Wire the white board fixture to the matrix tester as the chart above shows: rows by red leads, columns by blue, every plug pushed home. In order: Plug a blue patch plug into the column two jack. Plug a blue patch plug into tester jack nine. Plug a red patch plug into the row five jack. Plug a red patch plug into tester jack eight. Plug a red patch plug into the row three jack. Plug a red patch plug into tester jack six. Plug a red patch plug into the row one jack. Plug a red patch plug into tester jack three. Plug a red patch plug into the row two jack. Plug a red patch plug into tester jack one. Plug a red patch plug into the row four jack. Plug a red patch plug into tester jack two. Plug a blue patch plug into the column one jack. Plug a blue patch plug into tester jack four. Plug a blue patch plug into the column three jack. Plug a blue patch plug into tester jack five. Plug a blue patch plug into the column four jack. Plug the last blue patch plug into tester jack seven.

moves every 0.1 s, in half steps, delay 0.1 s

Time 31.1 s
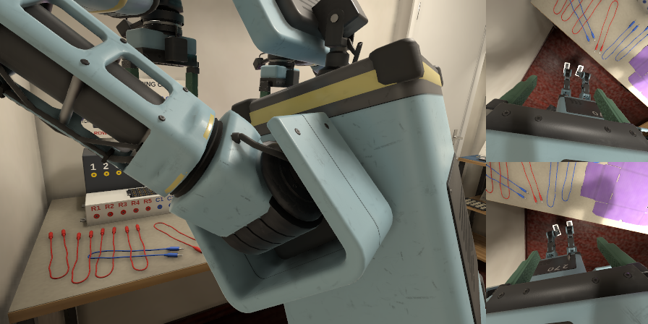C515 R521521429500600500563500577110e570484485 L463514376500600501563499577110e437482307

hold
B501499499
B503495495
B507490489
B511485484
B514480480
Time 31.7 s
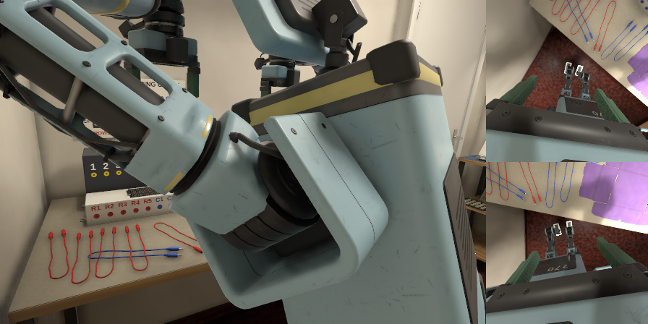C515 R522521431500600500564500576110e572484487 L463514380500600501564499576110e436482311

B516475475
B518472471
B521469468
B523466465
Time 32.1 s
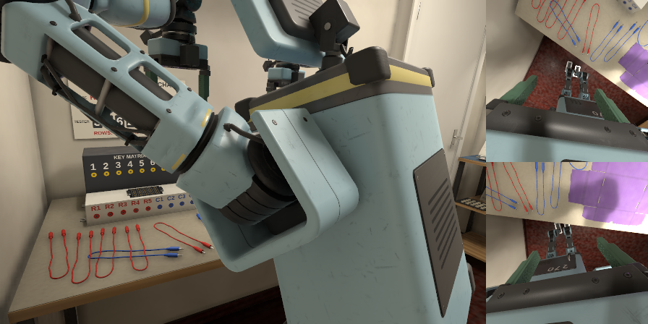C515 R528521446500600500570500572110e583484498 L466514399500600501570499572110e434482332

B524464463
B524463462
B524462462
B524462462
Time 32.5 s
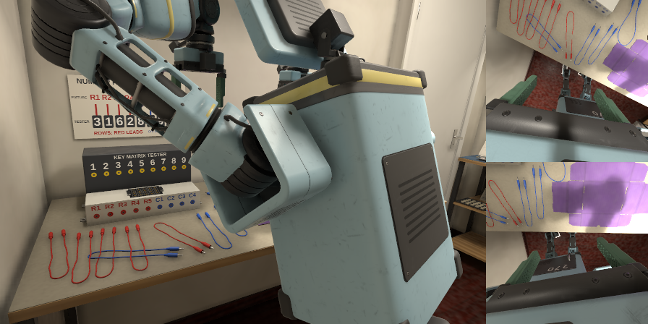C515 R540521467500600500577500563110e600484512 L473514427500600501577499563110e434482364

B524463462
B523465464
B521468467
B520471469
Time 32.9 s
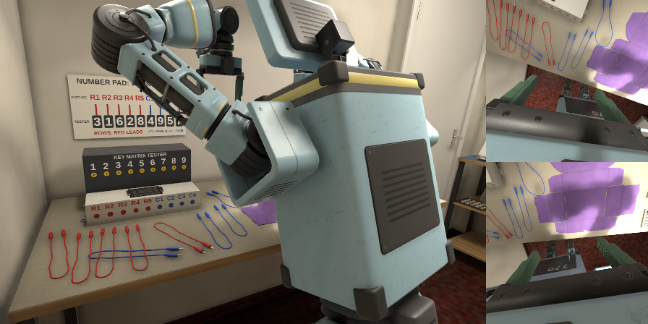C515 R555521487500600500584500554110e619484525 L484514455500600501584499554110e438482396

B518474472
B515478477
B512482482
B509487487
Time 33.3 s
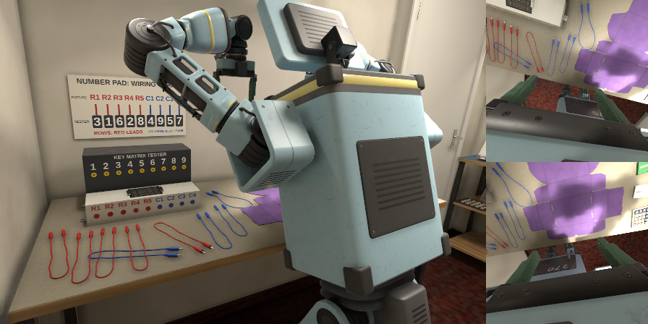C515 R567521500500600500588500547110e634484532 L493514474500600501588499547110e442482420

B505492492
B502497496
hold
hold
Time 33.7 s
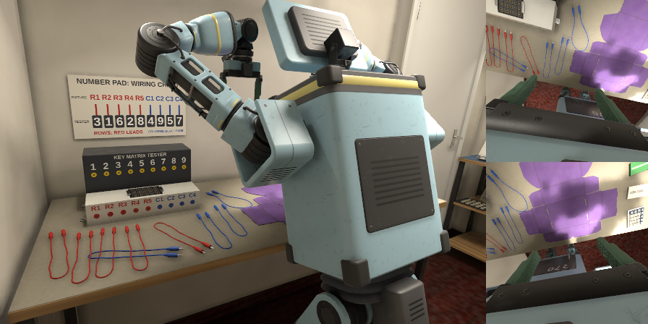C515 R571521504500600500590500544110e640484535 L497514480500600501590499544110e445482428

hold
hold
hold
hold
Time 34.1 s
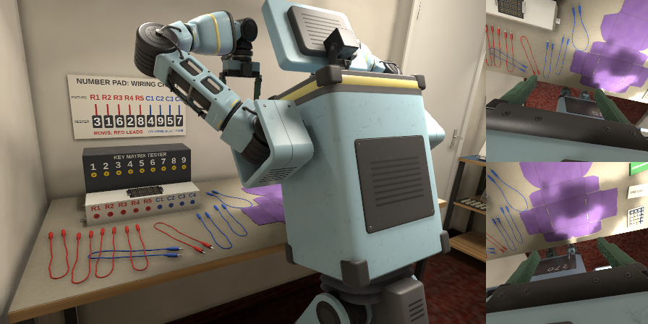C515 R571521504500600500590500544110e639484535 L497514480501600501590499544110e444482428

hold
R500498500 L500498500
R501486496502500501500e476522522 L503486497502500501500e493510517
R502466494504500501500e455536536 L504464495e489510528
R501450496e449530528 L501450496504500501500e496498528
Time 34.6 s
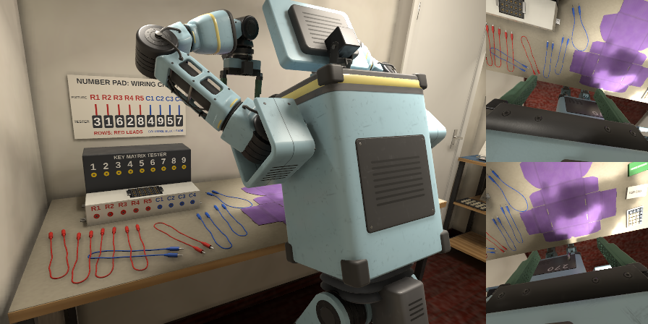C515 R572518503500600501590500545110e637486536 L498511479500600502590499544110e444483429

R501446496502500501500e455520511 L501446496e504488520
R501452496e474504496 L501452496e510488514
R499466502498500499500e502486480 L499466502e513492510
R498484508496500499500e515484479 L496486507496500499500e512500508
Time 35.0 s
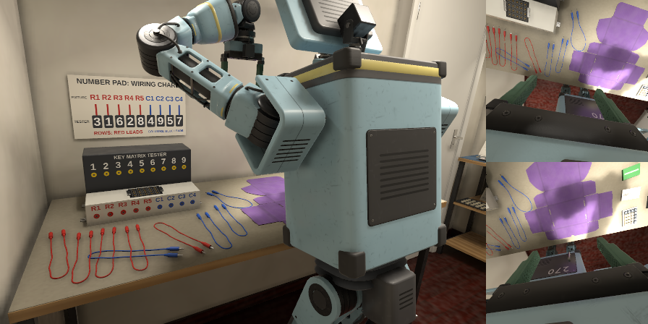C515 R572507502499600502590500544110e629489539 L498499478500600503590499544110e445481433

R495502511495500496500e509498490 L495506511494500498500
L495512509
R497502501500500500500
hold
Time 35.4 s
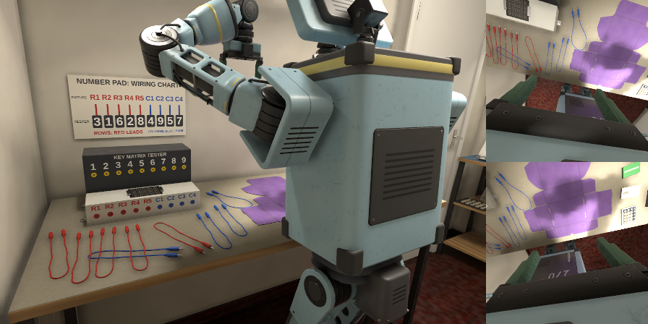C515 R571507504501600499590500544110e630488537 L497500481501600500590499544110e446482434

R503496497
R506496502499498504500
R517496512491494514500e550510501
R533494523483488528500e594526500
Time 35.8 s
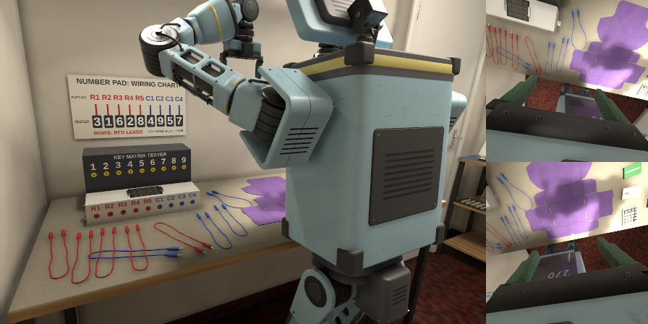C515 R572506504498600498589503546110e631488537 L497499480501600501590499544110e446481434

R551488531472480542500e620564498
R564484537465474552500e629594488
R569482540464472556500
R567482542464474556500
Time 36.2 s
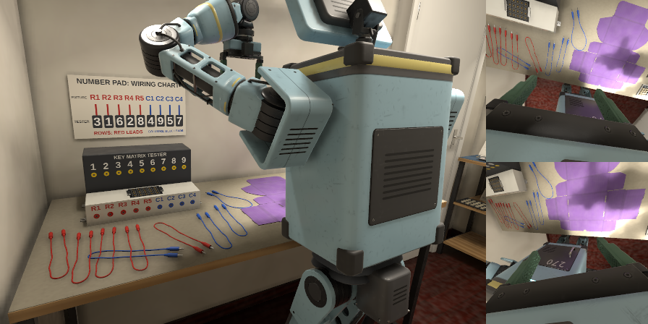C515 R584504511467591475573541554110e655501535 L497499480500600501590499544110e446481434

R567478540464474556500
R566478537467474551500
R555482532473480540500
R537488522481486528500
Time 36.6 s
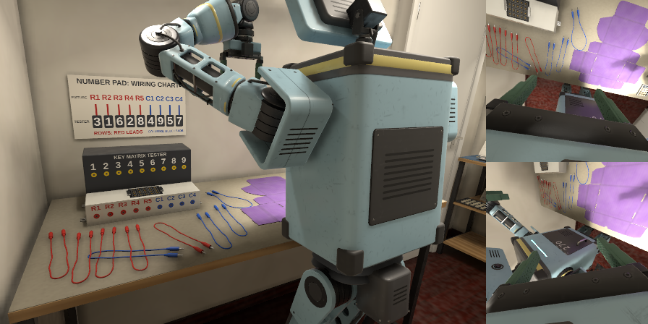C515 R598499520443562446539578549110e678517525 L497499480501600501590499544110e446482434

R516494509491492514500
hold
R498500499
hold
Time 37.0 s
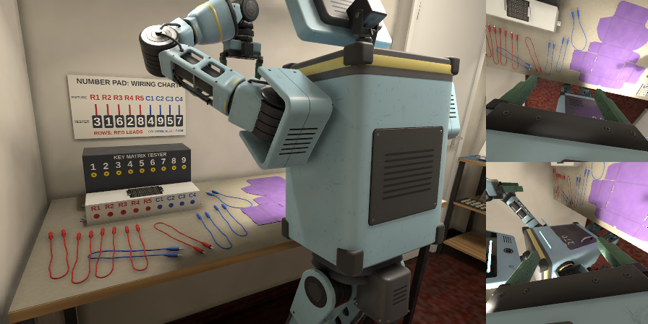C515 R602498522440553440529584546110e682520521 L497499480501600501590499544110e446482434

hold
L496502501
L486508504501500498500
L473516506502500494500
L458522506502500492500
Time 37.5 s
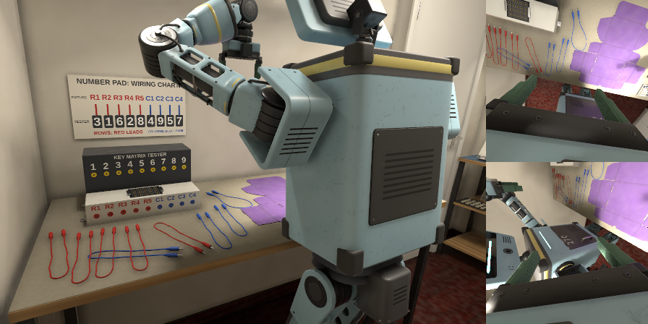C515 R602498522440553440529584546110e682520521 L496500480501600501590499544110e445482434

L446530504504500493500
L434538503504498493500e471536453
L423548499504498493500e470538442
Re505494497 L414556494506498494500e470546434
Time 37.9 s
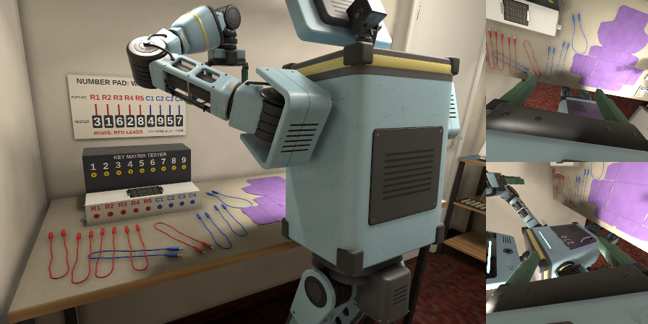C515 R602498522440553440529584546110e682520521 L485506482507600503589492544110e439490427

L405564487506500495500e473550427
L400570477505500497500e479548420
L397576466503498499500
L397580453502498501500
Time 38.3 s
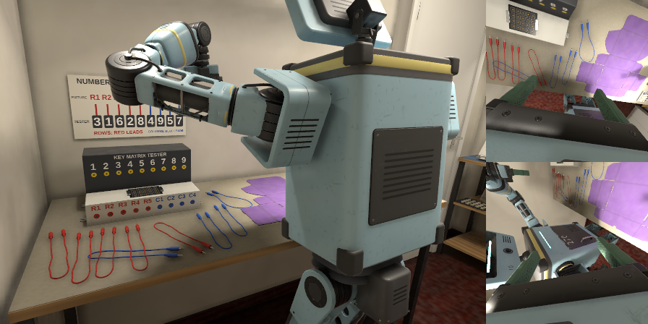C515 R602498522440553440529584546110e683519521 L464520480511599507589487545110e433500411

L400582444501498503500
L406580433501498504500
L413576423498500508500
L421572417495500509500
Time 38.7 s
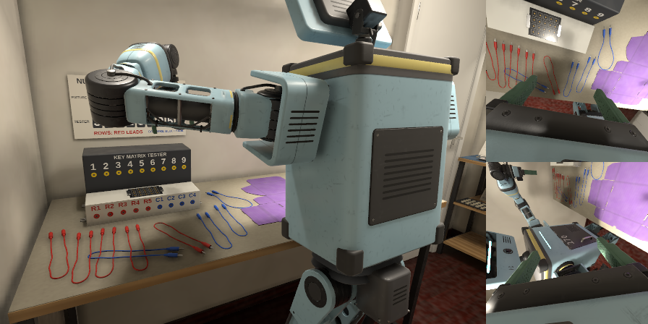C515 R602498522440553440529584546110e683519521 L442538468510599509588487546110e432510391

L430564415494502506500
L440556416494502506500
L450548424493502508500
L461538431494502506500
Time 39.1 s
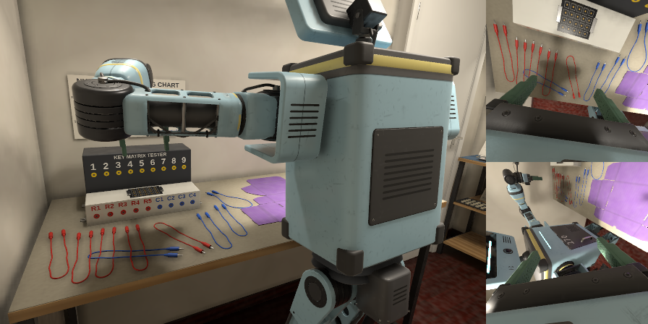C515 R602498522440553440529584546110e683519521 L426552451505600505589494545110e436514373

L472528443494502505500
L480520456494500505500
L489512474
hold
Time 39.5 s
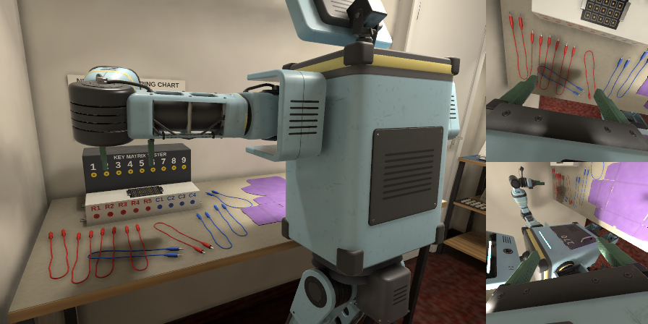C515 R602498522440553440529584546110e683519521 L419559438501600501590499544110e440514364

L499502497
L500500500
hold
hold
L504510493500510500500
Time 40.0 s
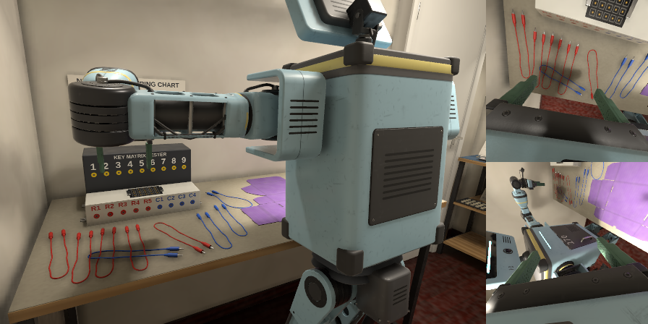C515 R602498522440553440529584546110e683519521 L418560437500600500590500545110e441514363

L510524482500526500500
L518550464500548500500
L529574448500570500460
L535590435498586499460e538498445
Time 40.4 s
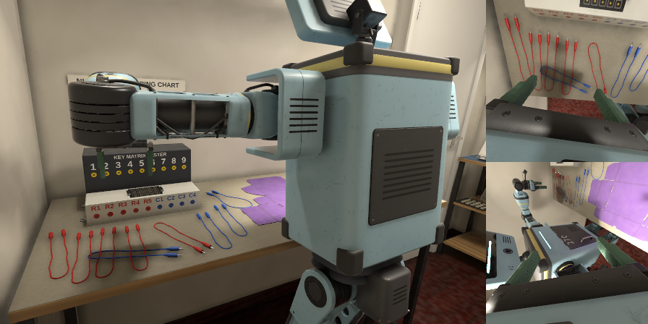C515 R602498522440553440529584546110e683519521 L420566433500600500597500526110e443513359

L536596432499594497460e539498447
L538596430501596498460e540492452
L539594428501594498460e538486457
L540578426501590498466e540484460
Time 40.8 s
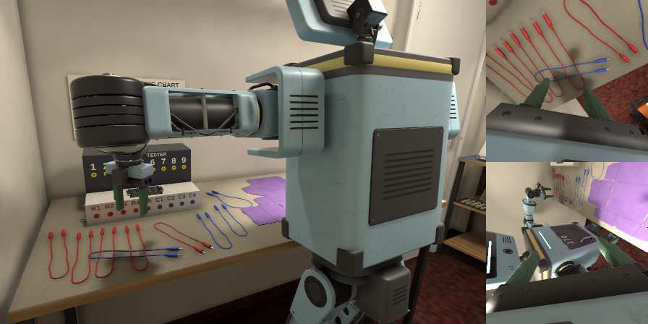C515 R602498522440553440529584546110e683519521 L428586418500600500592500460057e452512347

L540562425501584498500e541480462
L534538437500566500500e537480468
L524520455500544500500
L513508477500522500500
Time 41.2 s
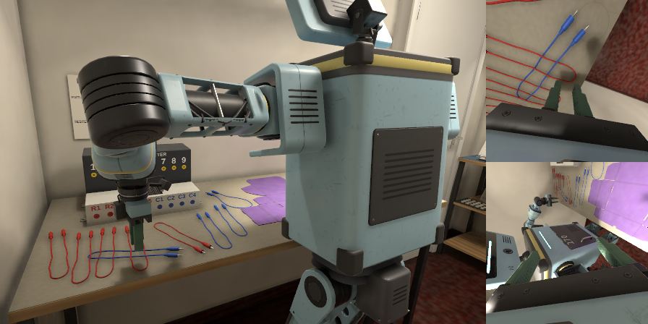C515 R602498522440553440529584546110e683519521 L436600403500600500553500415023e460508339

hold
L500500500500502500500
hold
hold
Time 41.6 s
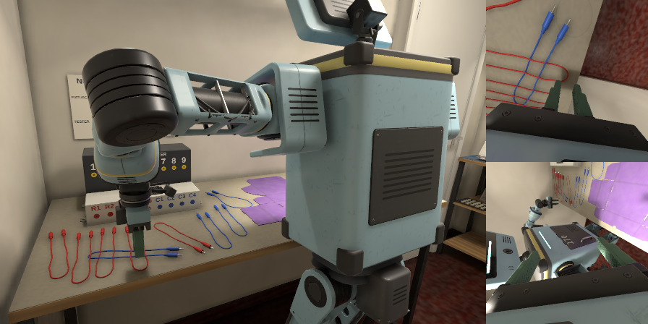C515 R602498522440553440529584546110e683519521 L437601400499600500543500410023e462507338

L500508500500498500493
L500520500
L501534498
L499544497
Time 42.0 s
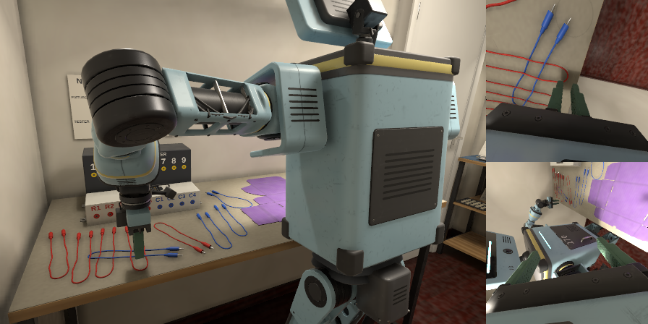C515 R602498522440553440529584546110e683519521 L438603400500600500544500410016e461507338

L498542499
L500534500e485514514
L500524500e491512508
L500512500
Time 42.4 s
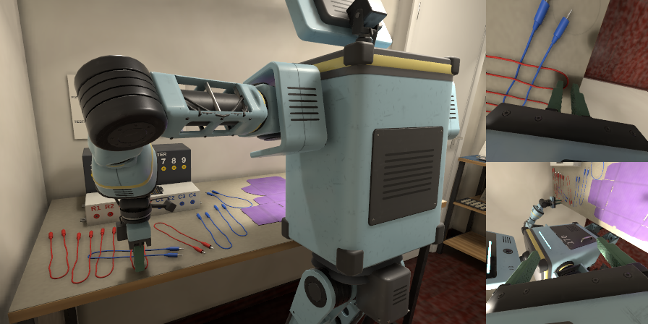C515 R602498522440553440529584546110e683519521 L437612399500600500544500410016e457509342

L500504500
hold
hold
L500500500500502500484
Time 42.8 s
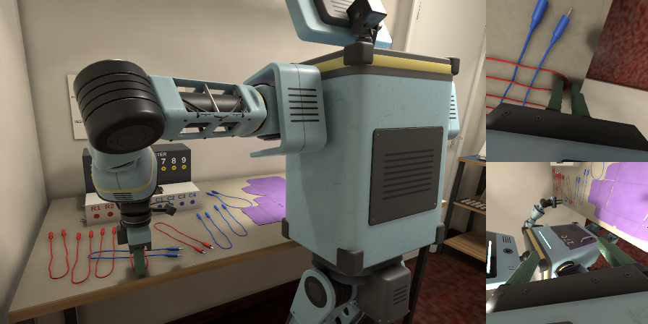C515 R602498522440553440529584546110e683519521 L437614400499600500544501410016e456510342

hold
hold
hold
hold
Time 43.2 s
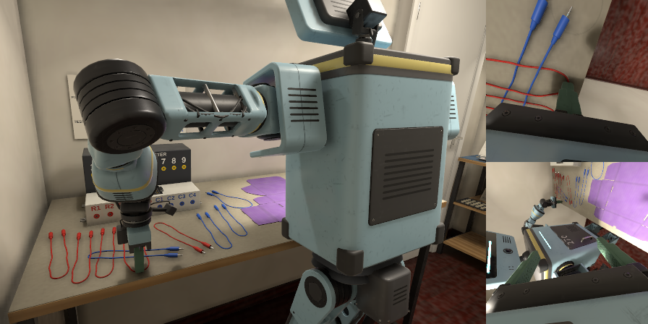C515 R602498522440553440529584546110e683519521 L437614400499600500543501410000e456510342

hold
hold
hold
L500502500498500499516
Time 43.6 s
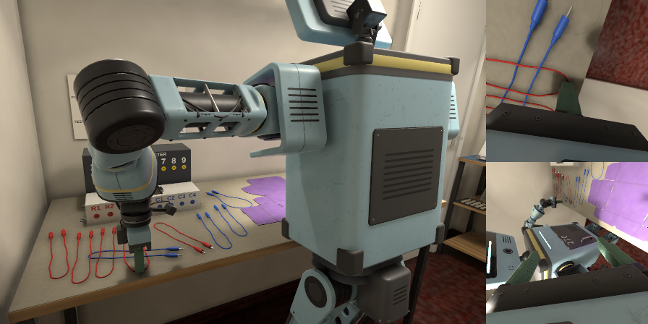C515 R602498522440553440529584546110e683519521 L437614400499600500543501410000e456510342

hold
hold
hold
hold
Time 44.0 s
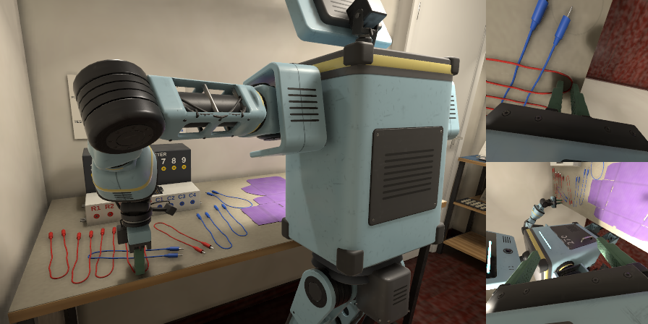C515 R602498522440553440529584546110e683519521 L437614400500600500543500410016e456510343

L501504498
hold
L501506498
L501506498500500500484
L501506498
L499506504502500501500
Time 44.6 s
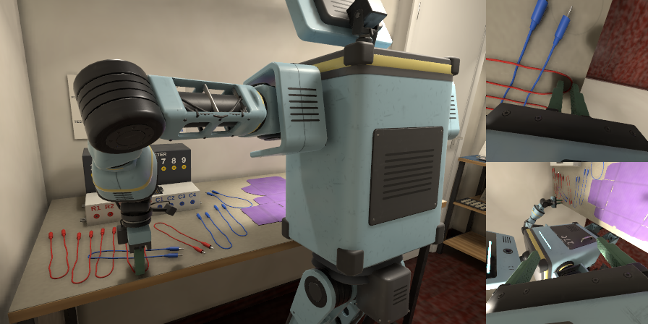C515 R602498522440553440529584546110e683519521 L438614399500600499544499410009e456510343

hold
hold
hold
hold
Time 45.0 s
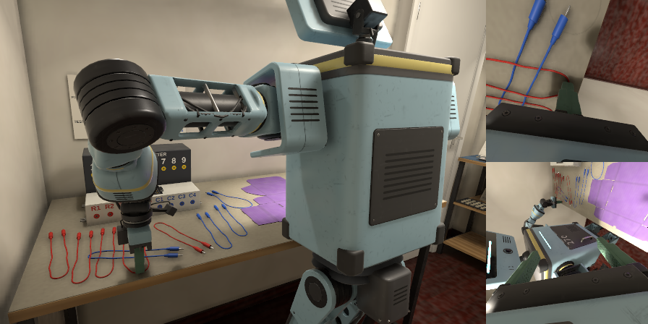C515 R602498522440553440529584546110e683519521 L438614399500600499544499410000e456510343

L496502505
L496496505
L497484503
L499474502
L499476502
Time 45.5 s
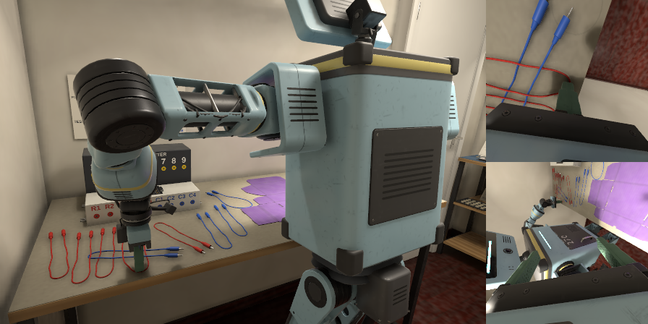C515 R601498522440553440529584546110e683519521 L437612400500600500543500410000e457509342

L499484502
hold
hold
hold
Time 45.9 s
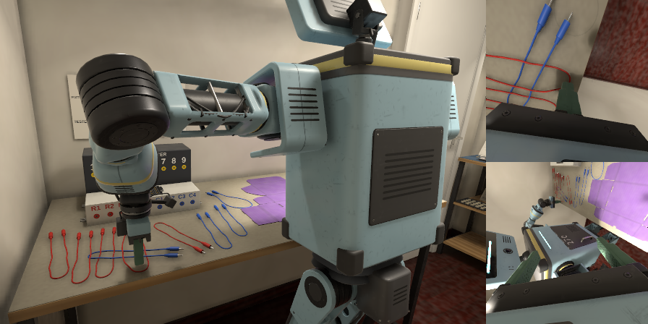C515 R602498522440553440529584546110e683519521 L437609400500600500543500410000e458508341

hold
hold
L500500500500500500518
hold
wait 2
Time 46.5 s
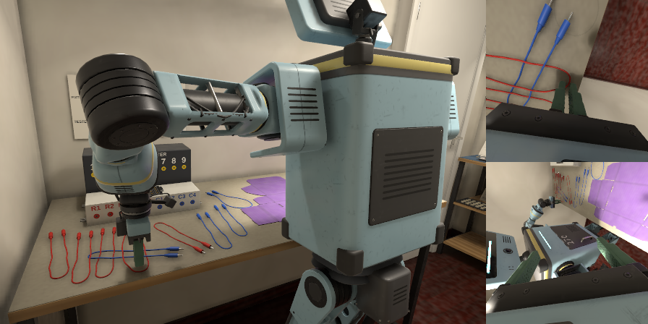C515 R602498522440553440529584546110e683519521 L437609400500600500543500410016e458508341

L500502500
L501506498
L503514497
L503520497
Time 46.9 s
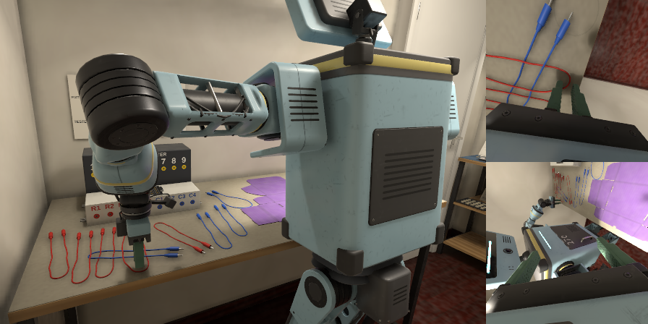C515 R602498522440553440529584546110e683519521 L437609400500600500543500410018e458508341

L503520497e495510503
L501518498
L501514498
L501510498
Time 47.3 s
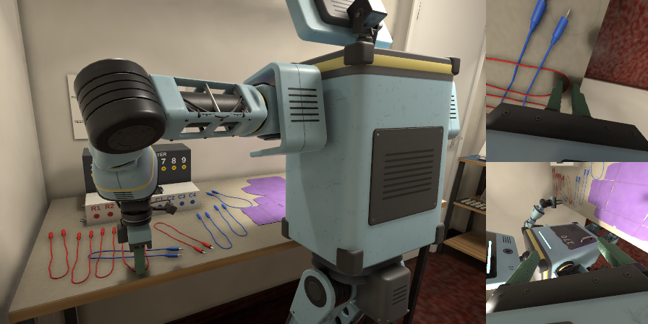C515 R602498522440554440529584546110e683518521 L438613399499600500543500410018e457510342

L500506500
hold
hold
hold
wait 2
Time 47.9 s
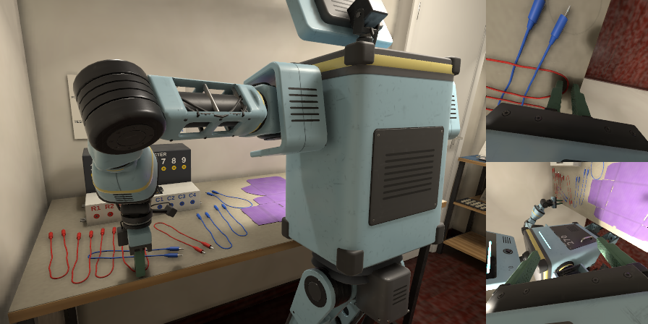C515 R602498522440553440529584546110e683519521 L438614399499600500544500410018e456510342

L500504500500500500482
hold
hold
hold
hold
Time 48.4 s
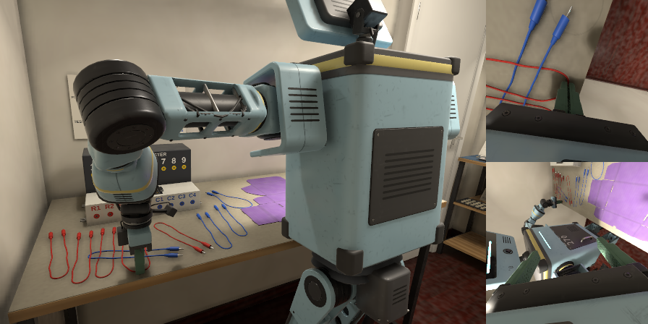C515 R602498522440553440529584546110e683519521 L438614400499600501544501410002e456510342

hold
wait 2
L501492496
L501478496
L499454502
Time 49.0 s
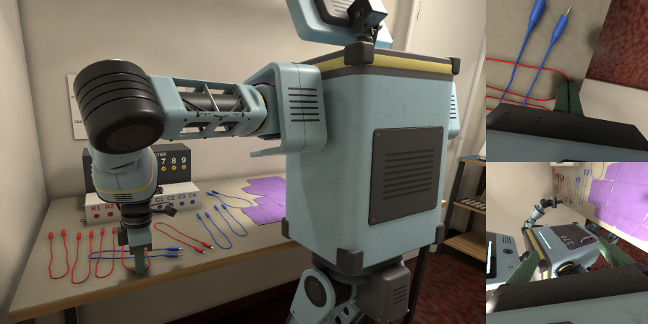C515 R602498522440553440529584546110e683519521 L438614399500600500544500410002e457510342

L498434506e528488477
L496418511e530490478
L495410515e527490481
L495406517e521490486
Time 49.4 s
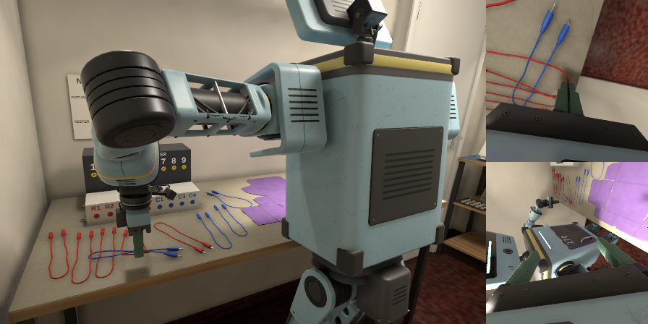C515 R602498522440553440529584546110e683519521 L437601400499600500544500410002e462507338

L492406519e513492492
L492406519e508496496
L494406519e503498499
L495408517e497500501
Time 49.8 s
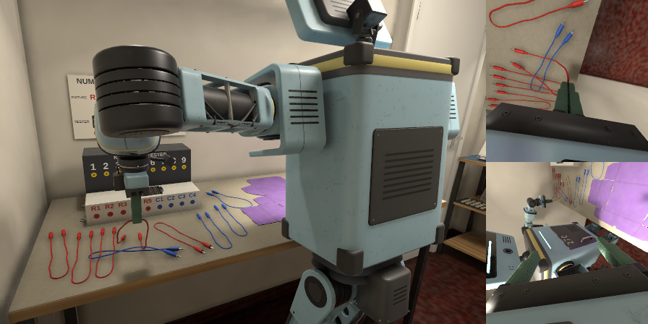C515 R602498522440554440529584546110e683519521 L436580404499600500543501410002e466505335

L494410513e495500503
L495412511e492500506
L496414511e488500511
L496416511e483500514
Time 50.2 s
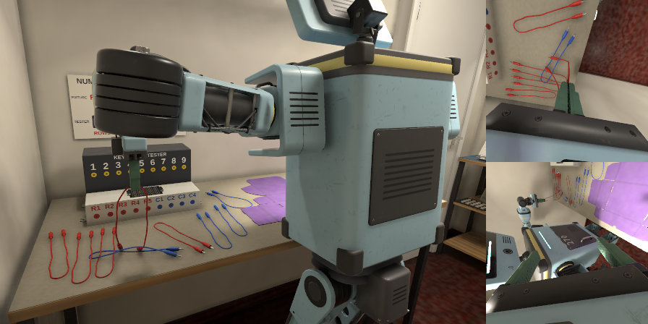C515 R602498522440553440529584546110e683519521 L435560407499600500543501410002e465505335

L495422509
L496440505500498500500e488486511
L499464504e495478509
L499484504e499484504
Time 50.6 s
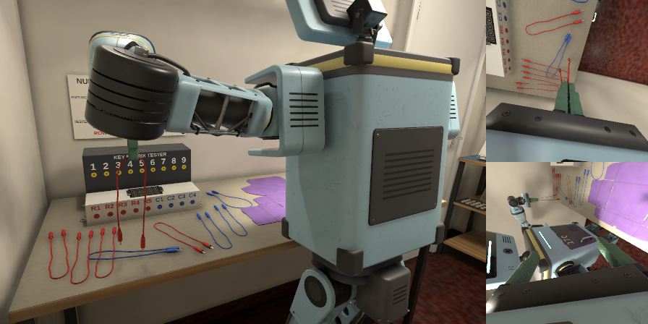C515 R602498522440554440529584546110e683519521 L434543408499600500544500410001e462504338

L499496502
hold
hold
hold
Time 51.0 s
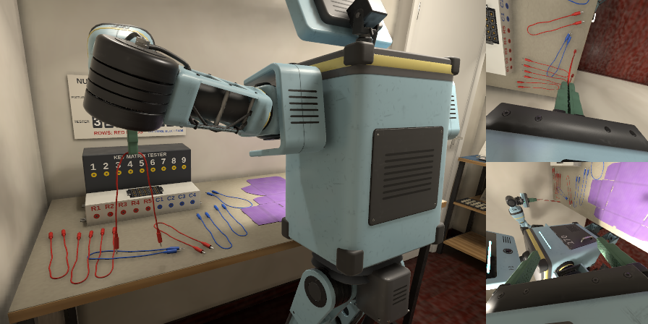C515 R602498522440553440529584546110e683519521 L434541409499600500544500410001e462502338

hold
hold
hold
hold
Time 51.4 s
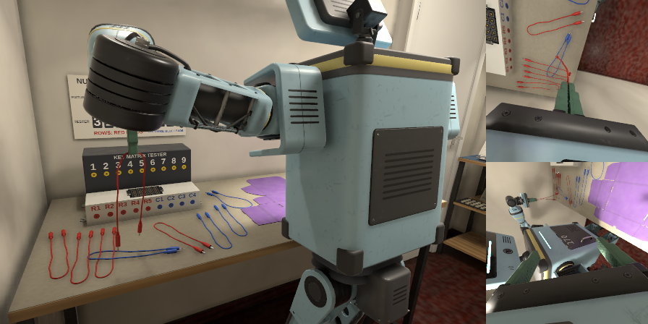C515 R602498522440553440529584546110e683519521 L434541409499600500544500410001e462502338

hold
hold
hold
hold
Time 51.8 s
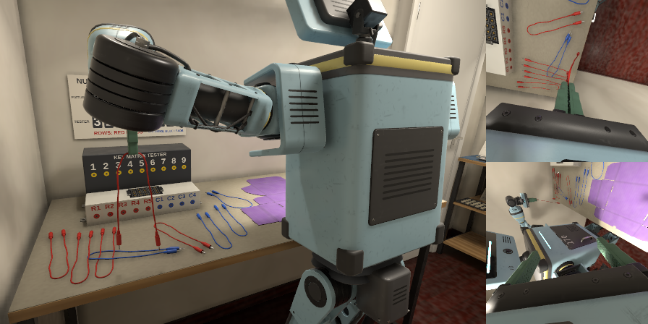C515 R602498522440553440529584546110e683519521 L434541409499600500544500410001e462502338

hold
hold
hold
hold
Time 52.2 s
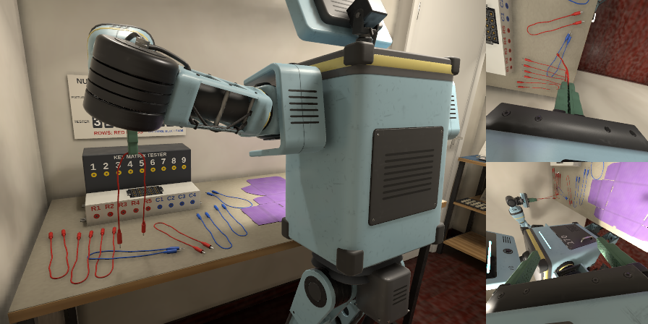C515 R602498522440553440529584546110e683519521 L434541409499600500544500410001e462502338

hold
hold
hold
hold
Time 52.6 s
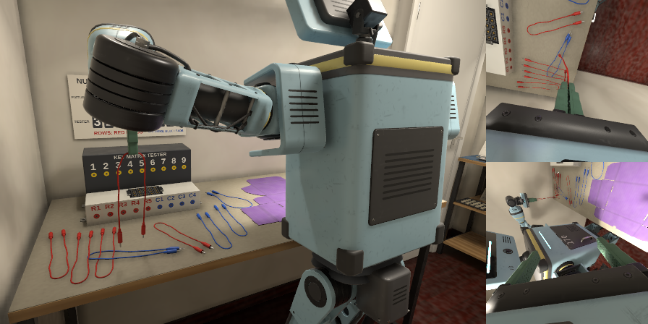C515 R602498522440553440529584546110e683519521 L434541409499600500544500410001e462502338

hold
hold
hold
hold
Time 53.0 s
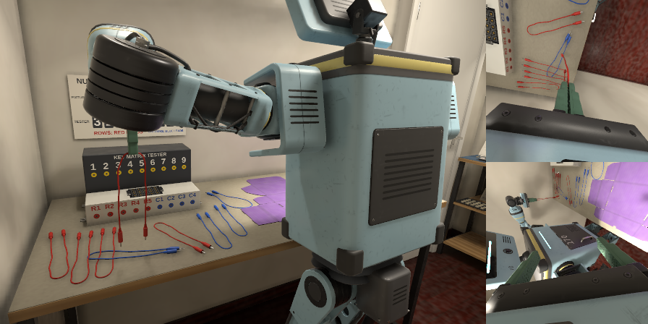C515 R602498522440553440529584546110e683519521 L434541409499600500544500410001e462502338

hold
hold
hold
hold
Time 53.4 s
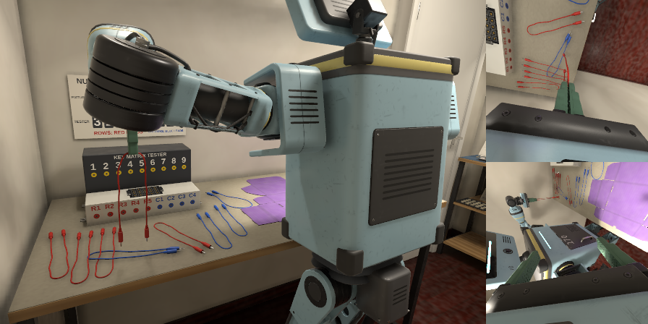C515 R602498522440553440529584546110e683519521 L434541409499600500544500410001e462502338

hold
hold
hold
hold
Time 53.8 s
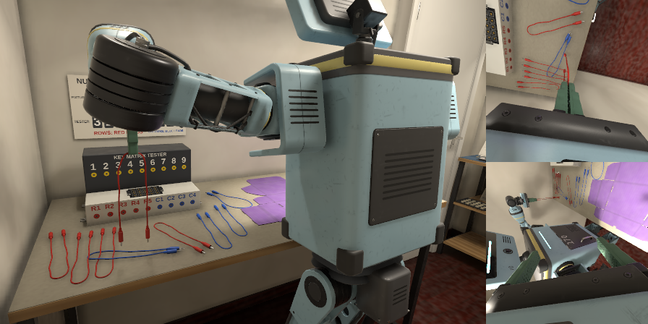C515 R602498522440553440529584546110e683519521 L434541409499600500544500410001e462502338

hold
hold
hold
hold
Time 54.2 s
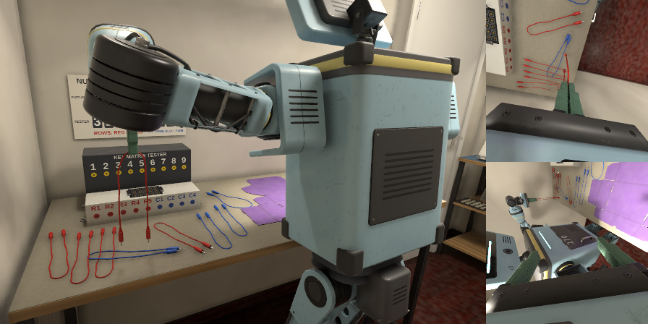C515 R602498522440553440529584546110e683519521 L434541409499600500544500410001e462502338

hold
hold
L494502513
L487502529
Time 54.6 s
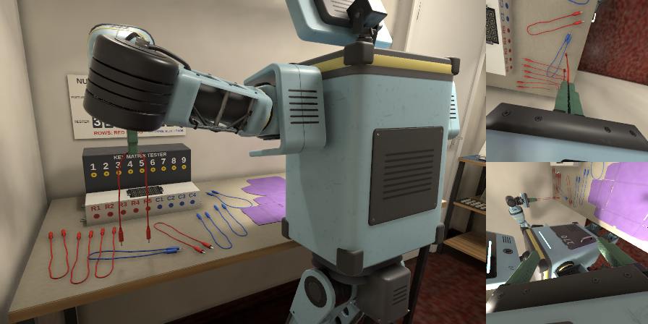C515 R602498522440553440529584546110e683519521 L434541409499600500544500410001e462502338

L476504551
L468508570
L464508583
L461508586
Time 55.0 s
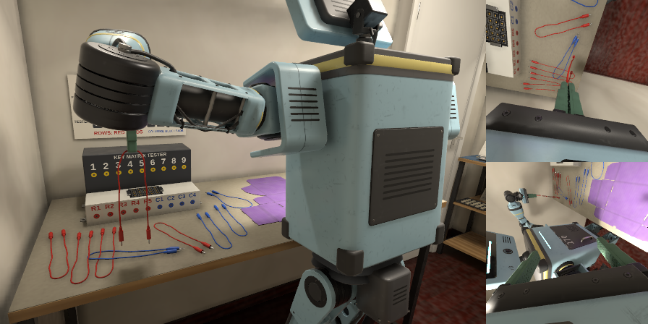C515 R602498522440554440529584546110e683519521 L430542419500600500544500410001e453504347

L461508586
L463508587
L463508585
L466510577
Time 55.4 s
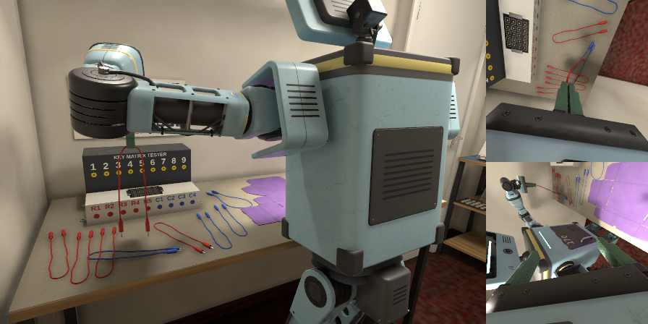C515 R602498522440554440529584546110e683519521 L422544438500600500544500410001e439511366

L478518550
L495526515
L515534473
L530542442
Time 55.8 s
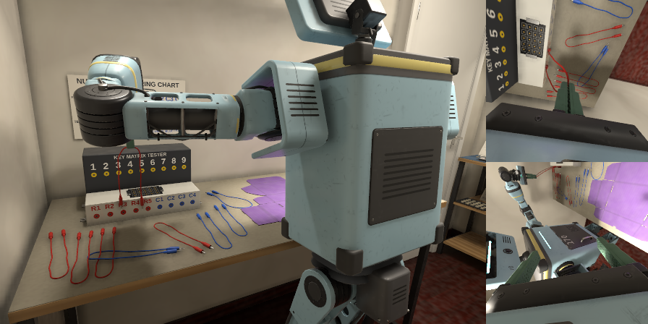C515 R601498522440553440529584546110e683519521 L417548449500600500544500410002e435516378

L537548428
L538550426e544464419
L537552430e548462427
L534554431e549462436
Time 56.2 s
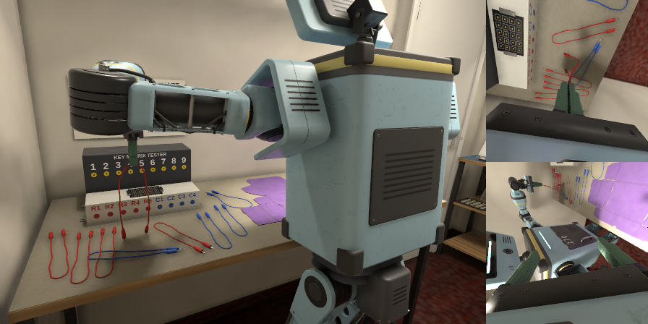C515 R602498521440553440529584546110e683519521 L424558435499600500544500410002e443508361

L536558432e548464446
L533554433e547470450
L532564437
L528568444
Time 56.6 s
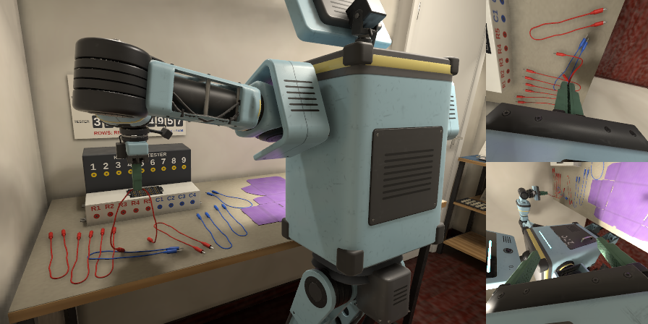C515 R602498522440553440529584546110e683519521 L431570420499600500544500410002e453501348

L526574449
L523578453
L521578458
L518578464e497506503
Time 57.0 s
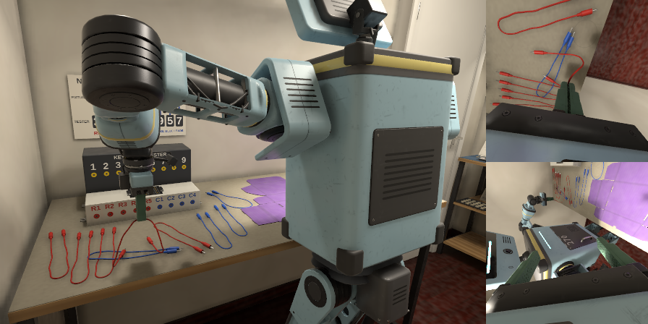C515 R602498522440553440529584546110e683519521 L437587409500600500544500410002e458497343

L515576473500502500500e487516508
L510572480e481518515
L507564485e478520516
L505556489
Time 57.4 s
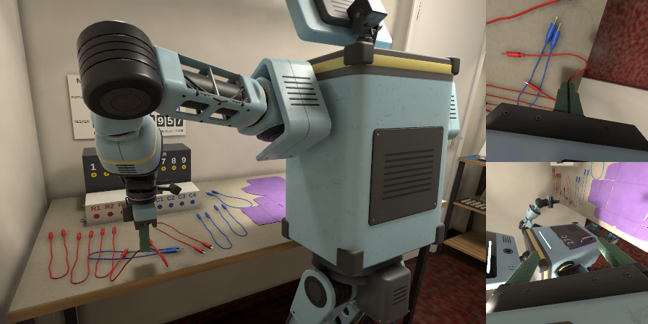C515 R602498521440554440529584546110e683519521 L440603403500600500543500410002e456499345

L502538494
L501522498500500500521
L500508500
hold
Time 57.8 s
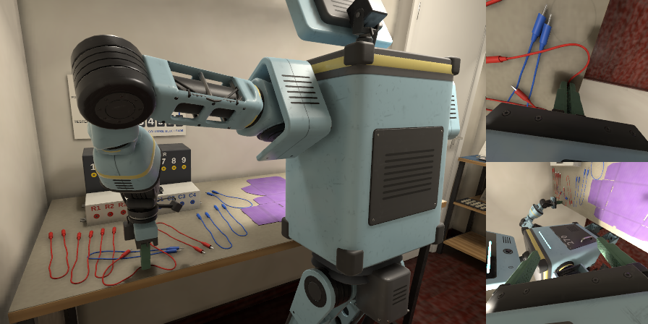C515 R602498522440553440529584546110e683519521 L441612401500600500544500410011e452502348

hold
L500496500
L500484500
L499470502
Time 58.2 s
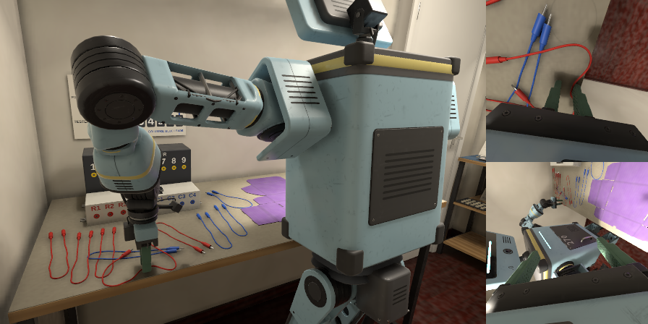C515 R602498522440553440529584546110e683519521 L441612401500600500544500410023e452502348

L499452502
L500440500
L500448500e527482479
L500462500
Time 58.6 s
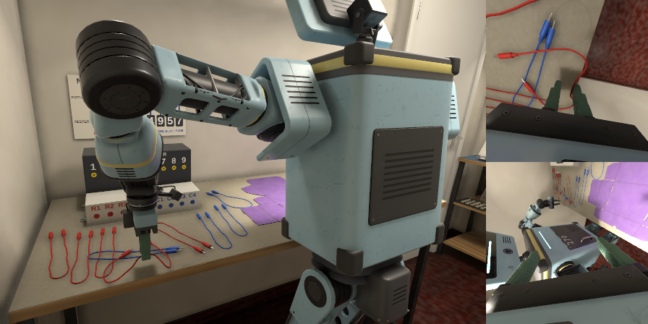C515 R602498522440553440529584546110e683519521 L441603401500600500544500410023e457498344

L500480500
hold
hold
hold
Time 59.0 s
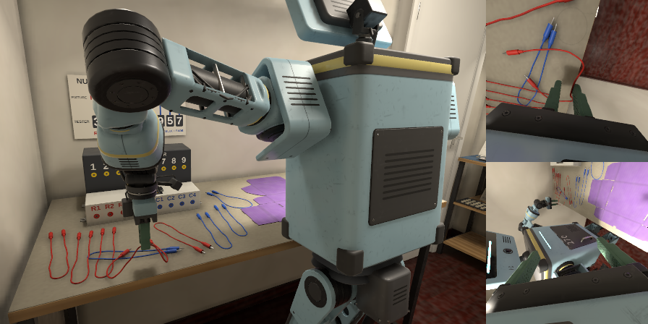C515 R602498522440553440529584546110e683519521 L441597401500600500543500410023e460496342

hold
L500502500500500500540
L501504498500500500540
L501506496500500500540
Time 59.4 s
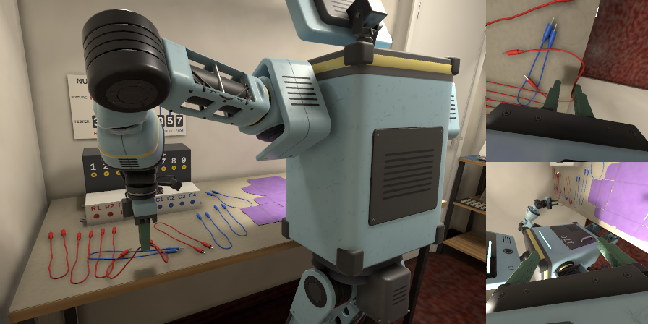C515 R602498522440553440529584546110e683519521 L441597401500600500543500410032e459496342

L504508495500500500540
L504510493500500500540
L504510493500500500529
L502510492
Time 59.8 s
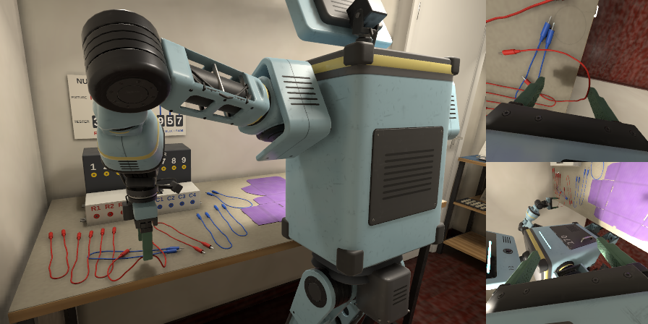C515 R602498522440553440529584546110e683519521 L441599400500600500543500410090e459496342

L504510493
L504506495
L501504496
hold
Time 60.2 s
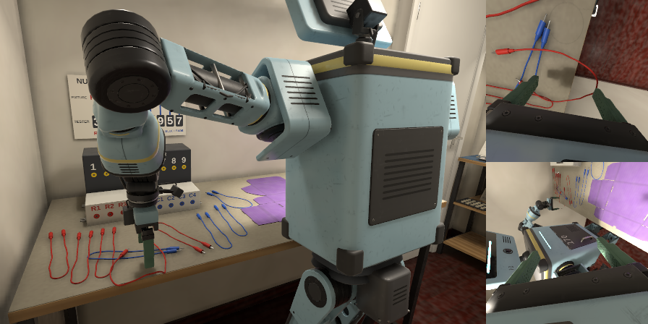C515 R602498522440553440529584546110e683519521 L442601399500600500544500410105e459496342

hold
hold
hold
hold
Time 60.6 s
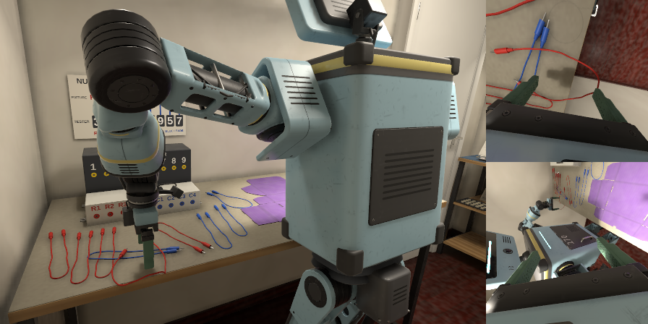C515 R602498522440553440529584546110e683519521 L442601398500600500544500410105e459496342

hold
L505500518500490500500
L509498538500478500500
L517498566500462500500
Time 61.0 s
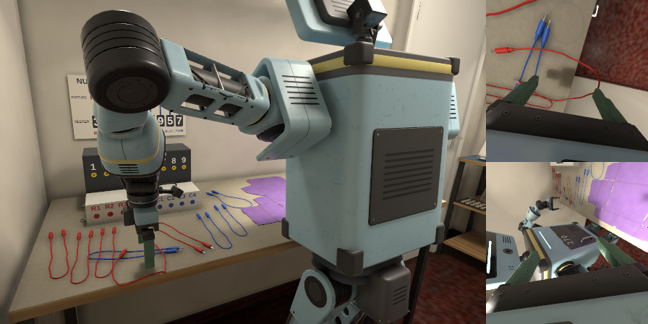C515 R602498522440553440529584546110e683519521 L442601400500600500546500411105e459497343

L522496591499448502500
L526496606499440502500
L528496611500436500460
L530496614500434500460
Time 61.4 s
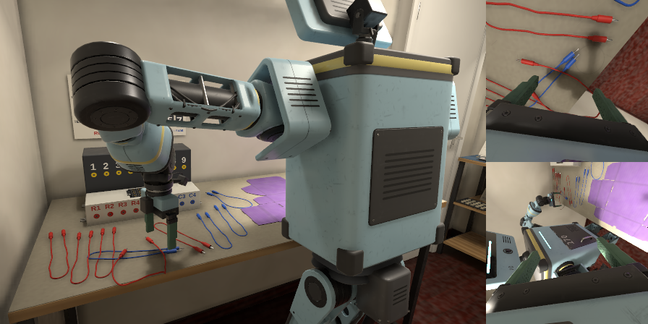C515 R602498522440554440529584546110e683519521 L447600418499600500574500433105e449506352

L530496614501432503460
L530496614501432503460
L528496611502434501460
L528498611500434500468e470546610
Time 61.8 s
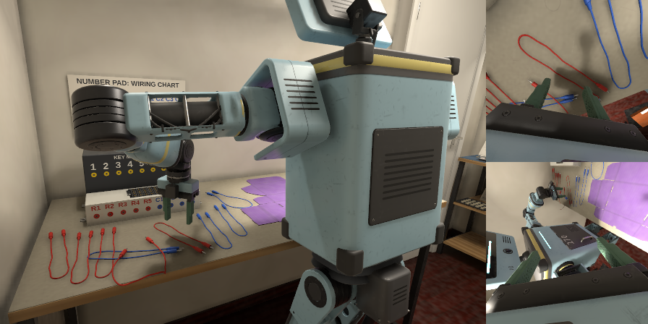C515 R602498522440554440529584546110e683519521 L454599442499600500597501476055e437519372

L529500609500436500500
L527506603502440501500
L525514587502446501500
L516512564500460500500
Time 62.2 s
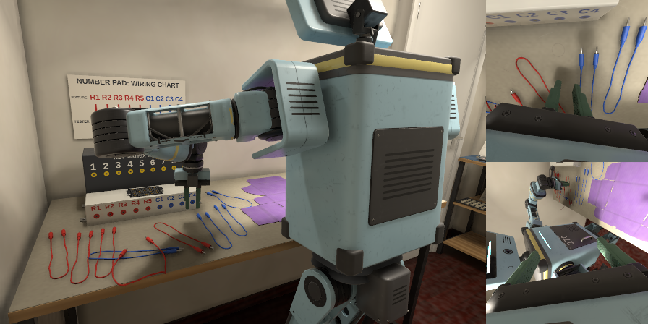C515 R602498522440554440529584546110e683519521 L461600466500600500597500523023e433529396

L510510541500474500500
L505506518
hold
L500500500502500501500
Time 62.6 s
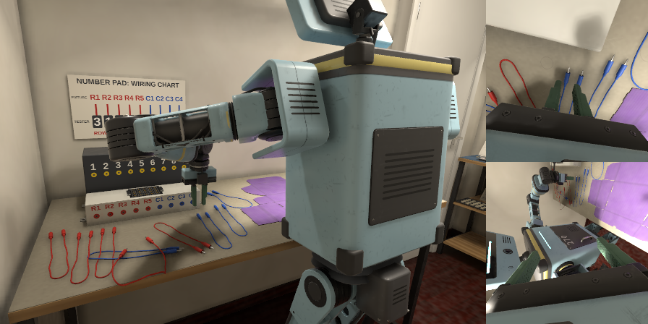C515 R602498522440553440529584546110e683519521 L464602476500600499590500544023e434533406

hold
L500500500500500500500
hold
hold
L501510498
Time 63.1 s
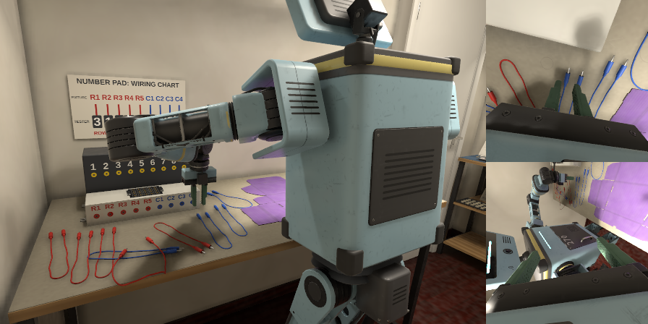C515 R602498522440553440529584546110e683519521 L464602476500600500590500544023e434533406

L501522496
L504538493
L504546493
L502542494
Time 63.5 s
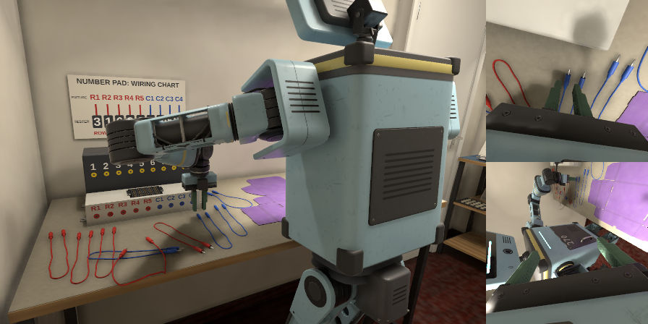C515 R602498522440553440529584546110e683519521 L464608475500600500590500544023e434535406

L501532498
L501520498
L500512500500500500477
L500506500
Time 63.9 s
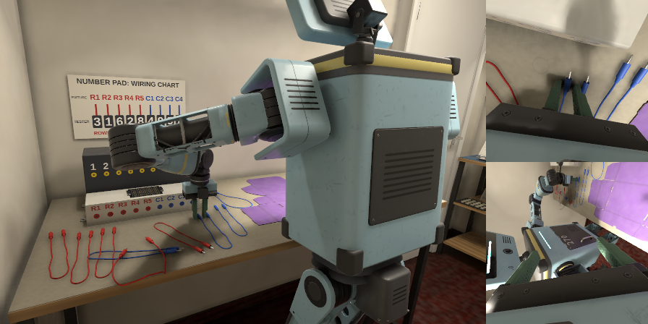C515 R602498522440553440529584546110e683519521 L464614474500600500590500544023e435538406

hold
hold
hold
hold
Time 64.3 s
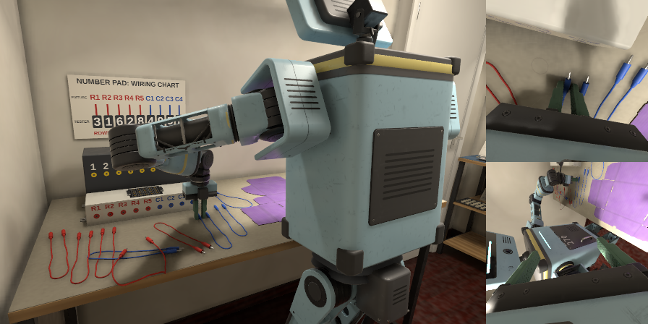C515 R602498522440553440529584546110e683519521 L465614474501600500590500544010e435538406

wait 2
L496500499
L496490499e496490501
L498474499e494484500
L496444501e494476494
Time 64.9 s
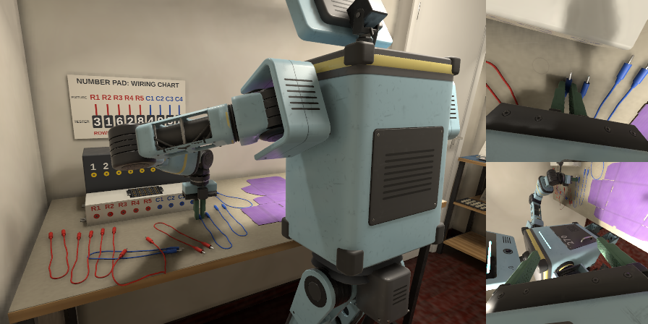C515 R602498522440553440529584546110e683519521 L464613474500600500590500544009e435537406

L491416503e493466489
L486396504
L485386502
L482378503
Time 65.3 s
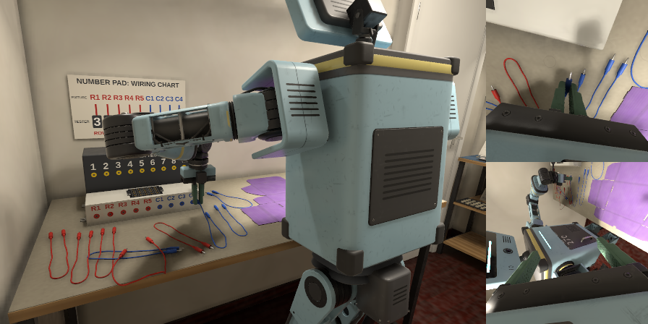C515 R602498522440554440529584546110e683519521 L462597475500600500590500544009e433530404

L480380502
L479394500
L475420494
L468476482
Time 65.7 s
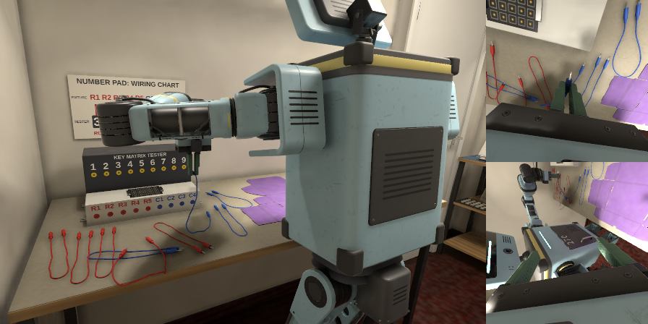C515 R602498522440553440529584546110e683519521 L458571475500600500590500543009e432522402

L461532471
L461578471
L465602479e503514470
L472616489
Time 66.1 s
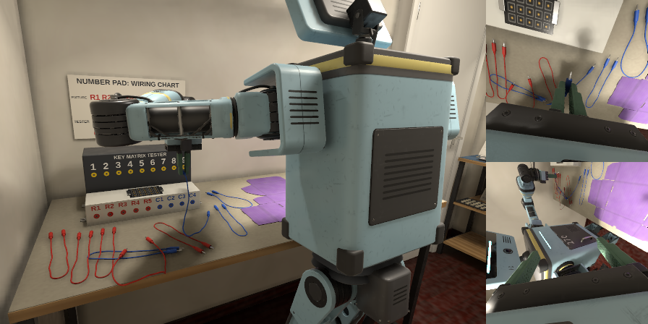C515 R602498522440553440529584546110e683519521 L451575470500600500590500544009e432522395

L475616499
L479604506
L482586511
L488556513
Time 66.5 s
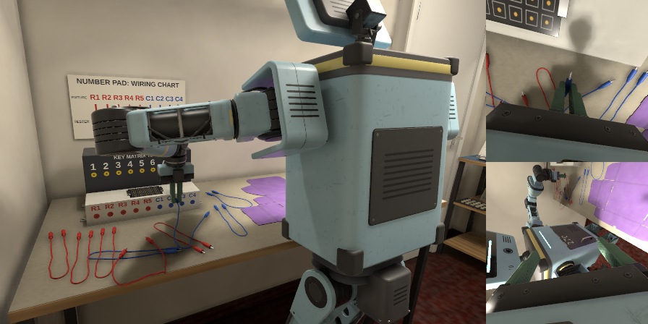C515 R602498522440553440529584546110e683519521 L445599469500600499590500544009e433528395

L492528512
L498508508
L499502502
hold
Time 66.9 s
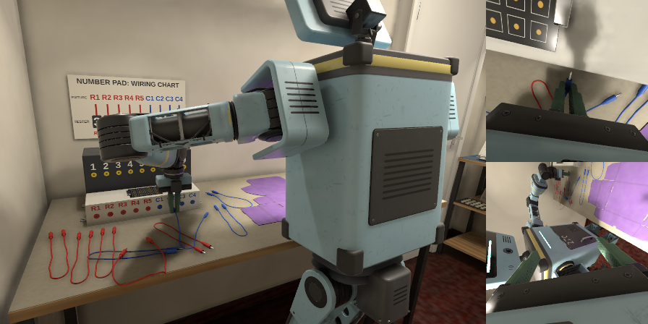C515 R602498522440554440529584546110e683519521 L443607472500600500590500544009e433531398

hold
hold
L495500511
L490498518
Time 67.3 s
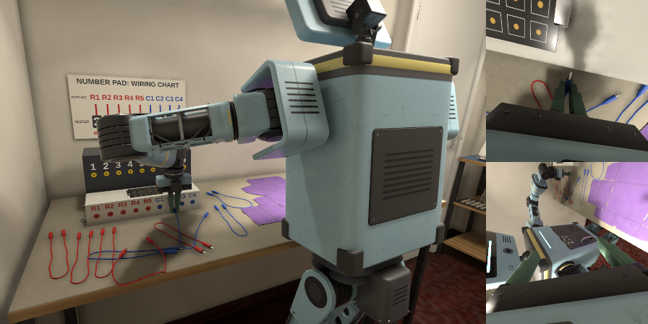C515 R602498522440553440529584546110e683519521 L443608472500600500590500544009e433531398

L490498518
L492500512
L495500511
L494500513
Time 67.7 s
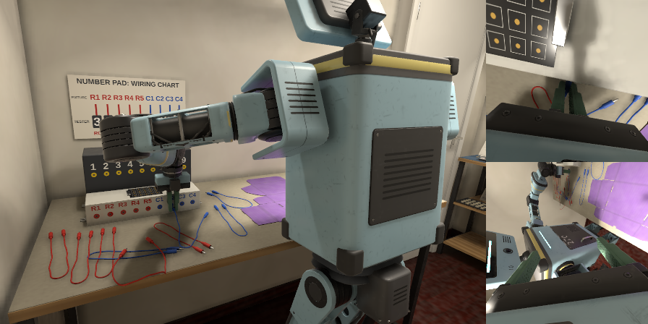C515 R602498522440553440529584546110e683519521 L441607475500600500590500544009e433532401

L493500515
L491500516
L490500520
L489500522
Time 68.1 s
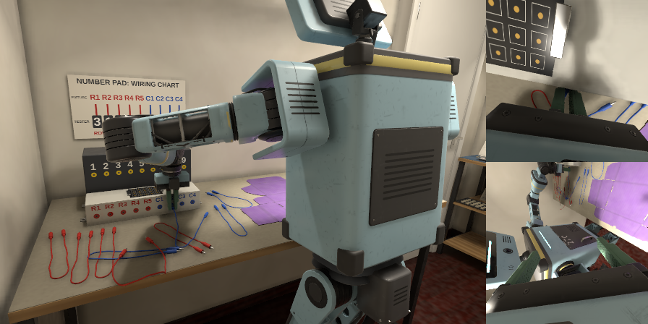C515 R602498521440553440529584546110e683519521 L440607478501600499590500544009e433533404

L490500520
hold
L496500507
L500500500
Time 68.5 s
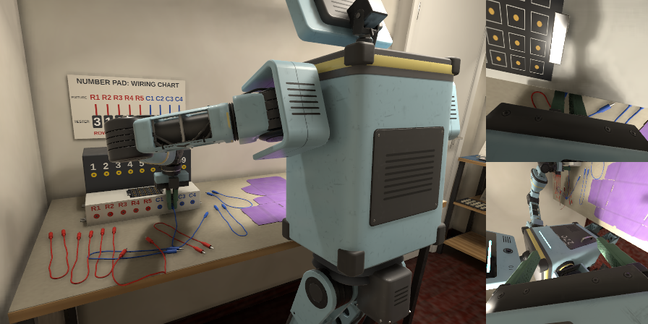C515 R602498521440554440529584546110e683519521 L439607479501600498590500544009e433533405

L501500498
hold
hold
L500500500500498500513
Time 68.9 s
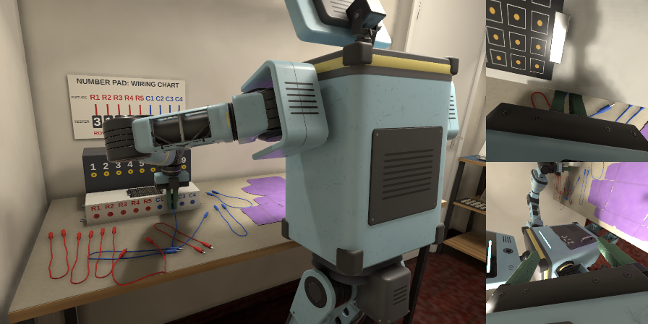C515 R602498522440553440529584546110e683519521 L439607479500600500590500544009e433533404

hold
L500500500500500500500
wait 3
L500498500
L501490498e499488497
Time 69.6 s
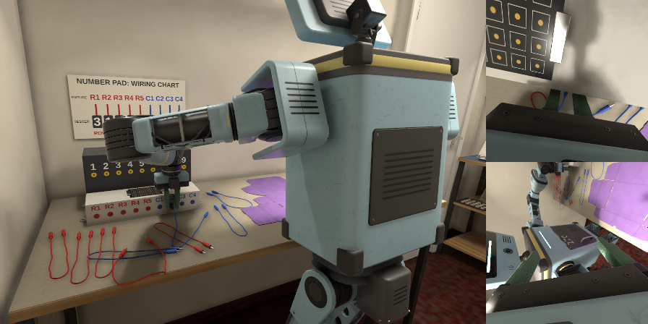C515 R602498522440553440529584546110e683519521 L439607479500600500590500544022e433533404

L506476494500502500500
L519452485500512500500
L536436480500522500500
L553426483500534500500
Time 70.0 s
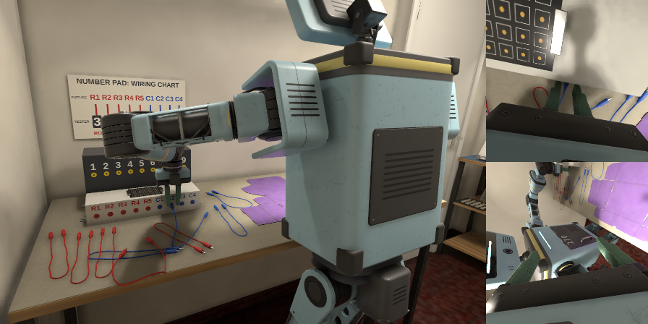C515 R602498522440553440529584546110e683519521 L441602477500600500591500541022e433530402

L568432492500542500500
L574466511498546499500
L573502527498546499500
L564540524498544499500
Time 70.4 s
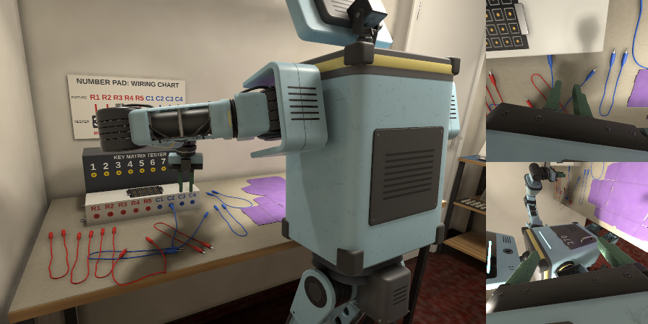C515 R602498521440553440529584546110e683519521 L455589475499600500599501512022e432527402

L552562514501540498500
L538558506501530498500e505520525
L523538501500518500500
L510516501500508500500
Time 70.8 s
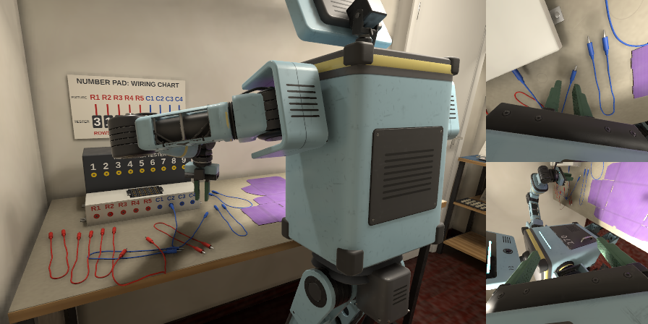C515 R602498522440553440529584546110e683519521 L467600479500600500599500483022e434532410

L504506499
hold
hold
hold
L500510500
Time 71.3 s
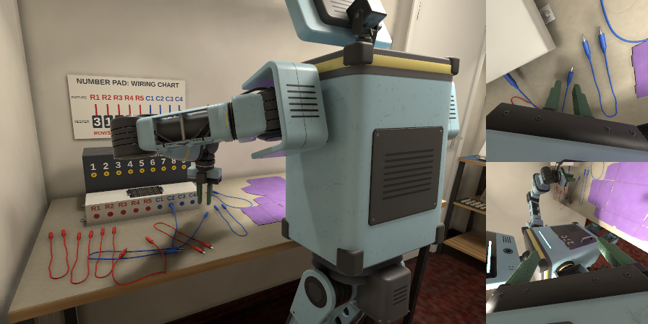C515 R602498522440553440529584546110e683519521 L468602479500600500598500480022e434533411

L503522499500498500500
L508536496
L508546494500498500500
L506542495500498500500
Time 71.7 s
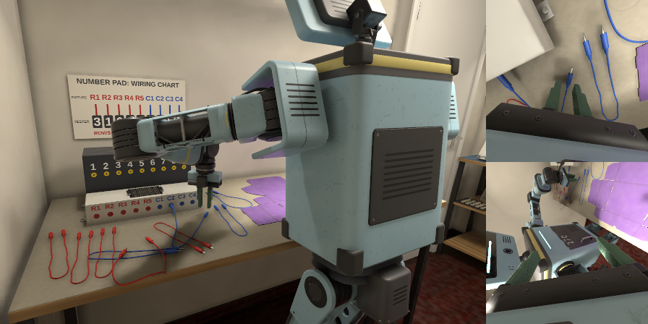C515 R602498522440553440529584546110e683519521 L469606478500600500598500481022e434535411

L503532499
L502520501
L500514500500500500478
hold
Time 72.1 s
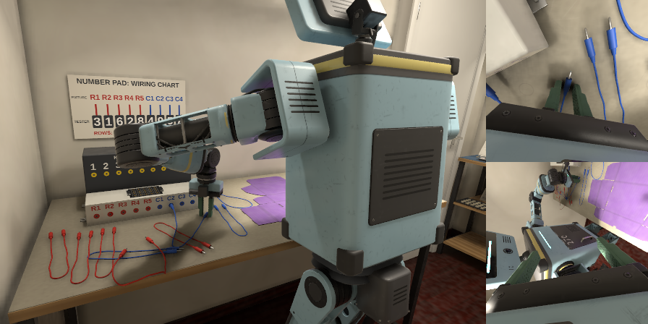C515 R602498522440553440529584546110e683519521 L470614478500600499598500482022e435538412

hold
hold
L498500499
L498490499
L497474501502496501500
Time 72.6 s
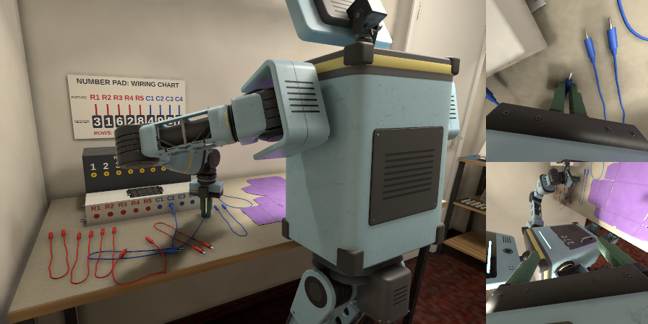C515 R602498522440553440529584546110e683519521 L470614478500600499598500482010e435538412

L496442507502490501500
L495414511500484500500
L491392516498478499500e492456506
L490382518498472499500
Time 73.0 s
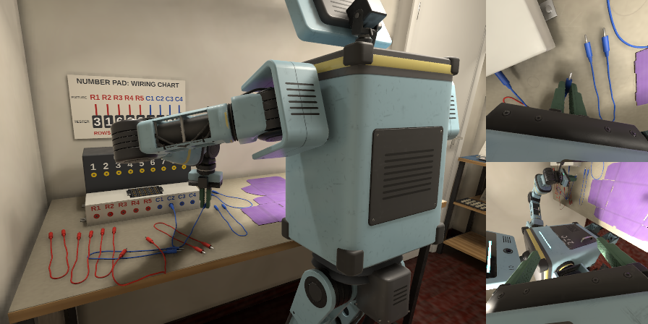C515 R602498522440553440529584546110e683519521 L469602479500600500599500488010e434534411

L487380521500468500500
L483392522500466500500
L470432528500468500500
L457478539500468500500
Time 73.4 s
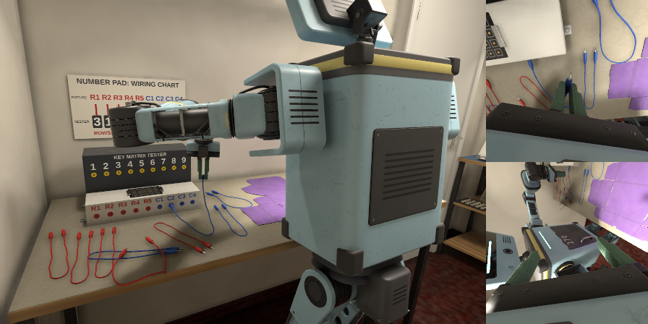C515 R602498522440553440529584546110e683519521 L466577483500600500599500511010e433525413

L444518558500468500500
L438538573499468502500e511510552
L442536578499474502500
L451522577501482503500
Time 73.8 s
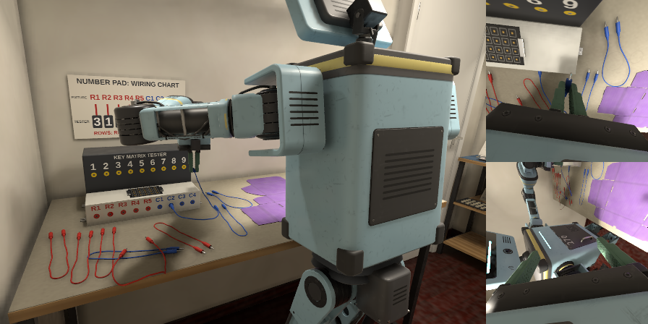C515 R602498522440554440529584546110e683519521 L455578495501600499594500535010e434526421

L468512555501490503500
L482506530
L492502512
L499502504500500500500
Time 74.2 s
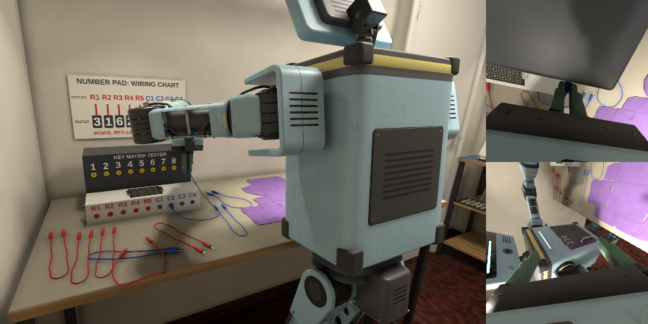C515 R602498522440554440529584546110e683519521 L448581507500600499590500543010e438527431

hold
hold
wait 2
L497500503500498500500
L496498507
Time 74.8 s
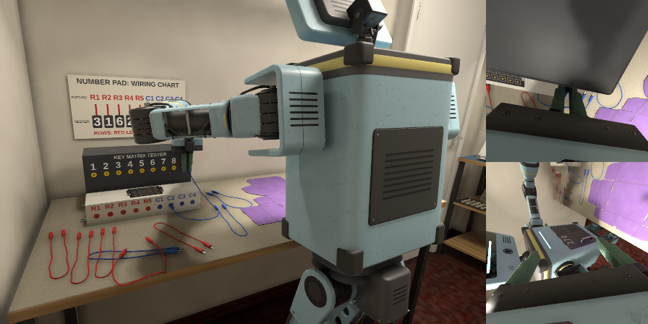C515 R602498522440553440529584546110e683519521 L448581508500600499590500544010e438527431

L495498511
L495500511
L495500511
L493500510
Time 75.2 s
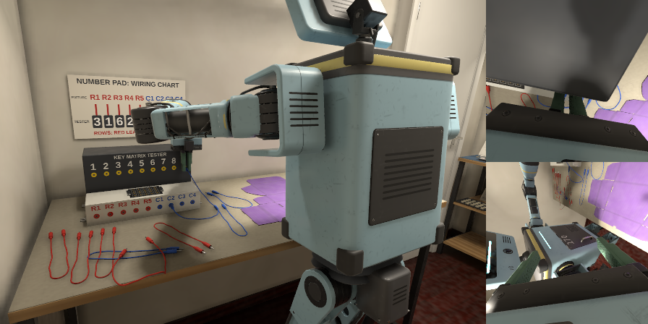C515 R602498522440553440529584546110e683519521 L447581510500600499590500544010e439527433

L492500512
L491500516
L490500520
L490500520
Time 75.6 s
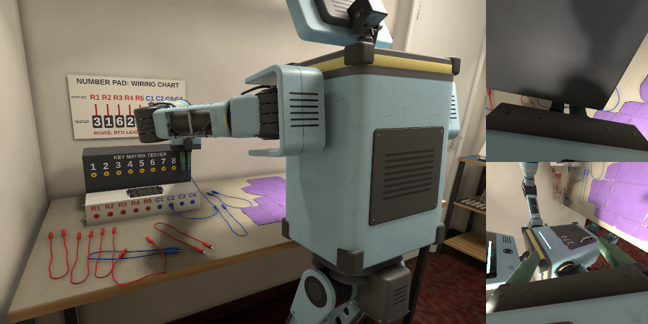C515 R602498521440554440529584546110e683519521 L445581512500600499590500544010e440527436

L491502516
hold
L496502505
L501502498
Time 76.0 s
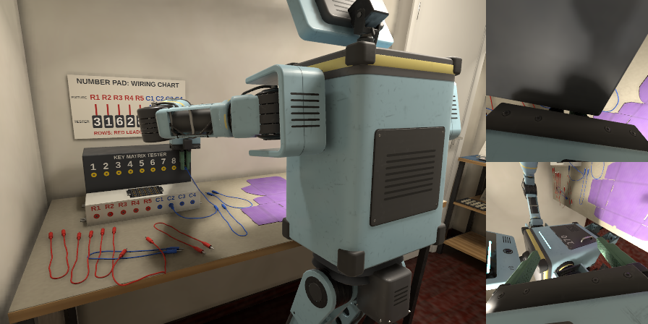C515 R602498521440554440529584546110e683519521 L445581513500600498590500544010e441527438

hold
L501500498
hold
hold
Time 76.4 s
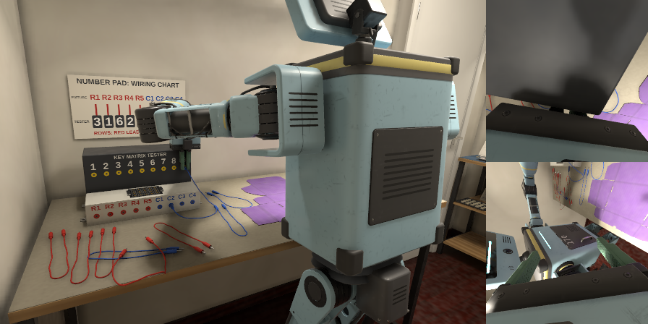C515 R602498522440553440529584546110e683519521 L445581513500600499590500544010e440527437

L501500498500500500512
hold
L500500500
hold
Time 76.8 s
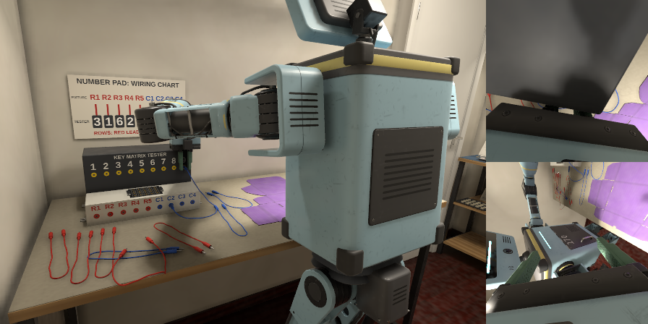C515 R602498522440553440529584546110e683519521 L445581513500600499590500544022e440527436

hold
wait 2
L501492496
L504482487
L512476462500498500500
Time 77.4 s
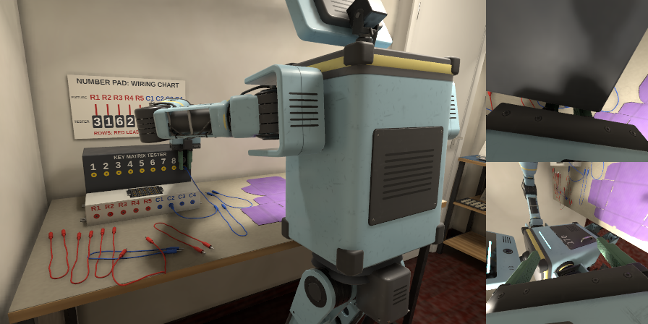C515 R602498522440553440529584546110e683519521 L445580513500600499590500544022e440527436

L518478434e475486438
L516488407500496500500e471488411
L507500389500494500500e473492393
L491514382501490498500
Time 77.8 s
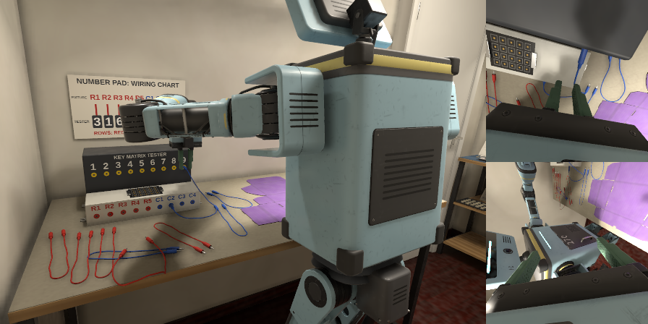C515 R602498522440553440529584546110e683519521 L448576497499600500589501546022e435525424

L477522380501488498500
L468524379498490499500
L466524380498490499500
L465526382498488499500
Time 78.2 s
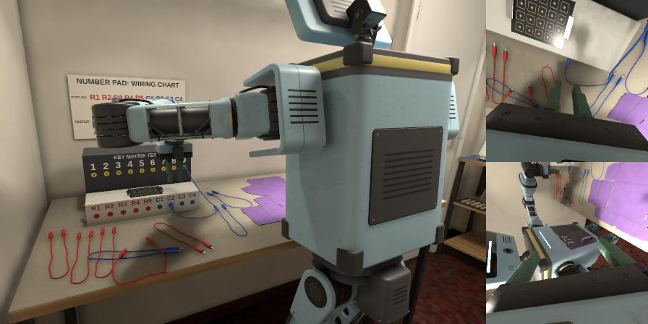C515 R602498522440553440529584546110e683519521 L442581471499600500585500553022e432523398

L467528383500488500500
L469536390500488500500
L474546402498490499500
L483560419498490499500
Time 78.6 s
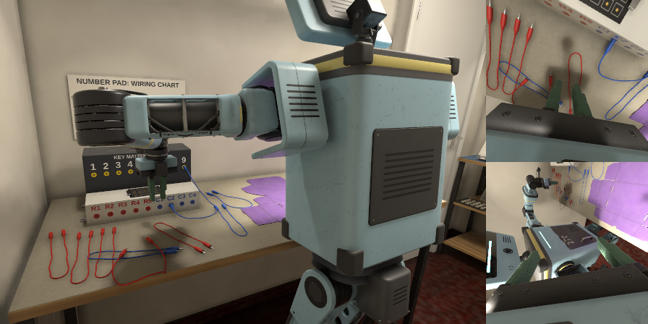C515 R602498521440553440529584546110e683519521 L435588446500600500579500561022e437518373

L489566436500492500500
L493554454500494500500
L496536472500496500500
L498518487
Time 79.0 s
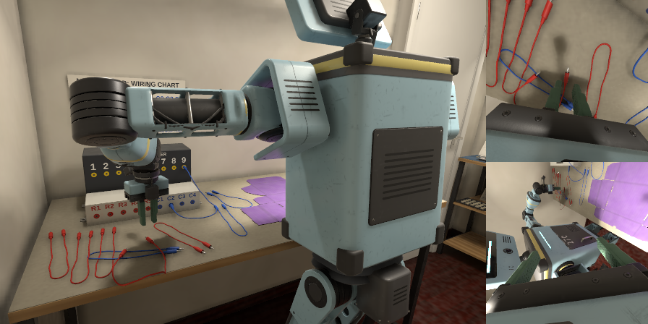C515 R602498522440553440529584546110e683519521 L432600434500600500576500565022e440514364

hold
L500500500
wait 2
L502510501500498500500
L504524499500494500500
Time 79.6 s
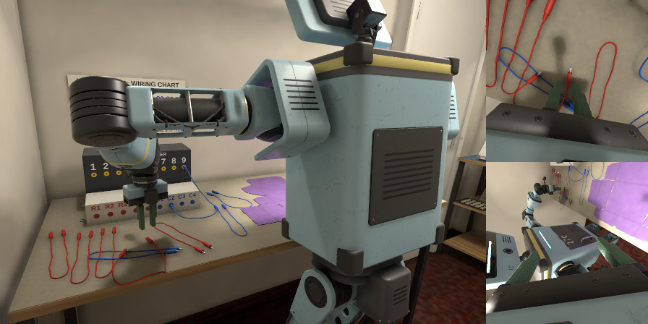C515 R602498522440553440529584546110e683519521 L432602433500600500576500565022e441514364

L506538500500492500500
L508546502500492500500
L506542500
L503532499500498500500
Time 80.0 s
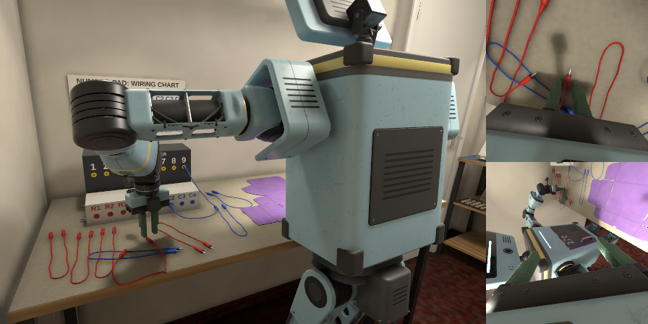C515 R602498522440553440529584546110e683519521 L433609433500600500572500569022e439516366

L500522500
L500514500500500500478
hold
hold
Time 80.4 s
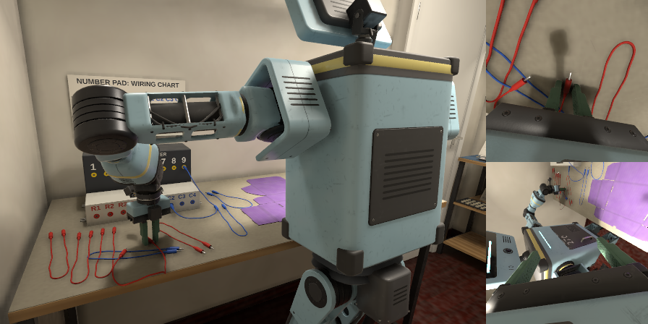C515 R602498522440553440529584546110e683519521 L434614433500600500572500570017e439518368

hold
L497502497
L497492497
L496474499
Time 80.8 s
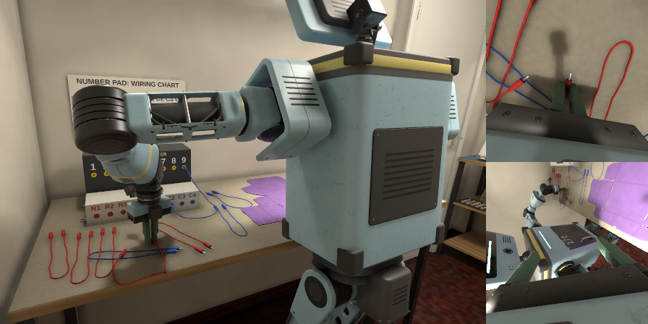C515 R602498522440553440529584546110e683519521 L434614433500600500572500570010e438518368

L498442508500502500500
L494414513500506500500
L492394520500508500500
L490382526500510500500
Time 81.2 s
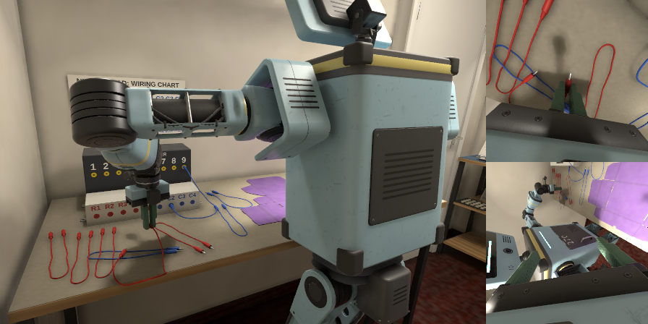C515 R602498522440553440529584546110e683519521 L433600435500600500574500568010e440515365

L489378528498512499500
L489378528498512499500
L487394534500512500500
L485420541501510498500
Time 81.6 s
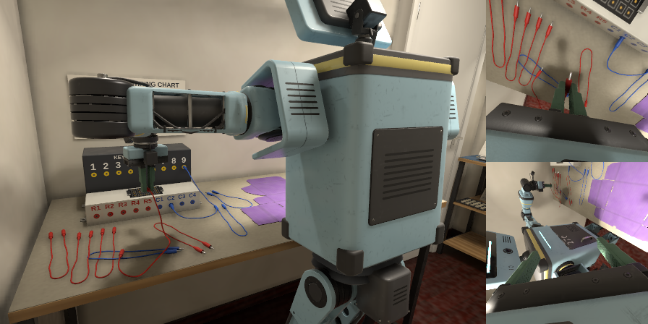C515 R602498522440553440529584546110e683519521 L431573441499600500579501561010e440512364

L483476555501510498500
L481530567500512500500
L482576566499512502500e477528566
L485600554499512502500e484528560
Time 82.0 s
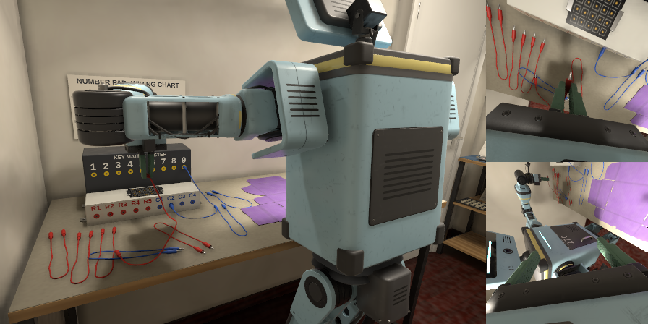C515 R602498522440554440529584546110e683519521 L427572453501600500584500554010e436517375

L491614535502512501500e491528543
L496626520500512500500e494532534
L495612517502510501500
L495592517502508501500
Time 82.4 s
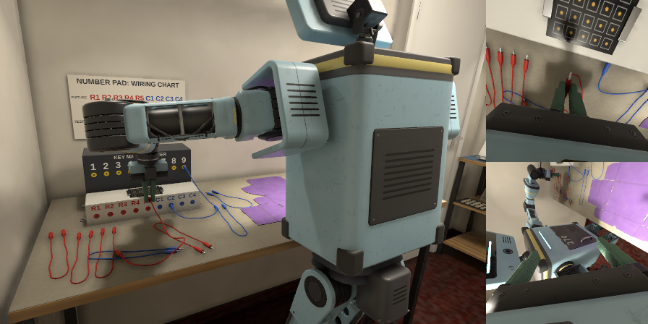C515 R602498522440553440529584546110e683519521 L426597461500600499589500546010e433523385

L493556517
L494530513500502500500
L498512506
hold
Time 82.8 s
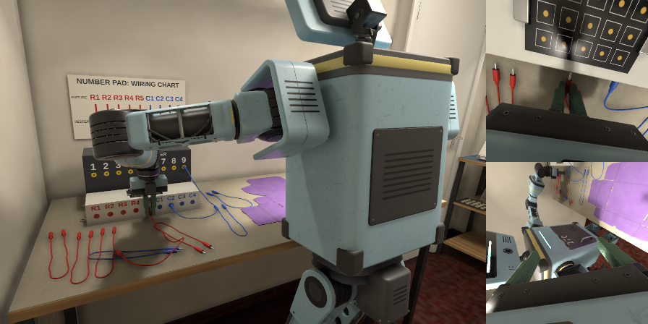C515 R602498522440554440529584546110e683519521 L424607464500600500590500544010e433528391

L500500500
hold
hold
L498498508
L494498513
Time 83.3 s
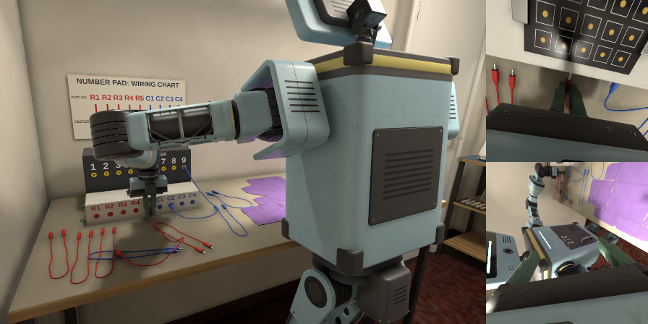C515 R602498522440553440529584546110e683519521 L424608464500600500590500544010e433528391

L494498513
L493498510501500503500
L495500511
L494500513
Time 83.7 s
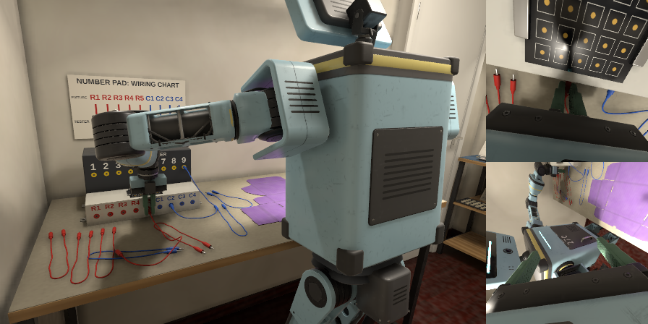C515 R602498522440553440529584546110e683519521 L423607467499600500590500544010e433529394

L493500515
L491500516
L490500520
L489500522
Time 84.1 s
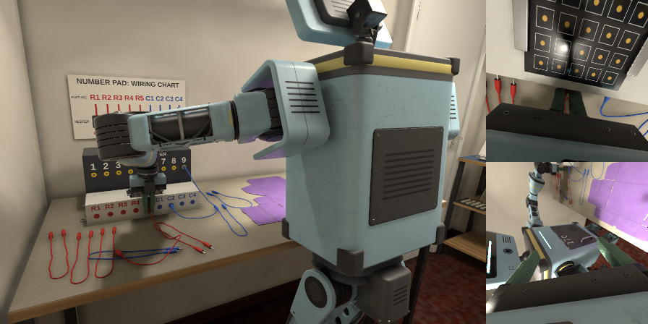C515 R602498521440553440529584546110e683519521 L422607469500600500590500544010e433530396

L490500518
hold
L496500505
L500500500
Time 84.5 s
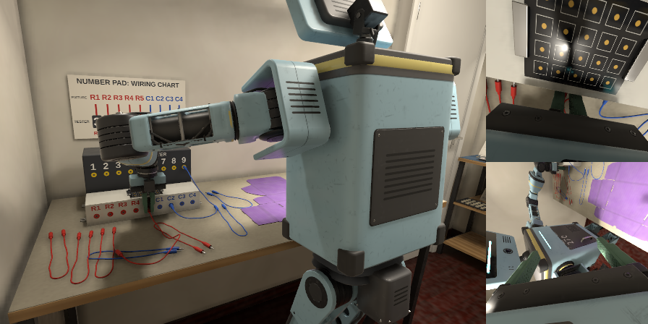C515 R602498521440554440529584546110e683519521 L421607470500600499590500544010e433531398

L501500498
hold
hold
L500500500500500500512
hold
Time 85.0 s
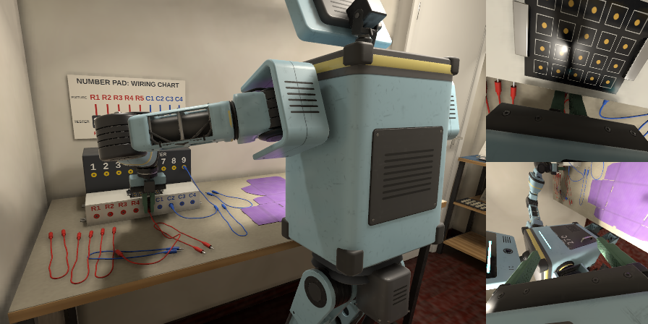C515 R602498522440553440529584546110e683519521 L421607470499600500590500544010e433530397

L500500500
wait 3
L500498500
L501490498
L502478492500498500500
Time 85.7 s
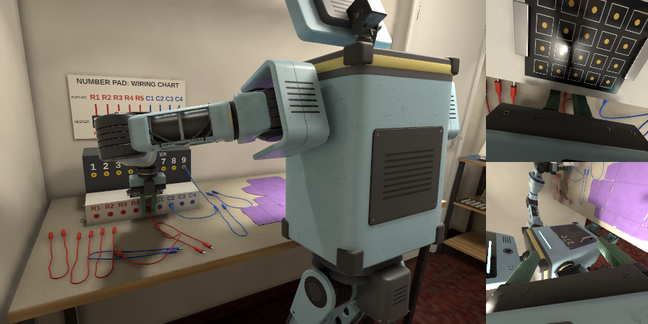C515 R602498522440553440529584546110e683519521 L421607470499600500590500544022e433530397

L505462476500496500500
L509448457500494500500
L509438436500488500500
L508436419500484500500
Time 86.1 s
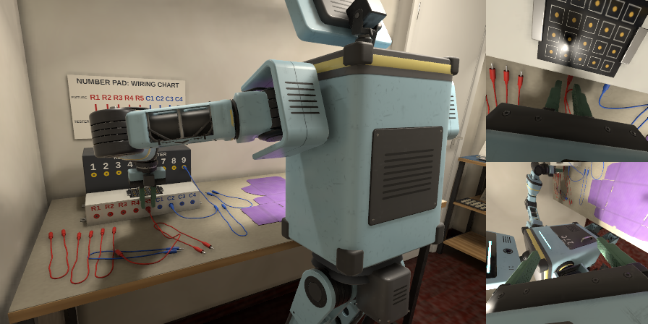C515 R602498522440553440529584546110e683519521 L422599465499600500589500546022e433526390

L506446408499484497500
L499460403499484497500
L488478398498484499500
L482496396500484500500
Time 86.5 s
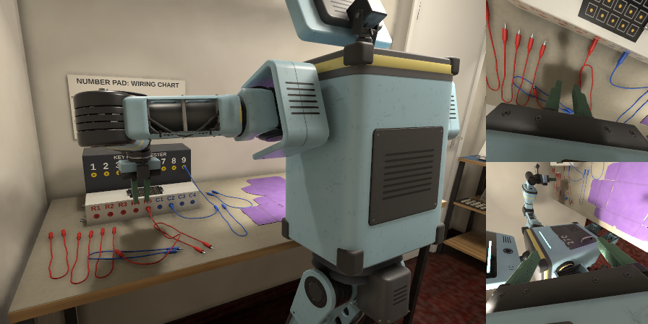C515 R602498522440553440529584546110e683519521 L423588446500600500583500556022e437517372

L482516402500484500500e537472434
L487534414498484499500
L490552430500486500500
L494562444500488500500
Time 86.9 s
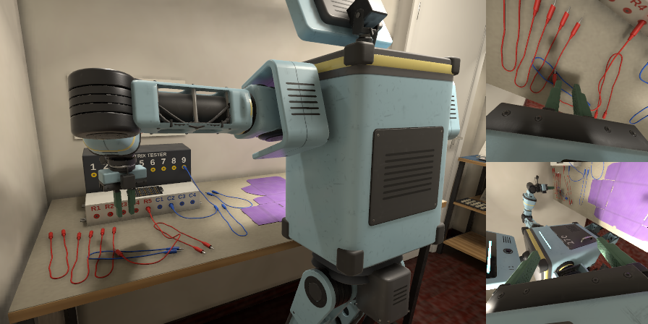C515 R602498521440553440529584546110e683519521 L419591425500600500575500566022e445510357

L497550461500490500500
L499532475500492500500
L500514487
hold
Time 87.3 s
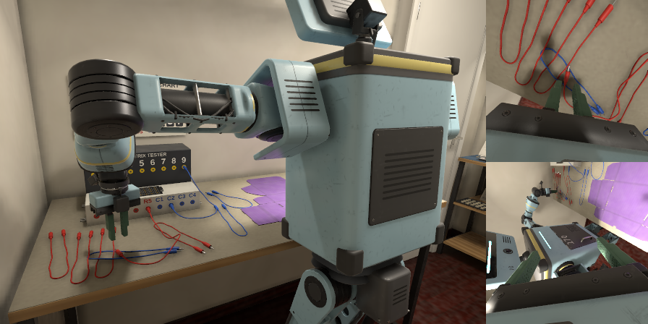C515 R602498522440553440529584546110e683519521 L418601416500600500570500572022e446509354

hold
hold
hold
L501512503
L501524503
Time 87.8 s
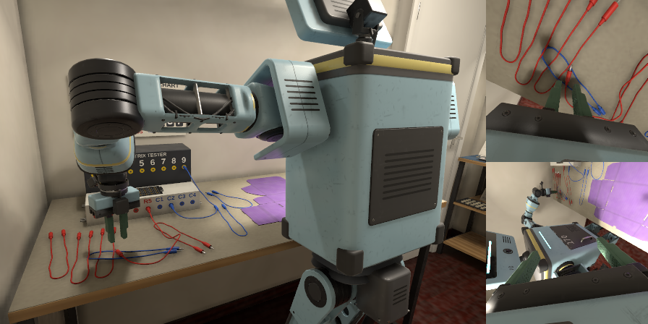C515 R602498522440553440529584546110e683519521 L418602415500600500569500572022e446509354

L502538501
L502546501
L501542503
L500532500
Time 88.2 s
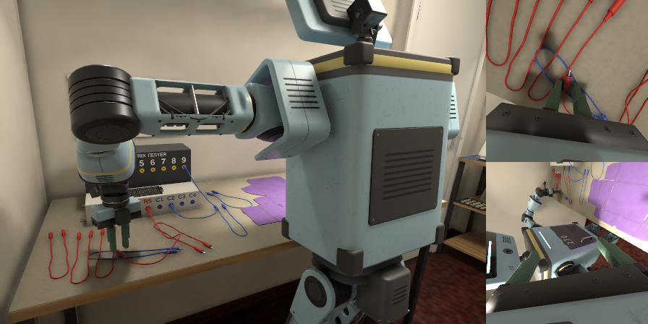C515 R602498522440553440529584546110e683519521 L419611416500600500569500572022e444511357

L502522501
L500512500
L500510500500500500478
hold
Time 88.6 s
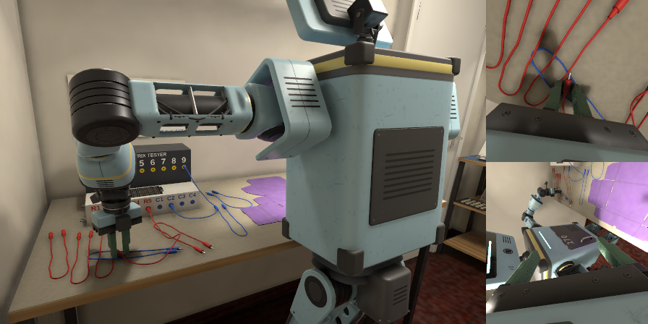C515 R602498522440553440529584546110e683519521 L419614416500600500569500572021e443512359

hold
hold
hold
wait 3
L499498497
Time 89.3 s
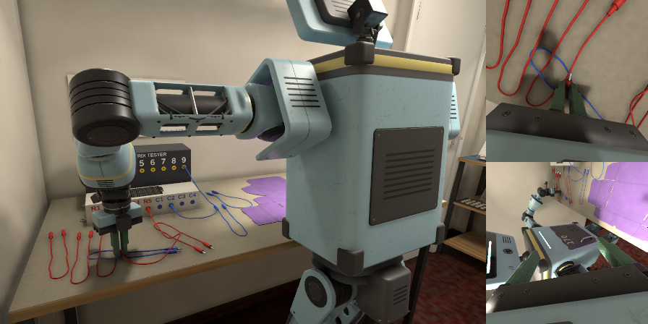C515 R602498522440553440529584546110e683519521 L419614416500600500569500572009e443512359

L498482499
L500450508500502500500
L502418515500506500500
L504398522498508499500e518488474
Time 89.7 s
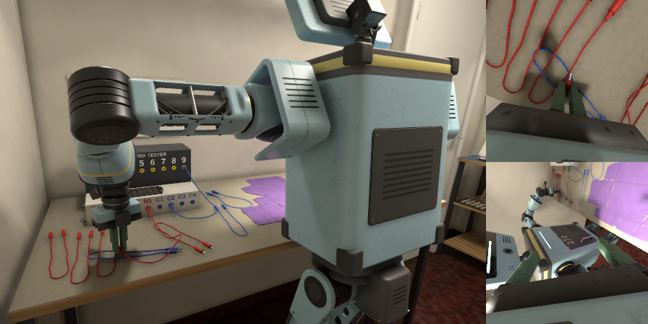C515 R601498522440554440529584546110e683519521 L418609417500600500570500572009e444511358

L502386528498508499500
L501384532501510498500
L503386537501510498500
L510406547500510500500
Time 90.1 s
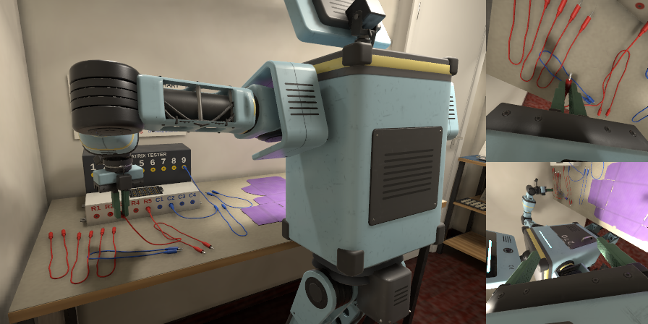C515 R602498522440553440529584546110e682519521 L419585422500600500574500567009e447508354

L520432563500510500500
L530470585498510499500
L539500602498510499500
L545516610500510500500
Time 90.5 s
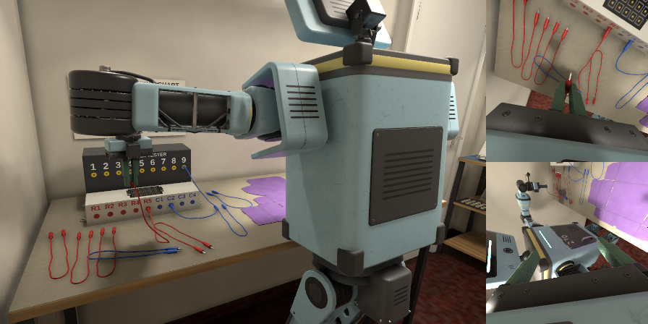C515 R602498521440554440529584546110e682519521 L424570435500600500579500561009e442511361

L547518613502510501500
L547520613503510499500e467536605
L547520611501510498500
L545520612500510500500
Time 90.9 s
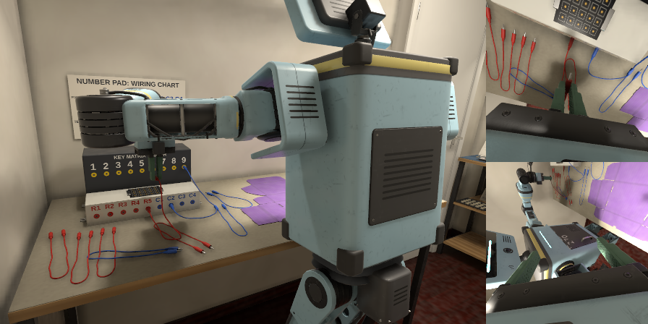C515 R602498522440554440529584546110e682519521 L434573459500600500584500555009e434520382

L540524613500510500500
L521522613502510501500
L503520610502510501500
L488518599500508500500
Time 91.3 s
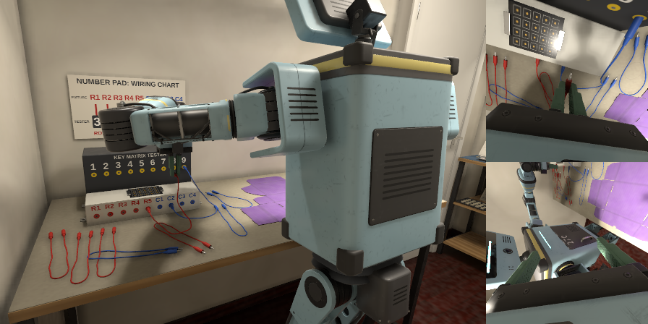C515 R602498522440554440529584546110e682519521 L442578484500600499588500548009e432527407

L479514581501506503500e516504578
L481510555502504501500
L485502529502502501500
L493502510
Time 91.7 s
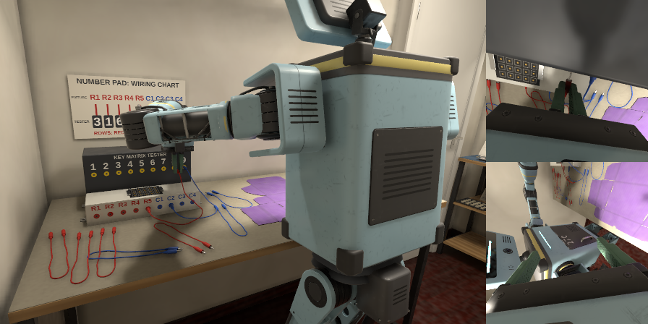C515 R602498522440554440529584546110e683519521 L440581502500600499590500544009e436529425

hold
hold
hold
hold
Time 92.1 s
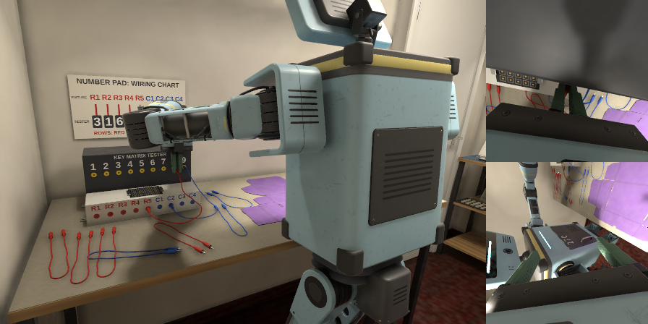C515 R602498522440553440529584546110e683519521 L439581503500600500590500544009e436529426

hold
hold
L496498505498500499500
L493498510
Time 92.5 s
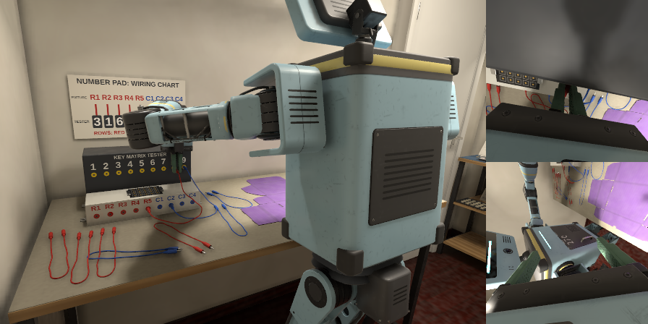C515 R602498522440553440529584546110e683519521 L439581503500600500590500544009e436529426

L492498512498500499500
L493500510
L495500511
L494500513
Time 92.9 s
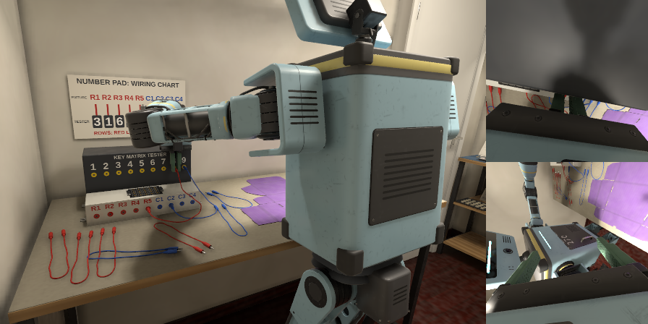C515 R602498522440553440529584546110e683519521 L437581505501600498590500544009e437529429

L493500515
L491500516
L490500520
L487500521
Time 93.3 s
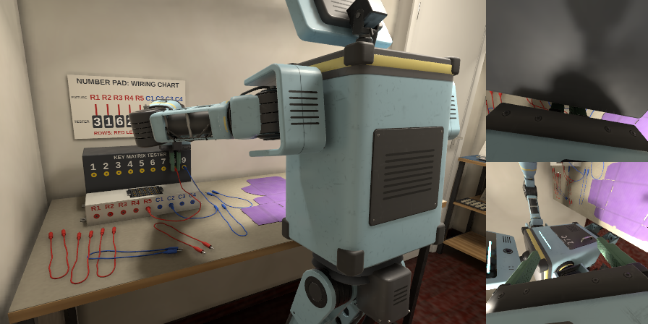C515 R602498521440554440529584546110e683519521 L436580508501600498590500544009e438529432

L490502520
L491502514
L496502505
L499502497
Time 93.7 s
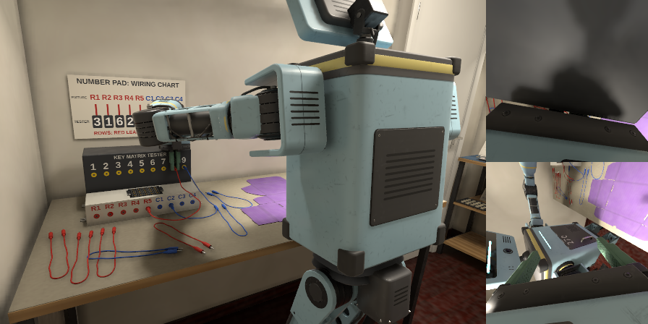C515 R602498521440554440529584546110e683519521 L436580509501600497590500544009e439529434

L501500498
L501500498
hold
hold
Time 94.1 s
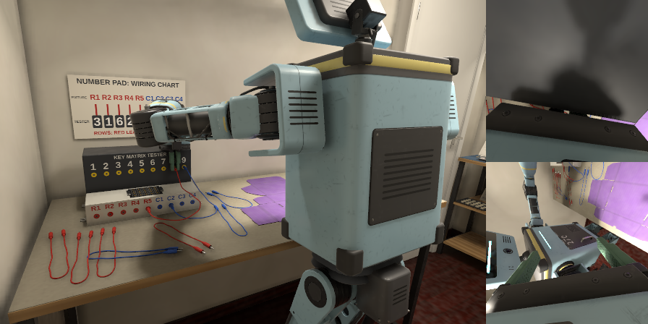C515 R602498522440553440529584546110e683519521 L436580509500600498590500544009e438529433

L501500498500500500513
L500500500
hold
hold
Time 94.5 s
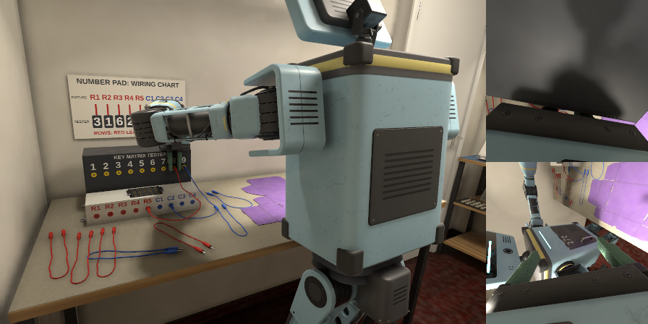C515 R602498522440553440529584546110e683519521 L436580509500600498590500544022e439529433

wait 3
L501492496
L504484487
L509478465
L513478439
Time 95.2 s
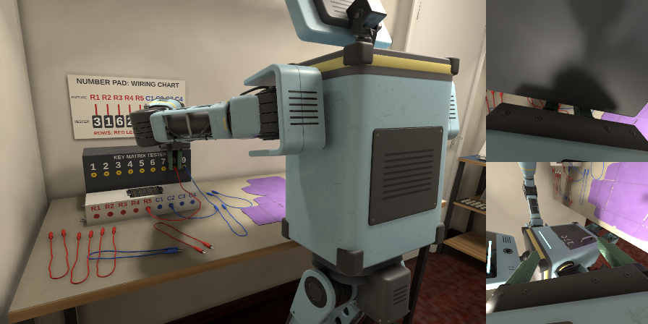C515 R602498522440553440529584546110e683519521 L436579508500600498590500544022e438528431

L506488414
L495500402
L470514401e485486399
L447522406
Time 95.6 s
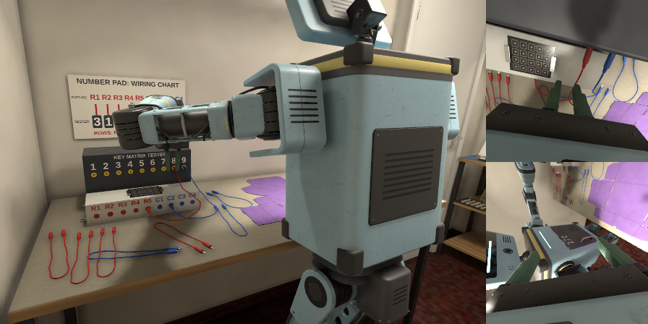C515 R602498522440553440529584546110e683519521 L437576491500600499590501544022e433527415

L431524412
L424526414
L422526413502500501500
L424530414
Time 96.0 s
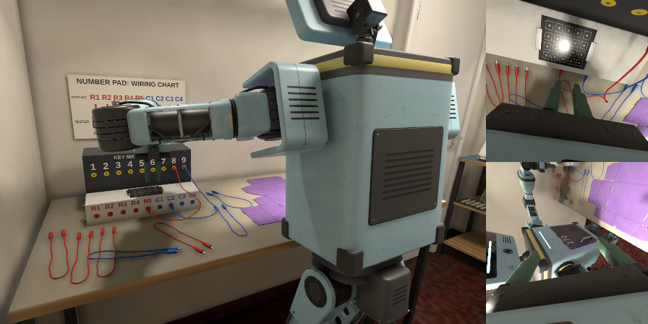C515 R602498522440553440529584546110e683519521 L423581471500600499590500544022e432524396

L433538420500500500500
L443548428
L457560436
L470566447
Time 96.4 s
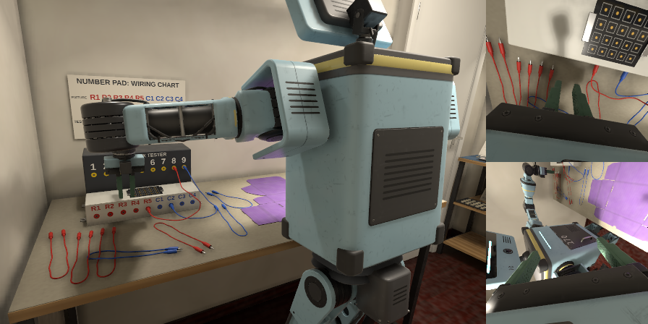C515 R602498522440553440529584546110e683519521 L408590454500600499590500544022e434523383

L482554463
L488534477
L493514489
L499504496
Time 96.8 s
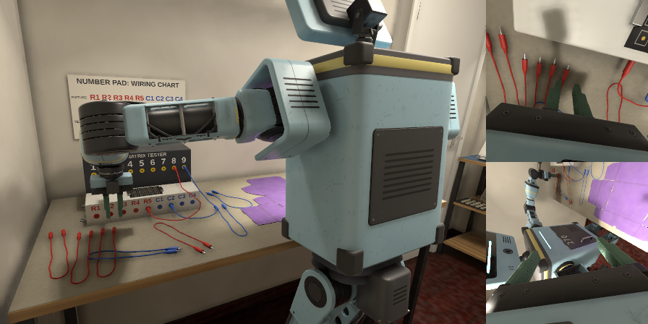C515 R602498522440553440529584546110e683519521 L402601446500600499590500544022e435523380

hold
hold
hold
L499512502500504500500
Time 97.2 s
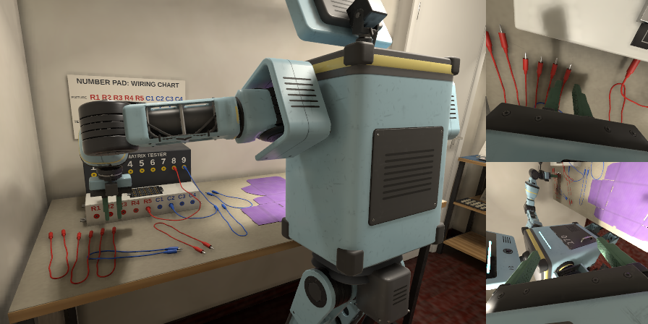C515 R602498522440553440529584546110e683519521 L402602445500600499590500544022e435523380

L499524502500508500500
L497538501500510500500
L497544501500512500500
L500540500500510500500
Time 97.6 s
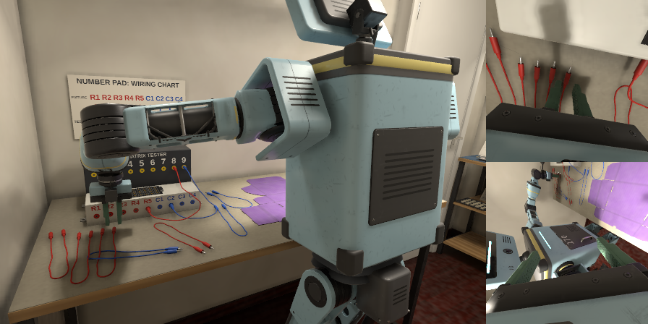C515 R602498522440553440529584546110e683519521 L402608445500600499592500538022e435525381

L498530499
L500520500
L500514500500500500478
hold
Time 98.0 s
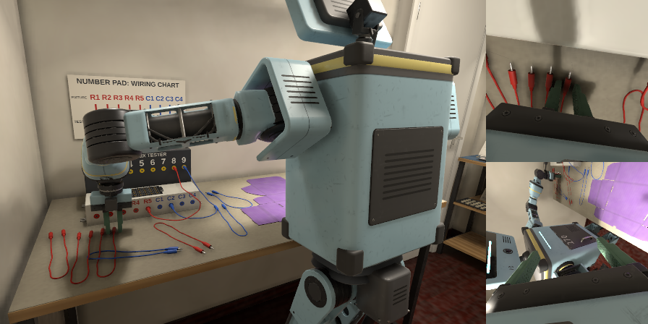C515 R602498522440553440529584546110e683519521 L402614446500600499594500535022e435528383

hold
L498502499
L498500499
L498492499
L499476497
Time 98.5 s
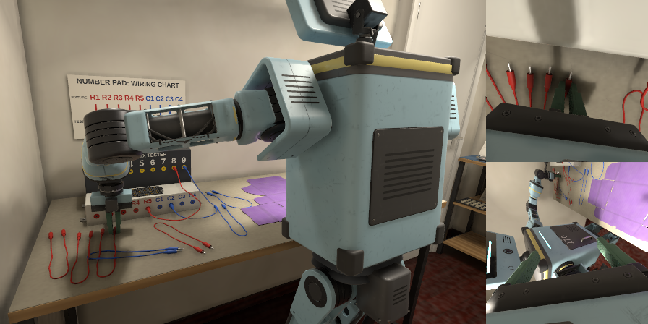C515 R602498522440553440529584546110e683519521 L402614446500600500594500535009e435528383

L505446489
L510420480500498500500
L515400467
L517392457501498498500
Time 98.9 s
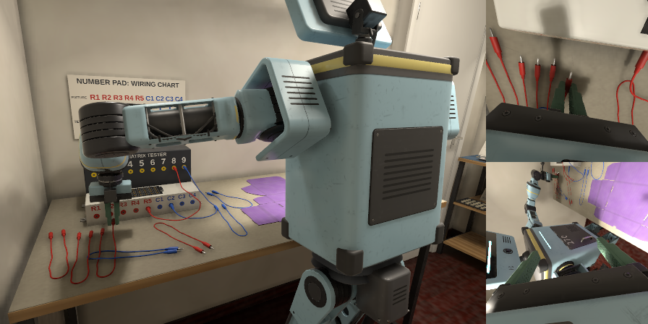C515 R602498522440553440529584546110e683519521 L403603443499600500593501536009e435523378

L519388453501496498500
L520388456
L519392458500496500500e526474451
L518402468e523484461
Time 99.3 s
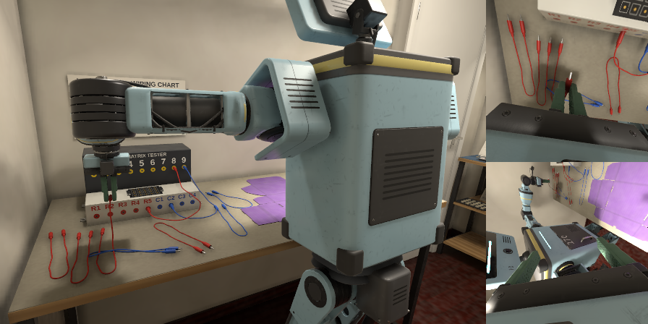C515 R602498522440553440529584546110e683519521 L407579434500600500593500538009e440512365

L511438497499498497500
L503482530499498497500
L494524567500496500500
L488558586
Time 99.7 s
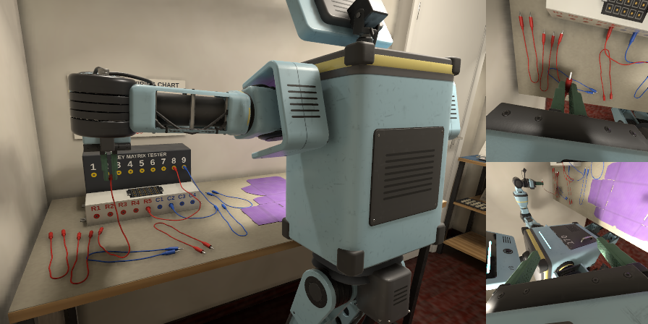C515 R602498521440553440529584546110e683519521 L409566432500600500592500540009e441511362

L490582581500498500500
L494596561500496500500
L496608539
L499614523501498503500
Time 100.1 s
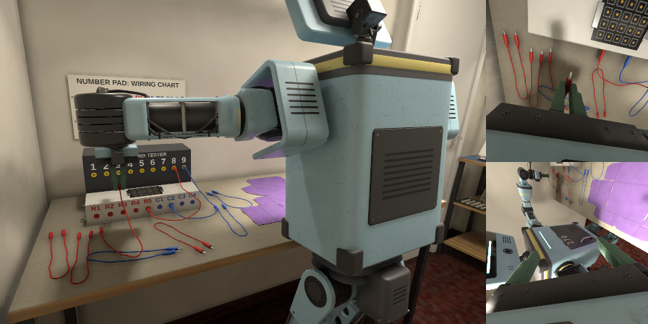C515 R602498522440553440529584546110e683519521 L408582449501600499591500542009e435519377

L497606516
L495588517500498500500
L495556517500498500500
L496528513
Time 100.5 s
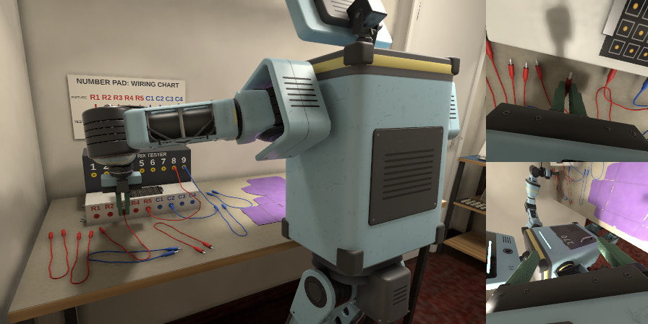C515 R602498522440554440529584546110e683519521 L407604454500600500590500543009e434527385

hold
L499502502
hold
hold
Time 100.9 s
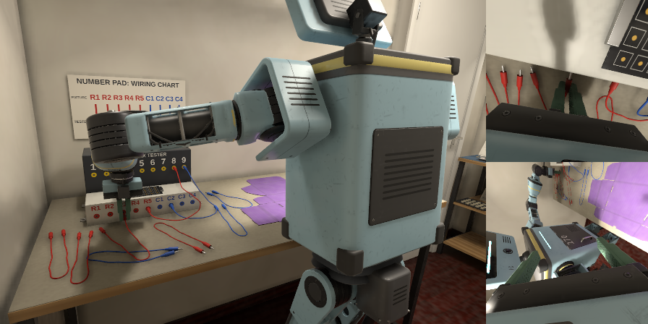C515 R602498522440554440529584546110e683519521 L406608456500600500590500544009e434529387

hold
L496498505
L493498510
L492500512
L493500510
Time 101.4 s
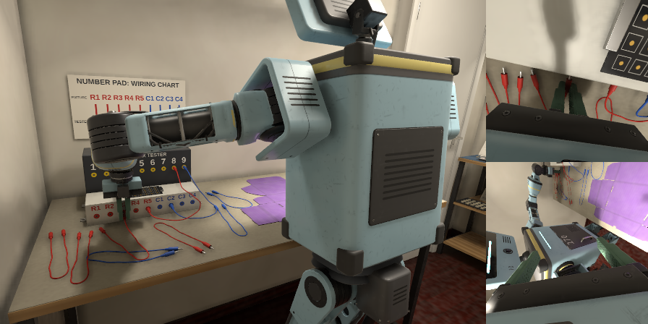C515 R602498522440553440529584546110e683519521 L406607457500600500590500544009e434529389

L493500510
L495500511
L493500515
L490500518e497498518
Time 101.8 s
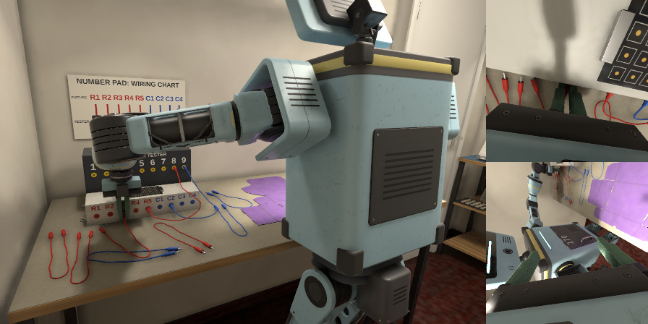C515 R602498522440553440529584546110e683519521 L404607459500600499590500544009e434530391

L489500522e498500520
L487500523
hold
hold
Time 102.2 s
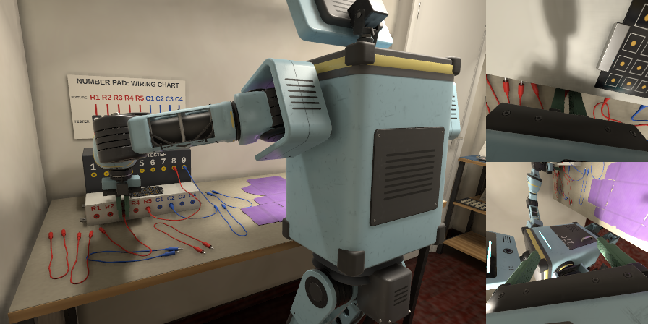C515 R602498521440554440529584546110e683519521 L404607461501600498590500544009e433531395

L496500507
L500500500
L500500500
L500500500
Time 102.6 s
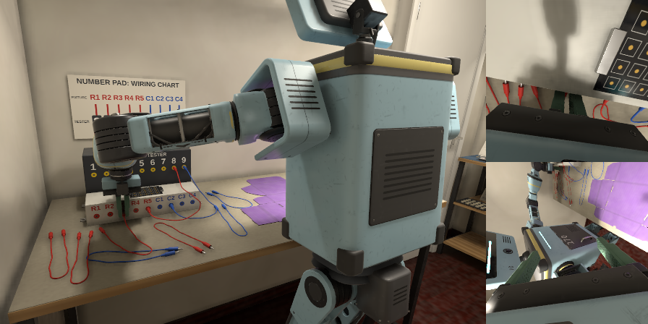C515 R602498522440553440529584546110e683519521 L403607461500600499590500544009e433531394

hold
hold
L500500500500500500513
hold
L499500502
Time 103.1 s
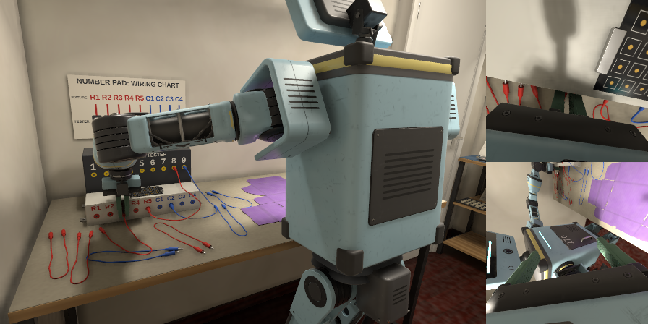C515 R602498522440553440529584546110e683519521 L403607461500600500590500544009e433531394

hold
hold
hold
L498498499
L501490496
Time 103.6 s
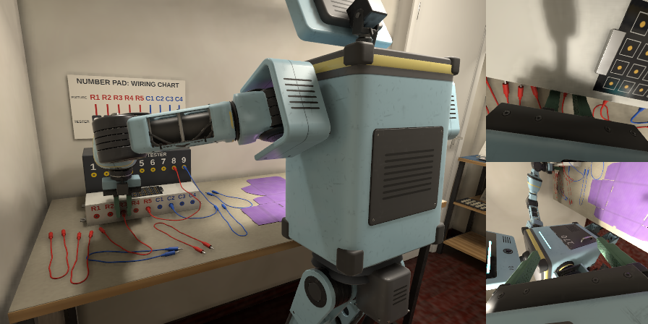C515 R602498522440553440529584546110e683519521 L403607461500600500590500544022e433531394

L502478492500498500500
L504456480500494500500
L501438469500488500493
L492428458500480500500
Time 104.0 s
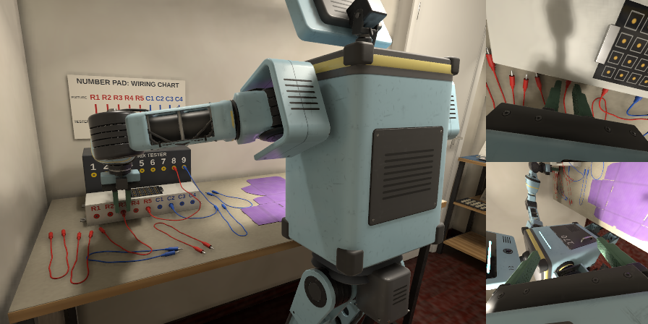C515 R602498522440553440529584546110e683519521 L404600458500600500588500547022e433528391

L483434453500474500500
L468462463500472500500
L458500474500472500500
L460538481500474500500
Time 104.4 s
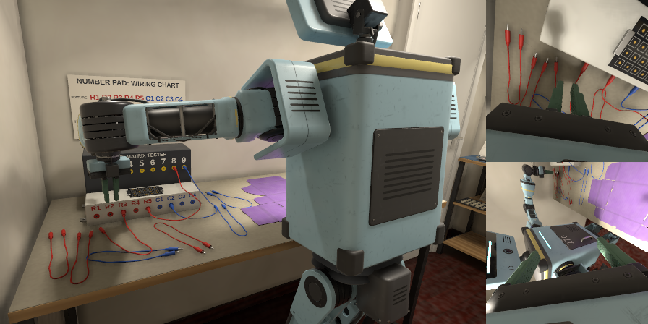C515 R602498521440553440529584546110e683519521 L398590450500600500578500563015e434522382

L470560482500478500500
L480556483500482500500
L489538488500488500500
L497518495
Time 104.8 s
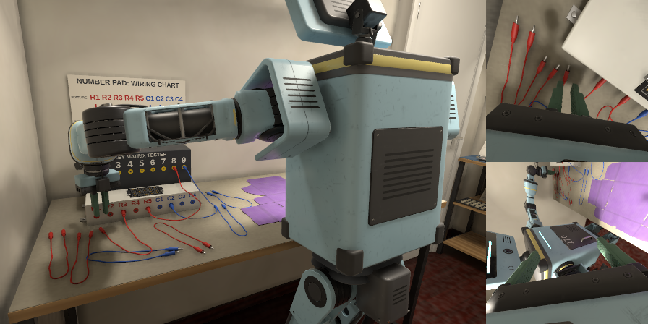C515 R602498522440553440529584546110e683519521 L392600446501600500567500574015e434525384

L500506500
hold
hold
hold
L501510498499502502500
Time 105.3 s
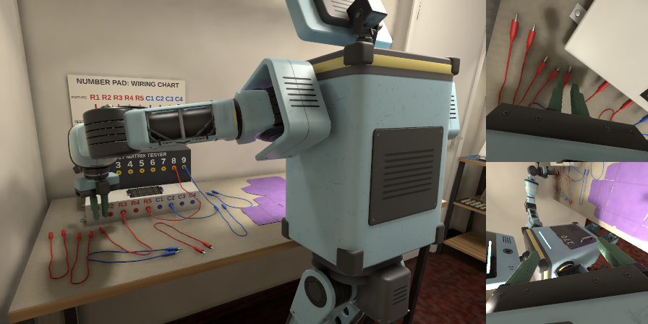C515 R602498522440553440529584546110e683519521 L392602446500600500566500575015e434526385

L501522498500506500500
L503536497500508500500
L505544497500510500500
L504540499
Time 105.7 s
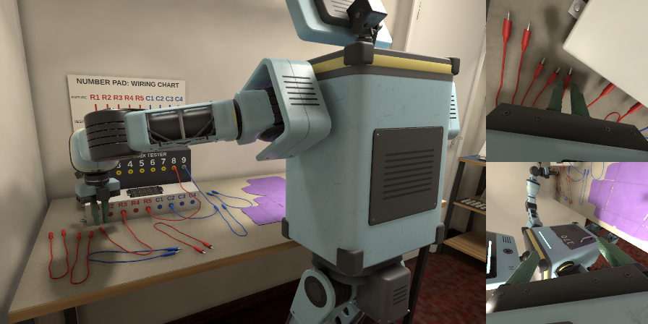C515 R602498522440553440529584546110e683519521 L393608445500600500570500572015e434527385

L502532501500504500500
L500520500
L501512498500500500485
L500506500
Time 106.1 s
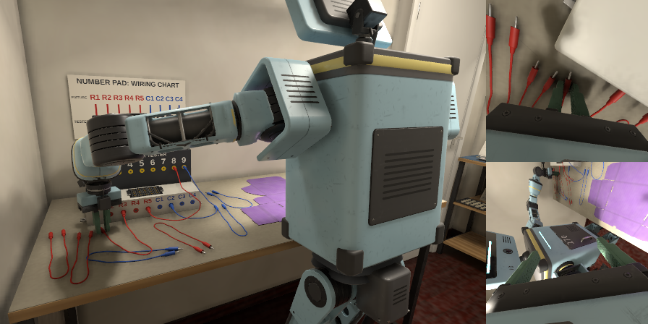C515 R602498522440553440529584546110e683519521 L393614446500600500572500570015e434530387

hold
hold
L500500500
L500490500
L501474503
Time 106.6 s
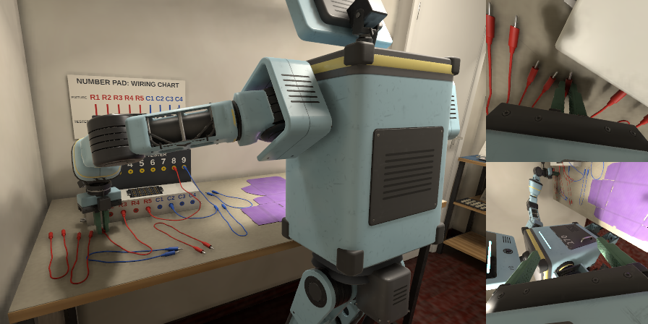C515 R602498522440553440529584546110e683519521 L393614445500600500571500570009e434530387

L505446506500504500500
L508418509500506500500
L510396514500508500500
L514386517500510500500
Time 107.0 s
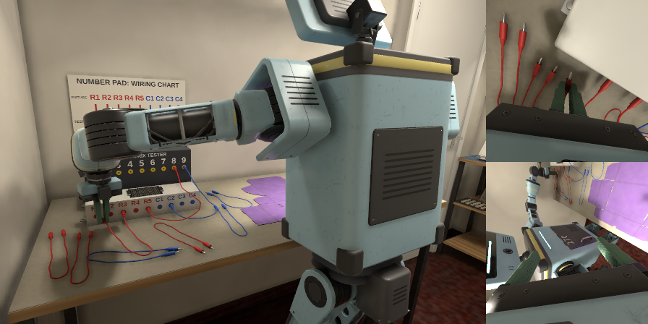C515 R602498522440553440529584546110e683519521 L394603447500600500573500568009e434526384

L517384518501512498500
L521388521499512497500e498474499
L532412531498512499500
L548444542500512500500
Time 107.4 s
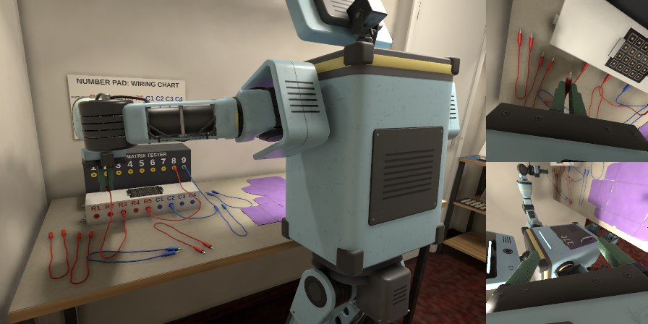C515 R602498522440553440529584546110e683519521 L398578450500600500579500562009e434520382

L566484558500512500500
L579514571500512500500
L583530578500512500500
L575532582501512498500
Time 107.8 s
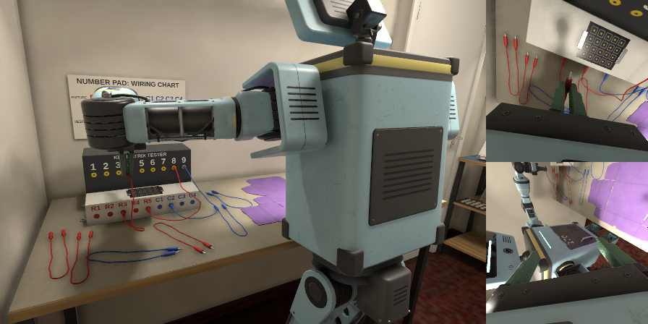C515 R602498521440554440529584546110e683519521 L411572462499600500584501554009e433521388

L551530591501512498500
L524526598500510500500
L502522595500508500500e504516594
L487516582500506500500e510508583
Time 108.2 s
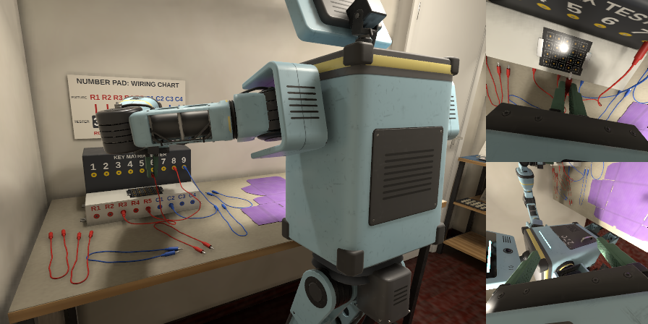C515 R602498522440554440529584546110e683519521 L423579481500600499588500547009e432527405

L485508556502504501500
L489502530
L493502510
hold
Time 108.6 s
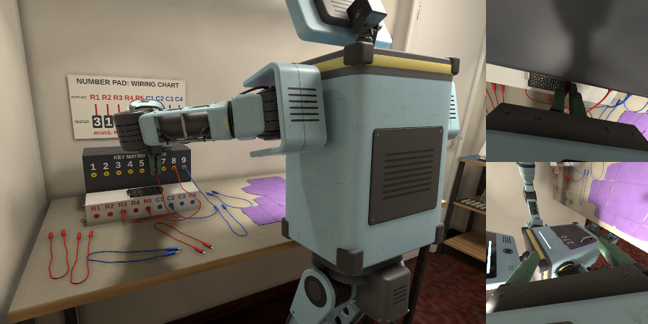C515 R602498522440554440529584546110e683519521 L421581494500600500590500544009e434529418

hold
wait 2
L496500505500502500500
L493500508
L495498511
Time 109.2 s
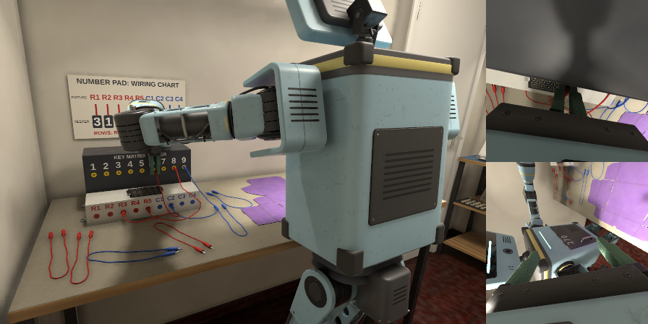C515 R602498522440553440529584546110e683519521 L420581495500600500590500544009e434529419

L495498511
L495500511
L494500513
L491500514
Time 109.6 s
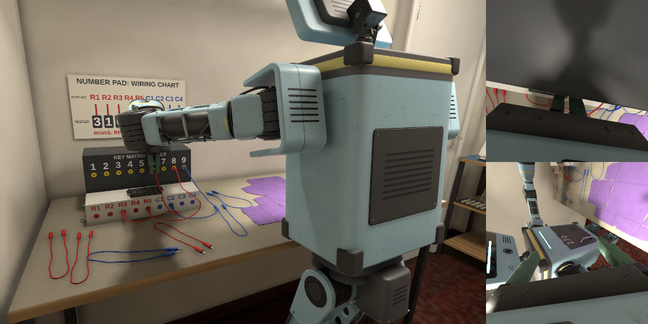C515 R602498522440553440529584546110e683519521 L419581497500600500590500543009e435529422

L490500518
L489500522
L488500524
L489502522
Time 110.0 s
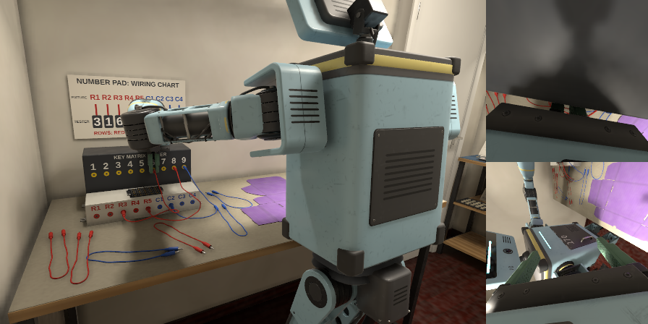C515 R602498521440554440529584546110e683519521 L418580499501600499590500543009e436529425

hold
L496502507
L500502500
L501500498
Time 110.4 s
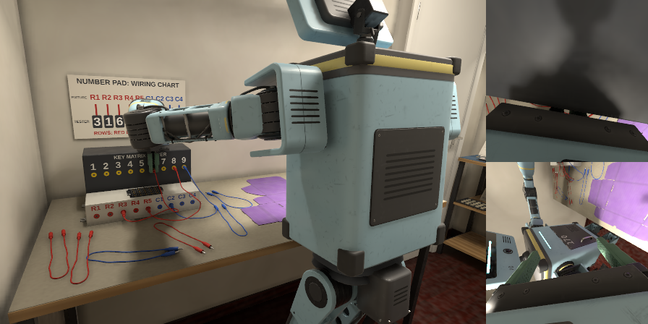C515 R602498521440554440529584546110e683519521 L418580500501600499590500543009e436529426

hold
hold
hold
hold
L500500500502500501513
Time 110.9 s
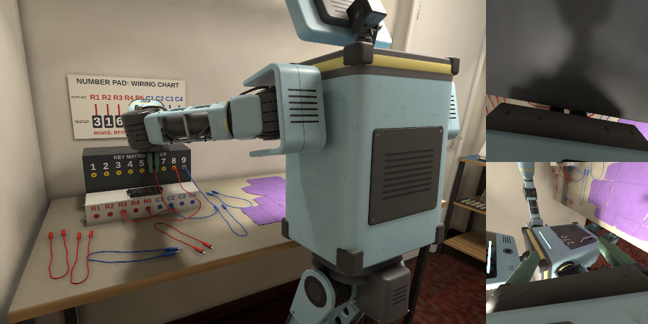C515 R602498522440553440529584546110e683519521 L418581500500600500590500543009e436529425

hold
L500500500500500500500
hold
hold
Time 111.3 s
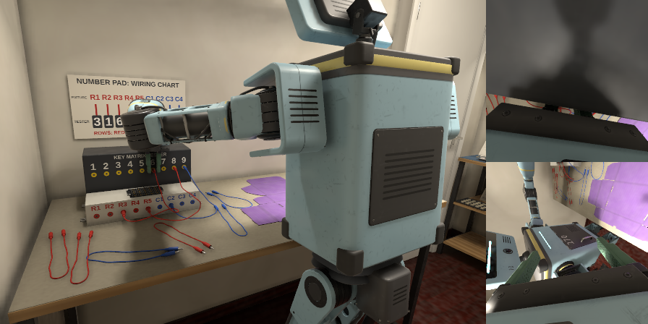C515 R602498522440553440529584546110e683519521 L418580500500600500590500543022e436529425

hold
L501496498
L502488494
L505480478
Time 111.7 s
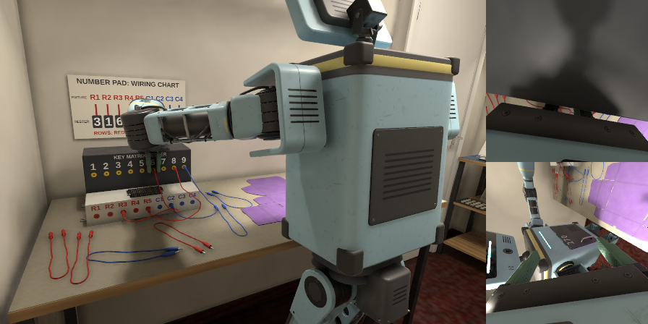C515 R602498522440553440529584546110e683519521 L418580500500600500590500543022e436529425

L509476457
L511484432500502500500
L507494410
L489506402500504500500
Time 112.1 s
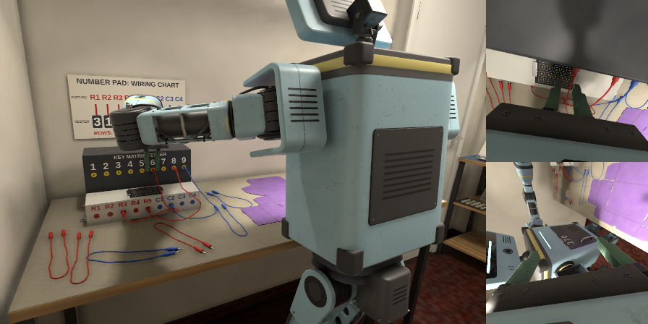C515 R602498522440553440529584546110e683519521 L419576489499600500590500543022e433527415

L465516405498504499500
L444524411499506497500
L432526414501506498500
L430528415500506500500
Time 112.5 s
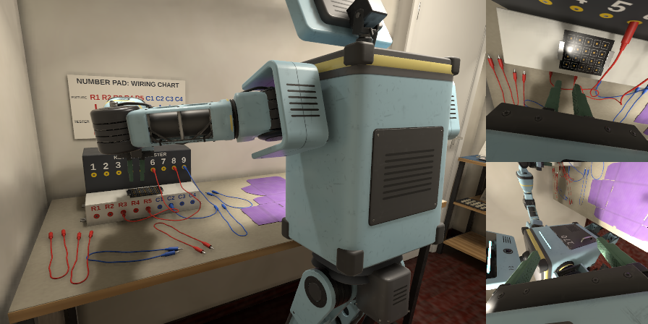C515 R602498522440553440529584546110e683519521 L410580469500600500592500539022e432525396

L429528417498506499500
L435534421498506499500
L442544425500506500500
L455556436500506500500
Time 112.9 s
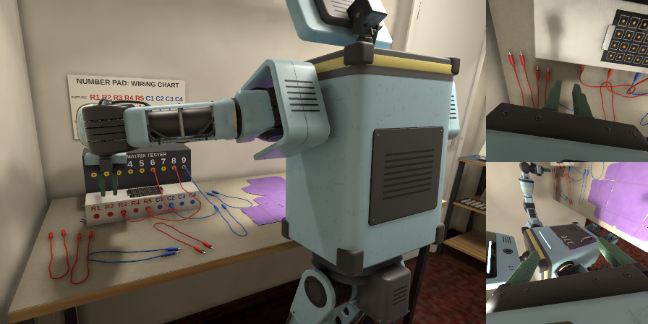C515 R602498522440553440529584546110e683519521 L395587451500600500594500535022e433524386

L466564448500506500500
L477558459
L484542472499502502500
L490524484
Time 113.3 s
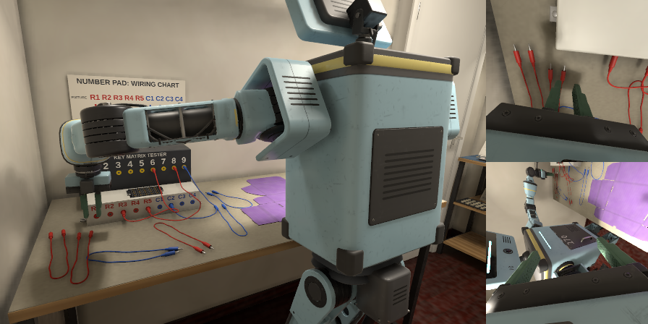C515 R602498522440553440529584546110e683519521 L388600441500600500595500532022e434525382

L497510495
hold
hold
hold
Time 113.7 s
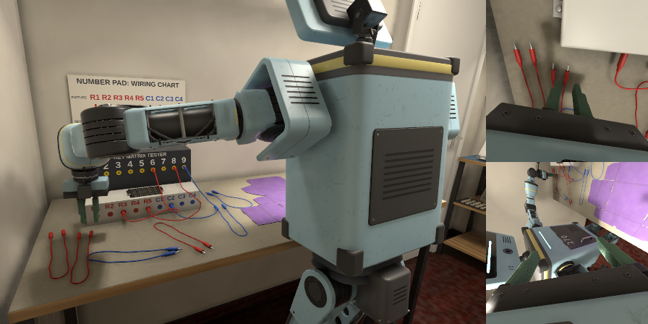C515 R602498522440553440529584546110e683519521 L388602439500600500595500532022e434525382

hold
L500510500500498500500e499496504
L498522499500496500500
L499536497500494500500
L499546497500494500500
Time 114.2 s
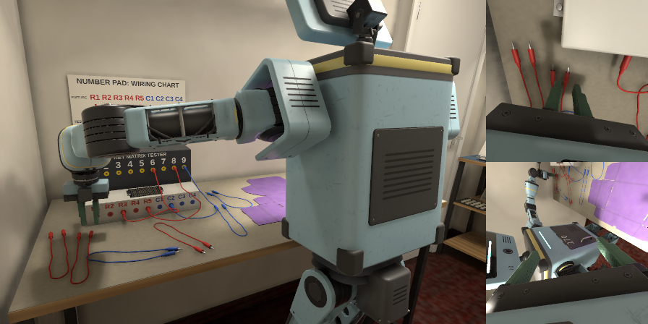C515 R602498522440553440529584546110e683519521 L387605439500600500594500534022e434525383

L499542497500496500500
L500532500500496500500
L500520500
L500512500500500500478
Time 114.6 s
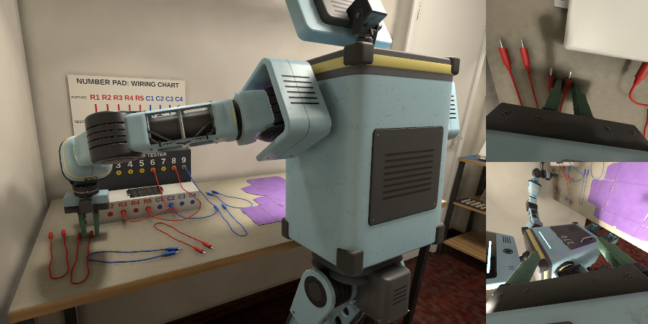C515 R602498522440553440529584546110e683519521 L387613439500600500593500537022e434529385

L500506500
hold
hold
L498500499
L501490498
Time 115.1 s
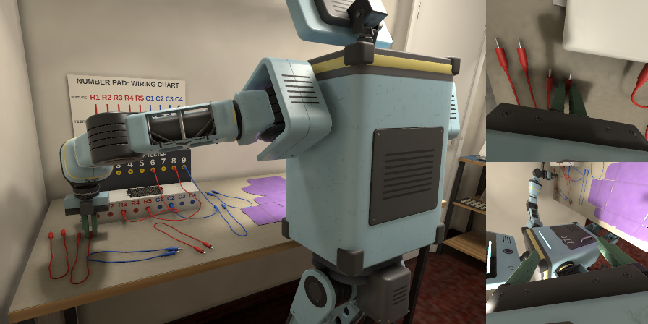C515 R602498522440553440529584546110e683519521 L387614439500600500593500537009e434529386

L501474496
L505446489
L508422480
L515402467500498500500
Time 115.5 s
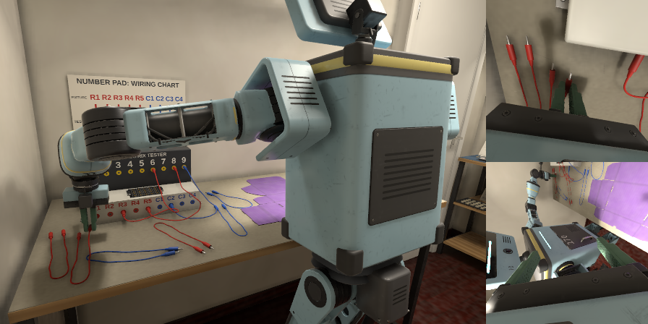C515 R602498522440553440529584546110e683519521 L388606437500600500593501537009e434526383

L519392460501496498500
L520388456
L521390454501498498500
L520394456498498499500
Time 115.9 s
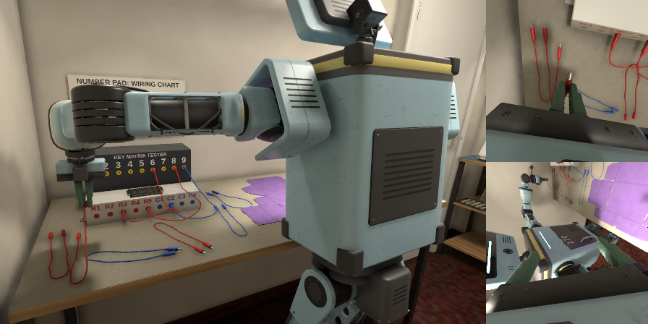C515 R602498522440553440529584546110e683519521 L392582428500600500592500538009e438516370

L519402466498496499500
L508438494
L496480526501498498500
L484526560
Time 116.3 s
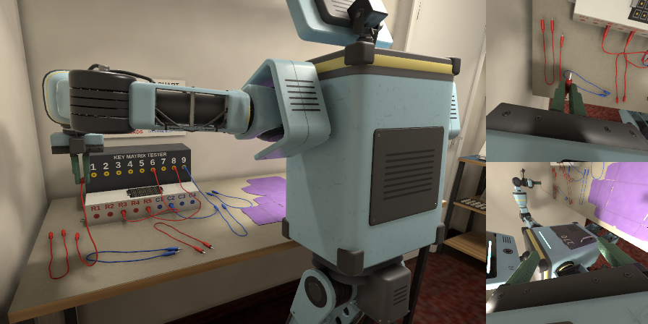C515 R602498521440553440529584546110e683519521 L395565424500600500592500540009e442510362

L476558583500498500500
L480582578499496502500
L487596557
L492608533
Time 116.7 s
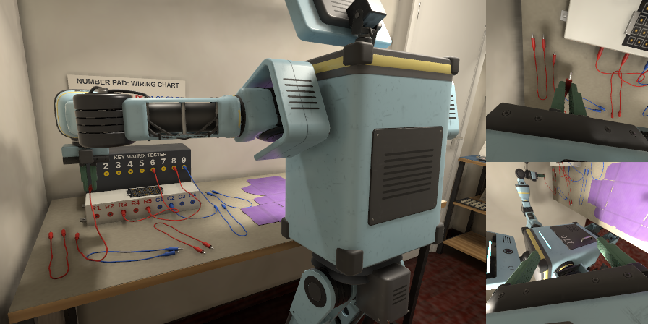C515 R601498522440553440529584546110e683519521 L391579439500600499591500542009e436518375

L494614519502498501500e491530537
L495606515
L492584519
L493556515
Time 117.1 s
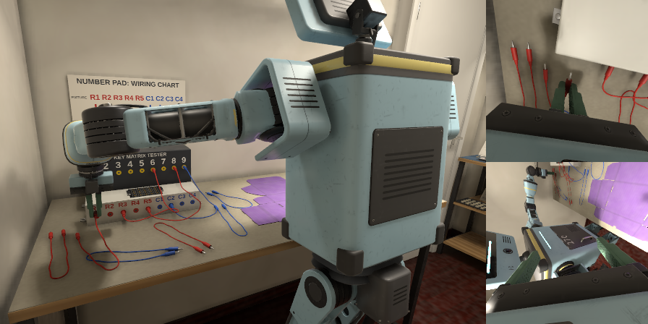C515 R602498522440554440529584546110e683519521 L389602444501600500590499543009e434525384

L494528513499498502500
hold
L499502502
L500500500
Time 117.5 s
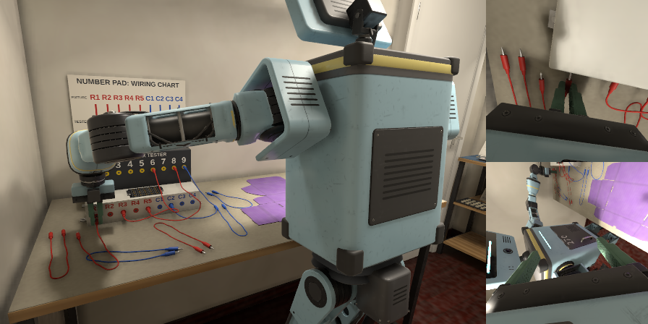C515 R602498522440554440529584546110e683519521 L388607447500600500590500544009e434529389

hold
hold
L496498507
L492498512498500499500
L492500512
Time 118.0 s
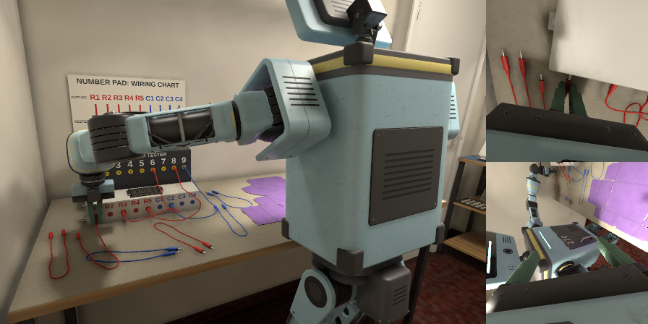C515 R602498522440553440529584546110e683519521 L388607448500600500590500544009e434530389

L495500511
L495500509
L495500511
L493500515
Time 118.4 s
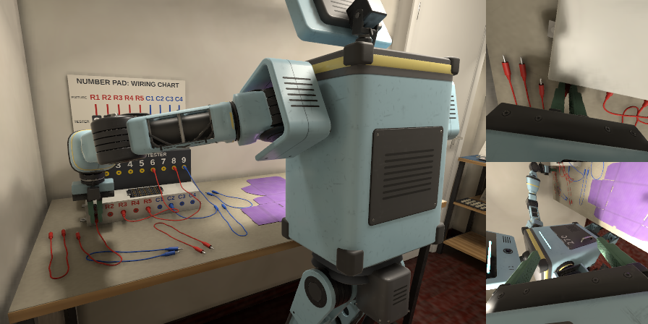C515 R602498522440553440529584546110e683519521 L387607450500600499590500544009e433531393

L490500518
L490500520
L489500522
L490500520
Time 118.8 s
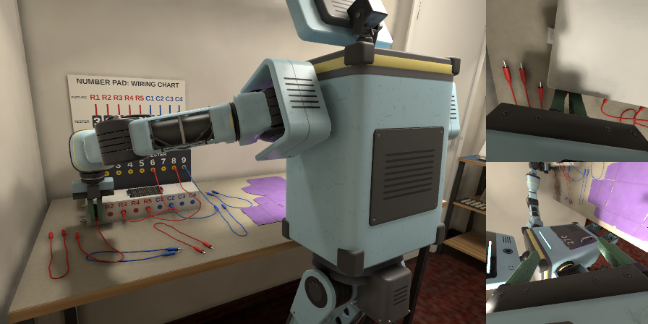C515 R602498521440553440529584546110e683519521 L385607452501600498590500544009e433532396

L494500513
L496500505
L500500500
L501500498
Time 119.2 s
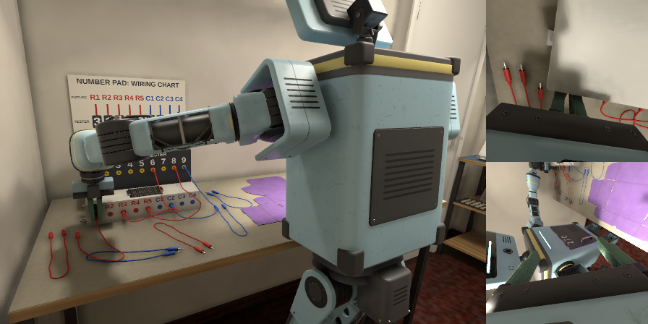C515 R602498521440553440529584546110e683519521 L385607453500600498590500544009e433533398

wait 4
L501500498
hold
hold
L501500498500500500513
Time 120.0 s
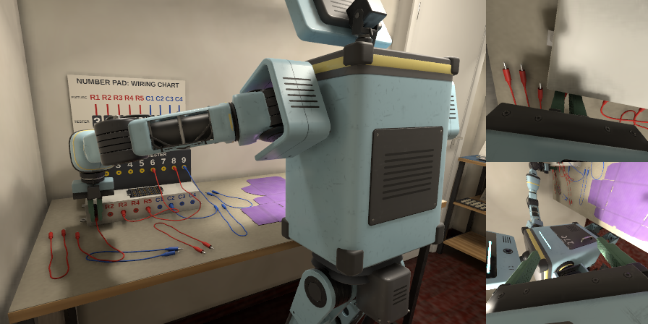C515 R602498522440553440529584546110e683519521 L385607453500600499590500544009e433532396

hold
hold
L499500502
hold
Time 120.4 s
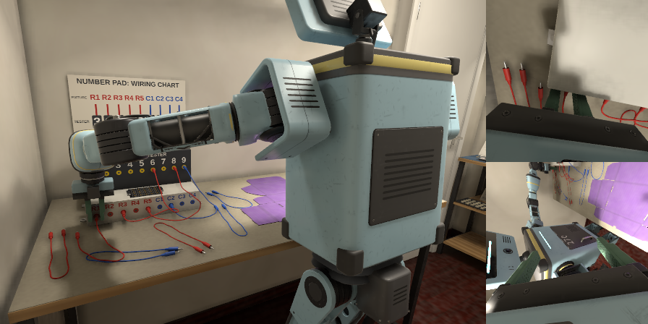C515 R602498522440553440529584546110e683519521 L385607452500600499590500544022e433532396

hold
L501494498
L501486496
L504468489
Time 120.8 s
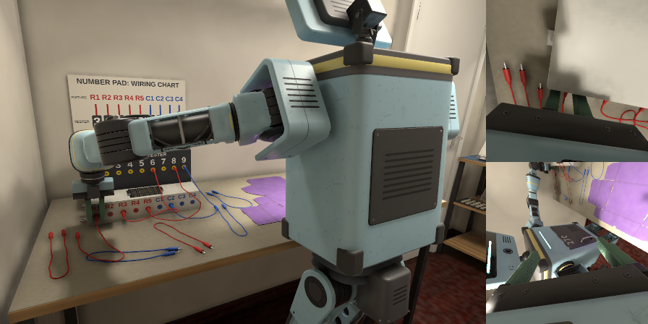C515 R602498522440553440529584546110e683519521 L385607452500600499590500544022e433532396

L508448475
L504434459
L500428452
L489444455
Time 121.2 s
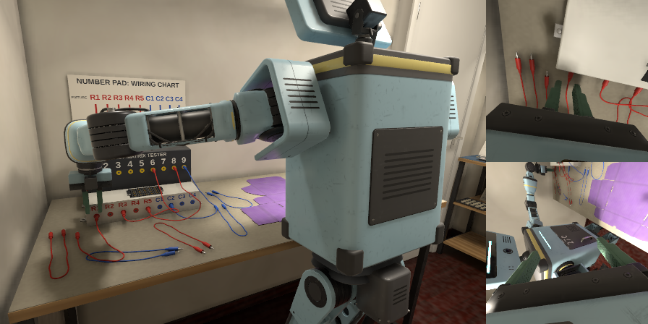C515 R602498522440553440529584546110e683519521 L386597447500600499590501544022e433527388

L477478466501500498500
L472518475
L478552476
L486560479
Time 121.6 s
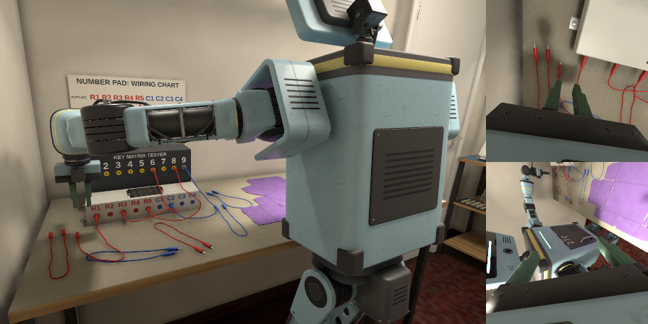C515 R602498522440553440529584546110e683519521 L382591439500600500590500544022e434524384

L492546485
L497526491
L499512496
hold
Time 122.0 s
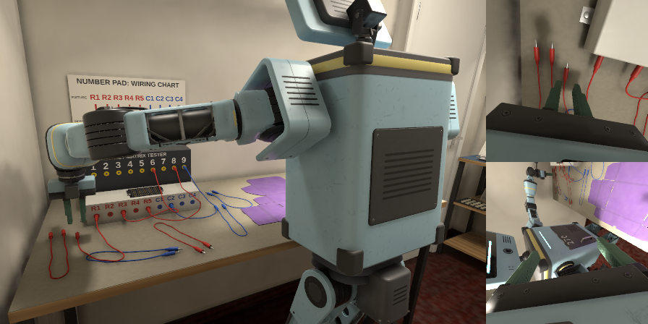C515 R602498522440553440529584546110e683519521 L380601436500600500590500544022e434527385

hold
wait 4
L501500503
hold
hold
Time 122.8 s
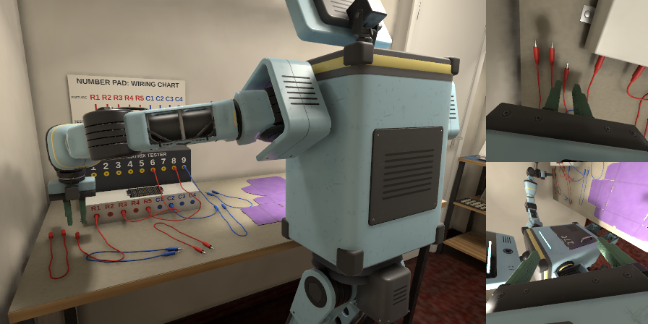C515 R602498522440553440529584546110e683519521 L380602436500600500590500544022e434527385

hold
L498510499500498500500
L497522501500494500500
L495538503500490500500
L495546503500488500500
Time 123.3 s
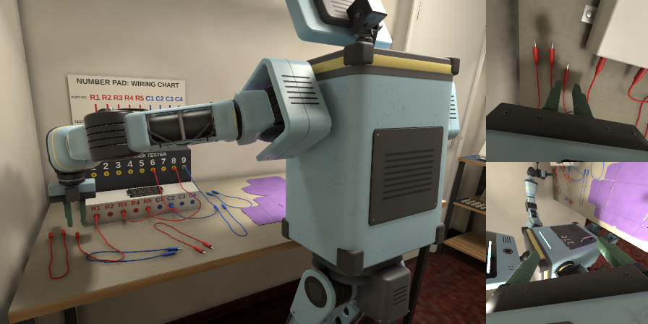C515 R602498522440553440529584546110e683519521 L380604436500600500589500546022e434528386

L496540501
L498530499499496502500e498506512
L500520500
L501512503500500500478
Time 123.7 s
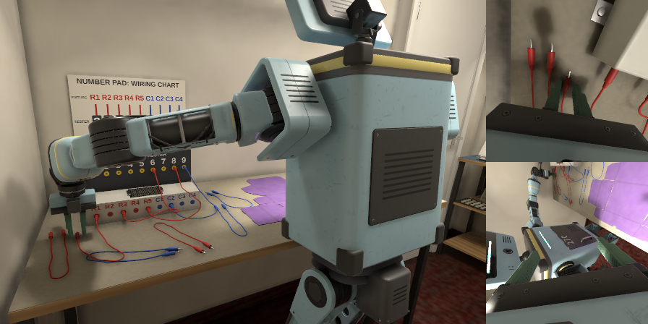C515 R602498522440553440529584546110e683519521 L379613436500600499586500551022e434531389

L500506500
L500502500
hold
L500500500
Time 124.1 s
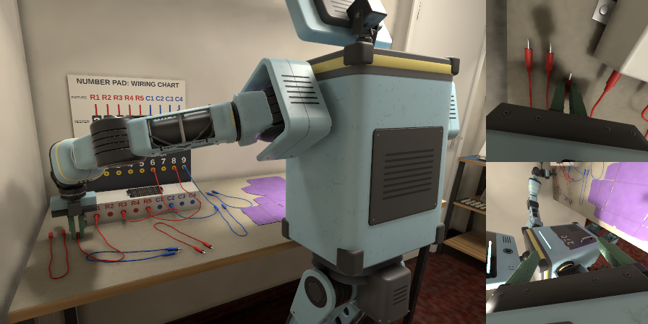C515 R602498522440553440529584546110e683519521 L379614437500600500586500551010e434532390

L500490500
L501476503
L505450510
L513428519500502500500
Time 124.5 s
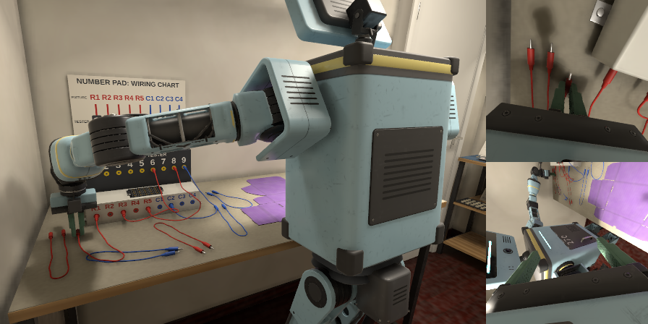C515 R602498522440553440529584546110e683519521 L379610437500600499586500551010e434531389

L522410530
L532404539500504500500
L540410552501504498500
L550424562501504498500
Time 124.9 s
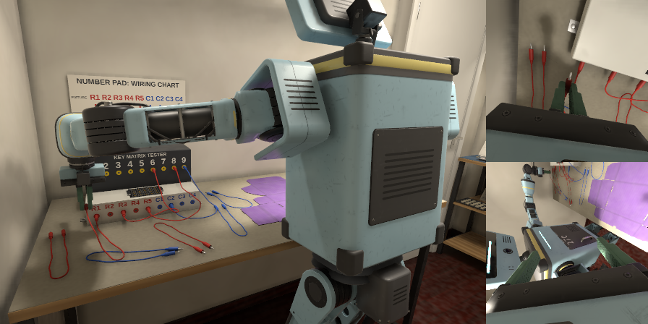C515 R602498522440553440529584546110e683519521 L385591444499600500587501549010e434525385

L554442575500506500500
L551458585
L534480594500504500500
L510496597501504498500e494512588
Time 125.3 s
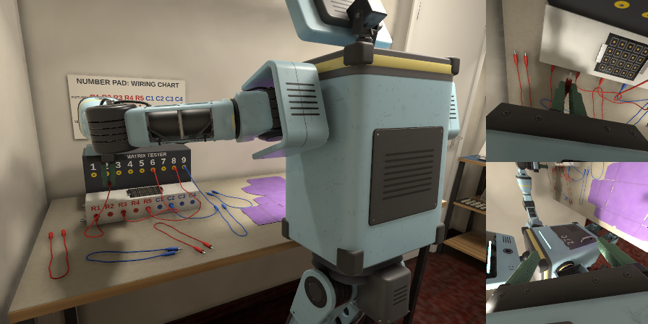C515 R602498522440553440529584546110e683519521 L396579460499600500589501546010e433524391

L492508592501504498500
L482510578
L484508552499502502500
L489504528
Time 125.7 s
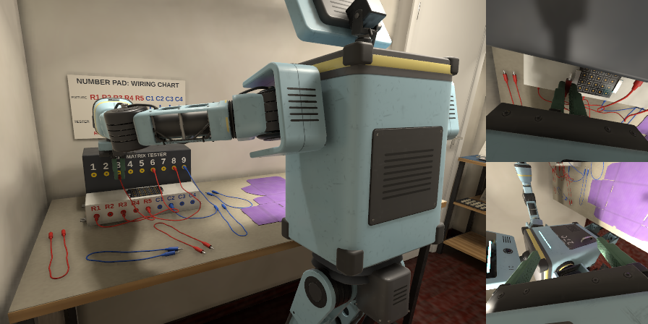C515 R602498522440554440529584546110e682519521 L395580479501600500590499544010e433527410

L495502511
hold
hold
hold
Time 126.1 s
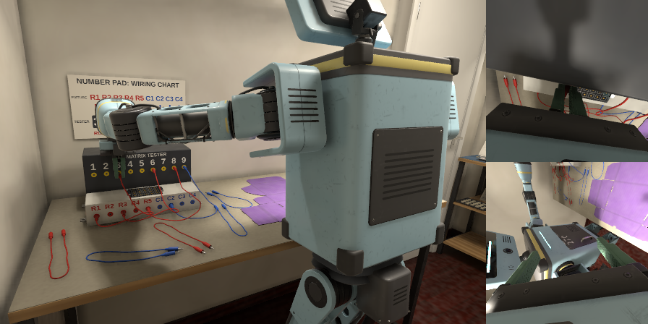C515 R602498522440554440529584546110e683519521 L394581481500600500590500544010e433527415

hold
hold
hold
L496500505
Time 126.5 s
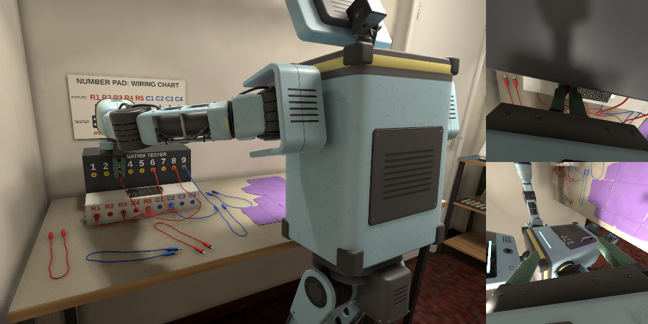C515 R602498522440553440529584546110e683519521 L394581481500600500590500544010e433527415

L493500510502500501500
L492500512
L495500511
L495500511
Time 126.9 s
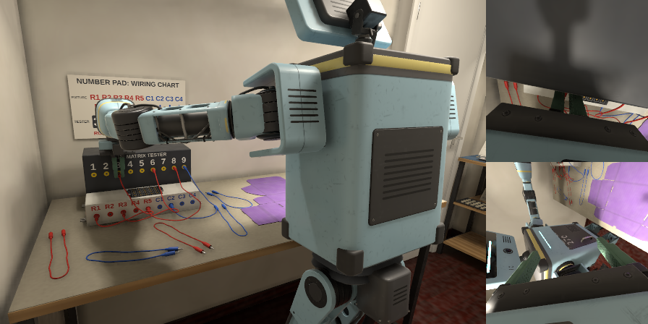C515 R602498522440553440529584546110e683519521 L392581483500600500590500544010e434527417

L495500511
L494500513
L491500516
L489500522
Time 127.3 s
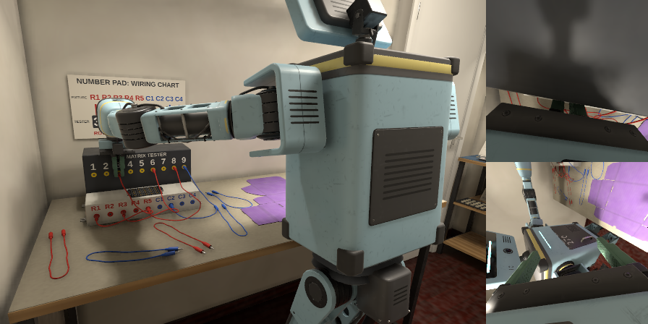C515 R602498521440553440529584546110e683519521 L391581485500600500590500544010e435527421

L487500521
L490502520
hold
L496502505
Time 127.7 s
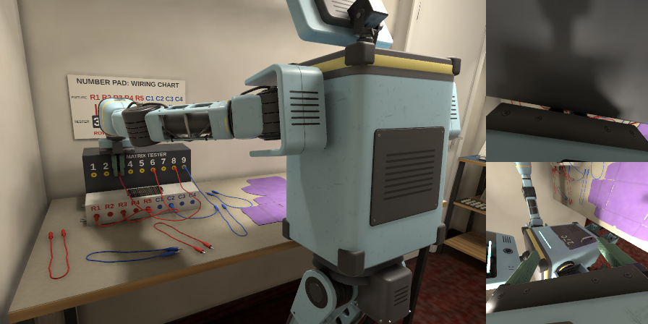C515 R602498521440553440529584546110e683519521 L391581487501600499590500544010e436527426

L498502499
L501502498
hold
hold
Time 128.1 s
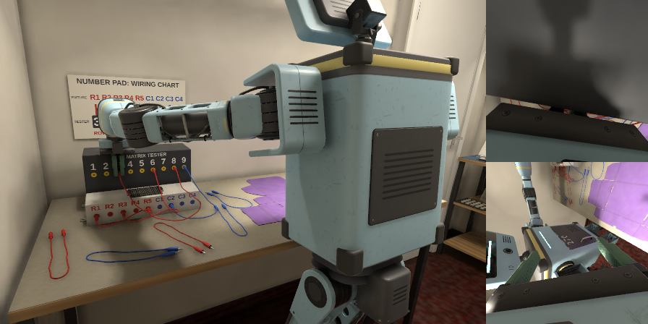C515 R602498522440553440529584546110e683519521 L391581487500600500590500544010e435527424

L500500500500500500512
hold
L499500502
hold
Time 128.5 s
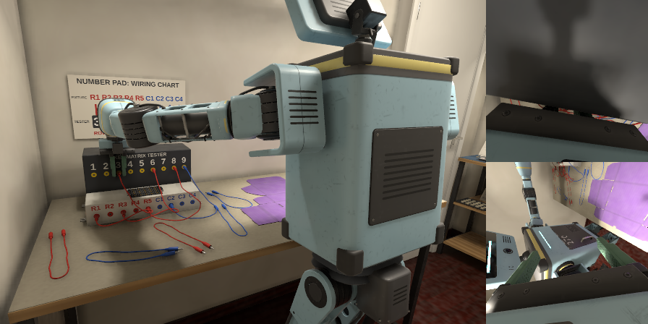C515 R602498522440553440529584546110e683519521 L391581487500600500590500544022e435527424

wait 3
L501492496
L506484487
L515476467
L524478443500498500500
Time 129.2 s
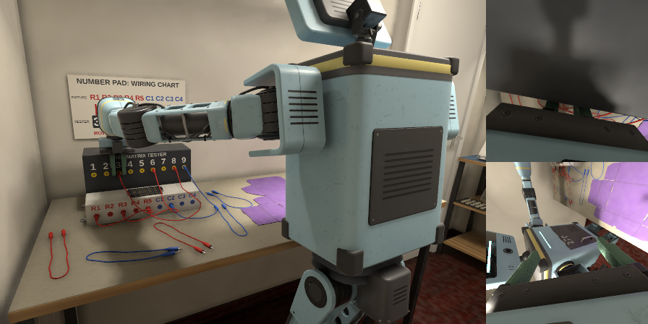C515 R602498522440553440529584546110e683519521 L391579486500600500590500544022e435527422

L531488420500496500500
L537504402501494498500e495486381
L533520395501492498500e504482380
L529530392499490497500e513480385
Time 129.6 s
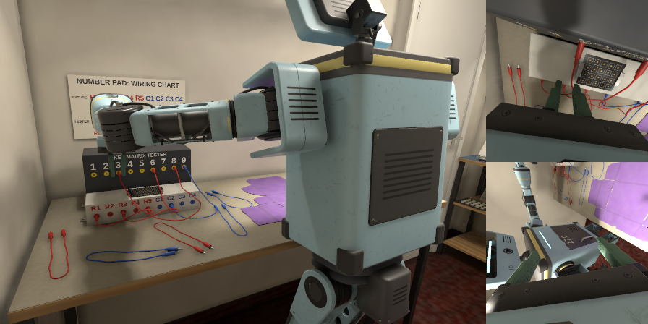C515 R602498522440553440529584546110e683519521 L397577470499600500589501546022e432525401

L528538398499488497500e517478398
L523536407500490500500
L516528428500492500500
L510518453499494497500
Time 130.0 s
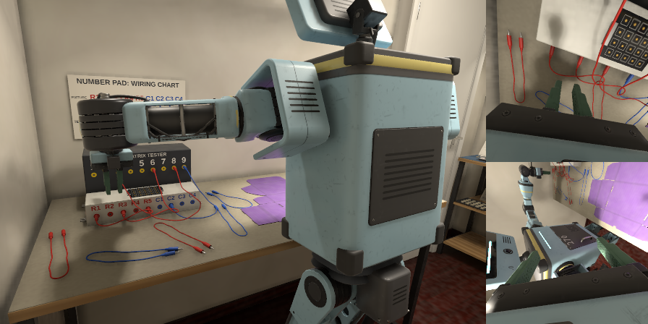C515 R602498522440553440529584546110e683519521 L403584448499600500585501553022e435520378

L505508478
hold
hold
hold
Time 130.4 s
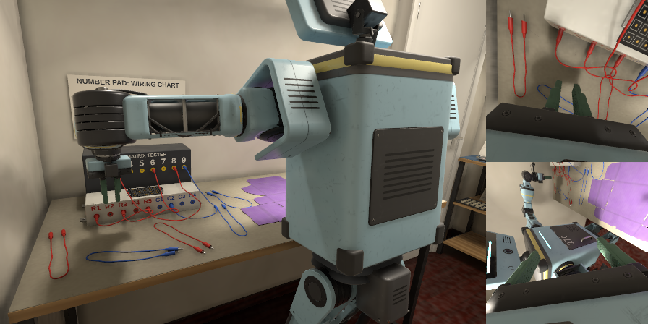C515 R602498522440553440529584546110e683519521 L404586441500600500583500555022e437518373

hold
B501504500
B503511500
B506519500
B508526500
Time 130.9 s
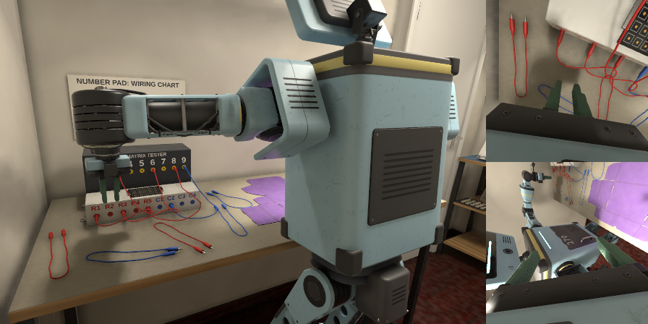C515 R601498521440553440529584546110e681519520 L403586441500600500583500555022e435518373

B509530500
B510531500
B510531500
B509528499
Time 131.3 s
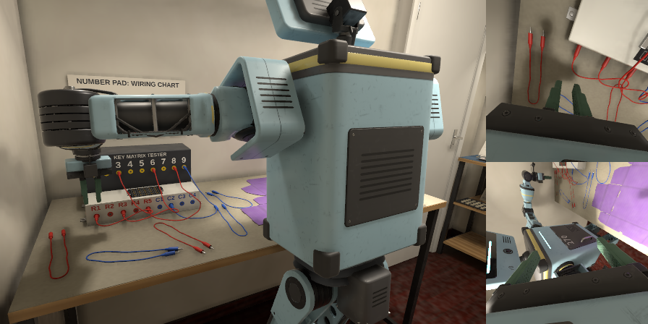C515 R587498519440554440529584546110e668519518 L389586439500600500583500555022e422518371

B507522499
B505516500
B502508500
hold
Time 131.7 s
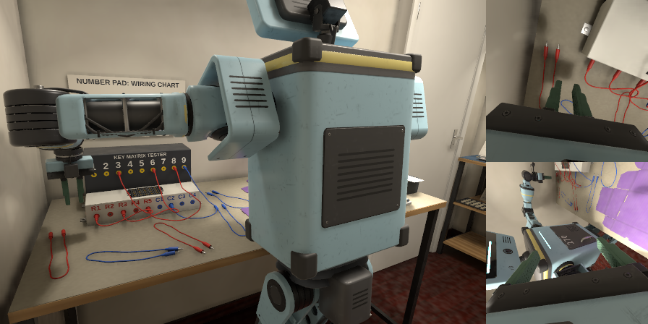C515 R576498517440554440529584546110e657519517 L378587438501600500583500555022e411518369

hold
hold
hold
hold
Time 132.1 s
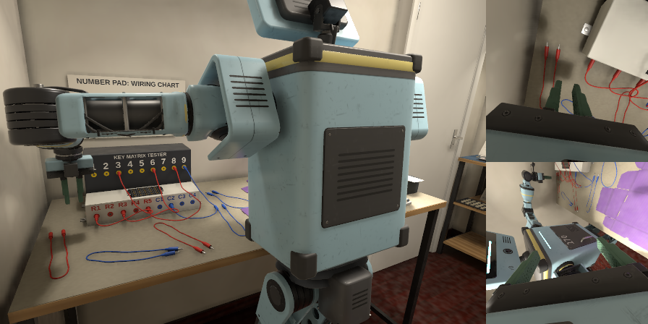C515 R577498517440553440529584546110e657519516 L379586438500600500584500555022e411518369

hold
hold
L499500502
L487502502
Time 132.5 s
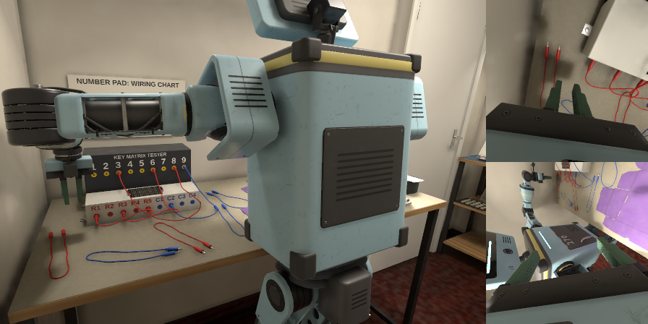C515 R576498517440553440529584546110e657519516 L378586438500600500584500555022e411518369

L471504506
L460516508
L455534511
L462552507
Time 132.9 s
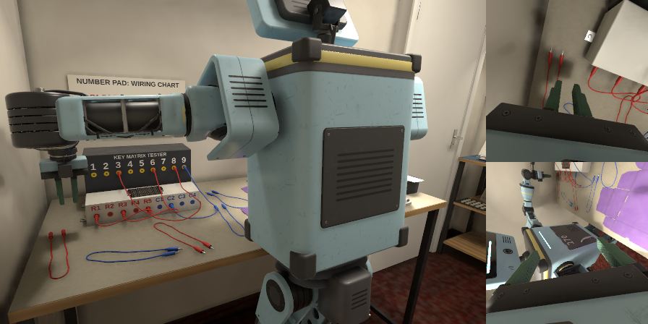C515 R576498517440553440529584546110e657519516 L373588439501600500584500555022e410520373

L474562504
L484552503
L491534501
L496516499
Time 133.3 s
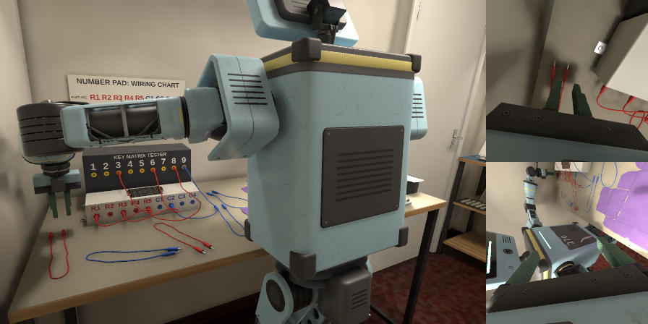C515 R576498517440553440529584546110e657519516 L366599441501600500584500555022e408525379

L498506499
hold
hold
hold
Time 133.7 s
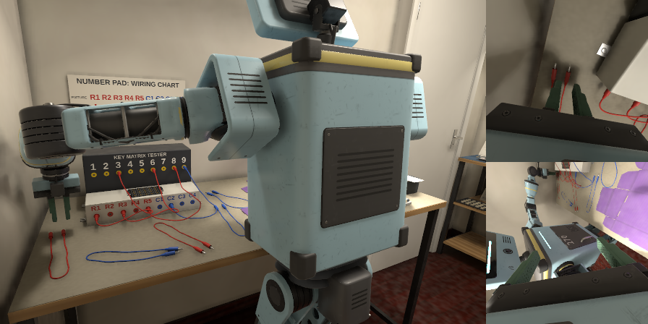C515 R576498517440553440529584546110e657519516 L366602440500600500583500555022e408526380

L502510501
L503522499
L503538497
L501546496
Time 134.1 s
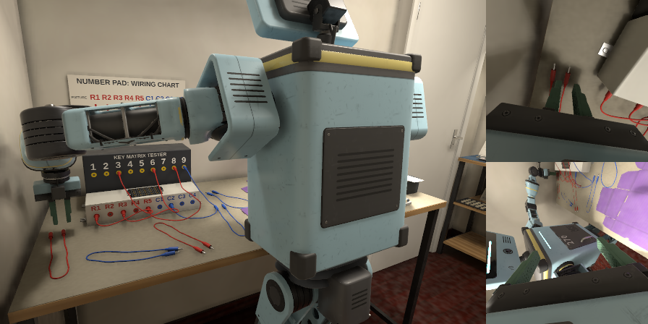C515 R576498517440553440529584546110e657519516 L366605440500600500583500555022e408527380

L501542496
L501532498
L502520501
L500512500500498500478
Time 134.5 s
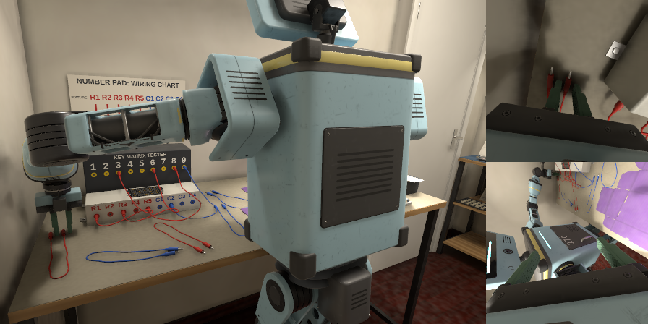C515 R576498517440553440529584546110e657519516 L366613440500600500583500555022e409530382

L501506498
hold
hold
hold
L500492500
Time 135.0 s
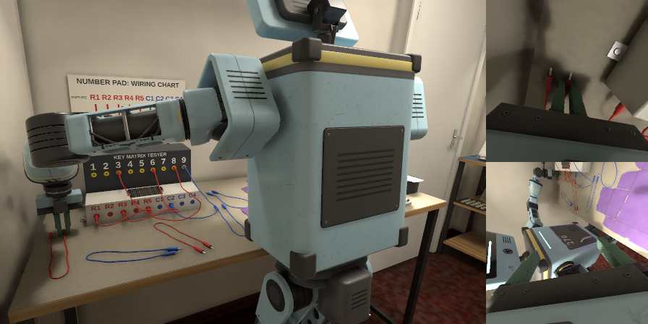C515 R576498517440553440529584546110e657519516 L367614440500600500583500556009e409530382

L503476499
L514448502502502501500
L530424505
L546408508500502500500
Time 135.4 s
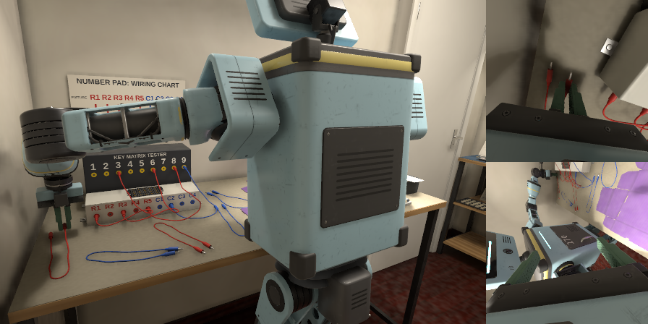C515 R576498517440553440529584546110e657519516 L369606440500600500583500555009e409528379

L558400508
L568400509500502500500
L574402511501504498500
L581406510
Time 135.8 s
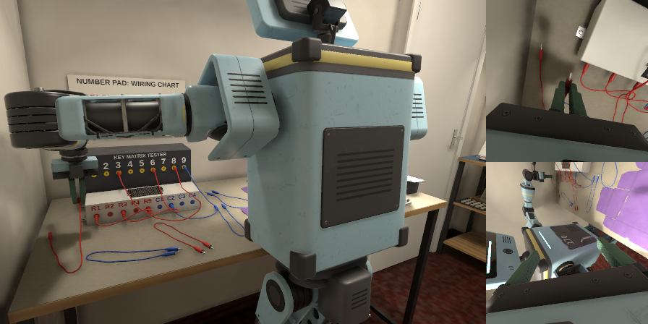C515 R576498517440553440529584546110e657519516 L382585441499600500584501554009e410519371

L582408511499502497500
L584410512498504499500
L584410512
L584410512501502498500
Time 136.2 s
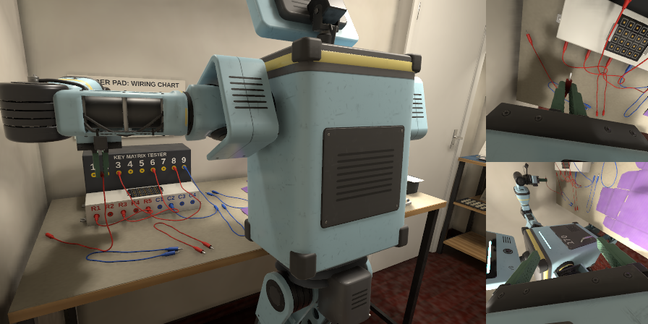C515 R576498517440553440529584546110e657519516 L400565443499600500586501551009e412515367

L584412513501504498500
L574428512
L557452513
L521500515499504497500
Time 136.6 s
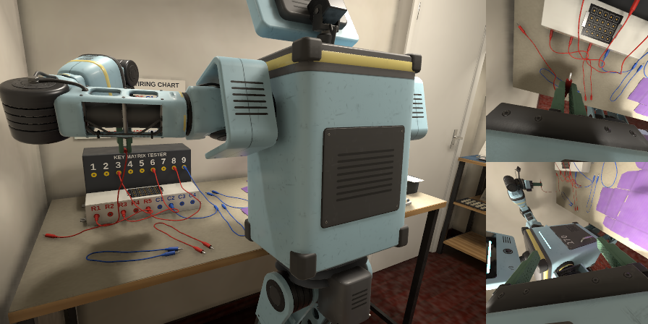C515 R576498517440553440529584546110e657519516 L417548445499600500587501550009e411514370

L486548517
L461586517501504498500
L449602516502504501500
L445608516
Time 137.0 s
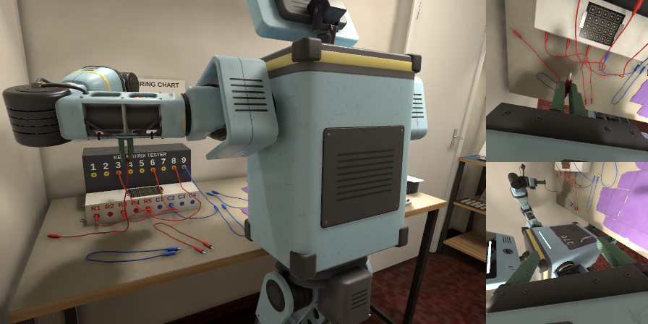C515 R576498517440553440529584546110e657519516 L413560448501600500588500547009e410517372

L445610516501502503500e496514511
L445608514500504500500
L448604511502504501500
L461600505
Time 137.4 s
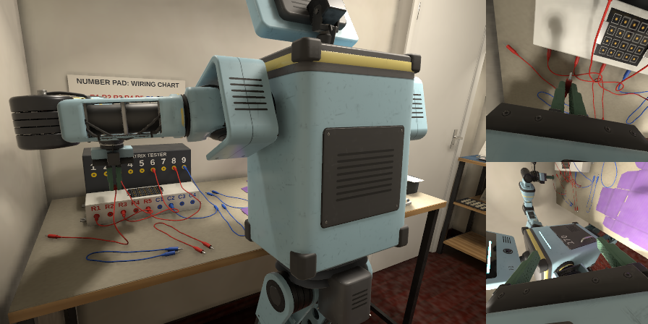C515 R576498517440553440529584546110e657519516 L401583452501600500589499546009e409520375

L475592501501502503500
L489578501499502502500
L497564501500502500500
L500544500
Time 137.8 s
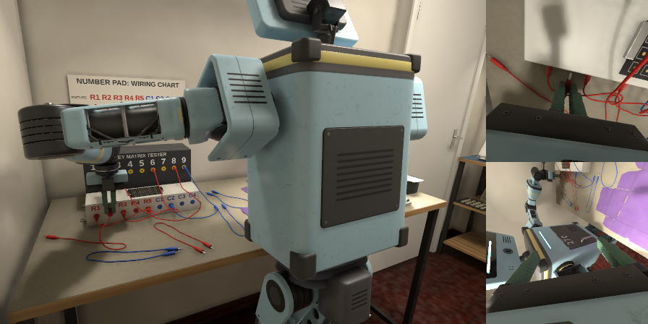C515 R576498517440554440529584546110e657519516 L397602453500600500590500544009e409526379

L501526498
L500512500
hold
L500500500
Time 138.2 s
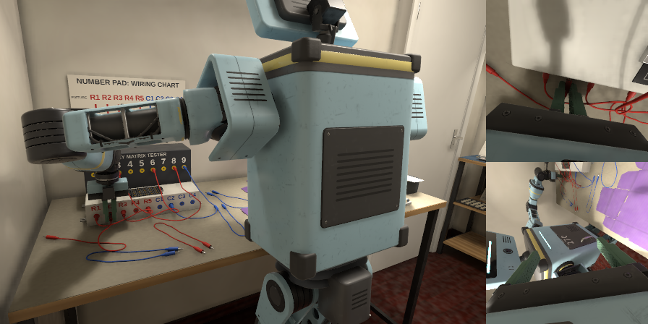C515 R576498517440554440529584546110e657519516 L397607453500600500590500544009e409528380

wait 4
L497500503
L495500509
L495500511
L494500513
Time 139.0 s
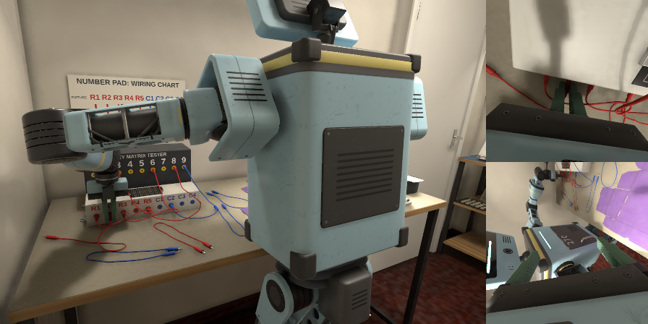C515 R576498517440553440529584546110e657519516 L396607453500600500590500544009e408528381

L493500515
L491500516
L489500522
L488500524
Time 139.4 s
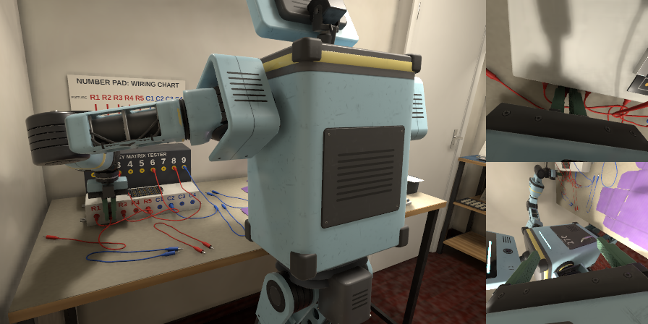C515 R576498517440553440529584546110e657519516 L395607456501600499590500544009e408530383

L489500522
hold
L495500511
L499500502
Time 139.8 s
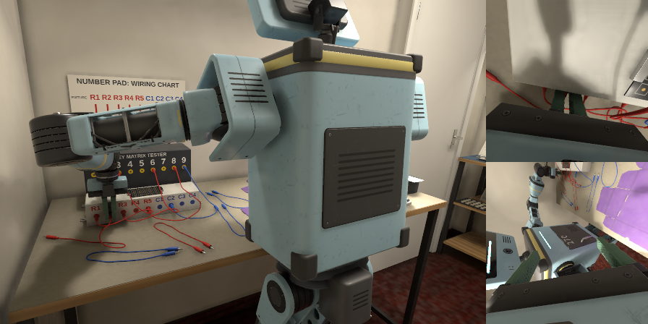C515 R576498517440554440529584546110e657519516 L394607457501600498590500544009e408531385

L500500500
hold
hold
L498500506
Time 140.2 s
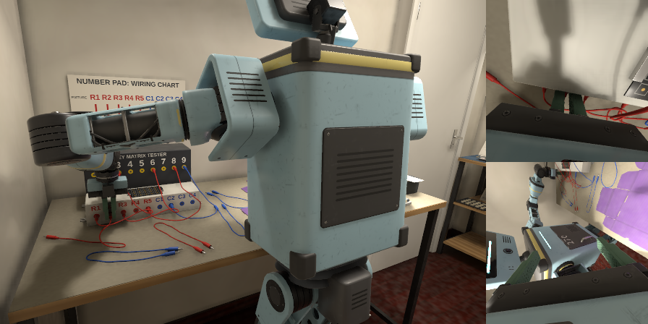C515 R576498517440553440529584546110e657519516 L394607457500600500590500544009e408530384

L495500509
L492500512
L490500518
L490500518
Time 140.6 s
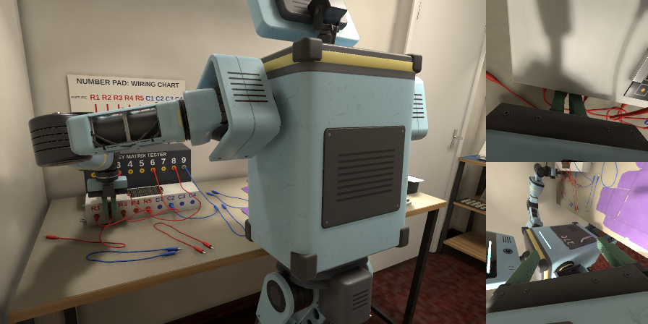C515 R577498517440553440529584546110e657519516 L394607457501600499590500544009e408531385

hold
L496500507
L500500500
L501500498
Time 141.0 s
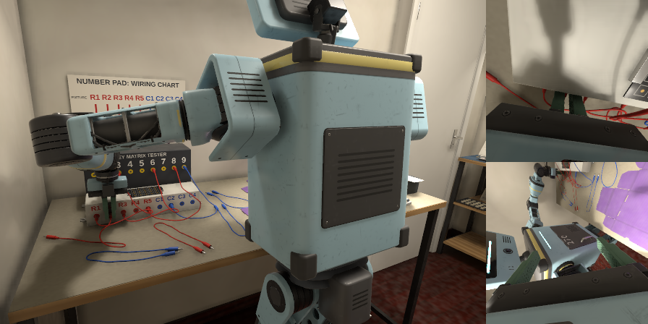C515 R576498517440553440529584546110e657519516 L394607457501600499590500544009e408531385

hold
hold
L500498500500500500513
hold
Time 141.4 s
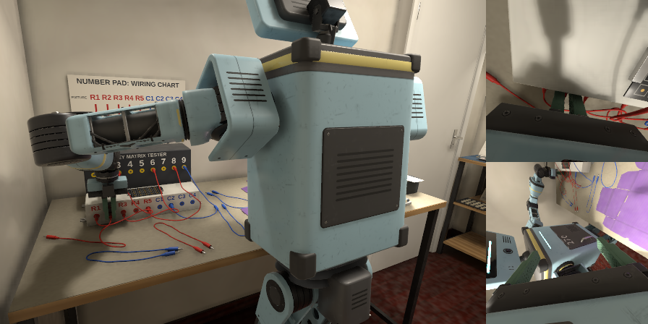C515 R576498517440553440529584546110e657519516 L394607457500600500590500544010e408530384

L500500500
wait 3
L500498500
L501490498500498500500
L500478492500496500500
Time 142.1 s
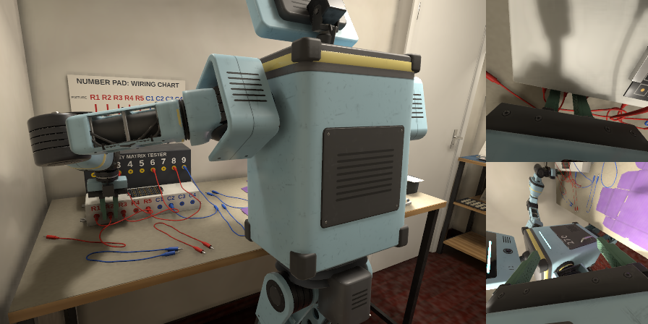C515 R576498517440553440529584546110e657519516 L394607457500600500590500544022e408530384

L496458478500482500500
L490440465500464500509
L476430451499442502500
L463432443499424502500
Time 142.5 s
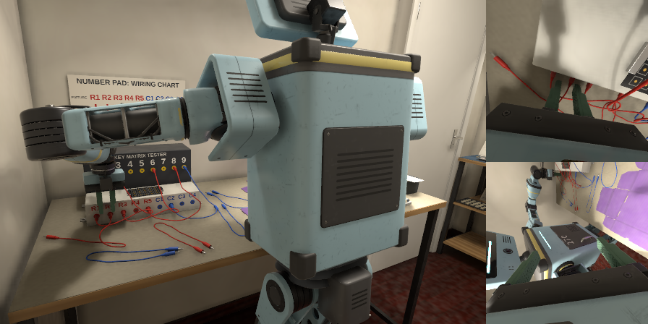C515 R576498517440553440529584546110e657519516 L393599452500600500582500557024e409526379

L443448449500416500500
L424470462500414500500
L415502471500414500500
L420530475499418502500
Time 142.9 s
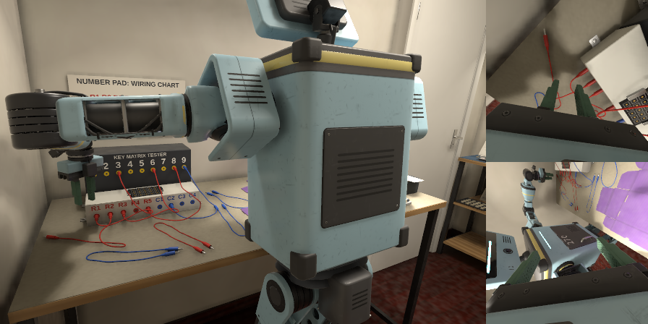C515 R576498517440553440529584546110e657519516 L381587442500600500535500593031e410520372

L436552472499424502500
L451562470499432502500
L468552475499450502500
L479534485499468502500
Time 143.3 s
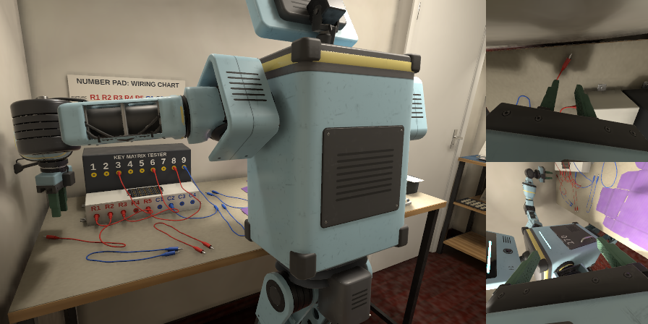C515 R576498517440553440529584546110e657519516 L366597436500600500478500598031e409523375

L490516493499484502500
hold
hold
hold
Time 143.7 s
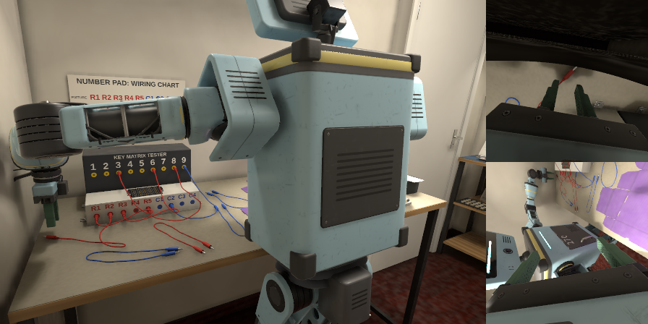C515 R576498517440553440529584546110e657519516 L364602434500600499463500593031e409525376

hold
L498510499500504500500
L498522499500506500500
L496538499500508500500
L494546498500510500500
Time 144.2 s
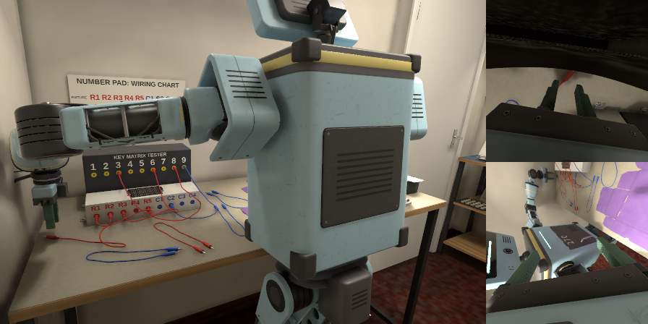C515 R576498517440553440529584546110e657519516 L363604434500600500466500594031e409526376

L496542499500508500500e497510516
L498532499
L500520500
L501514498500500500469
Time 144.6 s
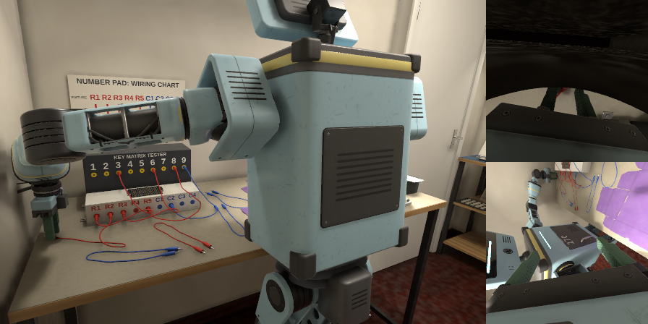C515 R576498517440554440529584546110e657519516 L362612434500600500471500596031e409528380

hold
hold
hold
hold
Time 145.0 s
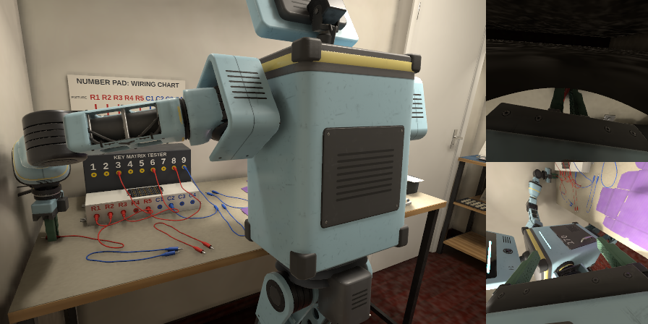C515 R576498517440553440529584546110e657519516 L362614434500600500471500596010e409529380

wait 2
L500490500500502500500
L501476503500504500500
L503452511500516500500
L507432523501530498500
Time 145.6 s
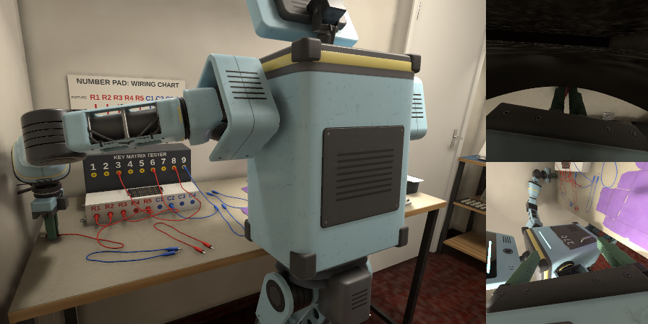C515 R576498517440553440529584546110e657519516 L363612434500600500472500596010e409528379

L512416537501550498500
L517410547501566498500
L531412549501572498500
L546420548499574497500
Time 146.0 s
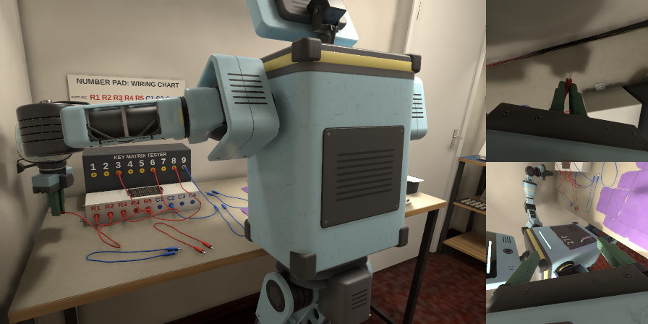C515 R576498517440553440529584546110e657519516 L365594441500600500507500600010e408524379

L557436547498574499500
L559452554500576500500
L539476569501574498500
L512496583501570498500
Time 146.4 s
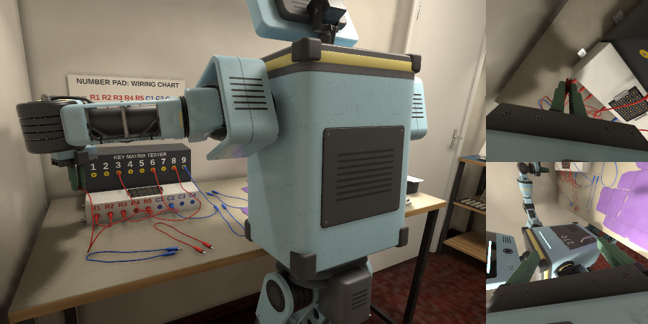C515 R576498517440553440529584546110e657519516 L377580452499600500560500580010e408523381

L492508586501558498500e493518584
L483512574500542500500
L483506549500522500500
L490506524500508500500
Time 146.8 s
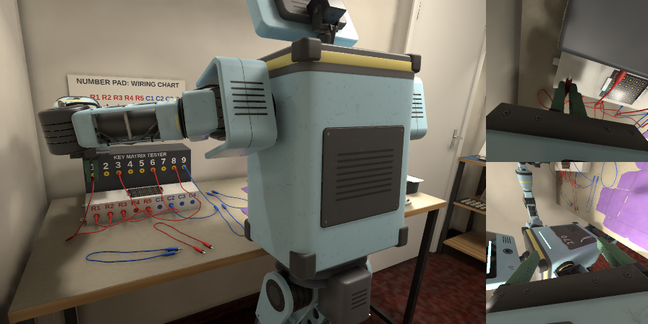C515 R576498517440554440529584546110e657519516 L377580469500600500588500547010e407527397

L495500509
hold
hold
hold
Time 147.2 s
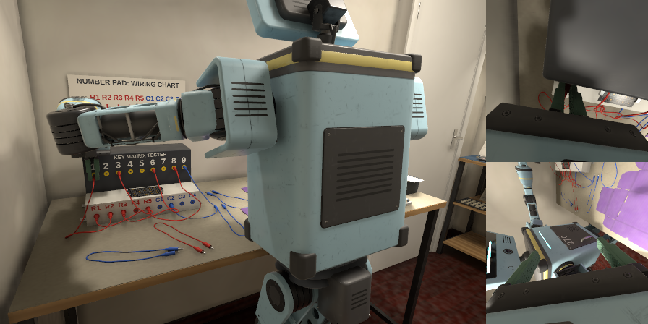C515 R576498517440553440529584546110e657519516 L376581472500600500590500544010e407528402

hold
L496502505498500499500
L495502509496500499500
L495500511496500499500
L495500511
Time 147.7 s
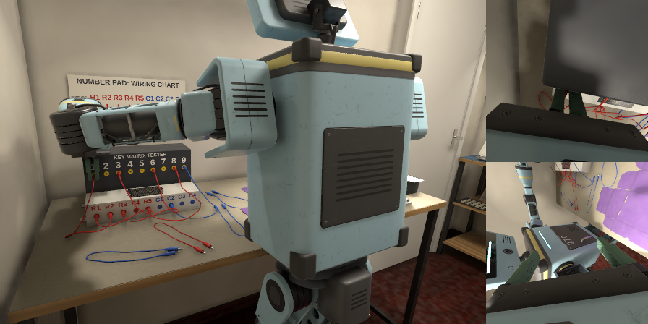C515 R576498517440553440529584546110e657519516 L375581474501600498590500544010e407528404

L493500510
L494500513
L493500515
L491500516
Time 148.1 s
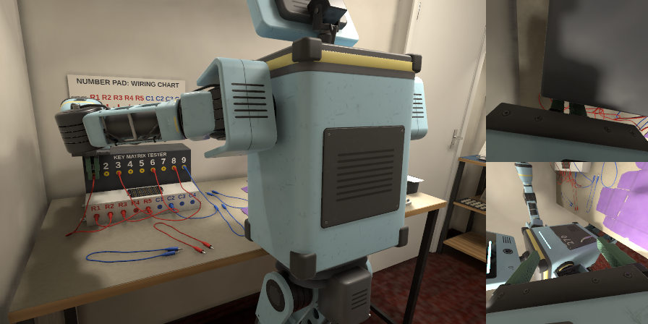C515 R576498517440554440529584546110e657519516 L374581476501600498590500544010e407528408

L490500520
L487500523
L490500520
hold
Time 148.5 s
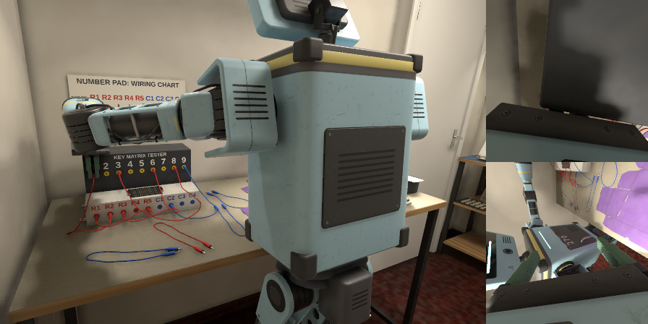C515 R577498517440554440529584546110e657519516 L373581478502600496590500544010e408528413

L496500505
L501500498
L501500496
hold
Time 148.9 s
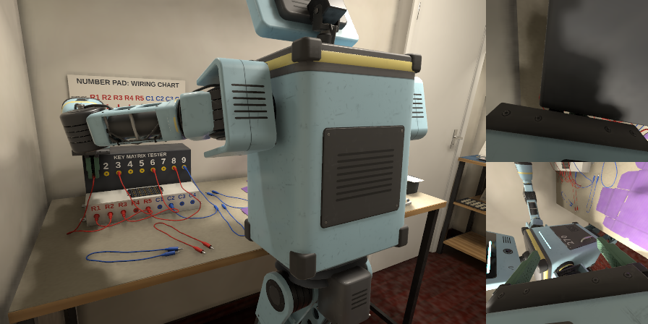C515 R576498517440553440529584546110e657519516 L373581478501600497590500544010e408528411

hold
L501500498500500500512
L500500500
hold
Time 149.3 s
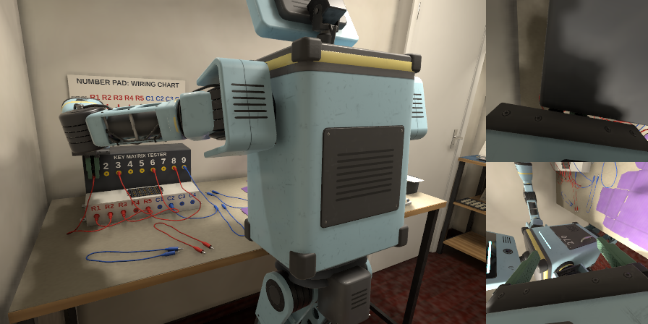C515 R576498517440553440529584546110e657519516 L373581478501600498590500544018e408528411

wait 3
L500498500
L503490497
L508482488500502500500
L525478468500512500500
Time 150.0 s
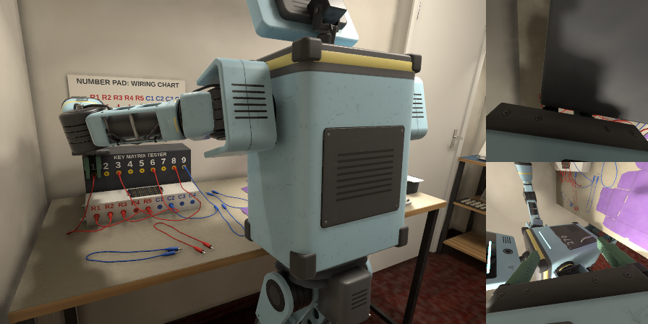C515 R576498517440553440529584546110e657519516 L373580478501600498590500544022e408528410

L545478449500522500500
L566486441501540498500
L584496445501558498500
L593506462501576498500
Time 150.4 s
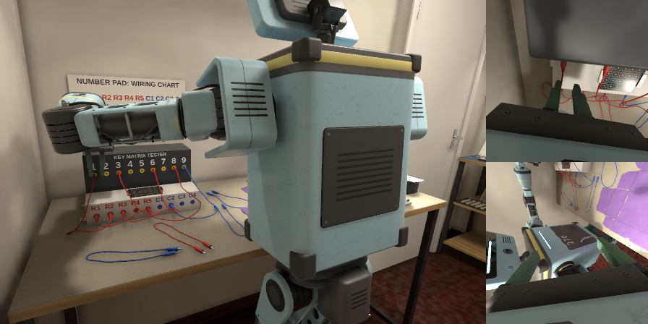C515 R576498517440553440529584546110e657519516 L382576468500600498596500528022e407526396

L598512482501590498500
L600514495499598497500e502492480
L601516500499600497500
L601514500501600496500
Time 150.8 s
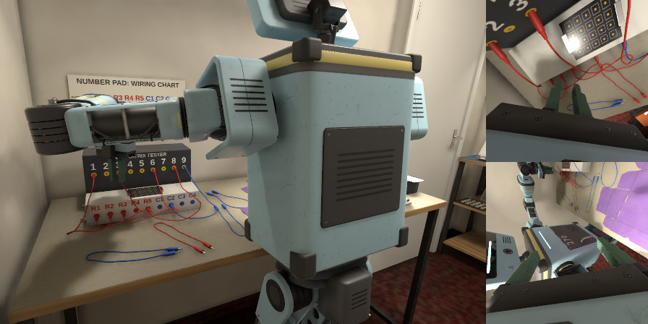C515 R576498517440553440529584546110e657519516 L403578463499600498594501465022e407524386

L601518500501600496500
L601516500501602498500
L601516500499602497500
L601514500499600497500
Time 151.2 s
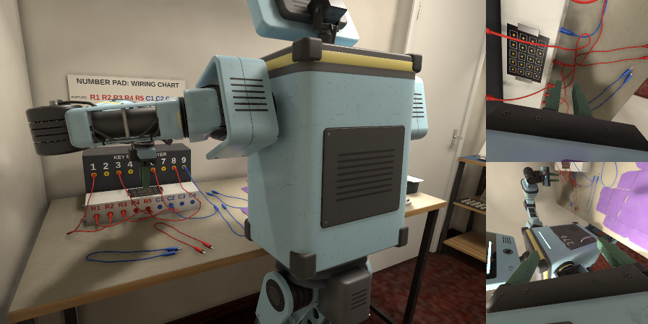C515 R576498517440553440529584546110e657519516 L425581462498600500543501410022e407526387

L600514502499598497500
L596514501499596497500e499518544
L588514500499588497500e498516546
L567510500501566498500
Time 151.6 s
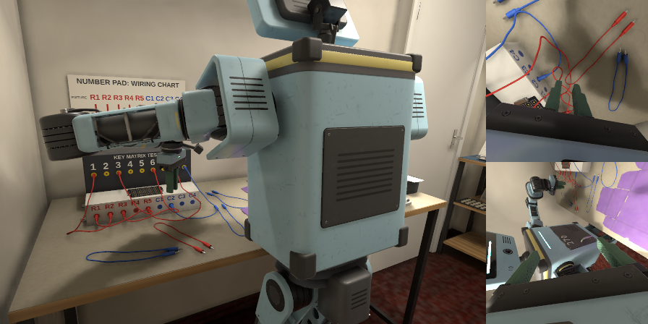C515 R576498517440554440529584546110e657519516 L446585462499600500470500405022e407530395

L542508499501544498500
L519502500501522498500
hold
L500500500
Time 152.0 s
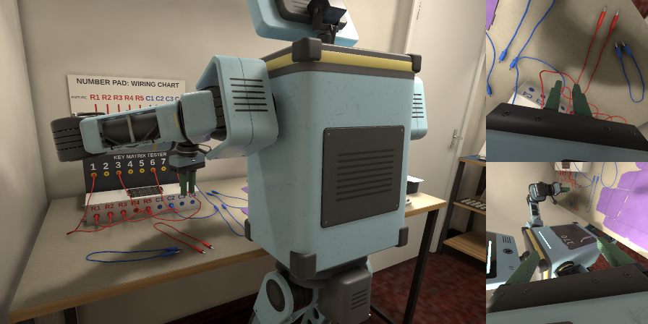C515 R576498517440553440529584546110e657519516 L457586461500600500438500422022e408533401

hold
B499500500
B492501500
B478502500
B463504500
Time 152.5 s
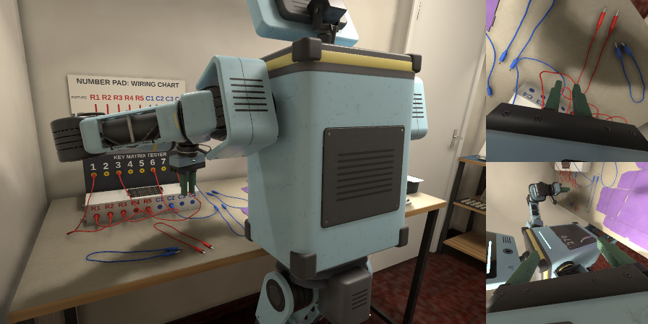C515 R576498517440553440529584546110e658519515 L457586461500600500438500422022e408533400

B452506501
B445507501
L501500498500500500500 B444507500
B449506500
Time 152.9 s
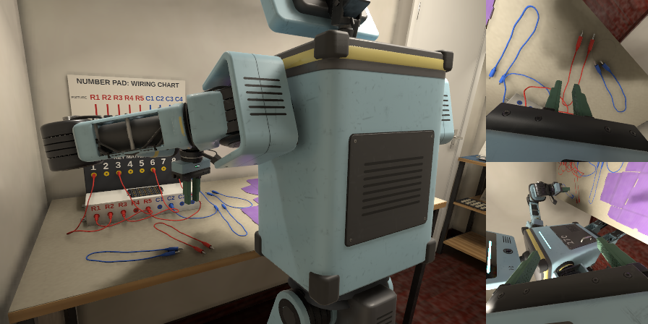C515 R583498498440553440529584546110e664519497 L464586442500600500438500421022e415533382

B458505501
B470503501
B485502500
hold
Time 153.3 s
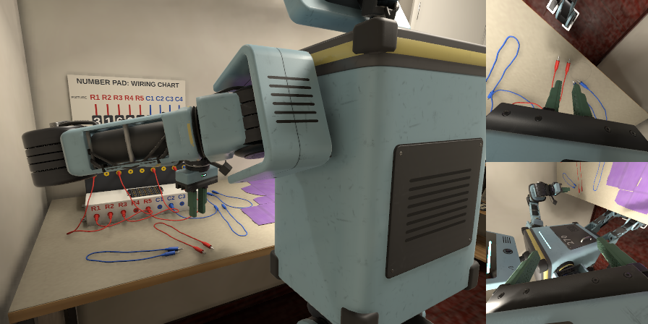C515 R590498479440554440529584546110e670519479 L470586423500600500438500421022e421533363

hold
hold
hold
hold
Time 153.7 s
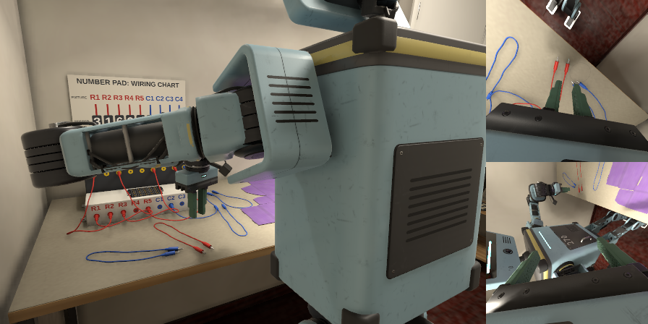C515 R589498480440553440529584546110e670519479 L470586424500600500438500421022e421533363

hold
hold
hold
hold
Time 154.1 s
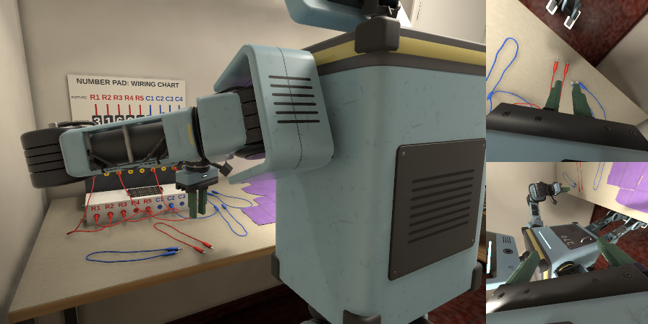C515 R589498479440553440529584546110e670519478 L470586423500600500438500421022e421533363

L501514498
L500532500
L499552502
L499564502
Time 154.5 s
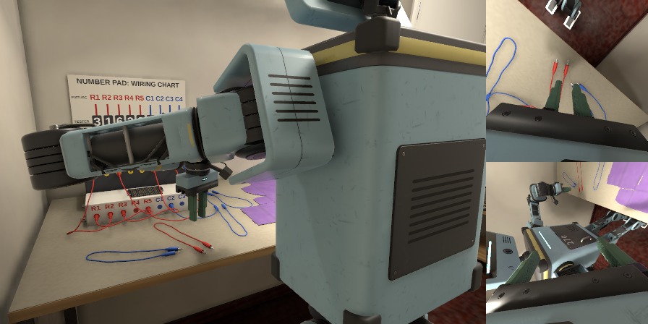C515 R590498479440553440529584546110e670519478 L470590423500600500438500421022e422534363

L499556502500502500500
L500538500
L500518500
hold
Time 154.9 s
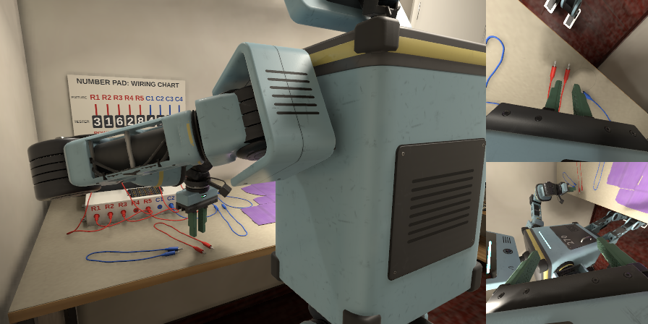C515 R589498479440553440529584546110e670519478 L470601423500600500438500422022e423539363

hold
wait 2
L500510500
L500524500
L502538501
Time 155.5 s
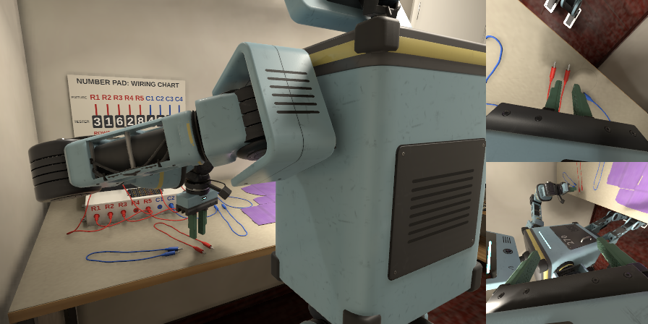C515 R589498479440553440529584546110e670519478 L470602423500600500438500422022e423539362

L502544501
L501540503
L500532500
L500522500
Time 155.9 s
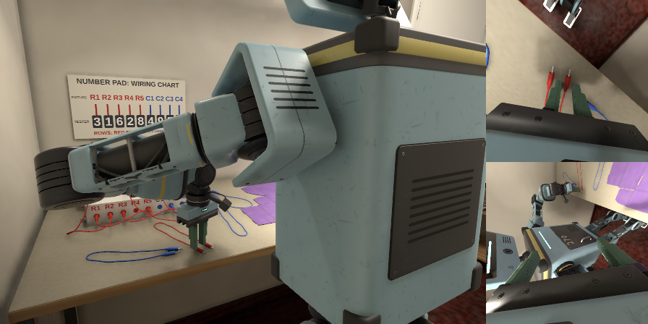C515 R589498479440553440529584546110e670519478 L470611424500600500438500422022e424543363

L500512500500500500478
L500504500
L500502500
hold
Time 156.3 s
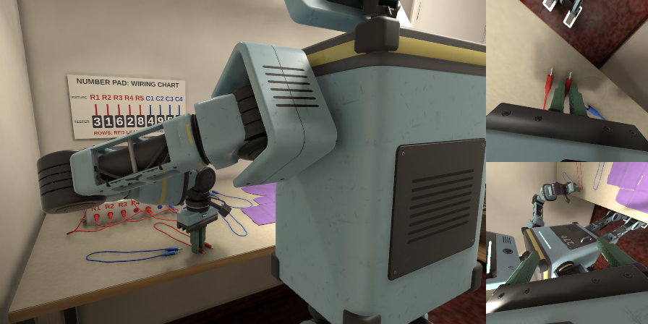C515 R589498479440553440529584546110e670519478 L470614424500600500438500422010e425544363

L500500500
L500490500500498500500
L498472499500494500500
L495442503500482500500
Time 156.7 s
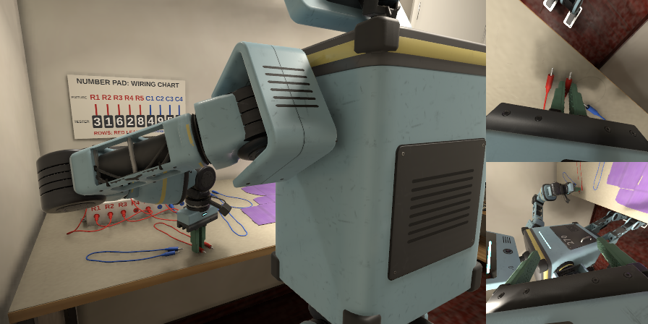C515 R589498479440553440529584546110e670519478 L470613424500600500439500421009e425544363

L492416506500468500500
L486396510499450502500
L484384512499436502500
L482376511500430500500e489450509
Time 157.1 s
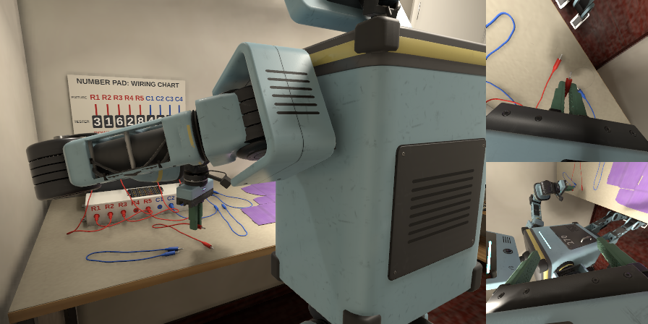C515 R589498479440553440529584546110e670519478 L468593425500600500464500407009e423538363

L481378513500430500500
L474390515500430500500
L464412520500428500500
L441452530500428500500
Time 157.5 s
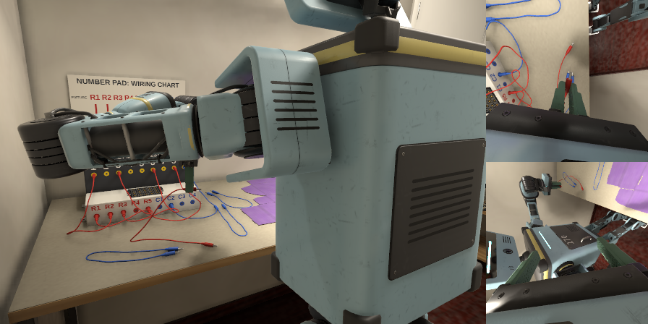C515 R590498479440553440529584546110e670519478 L463568428500600501516501401009e421528365

L419492540500428500500
L402524545500430500500
L395540549499430502500
L393548548499430502500
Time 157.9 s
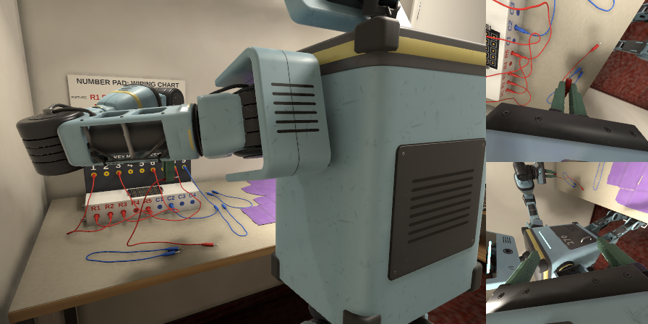C515 R589498479440553440529584546110e670519478 L445567437501600500565499424009e420527365

L400552544501430503500e502510520
L418570535501428504500
L440588525501428504500
L462608513501430503500
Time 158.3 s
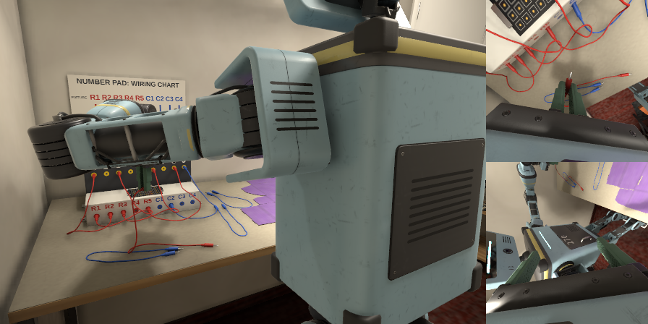C515 R589498479440553440529584546110e670519479 L426580446501600500595499469009e421530369

L477616507501432503500
L483604516501436503500
L480578529501442503500
L475548547500452500500
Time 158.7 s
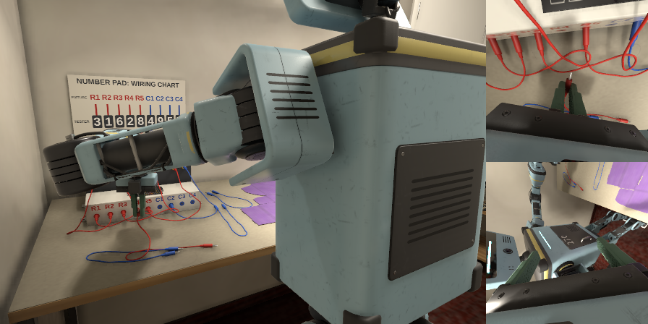C515 R589498479440554440529584546110e670519479 L420602450500600500598500518009e424539372

L473524554500460500500
L478510545499474502500
L487506527499486502500
L494504513
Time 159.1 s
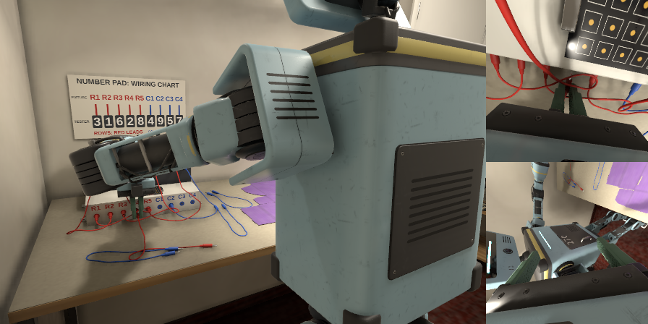C515 R589498479440554440529584546110e670519479 L415607460500600499590500543009e428543383

hold
hold
hold
hold
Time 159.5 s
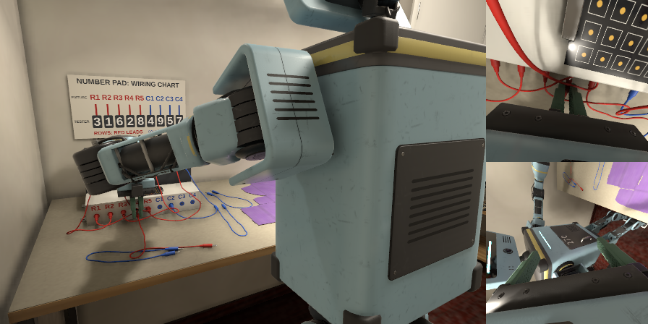C515 R589498479440553440529584546110e670519479 L415607461500600500590500544009e429543385

L497498501502500501500
L496496505504500501500
L496498507
L495500509
L495500511
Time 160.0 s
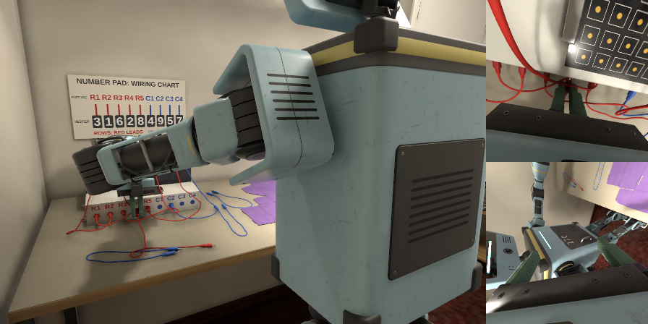C515 R589498479440553440529584546110e670519479 L414607461500600501590500544009e429543385

L494500513
L493500515
L491500516
L489500522
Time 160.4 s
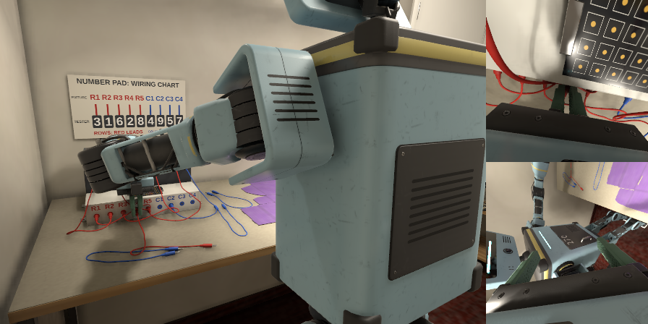C515 R590498479440553440529584546110e670519479 L413607464500600501590500544009e430543388

L487500523
L490500520
L491500514e502492507
L496500507e496492492
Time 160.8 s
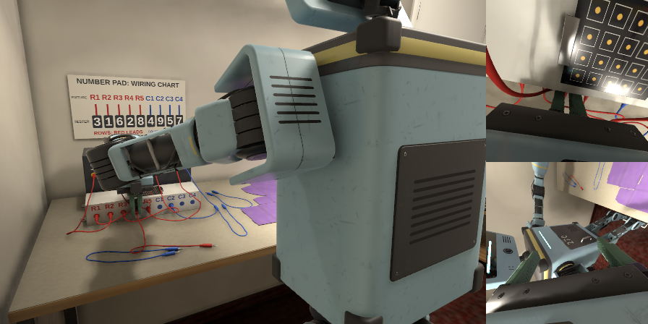C515 R590498479440554440529584546110e670519479 L412607466501600499590500544009e432543392

L498500499
L501500498
hold
hold
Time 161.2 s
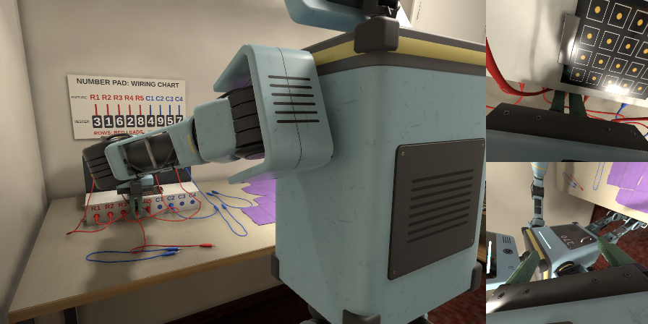C515 R589498479440553440529584546110e670519478 L412607466500600501590500544009e430542390

L500498500500500500513
hold
hold
L498502499
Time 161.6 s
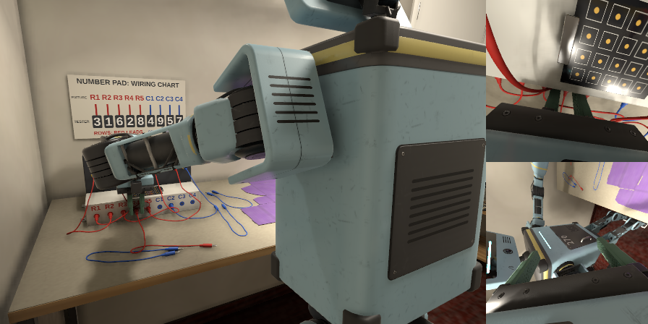C515 R589498479440553440529584546110e670519478 L412607466500600501590500544022e430542391

hold
hold
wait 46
L500498500
L503490499
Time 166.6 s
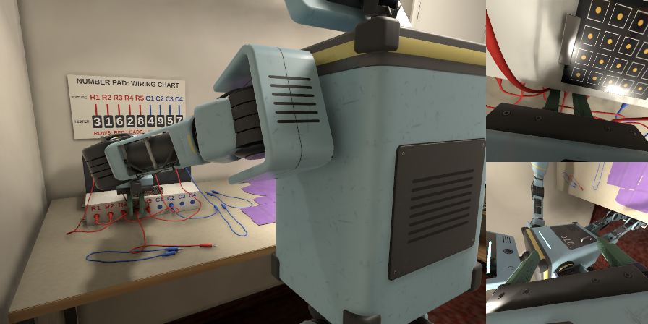C515 R589498479440553440529584546110e670519478 L412607466500600501590500544022e431542391

L506478494500504500500
L519458481500518500500
L533442466500534500500
L552434453500554500500
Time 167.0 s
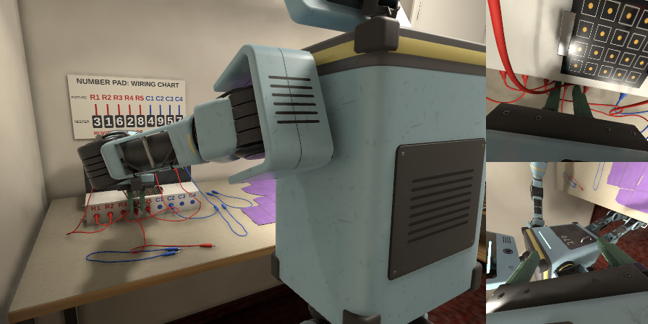C515 R589498479440553440529584546110e670519478 L414602464500600501592500539022e429541387

L567436445501570498500
L580448443499578497500
L592462447499582497500
L601480450498584499500e491486468
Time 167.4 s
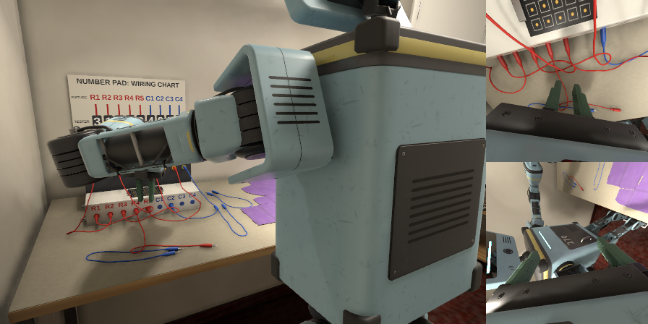C515 R589498479440553440529584546110e670519478 L428589452500600502600501492022e423536374

L609494452498582499500e496490480
L611500453497582497500
L609502454497582497500
L601518458498580499500
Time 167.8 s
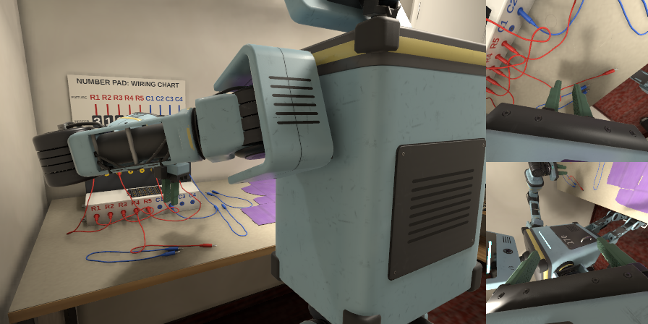C515 R590498479440553440529584546110e670519478 L450586441500600501577501436022e422534369

L589534463500578500500
L571552466499572497500
L555562471499562497500
L538552478500546500500
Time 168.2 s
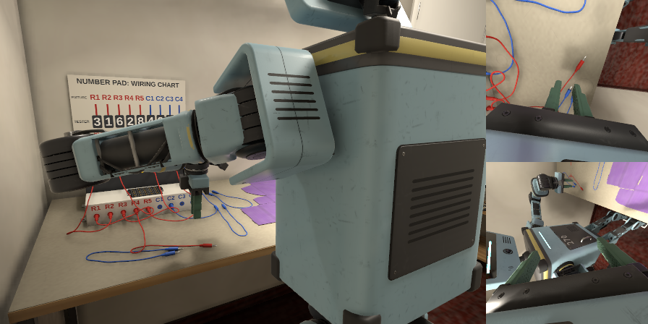C515 R590498479440553440529584546110e670519478 L469593432500600500529500404022e423538370

L523534486500530500500
L510516495500516500500
hold
L500500500
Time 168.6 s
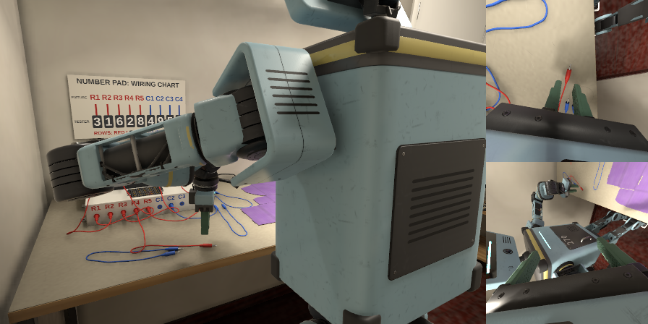C515 R589498479440553440529584546110e670519478 L475602429500600500503500400022e425542370

hold
hold
L500510500
L500524500
L503538499
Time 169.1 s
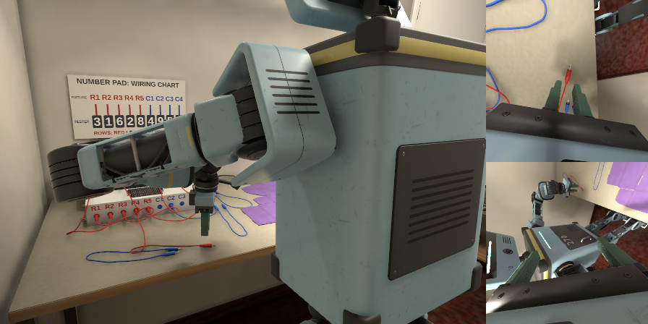C515 R589498479440553440529584546110e670519478 L475603429500600500503500400022e425542370

L503546499
L503542499
L500532500
L500520500
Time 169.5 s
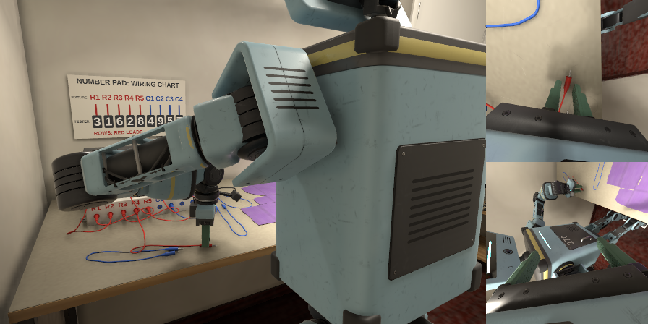C515 R589498479440553440529584546110e670519478 L475612429500600500503500400022e426546370

L500512500500500500478
L500506500
hold
hold
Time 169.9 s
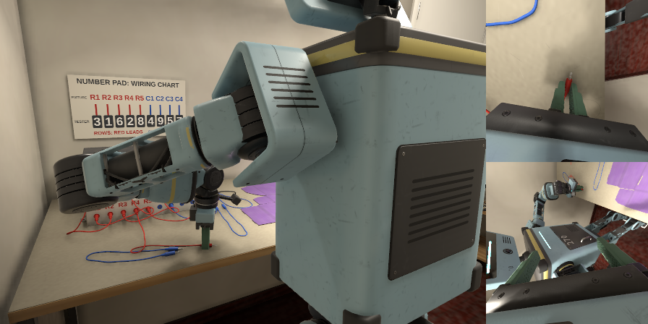C515 R590498479440553440529584546110e670519478 L475614429500600500503500400010e427547370

L501500498
L499492497498498499500
L495478496498496499500
L480458492500482500500
L461444484500466500500
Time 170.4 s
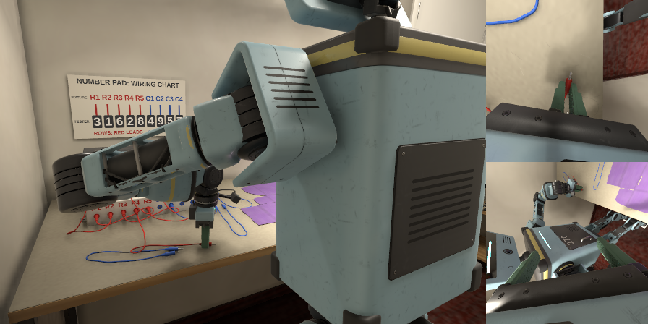C515 R589498479440553440529584546110e670519478 L475612429500600500505500400010e426546370

L437440472500448500500e479446441
L415444463500432500500
L402456459500424500500
L397470453500422500500
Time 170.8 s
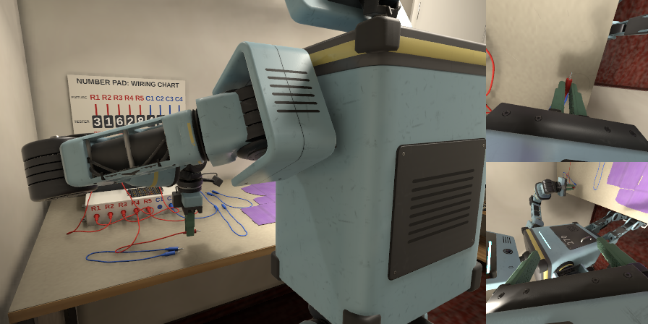C515 R590498479440553440529584546110e670519478 L462600423500600500541500409010e422536357

L393478452499422502500
L393480452499422502500
L393480454499422502500
L391480454499424502500
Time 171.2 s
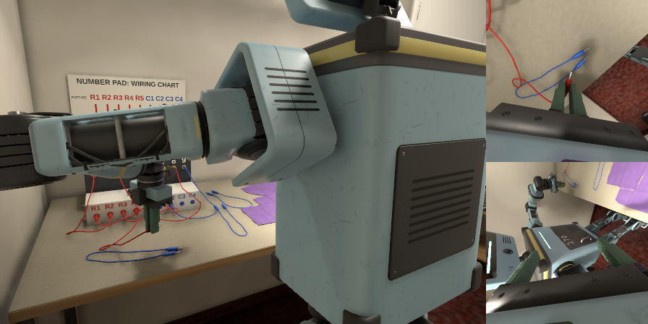C515 R589498479440553440529584546110e670519478 L439594414500600500585500447010e422525339

L391480452500424500500
L393480452500424500500
L397480455499426502500
L406482460499432502500
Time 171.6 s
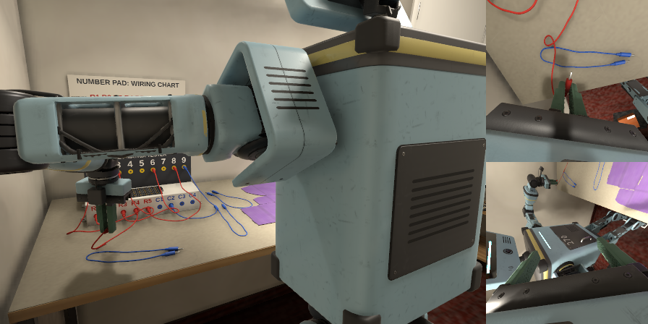C515 R589498479440553440529584546110e670519478 L415590404501600500600499503010e425517329

L428486469499448502500
L454492479499466502500
L478496489499484502500
hold
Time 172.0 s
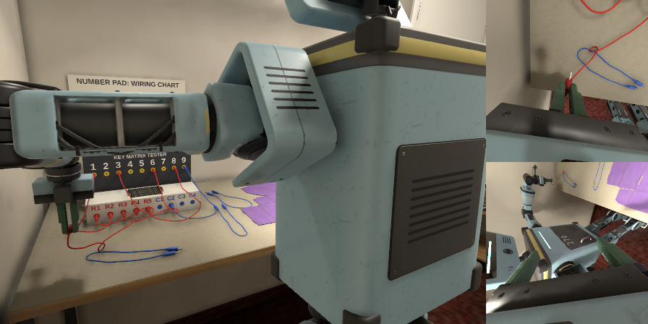C515 R589498479440553440529584546110e670519478 L399587397500600500591500542010e426515327

hold
hold
hold
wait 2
B504497500
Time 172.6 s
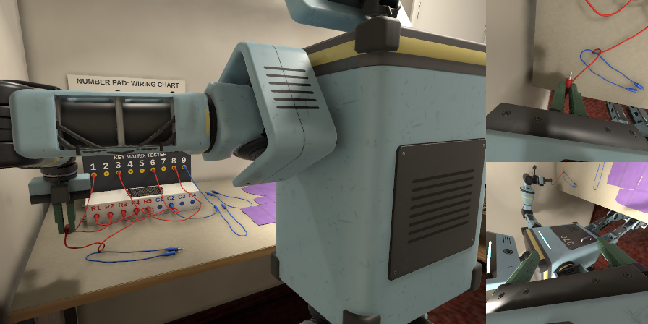C515 R589498479440553440529584546110e670519478 L398586397500600500590500544010e426515327

B511492500
B521485500
B530478499
B538472499
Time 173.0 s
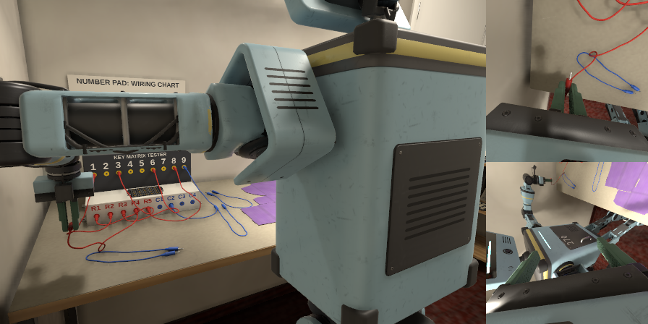C515 R590498483440554440529584546110e671519484 L399586401500600500590500544010e427515332

B542468499
B544467500
L500500500 B544468500
B541470499
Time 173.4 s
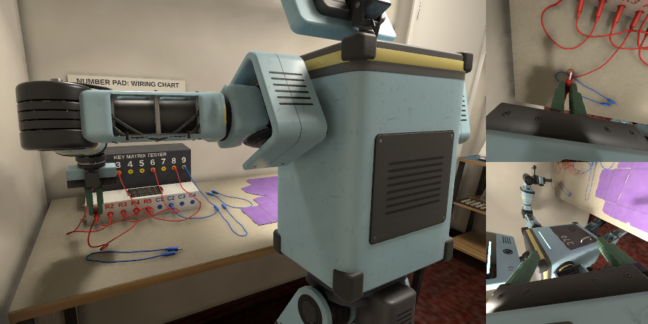C515 R595498506440554440529584546110e676519505 L403586424500600500590500544010e431515354

B536474499
B528479499
B519486500
B509493500
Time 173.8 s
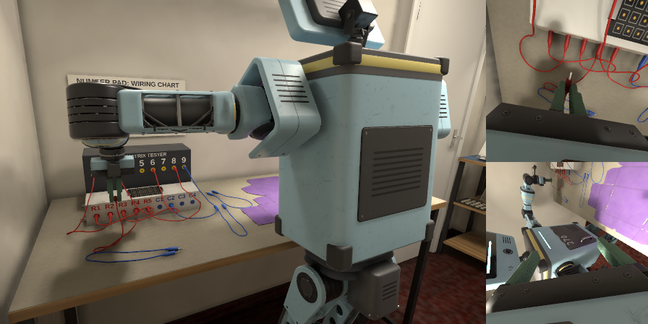C515 R598499527440553440529584546110e679519525 L406586445500600499590500544010e434515374

hold
hold
hold
hold
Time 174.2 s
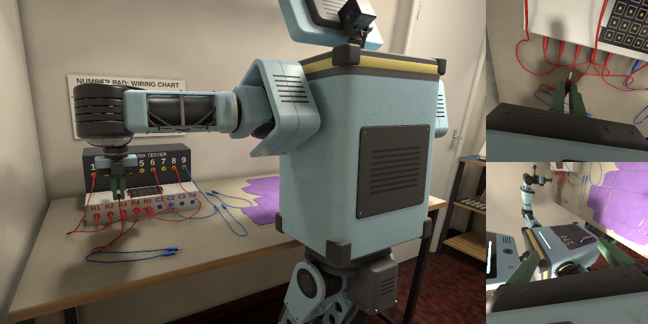C515 R599498528440554440529584546110e680519527 L407586447500600500590500544010e435515377

hold
hold
hold
L489492509
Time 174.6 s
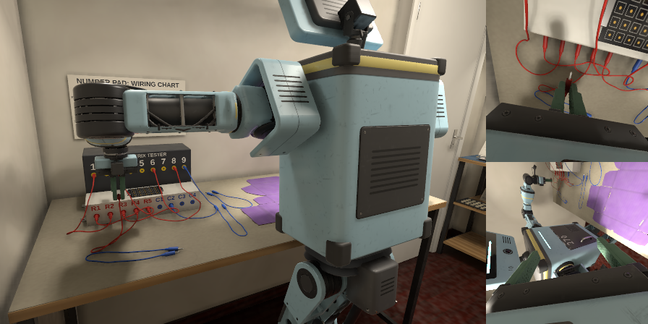C515 R599498529440553440529584546110e680519527 L407586447500600500590500544010e435515377

L476482524
L457470545
L441464561
L434474576
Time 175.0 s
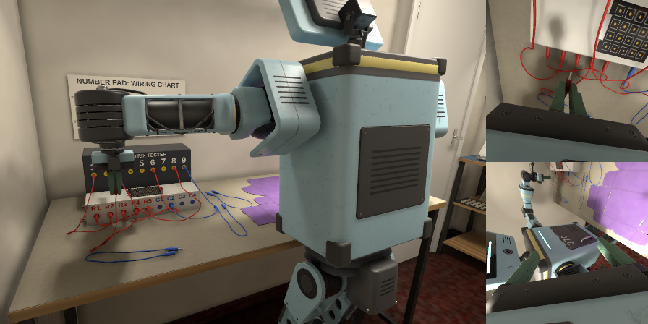C515 R599498529440553440529584546110e680519527 L402583452500600500590500544010e433518382

L437492583500498500500
L445504581
L457510572
L472508550
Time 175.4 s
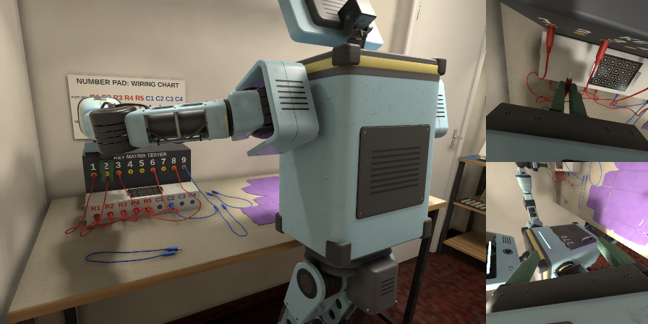C515 R599498529440554440529584546110e680519527 L389580469501600500590499544010e429527404

L485504527
L493502510
hold
hold
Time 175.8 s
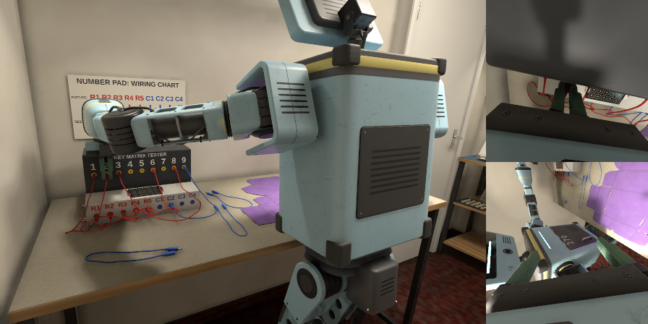C515 R599498529440554440529584546110e680519527 L385581477500600500590500544010e430529414

hold
hold
L496500505
L495502511
L494502513
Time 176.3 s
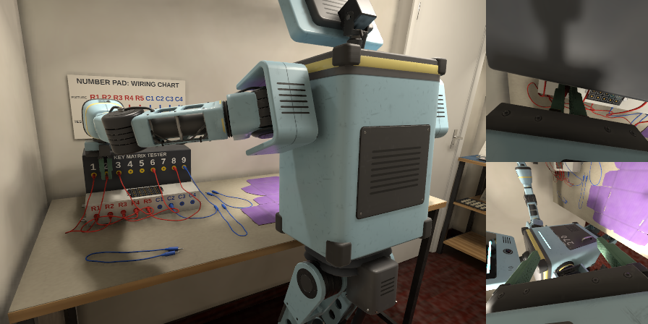C515 R599498529440553440529584546110e680519527 L384581477500600500590500544010e430529414

L495500511
L495498511
L494500513
L493500515
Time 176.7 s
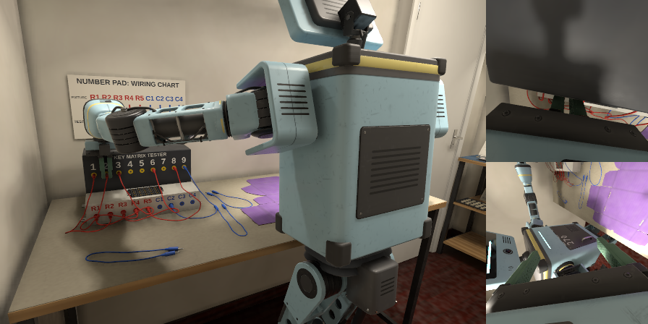C515 R599498529440553440529584546110e680519527 L383581480500600500590500544010e430529418

L493502517
L489502522
L488502524
L490502520
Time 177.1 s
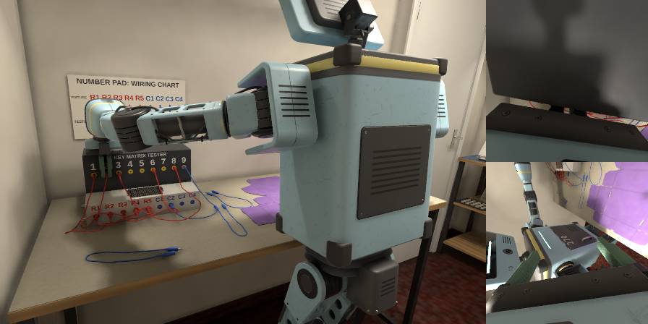C515 R599498528440554440529584546110e680519527 L382581483501600499590500544010e431529423

hold
L496502507
L500502500
L501502498
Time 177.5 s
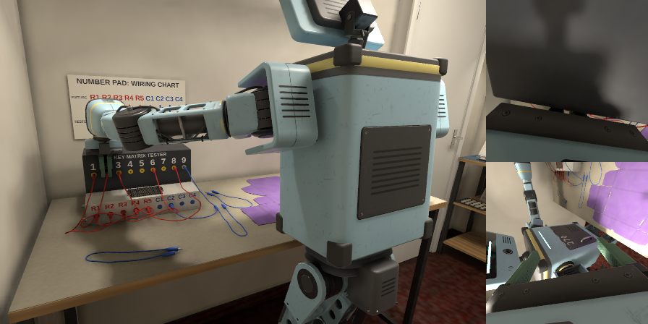C515 R599498528440553440529584546110e680519527 L382581483501600499590500544010e431529425

hold
hold
L499500502502500501512
hold
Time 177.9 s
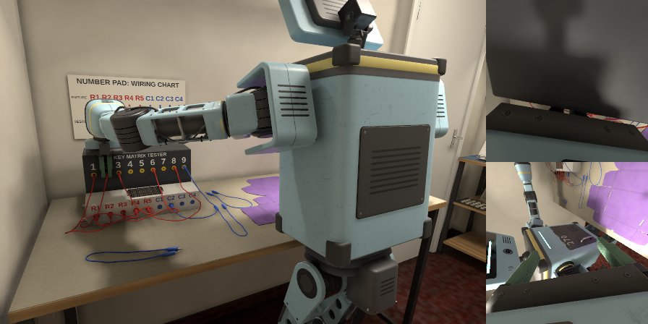C515 R599498529440553440529584546110e680519527 L382581483500600500590500544010e431529423

hold
hold
hold
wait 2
L503492497
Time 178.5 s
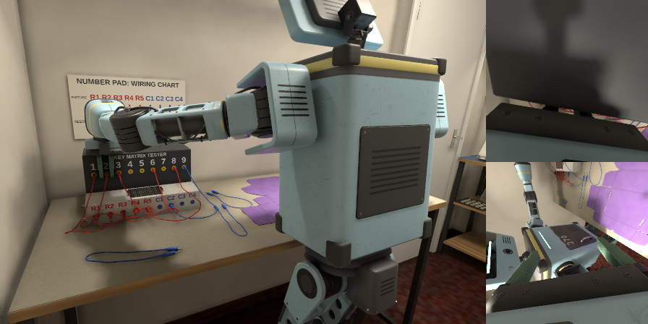C515 R599498529440553440529584546110e680519527 L382581483500600501590500544022e431529423

L507484490e495488482
L523478474
L540476458
L564486449
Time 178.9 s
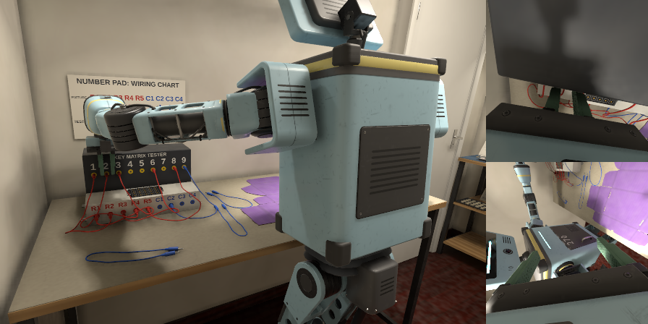C515 R599498529440553440529584546110e680518527 L385577479500600501590500544022e430527417

L581494454
L594504479
L602510509
L608514529
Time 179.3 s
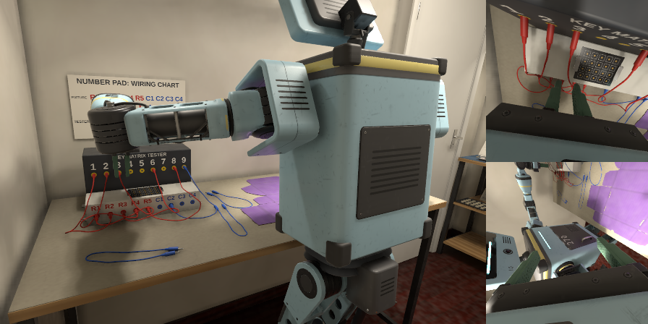C515 R599498528440553440529584546110e680518527 L403577471499600501590500544022e429526399

L609514540
L610516545e498512527
L610516545
L608516542
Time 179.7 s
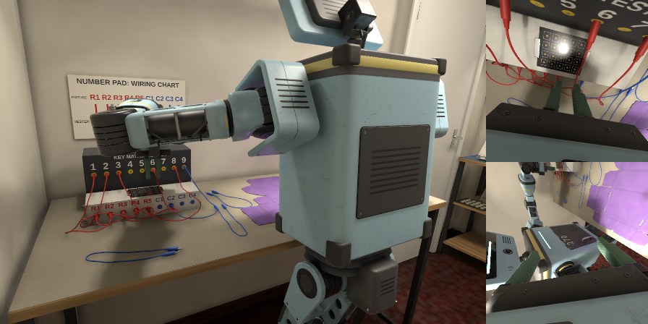C515 R599498529440553440529584546110e680519527 L427580479500600500590500544022e430528401

L608516542
L608516542
L608516542
L606516541
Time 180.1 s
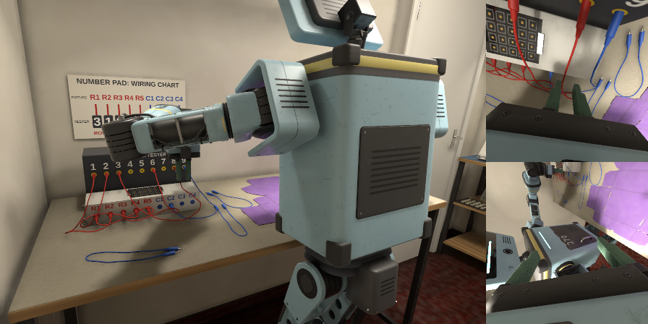C515 R599498529440554440529584546110e680519527 L451583488500600500590500544022e430533412

L605518541e517528572
L596530534
L585542529
L574558519
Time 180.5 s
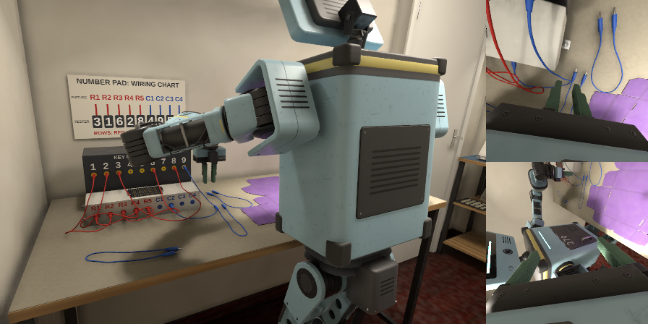C515 R599498529440554440529584546110e680518527 L473589496500600500590500544022e434540427

L559562512
L540552506
L524534503
L512516502
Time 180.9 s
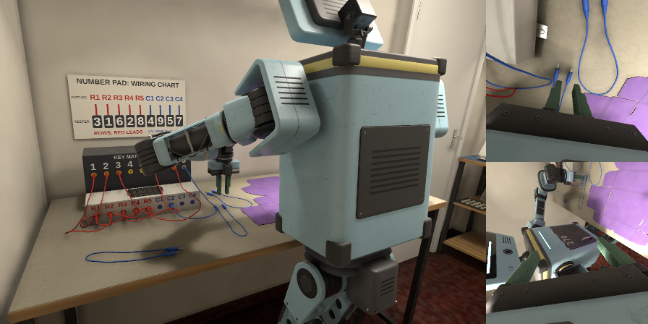C515 R599498529440553440529584546110e680519527 L484600498500600500590500544022e440549434

hold
L500500500
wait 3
L501510498500502500500
L499524497500504500500
L499538496500506500500
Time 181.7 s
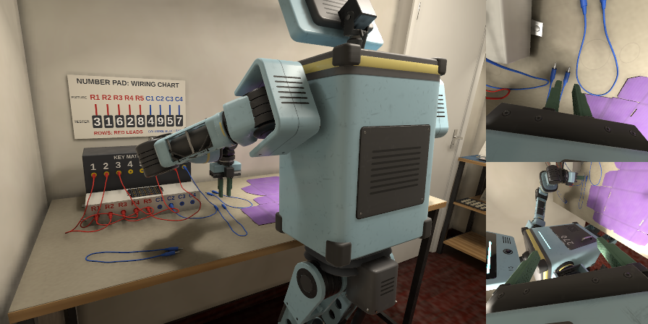C515 R599498529440553440529584546110e680518527 L485602498501600500590499544022e441550435

L502544494500506500500
L502540494
L501532498
L500522500
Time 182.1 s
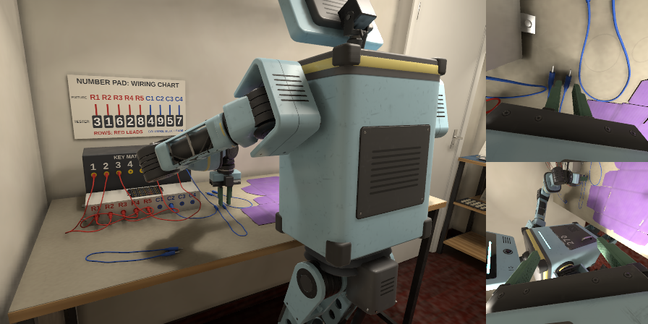C515 R599498529440553440529584546110e680519527 L485611497501600500591500541022e442553433

L502512501500500500478
L500506500
hold
hold
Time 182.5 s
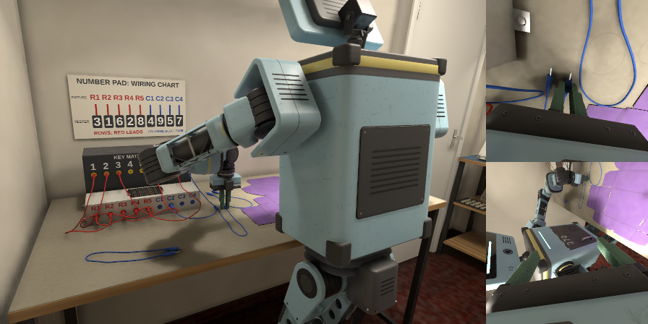C515 R599498529440553440529584546110e680518527 L486614497501600500591499541010e442555433

L496500499499500502500
L497492497
L495476496
L488448492e481472492
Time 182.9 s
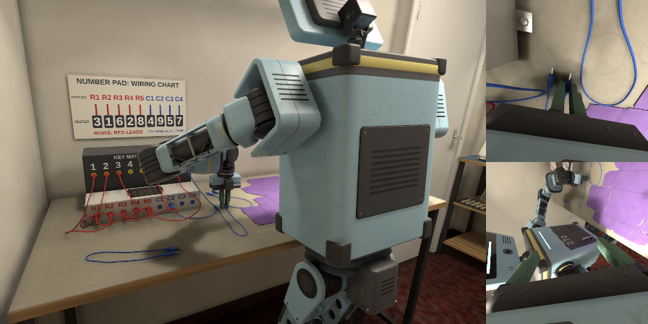C515 R599498529440553440529584546110e680519527 L485613497500600500591500541009e442554433

L478426483e474458483
L463412472
L451408464500498500500
L436422455
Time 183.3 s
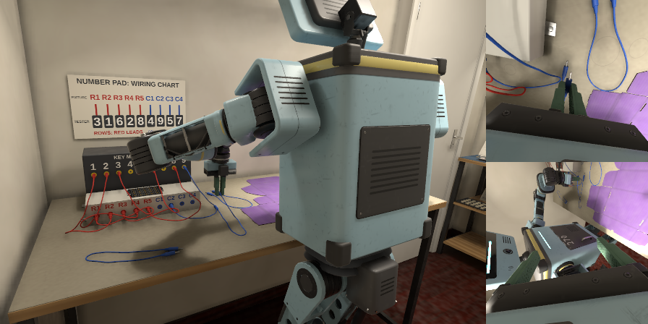C515 R599498529440553440529584546110e680518527 L479596492500600500591500541009e437547429

L423444451498498499500
L407466450
L397484447498498499500
L391494445
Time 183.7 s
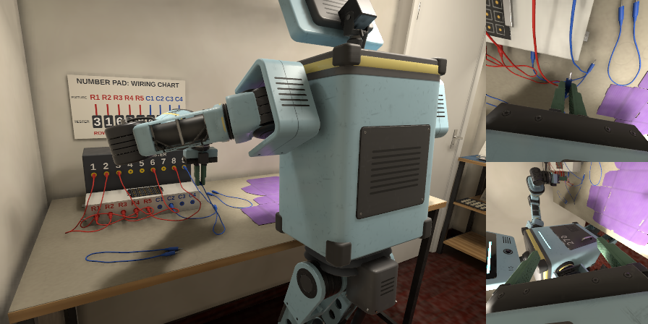C515 R599498529440553440529584546110e680519527 L461585482500600500591500542009e431536413

L393498448500498500500
L403516455
L418536466499498502500
L443560480499498502500
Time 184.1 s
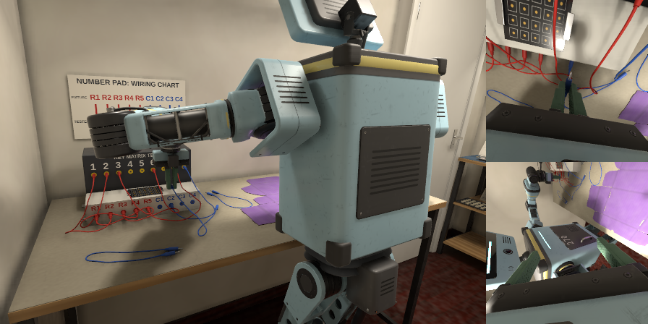C515 R599498528440553440529584546110e680518527 L439587472501600500590500543009e430528396

L469576492
L488574498
L498562499
L500542500
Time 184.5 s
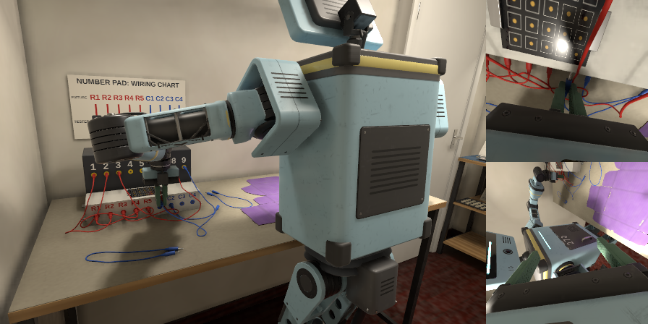C515 R599498529440553440529584546110e680519527 L432602470500600500590500544009e431531395

L503526499e499502504
L503514499
hold
hold
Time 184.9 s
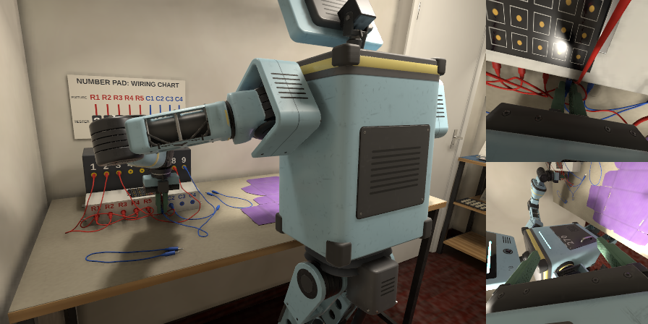C515 R599498529440553440529584546110e680519527 L432607470500600500590500544009e431532396

hold
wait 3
L497502503
L496502505
L495500509
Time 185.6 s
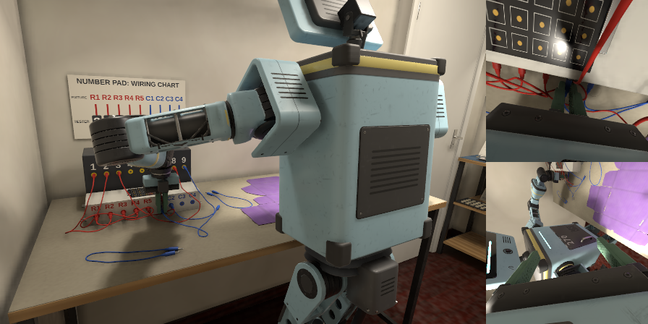C515 R599498529440553440529584546110e680519527 L432607471500600500590500544009e431532396

L494500513
L493500515
L491500516500498500500
L489500522
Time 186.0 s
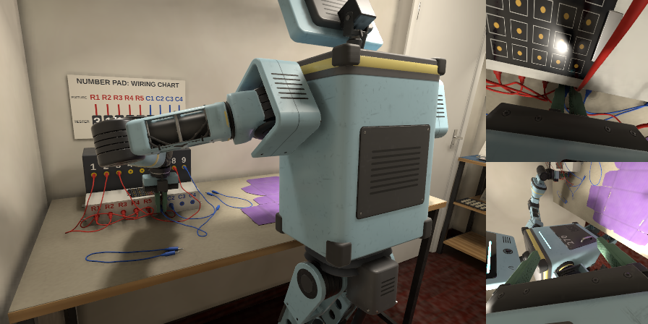C515 R599498529440553440529584546110e680519527 L431607473500600500590500544009e431534398

L486500525
hold
hold
L496500507504500501500
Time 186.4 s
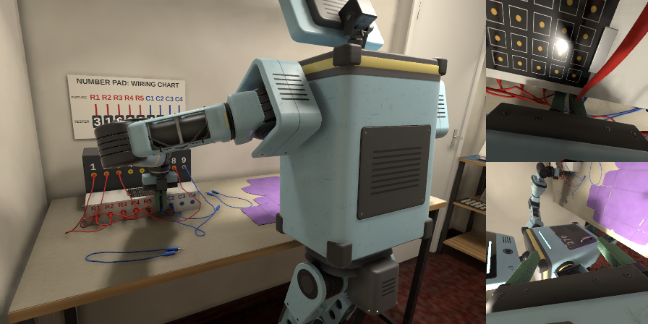C515 R599498528440554440529584546110e680519527 L430607474501600498590500544009e431535401

L500500500
L501500498
hold
hold
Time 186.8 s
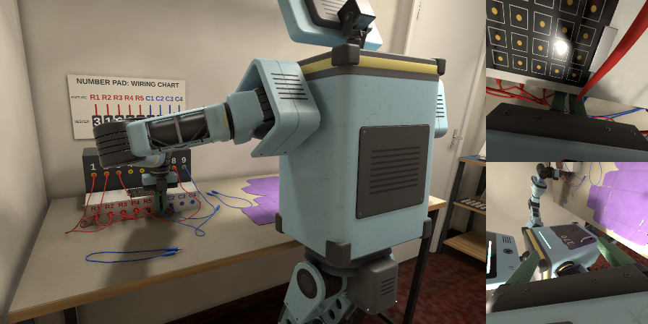C515 R599498529440553440529584546110e680519527 L430607474501600499590500544009e431534400

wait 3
L501500498
hold
hold
L499500497500500500513
hold
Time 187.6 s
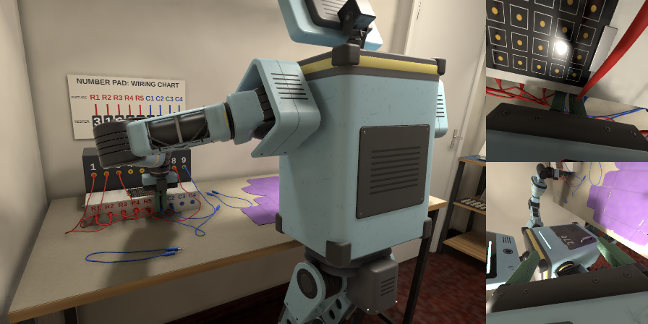C515 R599498529440553440529584546110e680519527 L430607474500600500590500544010e431534399

hold
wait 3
L502494501
L503484497
L514466490
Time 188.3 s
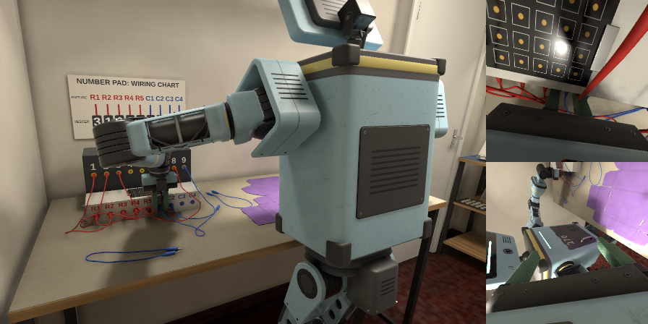C515 R599498529440553440529584546110e680519527 L430607474500600500590500544022e431534399

L533446483500502500500
L555434479500506500500
L577430476500508500500
L592440480500508500514
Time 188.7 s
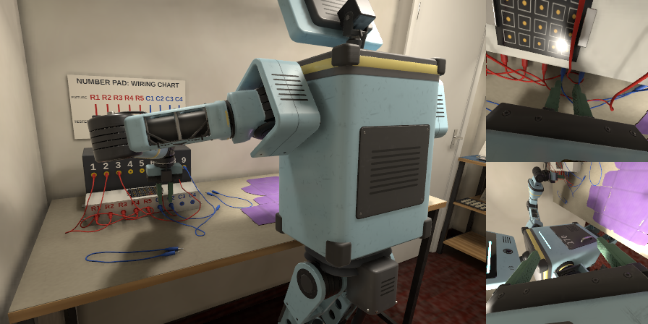C515 R599498529440553440529584546110e680519527 L437596471500600500591500542022e431529395

L604458490500506500500
L615476502501508498500
L620492512499508497500e496532560
L616508517498508499500e501542578
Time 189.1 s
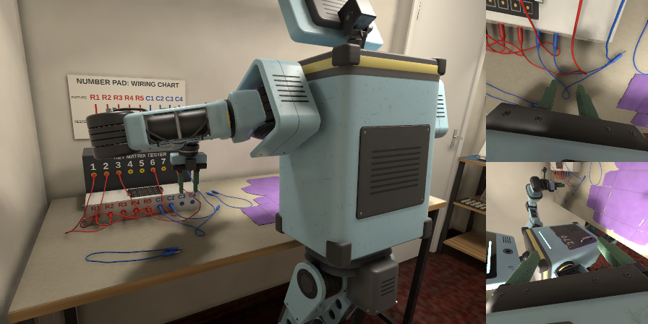C515 R599498529440553440529584546110e680519527 L459587468500600501593500537036e430529396

L605522520500508500500
L589540517500508500500
L572560516501506498500
L552560516501506498500
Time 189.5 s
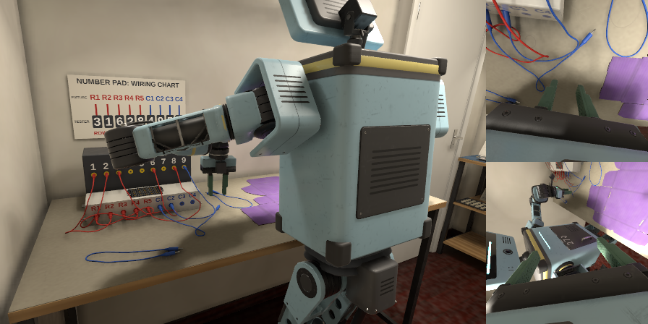C515 R599498529440553440529584546110e680518527 L482591471500600500595500531036e432540412

L532548512
L517528505500502500500
hold
L500502500
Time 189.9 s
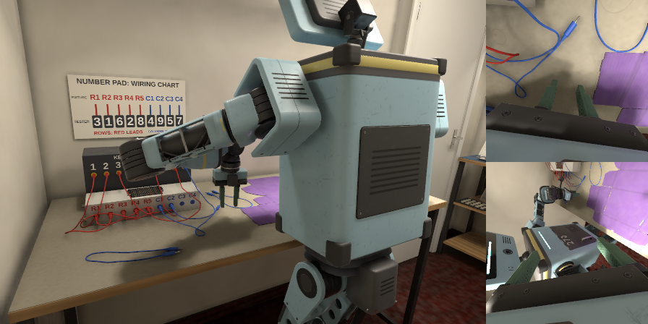C515 R599498529440553440529584546110e680518527 L490602473500600500596500529036e436548419

hold
hold
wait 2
L497500501500516500487
L494500505500536500500
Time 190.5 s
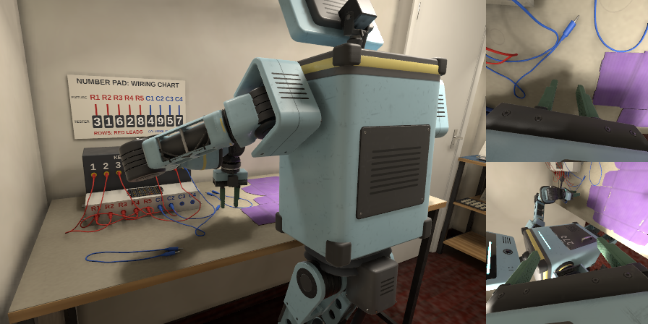C515 R599498529440553440529584546110e680518527 L490602473500600500596500527036e436548419

L492508506500554500500
L489518507500562500500
L488532511500548500500
L488544517500526500500
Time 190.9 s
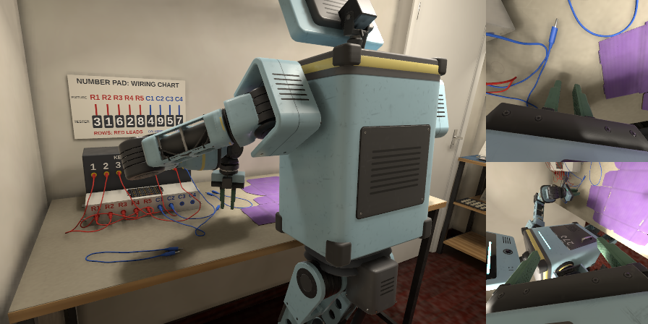C515 R599498529440553440529584546110e680518527 L488605475500600500599500488023e435547419

L483536535
L473518552
L468504563
L468502561e503494537
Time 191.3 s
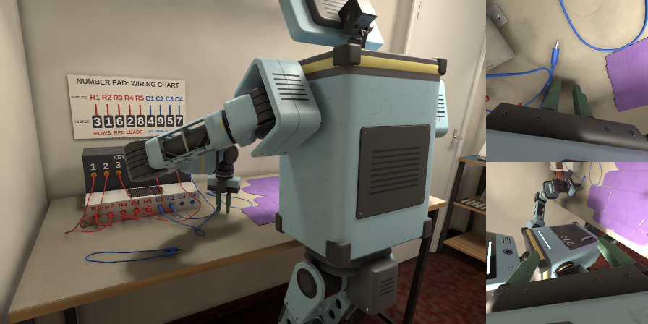C515 R599498529440554440529584546110e680518527 L484611484500600500598500481023e437549422

L474508551
L482514536
L490516518
L496514505500500500477
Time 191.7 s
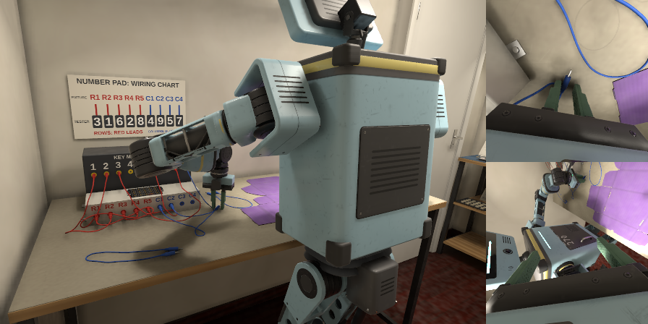C515 R599498529440553440529584546110e680519527 L479613494500600500598500481023e438549428

hold
hold
L504508499
hold
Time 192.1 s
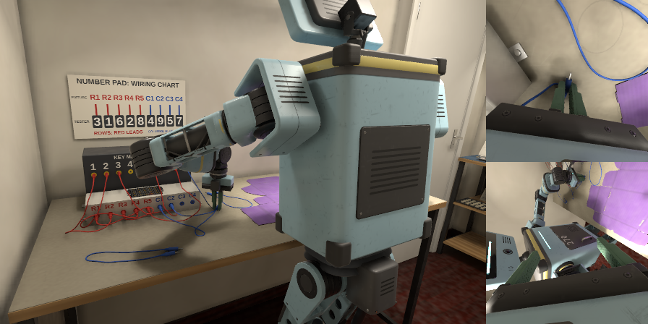C515 R599498529440553440529584546110e680519527 L478613494499600500598501482010e438549429

hold
L509506490
L515502478
L524500455501496498500
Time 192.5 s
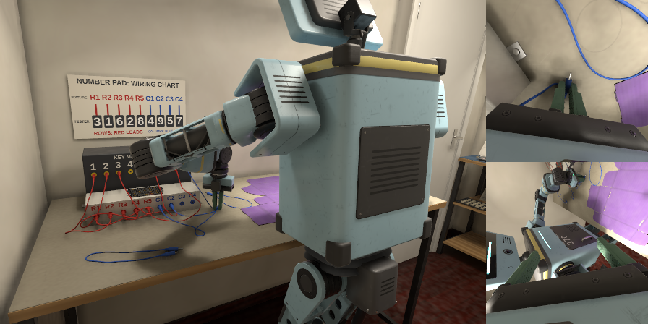C515 R599498529440553440529584546110e680519527 L479613493499600500598501481010e438550429

L532500437501492498500
L538498424498488499500
L539494420498488499500
L525476432500486500500
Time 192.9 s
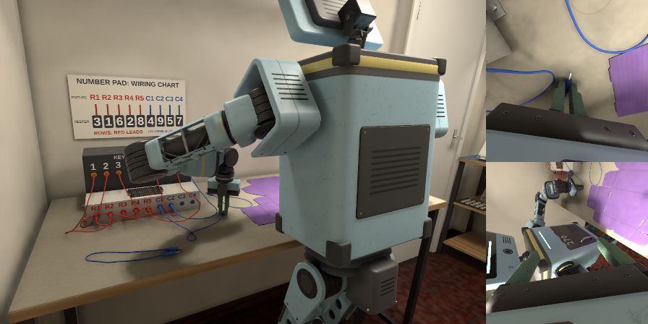C515 R599498529440553440529584546110e680519527 L486613479500600500599500488010e437550422

L506452445500484500500
L482422463498484499500
L461404477498484499500
L442406486500482500500
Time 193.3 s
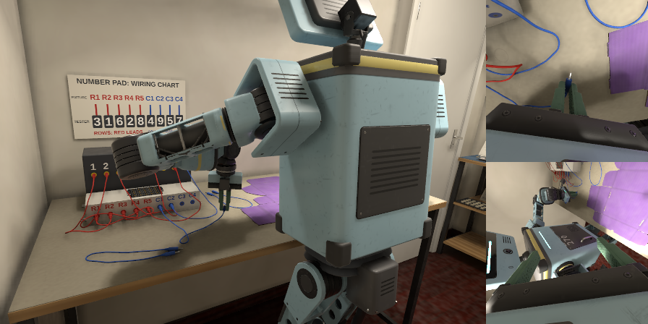C515 R599498529440553440529584546110e680519527 L485600469500600500600500499010e434545413

L425420491500482500500
L405444496498482499500
L387466498498482499500
L377478499500484500500
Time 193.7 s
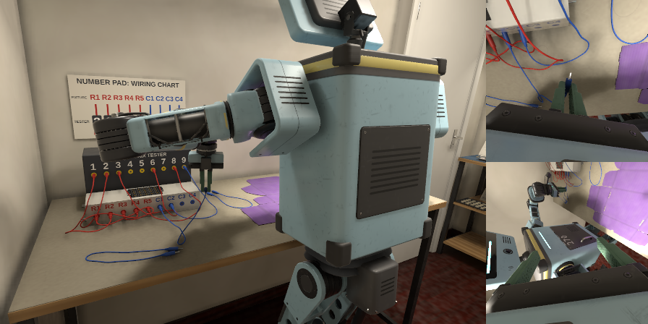C515 R599498529440553440529584546110e680519527 L467585468500600500599500513010e430532402

L374480501500484500500
L374482501499482502500
L376484501499482502500
L377484506499482502500
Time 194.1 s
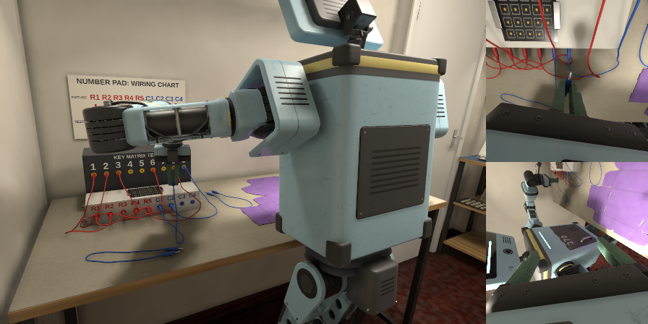C515 R599498529440553440529584546110e680519527 L440581468500600500597500526010e430525392

L379488511500482500500e496492513
L386496530499482502500e493508542
L397506548499484502500e492522565
L418514560499488502500
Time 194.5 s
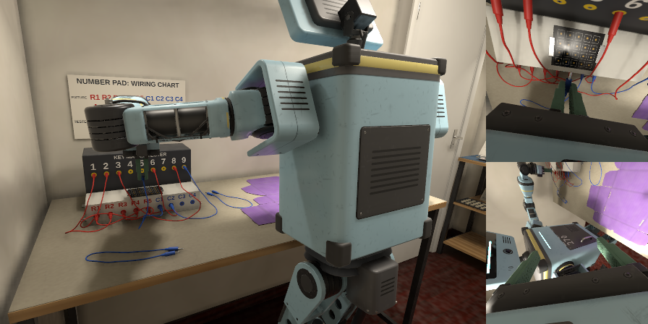C515 R599498528440554440529584546110e680519527 L415578473501600500592499538010e430524395

L439514563499490502500
L464508549
L482504530501498503500
L494504513
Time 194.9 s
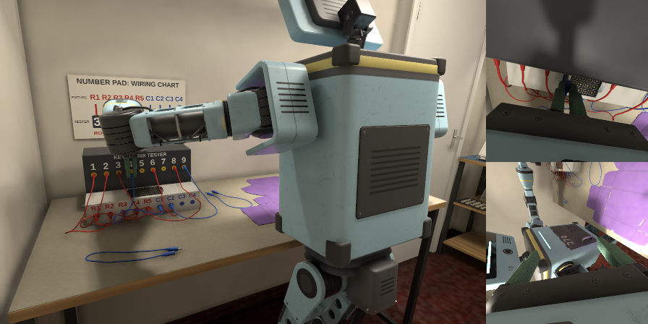C515 R599498529440553440529584546110e680519527 L403580484501600500590499544010e429529411

hold
hold
hold
hold
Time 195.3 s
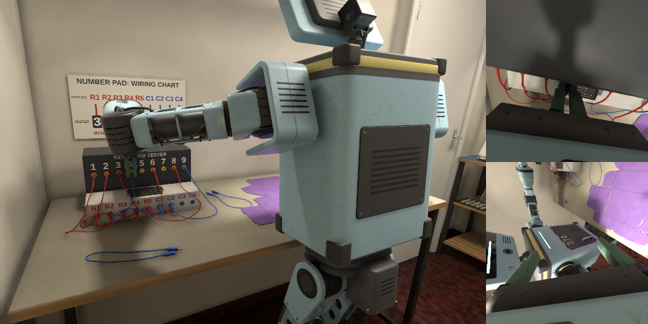C515 R599498529440553440529584546110e680519527 L402581485500600500590500544010e429529413

hold
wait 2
L499500502
hold
L499500502
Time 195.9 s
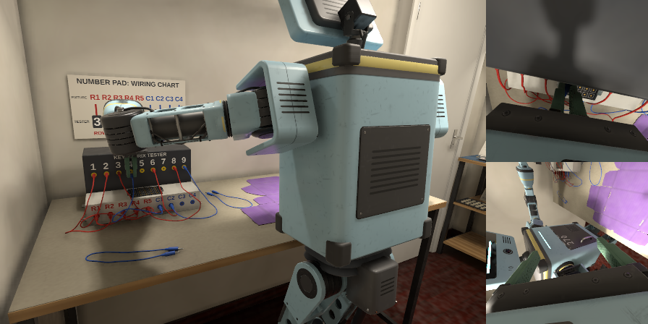C515 R599498529440553440529584546110e680519527 L402581485500600500590500544010e430529413

hold
hold
L498498508503500503500
L495498515505500504500
L493498515
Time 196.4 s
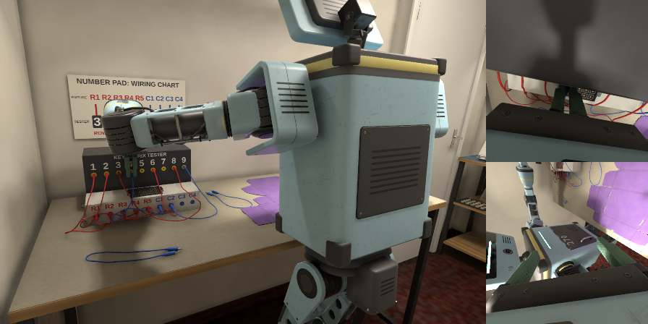C515 R599498529440553440529584546110e680519527 L402581487499600502590500544010e430529413

L494500513502500501500
L494500513
L494500513
L493500517
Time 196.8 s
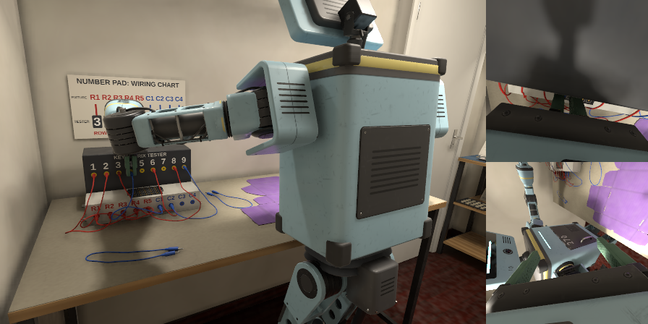C515 R599498528440554440529584546110e680519527 L401581489499600503590500544010e430530415

L492500519
L488500524
L485500529
L487500527
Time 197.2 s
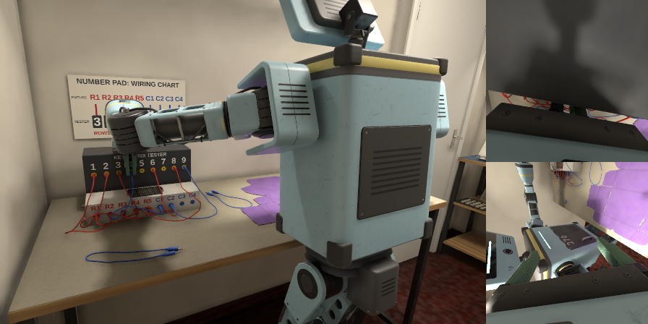C515 R599498528440554440529584546110e680519527 L400581491500600501590500544011e430530420

L490500520
L495500509
L500500500
L502500501
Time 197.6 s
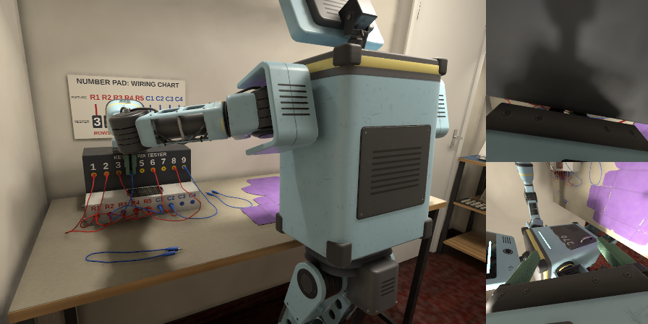C515 R599498528440554440529584546110e680519527 L399581492499600501590500544010e430530421

L502500501
hold
hold
L502500501502500501510
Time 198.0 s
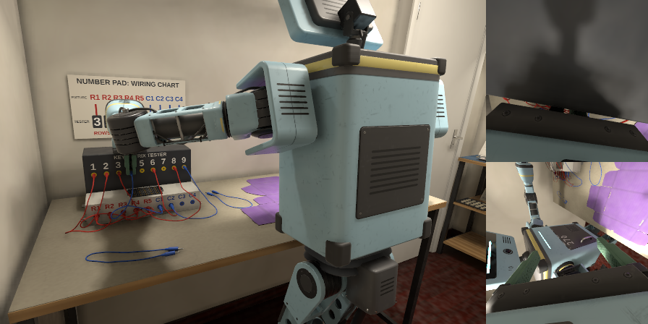C515 R599498529440553440529584546110e680519527 L399581492499600502590500544010e430530420

L502500501502500501507
hold
hold
L501502496499500497500
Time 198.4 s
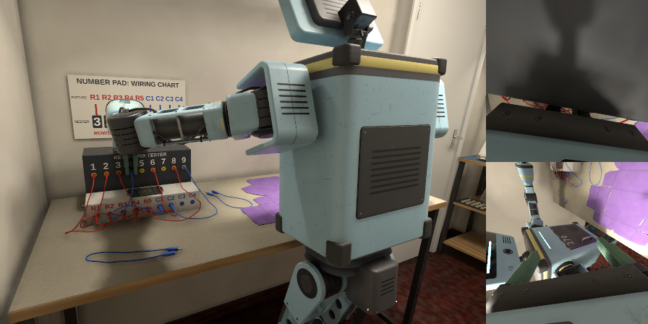C515 R599498529440553440529584546110e680519527 L400581492498600503590500544017e430530419

L503504490497500497500
L503504490494500498483
hold
L501500498
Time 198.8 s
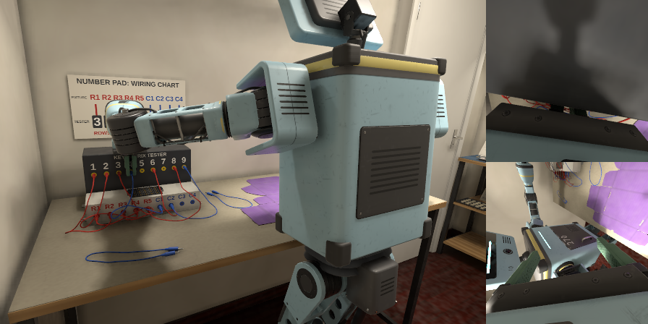C515 R599498529440553440529584546110e680519527 L400581491500600501590500544010e430530419

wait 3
L499500504
L495500509
L491500514
L490502518
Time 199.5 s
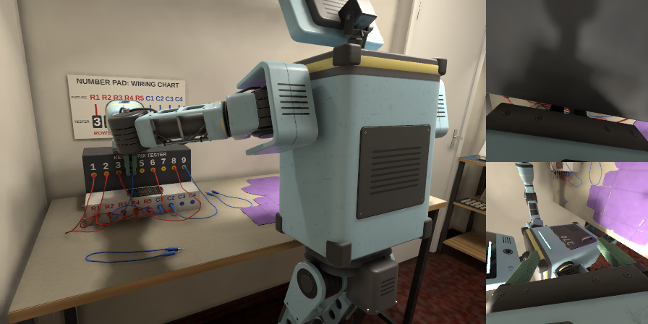C515 R599498528440553440529584546110e680519527 L400581491500600500590500544010e430530420

L490502518
L492502512504498501500
L496502505
L501502498
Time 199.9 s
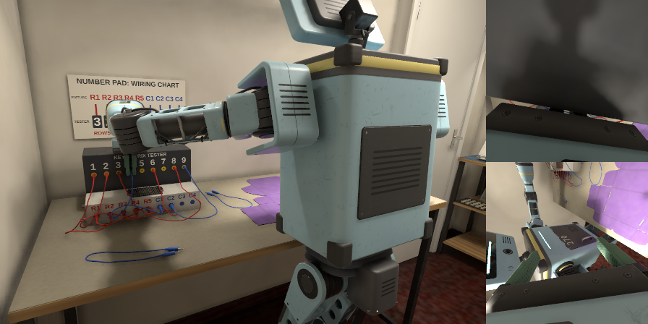C515 R599498528440553440529584546110e680519527 L400581491501600499590500544010e431530422

L501502498
L501500498
hold
hold
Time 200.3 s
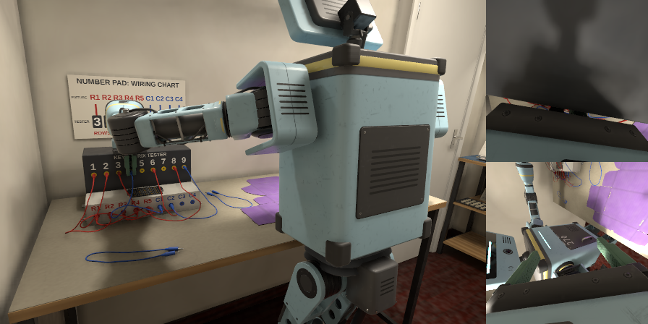C515 R599498529440553440529584546110e680519527 L400581491500600501590500544010e430530420

L501500498500500500512
L500500500
hold
hold
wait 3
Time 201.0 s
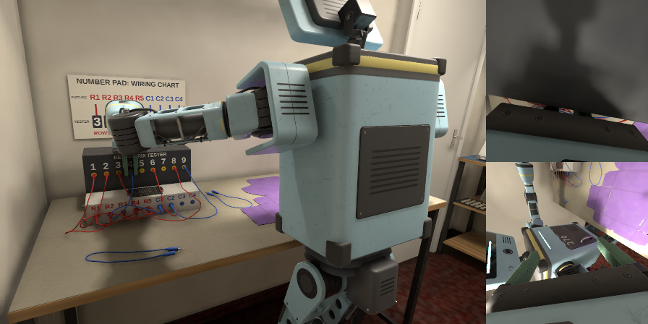C515 R599498529440553440529584546110e680519527 L400581491500600501590500544022e430530420

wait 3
L501496498
L504488495
L513480479500504500500
L524476457500508500500
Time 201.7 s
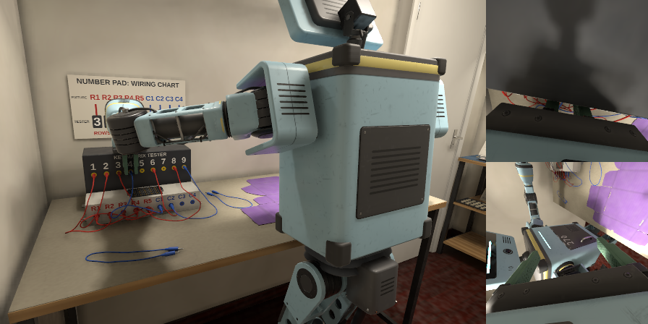C515 R599498529440553440529584546110e680519527 L400579490500600501590500544022e430530419

L537480434500516500500e494476419
L551490415500526500500
L561502406501538498500
L567512406499550497500
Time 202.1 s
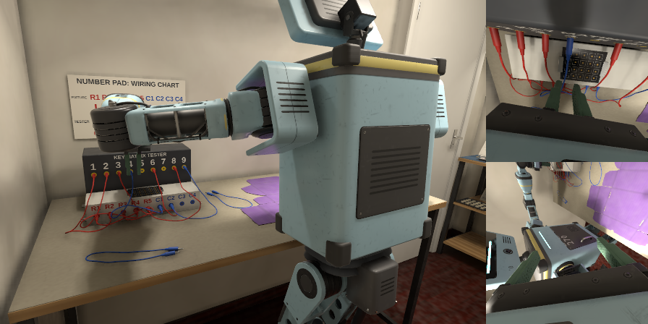C515 R599498529440553440529584546110e680519527 L409576475499600501596501530022e429526403

L571518407499560497497
L573520407499564497500
L573522407501564498500
L573522406501566498500
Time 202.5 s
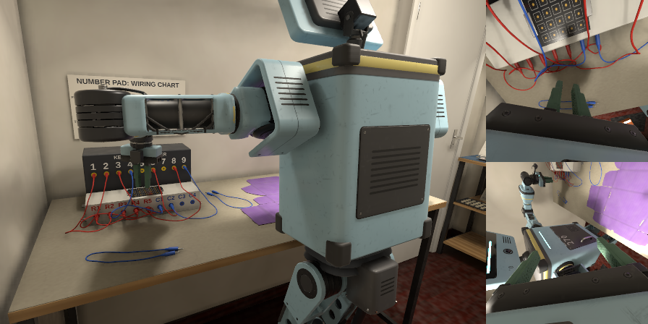C515 R599498529440553440529584546110e680519527 L424580454499600500599501486019e433517380

L571520407499566497500
L570520409499564497500e549446431
L567528414499562497500e548454441
L560540422501560498500
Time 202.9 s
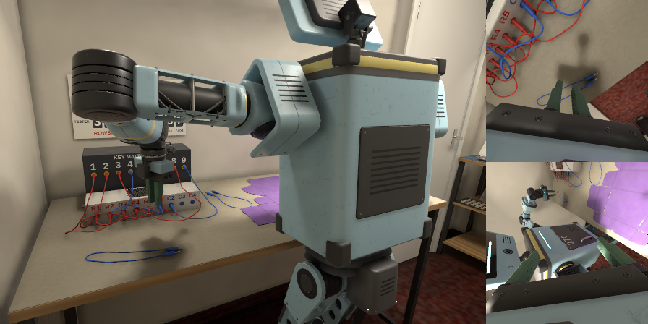C515 R599498529440553440529584546110e680519527 L439585434500600500581500441019e442504363

L550552432498558499500
L541562444498554499500
L530558459501544498500
L519542472501530498500
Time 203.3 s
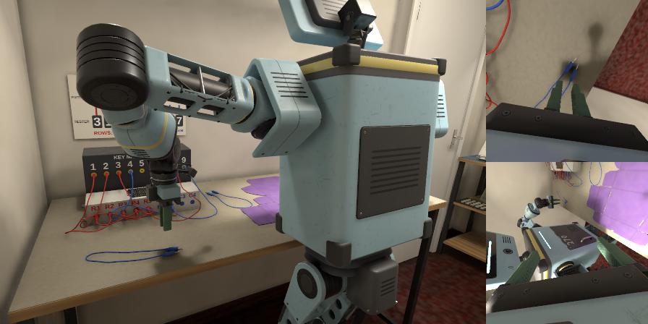C515 R599498529440553440529584546110e680519527 L450597420500600500550500413019e448497357

L511524485500518500500
L506510494
hold
hold
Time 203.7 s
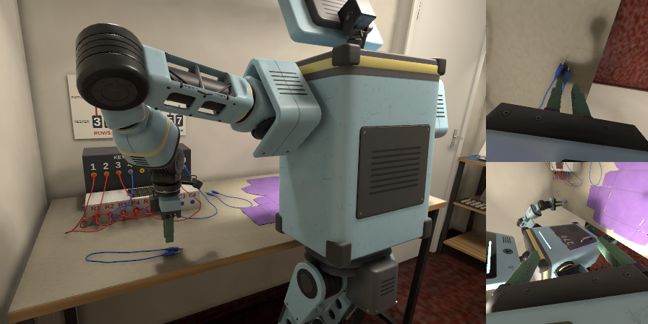C515 R599498529440553440529584546110e680519527 L452602417500600500539500408019e448497358

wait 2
L514506509500500500497
L531512516
L547524523500498500500
L542524521
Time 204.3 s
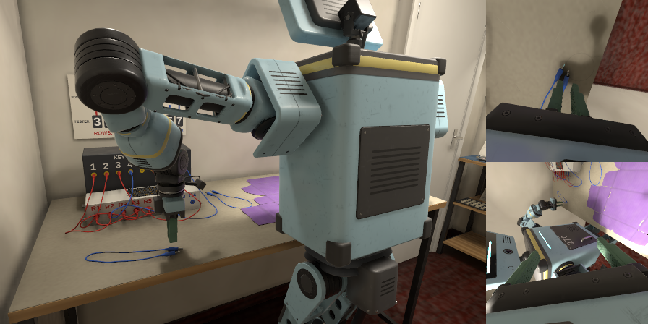C515 R599498529440553440529584546110e680519527 L455603419500600500539500408016e446499360

L522514511
hold
hold
hold
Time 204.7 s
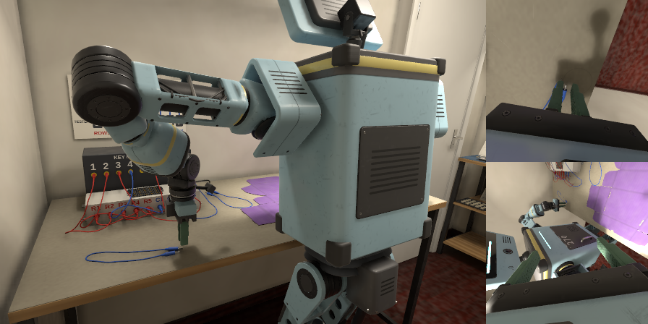C515 R599498529440553440529584546110e680519527 L460606421500600500540500409016e443504363

L485500493
L471500487
L460510479498502499500e510492487
L457520476
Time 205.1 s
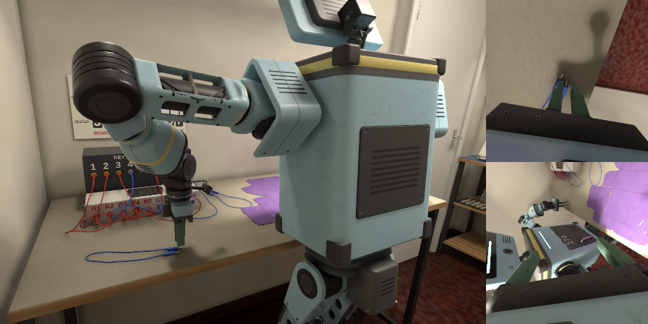C515 R599498529440553440529584546110e680519527 L457606420500600500541500409016e444502362

L467532484
L486536491
L496530499
L500518500
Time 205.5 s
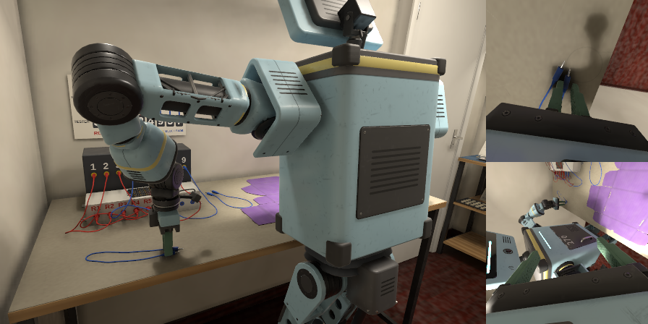C515 R599498529440553440529584546110e680519527 L451613416500600499540499408016e443503362

hold
L500504500500500500485
hold
hold
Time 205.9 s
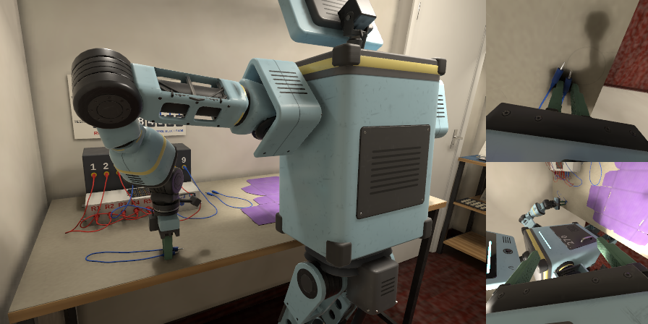C515 R599498529440553440529584546110e680519527 L450614417500600500540500408012e443505363

hold
hold
hold
L503492499
L502476501498496499500
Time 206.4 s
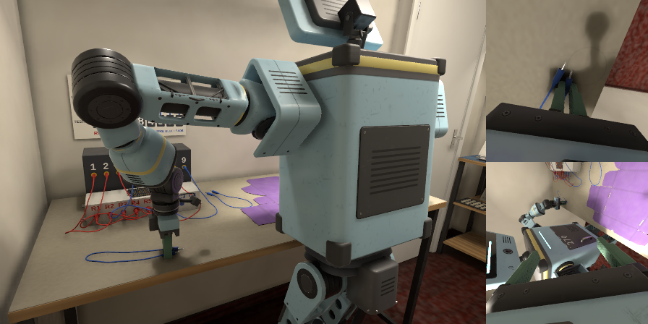C515 R599498529440553440529584546110e680519527 L450614417500600500540500408010e443505363

L499448516500484500500
L501424532500468500500
L499408550500452500500
L498406566500440500500
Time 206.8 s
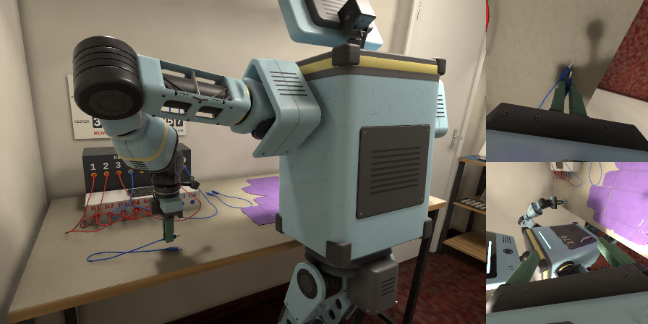C515 R599498529440554440529584546110e680519527 L451602421500600499555499416010e445501360

L497422583500436500500
L497446597500434500500
L494470613499432502500
L494486626501432503500
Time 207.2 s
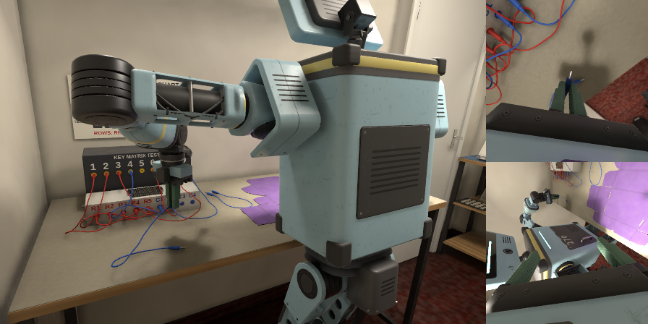C515 R599498528440554440529584546110e680519527 L450586440501600500587499451010e441506365

L496494629502434501500
L495498624502434501500e465568619
L499512611499434502500
L500532594499436502500
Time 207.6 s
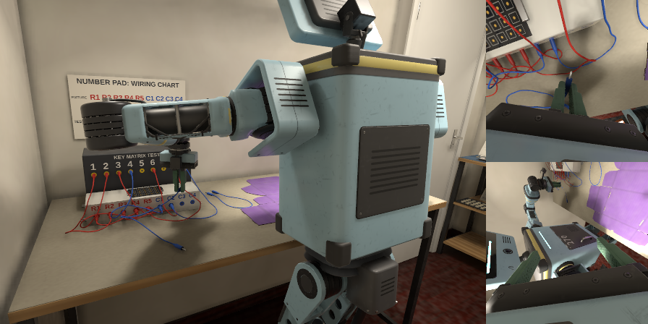C515 R599498529440554440529584546110e680519527 L450585467501600500600499499010e431523389

L502560561501442503500
L503578532502450501500
L503578509502466501500
L502566501502482501500
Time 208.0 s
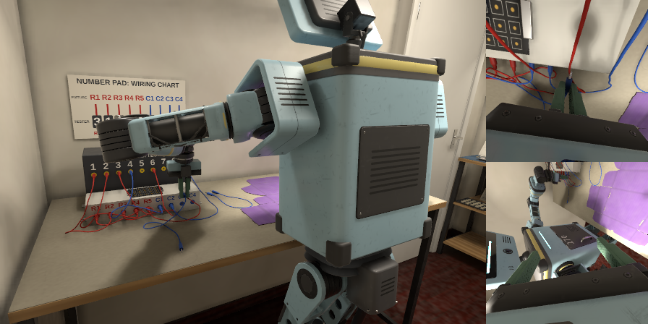C515 R599498529440554440529584546110e680519527 L450598479501600500592499539010e430533405

L501546498502492501500
L499528497
L500512500
hold
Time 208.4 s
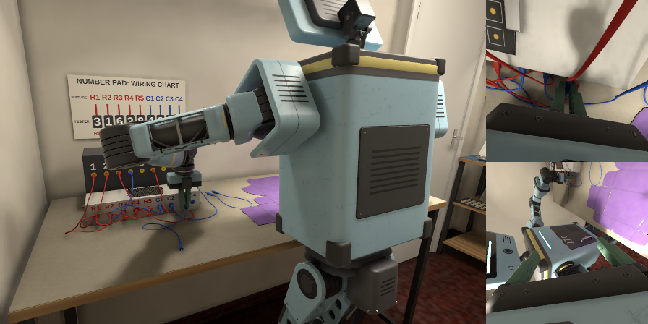C515 R599498529440553440529584546110e680519527 L450607479500600501590499544010e431537405

hold
L501500498
hold
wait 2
L498500499498500499500
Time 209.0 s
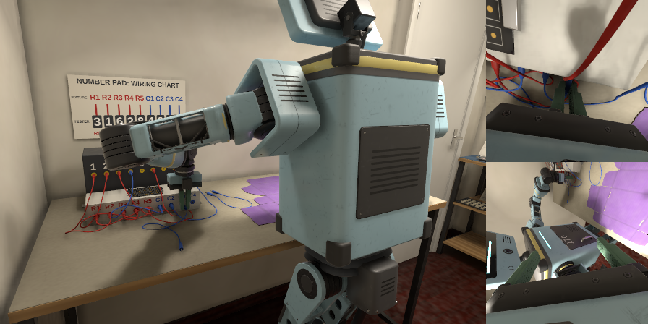C515 R599498529440553440529584546110e680519527 L451607479500600501590499544010e431537405

L498500499496500499500
L499500502
L499500504
L496500507
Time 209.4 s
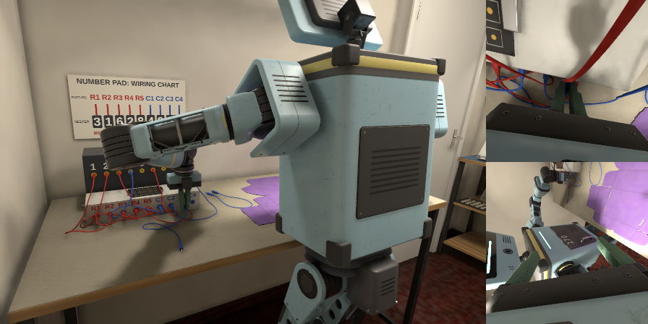C515 R599498529440553440529584546110e680519527 L450607479501600499590500544010e431537406

L495500511
L493500515
L491500516
L489502522
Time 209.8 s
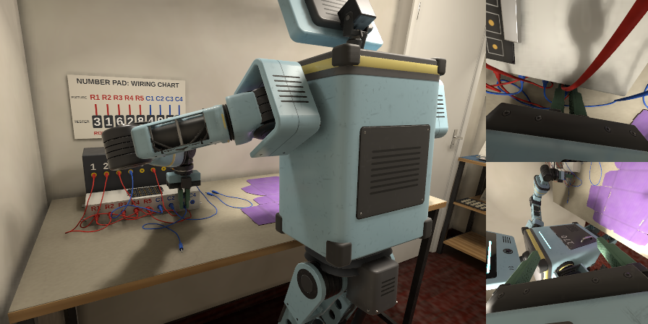C515 R599498528440554440529584546110e680519527 L449607481501600499590499544010e431538408

L488502524
L489502522
hold
L493500510
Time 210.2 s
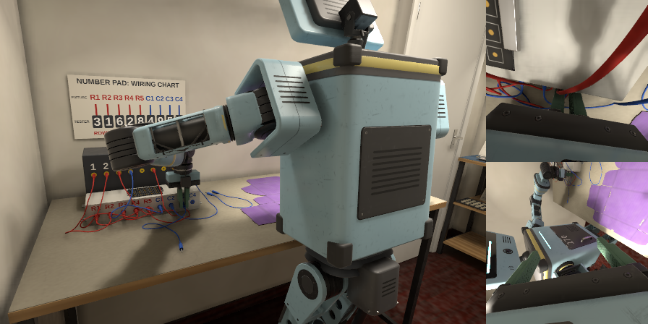C515 R599498528440554440529584546110e680519527 L449607482502600497590500544010e432539410

L497500503
L499500502
hold
hold
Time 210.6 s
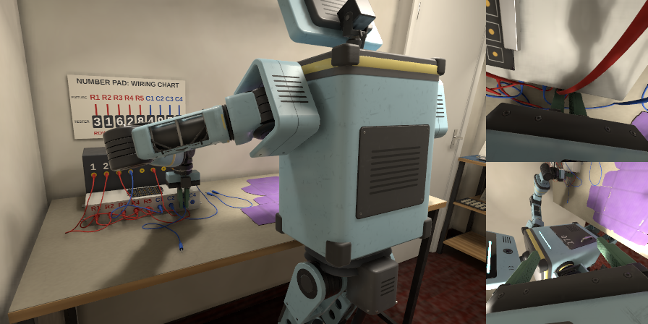C515 R599498529440553440529584546110e680519527 L449608482501600498590500544010e431539409

L499498504502500501510
L499498502502500501507
hold
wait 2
L499500502
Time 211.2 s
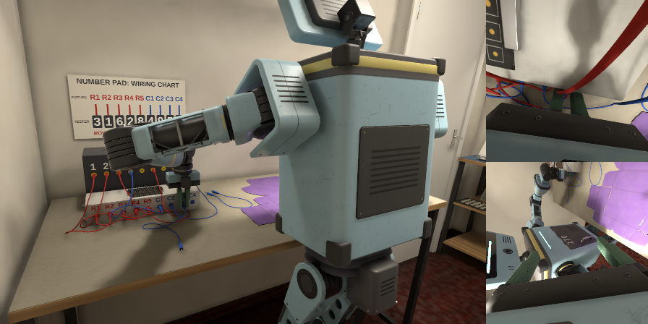C515 R599498529440553440529584546110e680519527 L449607482501600499590499544017e431539409

hold
L500502500502500501500
L500502500504500501483
hold
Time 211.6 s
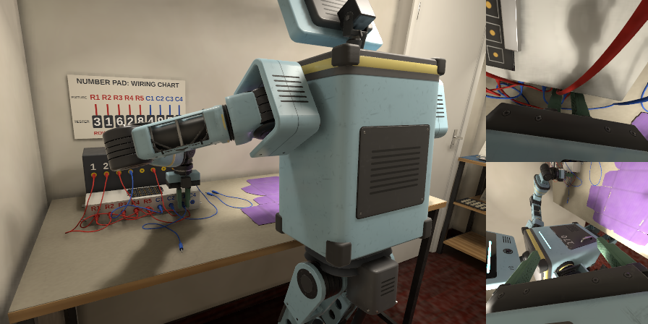C515 R599498529440553440529584546110e680519527 L449608483501600500590499544011e431539409

L502500501
hold
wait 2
L498500506
L497500510
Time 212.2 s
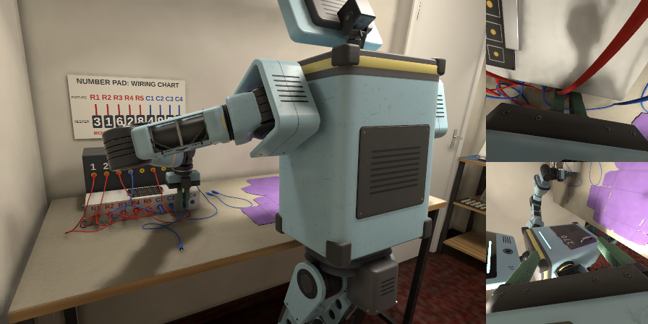C515 R599498529440553440529584546110e680519527 L449608483500600501590499544010e431539408

L493500517
L492500520
L490500520
hold
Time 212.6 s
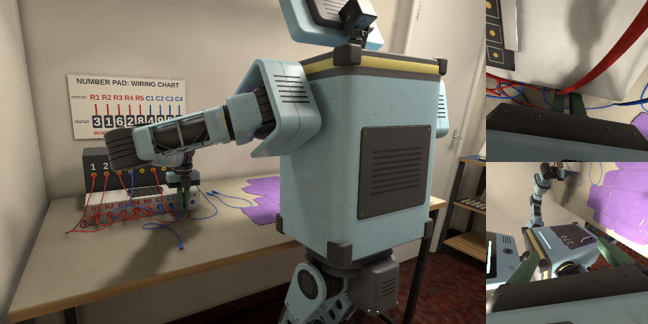C515 R599498528440554440529584546110e680519527 L449607483501600499590499544010e432539409

L495502511
L499500504
L499500502
hold
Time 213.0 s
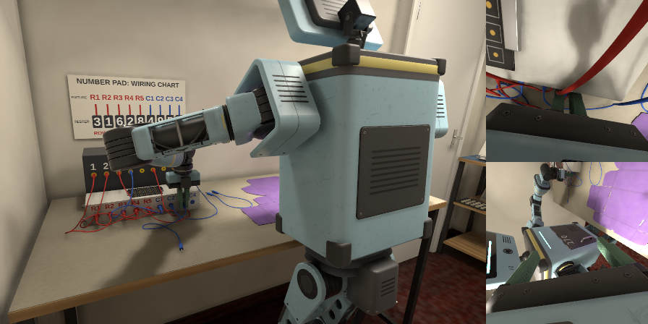C515 R599498529440554440529584546110e680519527 L449608483501600500590499544010e431539409

hold
L499500504502500501510
L499500504502500501506
hold
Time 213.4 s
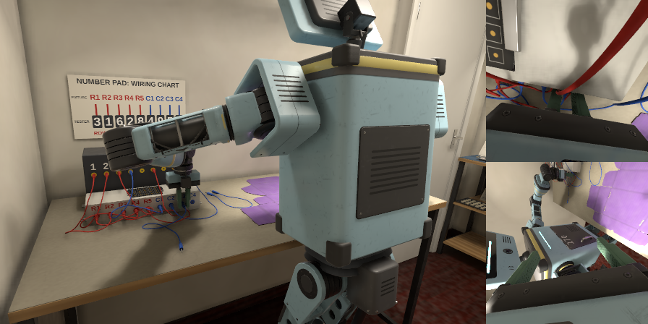C515 R599498529440553440529584546110e680519527 L449608483500600501590499544019e431539408

hold
L500498500
L500488500e497488503
L499478502498500499500
L496480507
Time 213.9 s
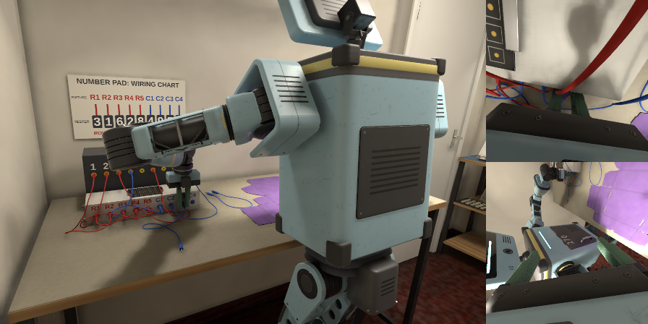C515 R599498529440553440529584546110e680519527 L449607483500600501590499544016e431538408

L494492513
L495508509
L496520505
L497530503500502500500
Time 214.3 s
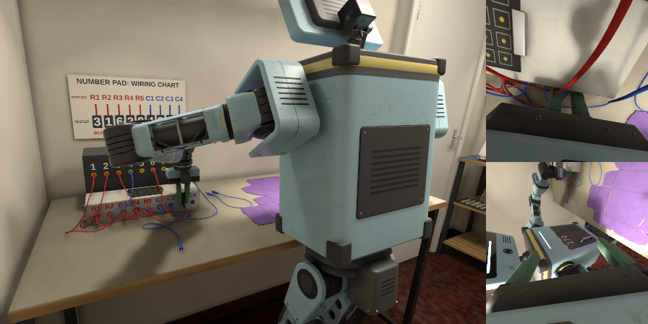C515 R599498528440554440529584546110e680519527 L448604484501600500590499544016e431537410

L499534504
L501526498
L505518491
L505506489
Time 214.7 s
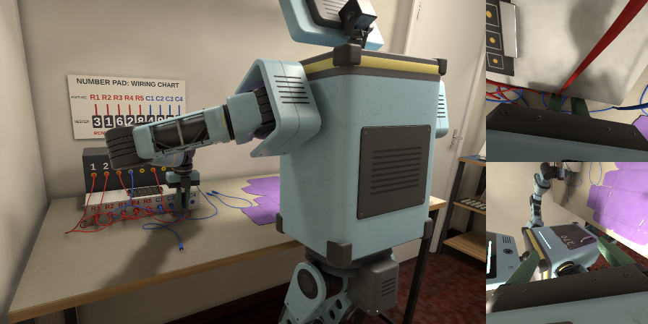C515 R599498528440553440529584546110e680519527 L448609484500600500590500544016e432539410

L505494489
L502488494
L500488500502500501500
L499494504
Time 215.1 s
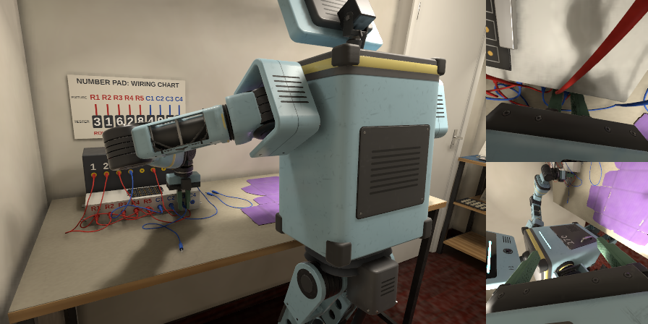C515 R599498528440553440529584546110e680519527 L449608482500600500590500544016e431538408

hold
L500500500500500500484
hold
hold
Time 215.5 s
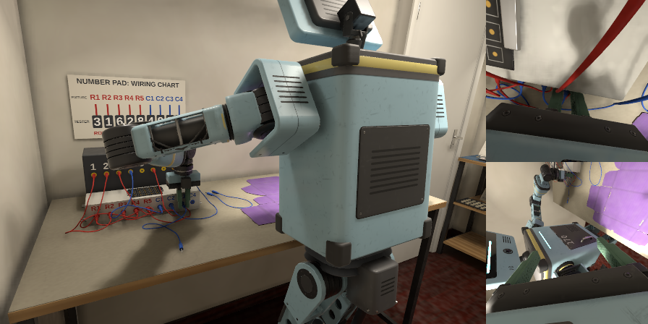C515 R599498529440553440529584546110e680519527 L449608483500600501590499544015e431538408

hold
hold
hold
L498500506
L495500511
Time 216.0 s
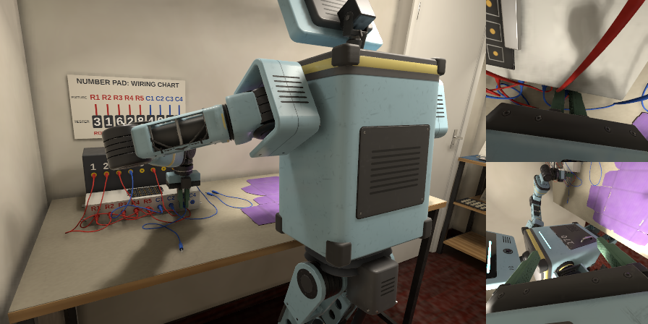C515 R599498529440553440529584546110e680519527 L449608482500600501590500544010e431538408

L493500517500500500500
L490500520
L489500522
L490500520
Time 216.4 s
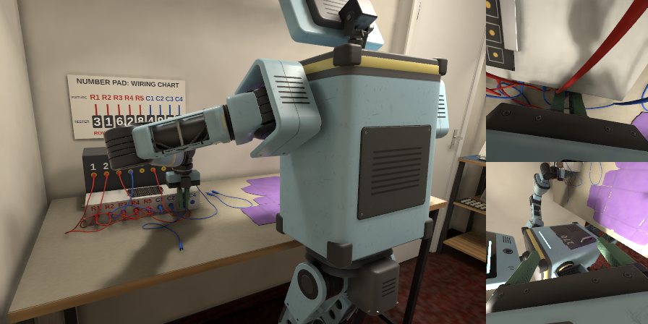C515 R599498528440554440529584546110e680519527 L449607482501600499590500544010e431538410

L495500511
L499500504
L499500504
hold
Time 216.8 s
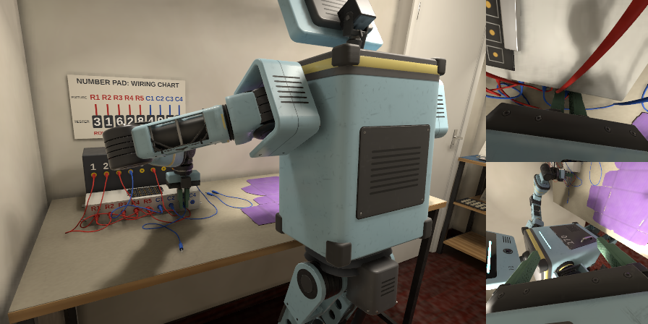C515 R599498529440554440529584546110e680519527 L449608482500600500590500544010e431538409

hold
L503500499
L507498492
L512496483
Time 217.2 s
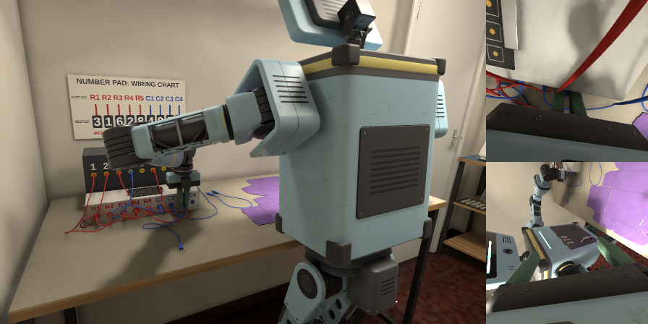C515 R599498529440553440529584546110e680519527 L449608482500600501590500544010e431538408

L517490472
L519470466
L516452469
L521450458
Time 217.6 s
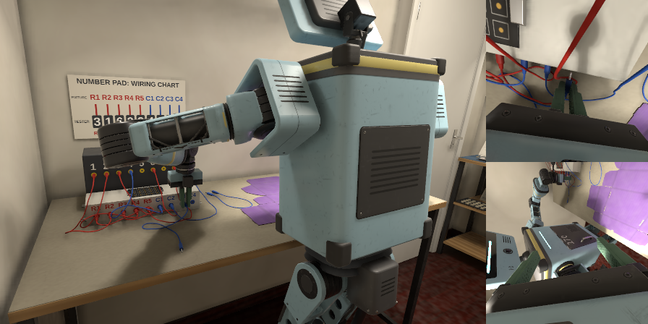C515 R599498528440553440529584546110e680519527 L452603477500600501590500544010e431536404

L527454446
L529460440
L528474444
L515512471
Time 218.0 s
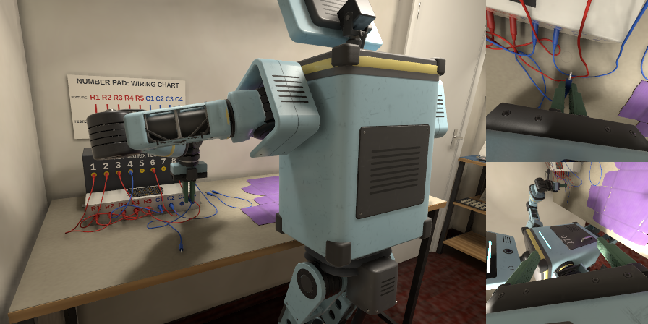C515 R599498529440553440529584546110e680519527 L457594465500600501590500544010e431529394

L499550504
L485564529
L479556542
L473532554e498524546
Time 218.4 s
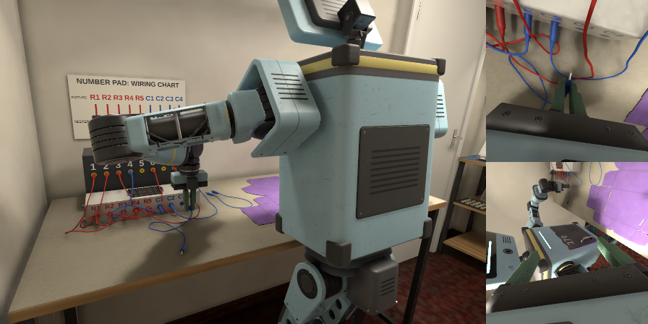C515 R599498529440553440529584546110e680519527 L456604467500600500590499544010e431531394

L469514559
L473506552
L483508535
L493504517
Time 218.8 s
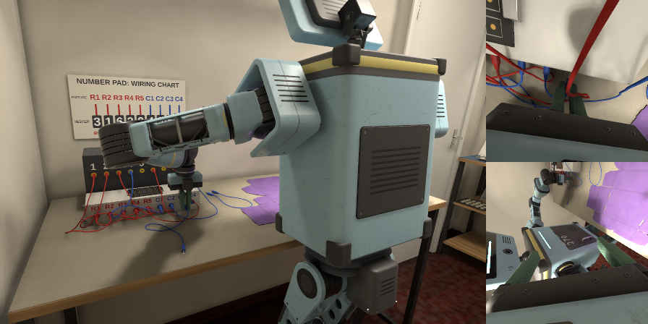C515 R599498529440553440529584546110e680519527 L451607478500600500590499544010e431536404

hold
hold
hold
hold
L498500499
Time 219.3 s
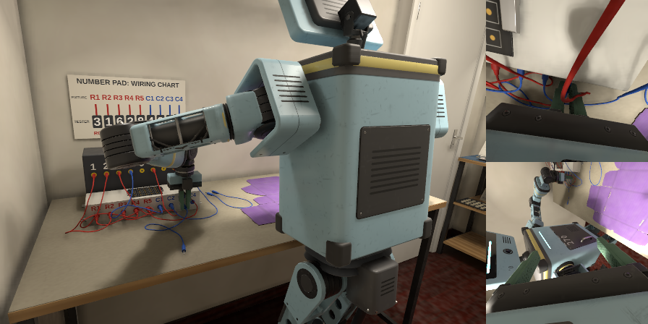C515 R599498529440553440529584546110e680519527 L450608479500600501590500544010e431537406

L498500499498500499500
hold
L499498502
L496498505
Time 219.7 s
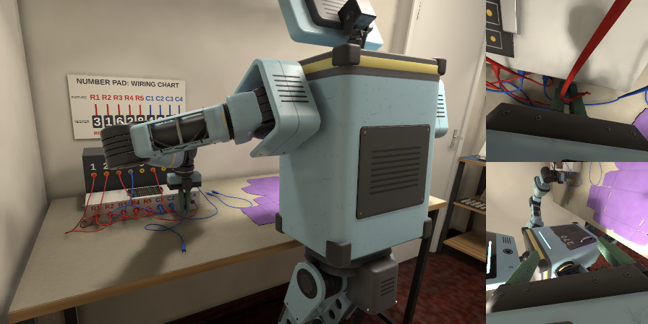C515 R599498529440553440529584546110e680519527 L450608479500600500590500544010e431537406

L495500509
L494500513
L494500513
hold
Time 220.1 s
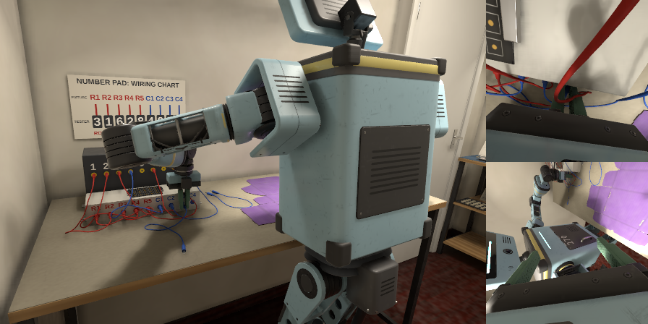C515 R599498529440553440529584546110e680519527 L449608481501600499590500544010e431538407

hold
hold
L495500511
L491500516
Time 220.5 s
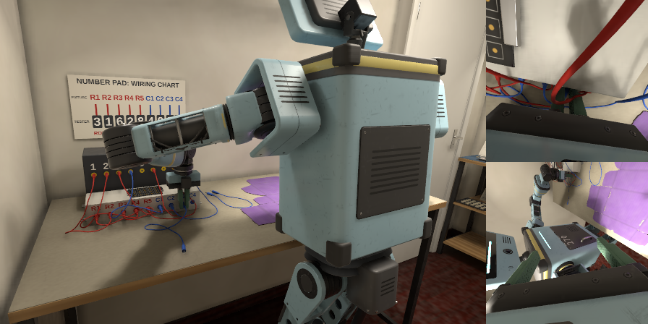C515 R599498528440553440529584546110e680519527 L449608482501600499590500544010e431538408

L490500520
L489500522
L490500520
L491500514
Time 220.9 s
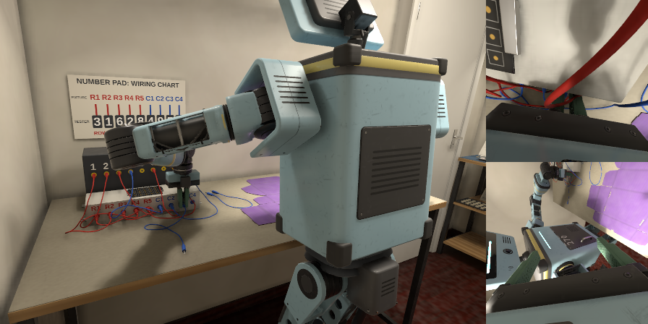C515 R599498528440554440529584546110e680519527 L448607483501600498590500544010e432538410

L496500505
L501500498
hold
hold
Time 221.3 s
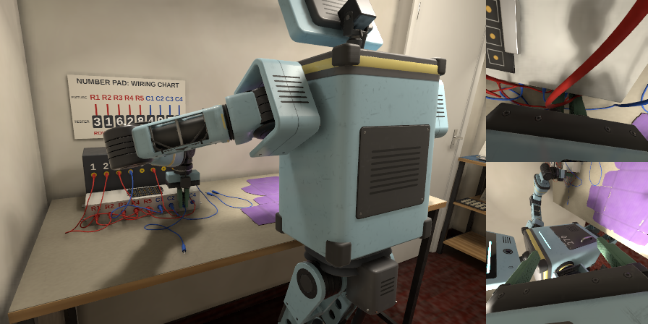C515 R599498529440553440529584546110e680519527 L448608483500600500590500544010e431538409

L501498498
hold
L501498498500498500512
hold
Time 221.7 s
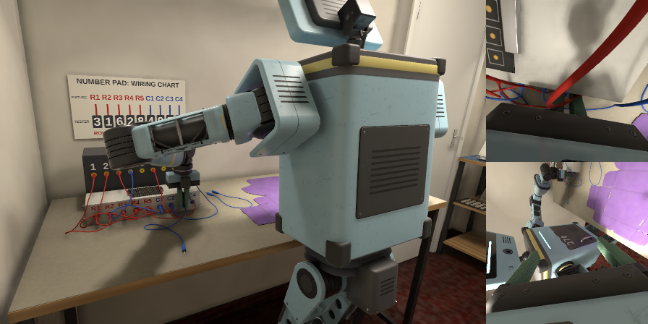C515 R599498529440553440529584546110e680519527 L448608483500600500590500544010e431538409

L500500500500500500500
hold
hold
L500500500
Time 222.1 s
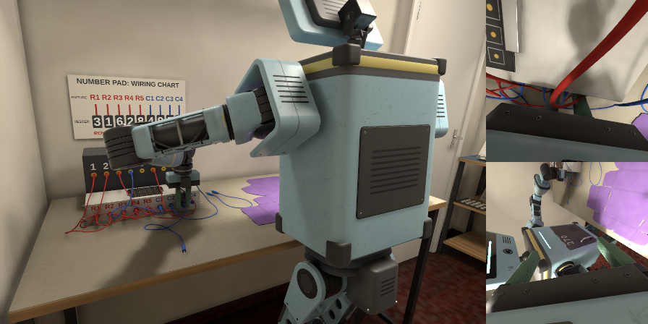C515 R599498529440553440529584546110e680519527 L448608483500600500590500544022e431538409

L500498500
L501488496
L502478492500506500500
L506464481500524500500
L510454469500544500500
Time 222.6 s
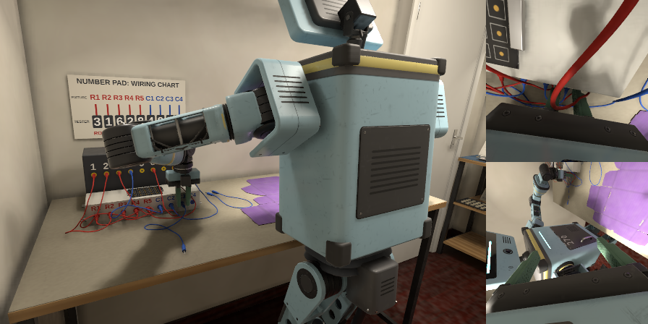C515 R599498529440553440529584546110e680519527 L449605482500600500590500543022e431537408

L513452458499568497500
L515456450499588497500
L515458446501596498500
L513460445500598500500
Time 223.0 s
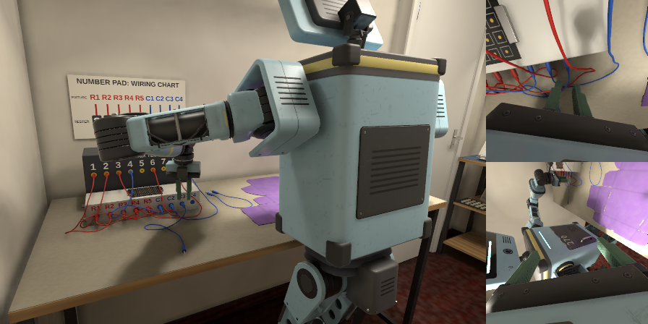C515 R599498529440553440529584546110e680519527 L451595473501600500600499496022e430531400

L513464443498600499500
L512470441498600499500
L509482438499600497500
L506492433499600497500
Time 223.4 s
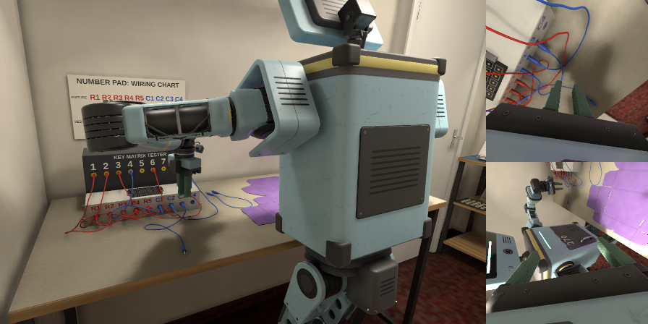C515 R599498529440553440529584546110e680519527 L454587461500600500570500429022e431523388

L505498430499600497500
L505500430501600498500
L506508435500602500500e530462438
L504520440498602499500e526470449
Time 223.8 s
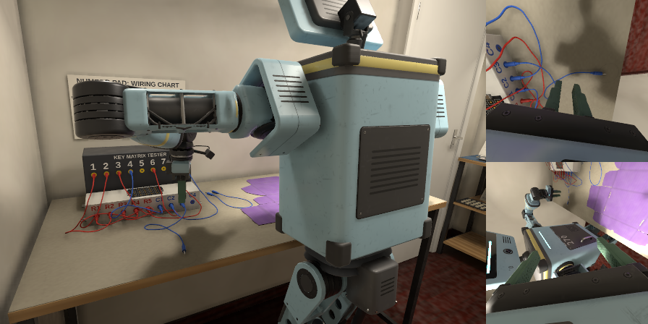C515 R599498529440553440529584546110e680519527 L455587446500600500503500400022e436513374

L505534449499600497500
L506548454499600497500
L506550460500598500500
L507548463500588500500
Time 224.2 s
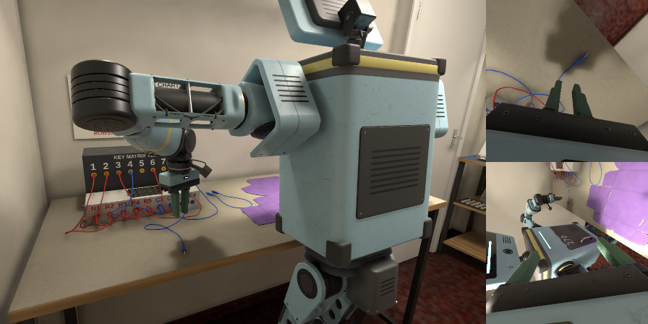C515 R599498529440553440529584546110e680519527 L456594435500600500434500425022e441508366

L506538473500568500500
L502524482500544500500
L500512492500522500500
hold
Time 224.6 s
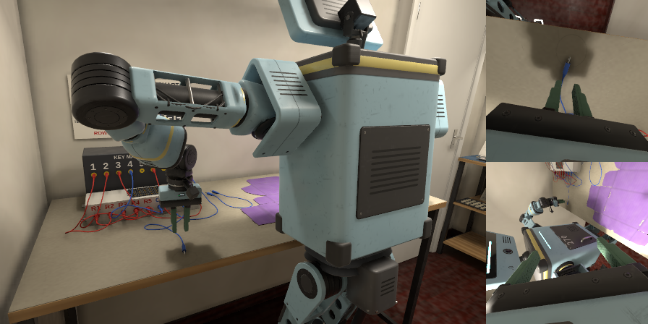C515 R599498529440553440529584546110e680519527 L457602428499600500405499468022e441506365

hold
hold
hold
L506504494500502500500
L514510490500504500500
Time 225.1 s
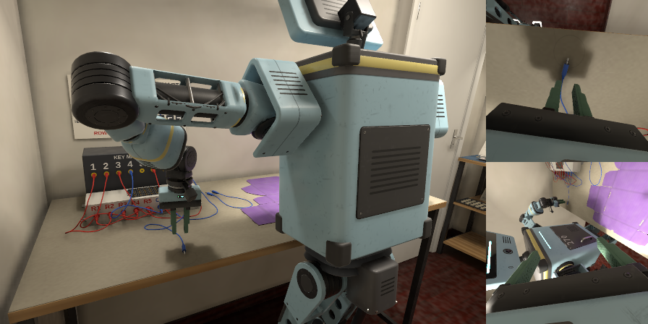C515 R599498529440553440529584546110e680519527 L457603428499600500404499471022e441506365

L516528488500504500500
L514544490500504500500
L506546495
L501538498
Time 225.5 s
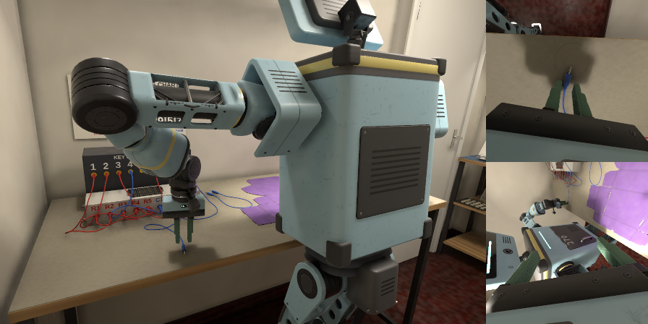C515 R599498529440553440529584546110e680519527 L460610426499600500404499474022e440508367

L500526500
L500516500500500500478
hold
hold
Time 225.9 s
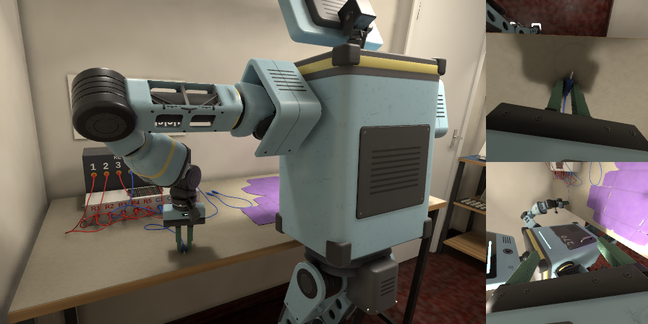C515 R599498529440553440529584546110e680519527 L460614426500600500403500474011e438511369

hold
L496500499
L496492499500498500500
L496478501500494500500
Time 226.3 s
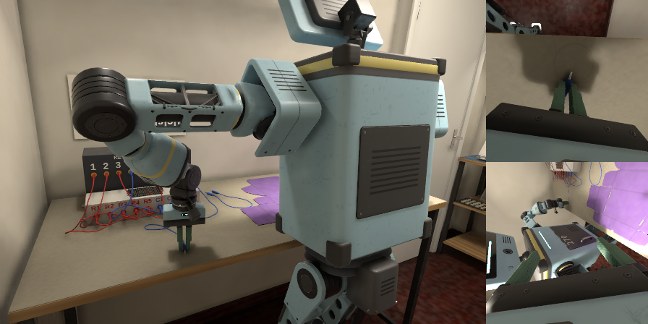C515 R599498529440553440529584546110e680519527 L460614426500600500404500474009e438511369

L493456510500478500500
L488438519500456500500e515482479
L479428527500432500500e515486478
L473426533499414502500
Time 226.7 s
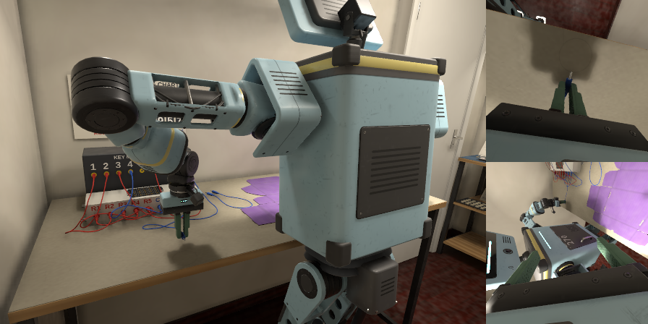C515 R599498529440553440529584546110e680519527 L458604428500600500413500451009e440508366

L469428539499406502500
L466434542500404500500
L459448550500402500500
L452462559500402500500
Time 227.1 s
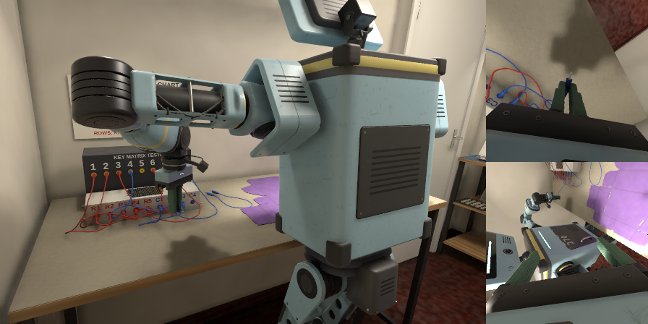C515 R599498529440553440529584546110e680519527 L451588437500600500465500406009e441507365

L445474562499402502500
L442480566499402502500
L441484568499402502500
L441484568501404503500
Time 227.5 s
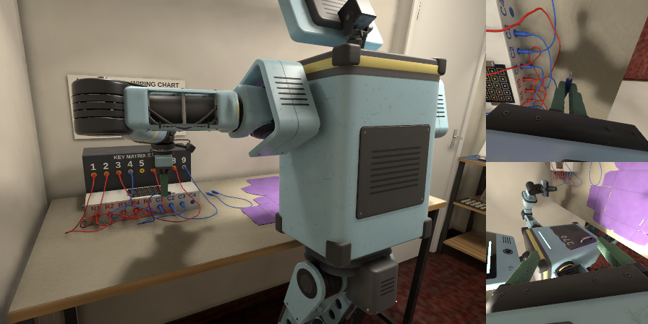C515 R599498529440554440529584546110e680519527 L439583451501600499537499407009e436513374

L441484568501404503500
L441484568499402502500
L443488568499402502500e483524568
L445492571501402503500e486520571
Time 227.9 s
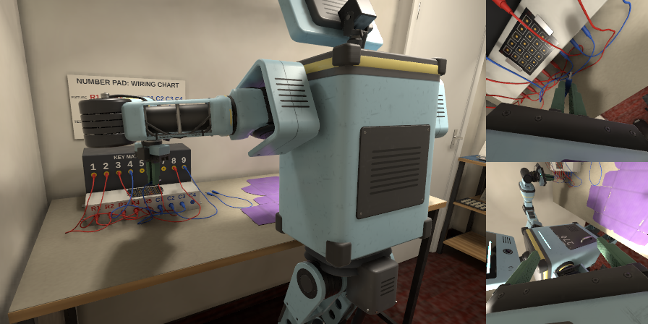C515 R599498529440554440529584546110e680519527 L427579466501600499590499456009e431521387

L448500572501404503500e489520574
L455512572499408502500
L458514567499424502500
L465510560501444503500
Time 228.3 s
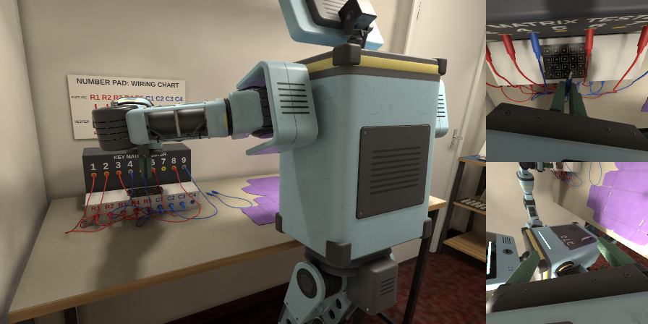C515 R599498529440554440529584546110e680518527 L416580482501600500597499524009e429526404

L477506541501468503500
L488504524499486502500
L495502511
hold
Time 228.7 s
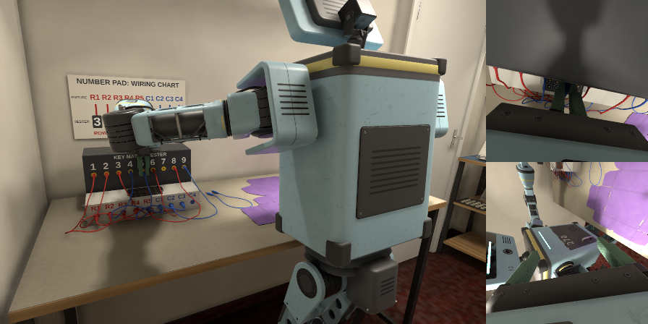C515 R599498529440554440529584546110e680518527 L412581490501600500589500545009e430528414

hold
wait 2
L497500503502502501500
L491498508
L493498510502500501500
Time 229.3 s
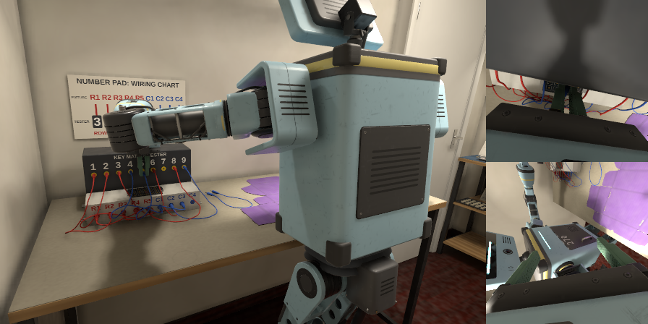C515 R599498529440553440529584546110e680518527 L412581490500600501590500544009e430529415

L495500511
L495500511
L495500511
L493500515
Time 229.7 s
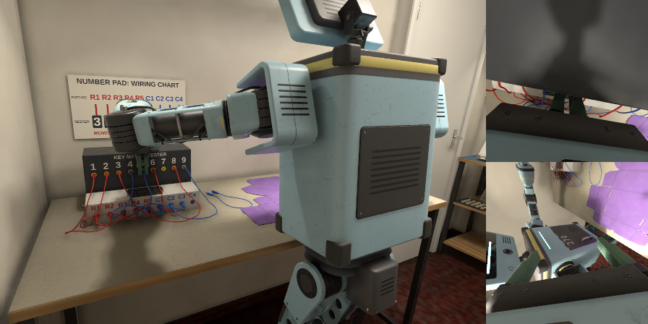C515 R599498529440553440529584546110e680518527 L410581493500600501590499544009e430529417

L491500516
L488500524
L486500525
L487502523
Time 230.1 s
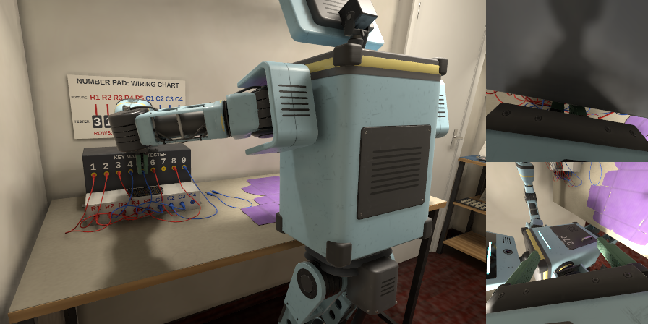C515 R599498528440554440529584546110e680518527 L409580495501600500590499544009e430529421

L490502518
L496502507
L500502500
L501502498
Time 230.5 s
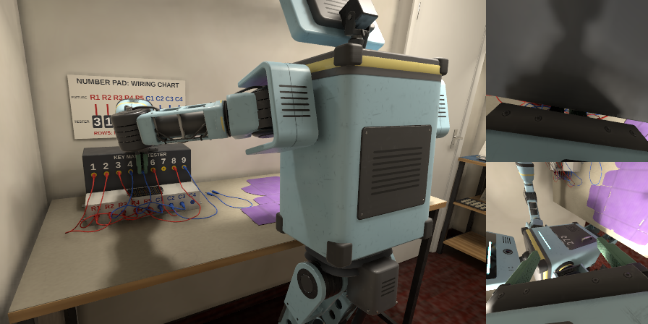C515 R599498528440554440529584546110e680518527 L409580496501600500590499544009e431529422

hold
hold
L500500500500500500513
hold
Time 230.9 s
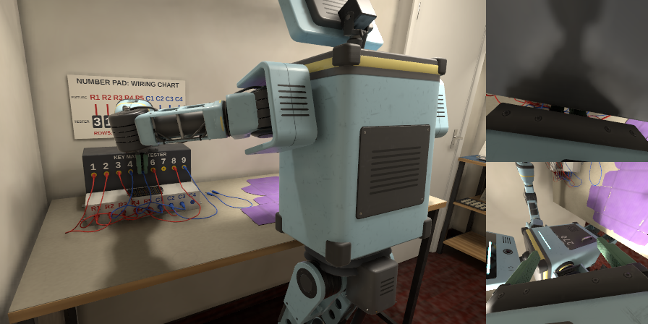C515 R599498529440553440529584546110e680518527 L409581496500600501590500544009e430529421

hold
L500500500
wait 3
L503492497
L508484488
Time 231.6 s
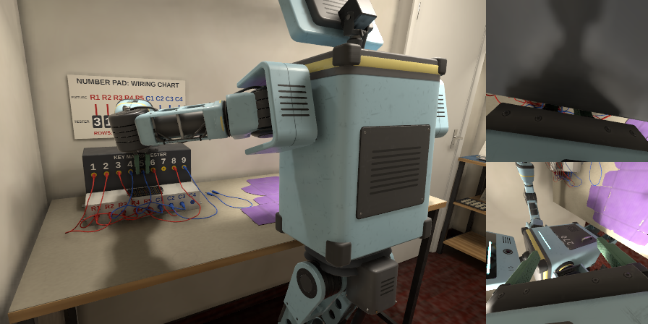C515 R599498529440553440529584546110e680518527 L409581496500600501590500544022e430529421

L526476470500498500500
L547476456
L572486451500496500500
L591500457500494500500e498488445
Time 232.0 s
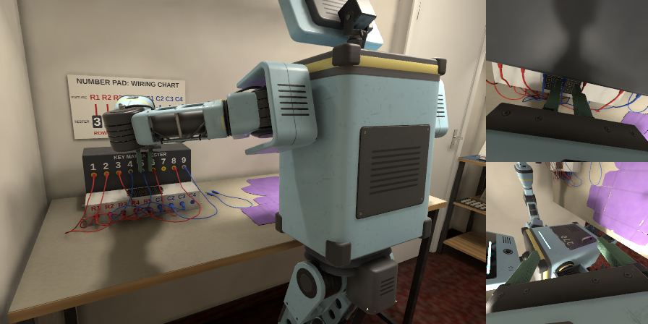C515 R599498529440553440529584546110e680518527 L414576490500600501590500545022e429528413

L605512485500492500500e499496477
L612516512501490498500
L616522530499488497500
L616520536498488499500
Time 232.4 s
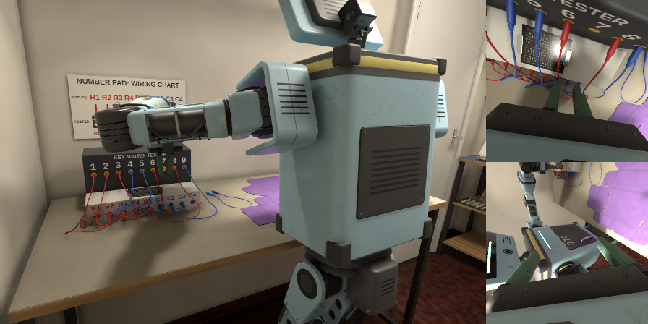C515 R599498529440553440529584546110e680519527 L436578485499600502587500550022e429527408

L618522539500488500500
L618522539501488498500
L616522538501488498500e519528579
L606520541500488500500
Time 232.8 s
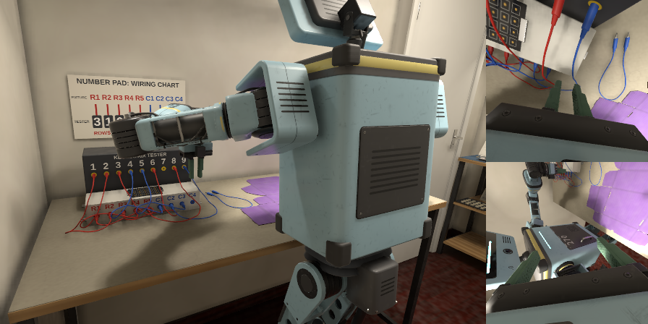C515 R599498529440554440529584546110e680519527 L462583493500600501582500558022e431534422

L575516555500488500500
L541512569501488498500
L495506589501488498500
L462504601500488500500
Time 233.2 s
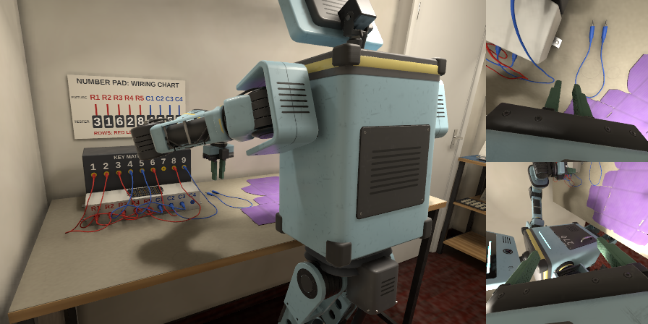C515 R599498529440554440529584546110e680519527 L479586504500600501576500565022e438539439

L451512598500488500500
L456524587500490500500
L467546559502490501500
L479564533502492501500e520516517
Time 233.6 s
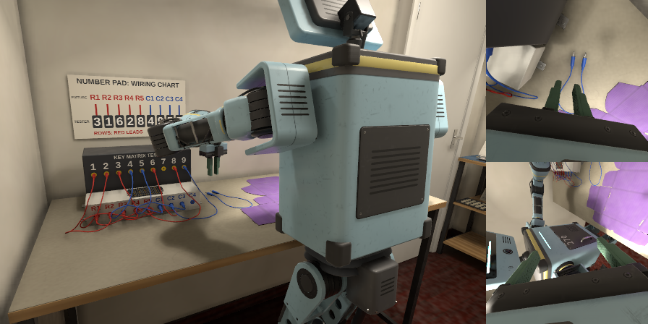C515 R599498529440554440529584546110e680519527 L471589525500600500570500571022e445540452

L490562513502494501500e513518506
L496542505502496501500
L499524497
L500506500
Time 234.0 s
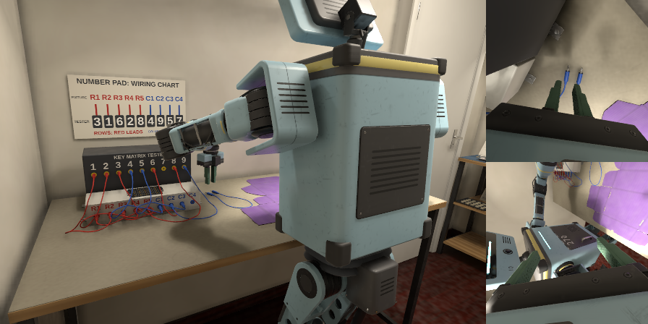C515 R599498529440554440529584546110e680519527 L468601530500600500566500575022e448544455

L500500500
hold
hold
L501510498500498500500
L503522499500494500500
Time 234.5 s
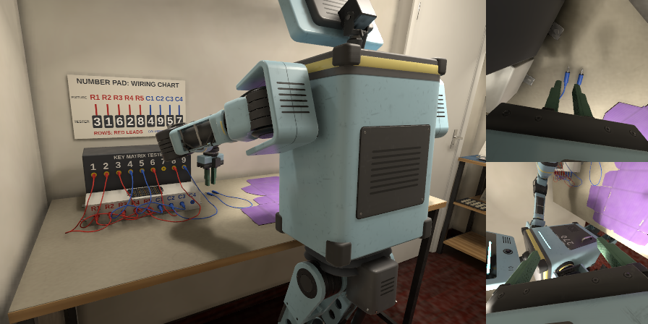C515 R599498529440553440529584546110e680519527 L468602530500600501566499575022e448544455

L503536497500492500500
L505544497500492500500
L503540499
L501530498500498500500
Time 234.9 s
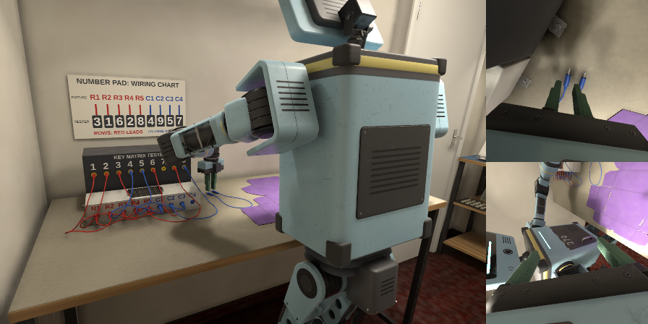C515 R599498529440553440529584546110e680519527 L469609529500600501562499578022e450547454

L500520500
L500514500500500500478
hold
L500502500
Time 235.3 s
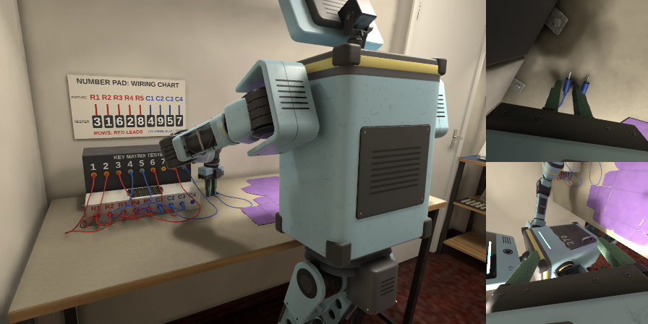C515 R599498529440554440529584546110e680519527 L469614529500600500562499579021e451550454

hold
L500500500
L502492501
L508476502
L516448509
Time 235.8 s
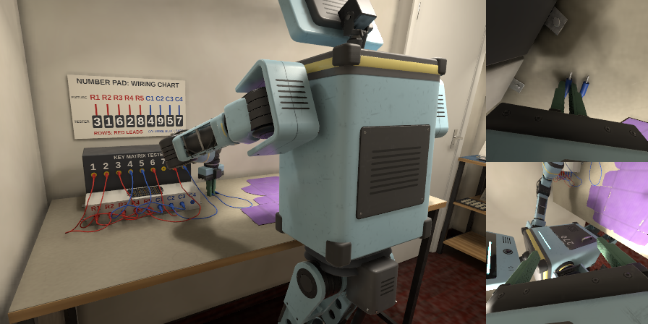C515 R599498529440553440529584546110e680519527 L469613529500600500562499579009e451549454

L524426512e495468517
L531410510e494460519
L535406501500504500500
L541422477500508500500
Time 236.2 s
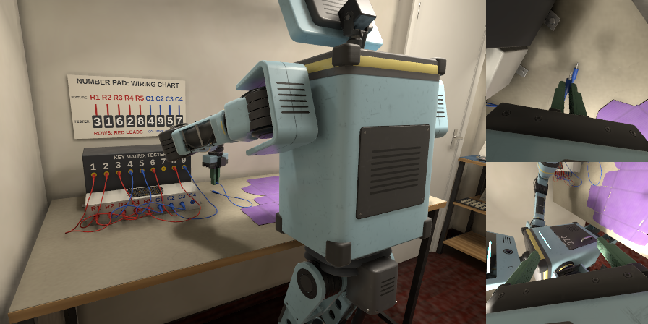C515 R599498529440553440529584546110e680519527 L474599531500600501562499579010e450543457

L546450447498512499500
L550476419498514499500
L549492402498516499500
L532498397498518499500e467504439
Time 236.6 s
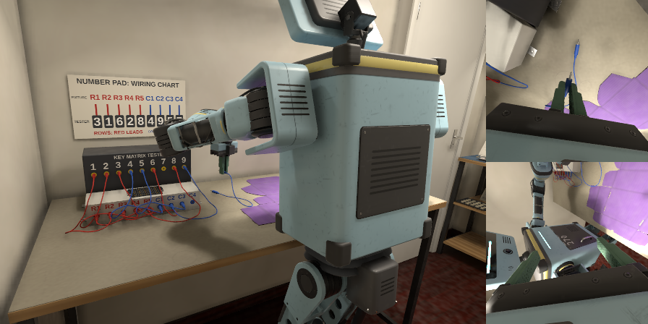C515 R599498529440553440529584546110e680519527 L484586521500600501568500573010e446541453

L507498402499518497500e463494432
L468496413499518497500
L432496422498518499500
L410494426498516499500
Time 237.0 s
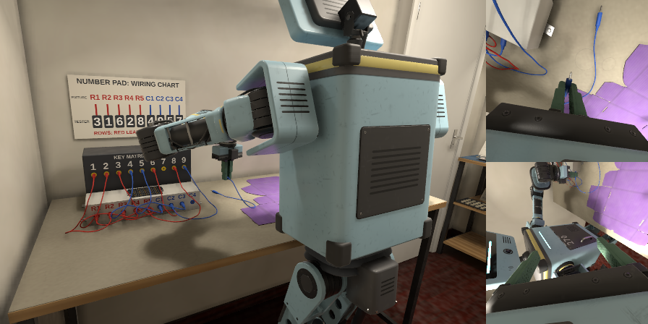C515 R599498529440553440529584546110e680519527 L485586500500600501577499563010e438540438

L406498431500516500500
L417516445500518500500
L433536465500518500500
L457560483498514499500
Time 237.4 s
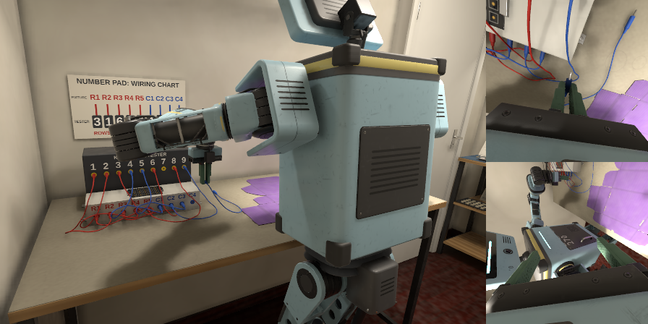C515 R599498528440553440529584546110e680519527 L466586486500600501585499553010e431535416

L478576495500512500500
L494576500500508500500
L500562500499504502500
L500542500
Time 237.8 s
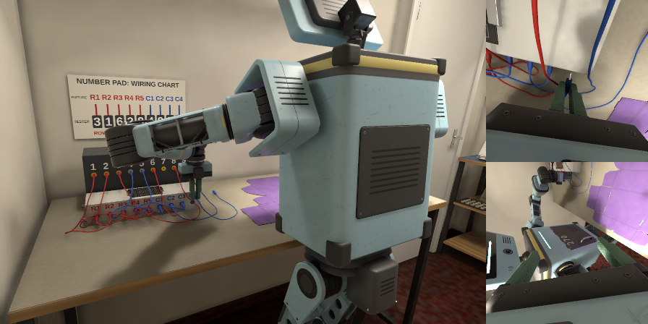C515 R599498529440553440529584546110e680519527 L459601484501600500589499545010e431538412

L500526500
hold
hold
L500500500
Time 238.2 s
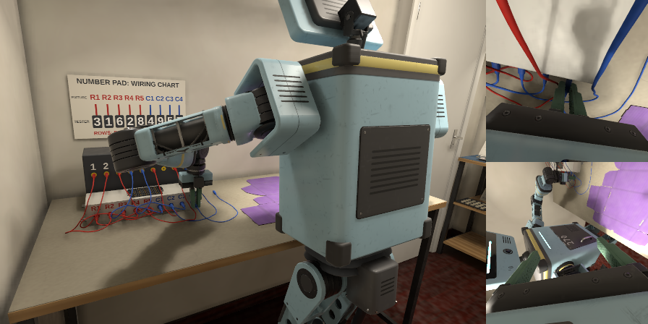C515 R599498529440554440529584546110e680519527 L459607484500600500590500544010e432541412

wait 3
L498498499
L497498501
L496500505
L498500508e498494508
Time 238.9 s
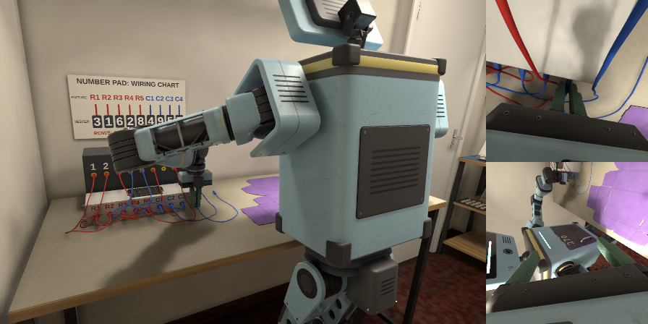C515 R599498529440553440529584546110e680519527 L459607484500600500590500544010e432541412

L495500511
L495500511
L494500513
L495500511
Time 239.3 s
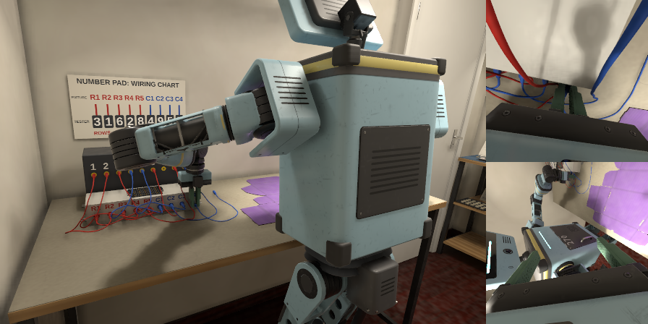C515 R599498529440553440529584546110e680519527 L458607485500600499590500544010e432540414

hold
hold
hold
L495500511
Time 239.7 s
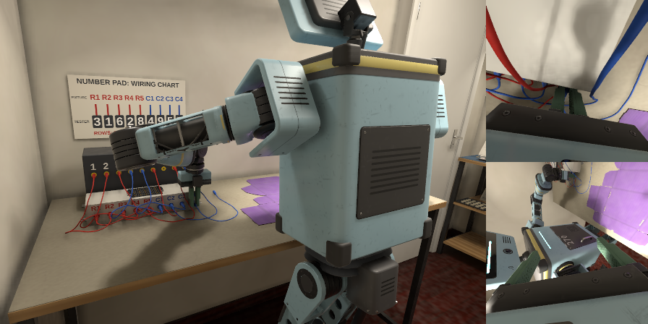C515 R599498528440554440529584546110e680519527 L458607486500600499590500544010e432540415

L490500518
L489500522
L487500523
L487500523
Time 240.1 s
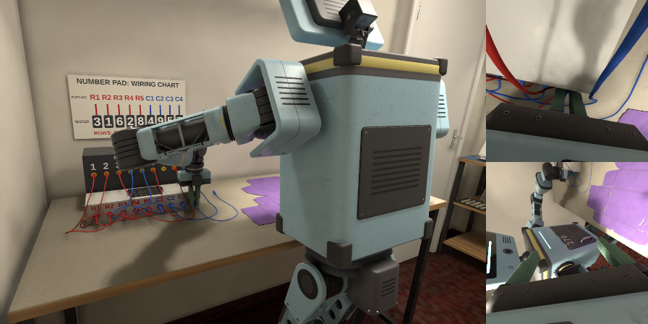C515 R599498528440554440529584546110e680519527 L458607487501600498590500544010e433541416

hold
L496500507
L500500500
L501500498
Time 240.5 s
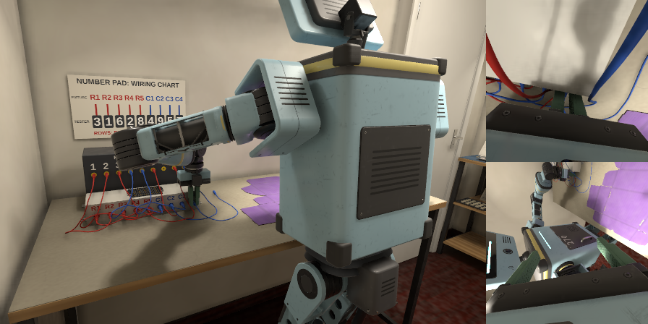C515 R599498528440554440529584546110e680519527 L457607488500600499590500544010e433541416

L501500498
hold
hold
L501500498501500498512
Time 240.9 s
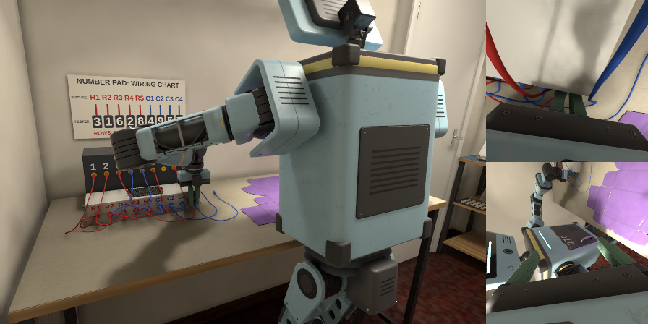C515 R599498529440553440529584546110e680519527 L457607488500600500590500544010e432541415

hold
L500500500500500500500
hold
L499500502
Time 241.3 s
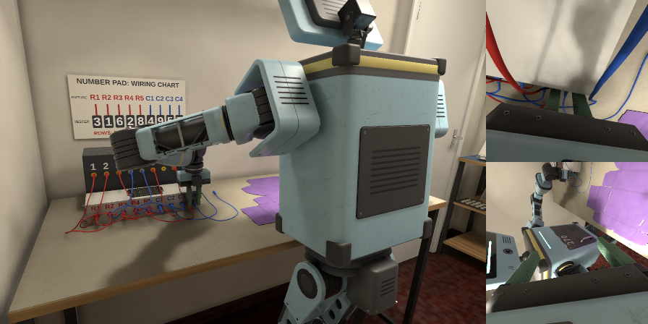C515 R599498529440553440529584546110e680519527 L457607487501600500590499544022e432541415

hold
L500498500
L501488498
L506474495
L521452494
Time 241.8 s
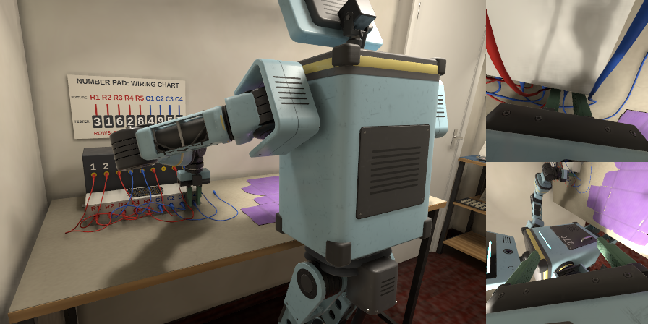C515 R599498529440553440529584546110e680519527 L457606487501600500590499544022e432540415

L537432495500502500500
L556424507500504500500
L573432523500506500500
L584454545500506500500
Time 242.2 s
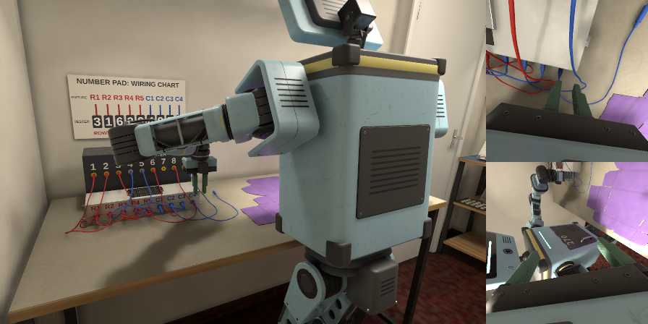C515 R599498528440554440529584546110e680519527 L465593487500600500590499543022e432537417

L587478563498506499500e527512603
L572492577498504499500
L548496588500504500500
L510502597500506500500
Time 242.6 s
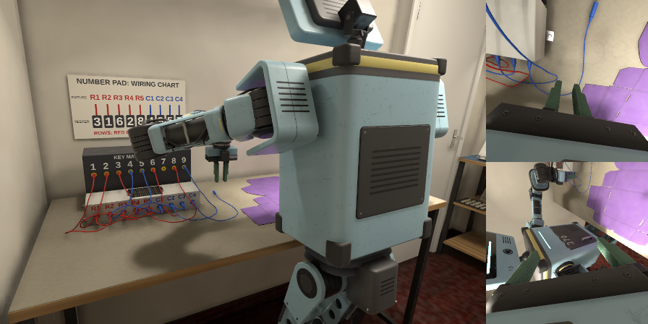C515 R599498529440554440529584546110e680518527 L483586499500600500592500539022e437539437

L474504603502506501500
L456514600502506501500
L453528590500506500500
L461550572
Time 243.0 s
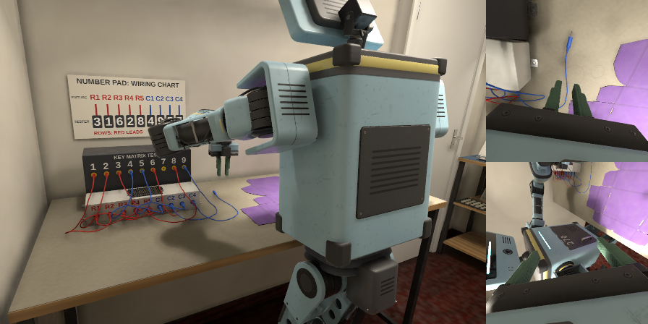C515 R599498529440554440529584546110e680518527 L481588520500600500594500535022e445540452

L469566551502504501500
L479560533502504501500
L486540519
L493522508
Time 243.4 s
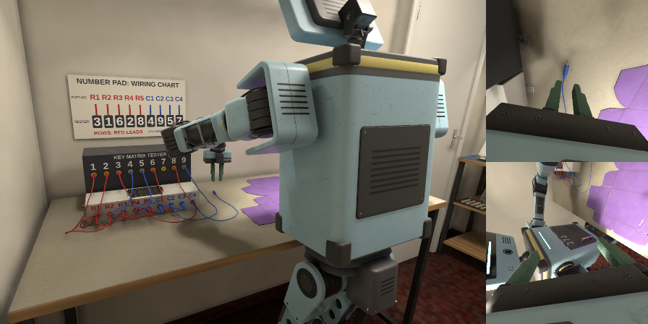C515 R599498529440554440529584546110e680519527 L475599533500600499595500532022e452543459

hold
hold
hold
hold
L498510499
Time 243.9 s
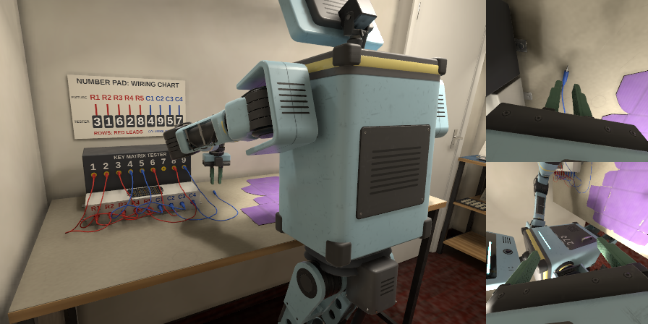C515 R599498529440553440529584546110e680518527 L474602534500600500595500532022e453544460

L497522497e497502497
L497536495
L495542496500498500500
L497538497
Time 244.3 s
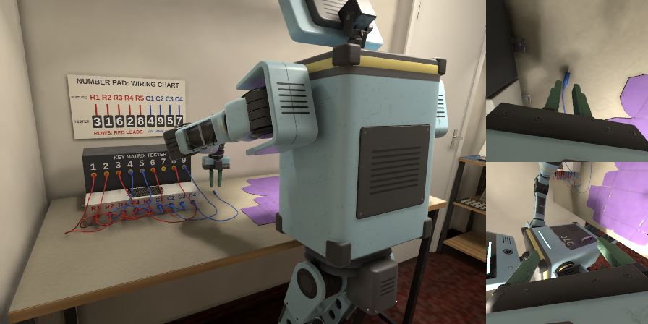C515 R599498529440553440529584546110e680519527 L473606534500600500595500532022e452545459

L499530497
L501520498
L500512500500500500478
L500506500
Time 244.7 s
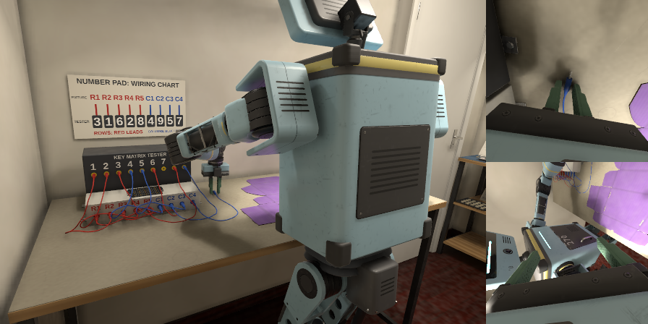C515 R599498529440554440529584546110e680519527 L473613533500600500594500533022e454548459

hold
hold
hold
L502490501
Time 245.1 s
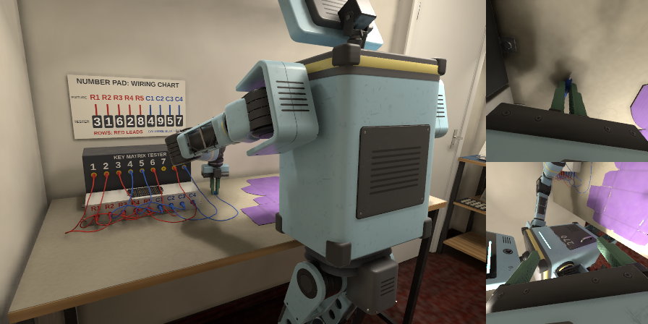C515 R599498529440553440529584546110e680519527 L473614533500600500594500533009e454548459

L503474503
L506446506
L511422505
L514406502
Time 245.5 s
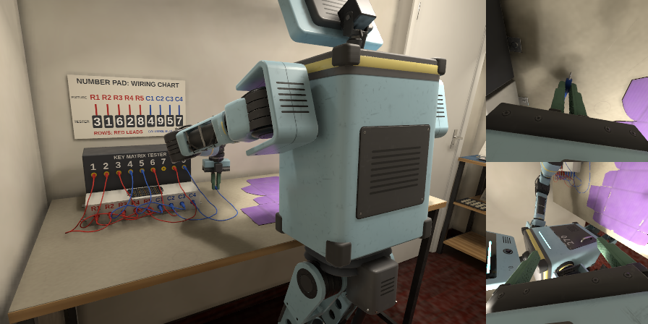C515 R599498529440553440529584546110e680519527 L474605534500600500594500533009e453546459

L519406491500498500500e483460501
L530426465e476470484
L540454439500498500500
L548480414500496500500
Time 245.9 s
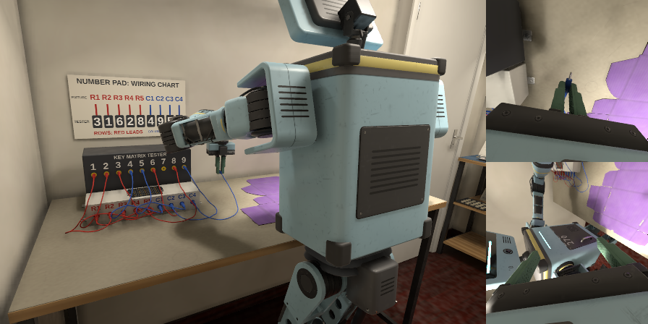C515 R599498529440553440529584546110e680519527 L479588529500600501594500534009e449539459

L550494400498496499500
L535498400499496497500
L512496407
L470492422498496499500
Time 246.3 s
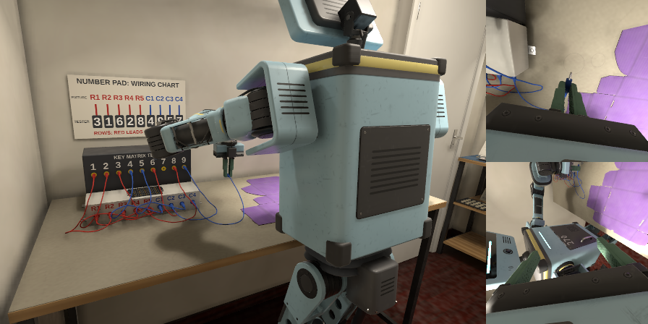C515 R599498529440553440529584546110e680519527 L487586508500600501593499537009e442541448

L432486435498496499500e460476419
L407484444498496499500e461466408
L395482448e466466406
L394482450500496500500e474468408
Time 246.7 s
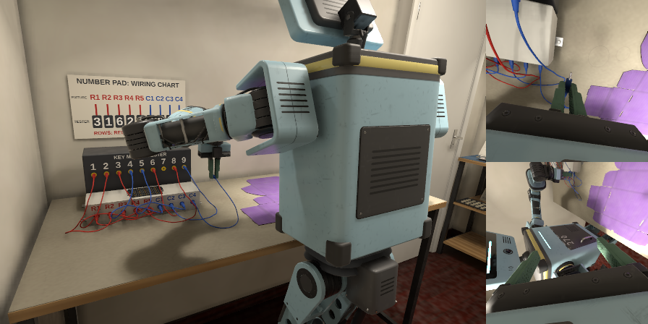C515 R599498529440553440529584546110e680518527 L472582495500600500592500539009e434537430

L394484450e481468412
L394482457500496500500
L399486469
L409496503497496501500
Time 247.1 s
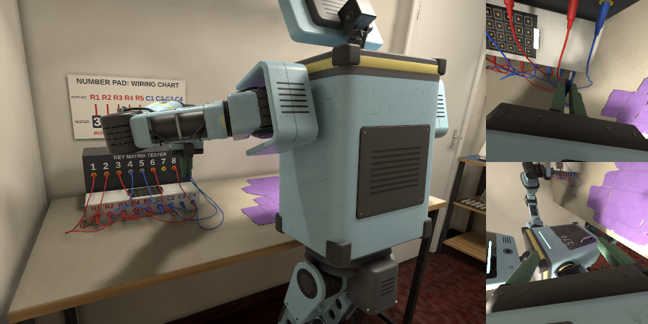C515 R599498528440553440529584546110e680519527 L448579485501600501591499542009e429530411

L420506536499496502500
L436512558
L453512563500498500500
L472508550
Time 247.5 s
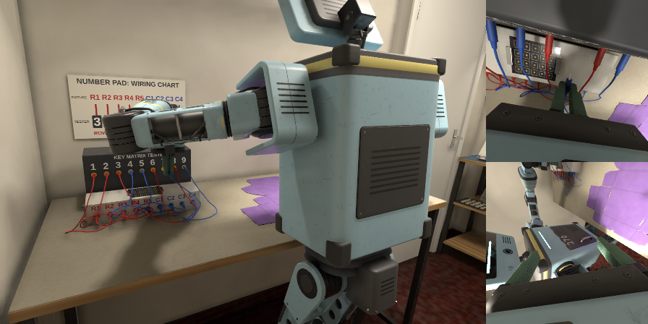C515 R599498529440553440529584546110e680519527 L432580493501600500590499543009e430530414

L486504531
hold
L499500504
hold
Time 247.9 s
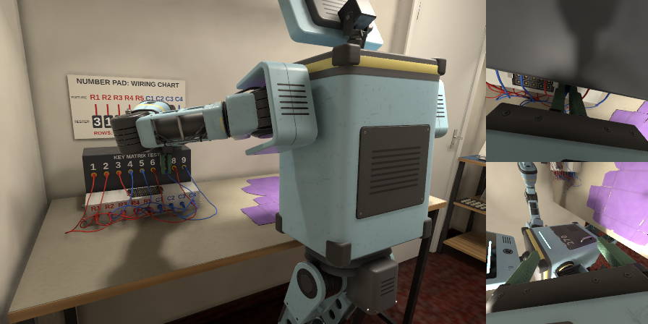C515 R599498529440554440529584546110e680519527 L430581499501600500590499544009e431531422

hold
hold
hold
hold
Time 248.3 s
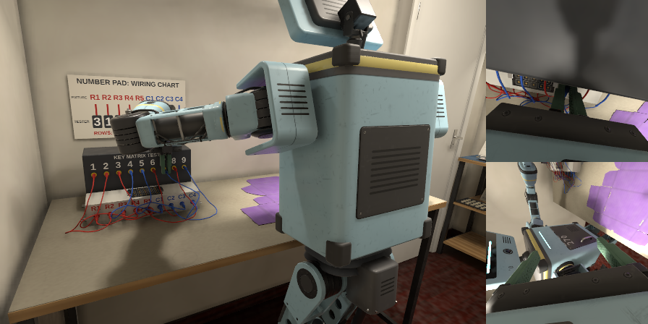C515 R599498529440553440529584546110e680519527 L430581499501600500590499544009e431531422

hold
hold
hold
hold
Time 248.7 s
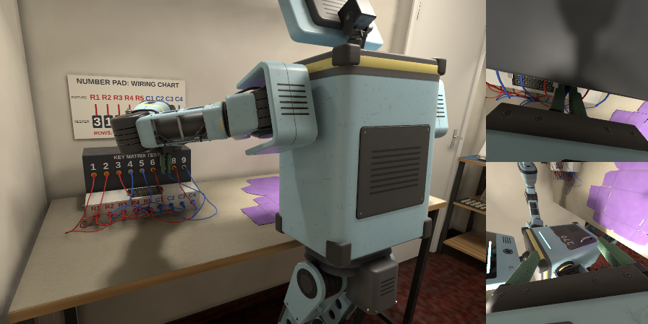C515 R599498529440553440529584546110e680519527 L430581499501600500590499544009e431531422

hold
hold
hold
hold
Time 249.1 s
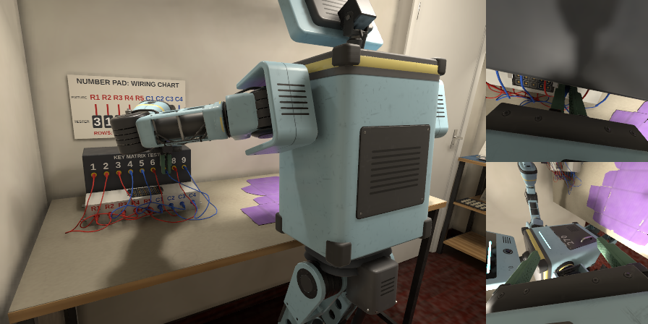C515 R599498529440553440529584546110e680519527 L430581499501600500590499544009e431531422

L499500504
L495500509
L495500511
L495500511
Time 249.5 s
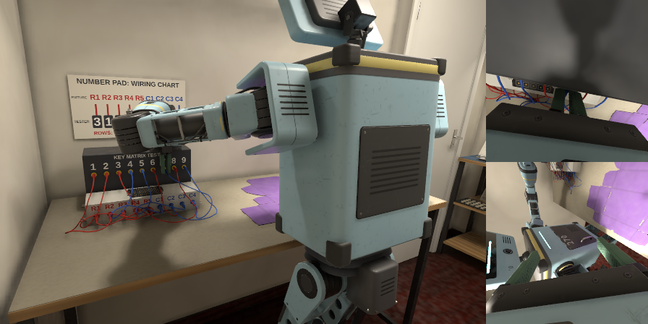C515 R599498529440553440529584546110e680519527 L429581500501600500590499544009e431531423

L493498510
L495498511
L493500515
L492500519
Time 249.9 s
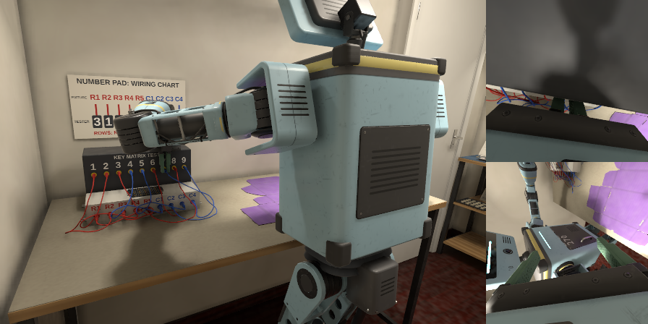C515 R599498529440554440529584546110e680519527 L428581502501600500590499544009e431531425

L489500522
L488500524
L488502524
L493502515
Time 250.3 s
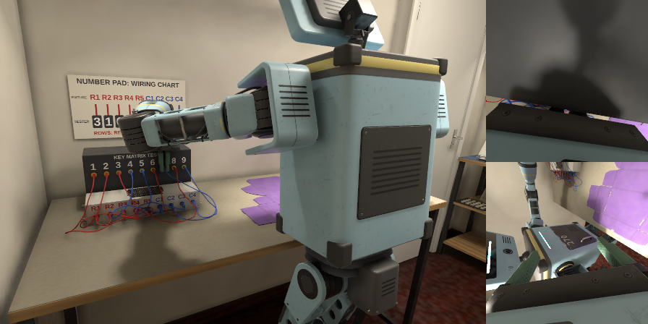C515 R599498528440554440529584546110e680519527 L427581504502600498590499544009e432532429

L496502507
L500500500
L503500499
hold
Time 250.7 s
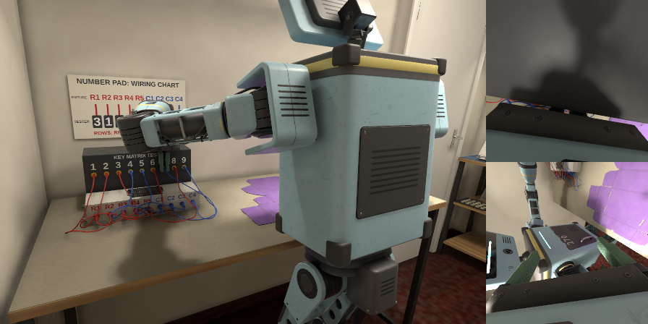C515 R599498529440553440529584546110e680519527 L427581504501600500590499544009e432532428

L502500501502500501500
hold
L502500501500500500513
hold
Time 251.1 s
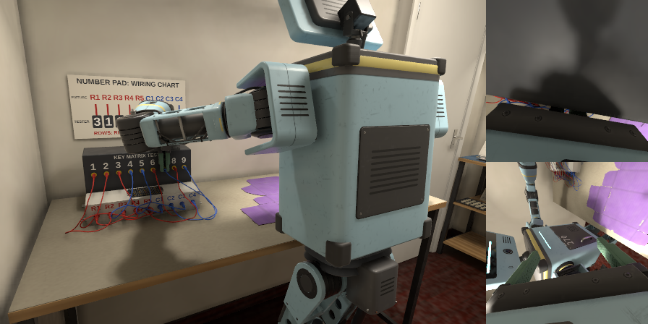C515 R599498529440553440529584546110e680519527 L427581504500600500590500544009e432532427

L500500500
hold
hold
hold
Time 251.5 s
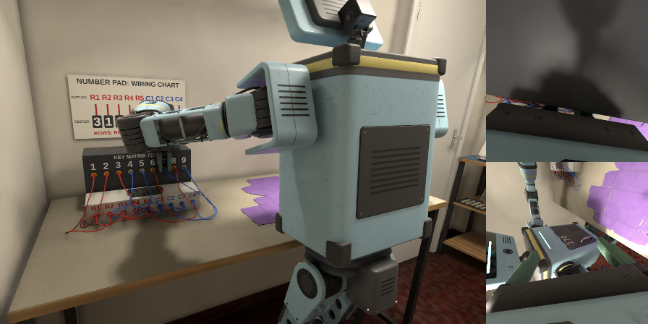C515 R599498529440553440529584546110e680519527 L427581504501600500590499544022e432532428

L500498500
L501492498
L502480494
L507460483e493478483
L511442470
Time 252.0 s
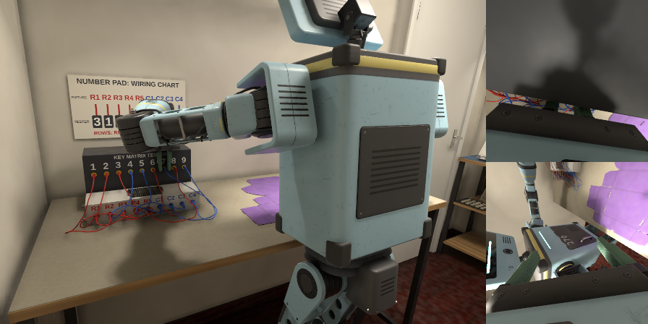C515 R599498529440553440529584546110e680519527 L427579504500600500590500544022e432531427

L512426454
L516420442500500500500
L518416436
L517414432500500500540
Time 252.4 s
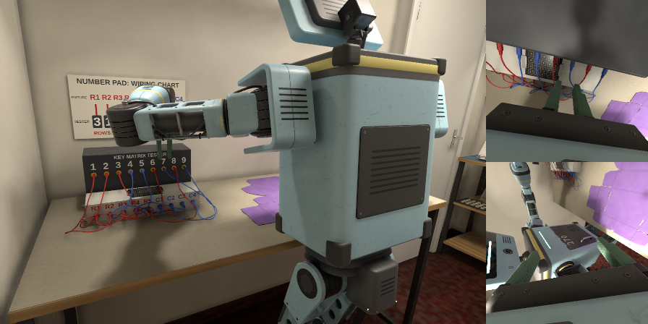C515 R599498529440553440529584546110e680519527 L430564495500600501590500544022e429525419

L514412433504500501540
L510410434506500502540
L508410435508500502540
L505412437509500505540
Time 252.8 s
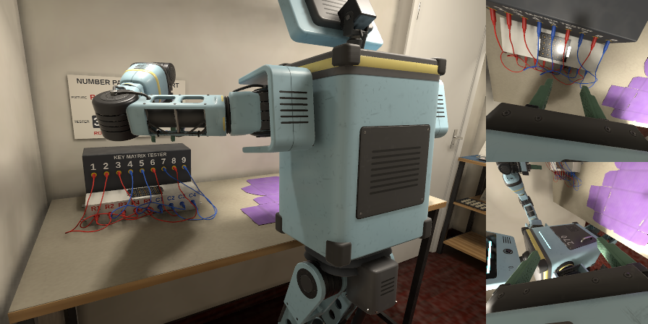C515 R599498529440553440529584546110e680519527 L433545480499600503590500544061e428518406

L503416438509500505535
L503422442508500502500e509468452
L503440457506500502500e508470461
L503460471e506476475
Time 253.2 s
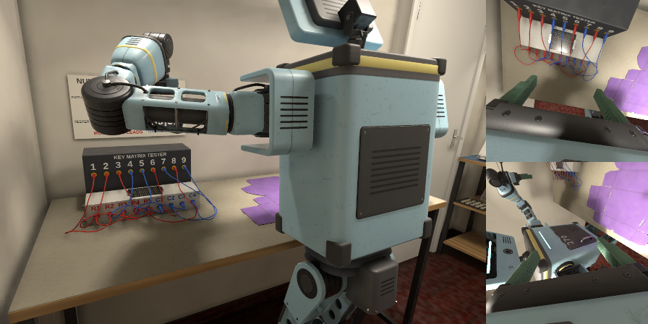C515 R599498529440553440529584546110e680519527 L433527466496599510590499544110e429512395

L500484487500500500500
hold
hold
hold
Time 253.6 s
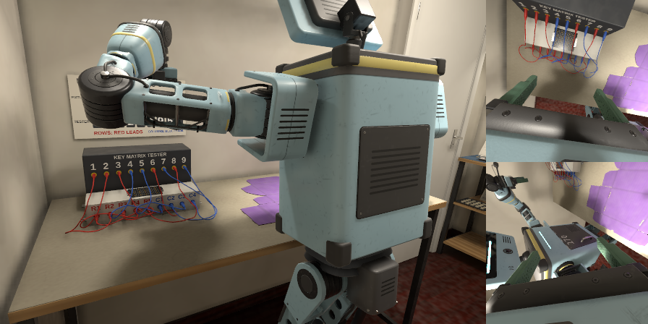C515 R599498529440553440529584546110e680519527 L434521463495599512590499544110e430509391

hold
hold
hold
L500500500
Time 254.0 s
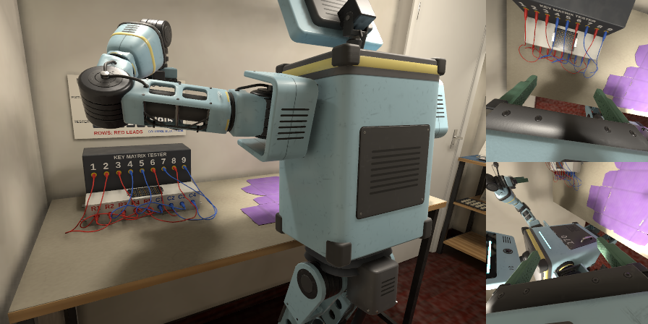C515 R599498529440553440529584546110e680519527 L434521462495599512590499544110e430509391

hold
hold
hold
hold
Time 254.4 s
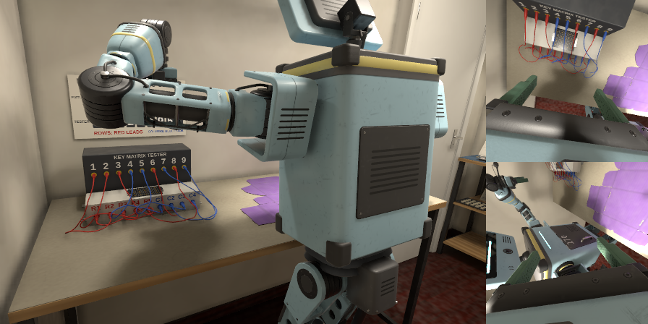C515 R599498529440553440529584546110e680519527 L434521463495599512590499544110e430509392

done
